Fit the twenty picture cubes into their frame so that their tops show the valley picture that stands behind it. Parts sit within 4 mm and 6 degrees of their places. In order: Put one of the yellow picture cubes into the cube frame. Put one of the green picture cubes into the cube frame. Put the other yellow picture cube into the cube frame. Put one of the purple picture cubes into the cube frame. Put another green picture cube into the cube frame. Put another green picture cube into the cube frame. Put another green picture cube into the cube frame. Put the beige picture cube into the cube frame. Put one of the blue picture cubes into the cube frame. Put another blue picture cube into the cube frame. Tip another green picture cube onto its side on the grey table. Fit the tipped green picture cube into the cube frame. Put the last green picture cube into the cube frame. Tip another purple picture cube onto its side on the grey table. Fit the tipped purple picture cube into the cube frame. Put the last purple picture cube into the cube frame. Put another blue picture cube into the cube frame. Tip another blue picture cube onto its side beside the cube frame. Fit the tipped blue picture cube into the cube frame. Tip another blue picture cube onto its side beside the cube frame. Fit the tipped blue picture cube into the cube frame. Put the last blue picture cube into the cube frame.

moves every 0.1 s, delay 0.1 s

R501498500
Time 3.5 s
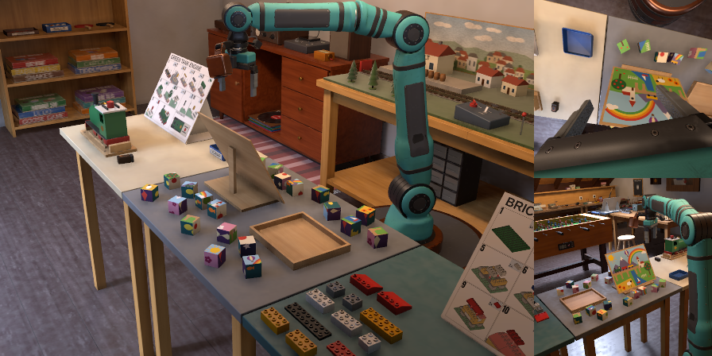C524 R478622696500600500584500446110

R504496498500499500500
R507493494499498501500
R514485485498495501500
R521476476497492502500
R527468468497489502500
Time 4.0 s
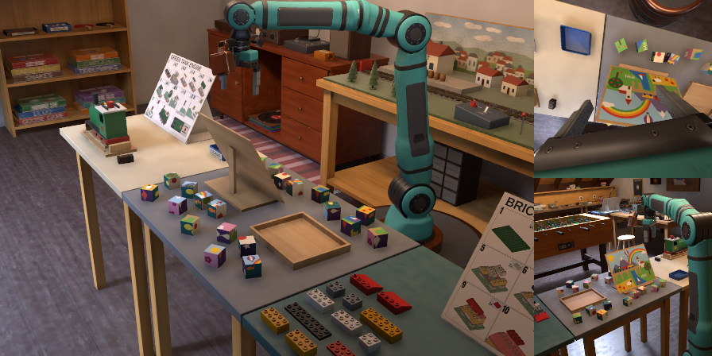C524 R482618691499600498587500450110

R531465464496487502500
R530466465496487502500
R526471470496489501500
R519478478497492501500
R513485486498495500500
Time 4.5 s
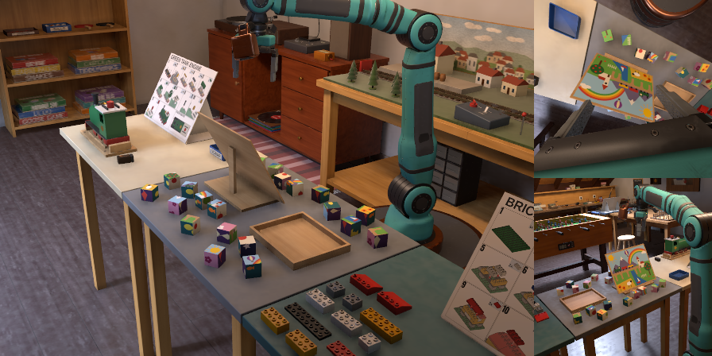C524 R494605677497600493594500466110

R508491492498497500500
R505495496
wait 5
R502498501
R503498501
hold
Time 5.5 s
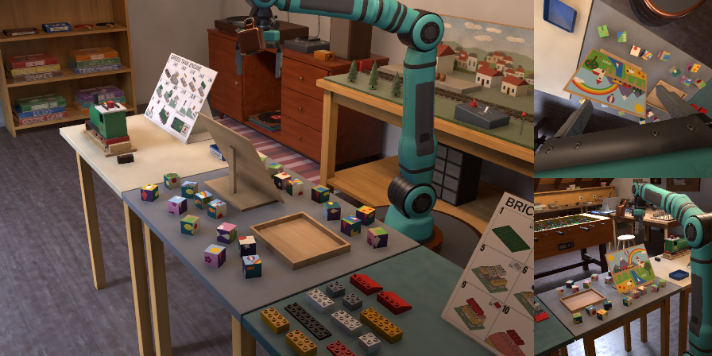C524 R495603675497600491595500469110

hold
hold
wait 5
R506501497501498500497
R511506493501496500488
R521514485501492500500
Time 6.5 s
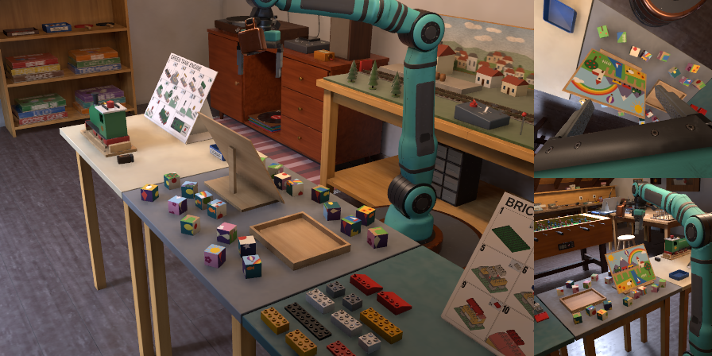C524 R497604674498600492596500471098

R531522477501488500488
R542530469501483500500
R548536464501480500488
R551539461501478500500
R552540460501478500492
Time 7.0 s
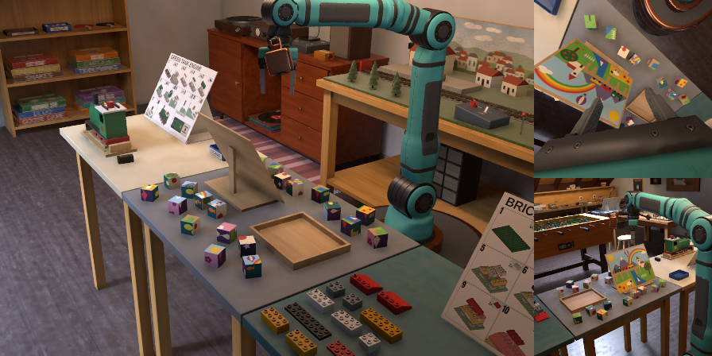C524 R514618661499600494600500495074

R552540460501478500500
R552541461501479500494
R551542461501479500500
R550544461501479500500
R550545461501479500500
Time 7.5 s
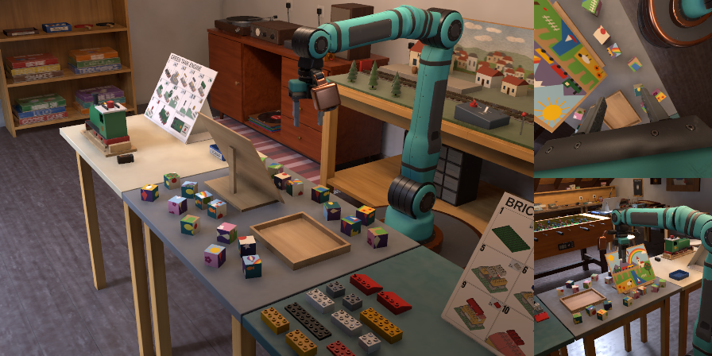C524 R536637644500600497596501528060

R549545462500479500500
R549545463500479500500
R548546463500479500497
R548547463501480500497
R546547463501481500500
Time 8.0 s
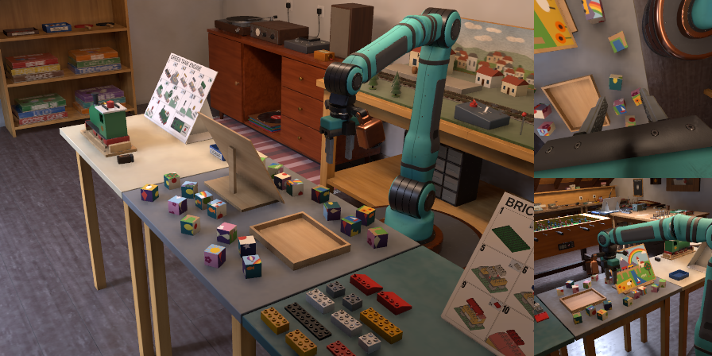C524 R557657627500600499582501557057

R542547467500482500500
R535545472500485500500
R526538480500489500500
R517530487500493500500
R509518493
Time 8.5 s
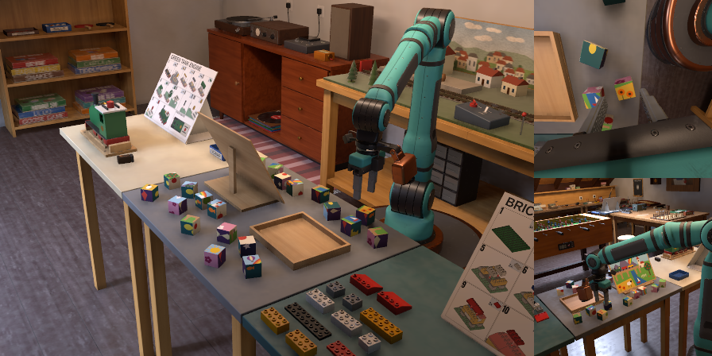C524 R572676615499600501568500573057

R504511498
hold
hold
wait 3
R500499501
R499499501
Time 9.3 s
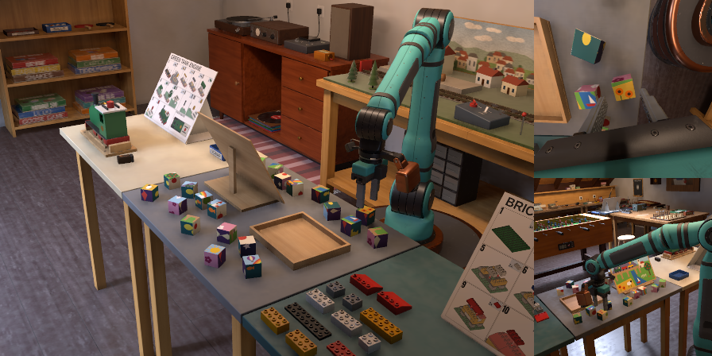C524 R573679615499600500568500574057

hold
hold
hold
R501502502
R501505502500500500497
R501511503
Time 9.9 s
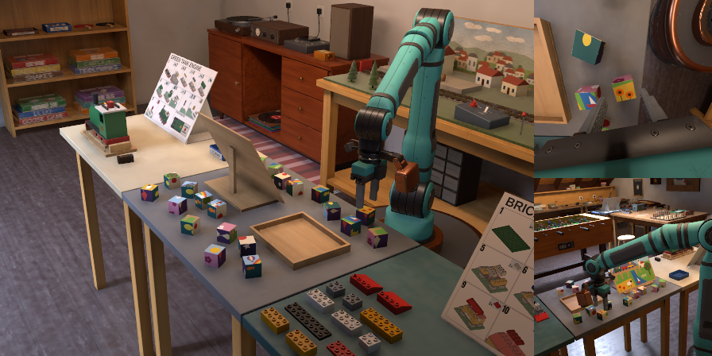C524 R572680615500600500568500574055

R500514503500500500496
R500517503
R500516502
R501512501
R501507500
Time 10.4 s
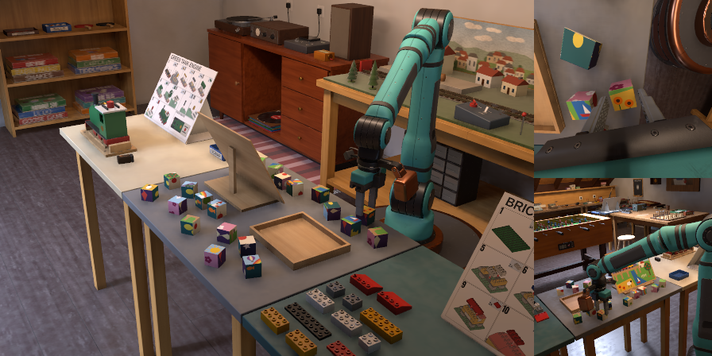C524 R572687616500600500568500574051

R501503501
hold
hold
hold
R500499501499500500478
hold
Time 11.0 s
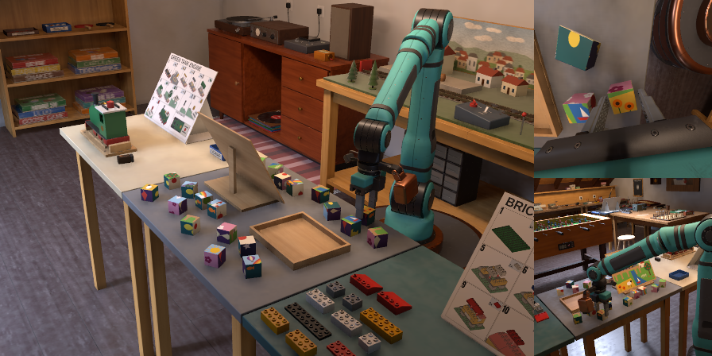C524 R572688616500600500568500574051

hold
hold
R500498500
R500492500
R500484500500501500500
R496470500500503500500
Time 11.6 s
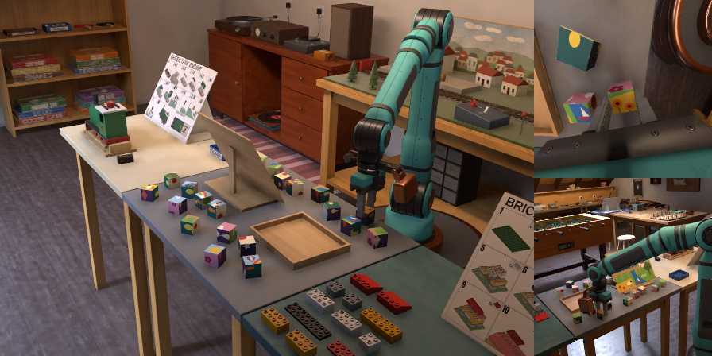C524 R572687616500600499568501574039

R489461498500508500500
R472461493500521500500
R454470488500534500500
R437479483501546500500
R428485480500553500500
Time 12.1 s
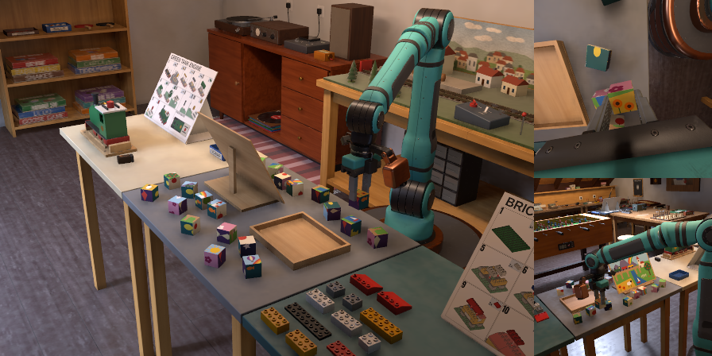C524 R561673613500600500586500551039

R423488479500556500500
R422491480500557501500
R421494480500557501500
R423498480500557501500
R426501480500555501500
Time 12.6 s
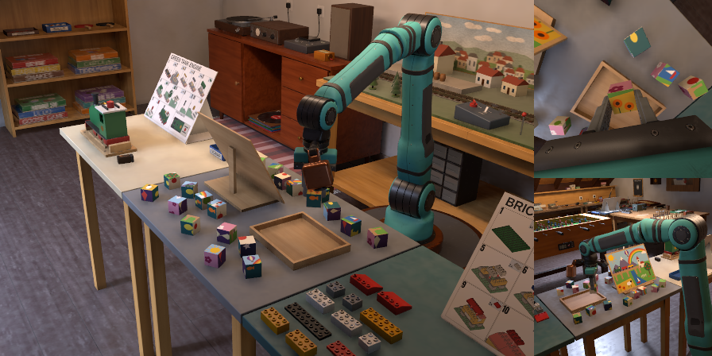C524 R528669603501600500595499468039

R432503481500550501500
R445506485500540501500
R460508489500530501500
R477510494500518501500
R490510497501509501500
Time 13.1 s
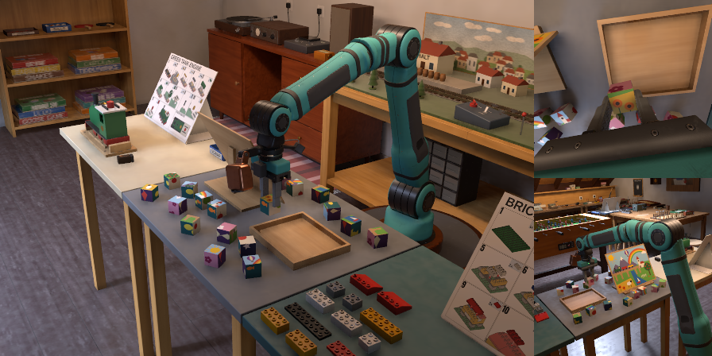C524 R502671596501600499556499417039

R497508499
R500505500
hold
hold
hold
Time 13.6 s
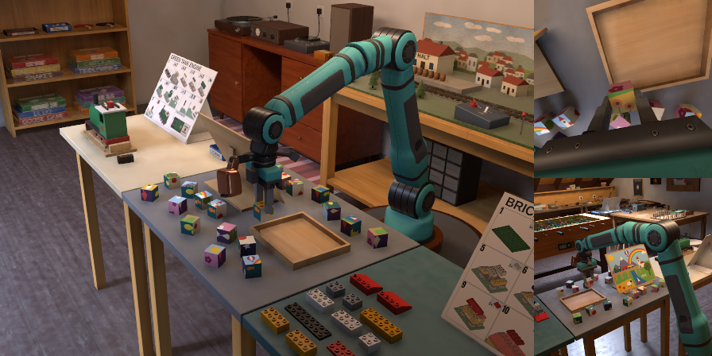C524 R500674596500600500552500415039

hold
hold
R502499500
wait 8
R502503501
R503507501
R503514501
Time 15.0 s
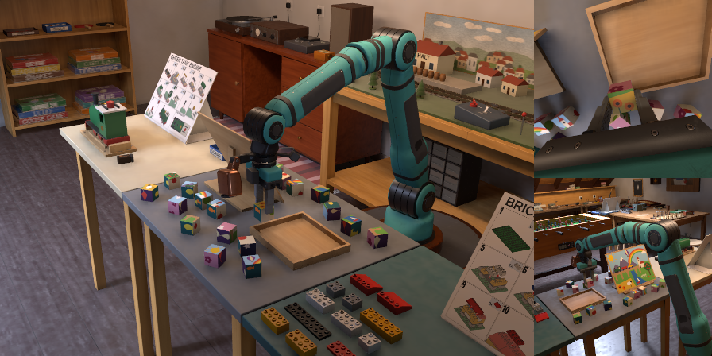C524 R500675596500600500552500415039

R502518501
R500519501
R499517501
R498514501
R498511501
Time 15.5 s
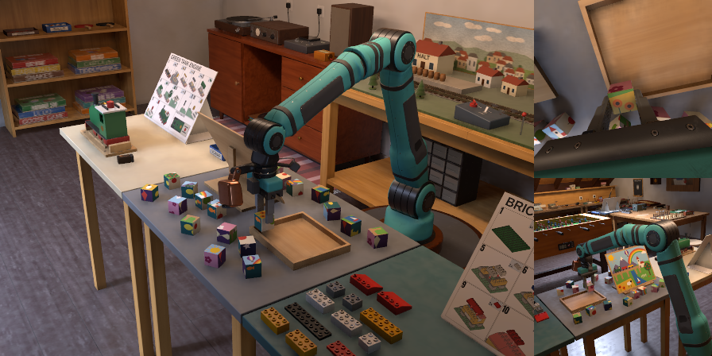C524 R500683596500600500552500415039

R498508501
R499505501
hold
hold
hold
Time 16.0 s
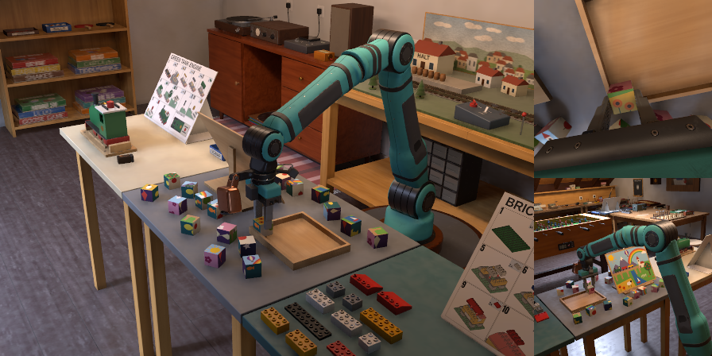C524 R500687596500600500552500415039

R501499500500500501510
R501499500500500501509
hold
R501499501
R501498501
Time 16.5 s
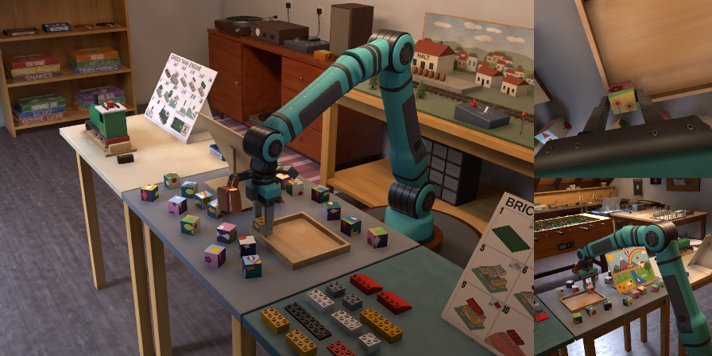C524 R500687596500600500552500415048

R500493501
R498487499500499500503
R488479495500495500500
R474474490500491500504
R453476485500485500500
R438482484500480500503
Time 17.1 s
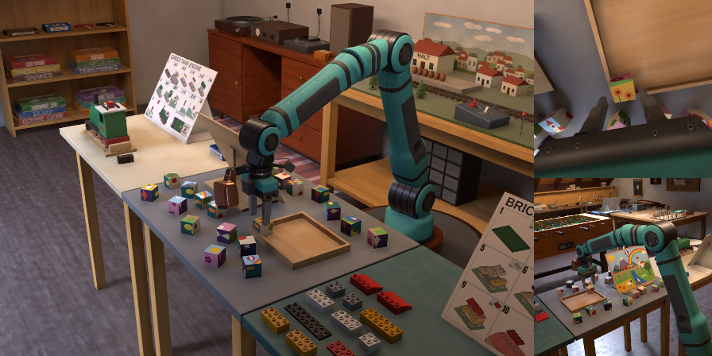C524 R494680594500600500558500418055

R429489491500476500500
R427493501500475500500
R430497515499475500500
R436500524499477500500
R448504527500481501500
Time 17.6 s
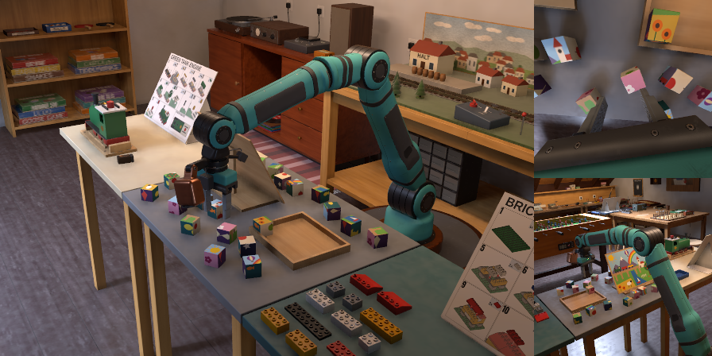C524 R463676593501600500583499444058

R461506523500486501500
R477506515500492501500
R489505508500496500500
R497502503
hold
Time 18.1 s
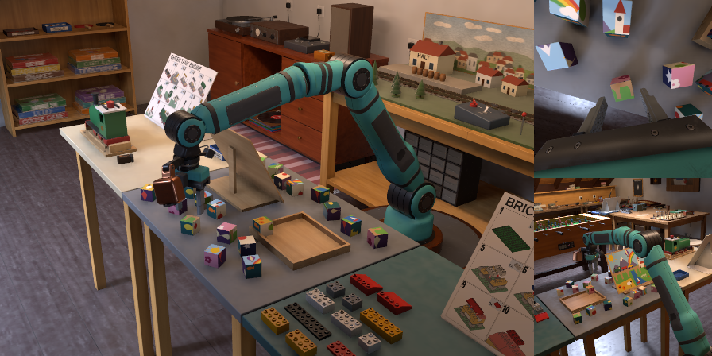C524 R449679601501600500591499459058

hold
R501498500500500501500
hold
hold
R502501500
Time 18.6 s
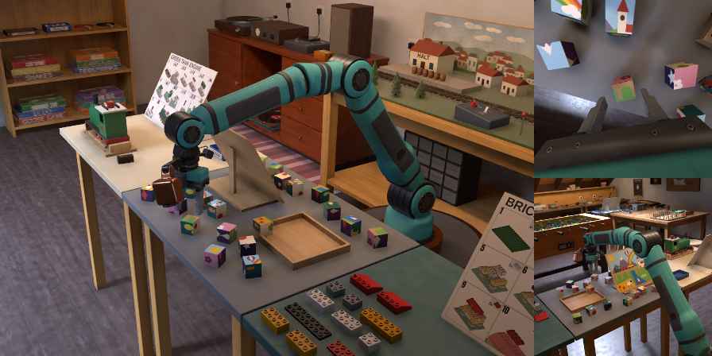C524 R449679601500600500591500459058

R503505500500500500496
R503510499
R503513499500499500496
R502515499
R502515500
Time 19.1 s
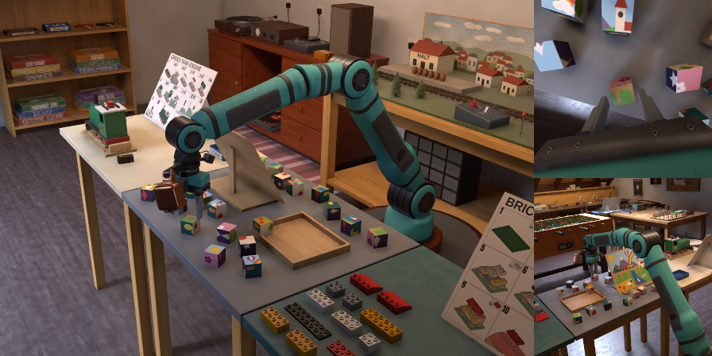C524 R450684600500600500592500460051

R501511500
R501507501
hold
hold
hold
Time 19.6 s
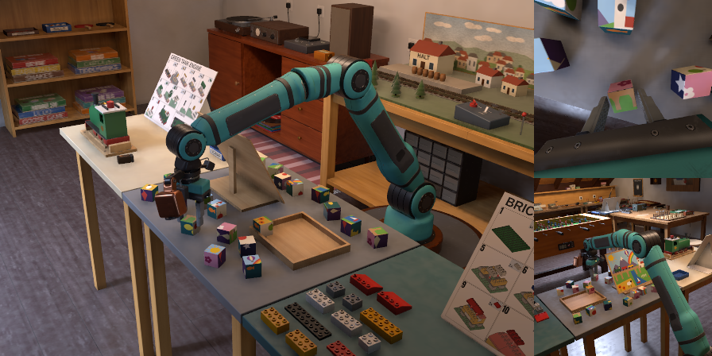C524 R450688600500600500592500460051

R501498500500500500479
hold
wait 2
R502497500
R502492500
R502483500
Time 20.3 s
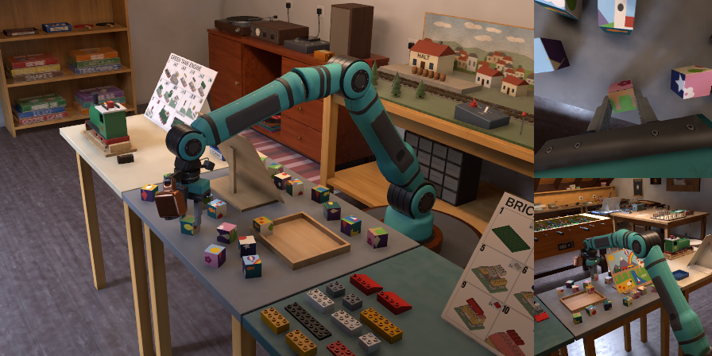C524 R450687600500600500592500460039

R504469501500502500500
R510458501500505500500
R526457500500515500500
R545465500500525500500
R564477500500533500500
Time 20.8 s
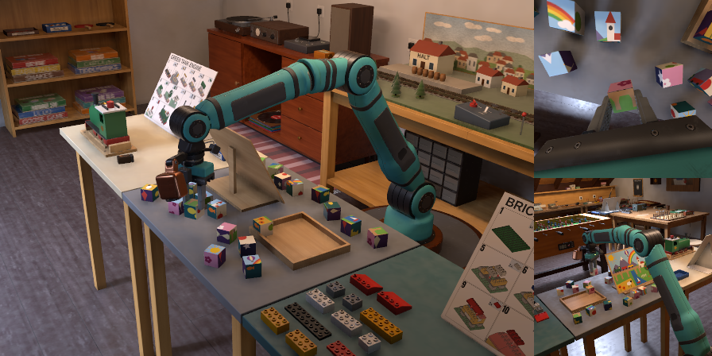C524 R457673600500600500584500446039

R575484501500535500500
R581490500500531500500
R582494501500524500500
R579498500500515500500
R573501500
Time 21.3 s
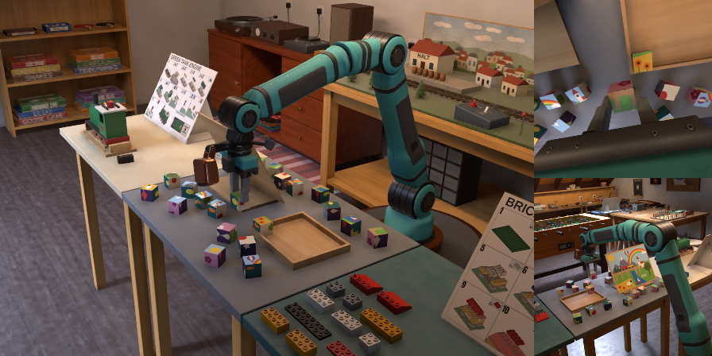C524 R491669601499600500554500416039

R559505500
R544508501500501499500
R526510501
R513510500
R505508500
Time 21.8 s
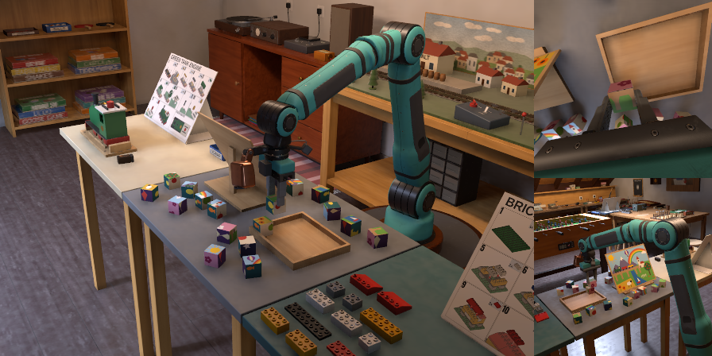C524 R509673601500600500552500414039

R501505500
hold
hold
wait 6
R501503500
R501508501
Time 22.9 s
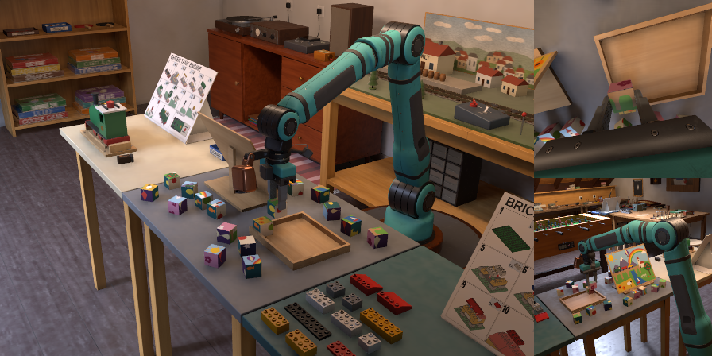C524 R509674601500600500552500414039

R501515501500499500500
R500518501
R499518501
R498516501
R498513501
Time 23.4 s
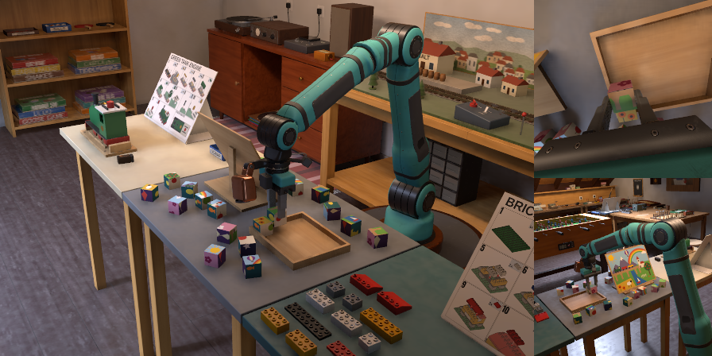C524 R509682601500600500553500415039

R499512501
R499509501
R500506501
hold
hold
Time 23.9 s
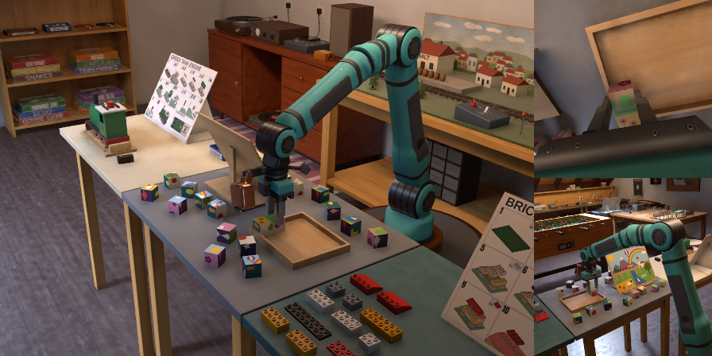C524 R508686601500600500553500415039

hold
R500500501500500500510
R500500501500500500509
hold
hold
R501495500
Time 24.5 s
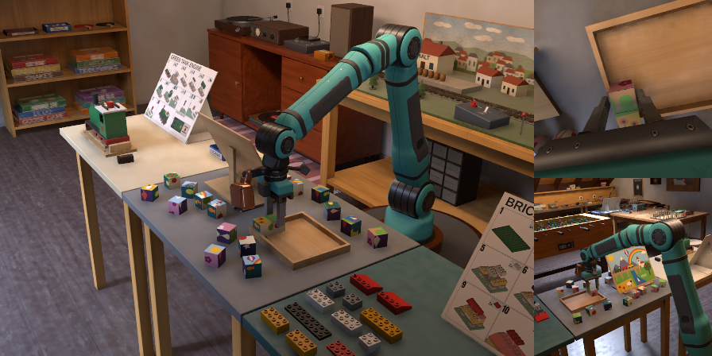C524 R508687601500600500552500415048

R501491500
R494484500500504500500
R482479501500511500500
R463478501500521500503
R445482502500532500500
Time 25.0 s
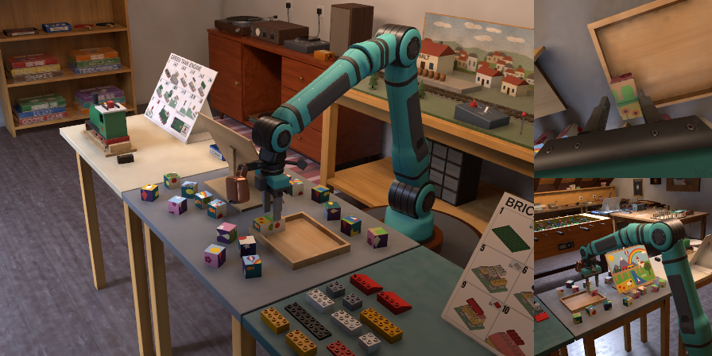C524 R502680601500600500542500409048

R431487502500540500506
R424491503500544500500
R422492503500544501507
R422492503501544501500
R425492507501545501500
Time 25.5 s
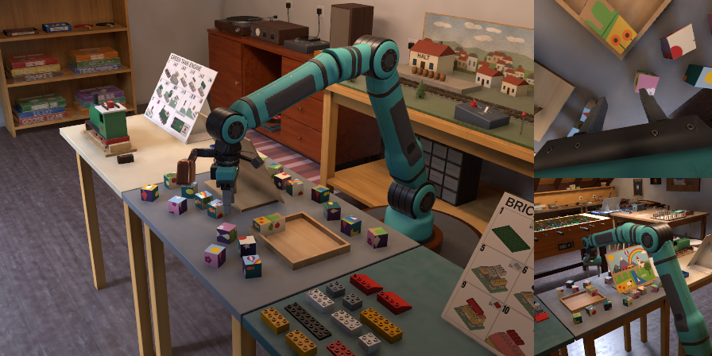C524 R469676602500600499479500402056

R428494513500545500500
R434495525500545501500
R439497536500545501500
R446498547501545501500
R450499555500545500500
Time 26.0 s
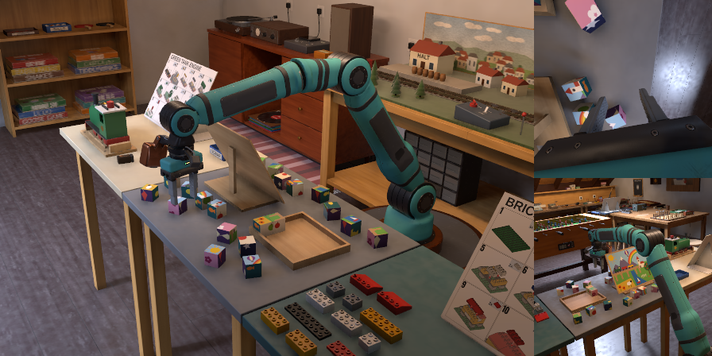C524 R440675613500600500421500439056

R454500561500545500500
R455501564500545500500
R457503563501543500500
R460504560501541500500
R466505551501535500500
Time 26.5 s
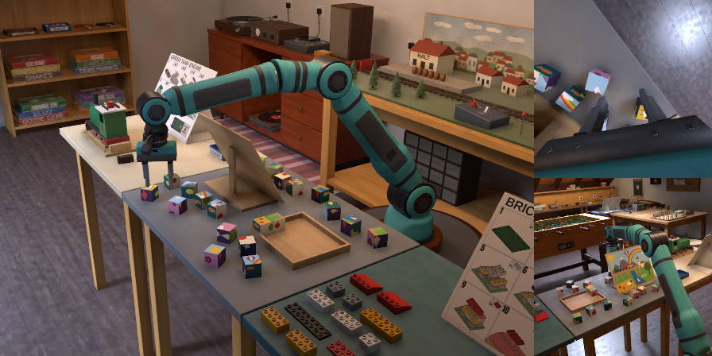C524 R420676640501600499400501502056

R473506541501528501500
R482505527500518501500
R491505515500510501500
R497503506500504500500
hold
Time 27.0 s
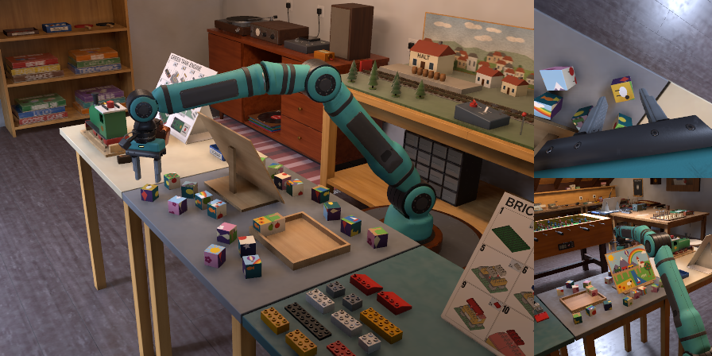C524 R411679652500600499405500530056

hold
hold
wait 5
R502500500
R502503500500500500497
R503509500
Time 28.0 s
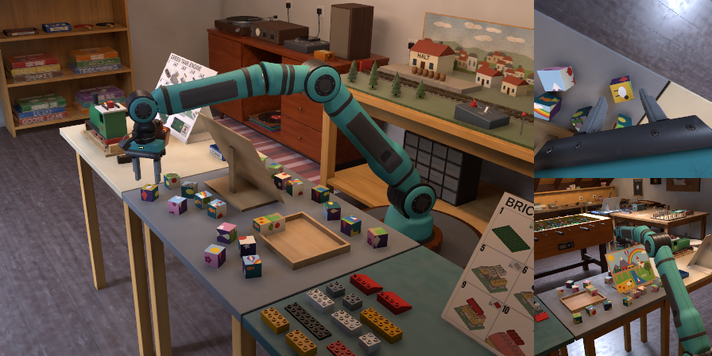C524 R411680652500600500405500530054

R502513501500500500497
R502516501
R502514501
R502511500
R502506500
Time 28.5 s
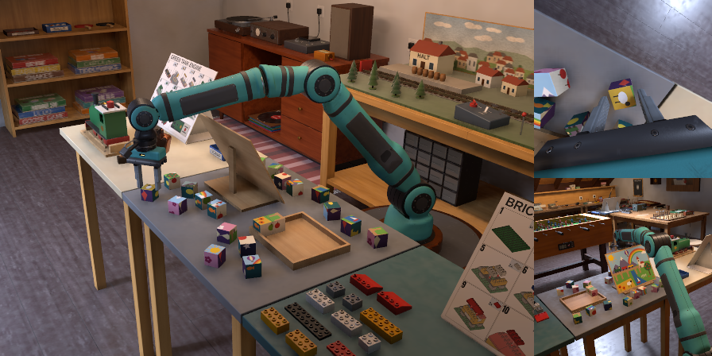C524 R412687652500600500405500530051

R501502500
hold
hold
hold
R501498500500500501479
hold
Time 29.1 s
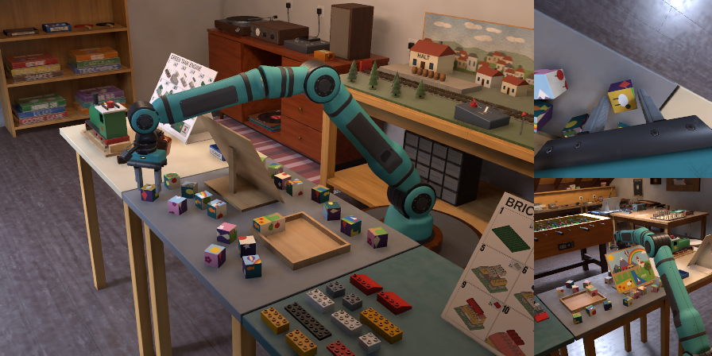C524 R412688652500600500405500530039

hold
hold
R501495501
R501489501
R502477500500498500500
R503463497500496500500
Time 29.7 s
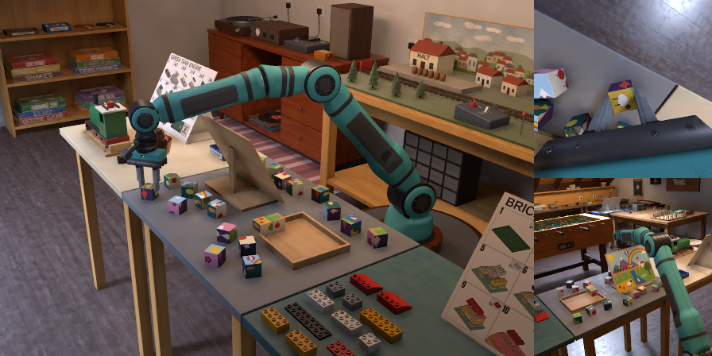C524 R412685652500600500404500530039

R508458488500488500500
R515463475500475500500
R524475460500460500500
R530484448500447500500
R534490441500439500500
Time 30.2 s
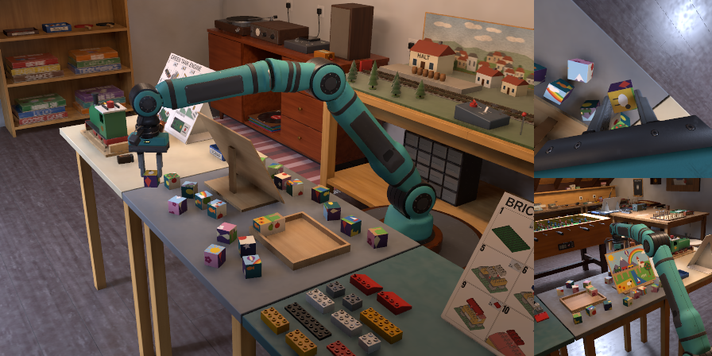C524 R419671640500600500401500486039

R536491439500436500500
R537492438500436500500
R537492439499436500500
R538493440499436500500
R540493444499436500500
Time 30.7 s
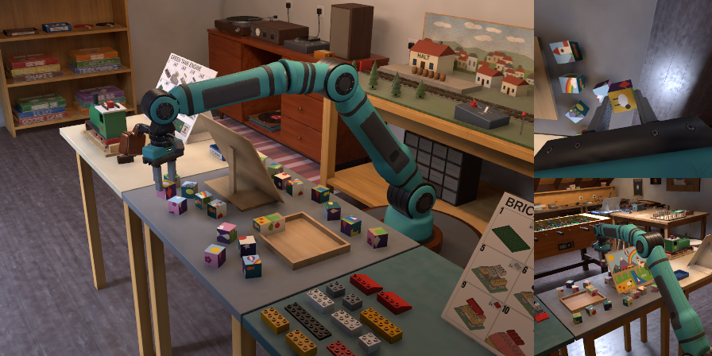C524 R434669613500600501457500410039

R545494451499436500500
R551495459499436500500
R557497469499435500500
R563498478499435500500
R568499485500436500500
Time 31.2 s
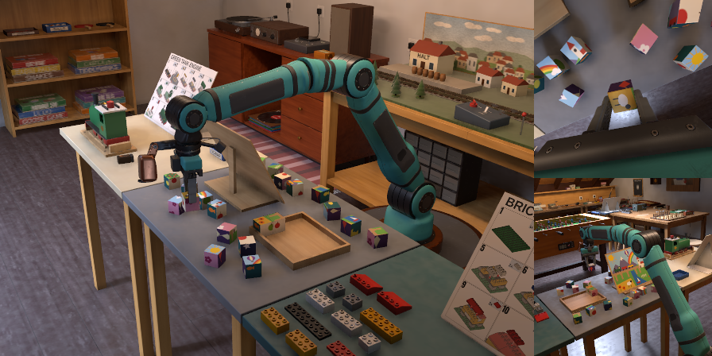C524 R457668595500600500553500415039

R571500488500436500500
R572501489500436500500
R572501489500436499500
R570501490500438499500
R566502491500442499500
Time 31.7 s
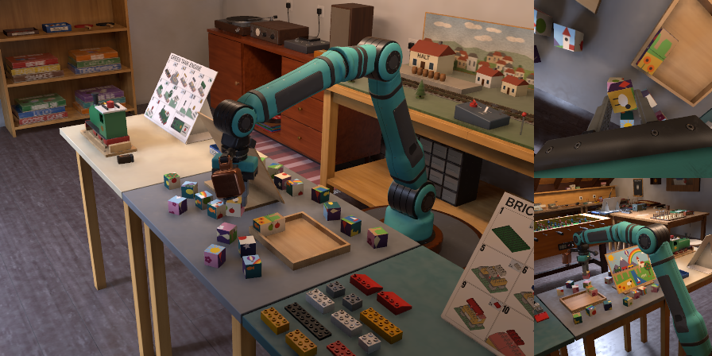C524 R488668590499600500600501498039

R556504493500450499500
R543507494500462499500
R529509496500475499500
R515510498500487499500
R507508500500494500500
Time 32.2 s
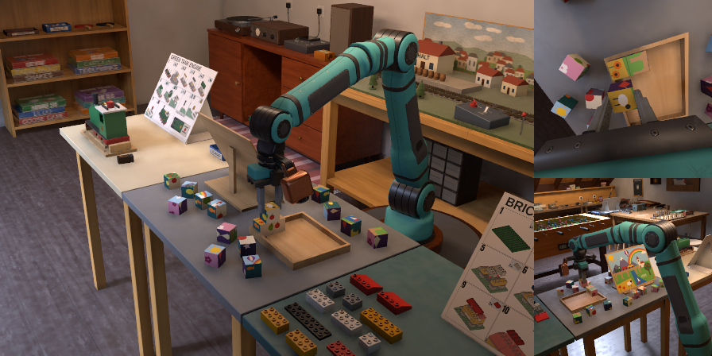C524 R505672587500600500586500551039

R502506501
hold
hold
R501499501
hold
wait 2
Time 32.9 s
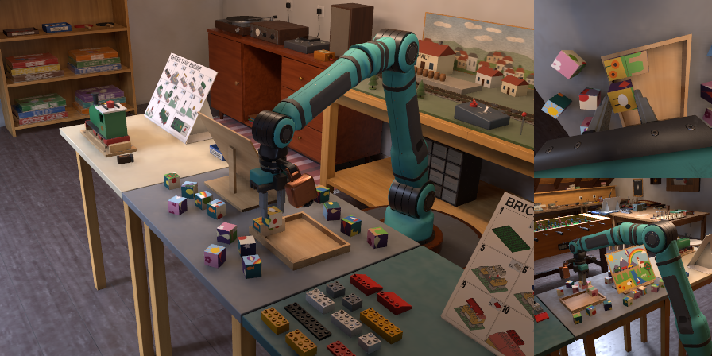C524 R506674587500600500585500552039

hold
R500499501
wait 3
R501503500
R501507500
R501514500
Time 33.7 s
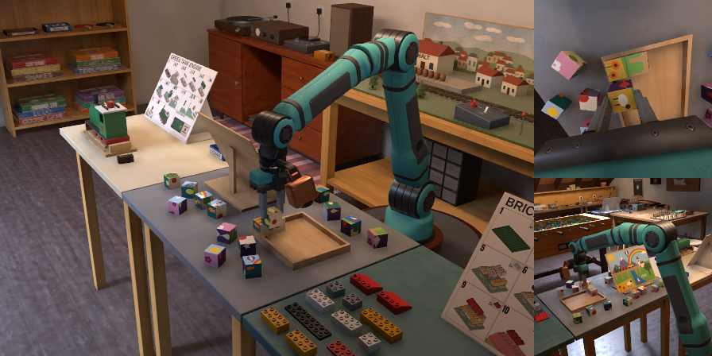C524 R506675587500600500585500552039

R500517500
R499518501
R498517501
R498514502
R498512501
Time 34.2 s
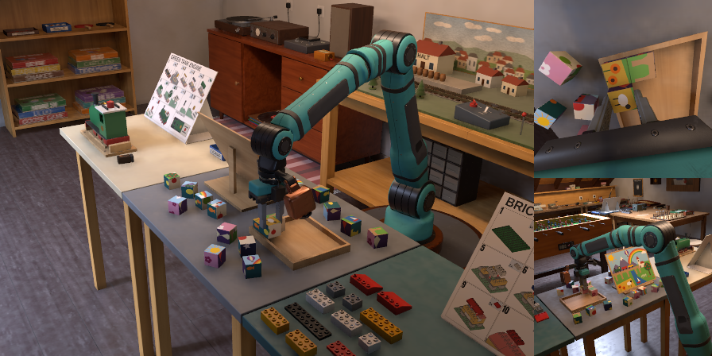C524 R505683587500600500585500552039

R499508501
R499506501
hold
hold
hold
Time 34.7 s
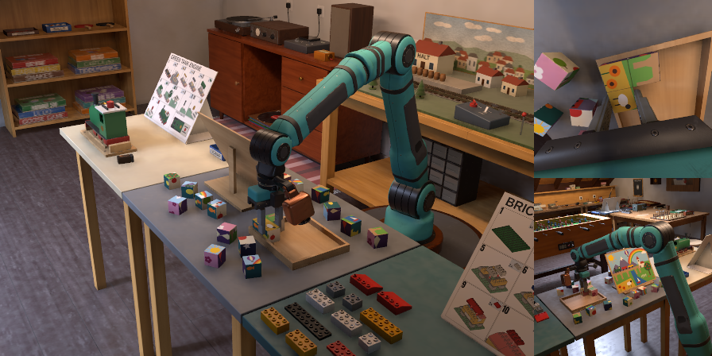C524 R504686587500600500585500552039

R500499501500500500510
R500499501500500500509
hold
hold
R502497500
R502493500
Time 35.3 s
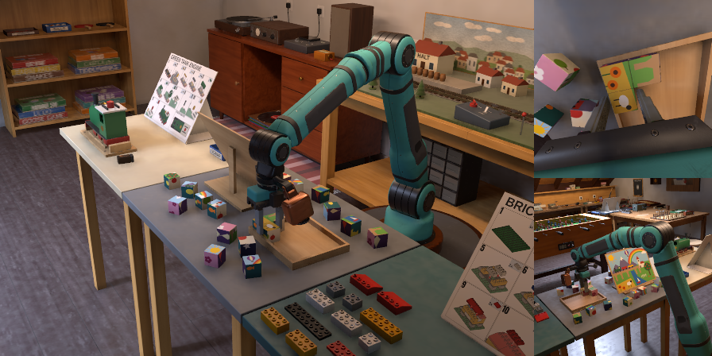C524 R504686588500600500585500552048

R505487501500502500503
R516480504500511500500
R532475507500523500504
R552477512500539500500
R568481516500550500503
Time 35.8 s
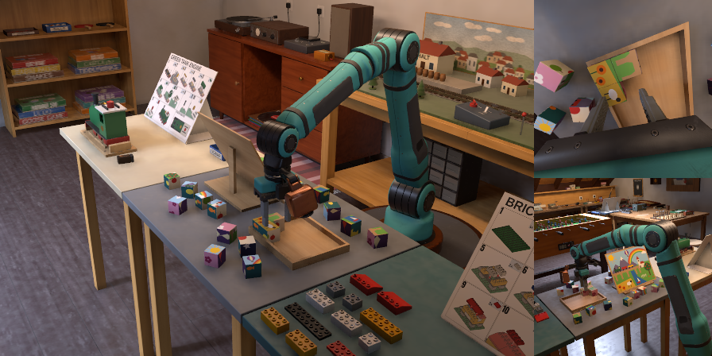C524 R513679589500600500595500530055

R577488518500556500500
R578492518500558500500
R576497517500557500500
R572501516500554500500
R561505514499545500500
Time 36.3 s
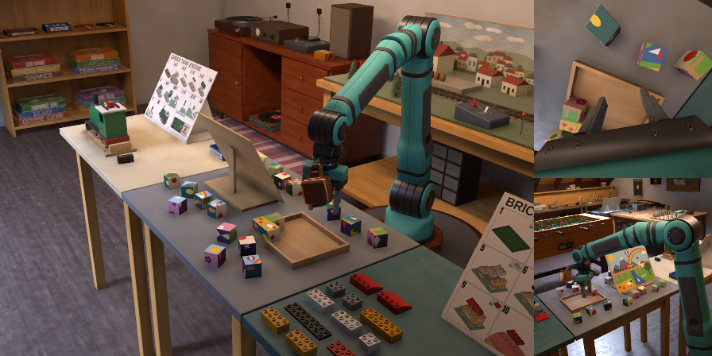C524 R547676597500600500585500447058

R548507512499535500500
R530507508500522499500
R516506504500512499500
hold
hold
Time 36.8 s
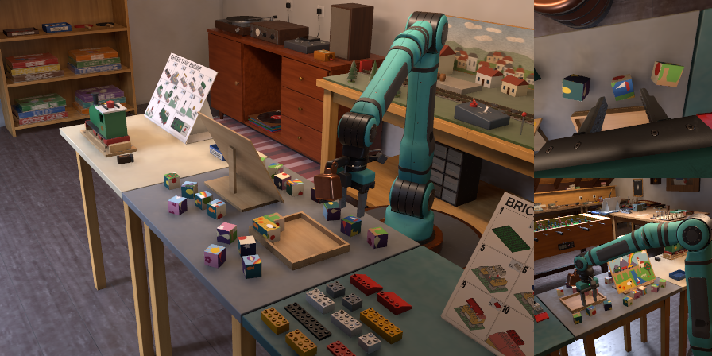C524 R560679600500600500562500421058

hold
R501502501500501500500
R502505501500501500496
R502510501500502500500
R502514500500502500497
R502516500
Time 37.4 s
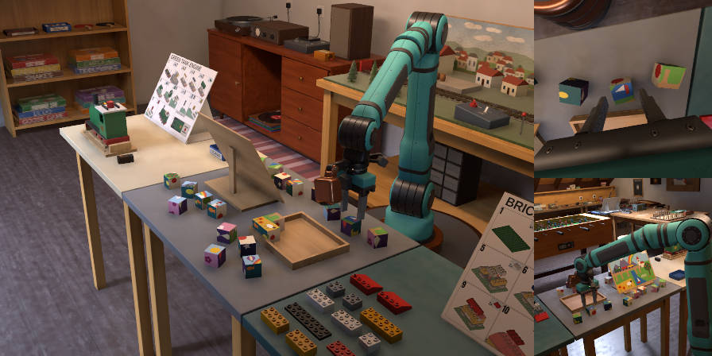C524 R560682600500600500560500420051

R501516501
R501511501
R500507501
hold
hold
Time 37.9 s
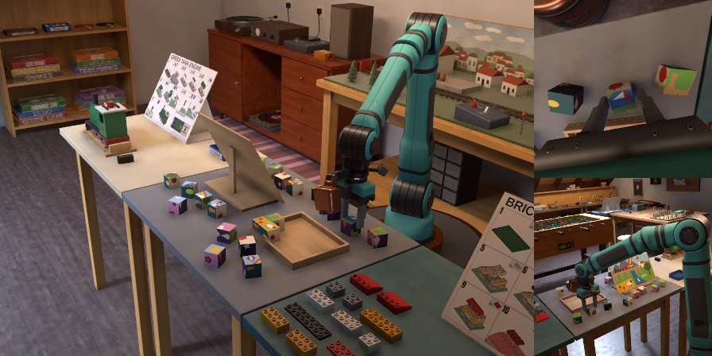C524 R561688600500600500560500420051

hold
R500499501500500500479
hold
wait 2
R501498501
R501492501
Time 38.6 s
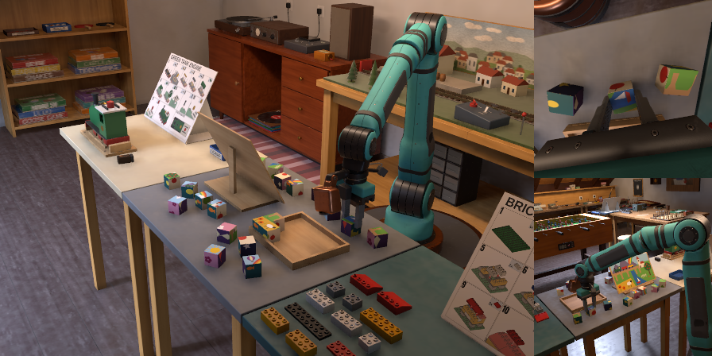C524 R561688600500600500560500420039

R500484500
R498469499500502500500
R493459497500507500500
R480459492500520500500
R464467485500535500500
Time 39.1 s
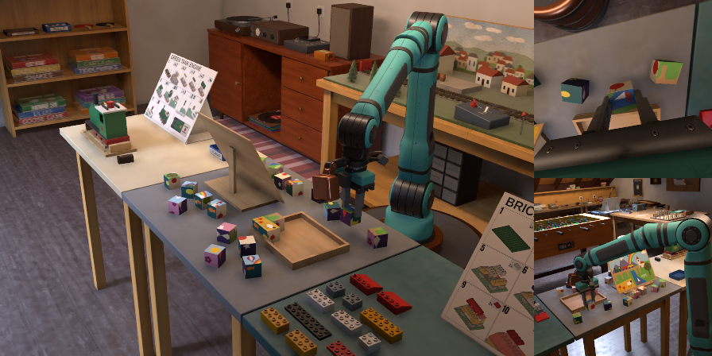C524 R558675599500600500552500415039

R448478478500550500500
R437485474500559500500
R433491472500563500500
R432495472500564501500
R435499473501562501500
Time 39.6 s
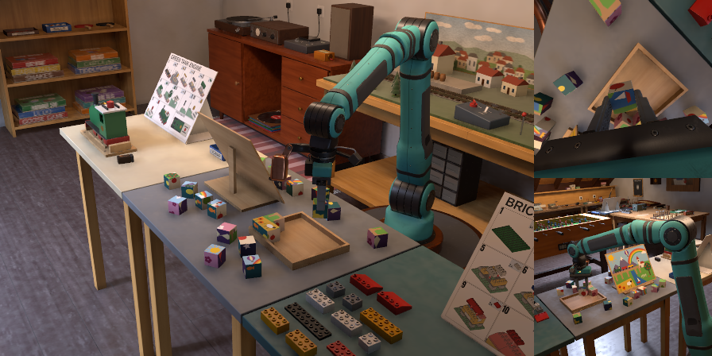C524 R532669588501600500468500405039

R440501475500557501500
R452505480500546500500
R465508485500534500500
R480509492500521501500
R490510496500511501500
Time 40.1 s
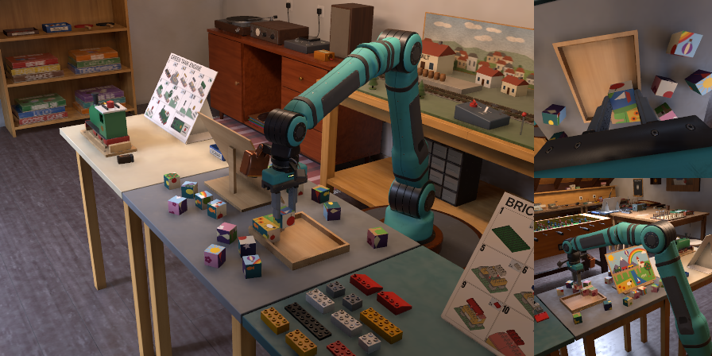C524 R512672579500600500416500445039

R498507499
R500505500
R501502500
hold
hold
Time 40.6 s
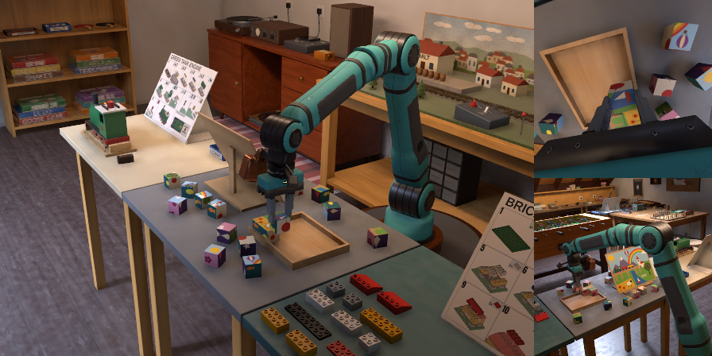C524 R511674579500600500414500448039

hold
R501503500
R501508500
R501514500500499500500
R500518500
R499518500
R498517501
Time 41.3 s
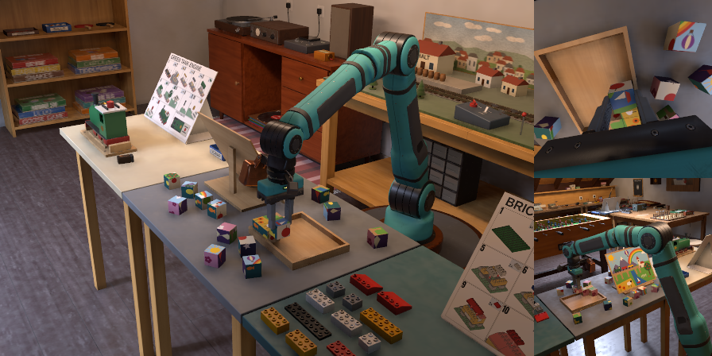C524 R511680578500600500415500447039

R498514501
R498512502
R499509501
R499505501
hold
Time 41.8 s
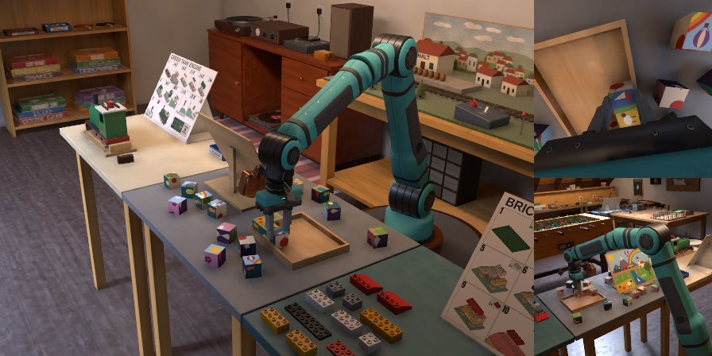C524 R510686579500600500415500448039

hold
hold
R500500501500500500510
R500500501500500500509
hold
hold
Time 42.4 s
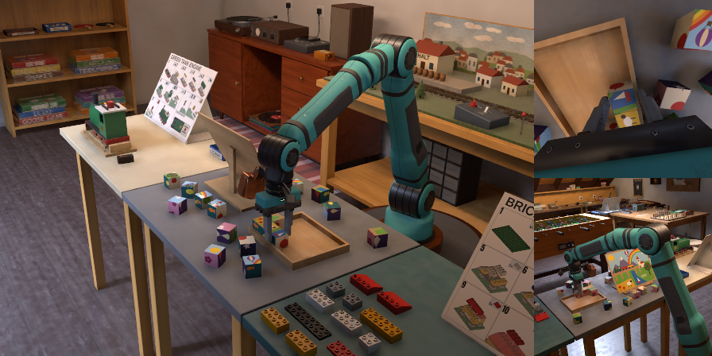C524 R509687579500600500415500448048

R501495500
R501491500
R503481502
R506471507500502500500
R515467517500504500503
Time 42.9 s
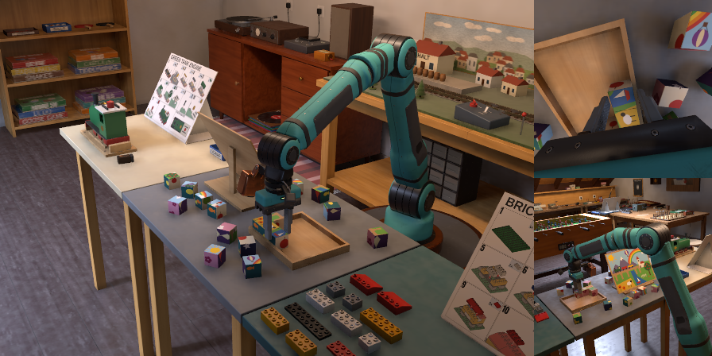C524 R510683579500600500415500448048

R527470531500508501500
R539478545500511500500
R547485555500514500500
R551489560500515500503
R552490561500516500500
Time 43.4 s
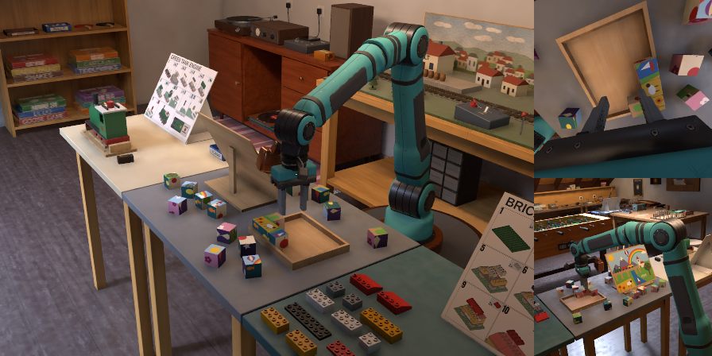C524 R524673596500600500408500461054

R553490561500516500500
R553490561500516499500
R550491561501516499503
R545491562501516499500
R533493562501515500500
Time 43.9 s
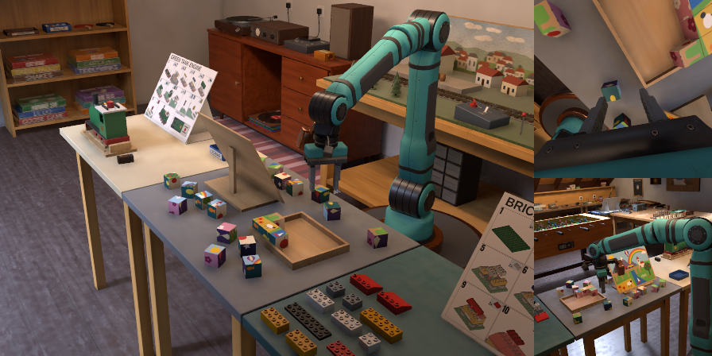C524 R546669622500600499401500485057

R518495562500515500500
R498498561500515500500
R478501561501516499500
R463503562501516499500
R453504562501516500500
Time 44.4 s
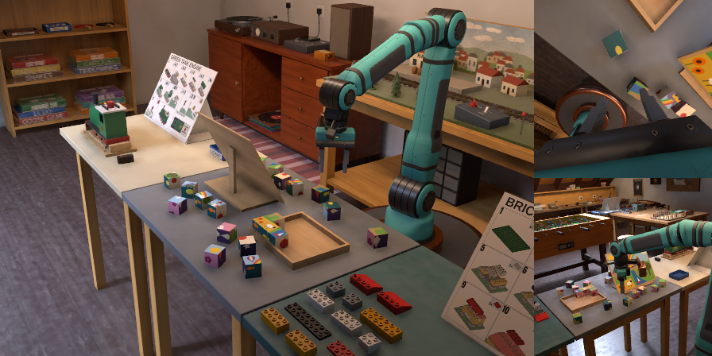C524 R548668649500600499400500509057

R449504563501516500500
R447504562501516501500
R446504562501516500500
R447505562501516501500
R450508558501515501500
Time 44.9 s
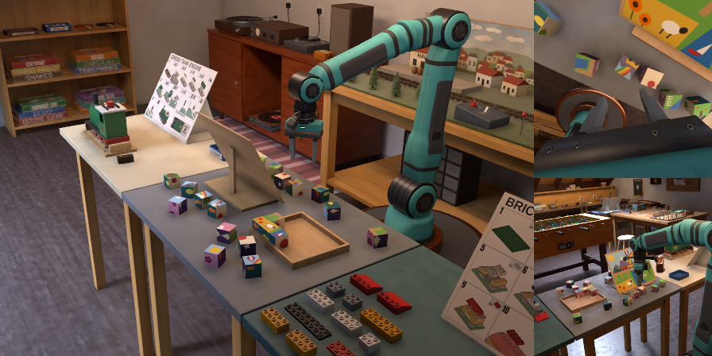C524 R526670676501600499405501532057

R457514552501513501500
R466517540502510501500
R476518528502507501500
R486515516501504501500
R494511508
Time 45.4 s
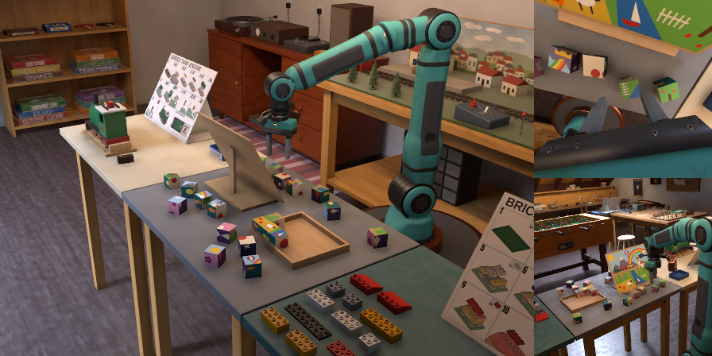C524 R510677694500600500412500548057

R498506503
hold
hold
hold
R501502501
R502505501500499500497
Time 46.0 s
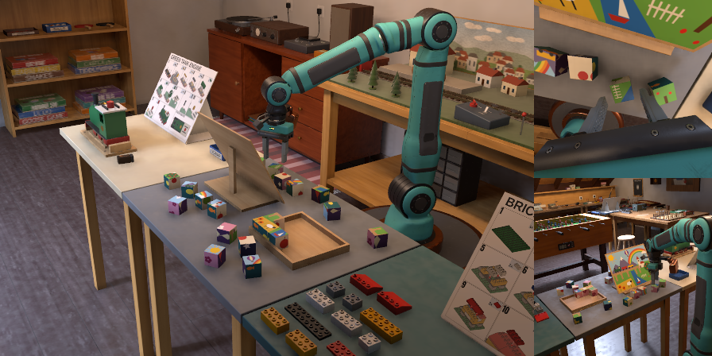C524 R509679696500600500413500549057

R502510501
R502513500500499500497
R501515500
R501514500
R501511501
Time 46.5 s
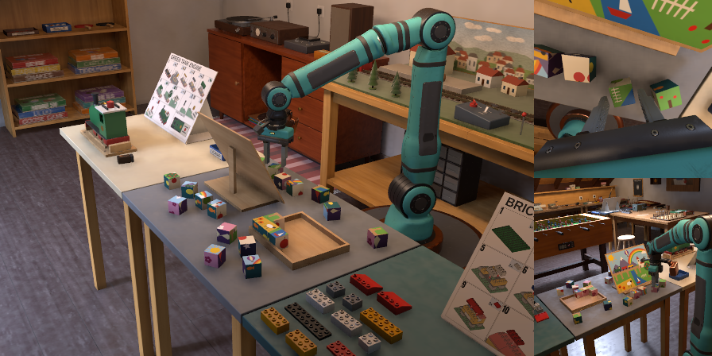C524 R509685696500600500412500547051

R501507501
R501503500
hold
R501499500
hold
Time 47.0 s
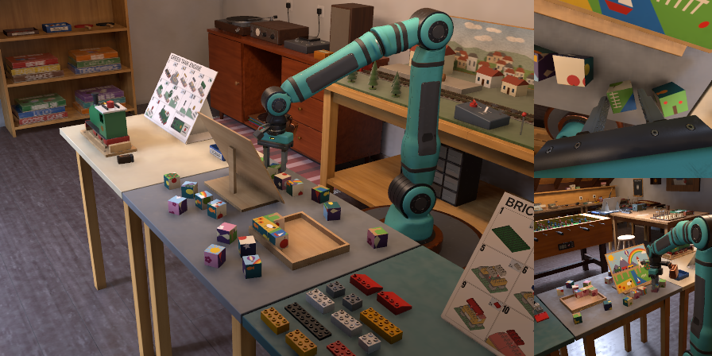C524 R509688696500600500412500548051

hold
R501499500500500500479
hold
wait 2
R501495500
R501489500
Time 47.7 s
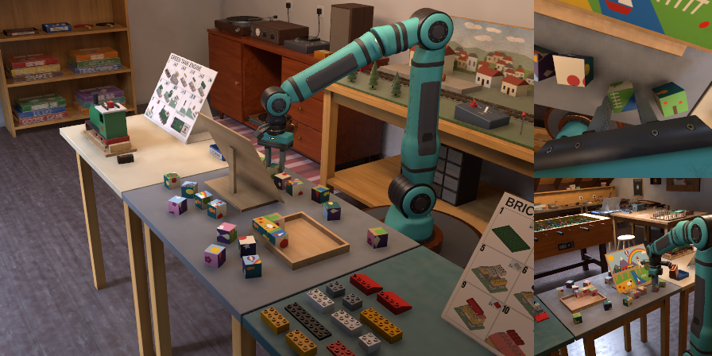C524 R509688696500600500412500548039

R502477499
R503464497
R505459486
R509463470
R513475451
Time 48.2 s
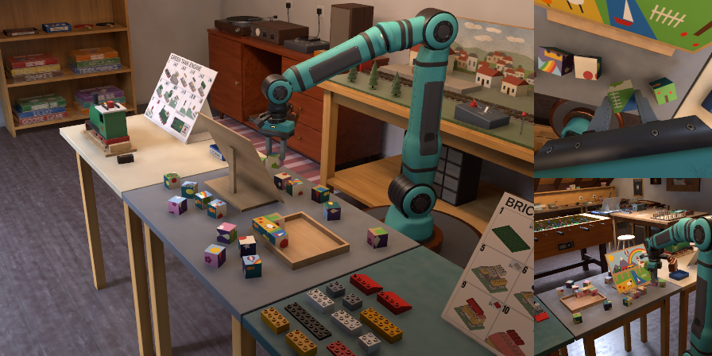C524 R510674691500600500412500548039

R517484435
R519490426
R521492422
R521493422499499500500
R520493422499498500500
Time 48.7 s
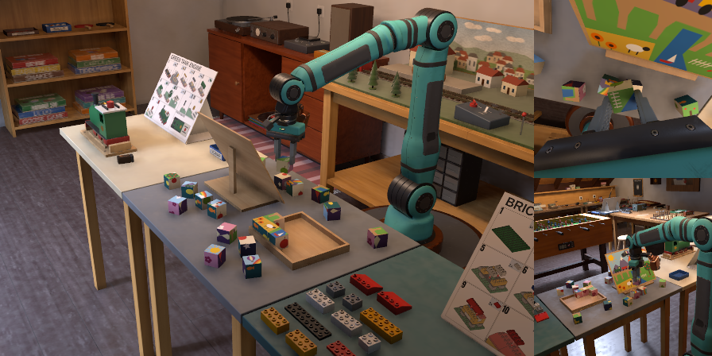C524 R518669661500600501412499548039

R517493421499495500500
R513495421499491499500
R508496421499484499500
R502499421499477499500
R497500420499471500500
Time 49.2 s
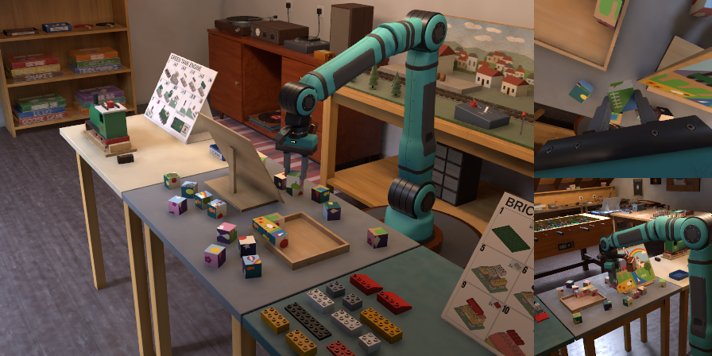C524 R523667626500600501405500532039

R492501419499467500500
R490502419499464500500
R489502420499463500500
R489503423499463500500
R490503427499466500500
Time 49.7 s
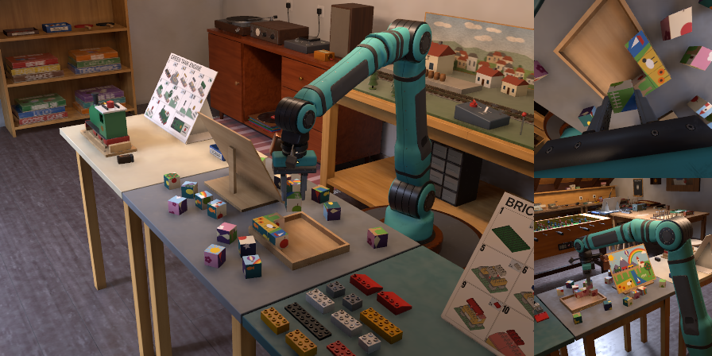C524 R519668591500600501402500479039

R491506438499471500500
R493508451499477500500
R496510469499484500500
R498510483
R499509494499497500500
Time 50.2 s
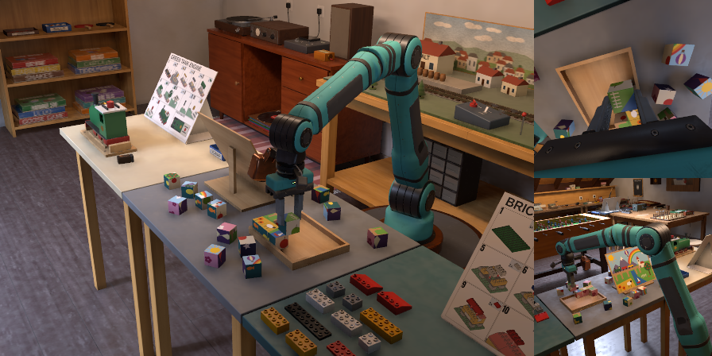C524 R516672571500600501414500449039

R500506499
R500504500
hold
hold
hold
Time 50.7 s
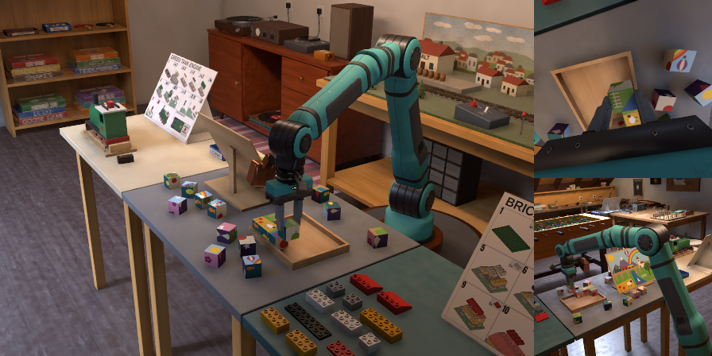C524 R516674570500600500414500448039

hold
R501503501
R500508501
R500514501
R499518501
R499519501
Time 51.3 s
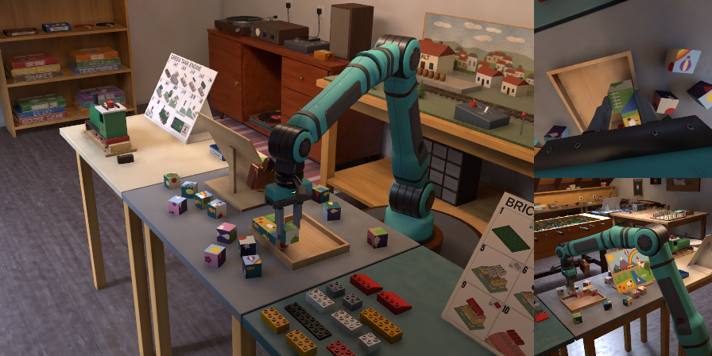C524 R516679570500600500414500448039

R498517501
R498514501
R497511501
R498508502
R499505501
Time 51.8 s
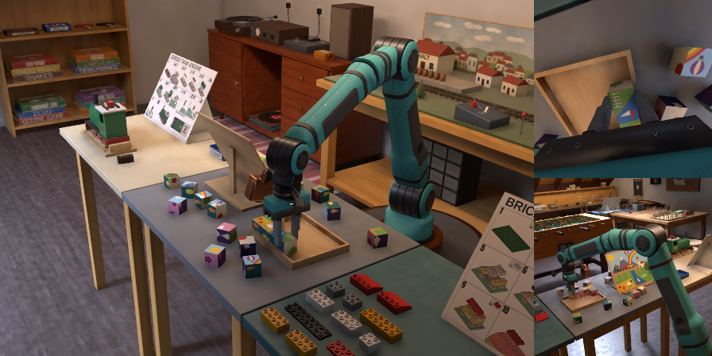C524 R515686570501600500414501448039

hold
R500501501500499501500
hold
hold
R500499501500500501510
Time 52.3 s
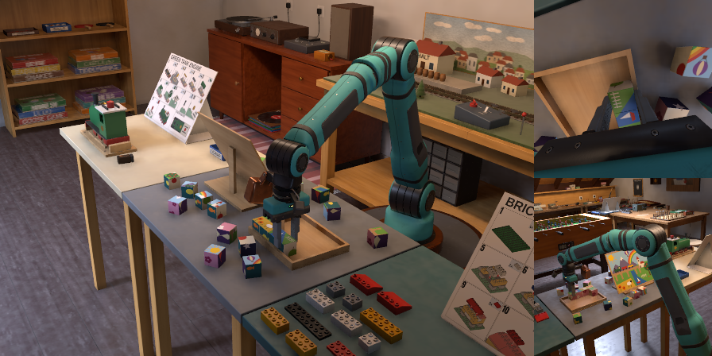C524 R515686570500600500415500448039

R500499501500500501509
hold
hold
R501498500
R501493500
R501486501500499500500
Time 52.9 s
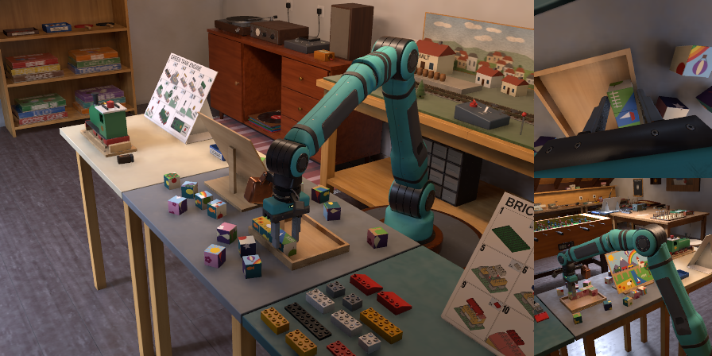C524 R514686571500600500415500448048

R503475506500496500500
R507467513500491500503
R516468530500480500500
R525475546500468500500
R533483562500457500500
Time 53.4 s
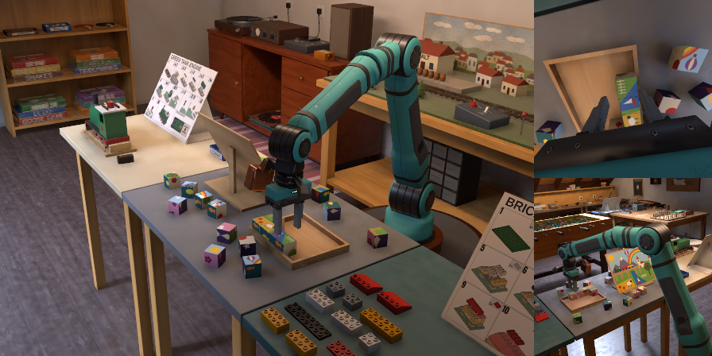C524 R517676577500600500424500435051

R537487569500451500500
R538490572500449500500
R538491573500448500504
R538492573501448500500
R538491573501448500500
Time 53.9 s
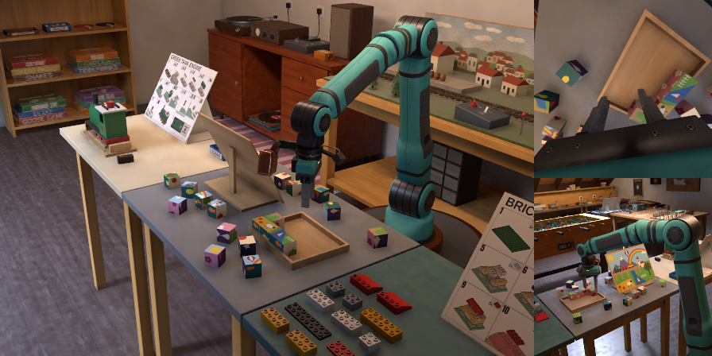C524 R533671607500600499489499401055

R538491573501448500500
R535491573500448500503
R527493572500448500500
R515494570500448500500
R498497566501449500500
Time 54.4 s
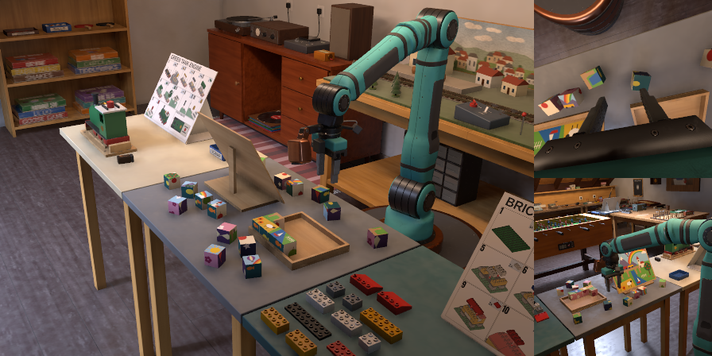C524 R548668639500600499564500423058

R482499563501450500500
R467501559501451500500
R457502557501452500500
R451503556501453500500
R448503556501453501500
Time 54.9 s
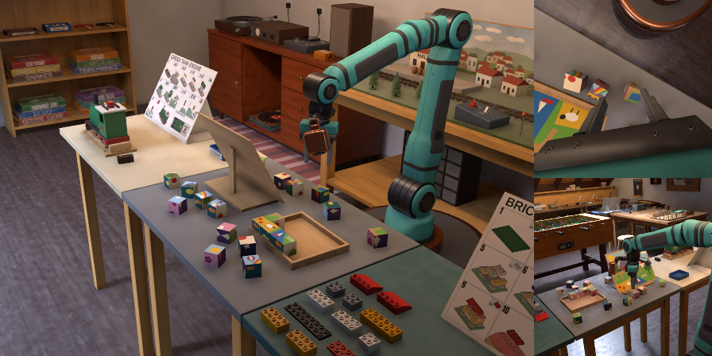C524 R537668666500600499599500489058

R447503556501453501500
R446503557501452501500
R445504558501451501500
R444505559501449501500
R446507557501451501500
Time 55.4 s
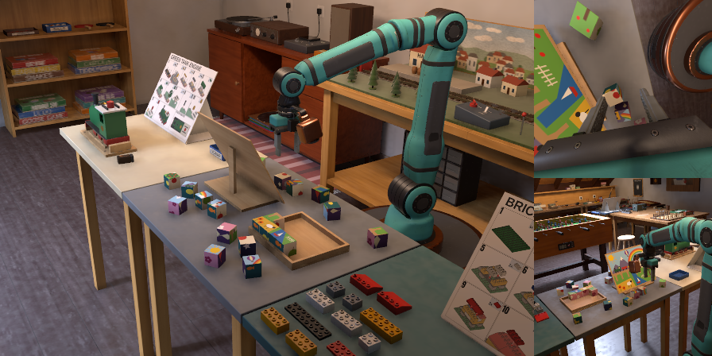C524 R514670690500600499581501559058

R451512551501457501500
R461516541502466500500
R472518529502476501500
R483516518501485501500
R492512508501493501500
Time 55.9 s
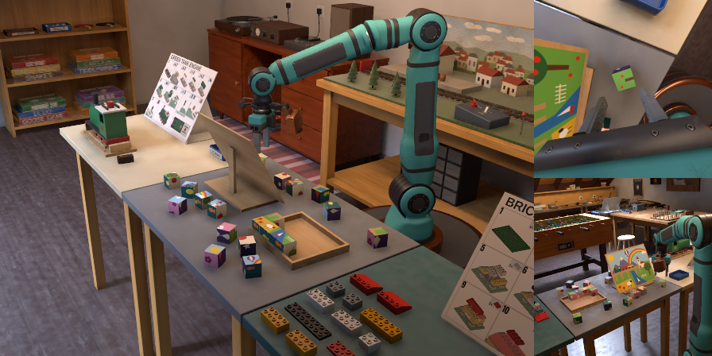C524 R496676709500600499536501593058

R497507503
hold
hold
hold
R501502501
R501505501500500500496
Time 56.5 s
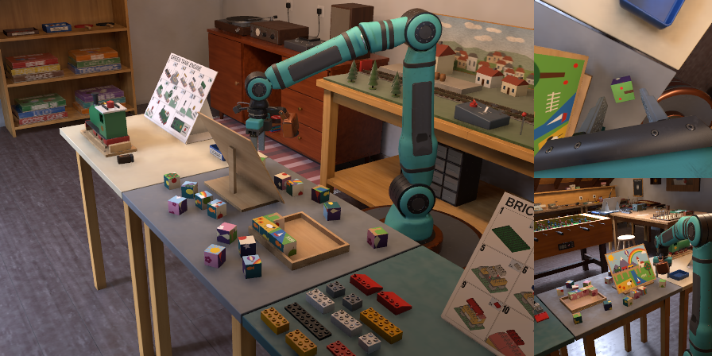C524 R494679710500600500533500594058

R501510500
R501513500500500500495
R501515500
R502515500
R502511500
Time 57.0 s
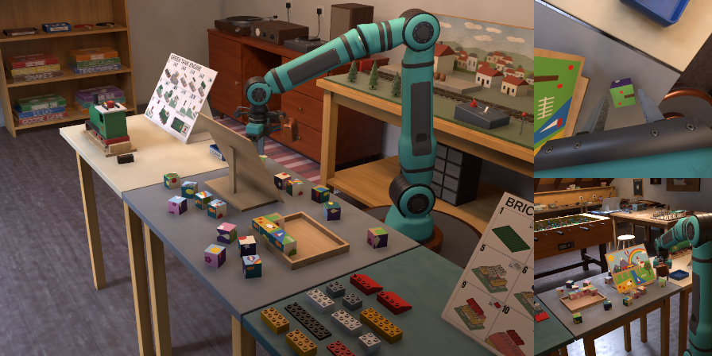C524 R494685710500600500533500594051

R501507500
hold
hold
hold
R502499500500500500479
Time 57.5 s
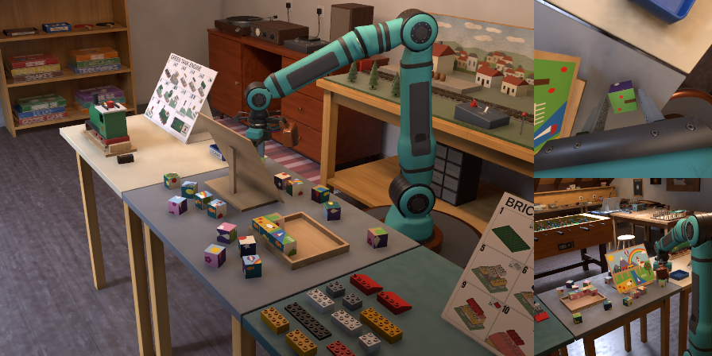C524 R494688710500600500533500594051

hold
hold
hold
R501498501
R501492501
R501484500
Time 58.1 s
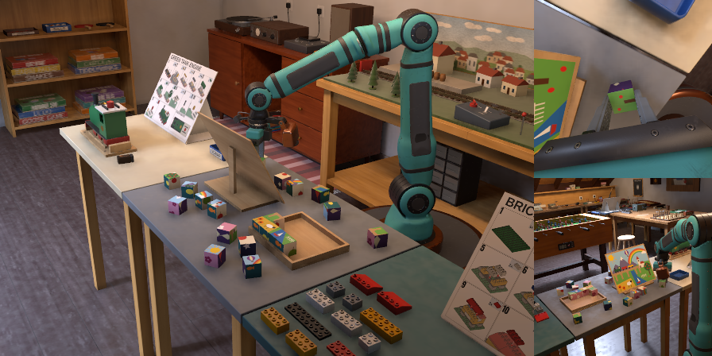C524 R494687710500600500533500594039

R502471498
R503461493500501500500
R508461480500503500500
R513468464500505500500
R520480446500507500500
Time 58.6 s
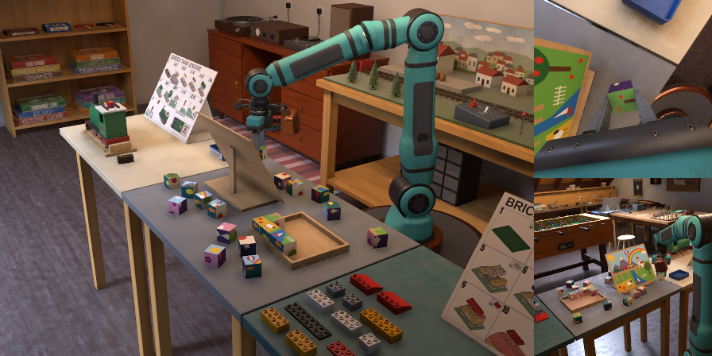C524 R496674704500600500536499593039

R524487434499509500500
R527492427499510500500
R527494425499510500500
R527494425499510500500
R527493425499510500500
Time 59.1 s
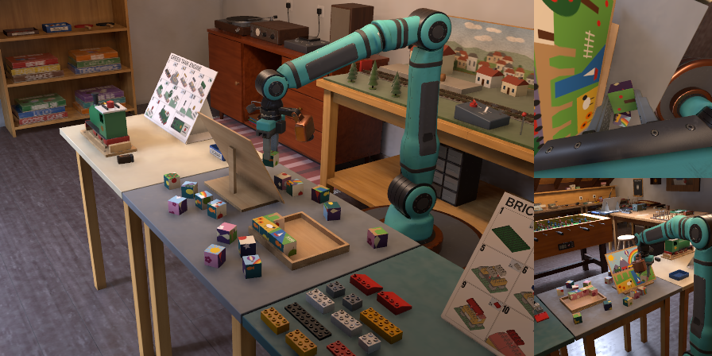C524 R507670674500600501549499587039

R527493425498510500500
R526494425498510500500
R523495424499510500500
R519496423499510500500
R514498422499510500500
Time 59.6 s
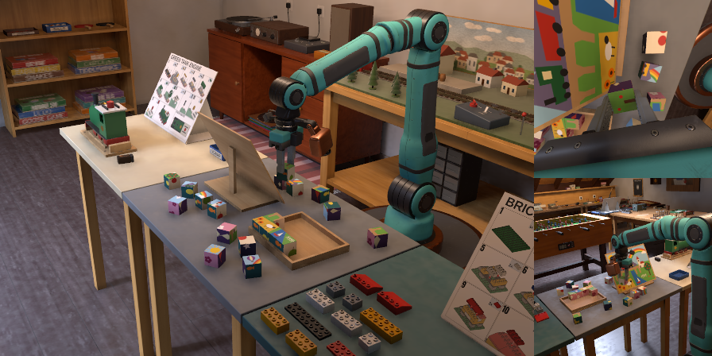C524 R518667641499600501563500578039

R510499422499510500500
R506501421499510500500
R503501421499510500500
R501502421499510500500
R501501421499510500500
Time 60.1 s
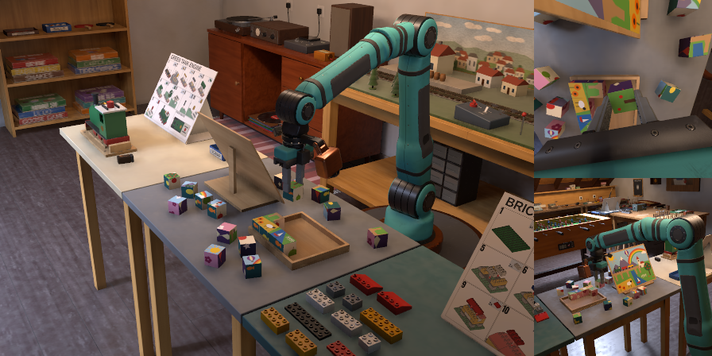C524 R520668606500600501574500567039

R501502420499510500500
R501502421499510500500
R501503426499509500500
R501504433499508500500
R501506447499506500500
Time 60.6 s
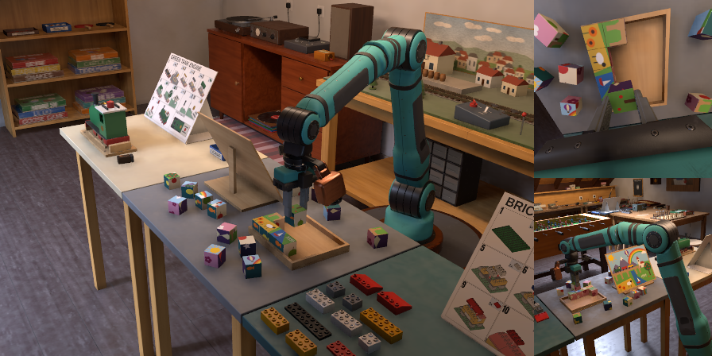C524 R521669573500600501583500556039

R501509461499505500500
R500510478
R500510490
R500507498
R501505500
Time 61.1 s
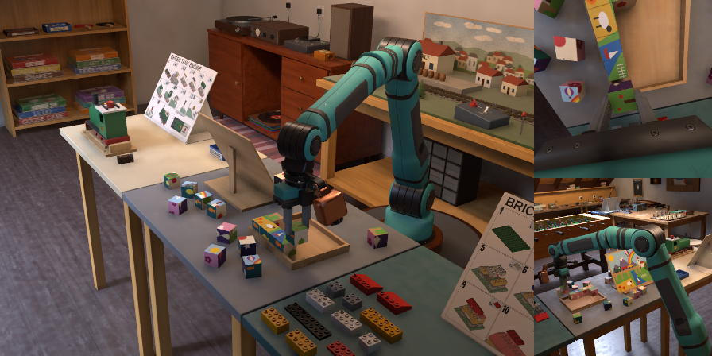C524 R521673562500600500585500552039

hold
hold
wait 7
R500503500
R500508500
R499514500500501500500
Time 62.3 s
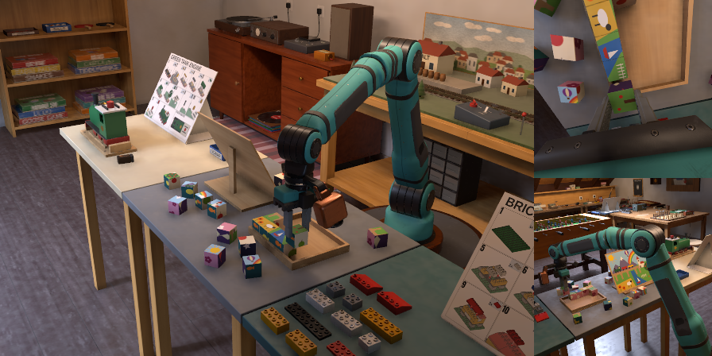C524 R521675562500600500585500552039

R499517501
R498518501
R498517501
R498515500
R499512500
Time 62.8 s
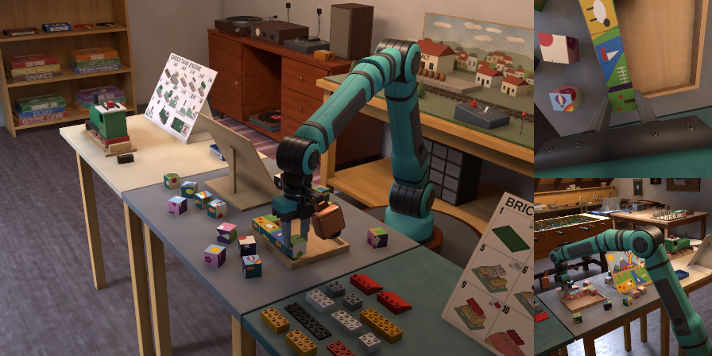C524 R520683562500600500586500551039

R499508500
R500505500
hold
R500500500
hold
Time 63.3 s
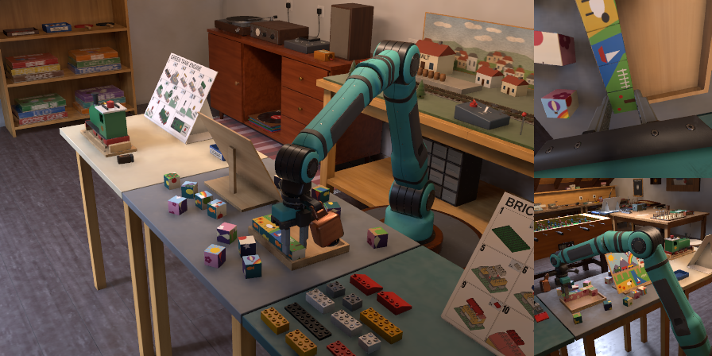C524 R520686562500600500586500551039

hold
R500499501500500500510
R500499501500500500509
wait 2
R501496500
R501491500
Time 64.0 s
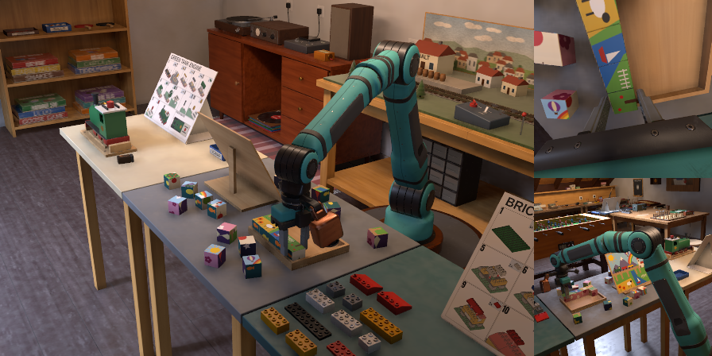C524 R519686562500600500586500551048

R508484500499496500503
R519477501499489501500
R537475501500478501505
R555479501500468500500
R567485504500460500500
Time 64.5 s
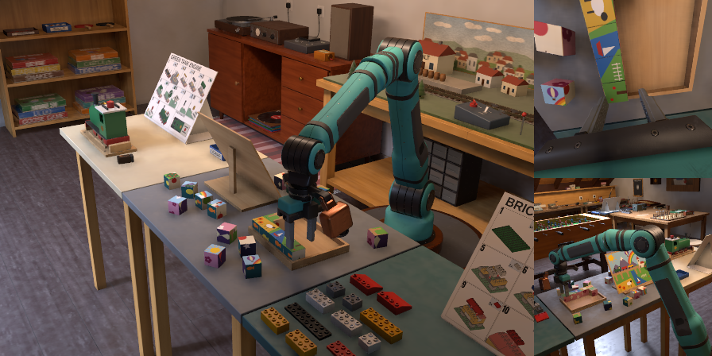C524 R527679562499600500576501565054

R572489509500456500500
R571492519500454500504
R568495529501453499500
R562499538501455499500
R555502543500458499500
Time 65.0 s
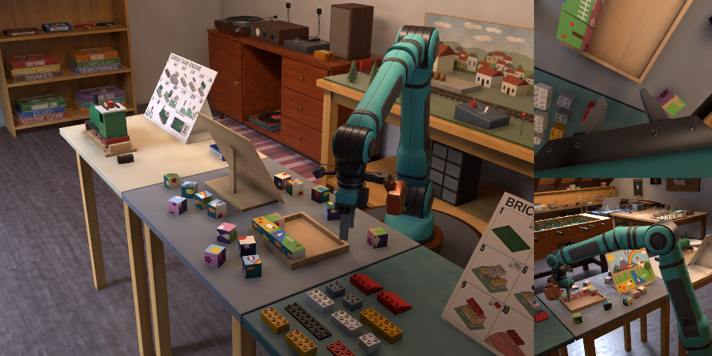C524 R558675569499600500518500598058

R546505541500464499500
R535507535500471499500
R524508524501481500500
R513507514501489500500
R505504506
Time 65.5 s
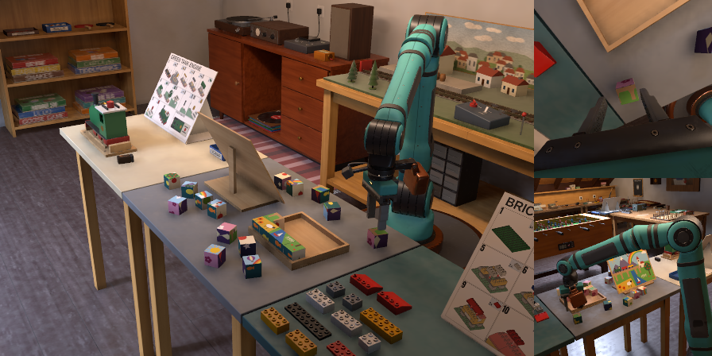C524 R575678583499600500471500596058

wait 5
R500499501
hold
hold
R500502502500500500497
R501506502500500500494
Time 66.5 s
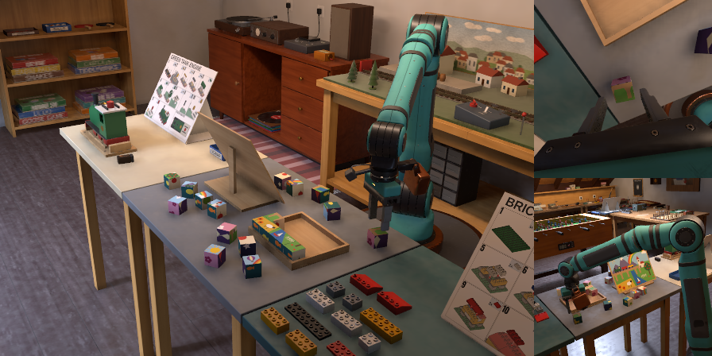C524 R575679584500600500469500595058

R501512502
R501515502
R501513502
R500509501
hold
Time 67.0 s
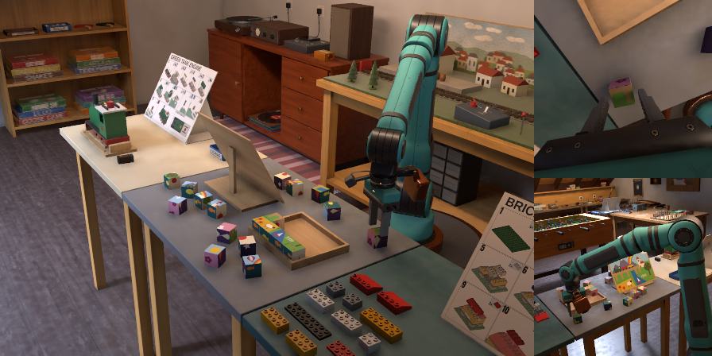C524 R576685585500600500469500595052

R500501501499500500497
hold
hold
hold
hold
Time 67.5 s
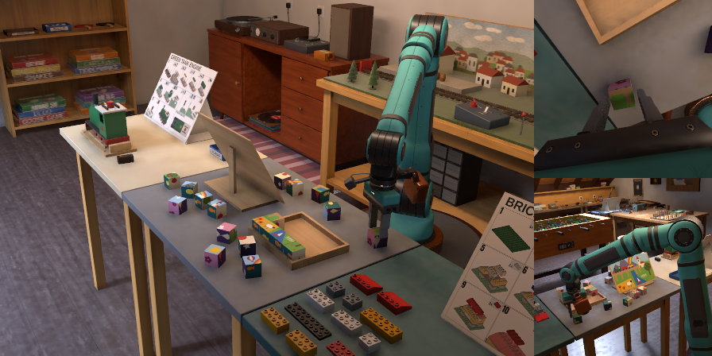C524 R576686585500600500469500595049

hold
R500499501500500500481
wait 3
R500495501
R501489501
R500476501500502500500
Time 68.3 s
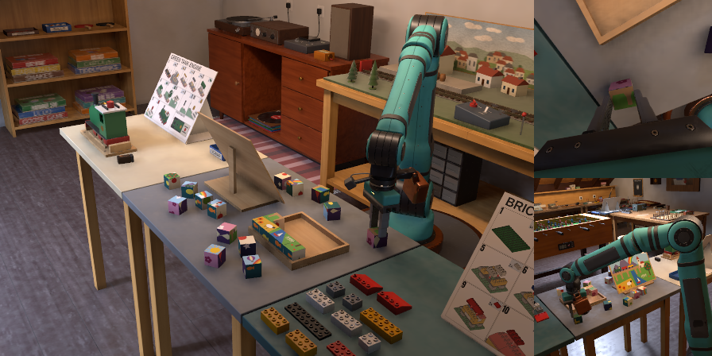C524 R576685585500600500469500595039

R498463501500504500500
R490458502500513500500
R479464503500527500500
R467475505500544500500
R458484505500556500500
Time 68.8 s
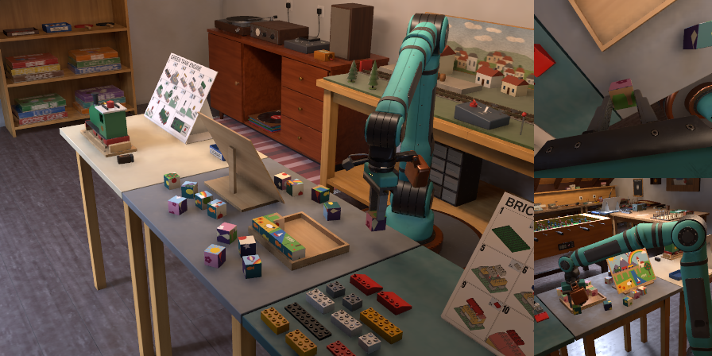C524 R571671585500600500490500599039

R454490507500563500500
R452491507500565500500
R452492508500566500500
R451493507500566501500
R451496507500566501500
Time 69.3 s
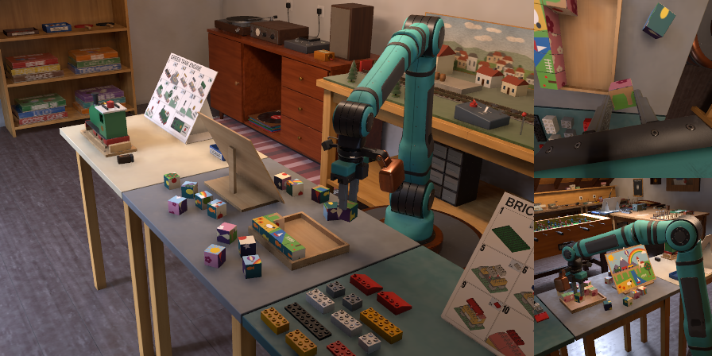C524 R551667588501600500576499564039

R452497507500565501500
R452499507500565501500
R452500507500566501500
R453501507500564501500
R455503507500561501500
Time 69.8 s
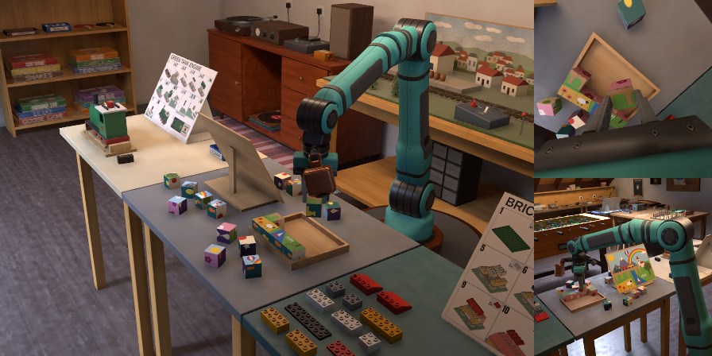C524 R529666590501600500595499469039

R462504506500552501500
R470507504500541501500
R481508502500527501500
R490510501500515501500
R497509501
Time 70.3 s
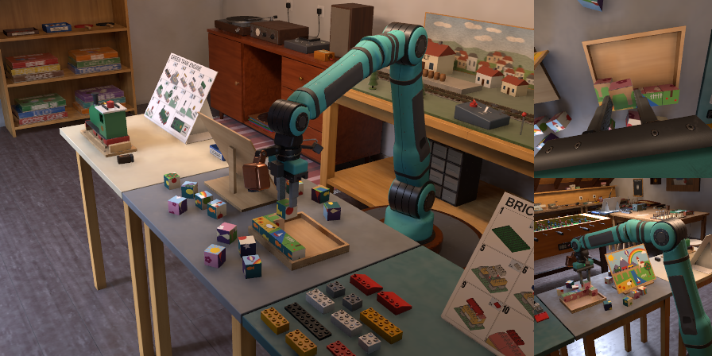C524 R514669592500600500555499416039

R500507501500502500500
hold
hold
hold
hold
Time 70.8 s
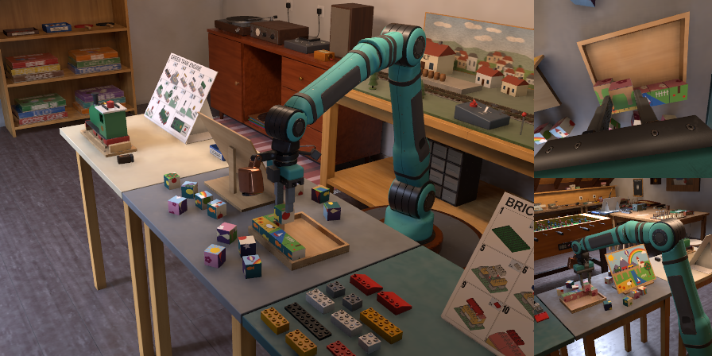C524 R514672592500600500552500414039

hold
hold
R501499500
hold
R502499500
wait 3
R501504500
R501510501
R500517501
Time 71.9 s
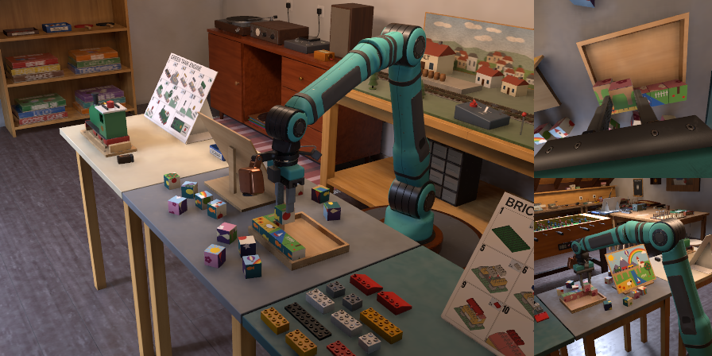C524 R514673592500600500552500414039

R499519501
R498519501
R497516502
R497511502
R498507501
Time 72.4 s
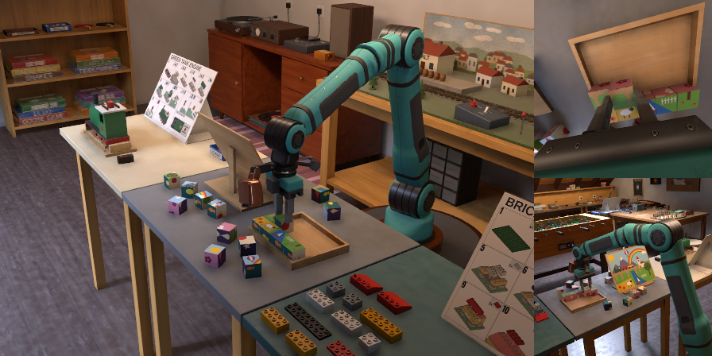C524 R513681592500600500552500414039

hold
hold
R500499501500500501500
hold
hold
R501499500500500501510
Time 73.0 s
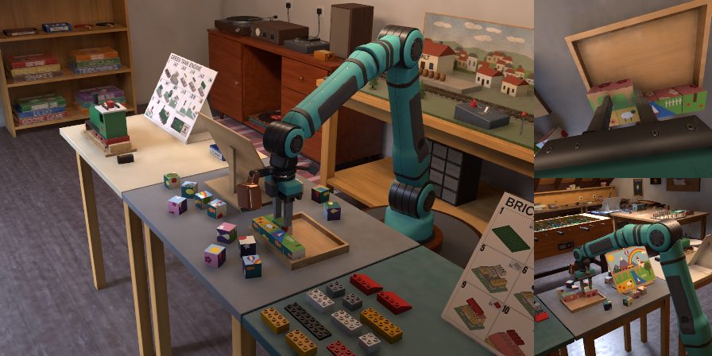C524 R513683592500600500552500414039

R501499500500500500509
hold
hold
R501498501
R503494503
R508490508500499501503
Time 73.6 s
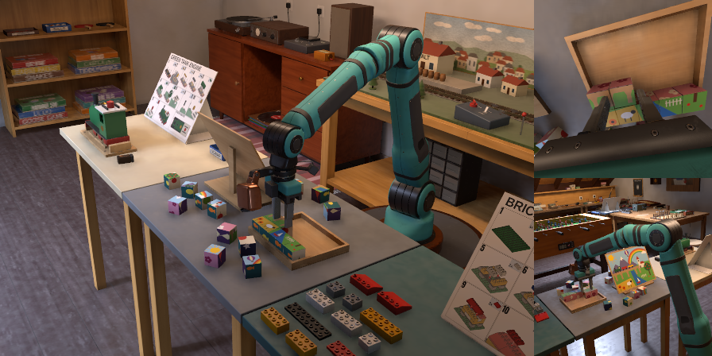C524 R513683592500600500552500414048

R520484518
R534482529500497500504
R545482541500496500500
R551486549500495500500
R548491555500495500500
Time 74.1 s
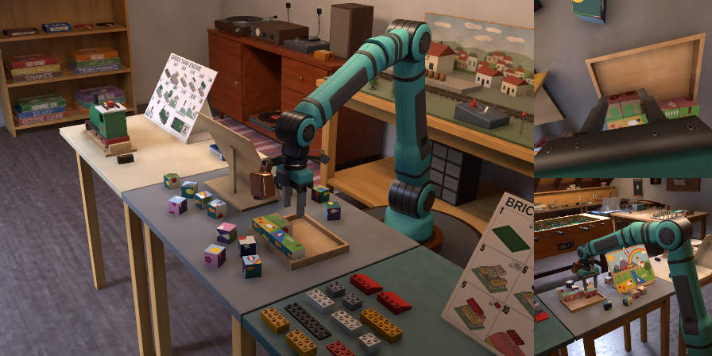C524 R525677604500600500555500416055

R543494560500495500503
R533497565500496500500
R525499569500496500500
R517502569500496499500
R512505564501496499500
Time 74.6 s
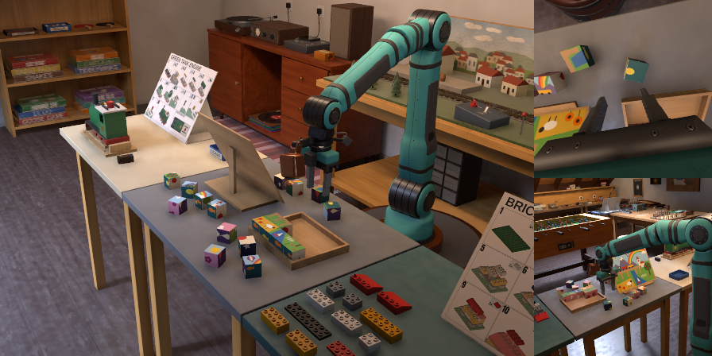C524 R540675631499600499560500420058

R508508553501497500500
R505508540501497500500
R503507524
R501505512
hold
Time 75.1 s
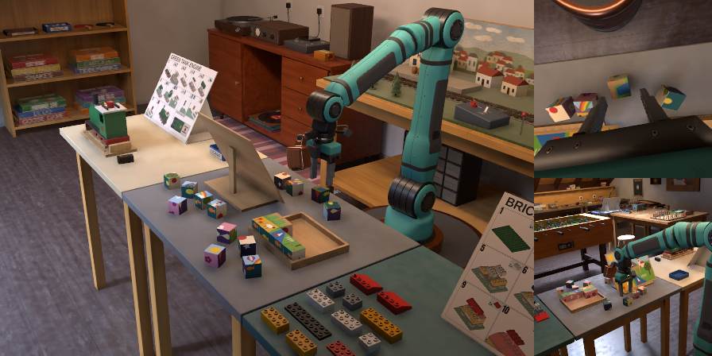C524 R543678650500600499564499423058

hold
hold
hold
R501502501
R501506501500500500494
R501512502
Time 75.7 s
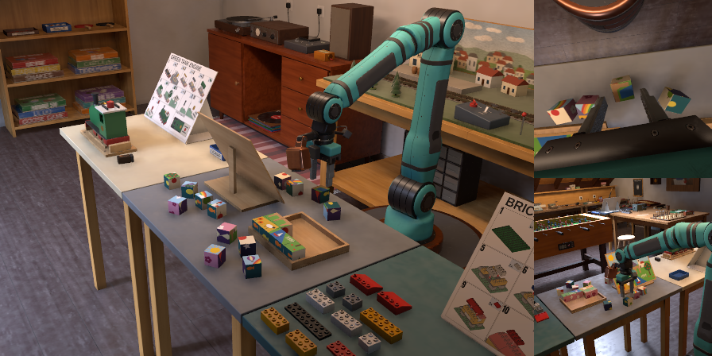C524 R543680651500600500564500423052

R500514501
R500513501
R501509501
hold
R501501501500500501497
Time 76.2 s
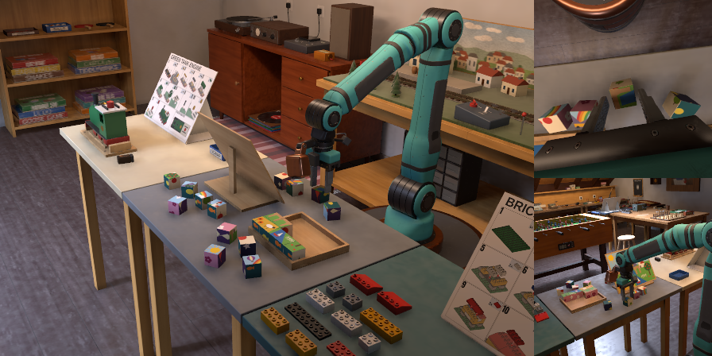C524 R543685651500600500564500423052

R500499500500500501497
hold
hold
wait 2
R501499501500500500481
hold
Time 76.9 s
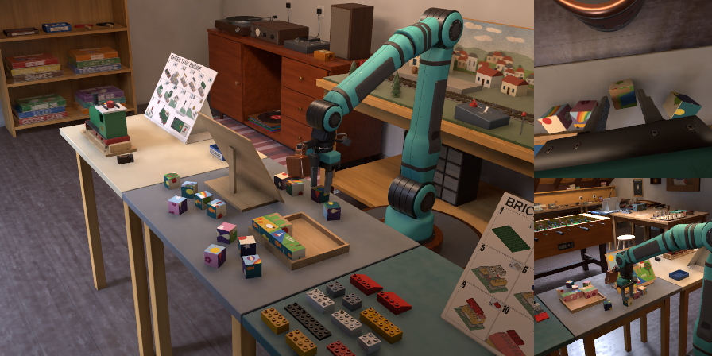C524 R543685651500600500564500423040

hold
hold
R501496500
R501489500
R500477499
R499464497500502500500
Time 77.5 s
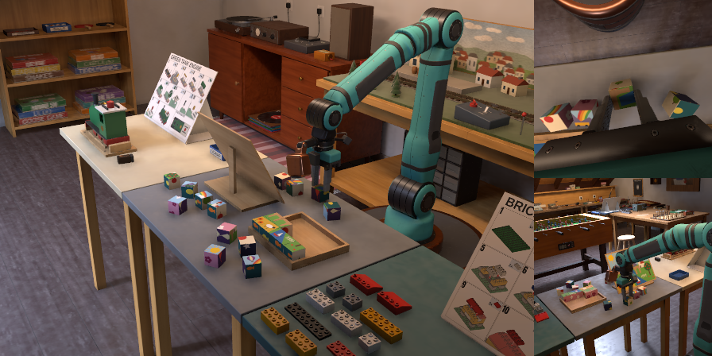C524 R543682651500600500564500423039

R496459487500510500500
R490462470500522500500
R483472452500535500500
R477481437500546499500
R475487429499552500500
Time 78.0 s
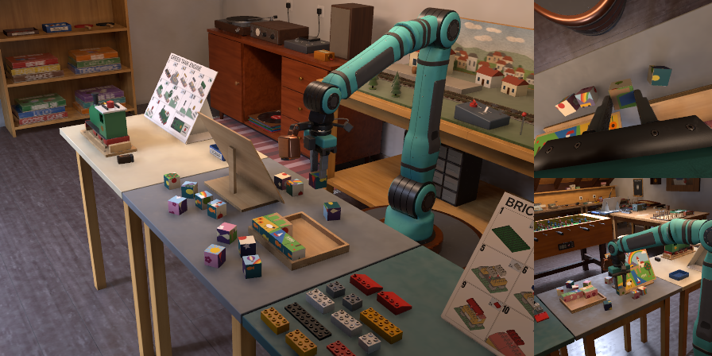C524 R538668636500600500532500405039

R474491426499555500500
R474494425499556500500
R473497425499556500500
R474500427500554500500
R476503432500550500500
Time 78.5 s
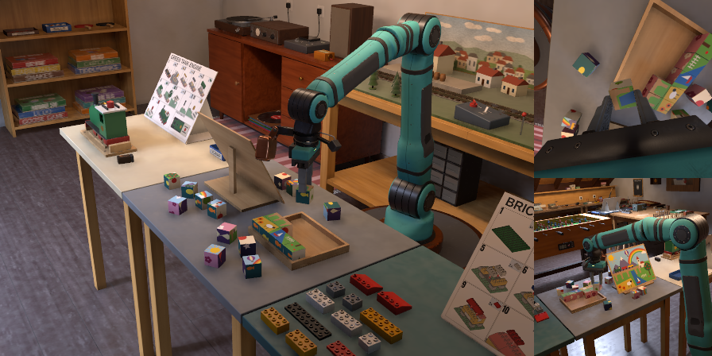C524 R526666603500600500449500414039

R480505442500543500500
R484508455499534500500
R490509470499523500500
R495510484499512500500
R498508494
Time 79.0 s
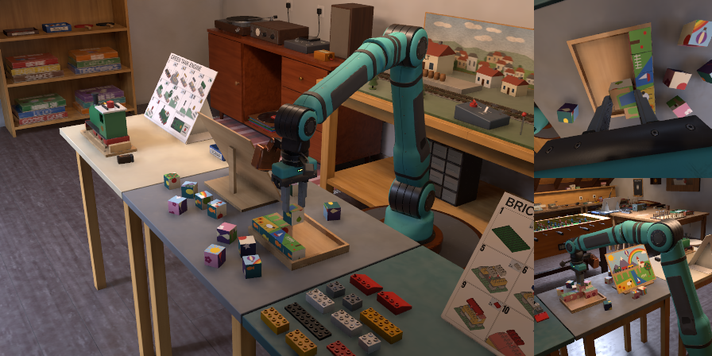C524 R519670584500600500415500448039

R500506499
R500503501
R501501501500501501500
hold
hold
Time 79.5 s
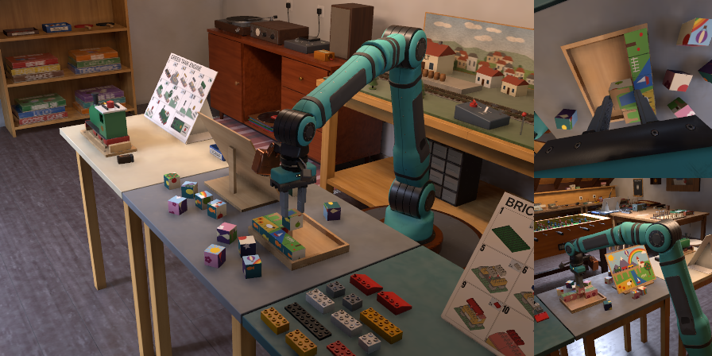C524 R519672584500600500414500449039

hold
R500502501
R500507501
R500513501
R500516501
R499517501
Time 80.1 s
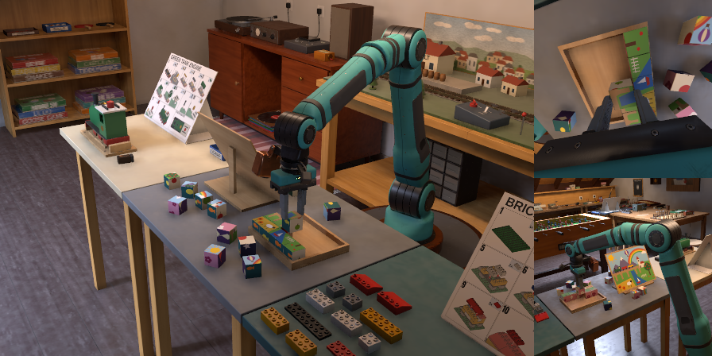C524 R519675584500600500414500449039

R498516501
R497513501
R497510501
R498507501
R499504501
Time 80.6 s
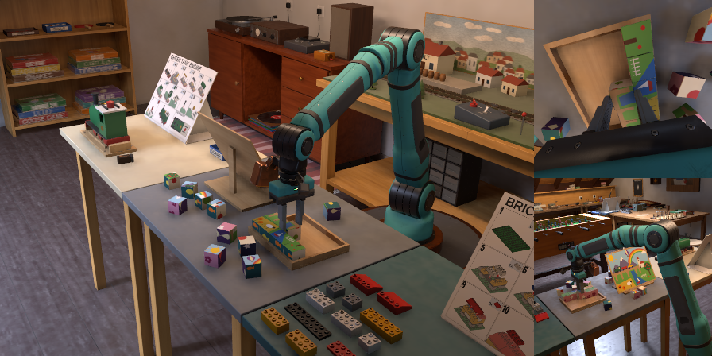C524 R518682584500600500414500449039

hold
hold
R500500501
hold
hold
R499499501500500500510
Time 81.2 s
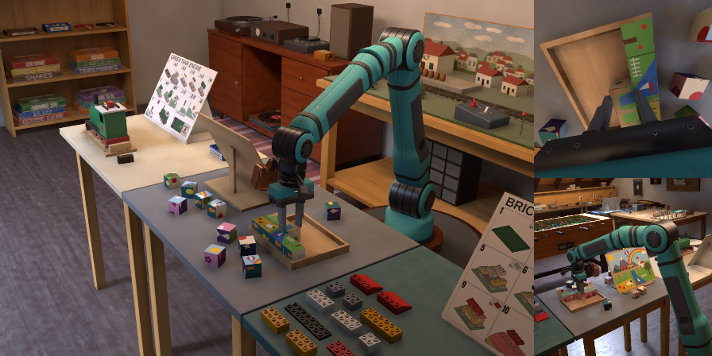C524 R518683584500600500414500449039

R499499501500500500509
hold
hold
R500496501500498500500
R497493501500495500500
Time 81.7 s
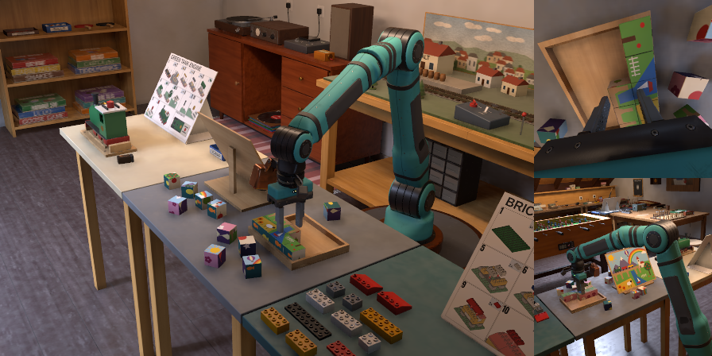C524 R517683584500600500414500448048

R489488504498485499500
R477485507497471498500
R466485510496458496503
R459489512496450495500
R457493513497446494500
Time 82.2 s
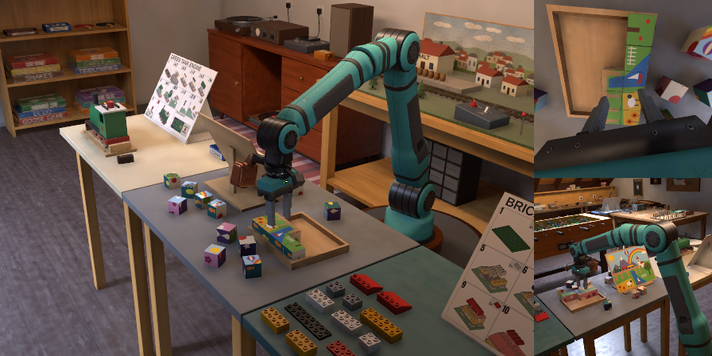C524 R507678587505600497446500416051

R455494515497443493500
R454494516499441492504
R452494517500439492500
R450494518502438492500
R448494519503437493500
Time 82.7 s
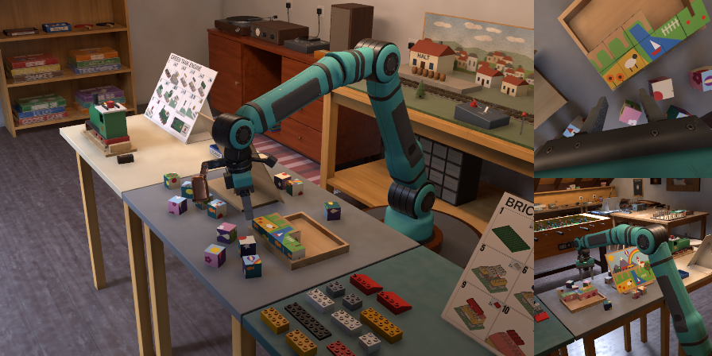C524 R485675594517598506533500406055

R448494520505438493500
R450494525505443495500
R453495531506450496503
R457496541505461498500
R461498551504471499500
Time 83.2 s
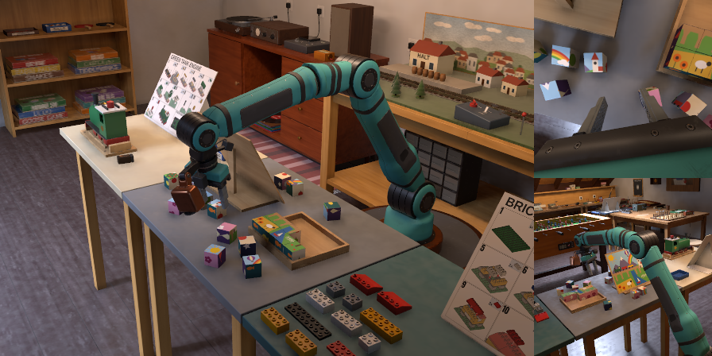C524 R463674605511596526592500462058

R467499561502483500500
R471500570501492500500
R474501574
R475502575
R477502571501500501500
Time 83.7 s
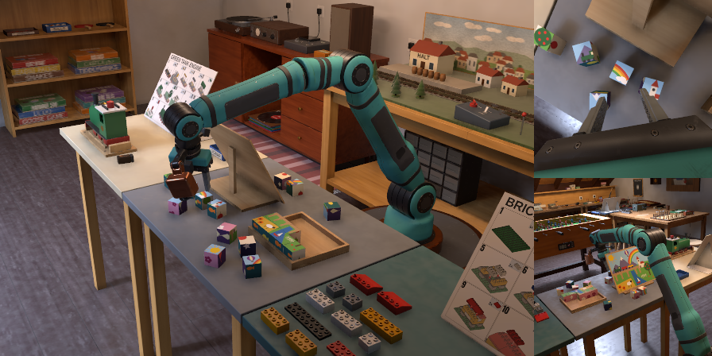C524 R449675635508595529597499476058

R479504565
R483506552
R488507539
R494506523
R497504511
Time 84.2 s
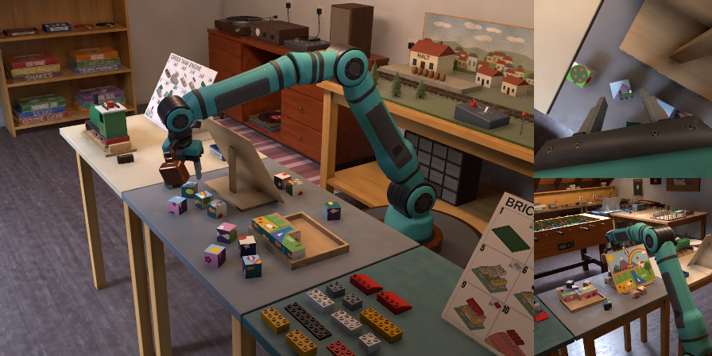C524 R441678657507595530597500476058

hold
hold
hold
R502499500
R502501500500499500500
R502504500500499500496
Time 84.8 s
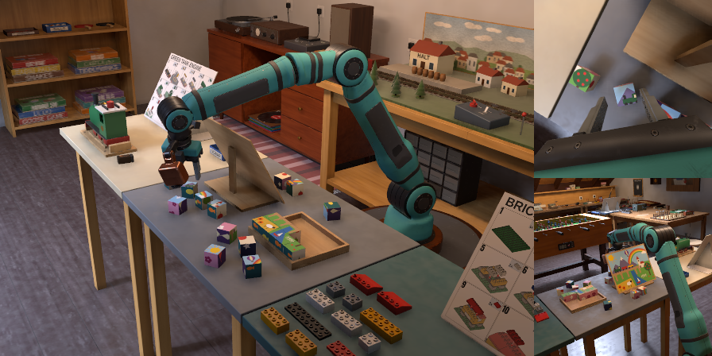C524 R441679658507595530597500476058

R503509500
R503513500500499500496
R502515500
R501514500
R501511500
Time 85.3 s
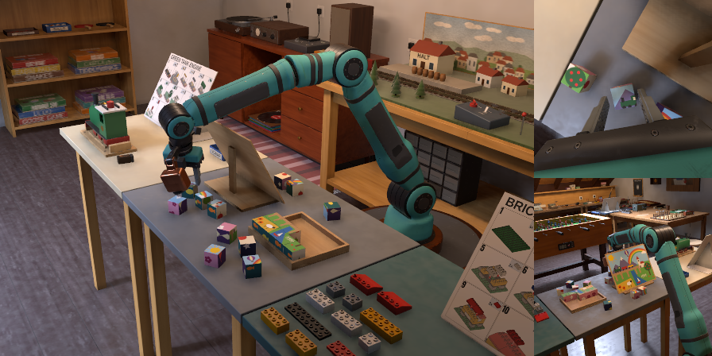C524 R442685658507595530598500478051

R501507500
hold
hold
hold
R501498500500500500479
hold
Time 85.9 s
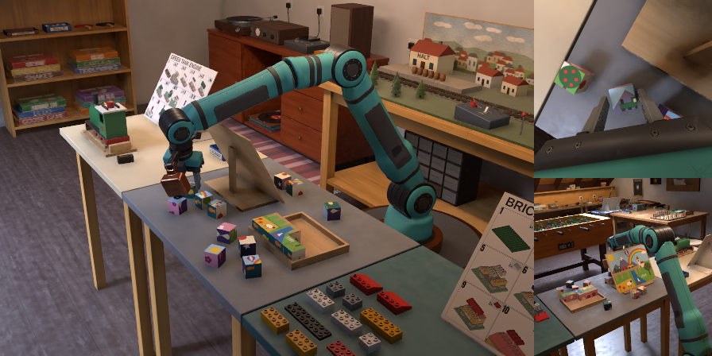C524 R442687658507595530598500478050

hold
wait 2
R501493500
R502485500
R502471499
R504461495500501501500
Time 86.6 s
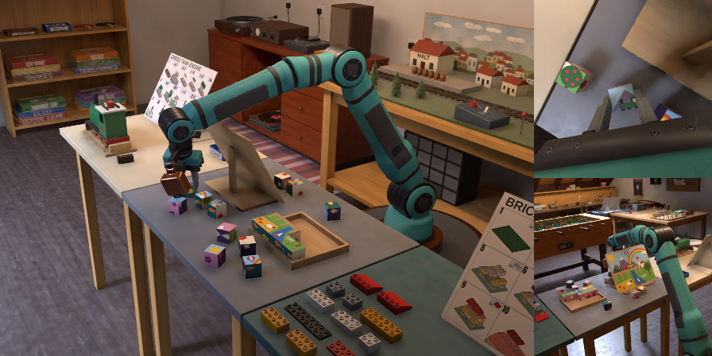C524 R442684657507595530598500478039

R509460483500504500500
R516466469500508500500
R524477452500512500500
R529485439500515500500
R533489432500516500500
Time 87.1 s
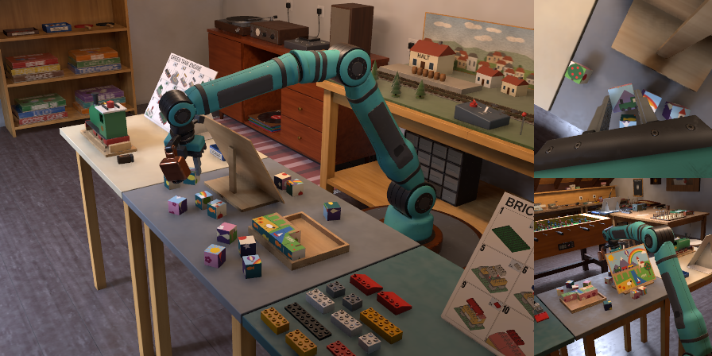C524 R447671645510595529595500468039

R534491431500517500500
R538492436499517500500
R542493442499517500500
R549494452499517499500
R556496462499517499500
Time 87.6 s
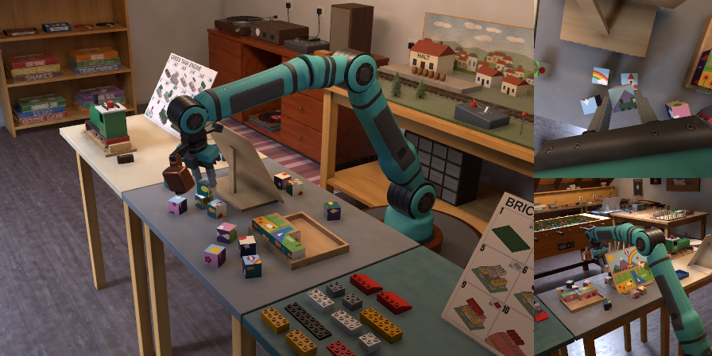C524 R463667617516595526583501445039

R565498475499517499500
R572500485499517500500
R576500492500518500500
R577501495500517500500
R572503496500516500500
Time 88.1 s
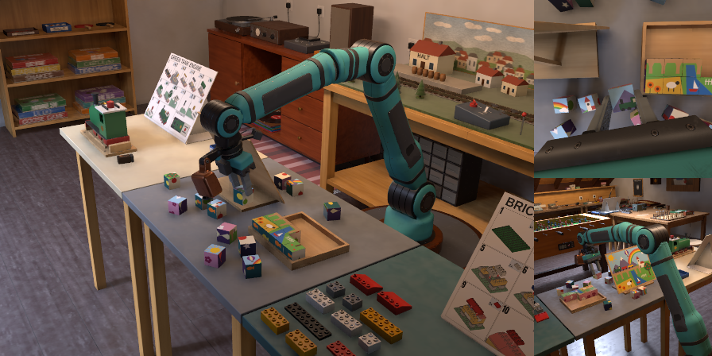C524 R493667607523595521566500425039

R564504497499514500500
R549507498499511500500
R536509498499508499500
R521510499
R510509500500502499500
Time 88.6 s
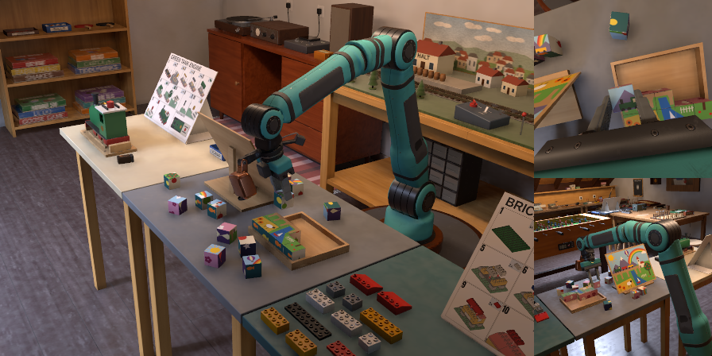C524 R516671606526595516552500414039

R503506501
R501504501
hold
hold
hold
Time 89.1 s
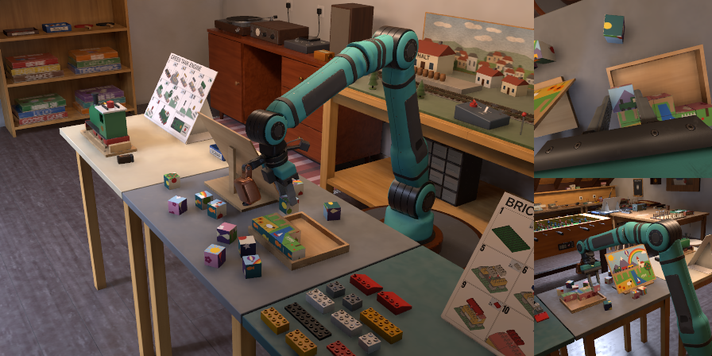C524 R518673606527595515551500414039

R501503500
R500508500
R500514500
R500518500
R499518501
R498517501
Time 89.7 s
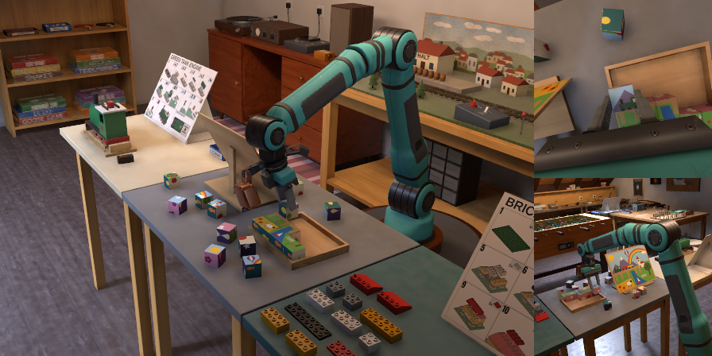C524 R517679606527595516551500414039

R498514501
R498512501
R499508501500499501500
R499505501
R500502501
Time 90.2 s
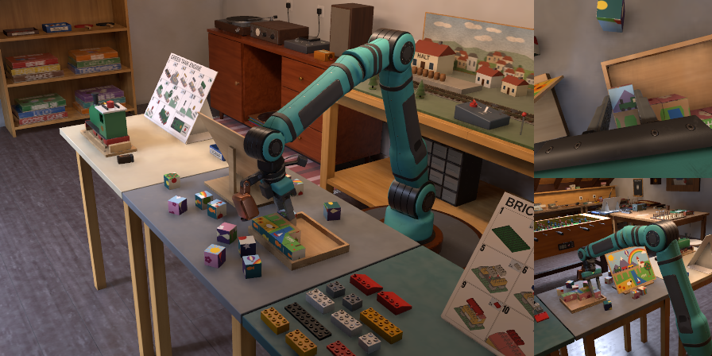C524 R516685606527595516551500414039

hold
hold
R500500501500500501510
R500500501500500501509
hold
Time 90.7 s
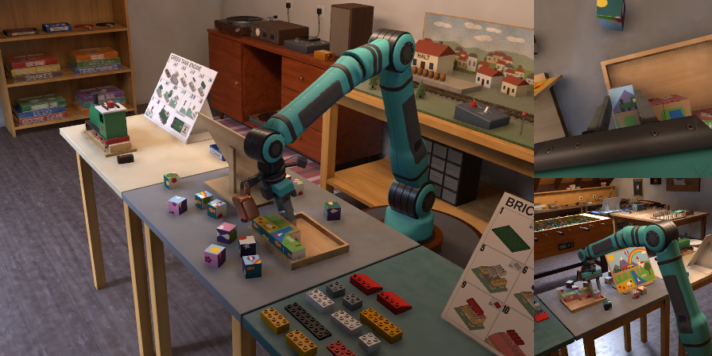C524 R516686606527595516551500414049

hold
R501495500500500500500
R501491500
R496485496500498501503
R488478488499495502500
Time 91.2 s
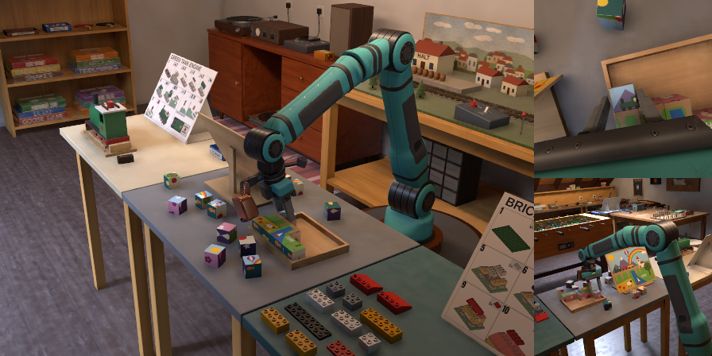C524 R516684606526595516551500414048

R475477475497491504503
R462480462495486506500
R452486453494482508503
R446490447493480508500
R445493445493480508500
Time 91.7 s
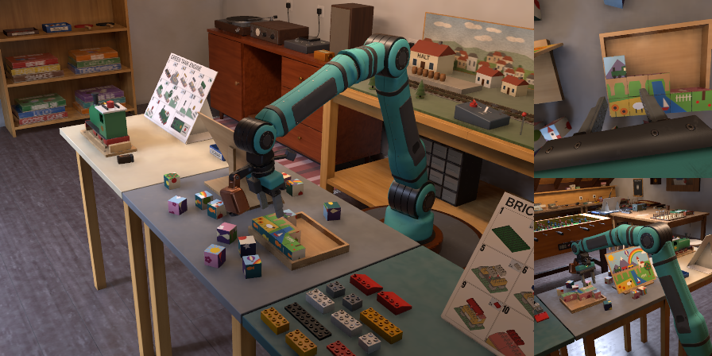C524 R501676592516598514566500425057

R444496444492479508500
R446500446491480507500
R450503449491481507500
R457506457492484505500
R467507466494487504500
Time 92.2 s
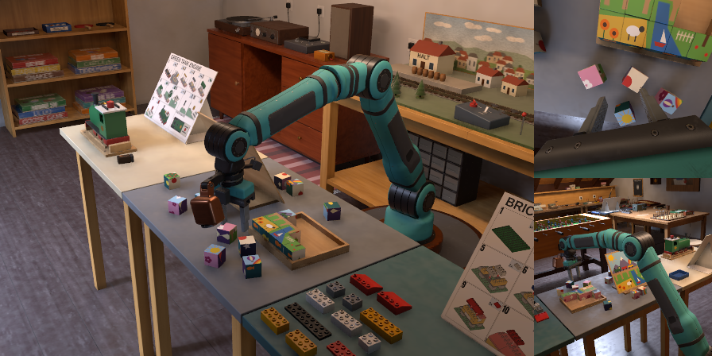C524 R478676568503600505586500449057

R478507478496492503500
R489506488497495502500
R496504495
hold
hold
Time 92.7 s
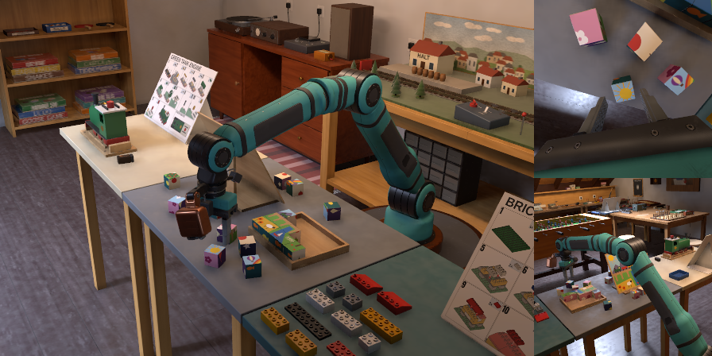C524 R470679560500600500591500458057

hold
hold
R502501500
R502504499500500500497
R502510499
R502514499500500500497
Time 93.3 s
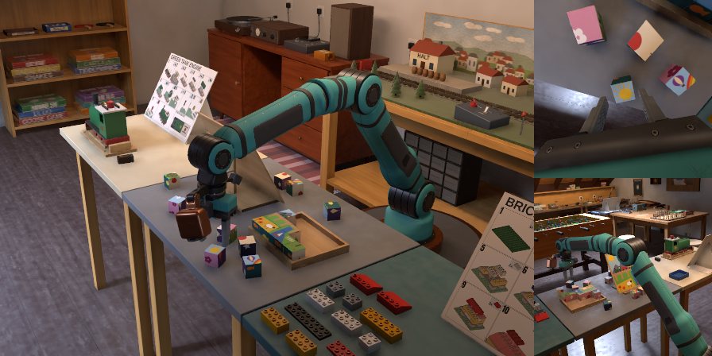C524 R470681560500600500591500458054

R501516500
R501514500
R501510500
R501507500
hold
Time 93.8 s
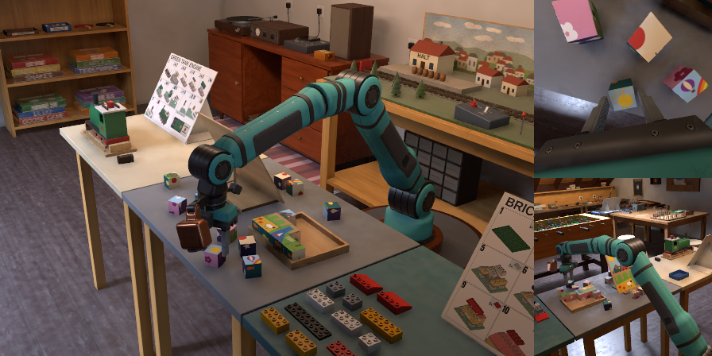C524 R470687560500600500591500458051

hold
hold
hold
R502498500500500500479
hold
hold
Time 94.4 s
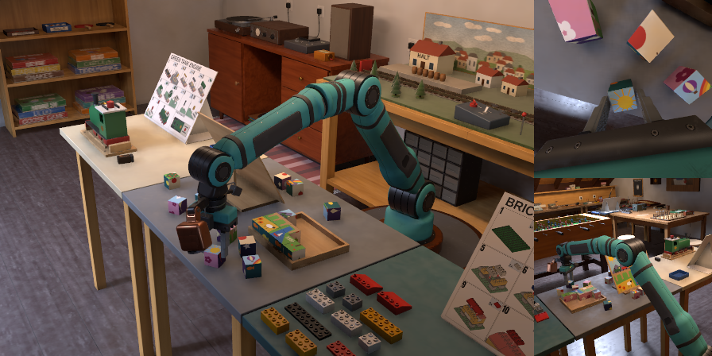C524 R470688560500600500591500458039

R501499501
R501495501
R501490501
R501479501
R502466502500498500500
R508459507500491500500
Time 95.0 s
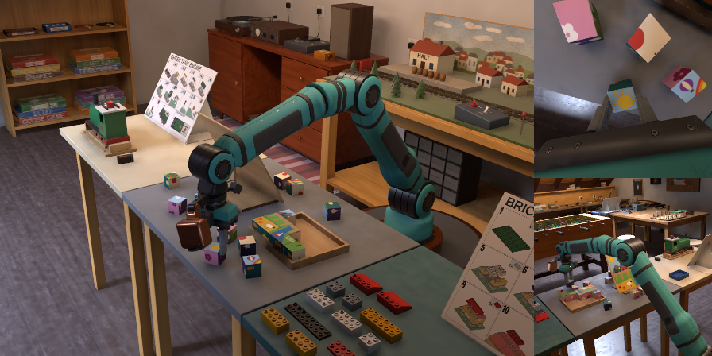C524 R470684560500600500591500458039

R517461514500479501500
R529470525500465501500
R539479534500453500500
R545486540500444500500
R547489542500440500500
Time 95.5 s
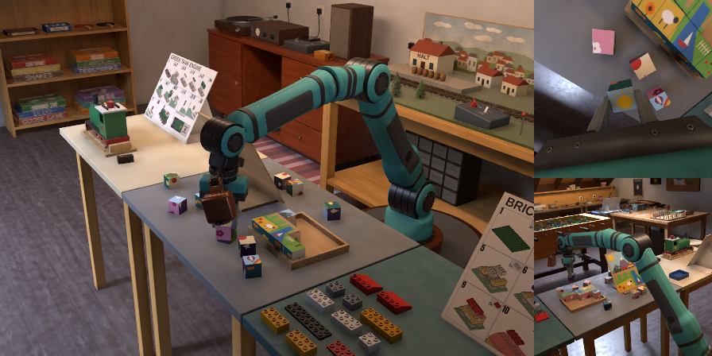C524 R480671569499600500600501502039

R548491542501439500500
R548492543501439499500
R548495543501439499500
R548497543501439499500
R548499543501439500500
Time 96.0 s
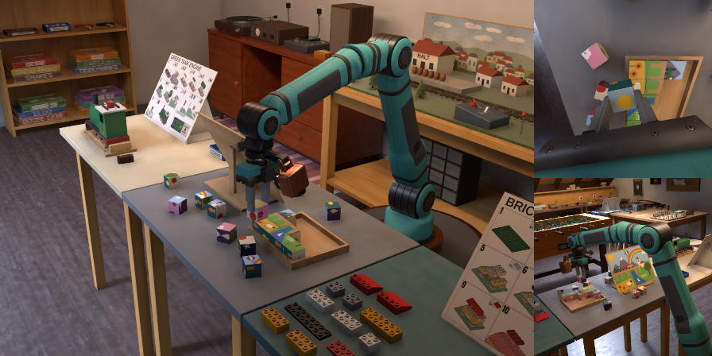C524 R501668588500600499557501582039

R548501543501440500500
R545503541500442500500
R542504537501447499500
R534506530501456500500
R526508523501468500500
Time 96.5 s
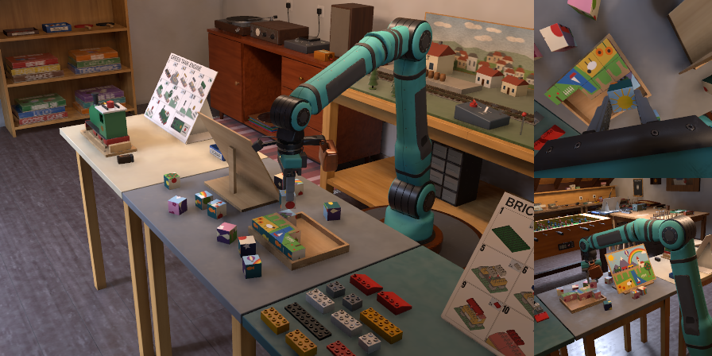C524 R520669606500600499472501596039

R517509515500479500500
R509509508
R504508503
R501506501501499500500
R501503500
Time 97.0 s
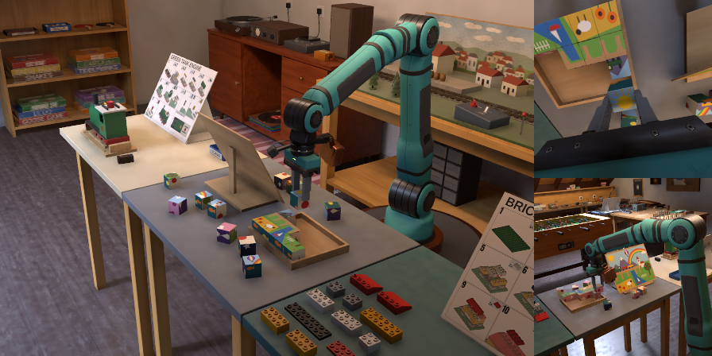C524 R526674611500600500449500586039

hold
hold
hold
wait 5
R501503501
R502507501
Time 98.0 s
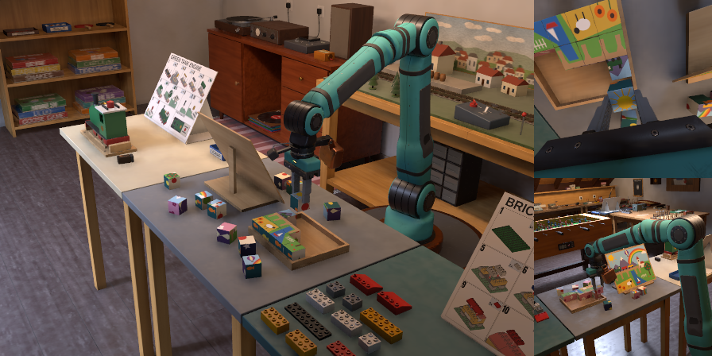C524 R526674611500600500449500586039

R502514501
R501517501
R499519501
R498517502
R499514502
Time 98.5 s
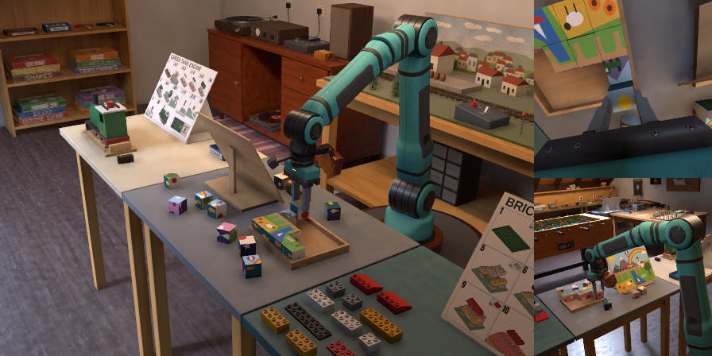C524 R525682611500600500449500586039

R500512503
R500508502
R500505501
R500502501500500500500
hold
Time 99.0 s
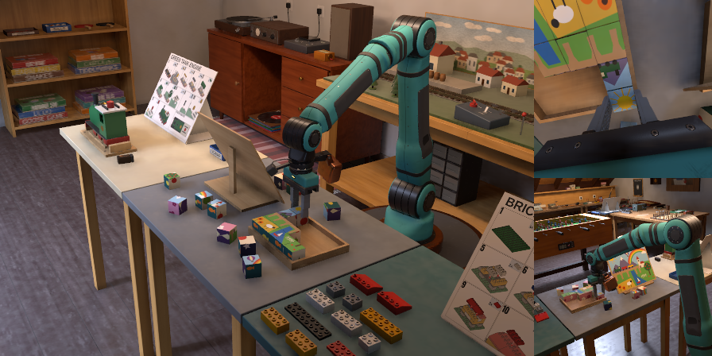C524 R525686612500600500448500586039

hold
R500499501500500500510
R500499501500500500509
hold
R501499501
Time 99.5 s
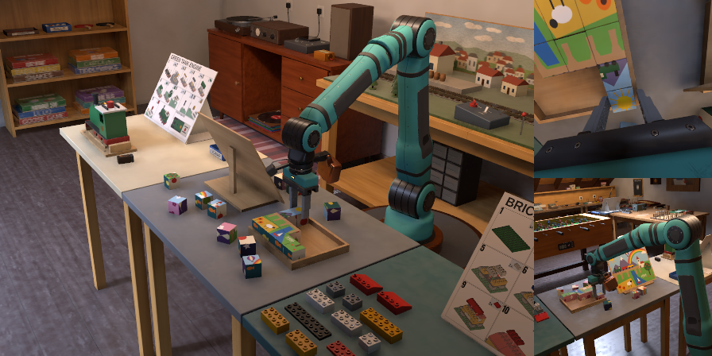C524 R525686612500600500448500586048

hold
R501494500
R499488499500502501503
R489480494499507503500
R477475487498515505504
R458476477497526508500
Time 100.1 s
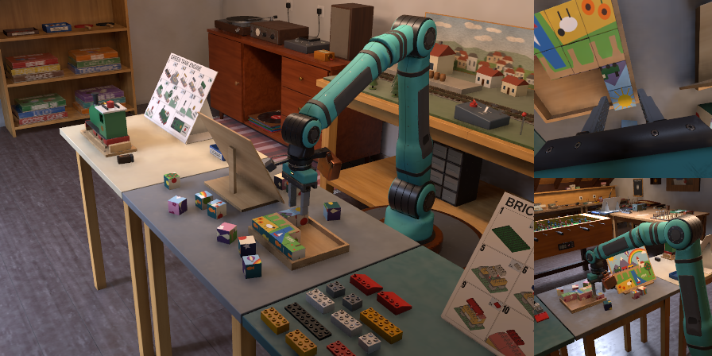C524 R522681610497600499455500589055

R443481470496535511500
R433487466497541514500
R430491466498543516503
R433495467500542516500
R438499470502539514500
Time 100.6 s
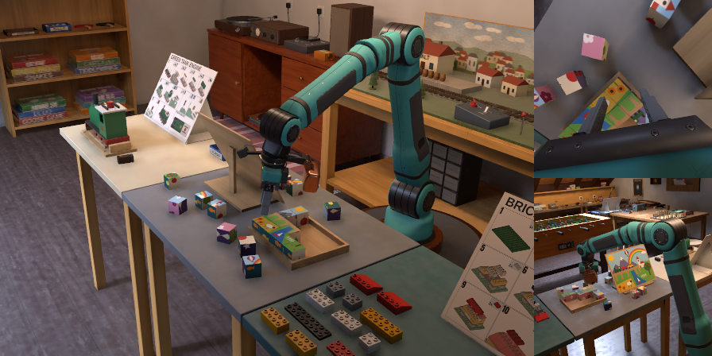C524 R494675596478598503513500599058

R450503476502531511500
R463505483502523509500
R479504490502514506500
R491503495501507504500
R498502498
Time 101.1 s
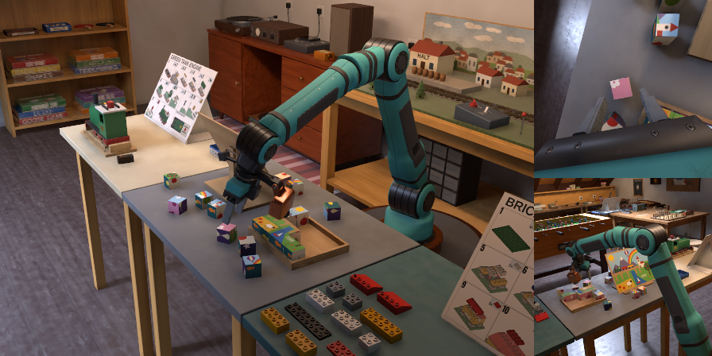C524 R478678588470594516546500589058

hold
R501498501500500500500
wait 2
R500502500
R500506500500499500497
R500513501
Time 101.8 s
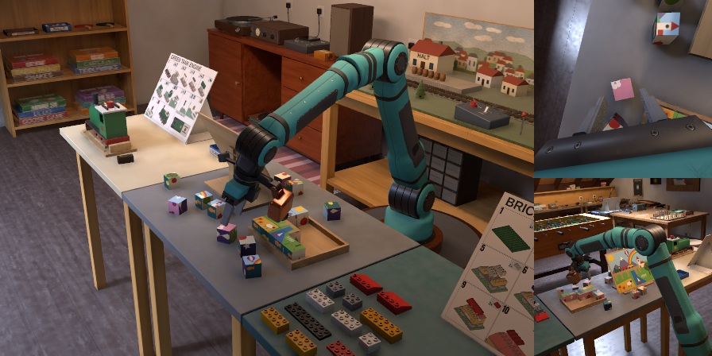C524 R478678588470594516546500589056

R500517501
R499519502
R498518502500499500497
R498513502
R500508501
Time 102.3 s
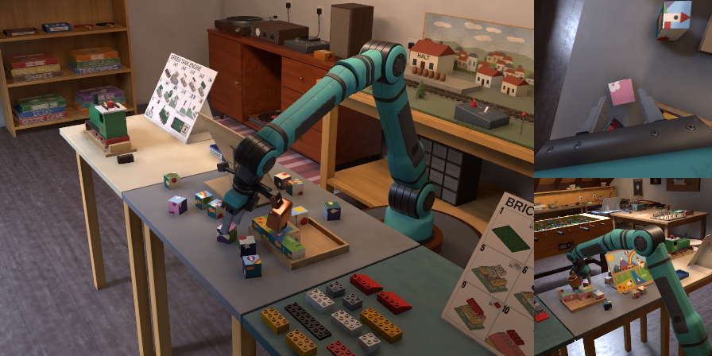C524 R477686588470594515545500589052

R501504501
R501501500
hold
hold
hold
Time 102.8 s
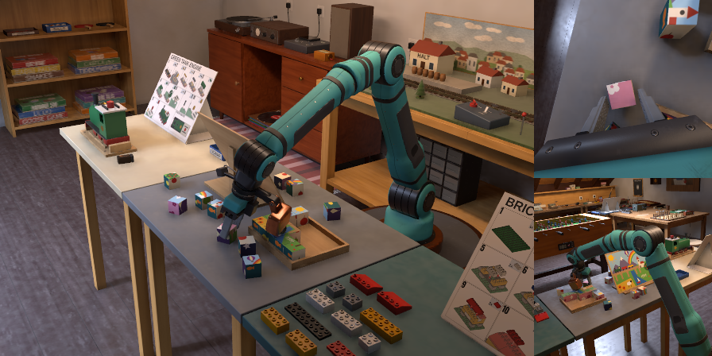C524 R477688588470594515545500589052

R501498500500500501478
hold
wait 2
R501498501
R501493501
R502485501
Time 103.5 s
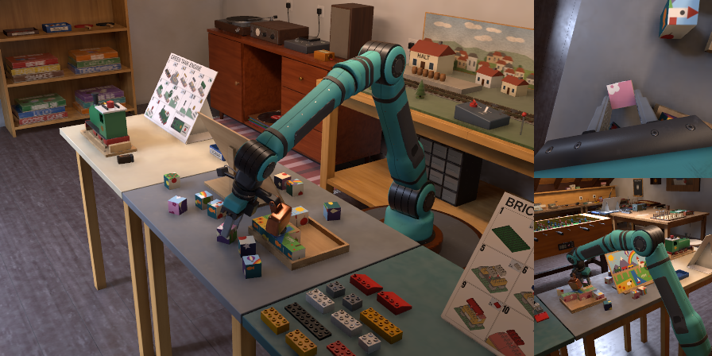C524 R477688588469594515545500589039

R503472500499501499500
R508462500499502497500
R521462499496505492500
R538469497492509486500
R559481495487514480500
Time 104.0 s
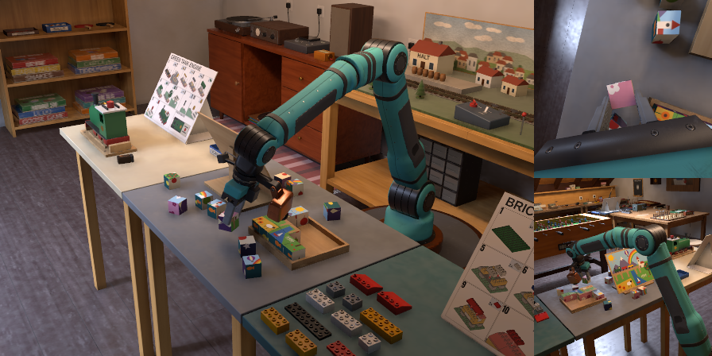C524 R481676588475596514548500588039

R574489493482517475500
R582494493479519472500
R583496495476519471500
R581497500474520472500
R578498507473520474500
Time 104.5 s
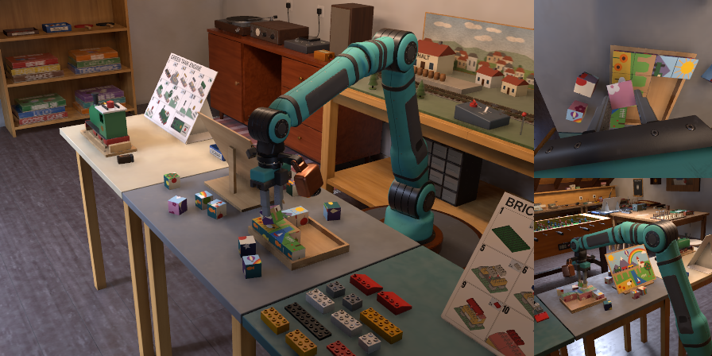C524 R513672586513598487569501572039

R575499515471520477500
R571501522470520479500
R568503527470520481500
R562506530470519483500
R554512527473517487500
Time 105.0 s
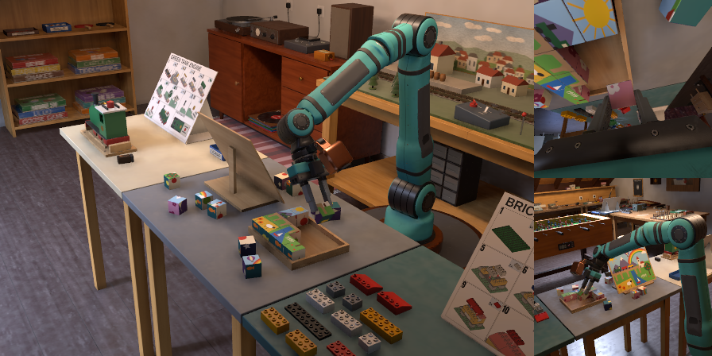C524 R545672593532574441588501548039

R543519523478514490500
R530526516485509494500
R518530511491506496500
R509526506495503498500
R504519503
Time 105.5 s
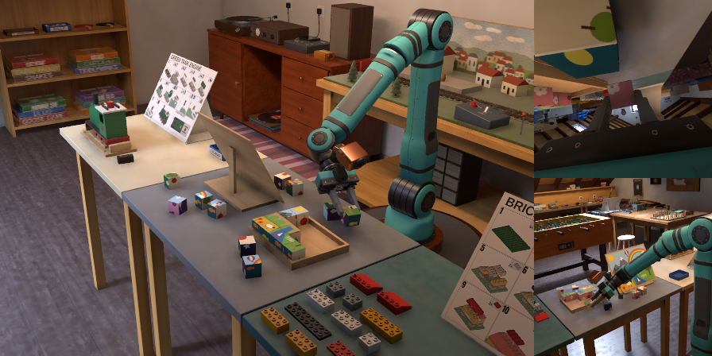C524 R560682601527551418595500532039

R502510501
R501505501
R501502501
hold
hold
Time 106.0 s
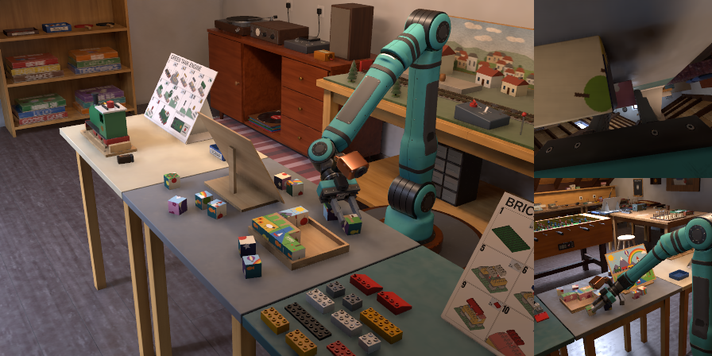C524 R560687602527550418595500531039

hold
R501499500500500500519
hold
hold
hold
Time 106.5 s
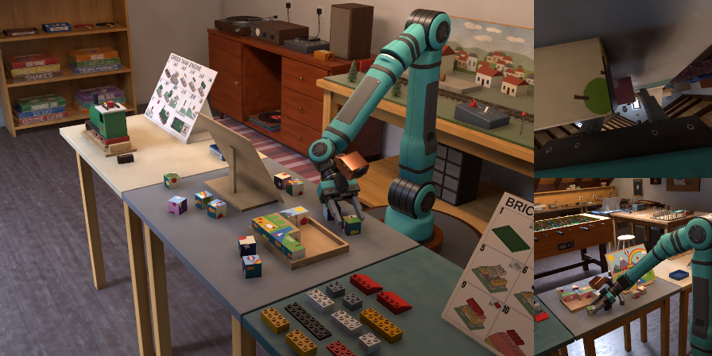C524 R560687601527550418595500531058

R500498501
R500494500502500501500
R501490500505500502500
R502484499514499505500
R502481499522499507500
R502481498530500510500
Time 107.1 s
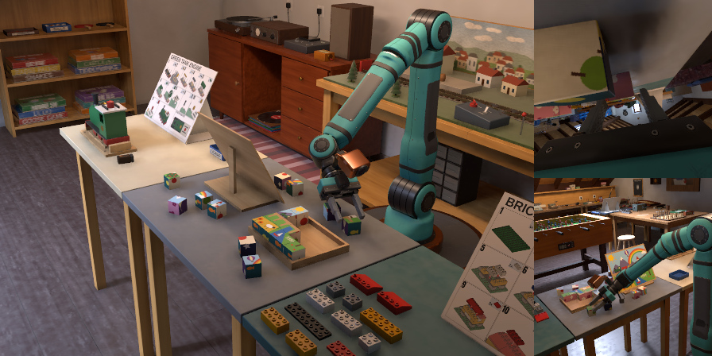C524 R561684601526559423595500532058

R501485498533501511500
R500488498536500512500
R500490499537500513500
R499492500537500513500
R499495501534501512500
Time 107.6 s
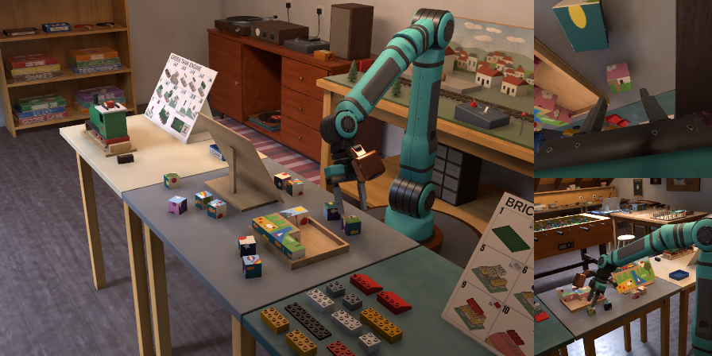C524 R561678600513592464595500532058

R499498501528501510500
R500502501522500507500
R500503501514500504500
R500504502
R500502501502500501500
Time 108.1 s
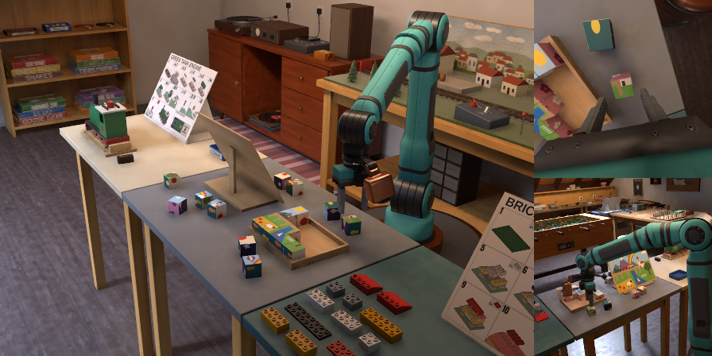C524 R561678600500600499595500531058

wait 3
R501499501
hold
hold
R500499501
hold
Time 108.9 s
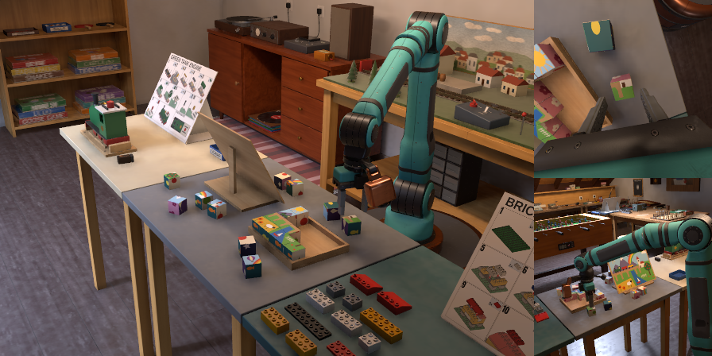C524 R561679600500600500595500531058

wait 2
R500503502
R500507503500500500494
R500512503
R501515502500501500500
R501514501
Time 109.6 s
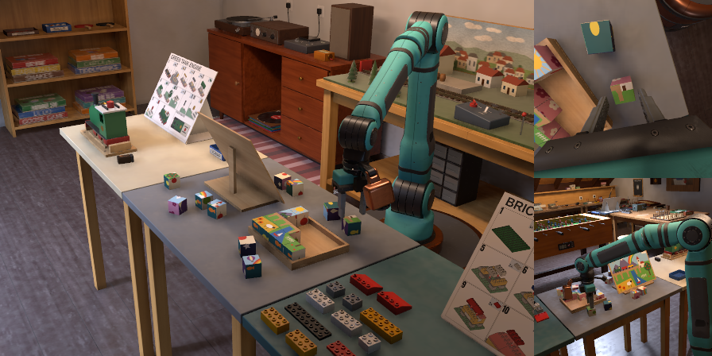C524 R560683601500600500595500531052

R501510501
R500504501
R500501501500500500497
R500499501
hold
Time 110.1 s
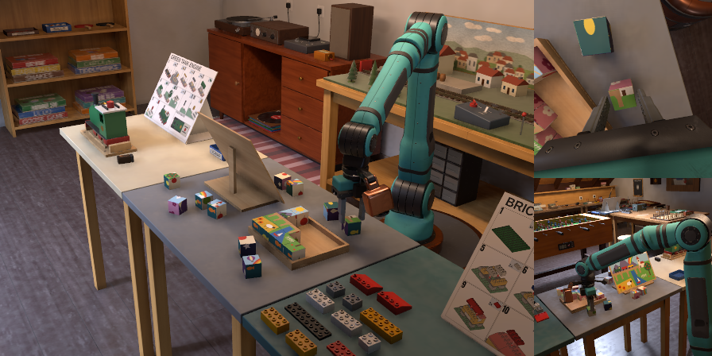C524 R560686601500600500595500530049

hold
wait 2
R500499500500500500481
hold
hold
R501499501
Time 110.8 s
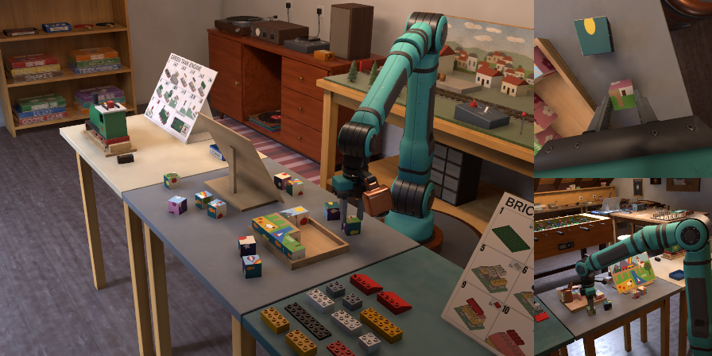C524 R560686601500600500595500530039

R501496501
R501490501
R500480500
R499467500500501500500
R492460496500508500500
R482461489500519500500
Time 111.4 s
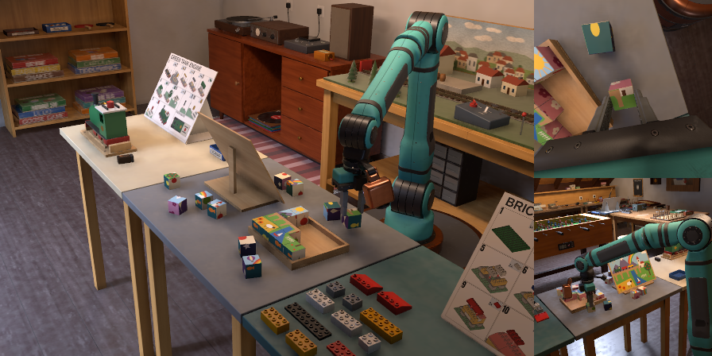C524 R560676601500600500596500528039

R469470478500533500500
R457480469500546500500
R449488463500554500500
R445492462500558500500
R447496463500556501500
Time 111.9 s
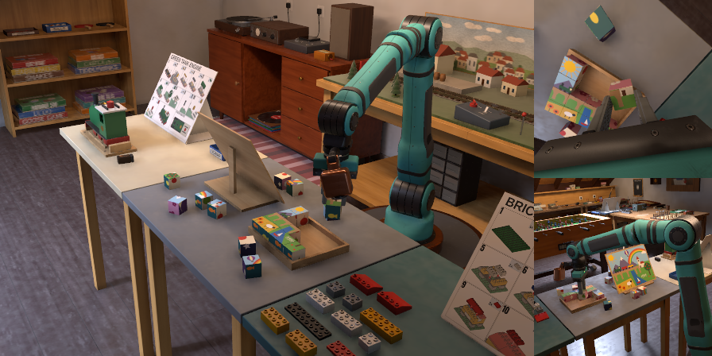C524 R542667587501600500592499462039

R452500467500551501500
R462504473500541501500
R472507480500530501500
R482508488500519501500
R491509494500510501500
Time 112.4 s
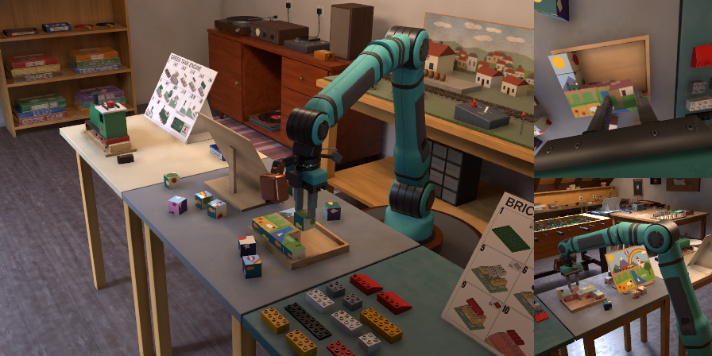C524 R525669576500600500554500416039

R497507498
R501505500
R501503501
hold
hold
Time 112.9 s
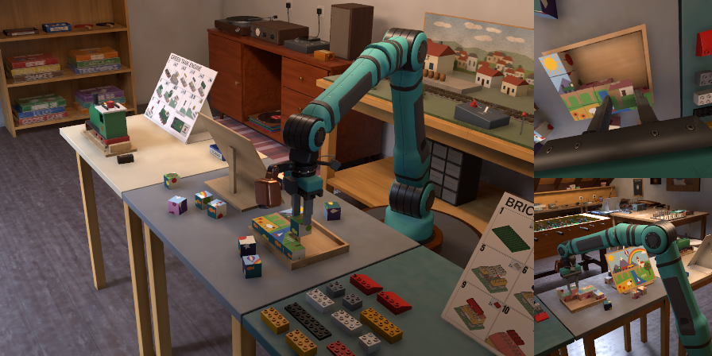C524 R524672575500600500551500414039

hold
R501504500
R501510501
R500517501
R499520501
R498519501
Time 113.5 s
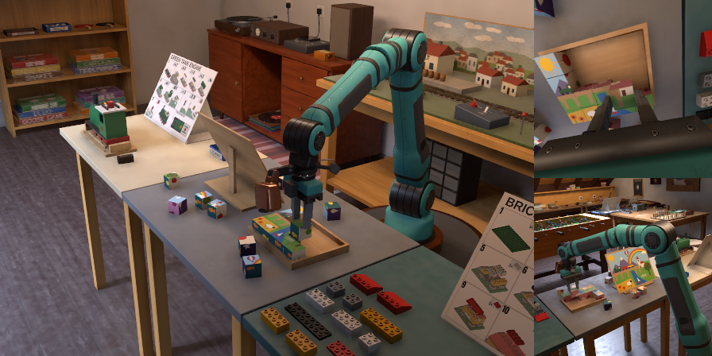C524 R524676575500600500551500414039

R497516502
R497510502499500500500
R498506502
R499502501
hold
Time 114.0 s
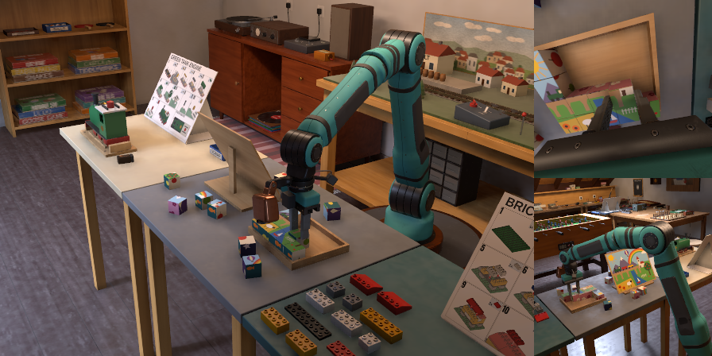C524 R523682575500600500551499414039

hold
hold
R500499501500500501510
R500499501500500501509
hold
hold
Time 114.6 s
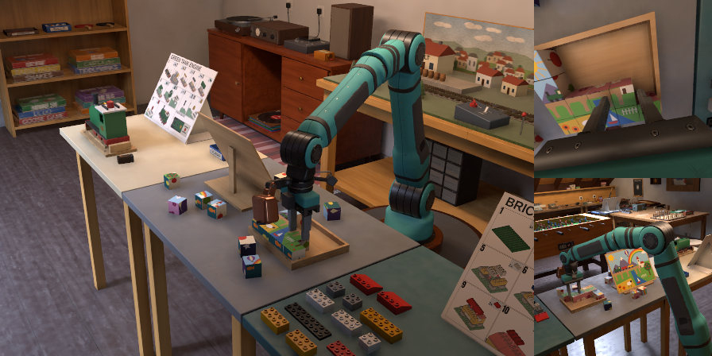C524 R523683576500600500551500414048

R498496501500499500500
R495492503500497500500
R482487509500493500500
R465484517500488500503
R447485525500483500504
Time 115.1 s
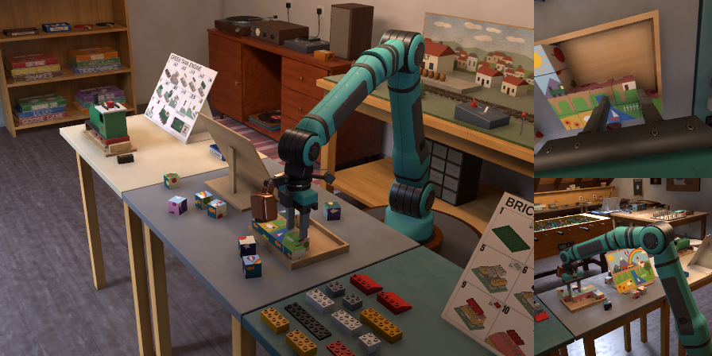C524 R519680577500600500556500417048

R435488530500479500500
R429492533500476500506
R426493534500475500500
R425493534500475501500
R425494534500475501500
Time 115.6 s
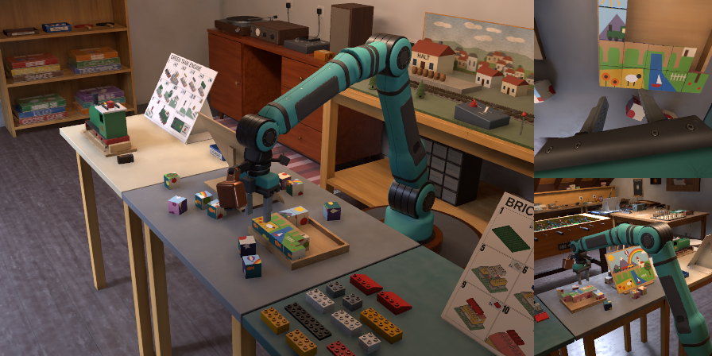C524 R490676590501600499580499440054

R428494536500475501503
R431494539500475501500
R438495545501475501500
R444496551501475501500
R453498559501475501500
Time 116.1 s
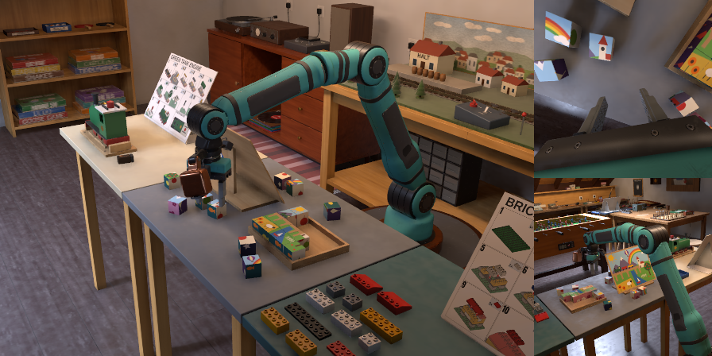C524 R458674607500600500597500475057

R460499567500475500500
R466500572500475500500
R468502575500475500500
R469502575501475501500
R470501576501475501500
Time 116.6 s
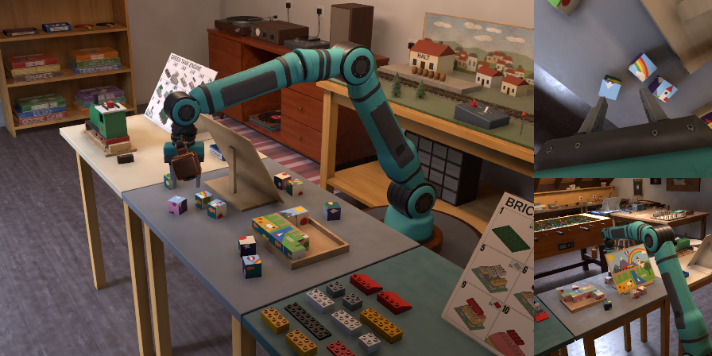C524 R441675637500600499599500514057

R471501574501476501500
R472503571500477500500
R475505562500480500500
R480507549501484500500
R487506533501489501500
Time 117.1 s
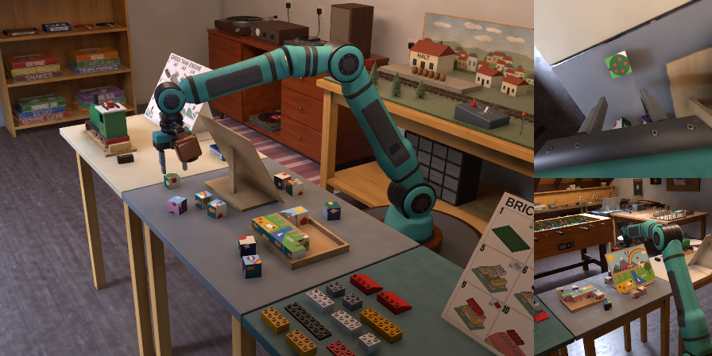C524 R428677668500600499588500547057

R494505518
R498503508
hold
hold
hold
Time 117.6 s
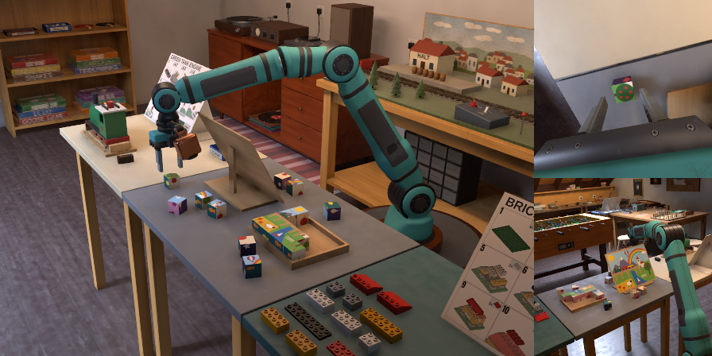C524 R425679675500600500585500553057

hold
hold
hold
R502497499
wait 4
R502502499500499500500
R503506499500499500495
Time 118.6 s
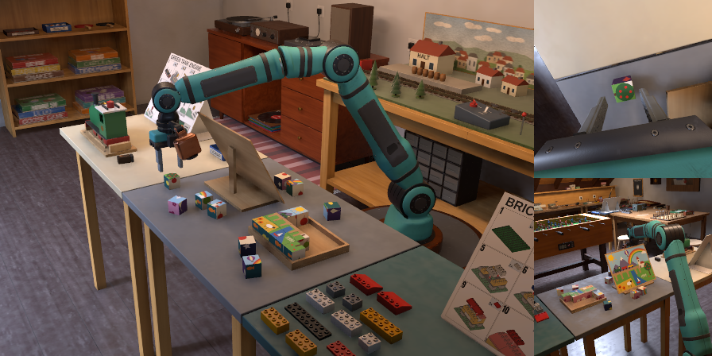C524 R425679674500600500585500553057

R503512498
R503514499
R502513499
R502509500
hold
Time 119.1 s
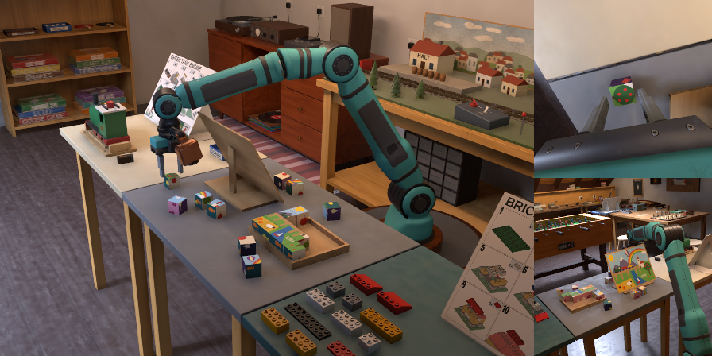C524 R426685674500600500584500554052

R502500500500500500497
R501499500500500500497
hold
hold
hold
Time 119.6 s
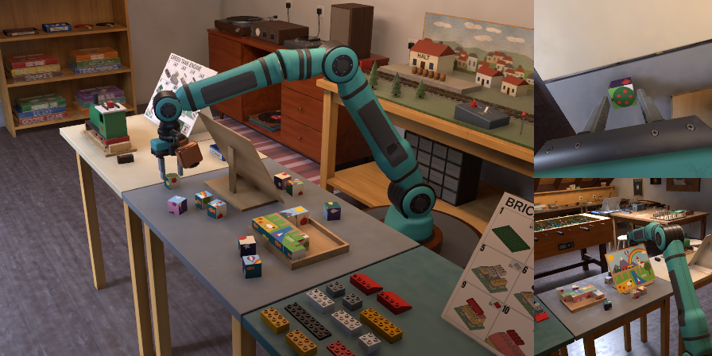C524 R426686674500600500584500554049

hold
R501498501500500500481
hold
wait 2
R501494500
R502488500
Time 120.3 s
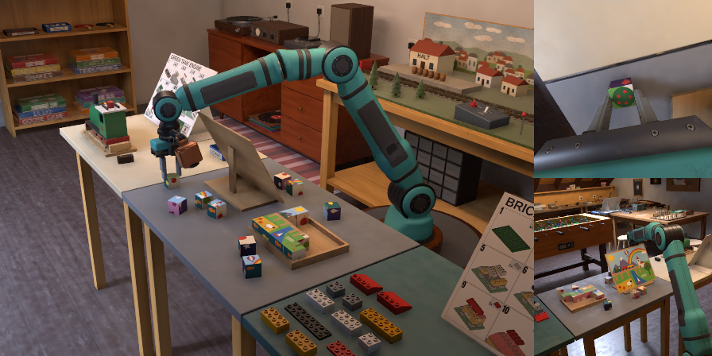C524 R426686674500600500584500554039

R502476499
R503463496
R507458486
R514464470
R522475452
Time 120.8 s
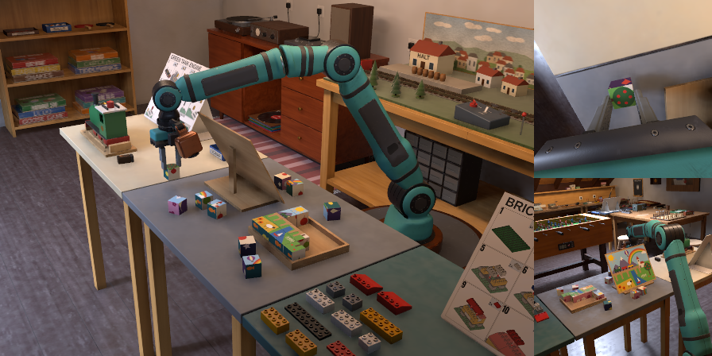C524 R427673671500600500584500554039

R528485438
R532490430
R533492427
R533492426499501500500
R533493426
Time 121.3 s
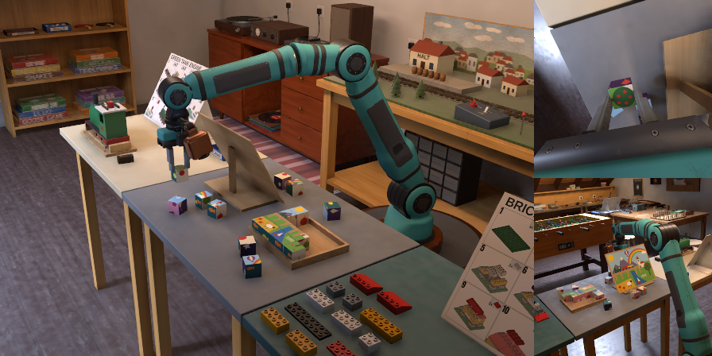C524 R439668643500600501584500554039

R534493426
R535493427
R538493430
R543495436
R550496443
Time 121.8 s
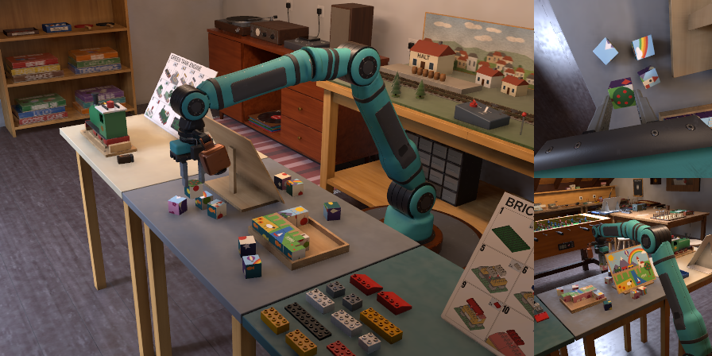C524 R454666611500600500585500553039

R558497450500501500500
R565498456
R570499461
R573501464
R574501465
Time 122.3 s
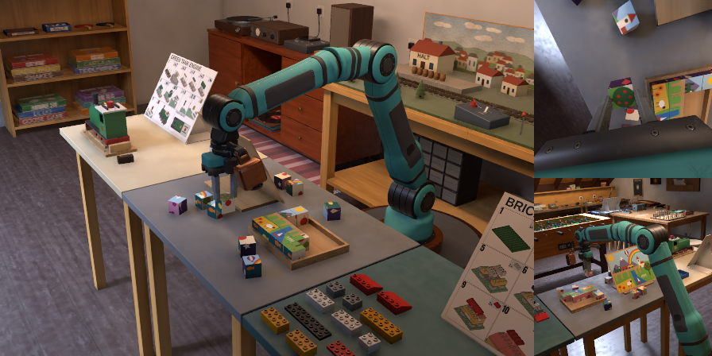C524 R481665590499600501585500552039

R574501465
R573501465499501499500
R571501467
R568502469
R558503473
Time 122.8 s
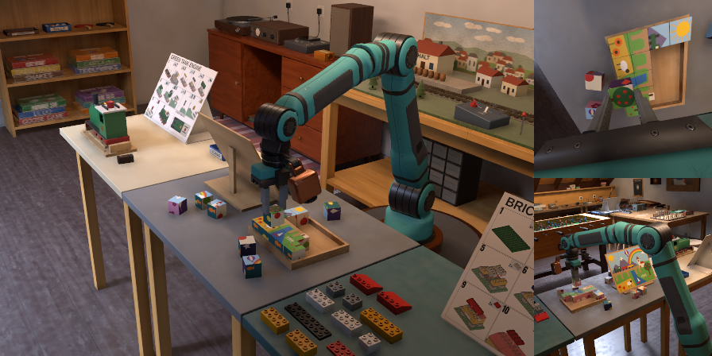C524 R513667575500600500586500552039

R545506479
R530509486
R516510493
R507509498
R501506500
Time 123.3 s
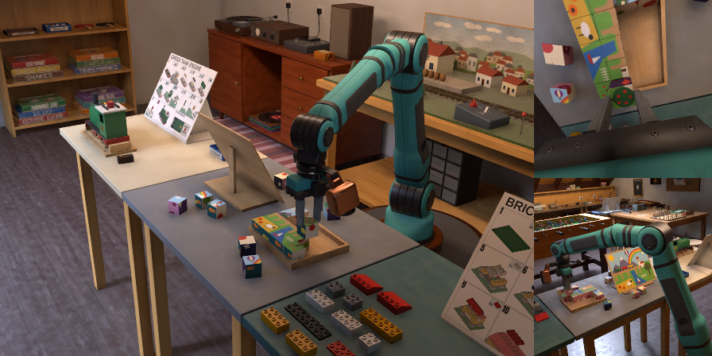C524 R529670567500600500586500552039

R500503501
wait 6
R500499501
hold
hold
hold
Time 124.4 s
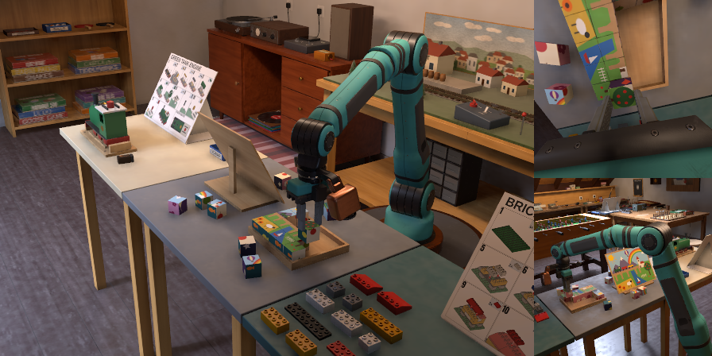C524 R529672567500600500586500552039

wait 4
R501504499
R502509498
R502516498
R500519499
R499520500
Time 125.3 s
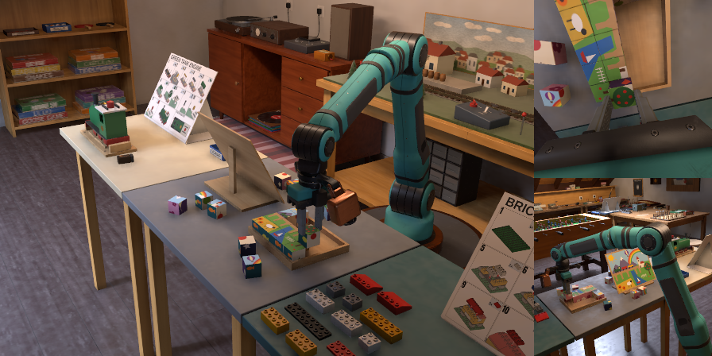C524 R529677566500600500586500552039

R497517500
R498512500
R499507500
hold
R500500501500501501500
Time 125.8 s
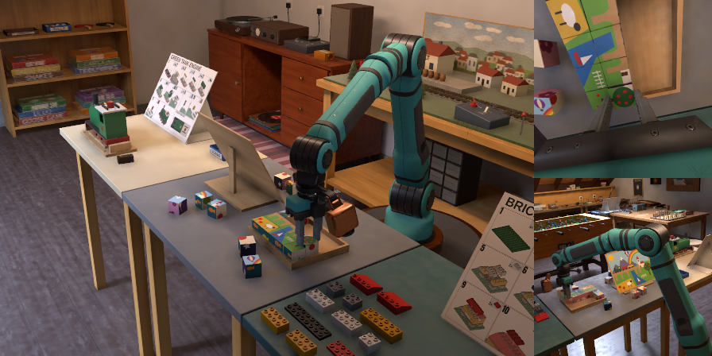C524 R529683566500600500586500552039

hold
hold
hold
R500499500500500500510
R500499500500500500509
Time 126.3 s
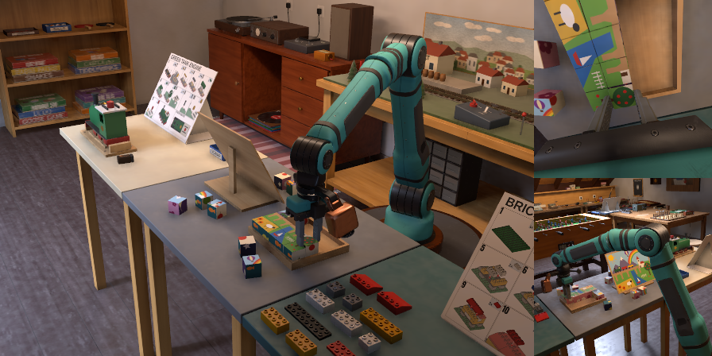C524 R528683566500600500586500551048

hold
hold
R500496501500501500500
R499492502500504501500
R494488503501514501503
R489485505503528502500
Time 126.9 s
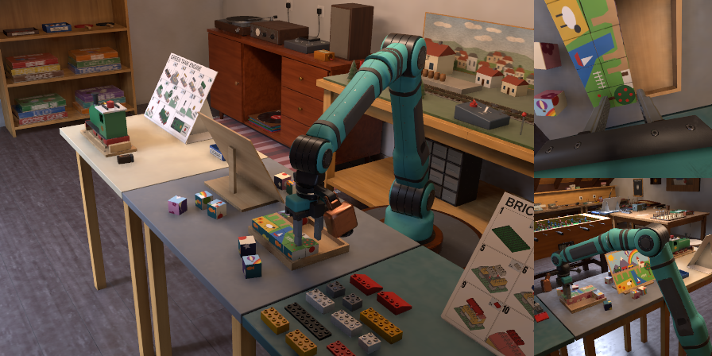C524 R528681566500600500589500546050

R483486507505542501500
R479489509507553501500
R478492510507558500503
R478494510508561499500
R478494510507561497500
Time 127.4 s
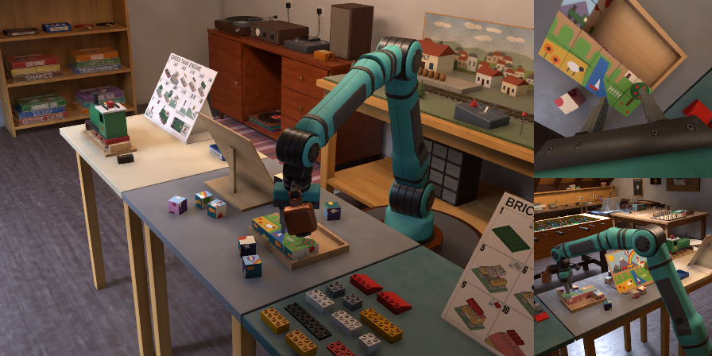C524 R519677570503599510596500471054

R478494510507562496500
R479495508506562495504
R479495507505562494500
R479497506503561493500
R479497506502561492500
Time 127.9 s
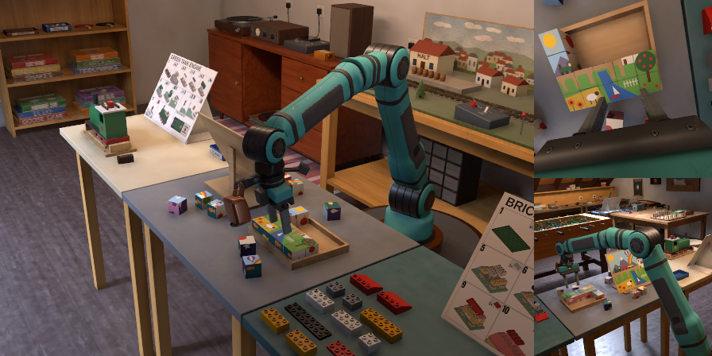C524 R509675573521598506531500405058

R478498505500561492500
R477498504499561492500
R476499503497561493500
R475498503496561493500
R475499503495560494500
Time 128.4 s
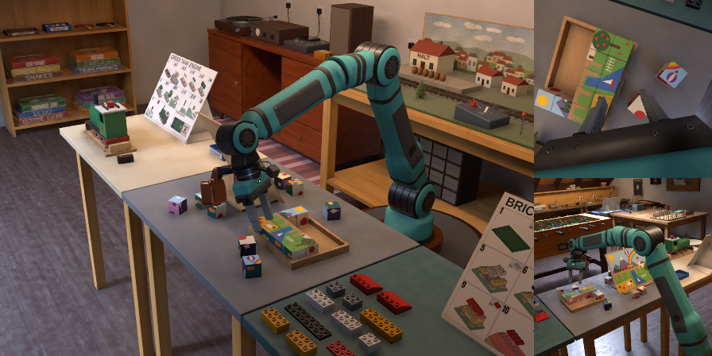C524 R498675574527594480441500419058

R476500503495556495500
R479503503495548497500
R484505502496537499500
R489505502497525500500
R494505501498514500500
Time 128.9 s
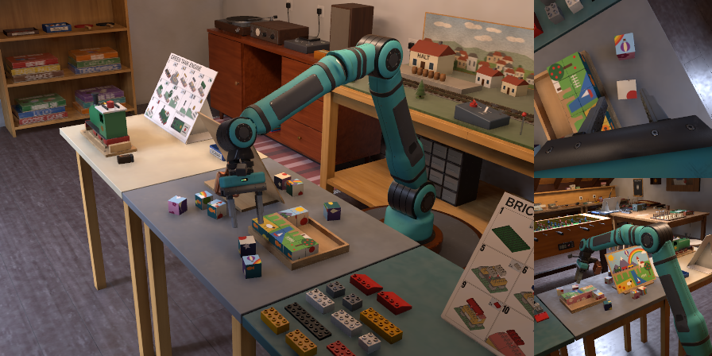C524 R489677575510591460403500475058

R498503501499506500500
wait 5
R502498500
hold
hold
hold
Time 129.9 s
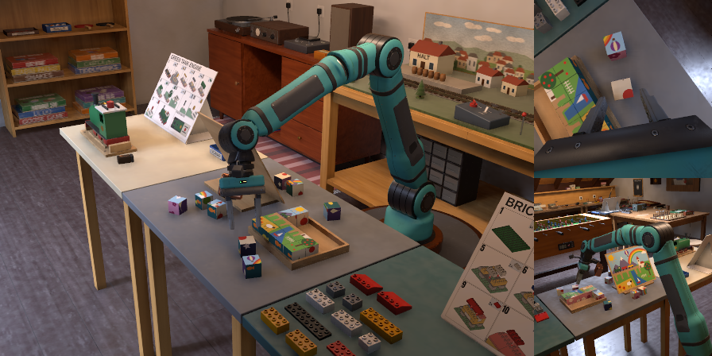C524 R489678575508591458402500480058

R502502499
R502506498500500500497
R503512497
R502516497
R503518497
R502518497500500500497
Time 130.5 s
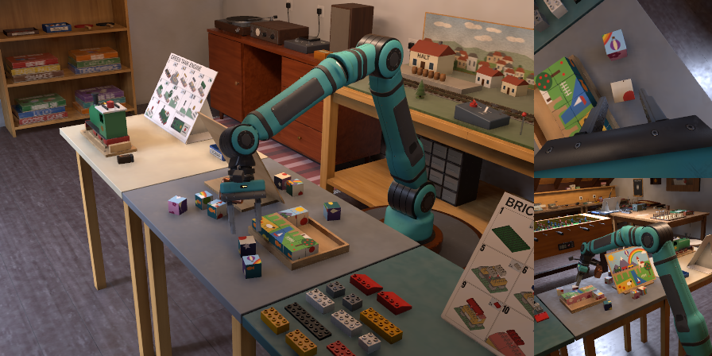C524 R489683574509591458402500480055

R502514497
R501509498
hold
hold
hold
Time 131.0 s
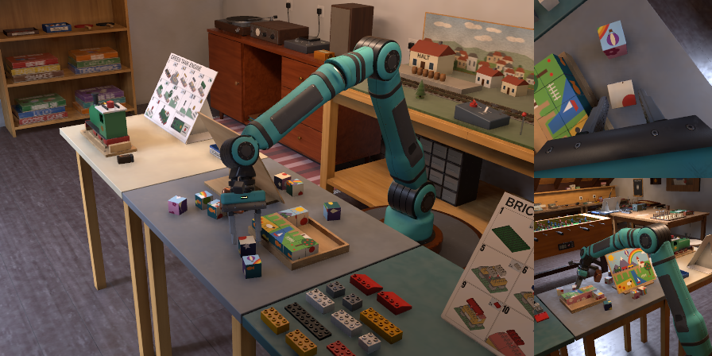C524 R489688573509591458402500480052

R501499500500500501478
hold
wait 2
R501498500
R501493500
R502485501
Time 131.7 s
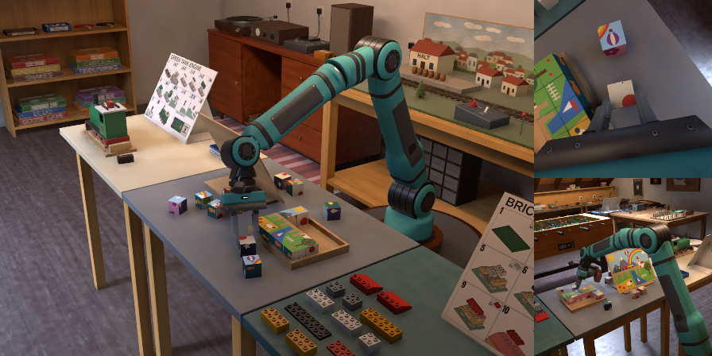C524 R489688573508591458402500480039

R504471502501500500500
R508461503503500500500
R520461508508500502500
R536470514515500503500
R554482522522500504500
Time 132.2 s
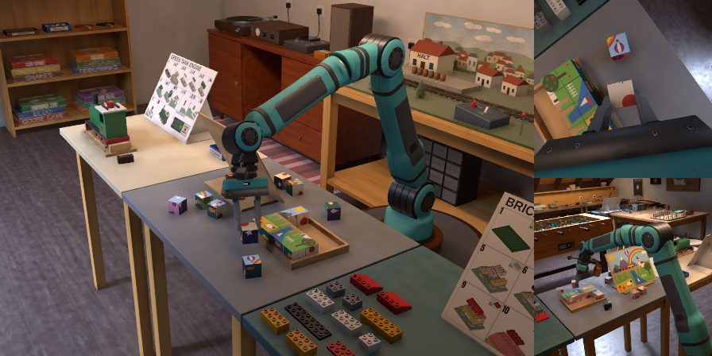C524 R493676575507593464402500480039

R565492528528500505500
R572497532531500506500
R573497534533500506500
R567497538533500506500
R559498545533500505500
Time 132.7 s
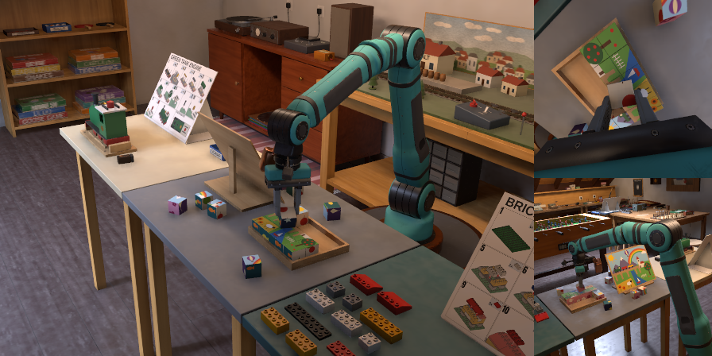C524 R522672588498600505402499481039

R548499554533500505500
R538501563533500505500
R526502572533500506500
R518503579533500506500
R512503582532500506500
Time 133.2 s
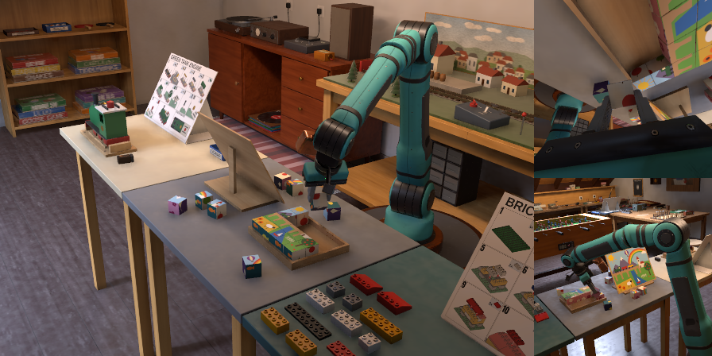C524 R539673614489585551402499481039

R510504581531500505500
R509510571528500505500
R507517559524500504500
R506525542517500503500
R503530527511500502500
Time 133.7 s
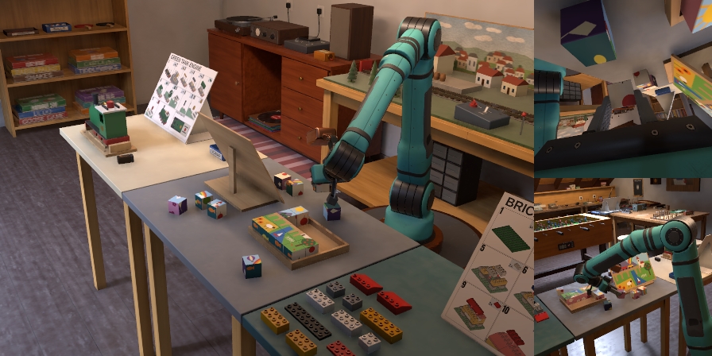C524 R543677645483556581402499480039

R502527514
R501521506
R501512502
R501506500
R501502500
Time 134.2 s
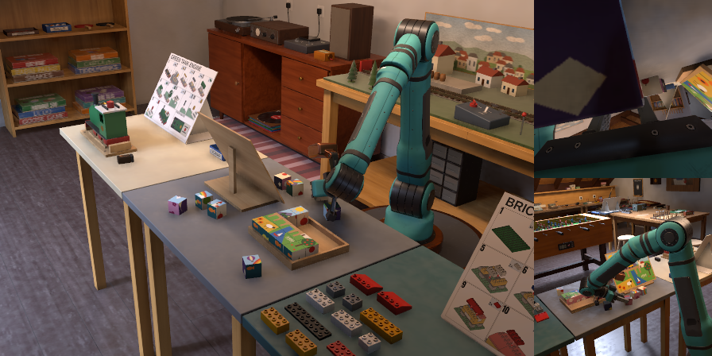C524 R544687650483550585402500480039

hold
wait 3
R500499501
R499500501
hold
R500500501
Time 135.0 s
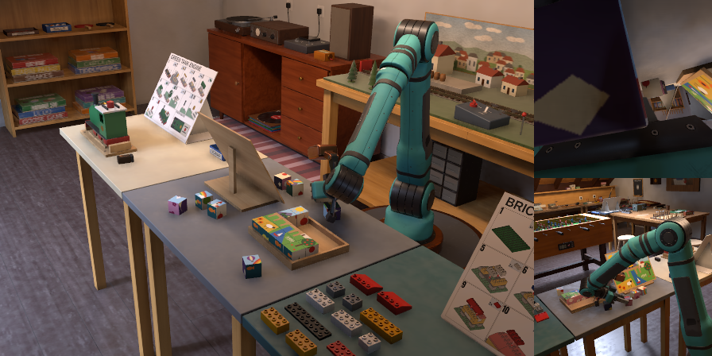C524 R544687650483550585402500480039

R500500501500500500500
hold
hold
R500500501499500500519
hold
hold
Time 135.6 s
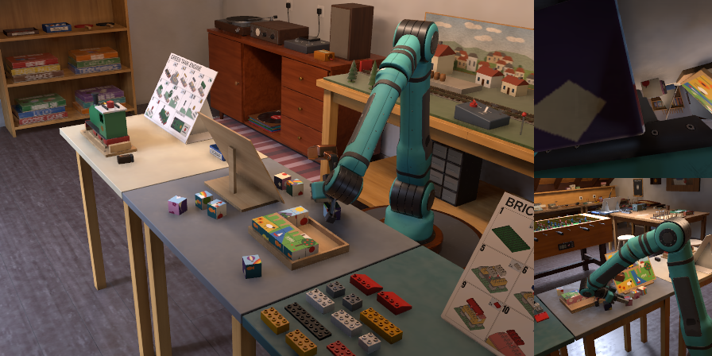C524 R543688650483550585402500480055

hold
R501496501499499500500
R500493501498497500500
R499488501494490498500
R497484501488481496500
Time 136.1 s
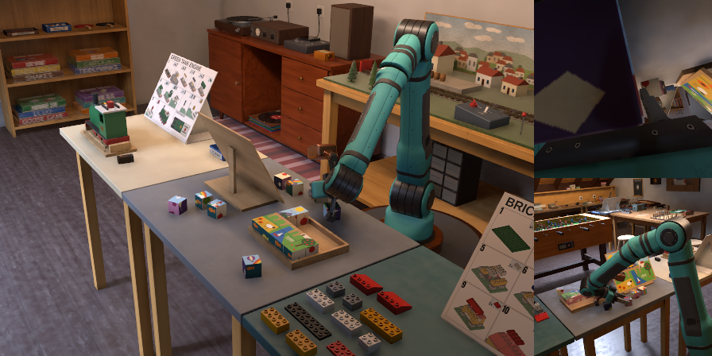C524 R543687650481551584402500478058

R495483501482472493500
R495484501478465490500
R495487499477460486500
R497489499478458483500
R498491499480458481500
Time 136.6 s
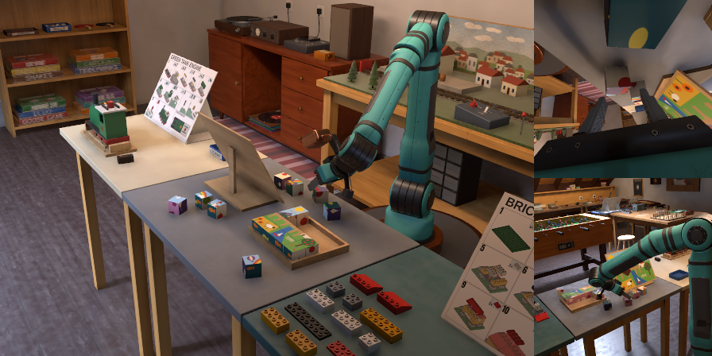C524 R541681650459576551423502437058

R500492499482459479500
R501493500485461478500
R503493501488462477500
R504494502491463477500
R504496503494465478500
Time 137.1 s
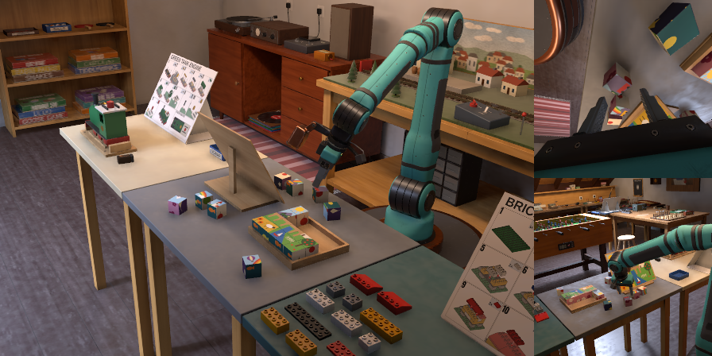C524 R542678650472595509474502404058

R504498504497467479500
R504501504499473483500
R503503504500480486500
R502504502501488492500
R501503502501494496500
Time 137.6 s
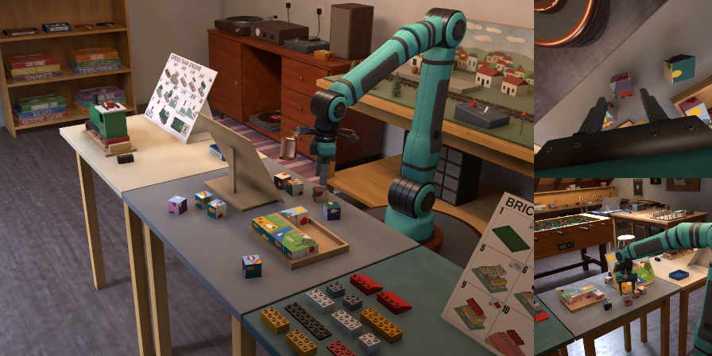C524 R543678651498600499516500401058

hold
hold
hold
R501503500
R502507500500499500494
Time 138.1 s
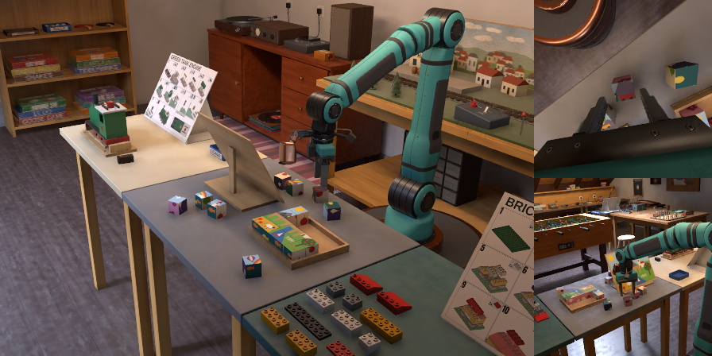C524 R543679651500600500519500402058

R502512499
R502514500
R501513500
R501510501
hold
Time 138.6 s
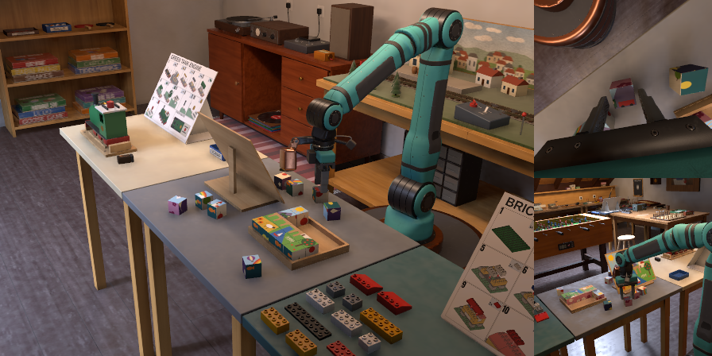C524 R543685651500600500520500402052

R501501500500500500497
R501499500500500500497
hold
hold
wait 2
R500499500499500500481
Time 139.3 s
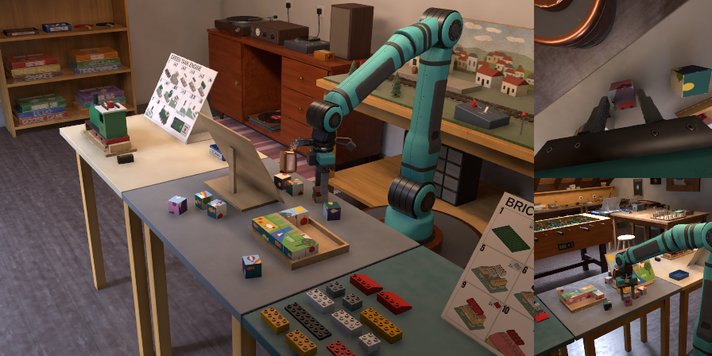C524 R544686651500600500520500402049

hold
hold
R501499501
R501495501
R501489501
R500477499
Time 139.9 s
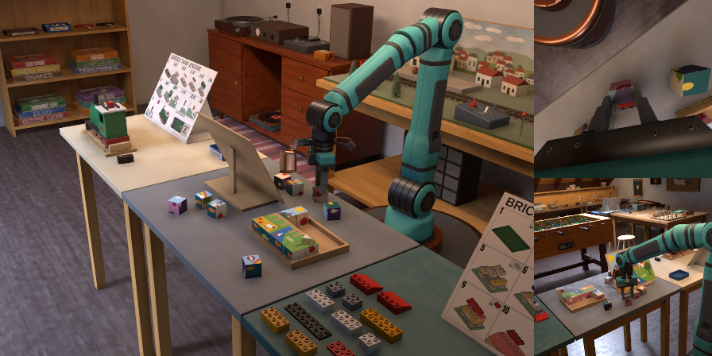C524 R543685651500600500520499402039

R499464497500499500500
R495458487501495500500
R489461471501489500500
R482472452500484500500
R475482438500481500500
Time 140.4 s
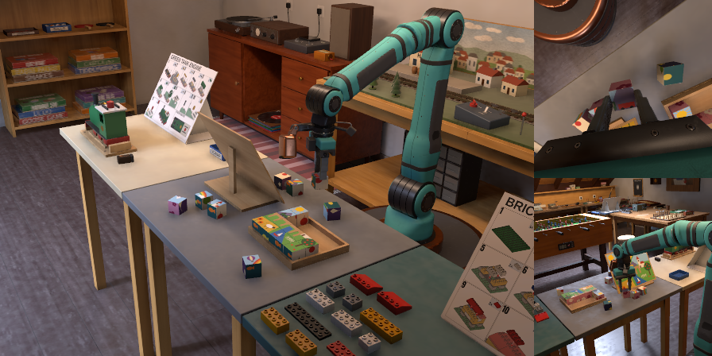C524 R541670645500600500528500404039

R472489430499481500500
R471493427499484500500
R472497428499489500500
R474500432
R477504442
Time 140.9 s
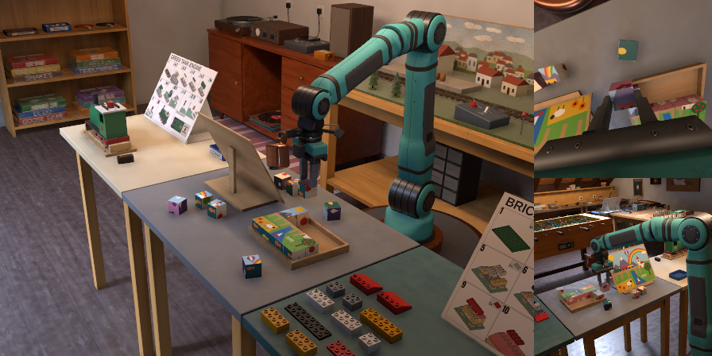C524 R529667614500600500550500414039

R482507455499499500500
R489509471
R495510484
R498509494
R500507499
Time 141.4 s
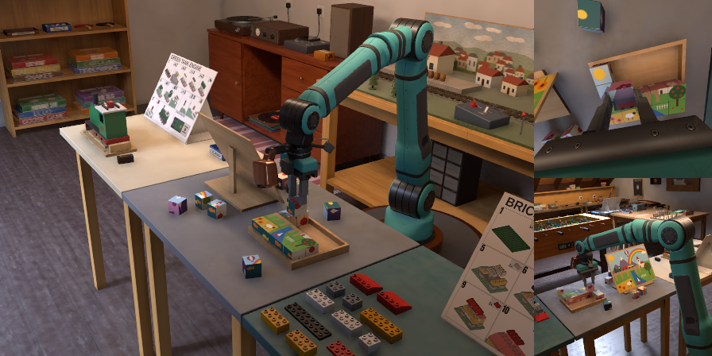C524 R523670598500600500552500414039

hold
hold
hold
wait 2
R501504501
R501510501
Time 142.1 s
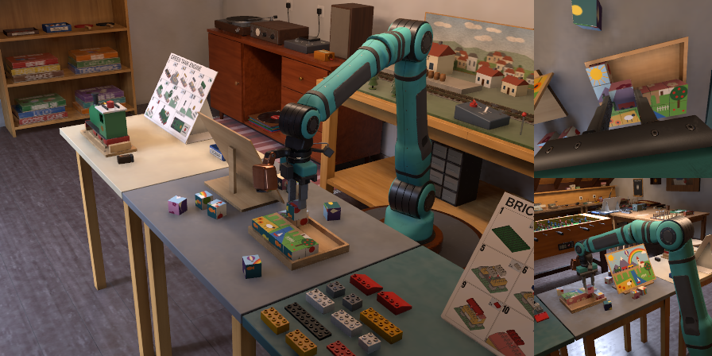C524 R522672597500600500552500414039

R500517501
R499520501
R498519501
R497517501
R497511501
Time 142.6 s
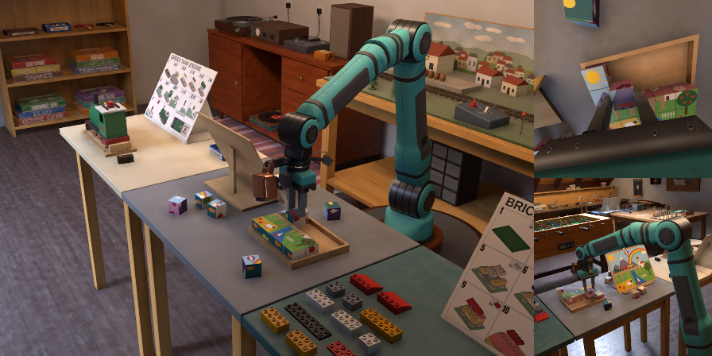C524 R522680598500600500552500414039

R498507501
hold
hold
hold
R500500501500500501510
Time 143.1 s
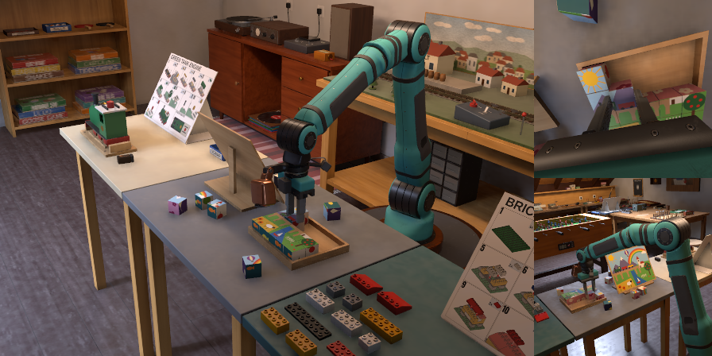C524 R521683598501600500552499414039

R500500501500500501509
hold
R501495503500498500500
R501490509500495500503
R502484524500485500500
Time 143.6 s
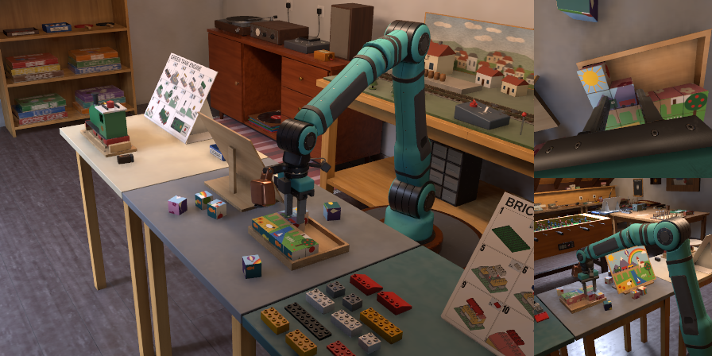C524 R521682598500600500553500415048

R503481540500474501504
R503483556500463500500
R503486567500456500500
R504491572500453500500
R505494574500452500503
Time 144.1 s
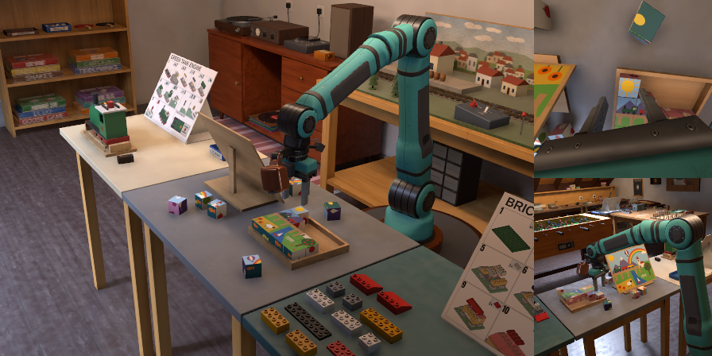C524 R522676619500600499586500449055

R505497574501451500500
R504500573501451500500
R504503568501455501500
R503505561501460501500
R503507549501468500500
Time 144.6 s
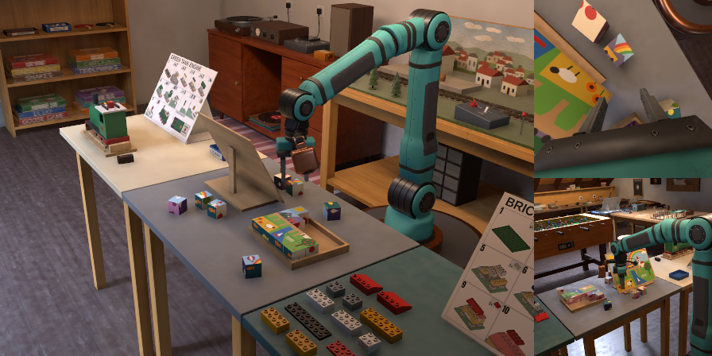C524 R523676651500600499598500519058

R502508536501477500500
R501507521501486500500
R501505510
hold
hold
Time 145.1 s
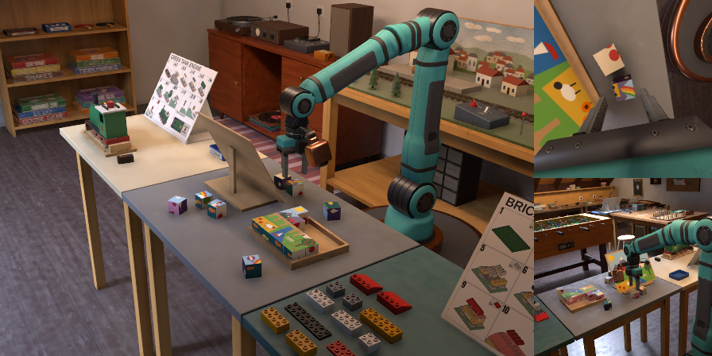C524 R524679663500600500589500546058

R501499501500500500500
hold
hold
R501502500
R502506500500499500494
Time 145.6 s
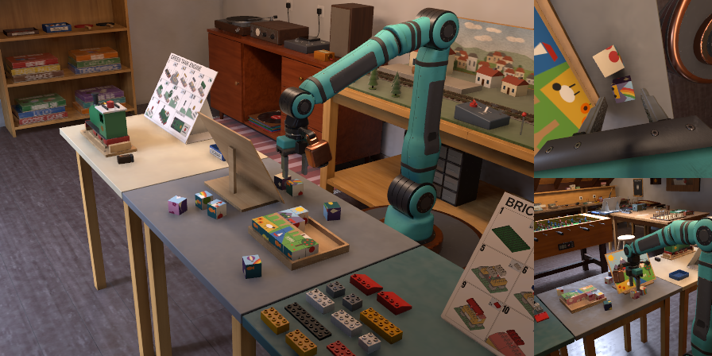C524 R524680663500600500589500546058

R502511500
R502513500
R501512500
R501509500
R501504501
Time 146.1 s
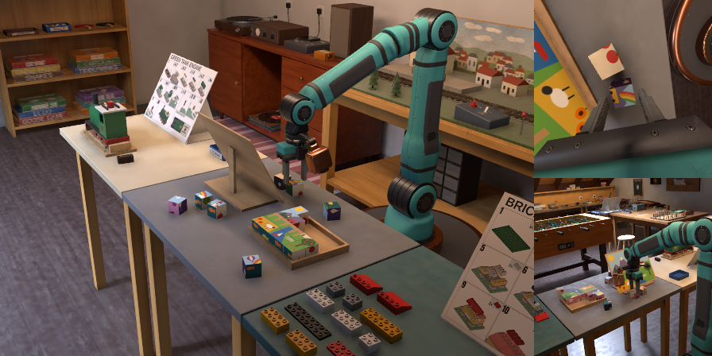C524 R524685663500600500588500547052

R501501501500499500497
R501499501500499500497
R501498500
hold
hold
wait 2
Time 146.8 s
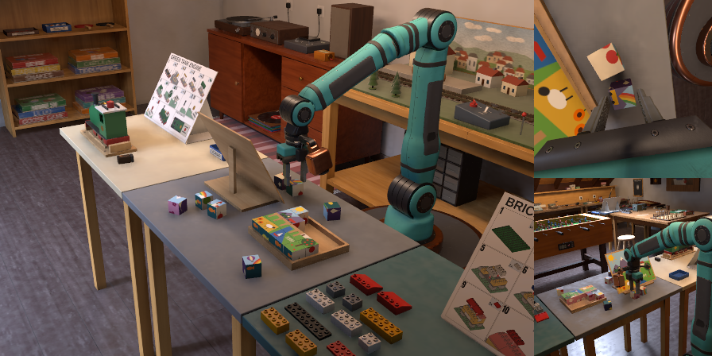C524 R524685663500600500588500548049

hold
R501499500500500500481
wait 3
R501495501
R501489501
R501477499
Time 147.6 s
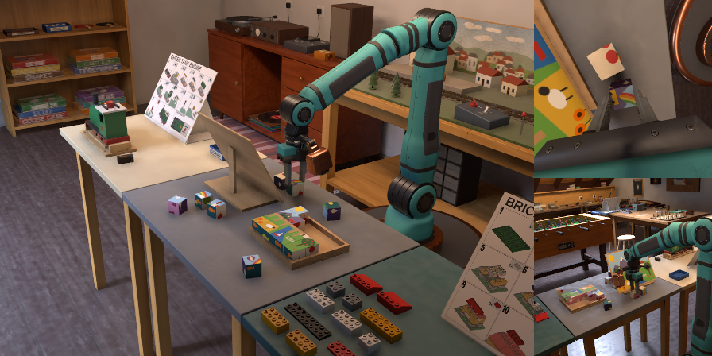C524 R524685663500600500588500548039

R501463496
R502458484
R502462466
R503473446500499500500
R503481431
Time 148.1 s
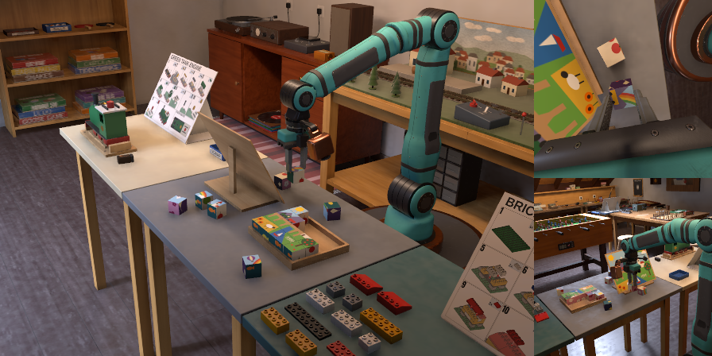C524 R525670656500600500588500548039

R504487423
R504491419499499500500
R504494418499498500500
R504497418
R504500420499498500500
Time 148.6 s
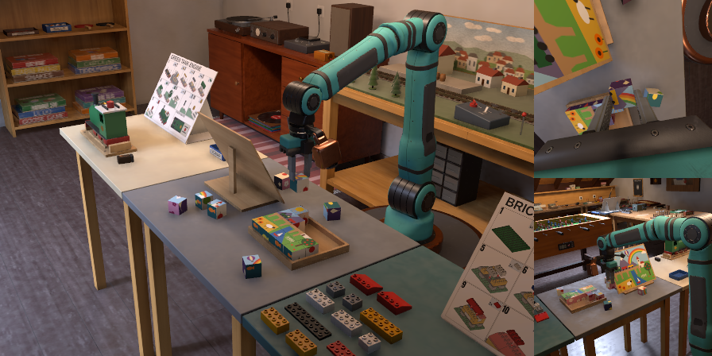C524 R526666621500600501587500549039

R504503424
R504506434499498500500
R503509449
R502510466
R501511482
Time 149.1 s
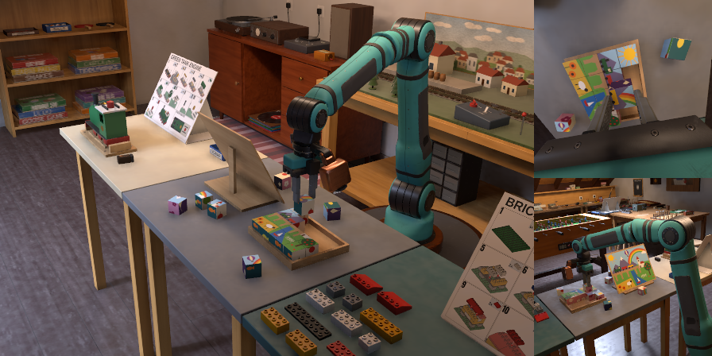C524 R527668592500600501586500551039

R501509493
R501507498
R501504500
hold
hold
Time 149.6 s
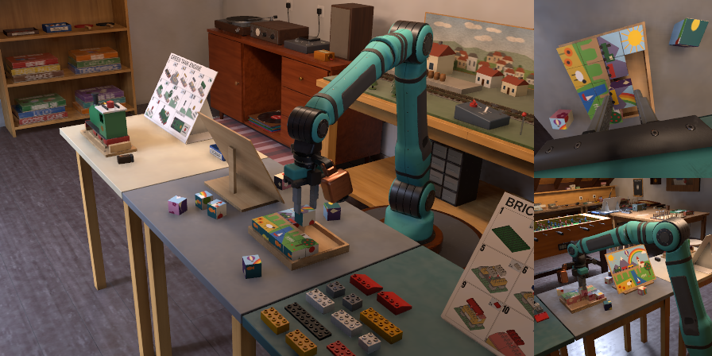C524 R527672589500600500586500551039

hold
R501504501
R501509501
R500517501
R499519500
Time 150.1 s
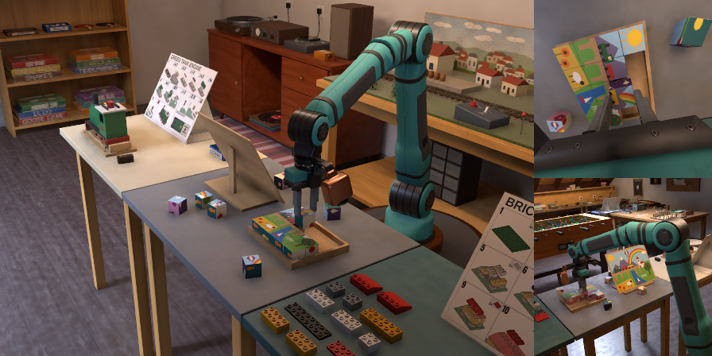C524 R528675589500600500586500551039

R498519501
R497516502
R497511502
R498507501
hold
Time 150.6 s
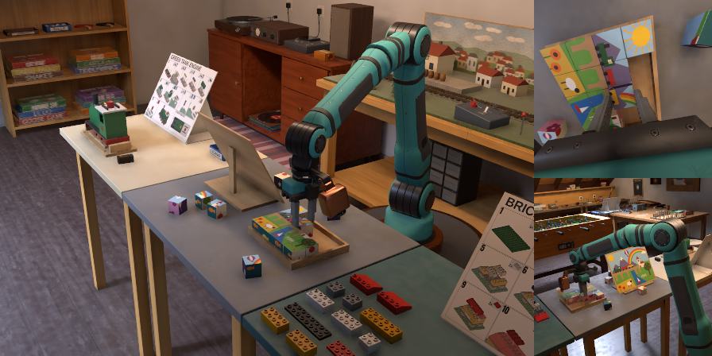C524 R526682589500600500586500551039

R500501501
hold
hold
hold
R500499501500500500510
R500499501500500500509
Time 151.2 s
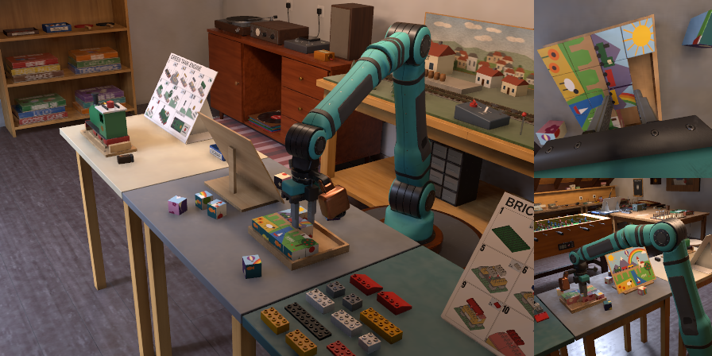C524 R526683589500600500586500551048

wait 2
R500498500
R497495500500501500500
R491490500500502500503
R474486499500507500500
R456483497500512500500
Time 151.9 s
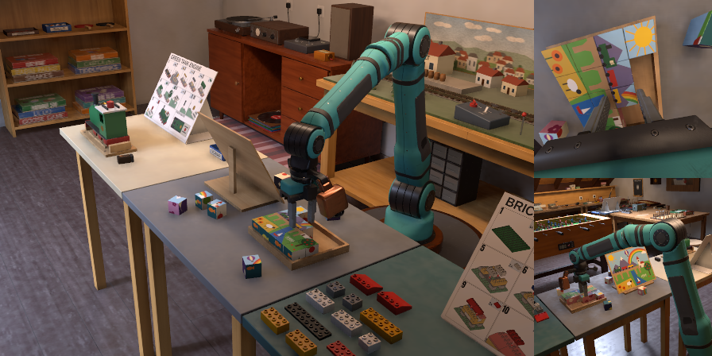C524 R524681589500600500587500550051

R438486496500517500500
R429489496500519501504
R424491496500520501500
R423492497500521501500
R425493501500521501500
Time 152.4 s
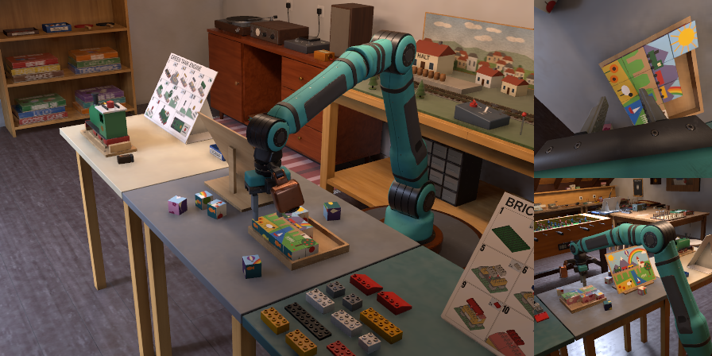C524 R496676587500600500597500526055

R428494508500521501503
R434495519500521501500
R439497530500521501500
R446499544500521501500
R450500554500520501500
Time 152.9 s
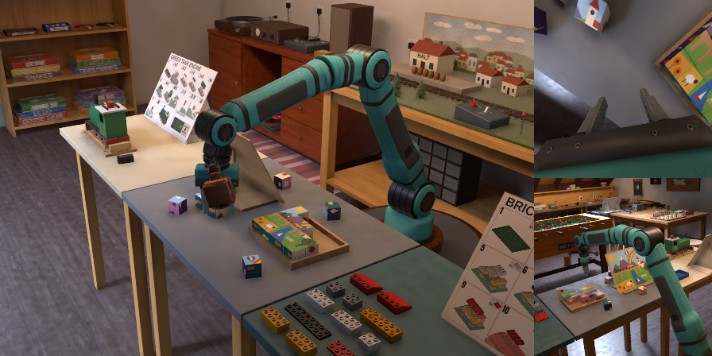C524 R465674593500600500600500493058

R453501561500521500500
R455502562500520500500
R458503560500520501500
R462505555501518501500
R470506544501514501500
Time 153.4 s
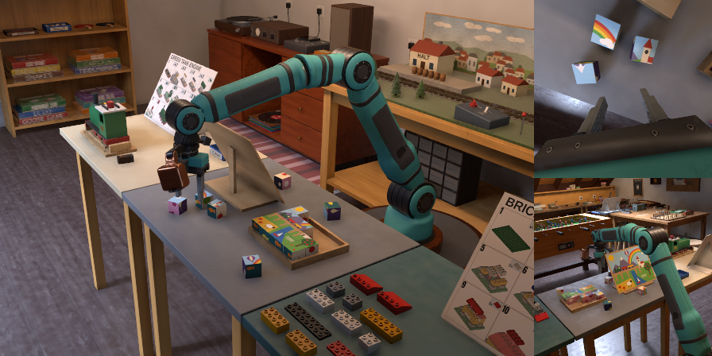C524 R444676619500600499593499462058

R478508533501510500500
R487506519500506501500
R494504510
hold
R501500502501500500500
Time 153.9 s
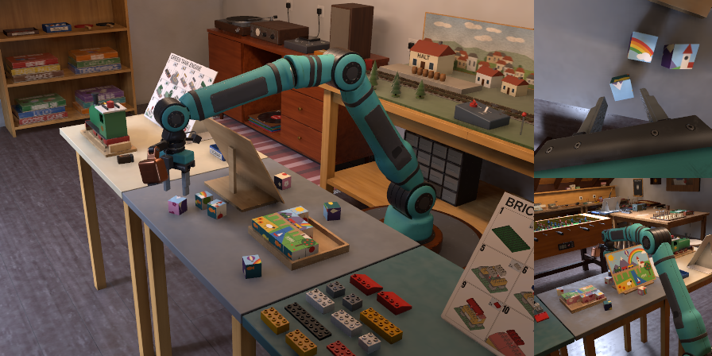C524 R436679630500600499587500451058

hold
hold
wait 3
R502498499
R502497499
hold
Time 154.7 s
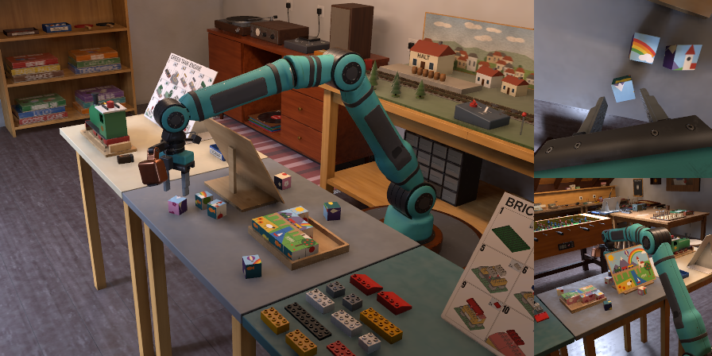C524 R436679631500600500587500451058

hold
hold
R502502501
R502506501500500500494
R502512500
R501514500
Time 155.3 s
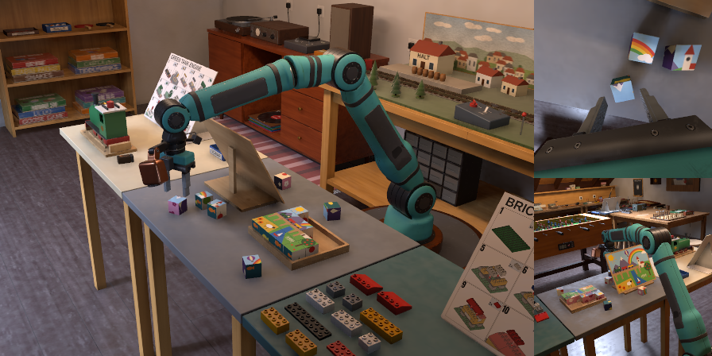C524 R436680631500600500587500451052

R501513500
R501509500
hold
R501501500500500500497
hold
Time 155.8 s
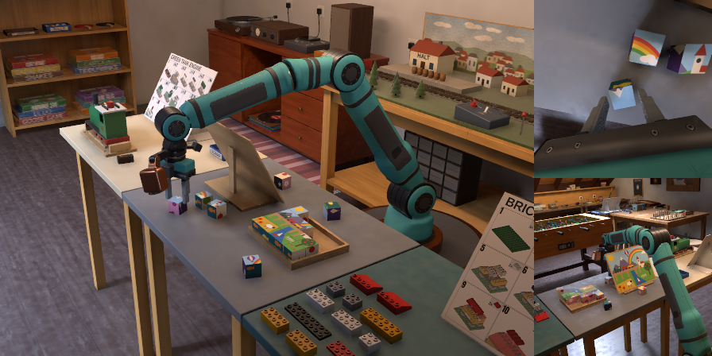C524 R436685630500600500587500451052

hold
hold
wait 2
R501498500500500501481
hold
hold
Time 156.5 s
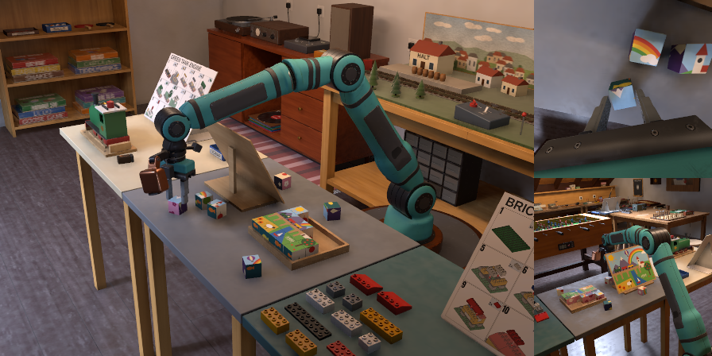C524 R436686630500600500587500451039

hold
R501495501
R502488501
R503476500
R504463498500498500500
R511458490500491500500
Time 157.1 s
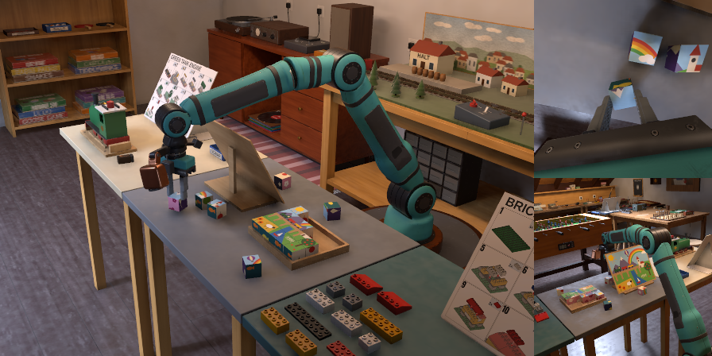C524 R437679630500600500587500451039

R522463478500479500500
R536473463500467500500
R547483452500456500500
R553488446500450499500
R556490444500448499500
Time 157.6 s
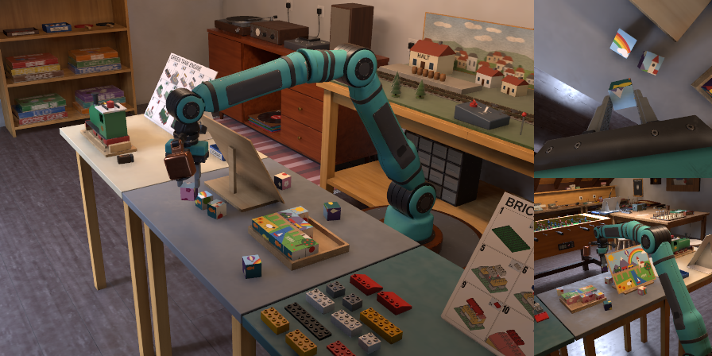C524 R452668615499600500600501500039

R557492446500447499500
R559492450499447500500
R562493461499447499500
R566495473500447499500
R571497488500447499500
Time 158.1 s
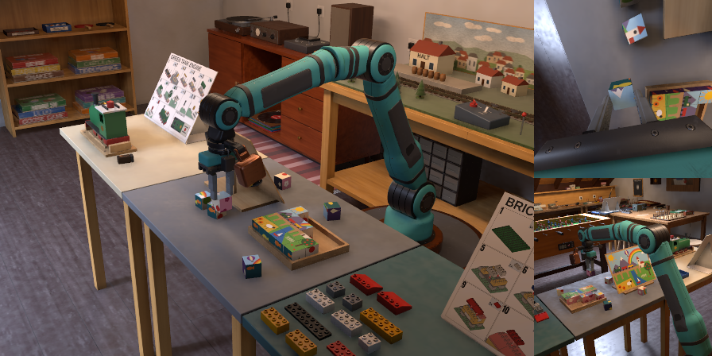C524 R478665595500600500568500573039

R575499500500447500500
R577500510500447500500
R578501515500447499500
R576502516500449499500
R572503515500452499500
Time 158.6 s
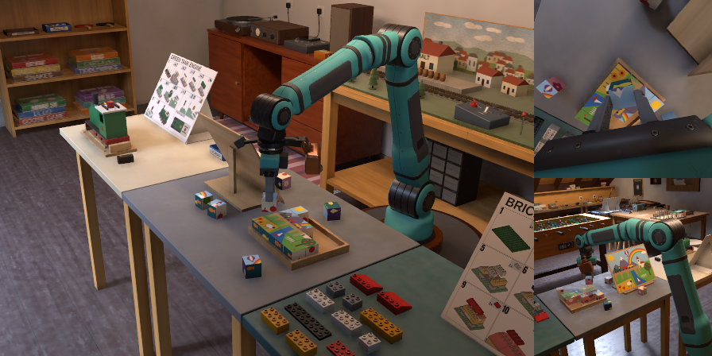C524 R511666598499600500493500600039

R561505514501459500500
R548507511501468500500
R531509507501480499500
R517510504500489499500
R507509502
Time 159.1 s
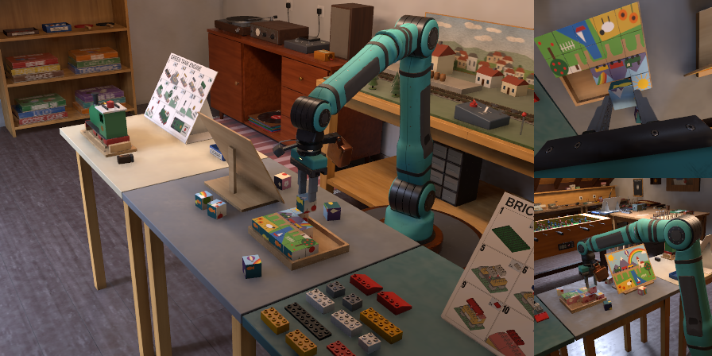C524 R530670602500600500450500586039

R502506501
R501503501
hold
hold
hold
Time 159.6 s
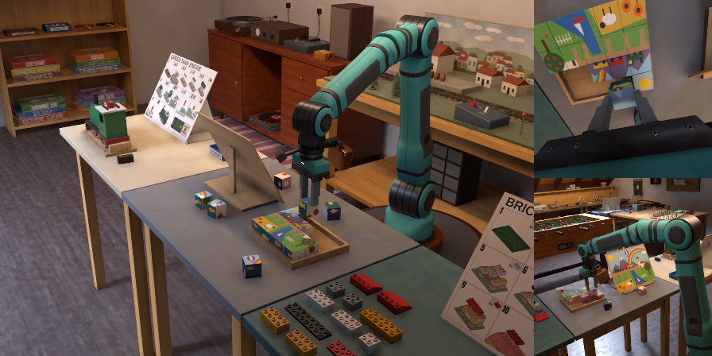C524 R531672602500600500449500586039

hold
hold
hold
R500499500
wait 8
R501504502
R501509502
R501516502
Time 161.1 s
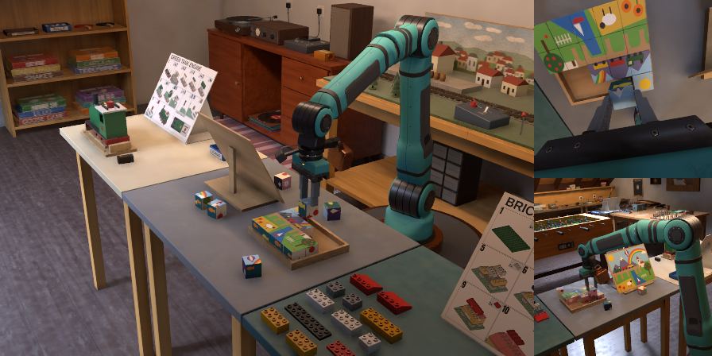C524 R531674602500600500449500586039

R500519502
R499520502
R498517503
R499511503
R500507502
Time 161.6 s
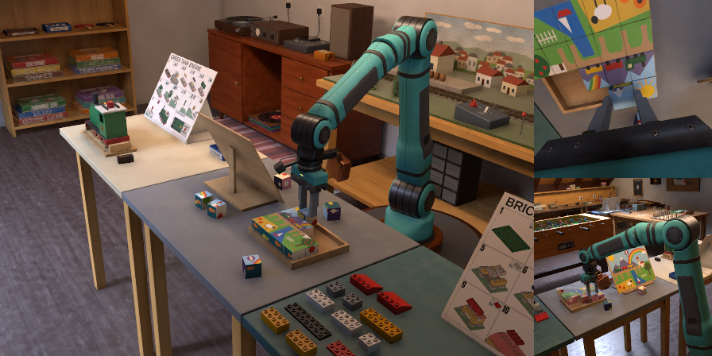C524 R530682603500600500449500586039

hold
R500501501
hold
hold
R500499501500500500510
R500499501500500500509
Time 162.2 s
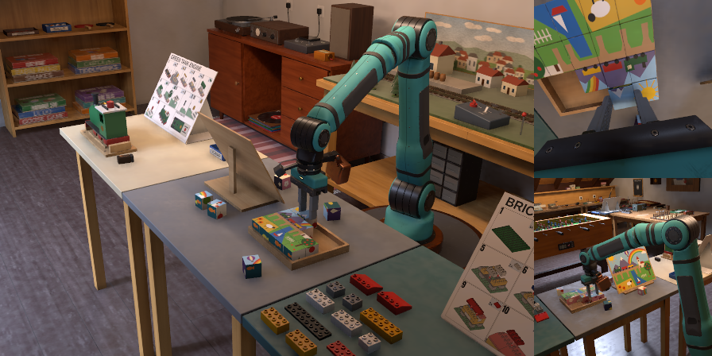C524 R530683603500600500449500586042

hold
hold
R500496499
R498492497
R492487488500502500503
R483483475500504500500
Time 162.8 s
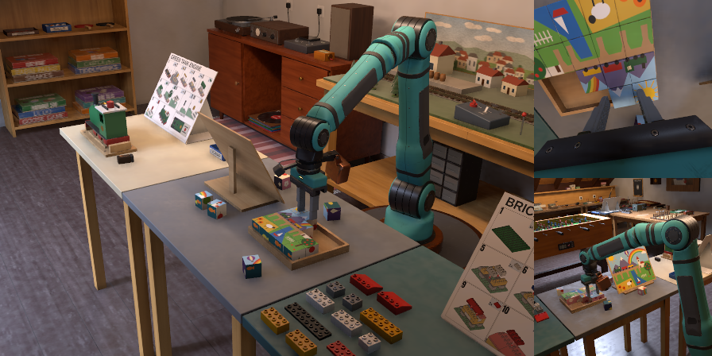C524 R529682602500600500449500586049

R473482460500507500504
R465485448500508500500
R461489442500509501500
R460493439500510501500
R459495439500510501503
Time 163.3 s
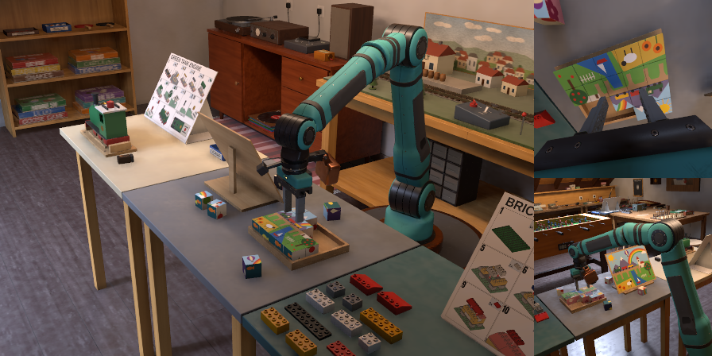C524 R516675583500600500458500591055

R459498438499510500500
R460501441499509500500
R463505446499509500500
R469506455499507501500
R477507465499506501500
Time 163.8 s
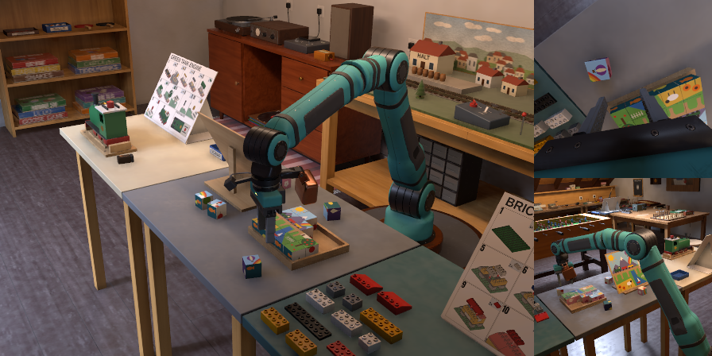C524 R499676557501600501472500596058

R485507477
R493506488
R497503495
hold
hold
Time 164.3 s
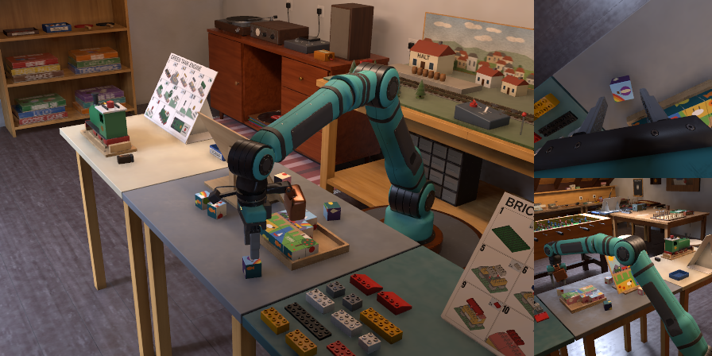C524 R493679548500600500476500597058

hold
R501503500
R502507500500500500494
R502513500
R502515500500500500496
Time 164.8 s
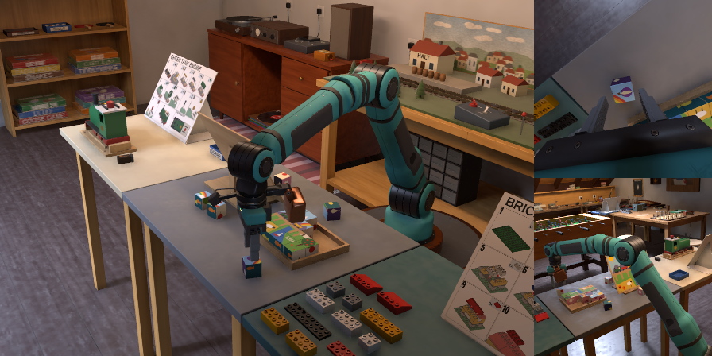C524 R493681548500600500476500597052

R501514500
R501510500
hold
hold
hold
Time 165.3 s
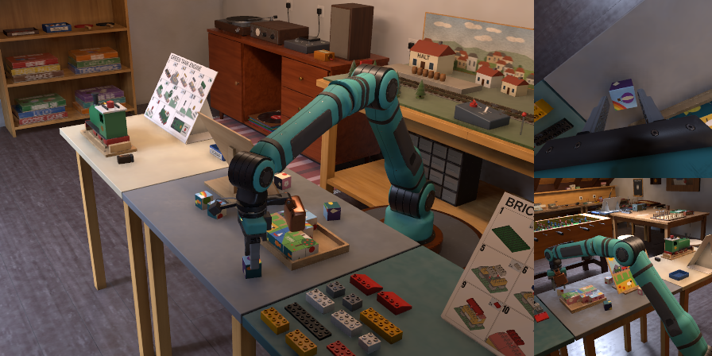C524 R493686548500600500476500597050

R501498500500500500480
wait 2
R501499501
R501498501
R501493501
R501486501
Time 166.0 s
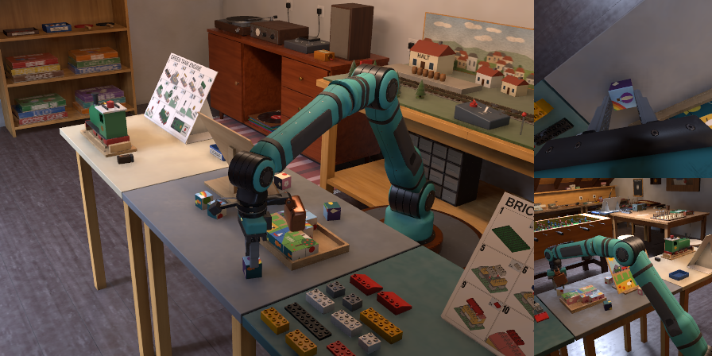C524 R494686548500600500476500597039

R502472502500501500500
R504462505500503500500
R513459513500511500500
R523465524500519500500
R536474537500530500500
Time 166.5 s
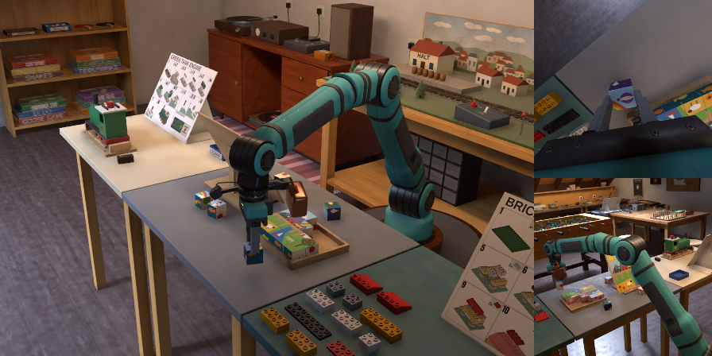C524 R496673550500600500483500599039

R545482548500537500500
R550488553500542500500
R552492555500543500500
R552495555500543499500
R551498555500543499500
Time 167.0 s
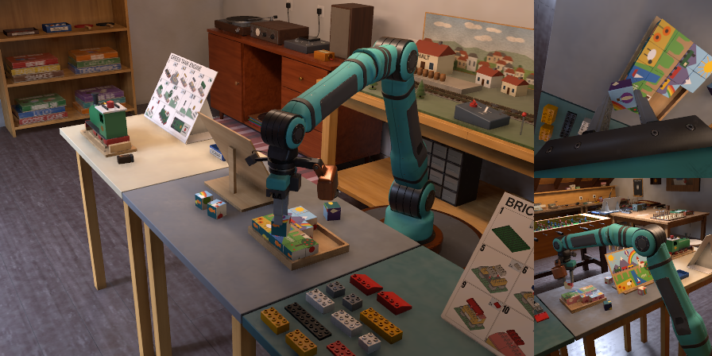C524 R516667572499600500541500591039

R547501551500540499500
R541503544500535500500
R532506534500527500500
R523508524500519500500
R513509514500511499500
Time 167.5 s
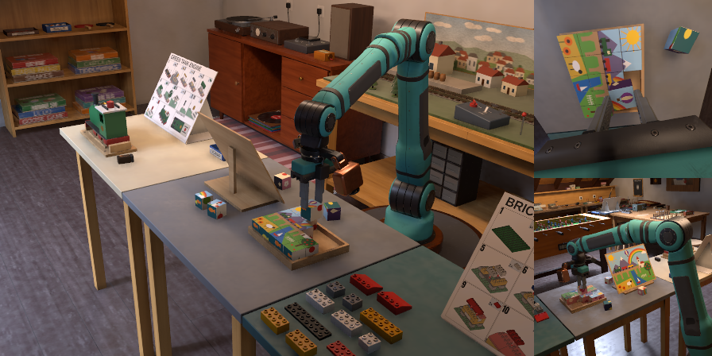C524 R534668591499600500582501557039

R506509506
R502507502
R501504501
hold
hold
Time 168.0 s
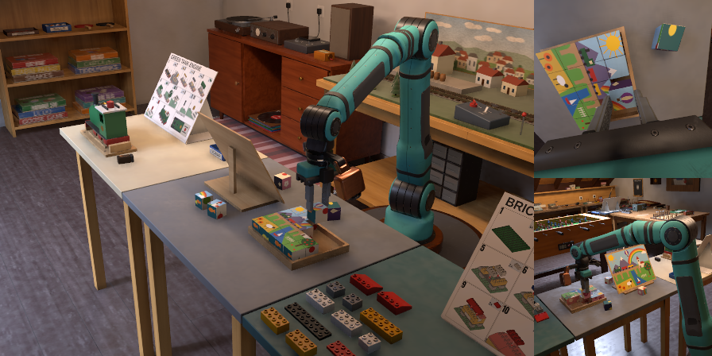C524 R536672594500600500586500551039

R500499500
hold
hold
hold
hold
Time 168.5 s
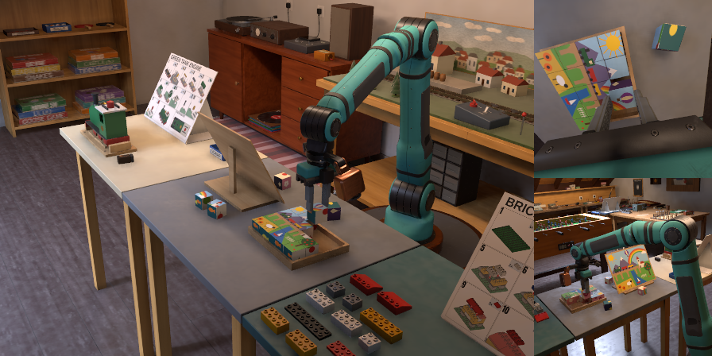C524 R536672594500600500586500551039

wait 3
R501503502
R501509502
R500516502
R499519502
R498519503
R498516503
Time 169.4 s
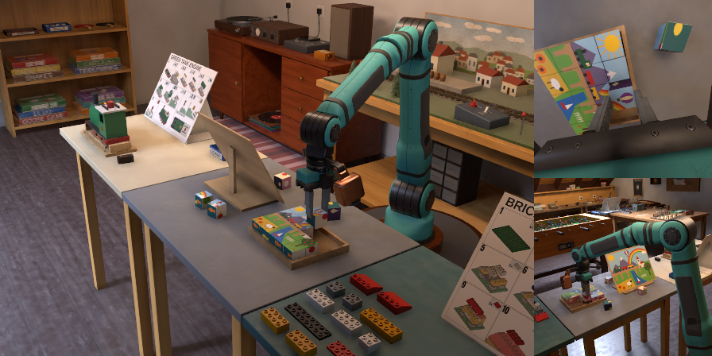C524 R536678594500600500586500551039

R499511503
R500507502
R500503501500500501500
hold
hold
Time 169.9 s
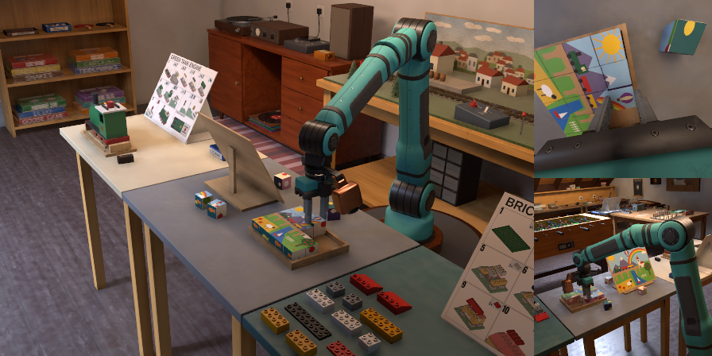C524 R535683595500600500586500551039

hold
R500499501500500500510
R500499501500500500509
hold
hold
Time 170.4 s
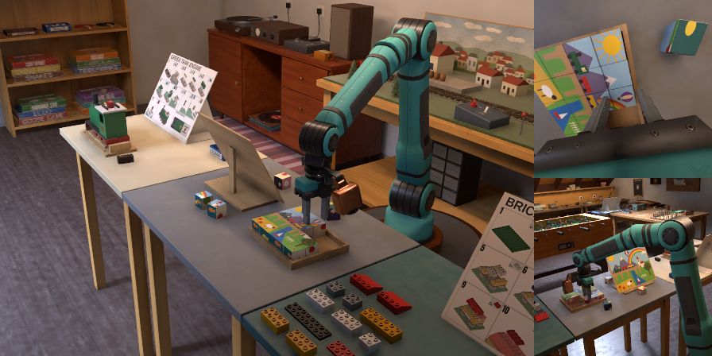C524 R535683595500600500586500551048

R500498501
R498494501500503500500
R493489502500508500503
R479485503500522500500
R465483504500537500500
R451485505500551500500
R444488506500559500505
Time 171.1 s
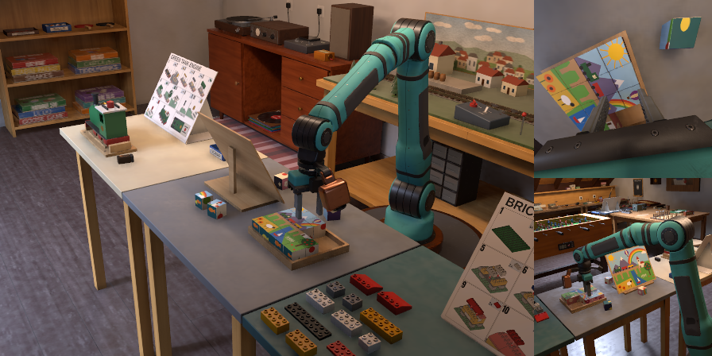C524 R526678595500600500597500523051

R440490507500563500500
R439492509500564500500
R441493513500564501500
R444495519500564501500
R447497526501564501500
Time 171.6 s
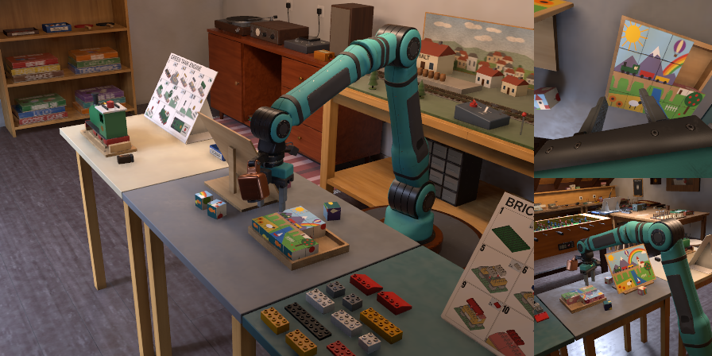C524 R500674599501600500574499433056

R449499532501564501500
R452501537501564501500
R454502540500563501500
R457504540500560501500
R460505537501556501500
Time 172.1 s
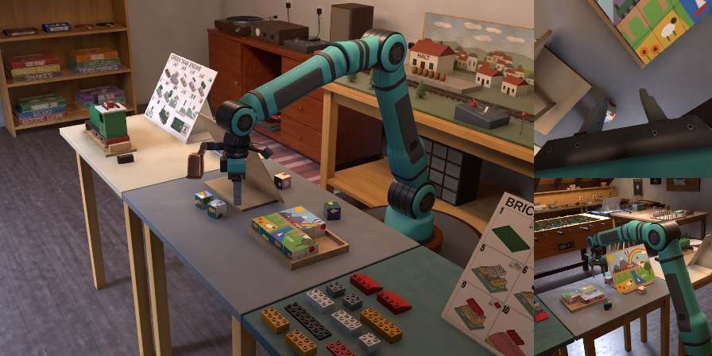C524 R478675614501600499485499401056

R468506530501546500500
R477507522501534500500
R487507514500520501500
R494505507501510501500
hold
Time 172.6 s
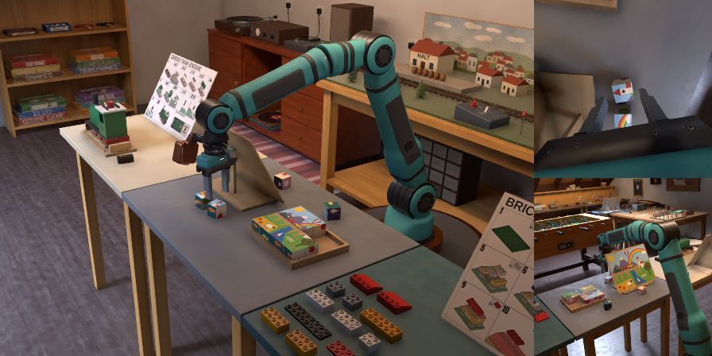C524 R466679625500600499433500426056

hold
R501499500
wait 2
R501502500
R502506500500499500496
R502512500
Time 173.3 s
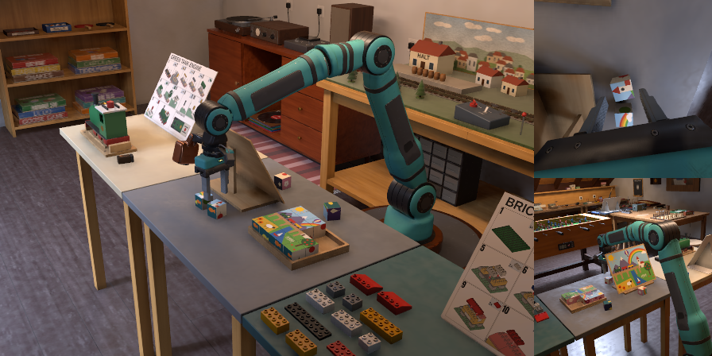C524 R465680625500600500432500427055

R502515500
R501513500
R501509500
hold
R501501501500500500497
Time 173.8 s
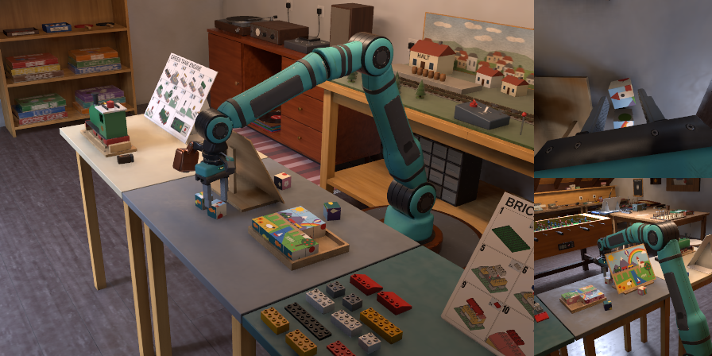C524 R466685625500600500433500426052

R501499501500500500497
hold
hold
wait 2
R501498500499500501481
hold
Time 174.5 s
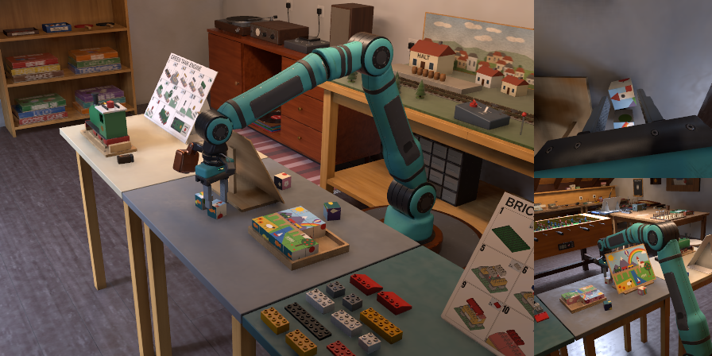C524 R466686625500600500433500426040

hold
R501499500500500500500
R501495500
R501489500
R502477499
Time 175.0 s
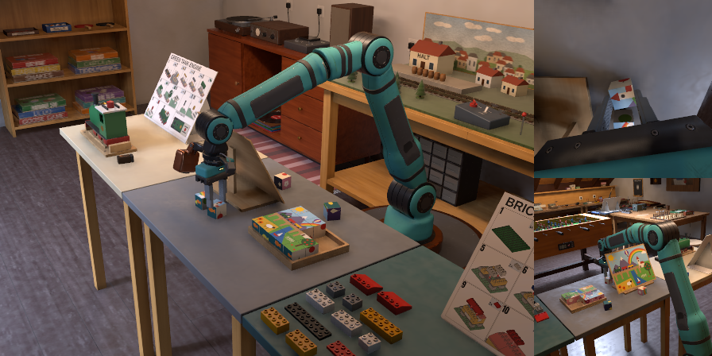C524 R466685625500600500433500426039

R503464497
R507458487500501500500
R512462473500502500500
R519473455500504500500
R525482439500505500500
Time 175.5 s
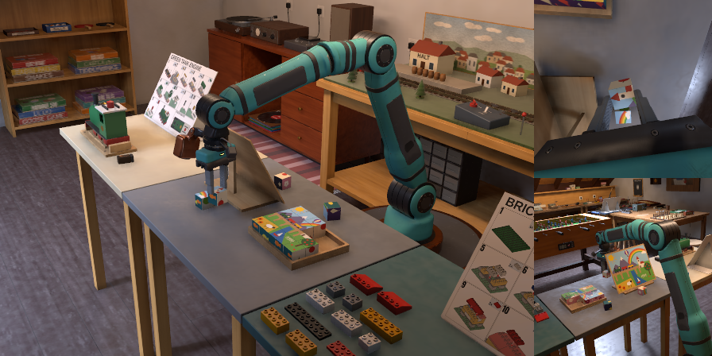C524 R468671619500600500432499427039

R529488432500506500500
R532489429500507500500
R536491436500507499500
R543493444499507499500
R551495458499507500500
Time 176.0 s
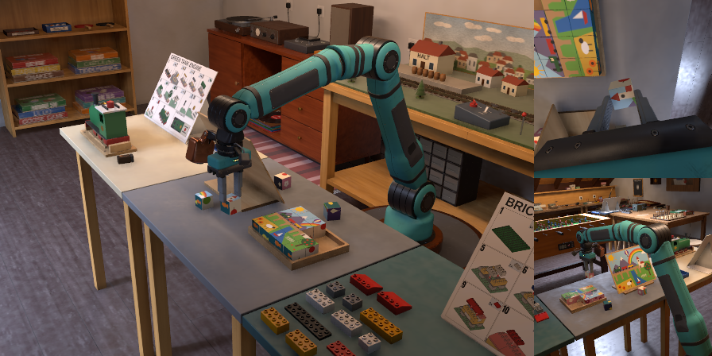C524 R481666590500600501425500434039

R561497472499507500500
R569498484500507500500
R575500493500507500500
R576502498500506500500
R572503501500506499500
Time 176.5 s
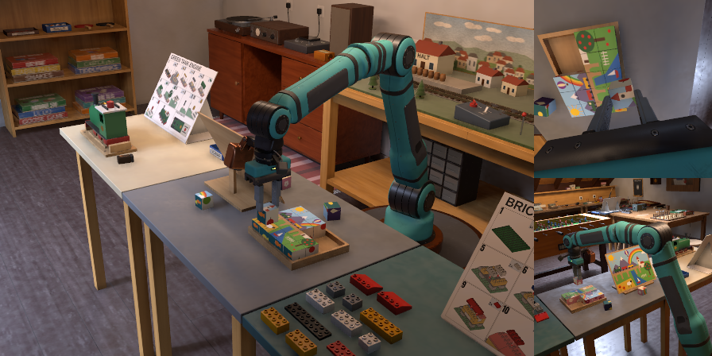C524 R510666580499600500418500443039

R561505501499505499500
R547508501500504499500
R531510501
R517510501
R506508501
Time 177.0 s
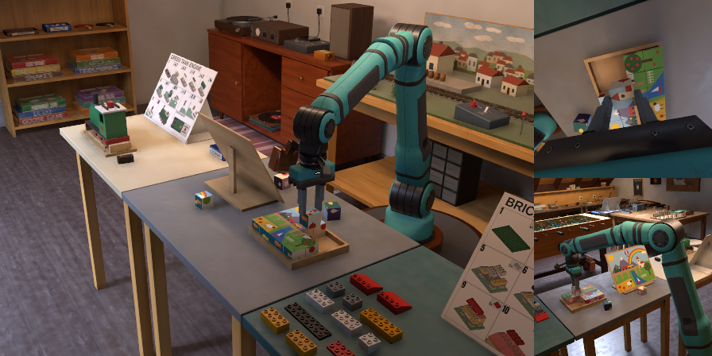C524 R532670580500600500414500448039

R502506501
hold
R501501501
hold
hold
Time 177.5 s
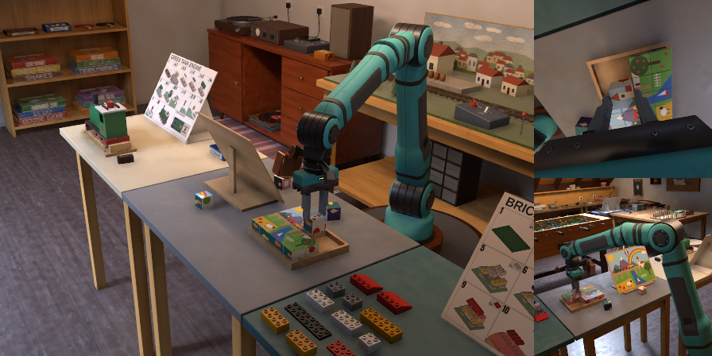C524 R533672580500600500415500448039

R500504501500501500500
R500510502
R499517502
R499520502
R497519502
R497516502
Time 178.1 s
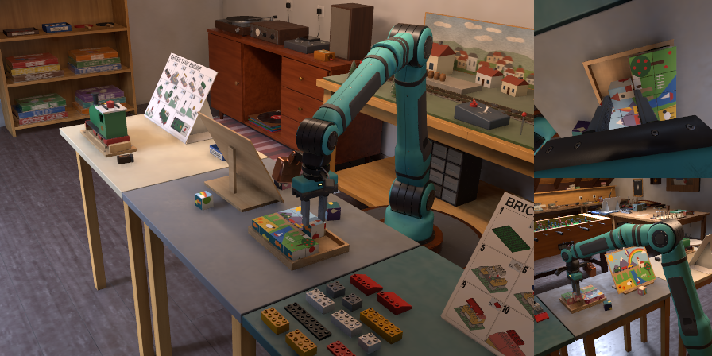C524 R532678580500600500414500449039

R497510502
R498506501
R499503501
hold
hold
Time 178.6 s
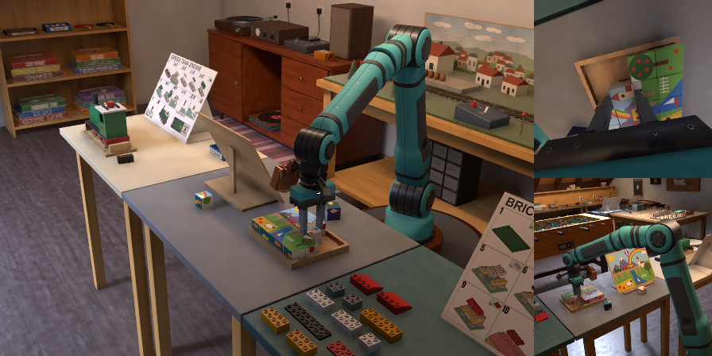C524 R531683581500600500414500449039

R500499501
hold
R500499501500500501510
R500499501500500501509
hold
hold
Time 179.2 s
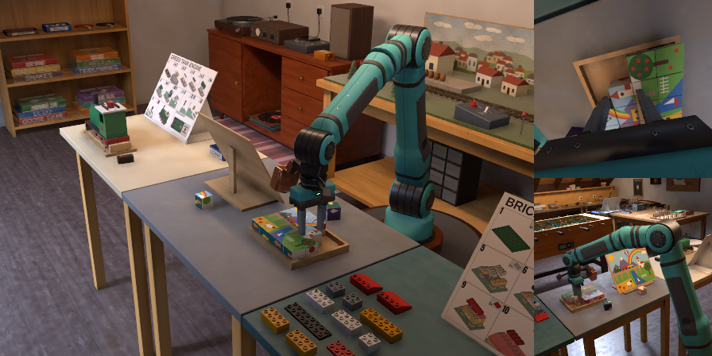C524 R531683581500600500414500449048

R501498501
R500494504499502499500
R500490511498504499503
R498485527495511498500
R497483544493518497504
R495484560490525496500
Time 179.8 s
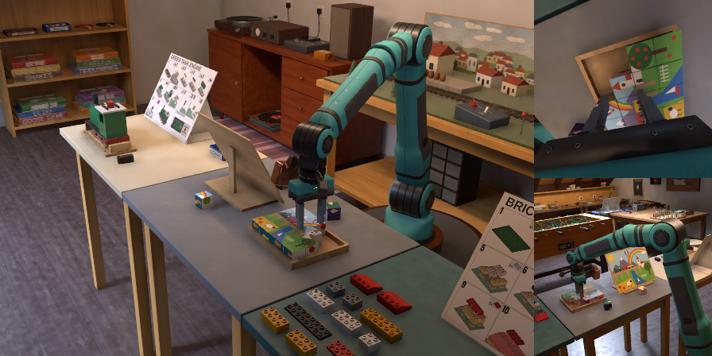C524 R530679588502600495409500459053

R494487570488529496503
R493490574487531497500
R492491576487531499500
R491493575488531500500
R491495576488531501500
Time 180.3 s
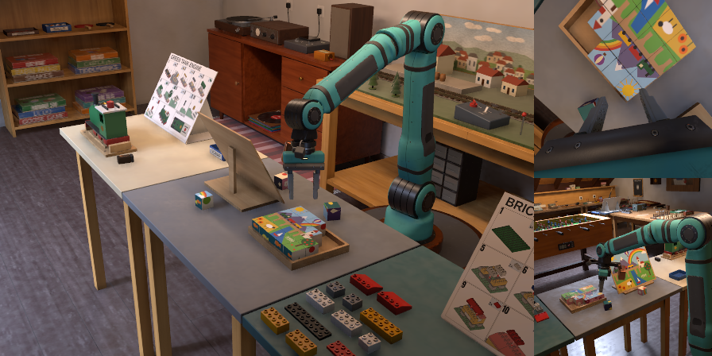C524 R527675620499597475400500504056

R490497576488531503500
R490499577488531504500
R489500577488531506500
R489501577489531506500
R489503574490530507500
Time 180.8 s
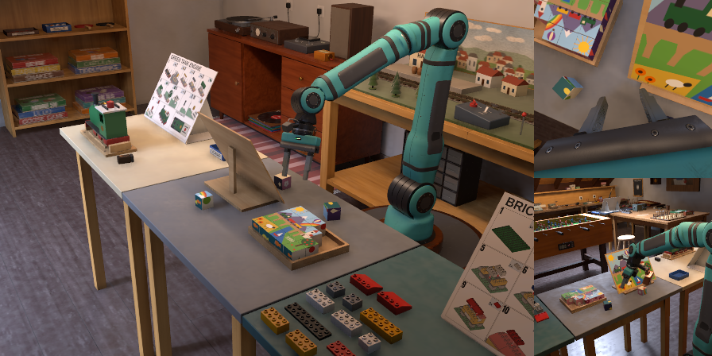C524 R522675654479590461413501549056

R490504569492528507500
R492506556494523507500
R494507542496517506500
R496507525498510504500
R498506513
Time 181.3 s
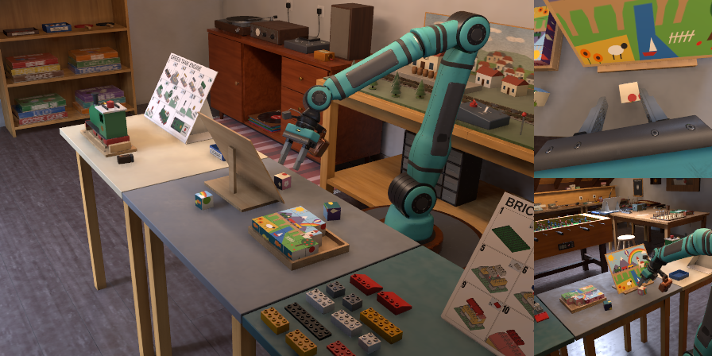C524 R518678677459583462433501575056

hold
hold
hold
R500502501
R499506501
R498512500
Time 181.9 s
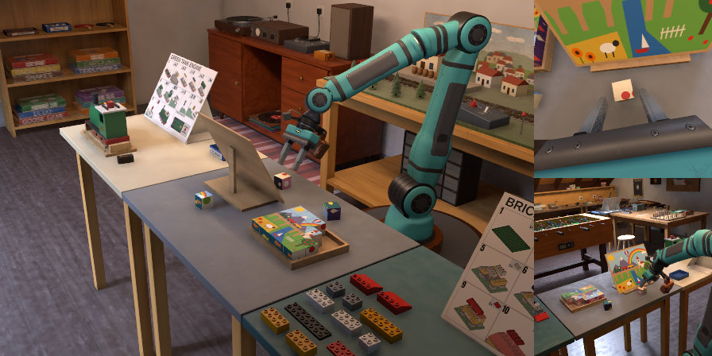C524 R518679678458583463434500575056

R497516499500501500496
R497517498
R497516498
R498512498
R499509499
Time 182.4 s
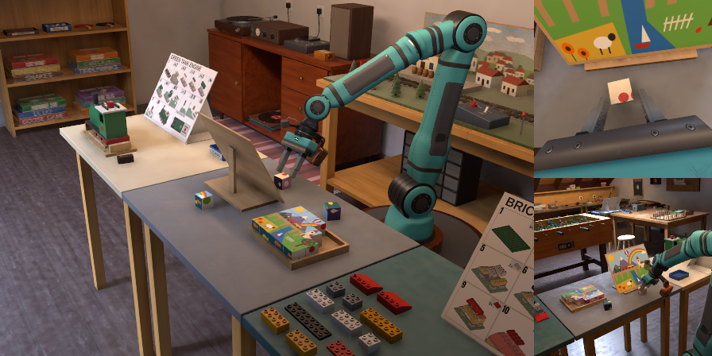C524 R516686677457583463435500576052

hold
hold
hold
R501499500500500500478
hold
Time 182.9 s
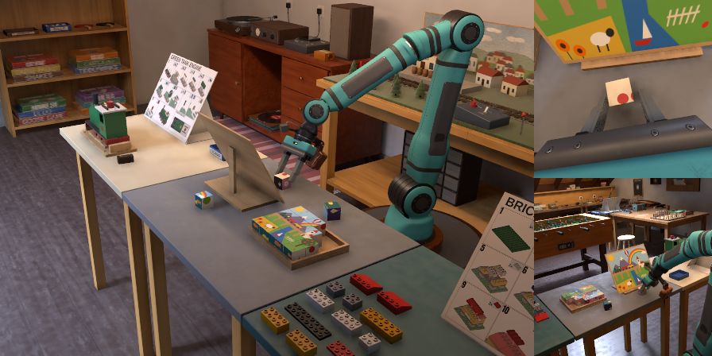C524 R516688677457583463435500576050

hold
hold
R500498500
R500492500
R501484500500499500500
R502470499501498499500
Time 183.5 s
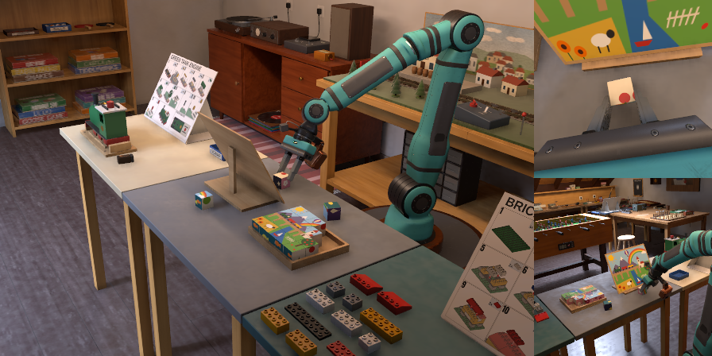C524 R516686677458583463435500576039

R503461496503497497500
R504463486508491492500
R507474475514484486500
R509488465522477481500
R510496459528473478500
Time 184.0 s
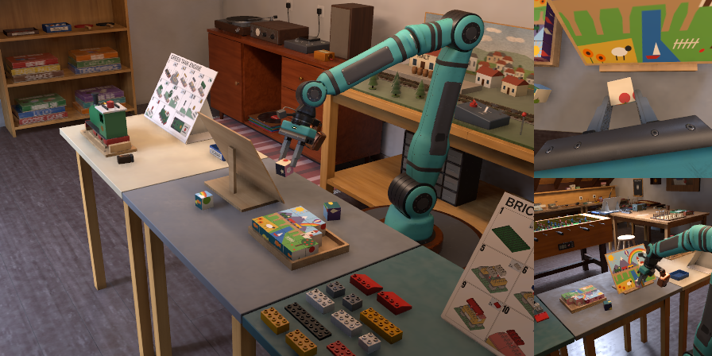C524 R518673670475593472423499564039

R511499457532471479500
R510499457534470481500
R509497458536470485500
R507496458537470488500
R505495458539470492500
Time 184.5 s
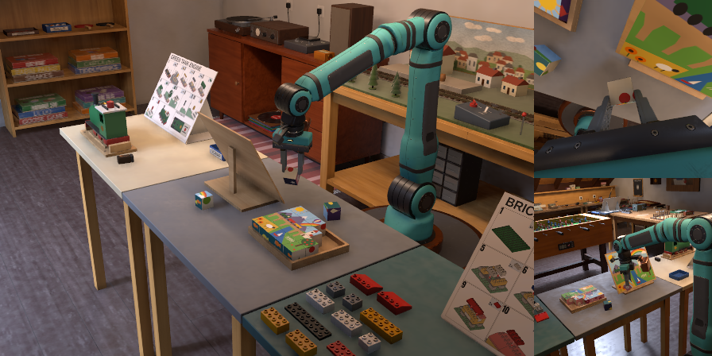C524 R522672651504598520403499523039

R503495457539470495500
R501494457539471499500
R498493455537472502500
R490494454533475504500
R480496452527479505500
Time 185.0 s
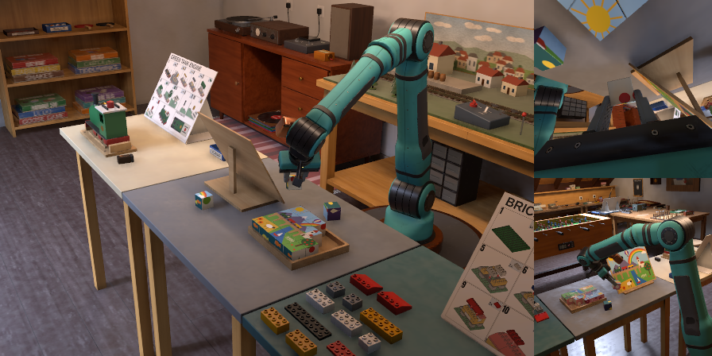C524 R521670632485571569402499479039

R467500451519485505500
R457502450512490504500
R447505449506494502500
R441506448
R438508449
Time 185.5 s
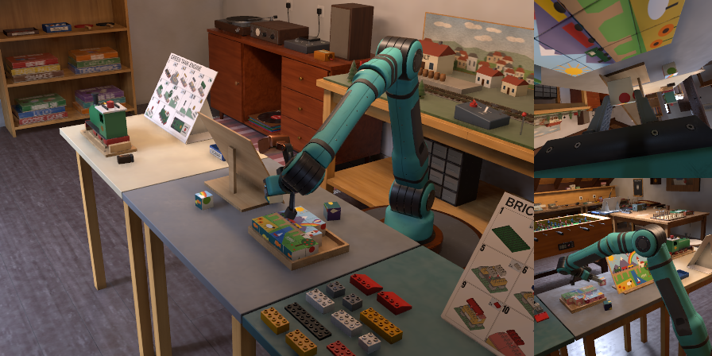C524 R502670609471556577406500465039

R438509450
R445514456
R453519462
R466527473
R477532482
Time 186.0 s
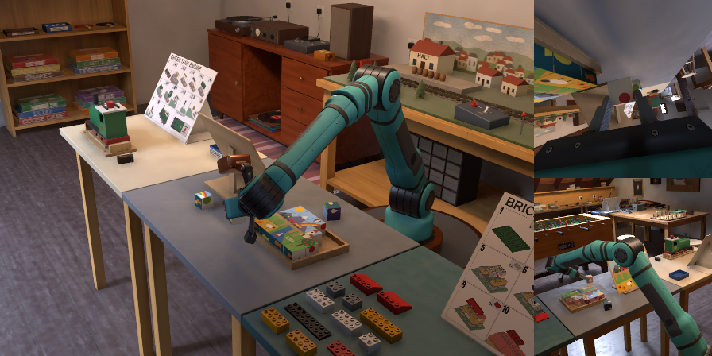C524 R479677590471556577406500465039

R489530491
R496523497
R500513500
R501507501
hold
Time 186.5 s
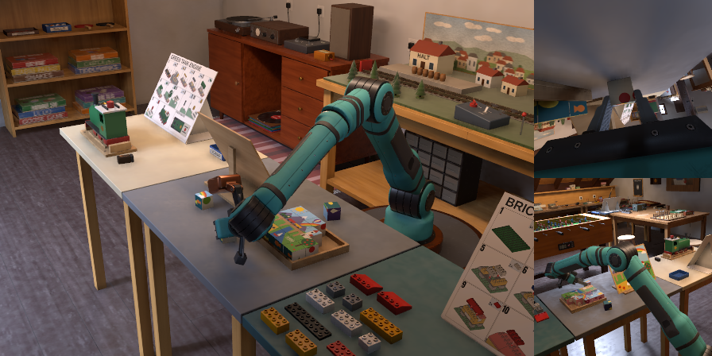C524 R476687588470556577407500464039

hold
R501501500500500500519
hold
hold
hold
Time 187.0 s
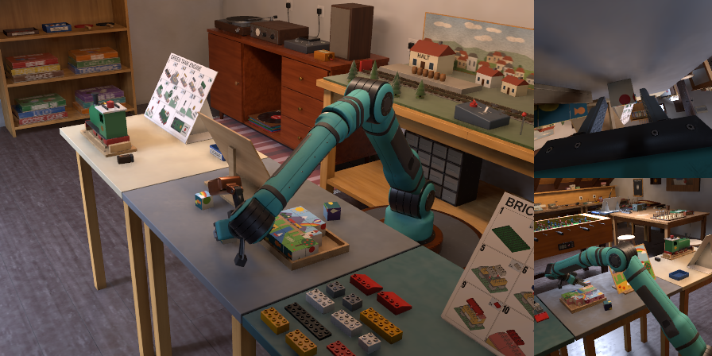C524 R476688587470556577407500464058

R501496501499500500500
R500493501497500499500
R500487502491500497500
R500481503484500494500
R500479504475500491500
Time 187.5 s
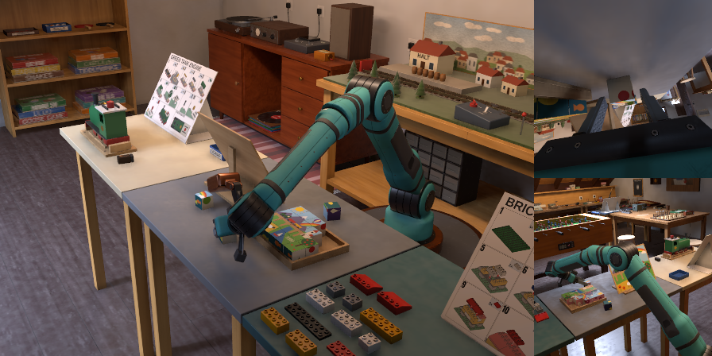C524 R476685588472563572407500464058

R500481504469500488500
R500485503464500487500
R500488502463500486500
R500490501464500487500
R500494501467500488500
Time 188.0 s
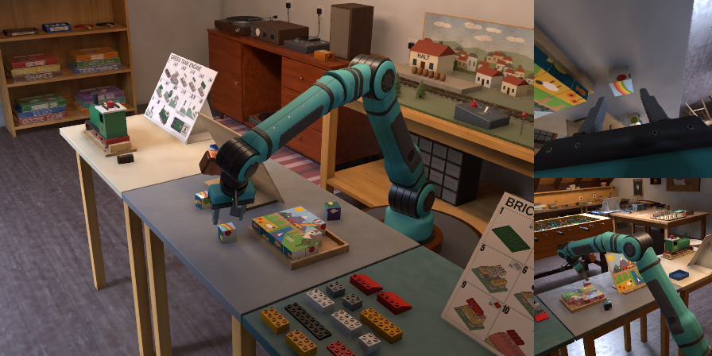C524 R476679589488594531407500464058

R501497501472500490500
R501501501478500492500
R501502500485500495500
R501503500492500497500
R502502500
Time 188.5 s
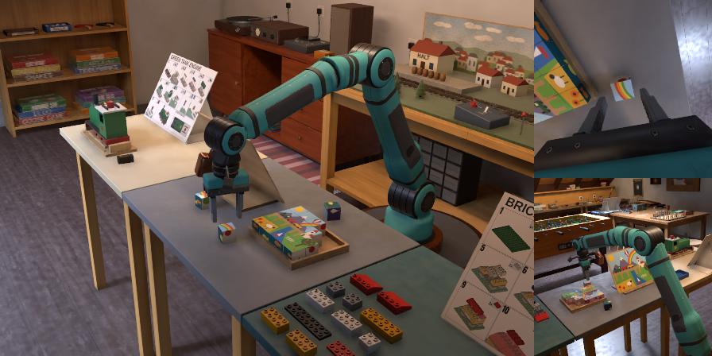C524 R476679589500600501407500464058

hold
hold
hold
R501502501
R501506501500500500494
R501511500
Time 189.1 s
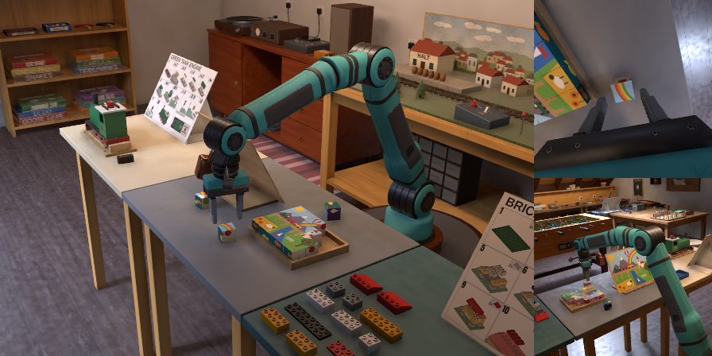C524 R476681589500600500407500464052

R501513500
R501511500
R501507501
R501503500
R501500500500500500497
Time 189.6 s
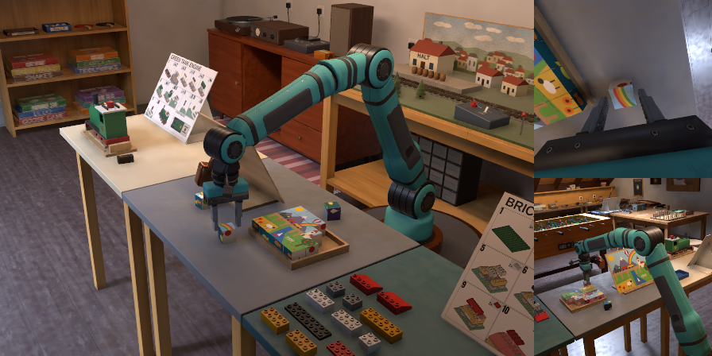C524 R476685589500600500407500464052

R501499500
hold
hold
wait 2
R501498500500500501481
hold
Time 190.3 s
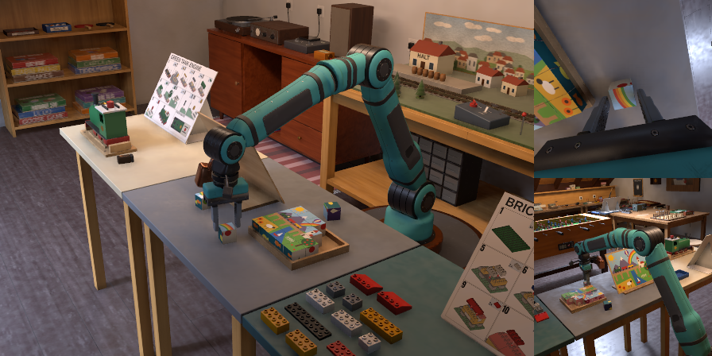C524 R476686589500600500407500464039

hold
hold
R502495501
R502489501
R502477500
R504464497
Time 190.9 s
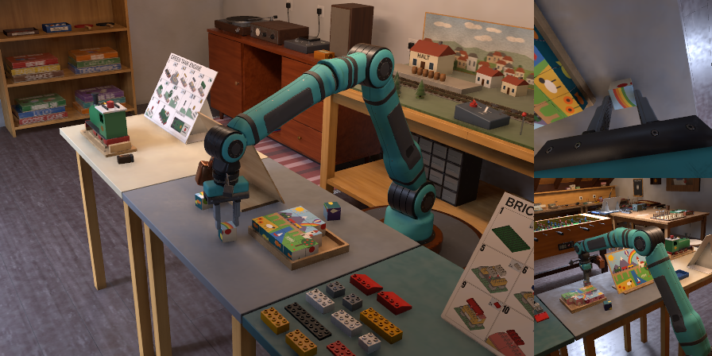C524 R476683590500600500407500464039

R511458489500499500500
R524462478500498500500
R538472465500497500500
R549482454500496500500
R556487452499495500500
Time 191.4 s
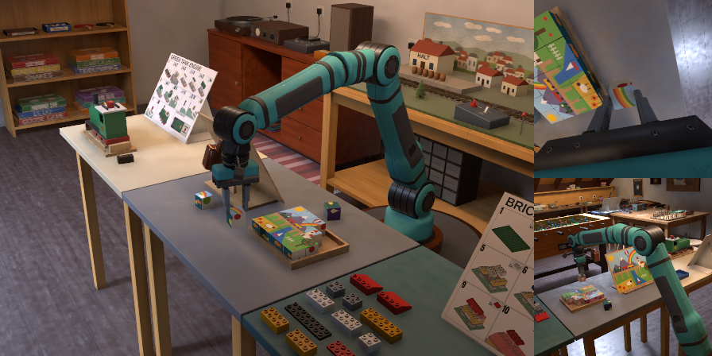C524 R487669579499600501408500461039

R559491456499495499500
R561492471499495499500
R562494487500496499500
R564496507500496500500
R565499525500496500500
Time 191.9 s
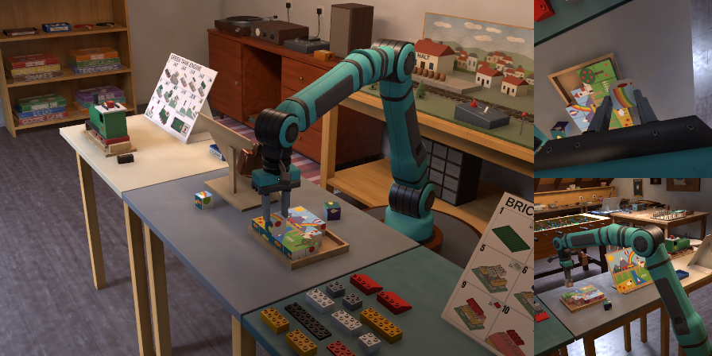C524 R513666567500600500411500455039

R563501537500495500500
R559502541500495499500
R550505537500496499500
R539507529500497499500
R526509519
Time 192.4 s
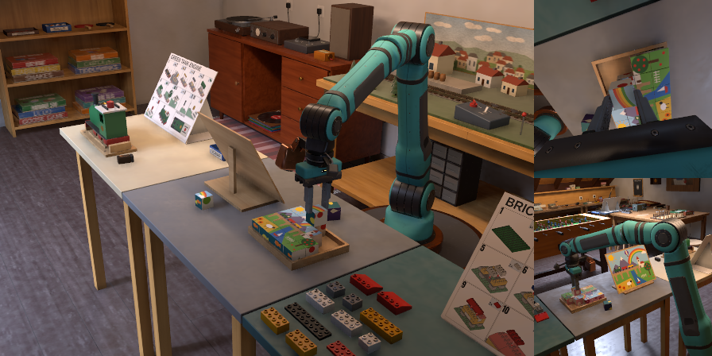C524 R538668583500600500414500449039

R514510510
R506509504
R502507502
hold
R500500501
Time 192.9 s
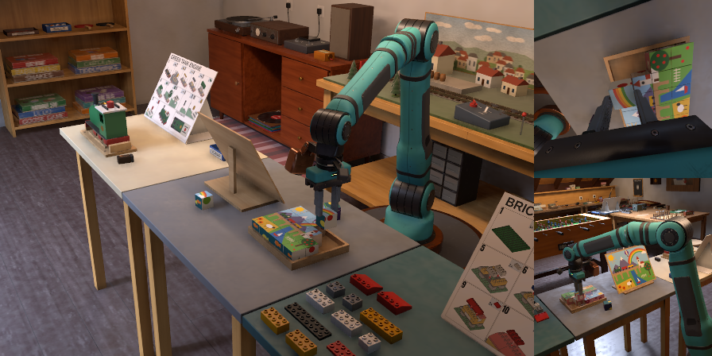C524 R541672585500600500414500449039

hold
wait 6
R501504501
R501509501
R500516501500499500500
R498520501
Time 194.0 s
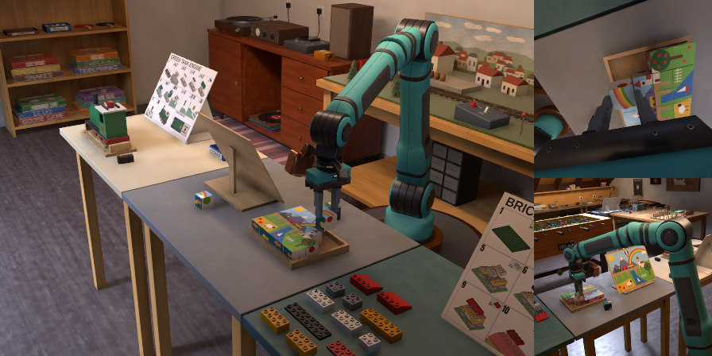C524 R541674585500600500414500449039

R498520502
R498516503
R499510503
R500507503
R500503501
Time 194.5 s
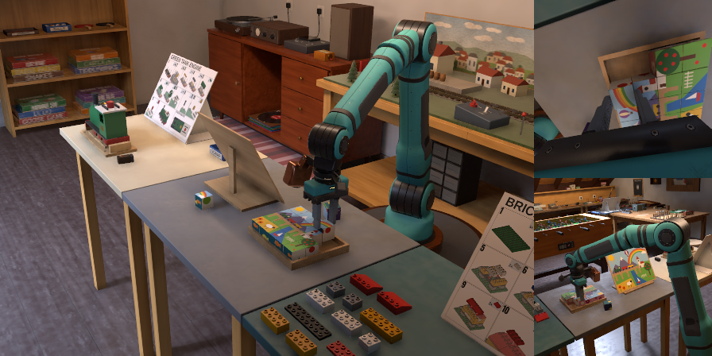C524 R540682586500600500415500448039

hold
hold
hold
R500499501500500501510
R500499501500500501509
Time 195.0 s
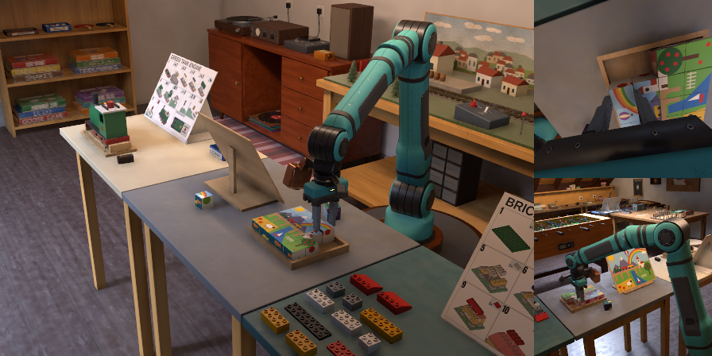C524 R540683586500600500414500448048

hold
hold
R501496502500498500500
R502492505499495499500
R503486515498486498505
R506481529497472497500
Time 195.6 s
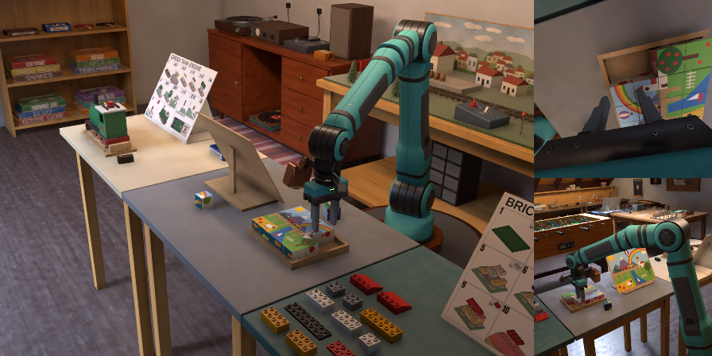C524 R540682587500600500416500445049

R508481543496459496504
R511485552496449495500
R511490556496446493500
R512495556497446493500
R510499552498450493500
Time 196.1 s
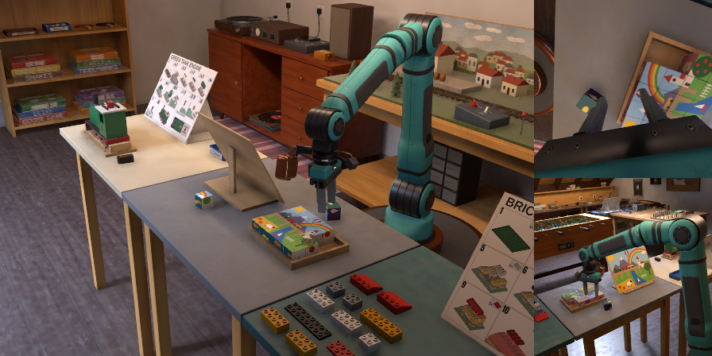C524 R544675607510599497469500405057

R508503543500459495500
R506505531501471496500
R504505518501484498500
R502503509500493499500
R501501503
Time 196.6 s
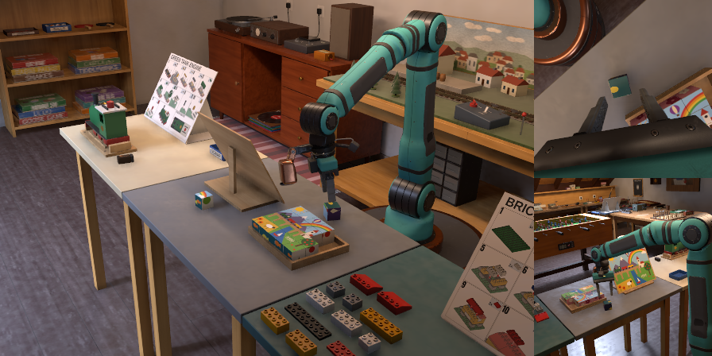C524 R547677622517599503518500402057

R501500501500499500500
hold
hold
R501502501
R501506501500500500497
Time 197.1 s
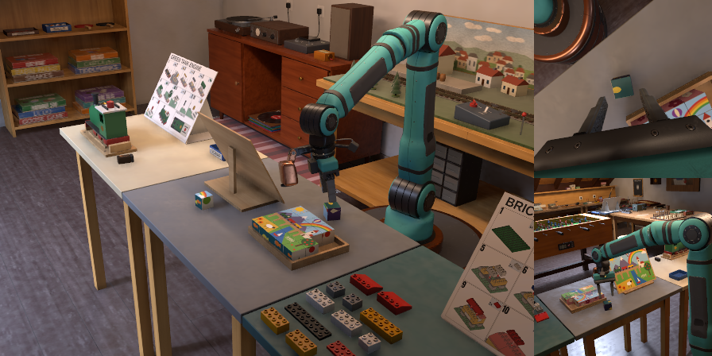C524 R547678622517599503520500402057

R502513500
R502517500
R503519500
R503518501
R502514501
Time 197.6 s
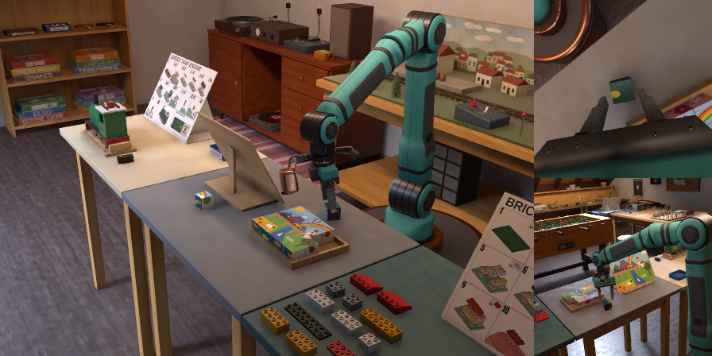C524 R548685622517599503520500402054

R502510501
R501504501500500500497
R501501500500500500497
hold
R500499500500500500497
hold
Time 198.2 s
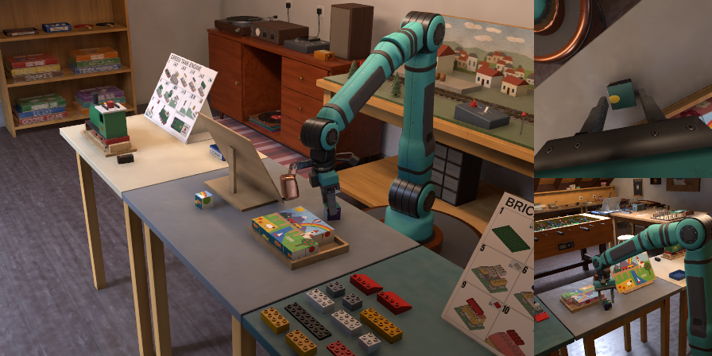C524 R548688622517598503520500402054

hold
hold
hold
R501499501500500500479
hold
hold
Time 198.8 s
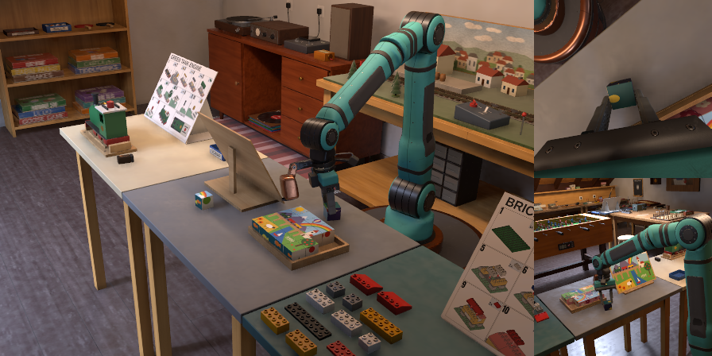C524 R548688622517598503520500402039

hold
R500495500
R500489500
R499477500500501501500
R498465499500502502500
R488460494499506507500
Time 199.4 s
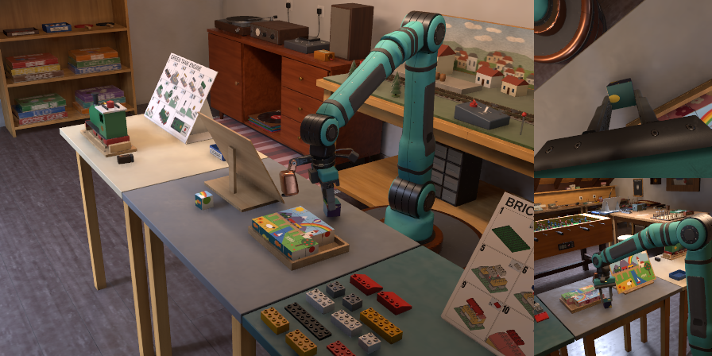C524 R547682622516599503519500402039

R471465485498513514500
R453476475499522522500
R437486468500529529500
R428492464503533534500
R425495464506534536500
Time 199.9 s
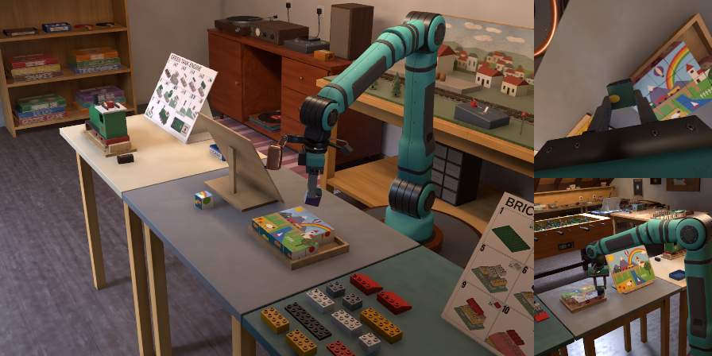C524 R527671612485599503486501401039

R425497466511535535500
R427499467514535534500
R430501469517534531500
R437502472519531528500
R444504475520528524500
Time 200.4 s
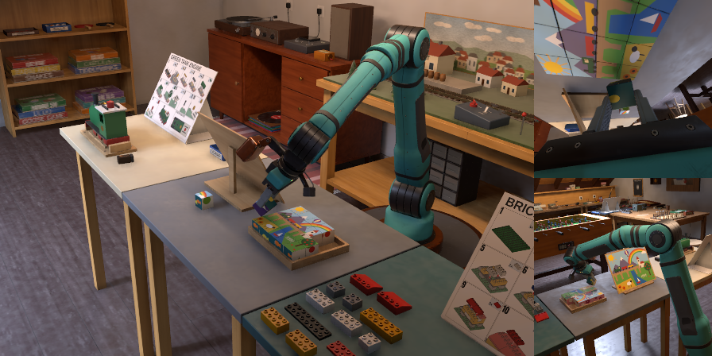C524 R495671597451578540438501422039

R451509478520526520500
R456517481519523517500
R467526486515518512500
R478531491511512508500
R490527496
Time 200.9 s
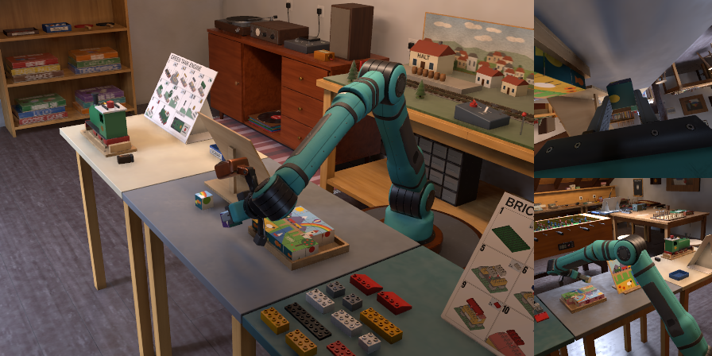C524 R477679589454552572416500446039

R497521499
R501512500
R501507501
hold
R500500501500501500500
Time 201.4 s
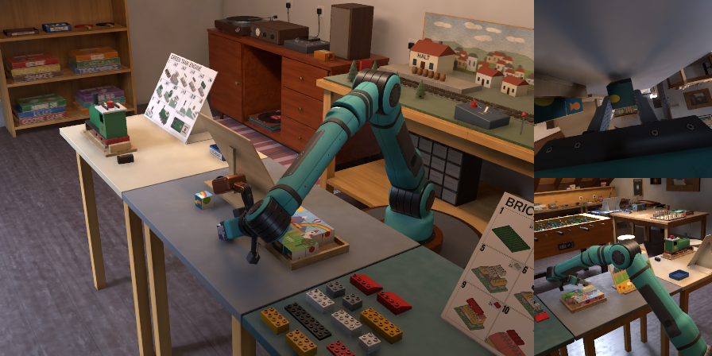C524 R476686589454550573415500447039

R501499500
hold
hold
R501498501500500500519
hold
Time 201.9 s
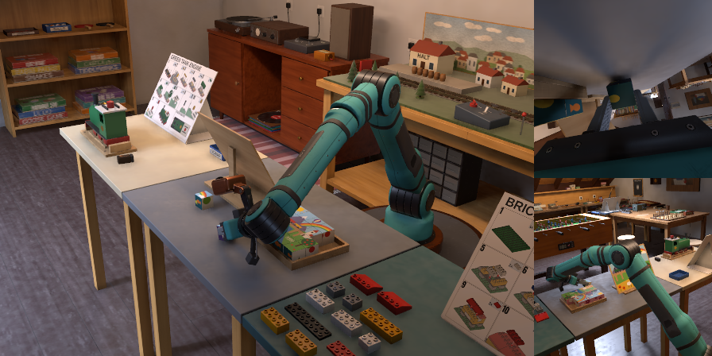C524 R476686588455550574415500448047

hold
hold
R500498500500499500500
R500495500499497499500
R500491500497494498500
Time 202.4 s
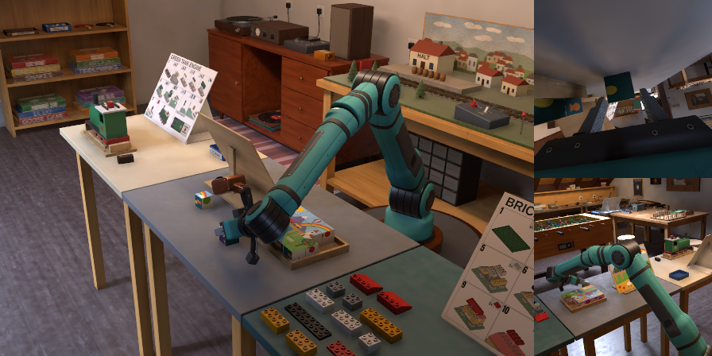C524 R476686588454550573415500447058

R498486500492486495500
R497483499488477491500
R496483498484468485500
R497486497483462480500
R497490497483459477500
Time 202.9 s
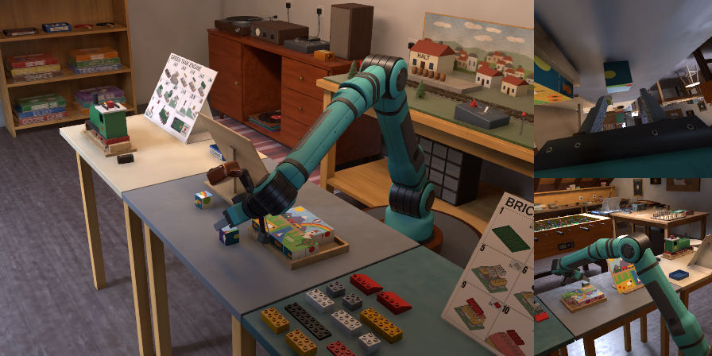C524 R475680588444569545439502421058

R499491497485458475500
R501492498489459475500
R502493499492460474500
R503494500496460474500
R503495501499460473500
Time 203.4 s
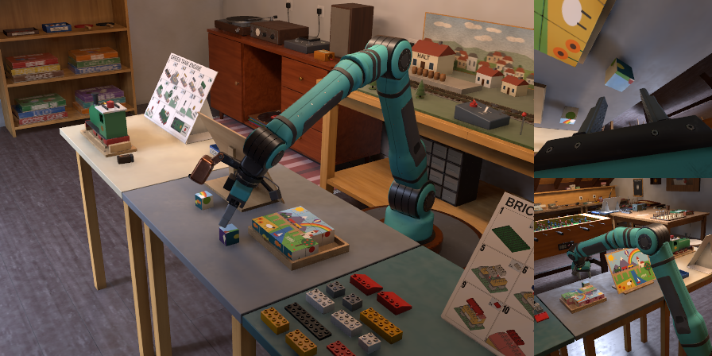C524 R475678587463593503497502400058

R504496503502461475500
R504498504504464476500
R504501505505471480500
R503502504505478485500
R503504503504486491500
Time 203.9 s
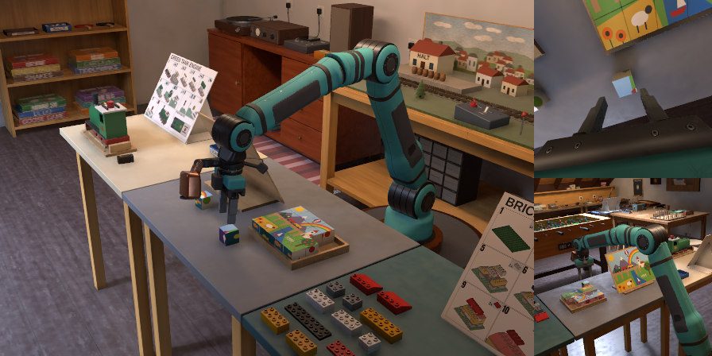C524 R476678589496600498546500411058

R502503502502492495500
R502502501
hold
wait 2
R502502498
R503506496500500500494
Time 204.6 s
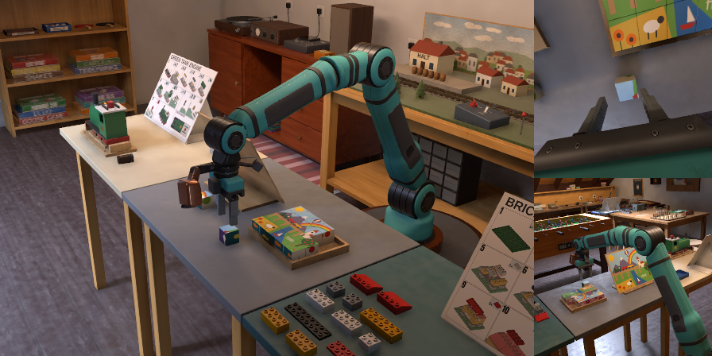C524 R476679589500600500552500415058

R504511495
R504514496500501500494
R503513498
R502510499
hold
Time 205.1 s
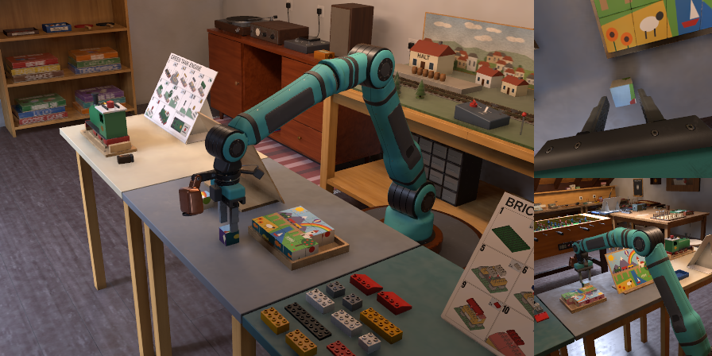C524 R477685587500600500551500414050

hold
hold
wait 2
R501499500500500500480
hold
hold
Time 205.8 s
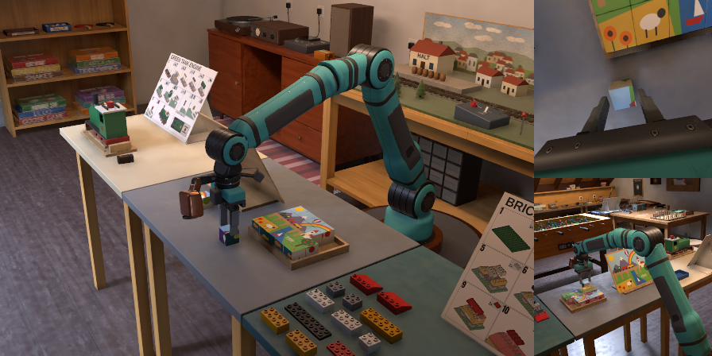C524 R477686587500600500551500414039

hold
R501496500
R501490500
R502479500
R504465500500501501500
R512459498500508501500
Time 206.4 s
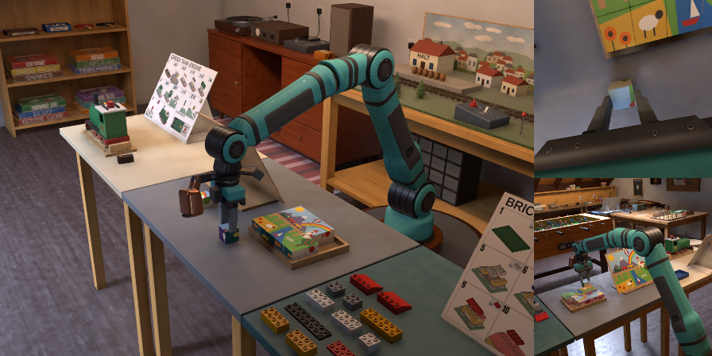C524 R477682587500600500551500414039

R525461495500518500500
R542470490500530500500
R557479486500541500500
R568486483500549500500
R573490483500553500500
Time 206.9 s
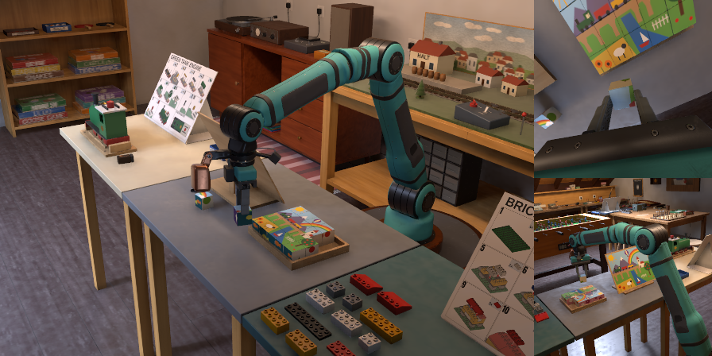C524 R492668583499600500514500401039

R574493482500554499500
R574496482500554499500
R570499483500552499500
R563503485500547499500
R552506488500538499500
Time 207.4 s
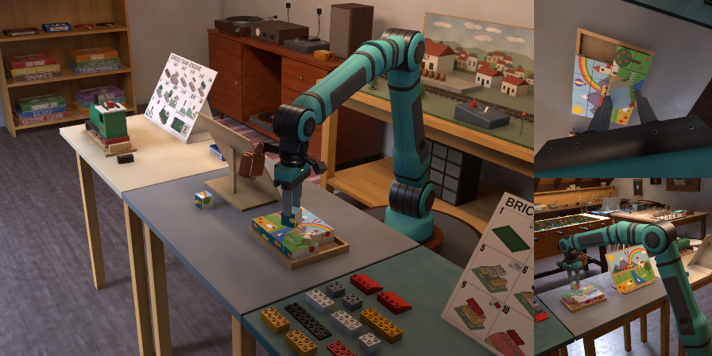C524 R524667576499600500437500422039

R539508491500528499500
R525509494500518500500
R513510497500510500500
R505508499
R501505500
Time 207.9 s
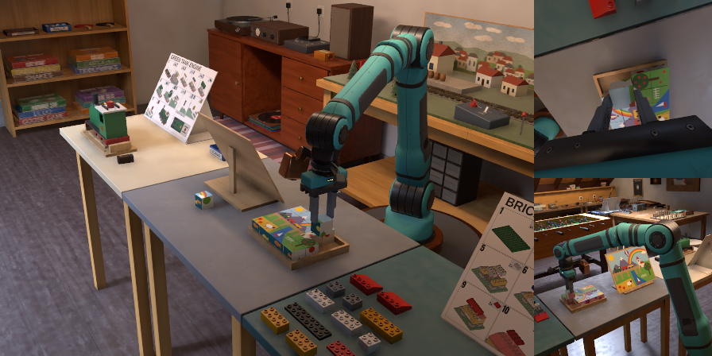C524 R538671572500600500414500448039

R500502501
R500500501
hold
hold
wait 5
R501504500
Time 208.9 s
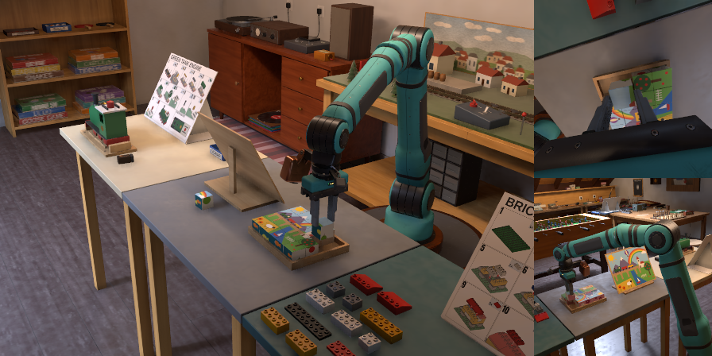C524 R538672572500600500414500449039

R501510500
R500517500
R498520501
R497519501
R497516500
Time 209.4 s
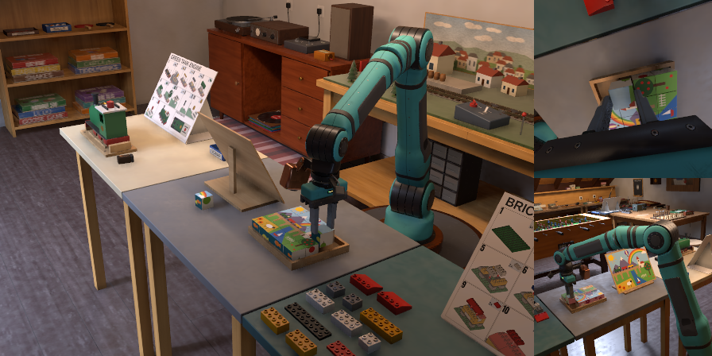C524 R537679572500600500414500449039

R498511500
R499507500
hold
hold
hold
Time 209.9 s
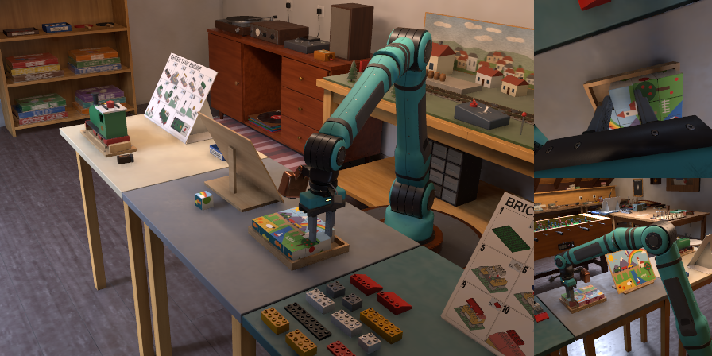C524 R537683572500600500414500449039

R500499500500500500510
R500499500500500500509
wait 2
R500498501
R497494502
R490489504
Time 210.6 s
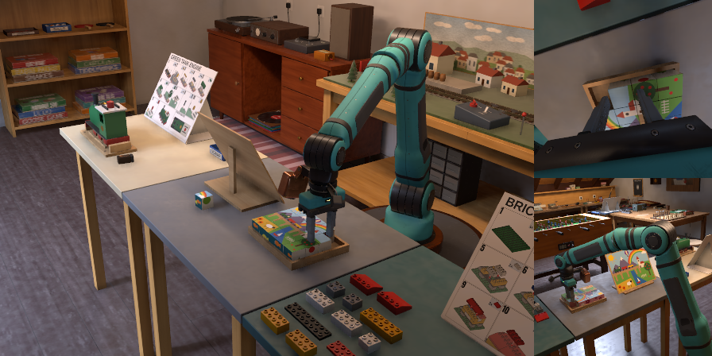C524 R536683572500600500414500449048

R472484507499499500503
R453483511499499500505
R436486515500498500500
R427489517
R422491517500498501500
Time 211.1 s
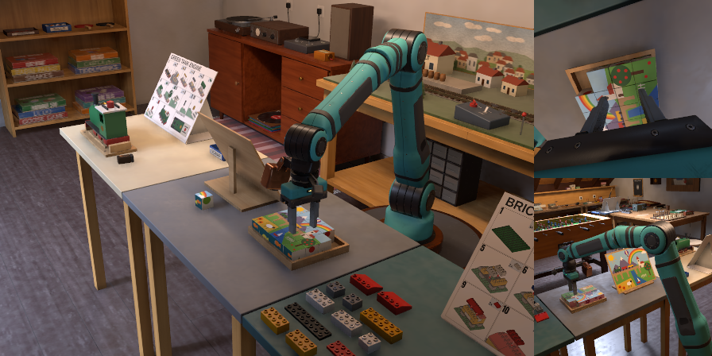C524 R519677575500600500415500447053

R421492519500498501504
R424493522
R429494528500498500500
R438495538
R446497548500498501500
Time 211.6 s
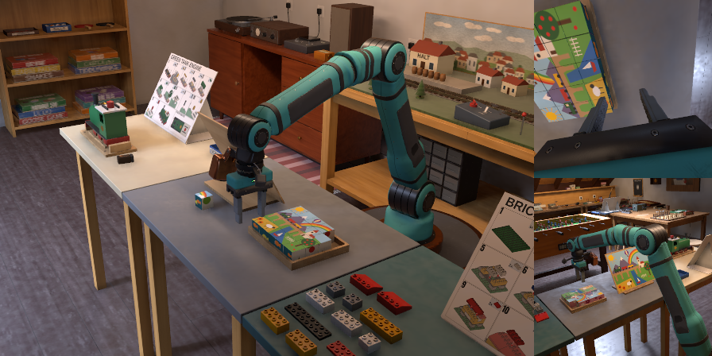C524 R485674585501600500417500445057

R456499559
R462500567500498501500
R467501573
R469502574501498501500
R472503571501498501500
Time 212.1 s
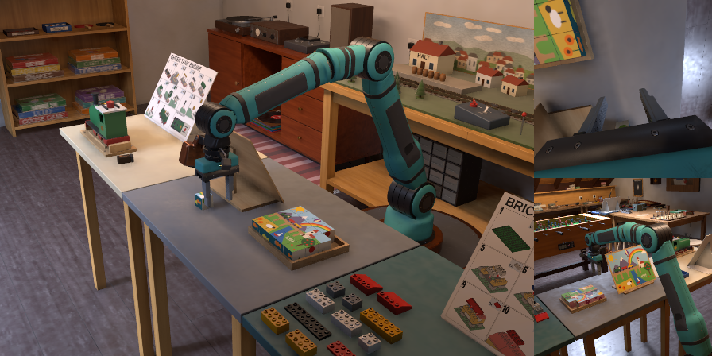C524 R466675612501600499418500443057

R474504566
R479506555
R484507542501499500500
R491507525
R496505512
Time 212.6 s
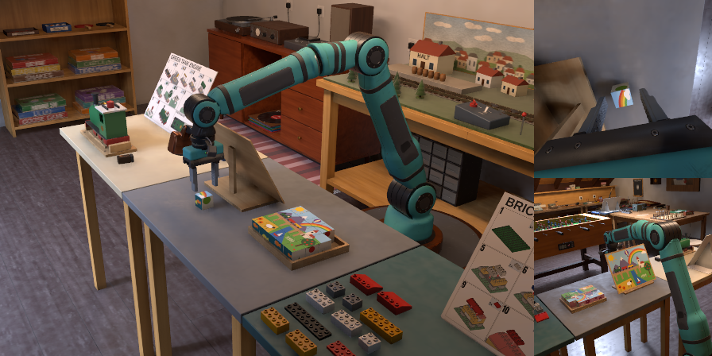C524 R455678637500600500419500441057

R500502504500500501500
R501500501
hold
hold
R501502501
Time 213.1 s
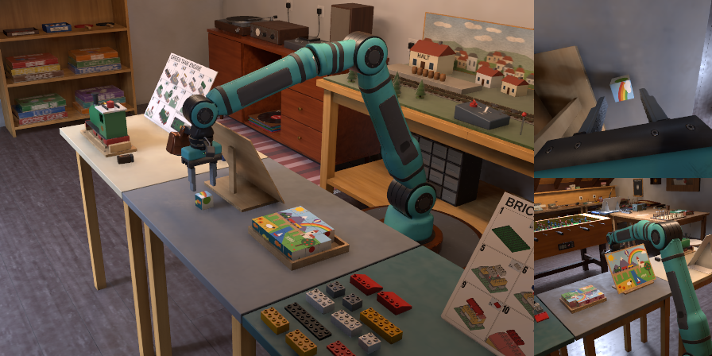C524 R455679639500600500420500441057

R502506501500499500495
R502512501
R502515501
R502513501
R501508500
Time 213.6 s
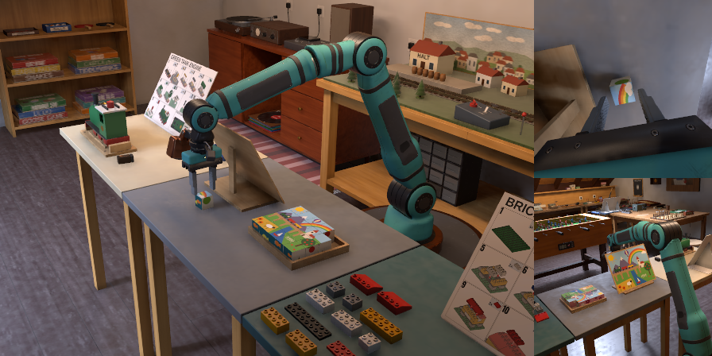C524 R455684639500600500420500440052

R501503500
R501501500500500500497
R501499501500500500497
hold
hold
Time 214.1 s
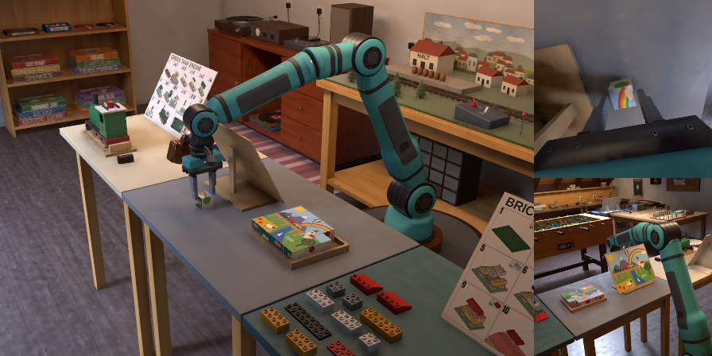C524 R455686639500600500420500440049

hold
hold
R502499500500500500481
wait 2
R501498500
R501495500
R501489500
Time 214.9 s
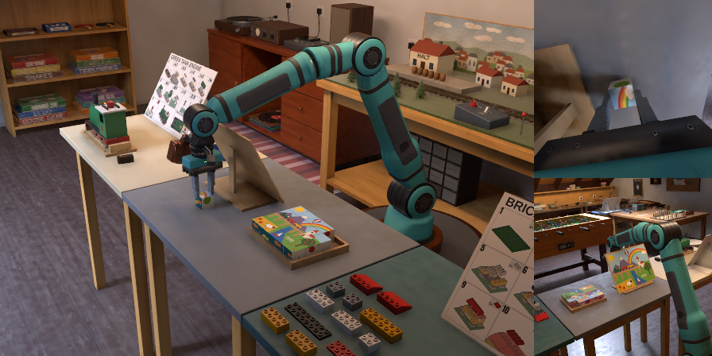C524 R455686639500600500420500440039

R501478499
R502465498
R504460488
R507463474
R511474455500501500500
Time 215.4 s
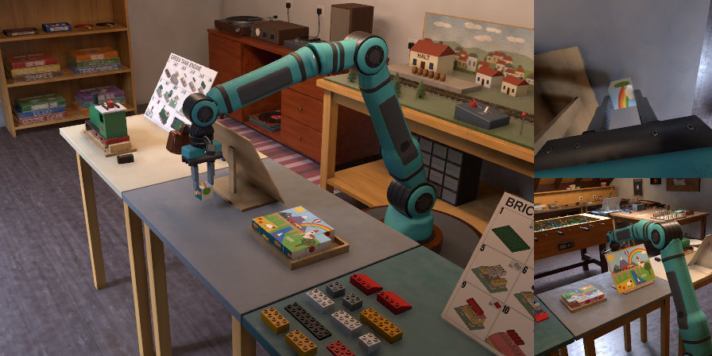C524 R456674637500600500420500440039

R515484439
R518490429500502500500
R519492425
R519492425
R518493425499501500500
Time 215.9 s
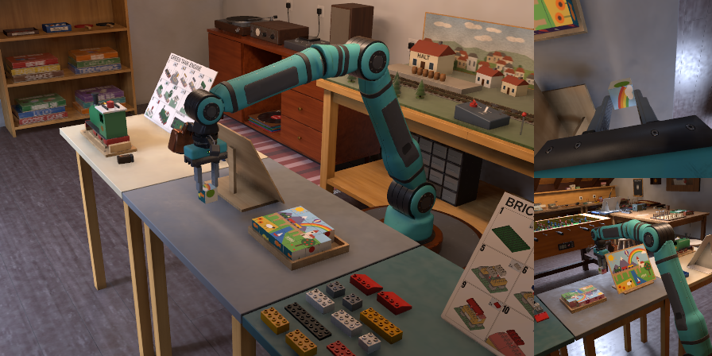C524 R462668609500600501419500442039

R519493426499502500500
R521494428
R526494435499502500500
R533494446
R544496461499502500500
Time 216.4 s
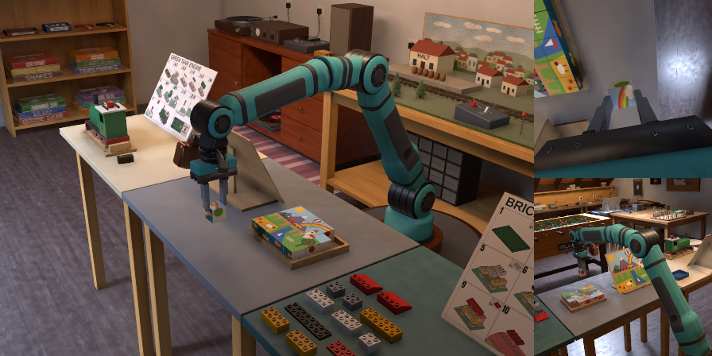C524 R471666578500600500417500444039

R555497477
R565498491500502500500
R572499501
R576500507
R577501510500501499500
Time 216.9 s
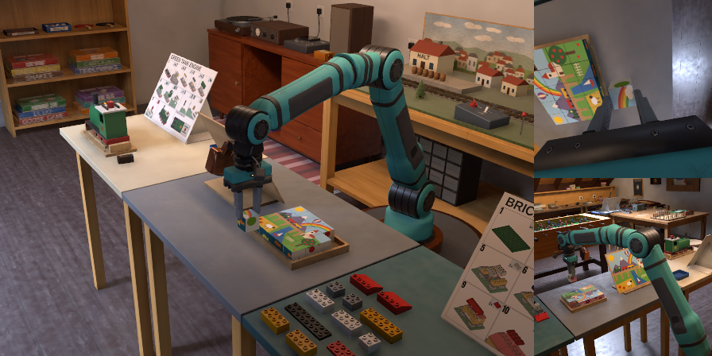C524 R497666570499600500416499446039

R577501511500502499500
R578501511
R575501511500502500500
R568502510
R556504508
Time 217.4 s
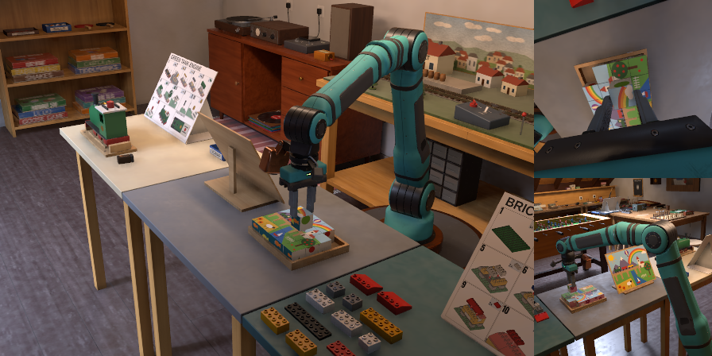C524 R531667575499600500415499448039

R543507506
R528509504500500499500
R515509503
R506508501
R501506501
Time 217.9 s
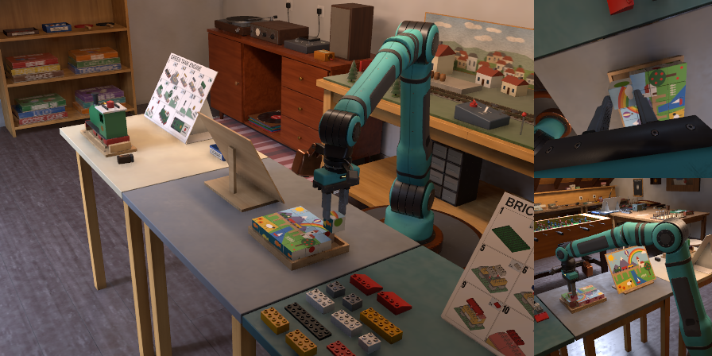C524 R546671577500600500414500448039

R500503501
hold
hold
hold
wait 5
R501504501
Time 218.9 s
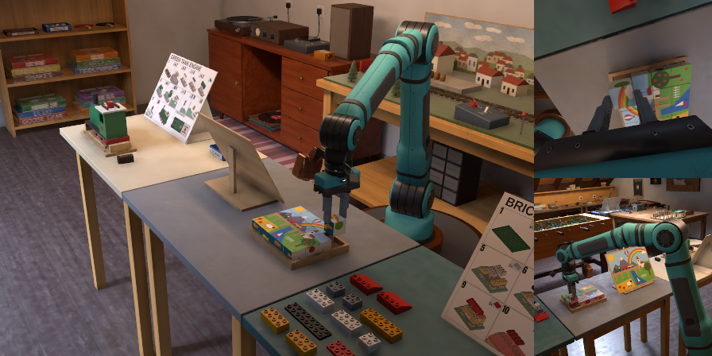C524 R546672577500600500414500448039

R501509501500501500500
R500516501
R499519501
R499519502
R499516502
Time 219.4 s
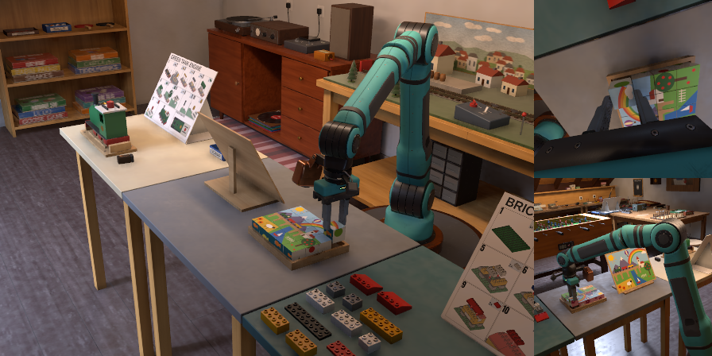C524 R546679577500600500414500449039

R499511501
R500507501
hold
R501500501
hold
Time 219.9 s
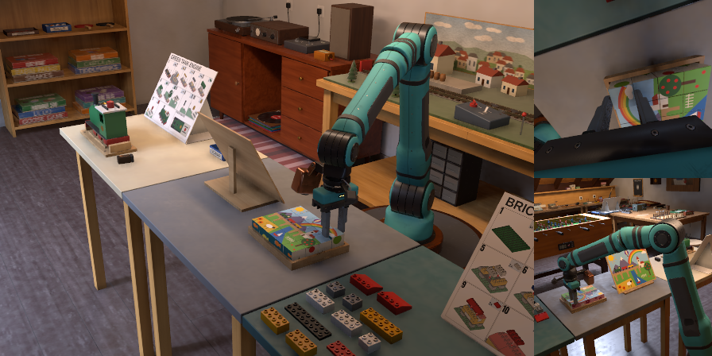C524 R545683577500600500414500449039

hold
R500499501500500500510
R500499501500500500509
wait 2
R501496500
R501491500
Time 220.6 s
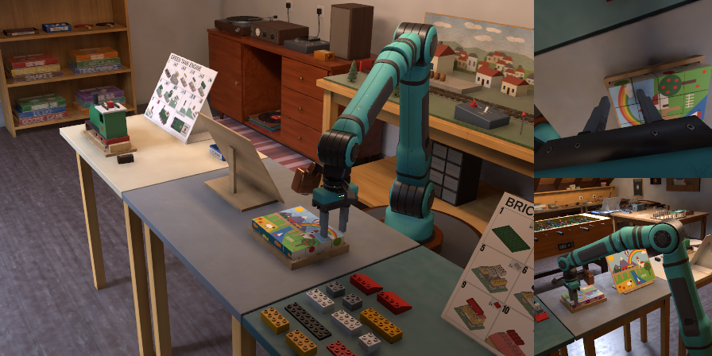C524 R545683577500600500414500449048

R502481503500500500509
R504470508
R509459514500500500527
R513451519
R515451522500500500511
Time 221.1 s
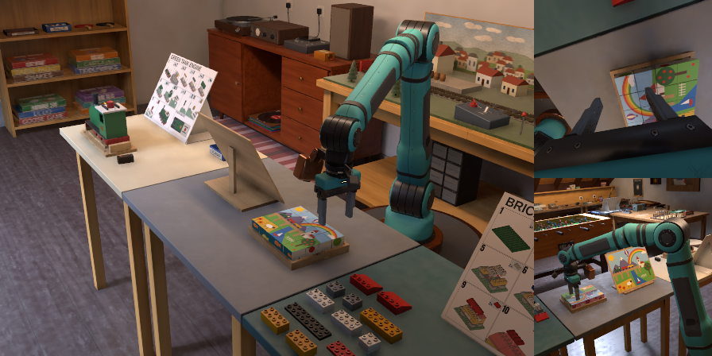C524 R548670581500600500414500449075

R513456521
R510467517500500500504
R507478511
R505486507
hold
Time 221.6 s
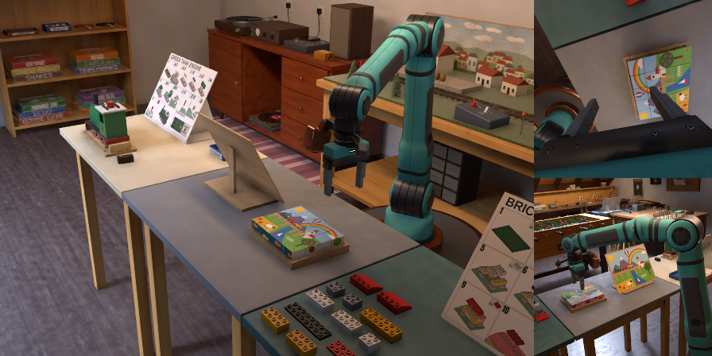C524 R552656588500600500414499449090

hold
hold
hold
hold
hold
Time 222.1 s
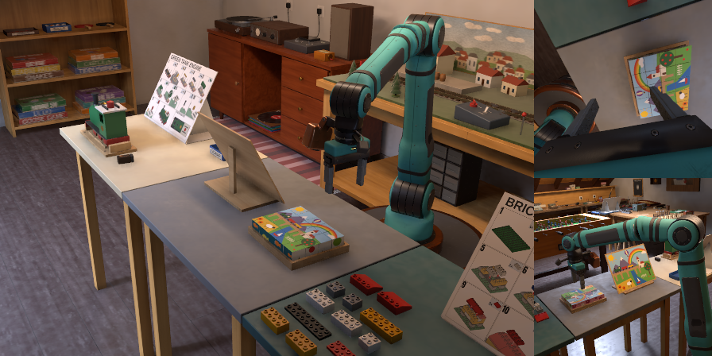C524 R552655588500600500414500449090

hold
hold
hold
hold
hold
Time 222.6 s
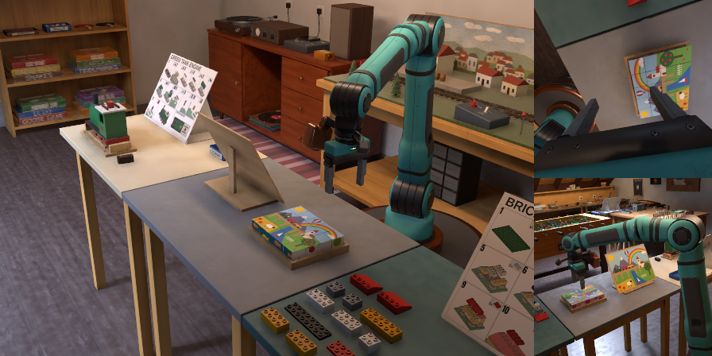C524 R552655588500600500414500449090

done
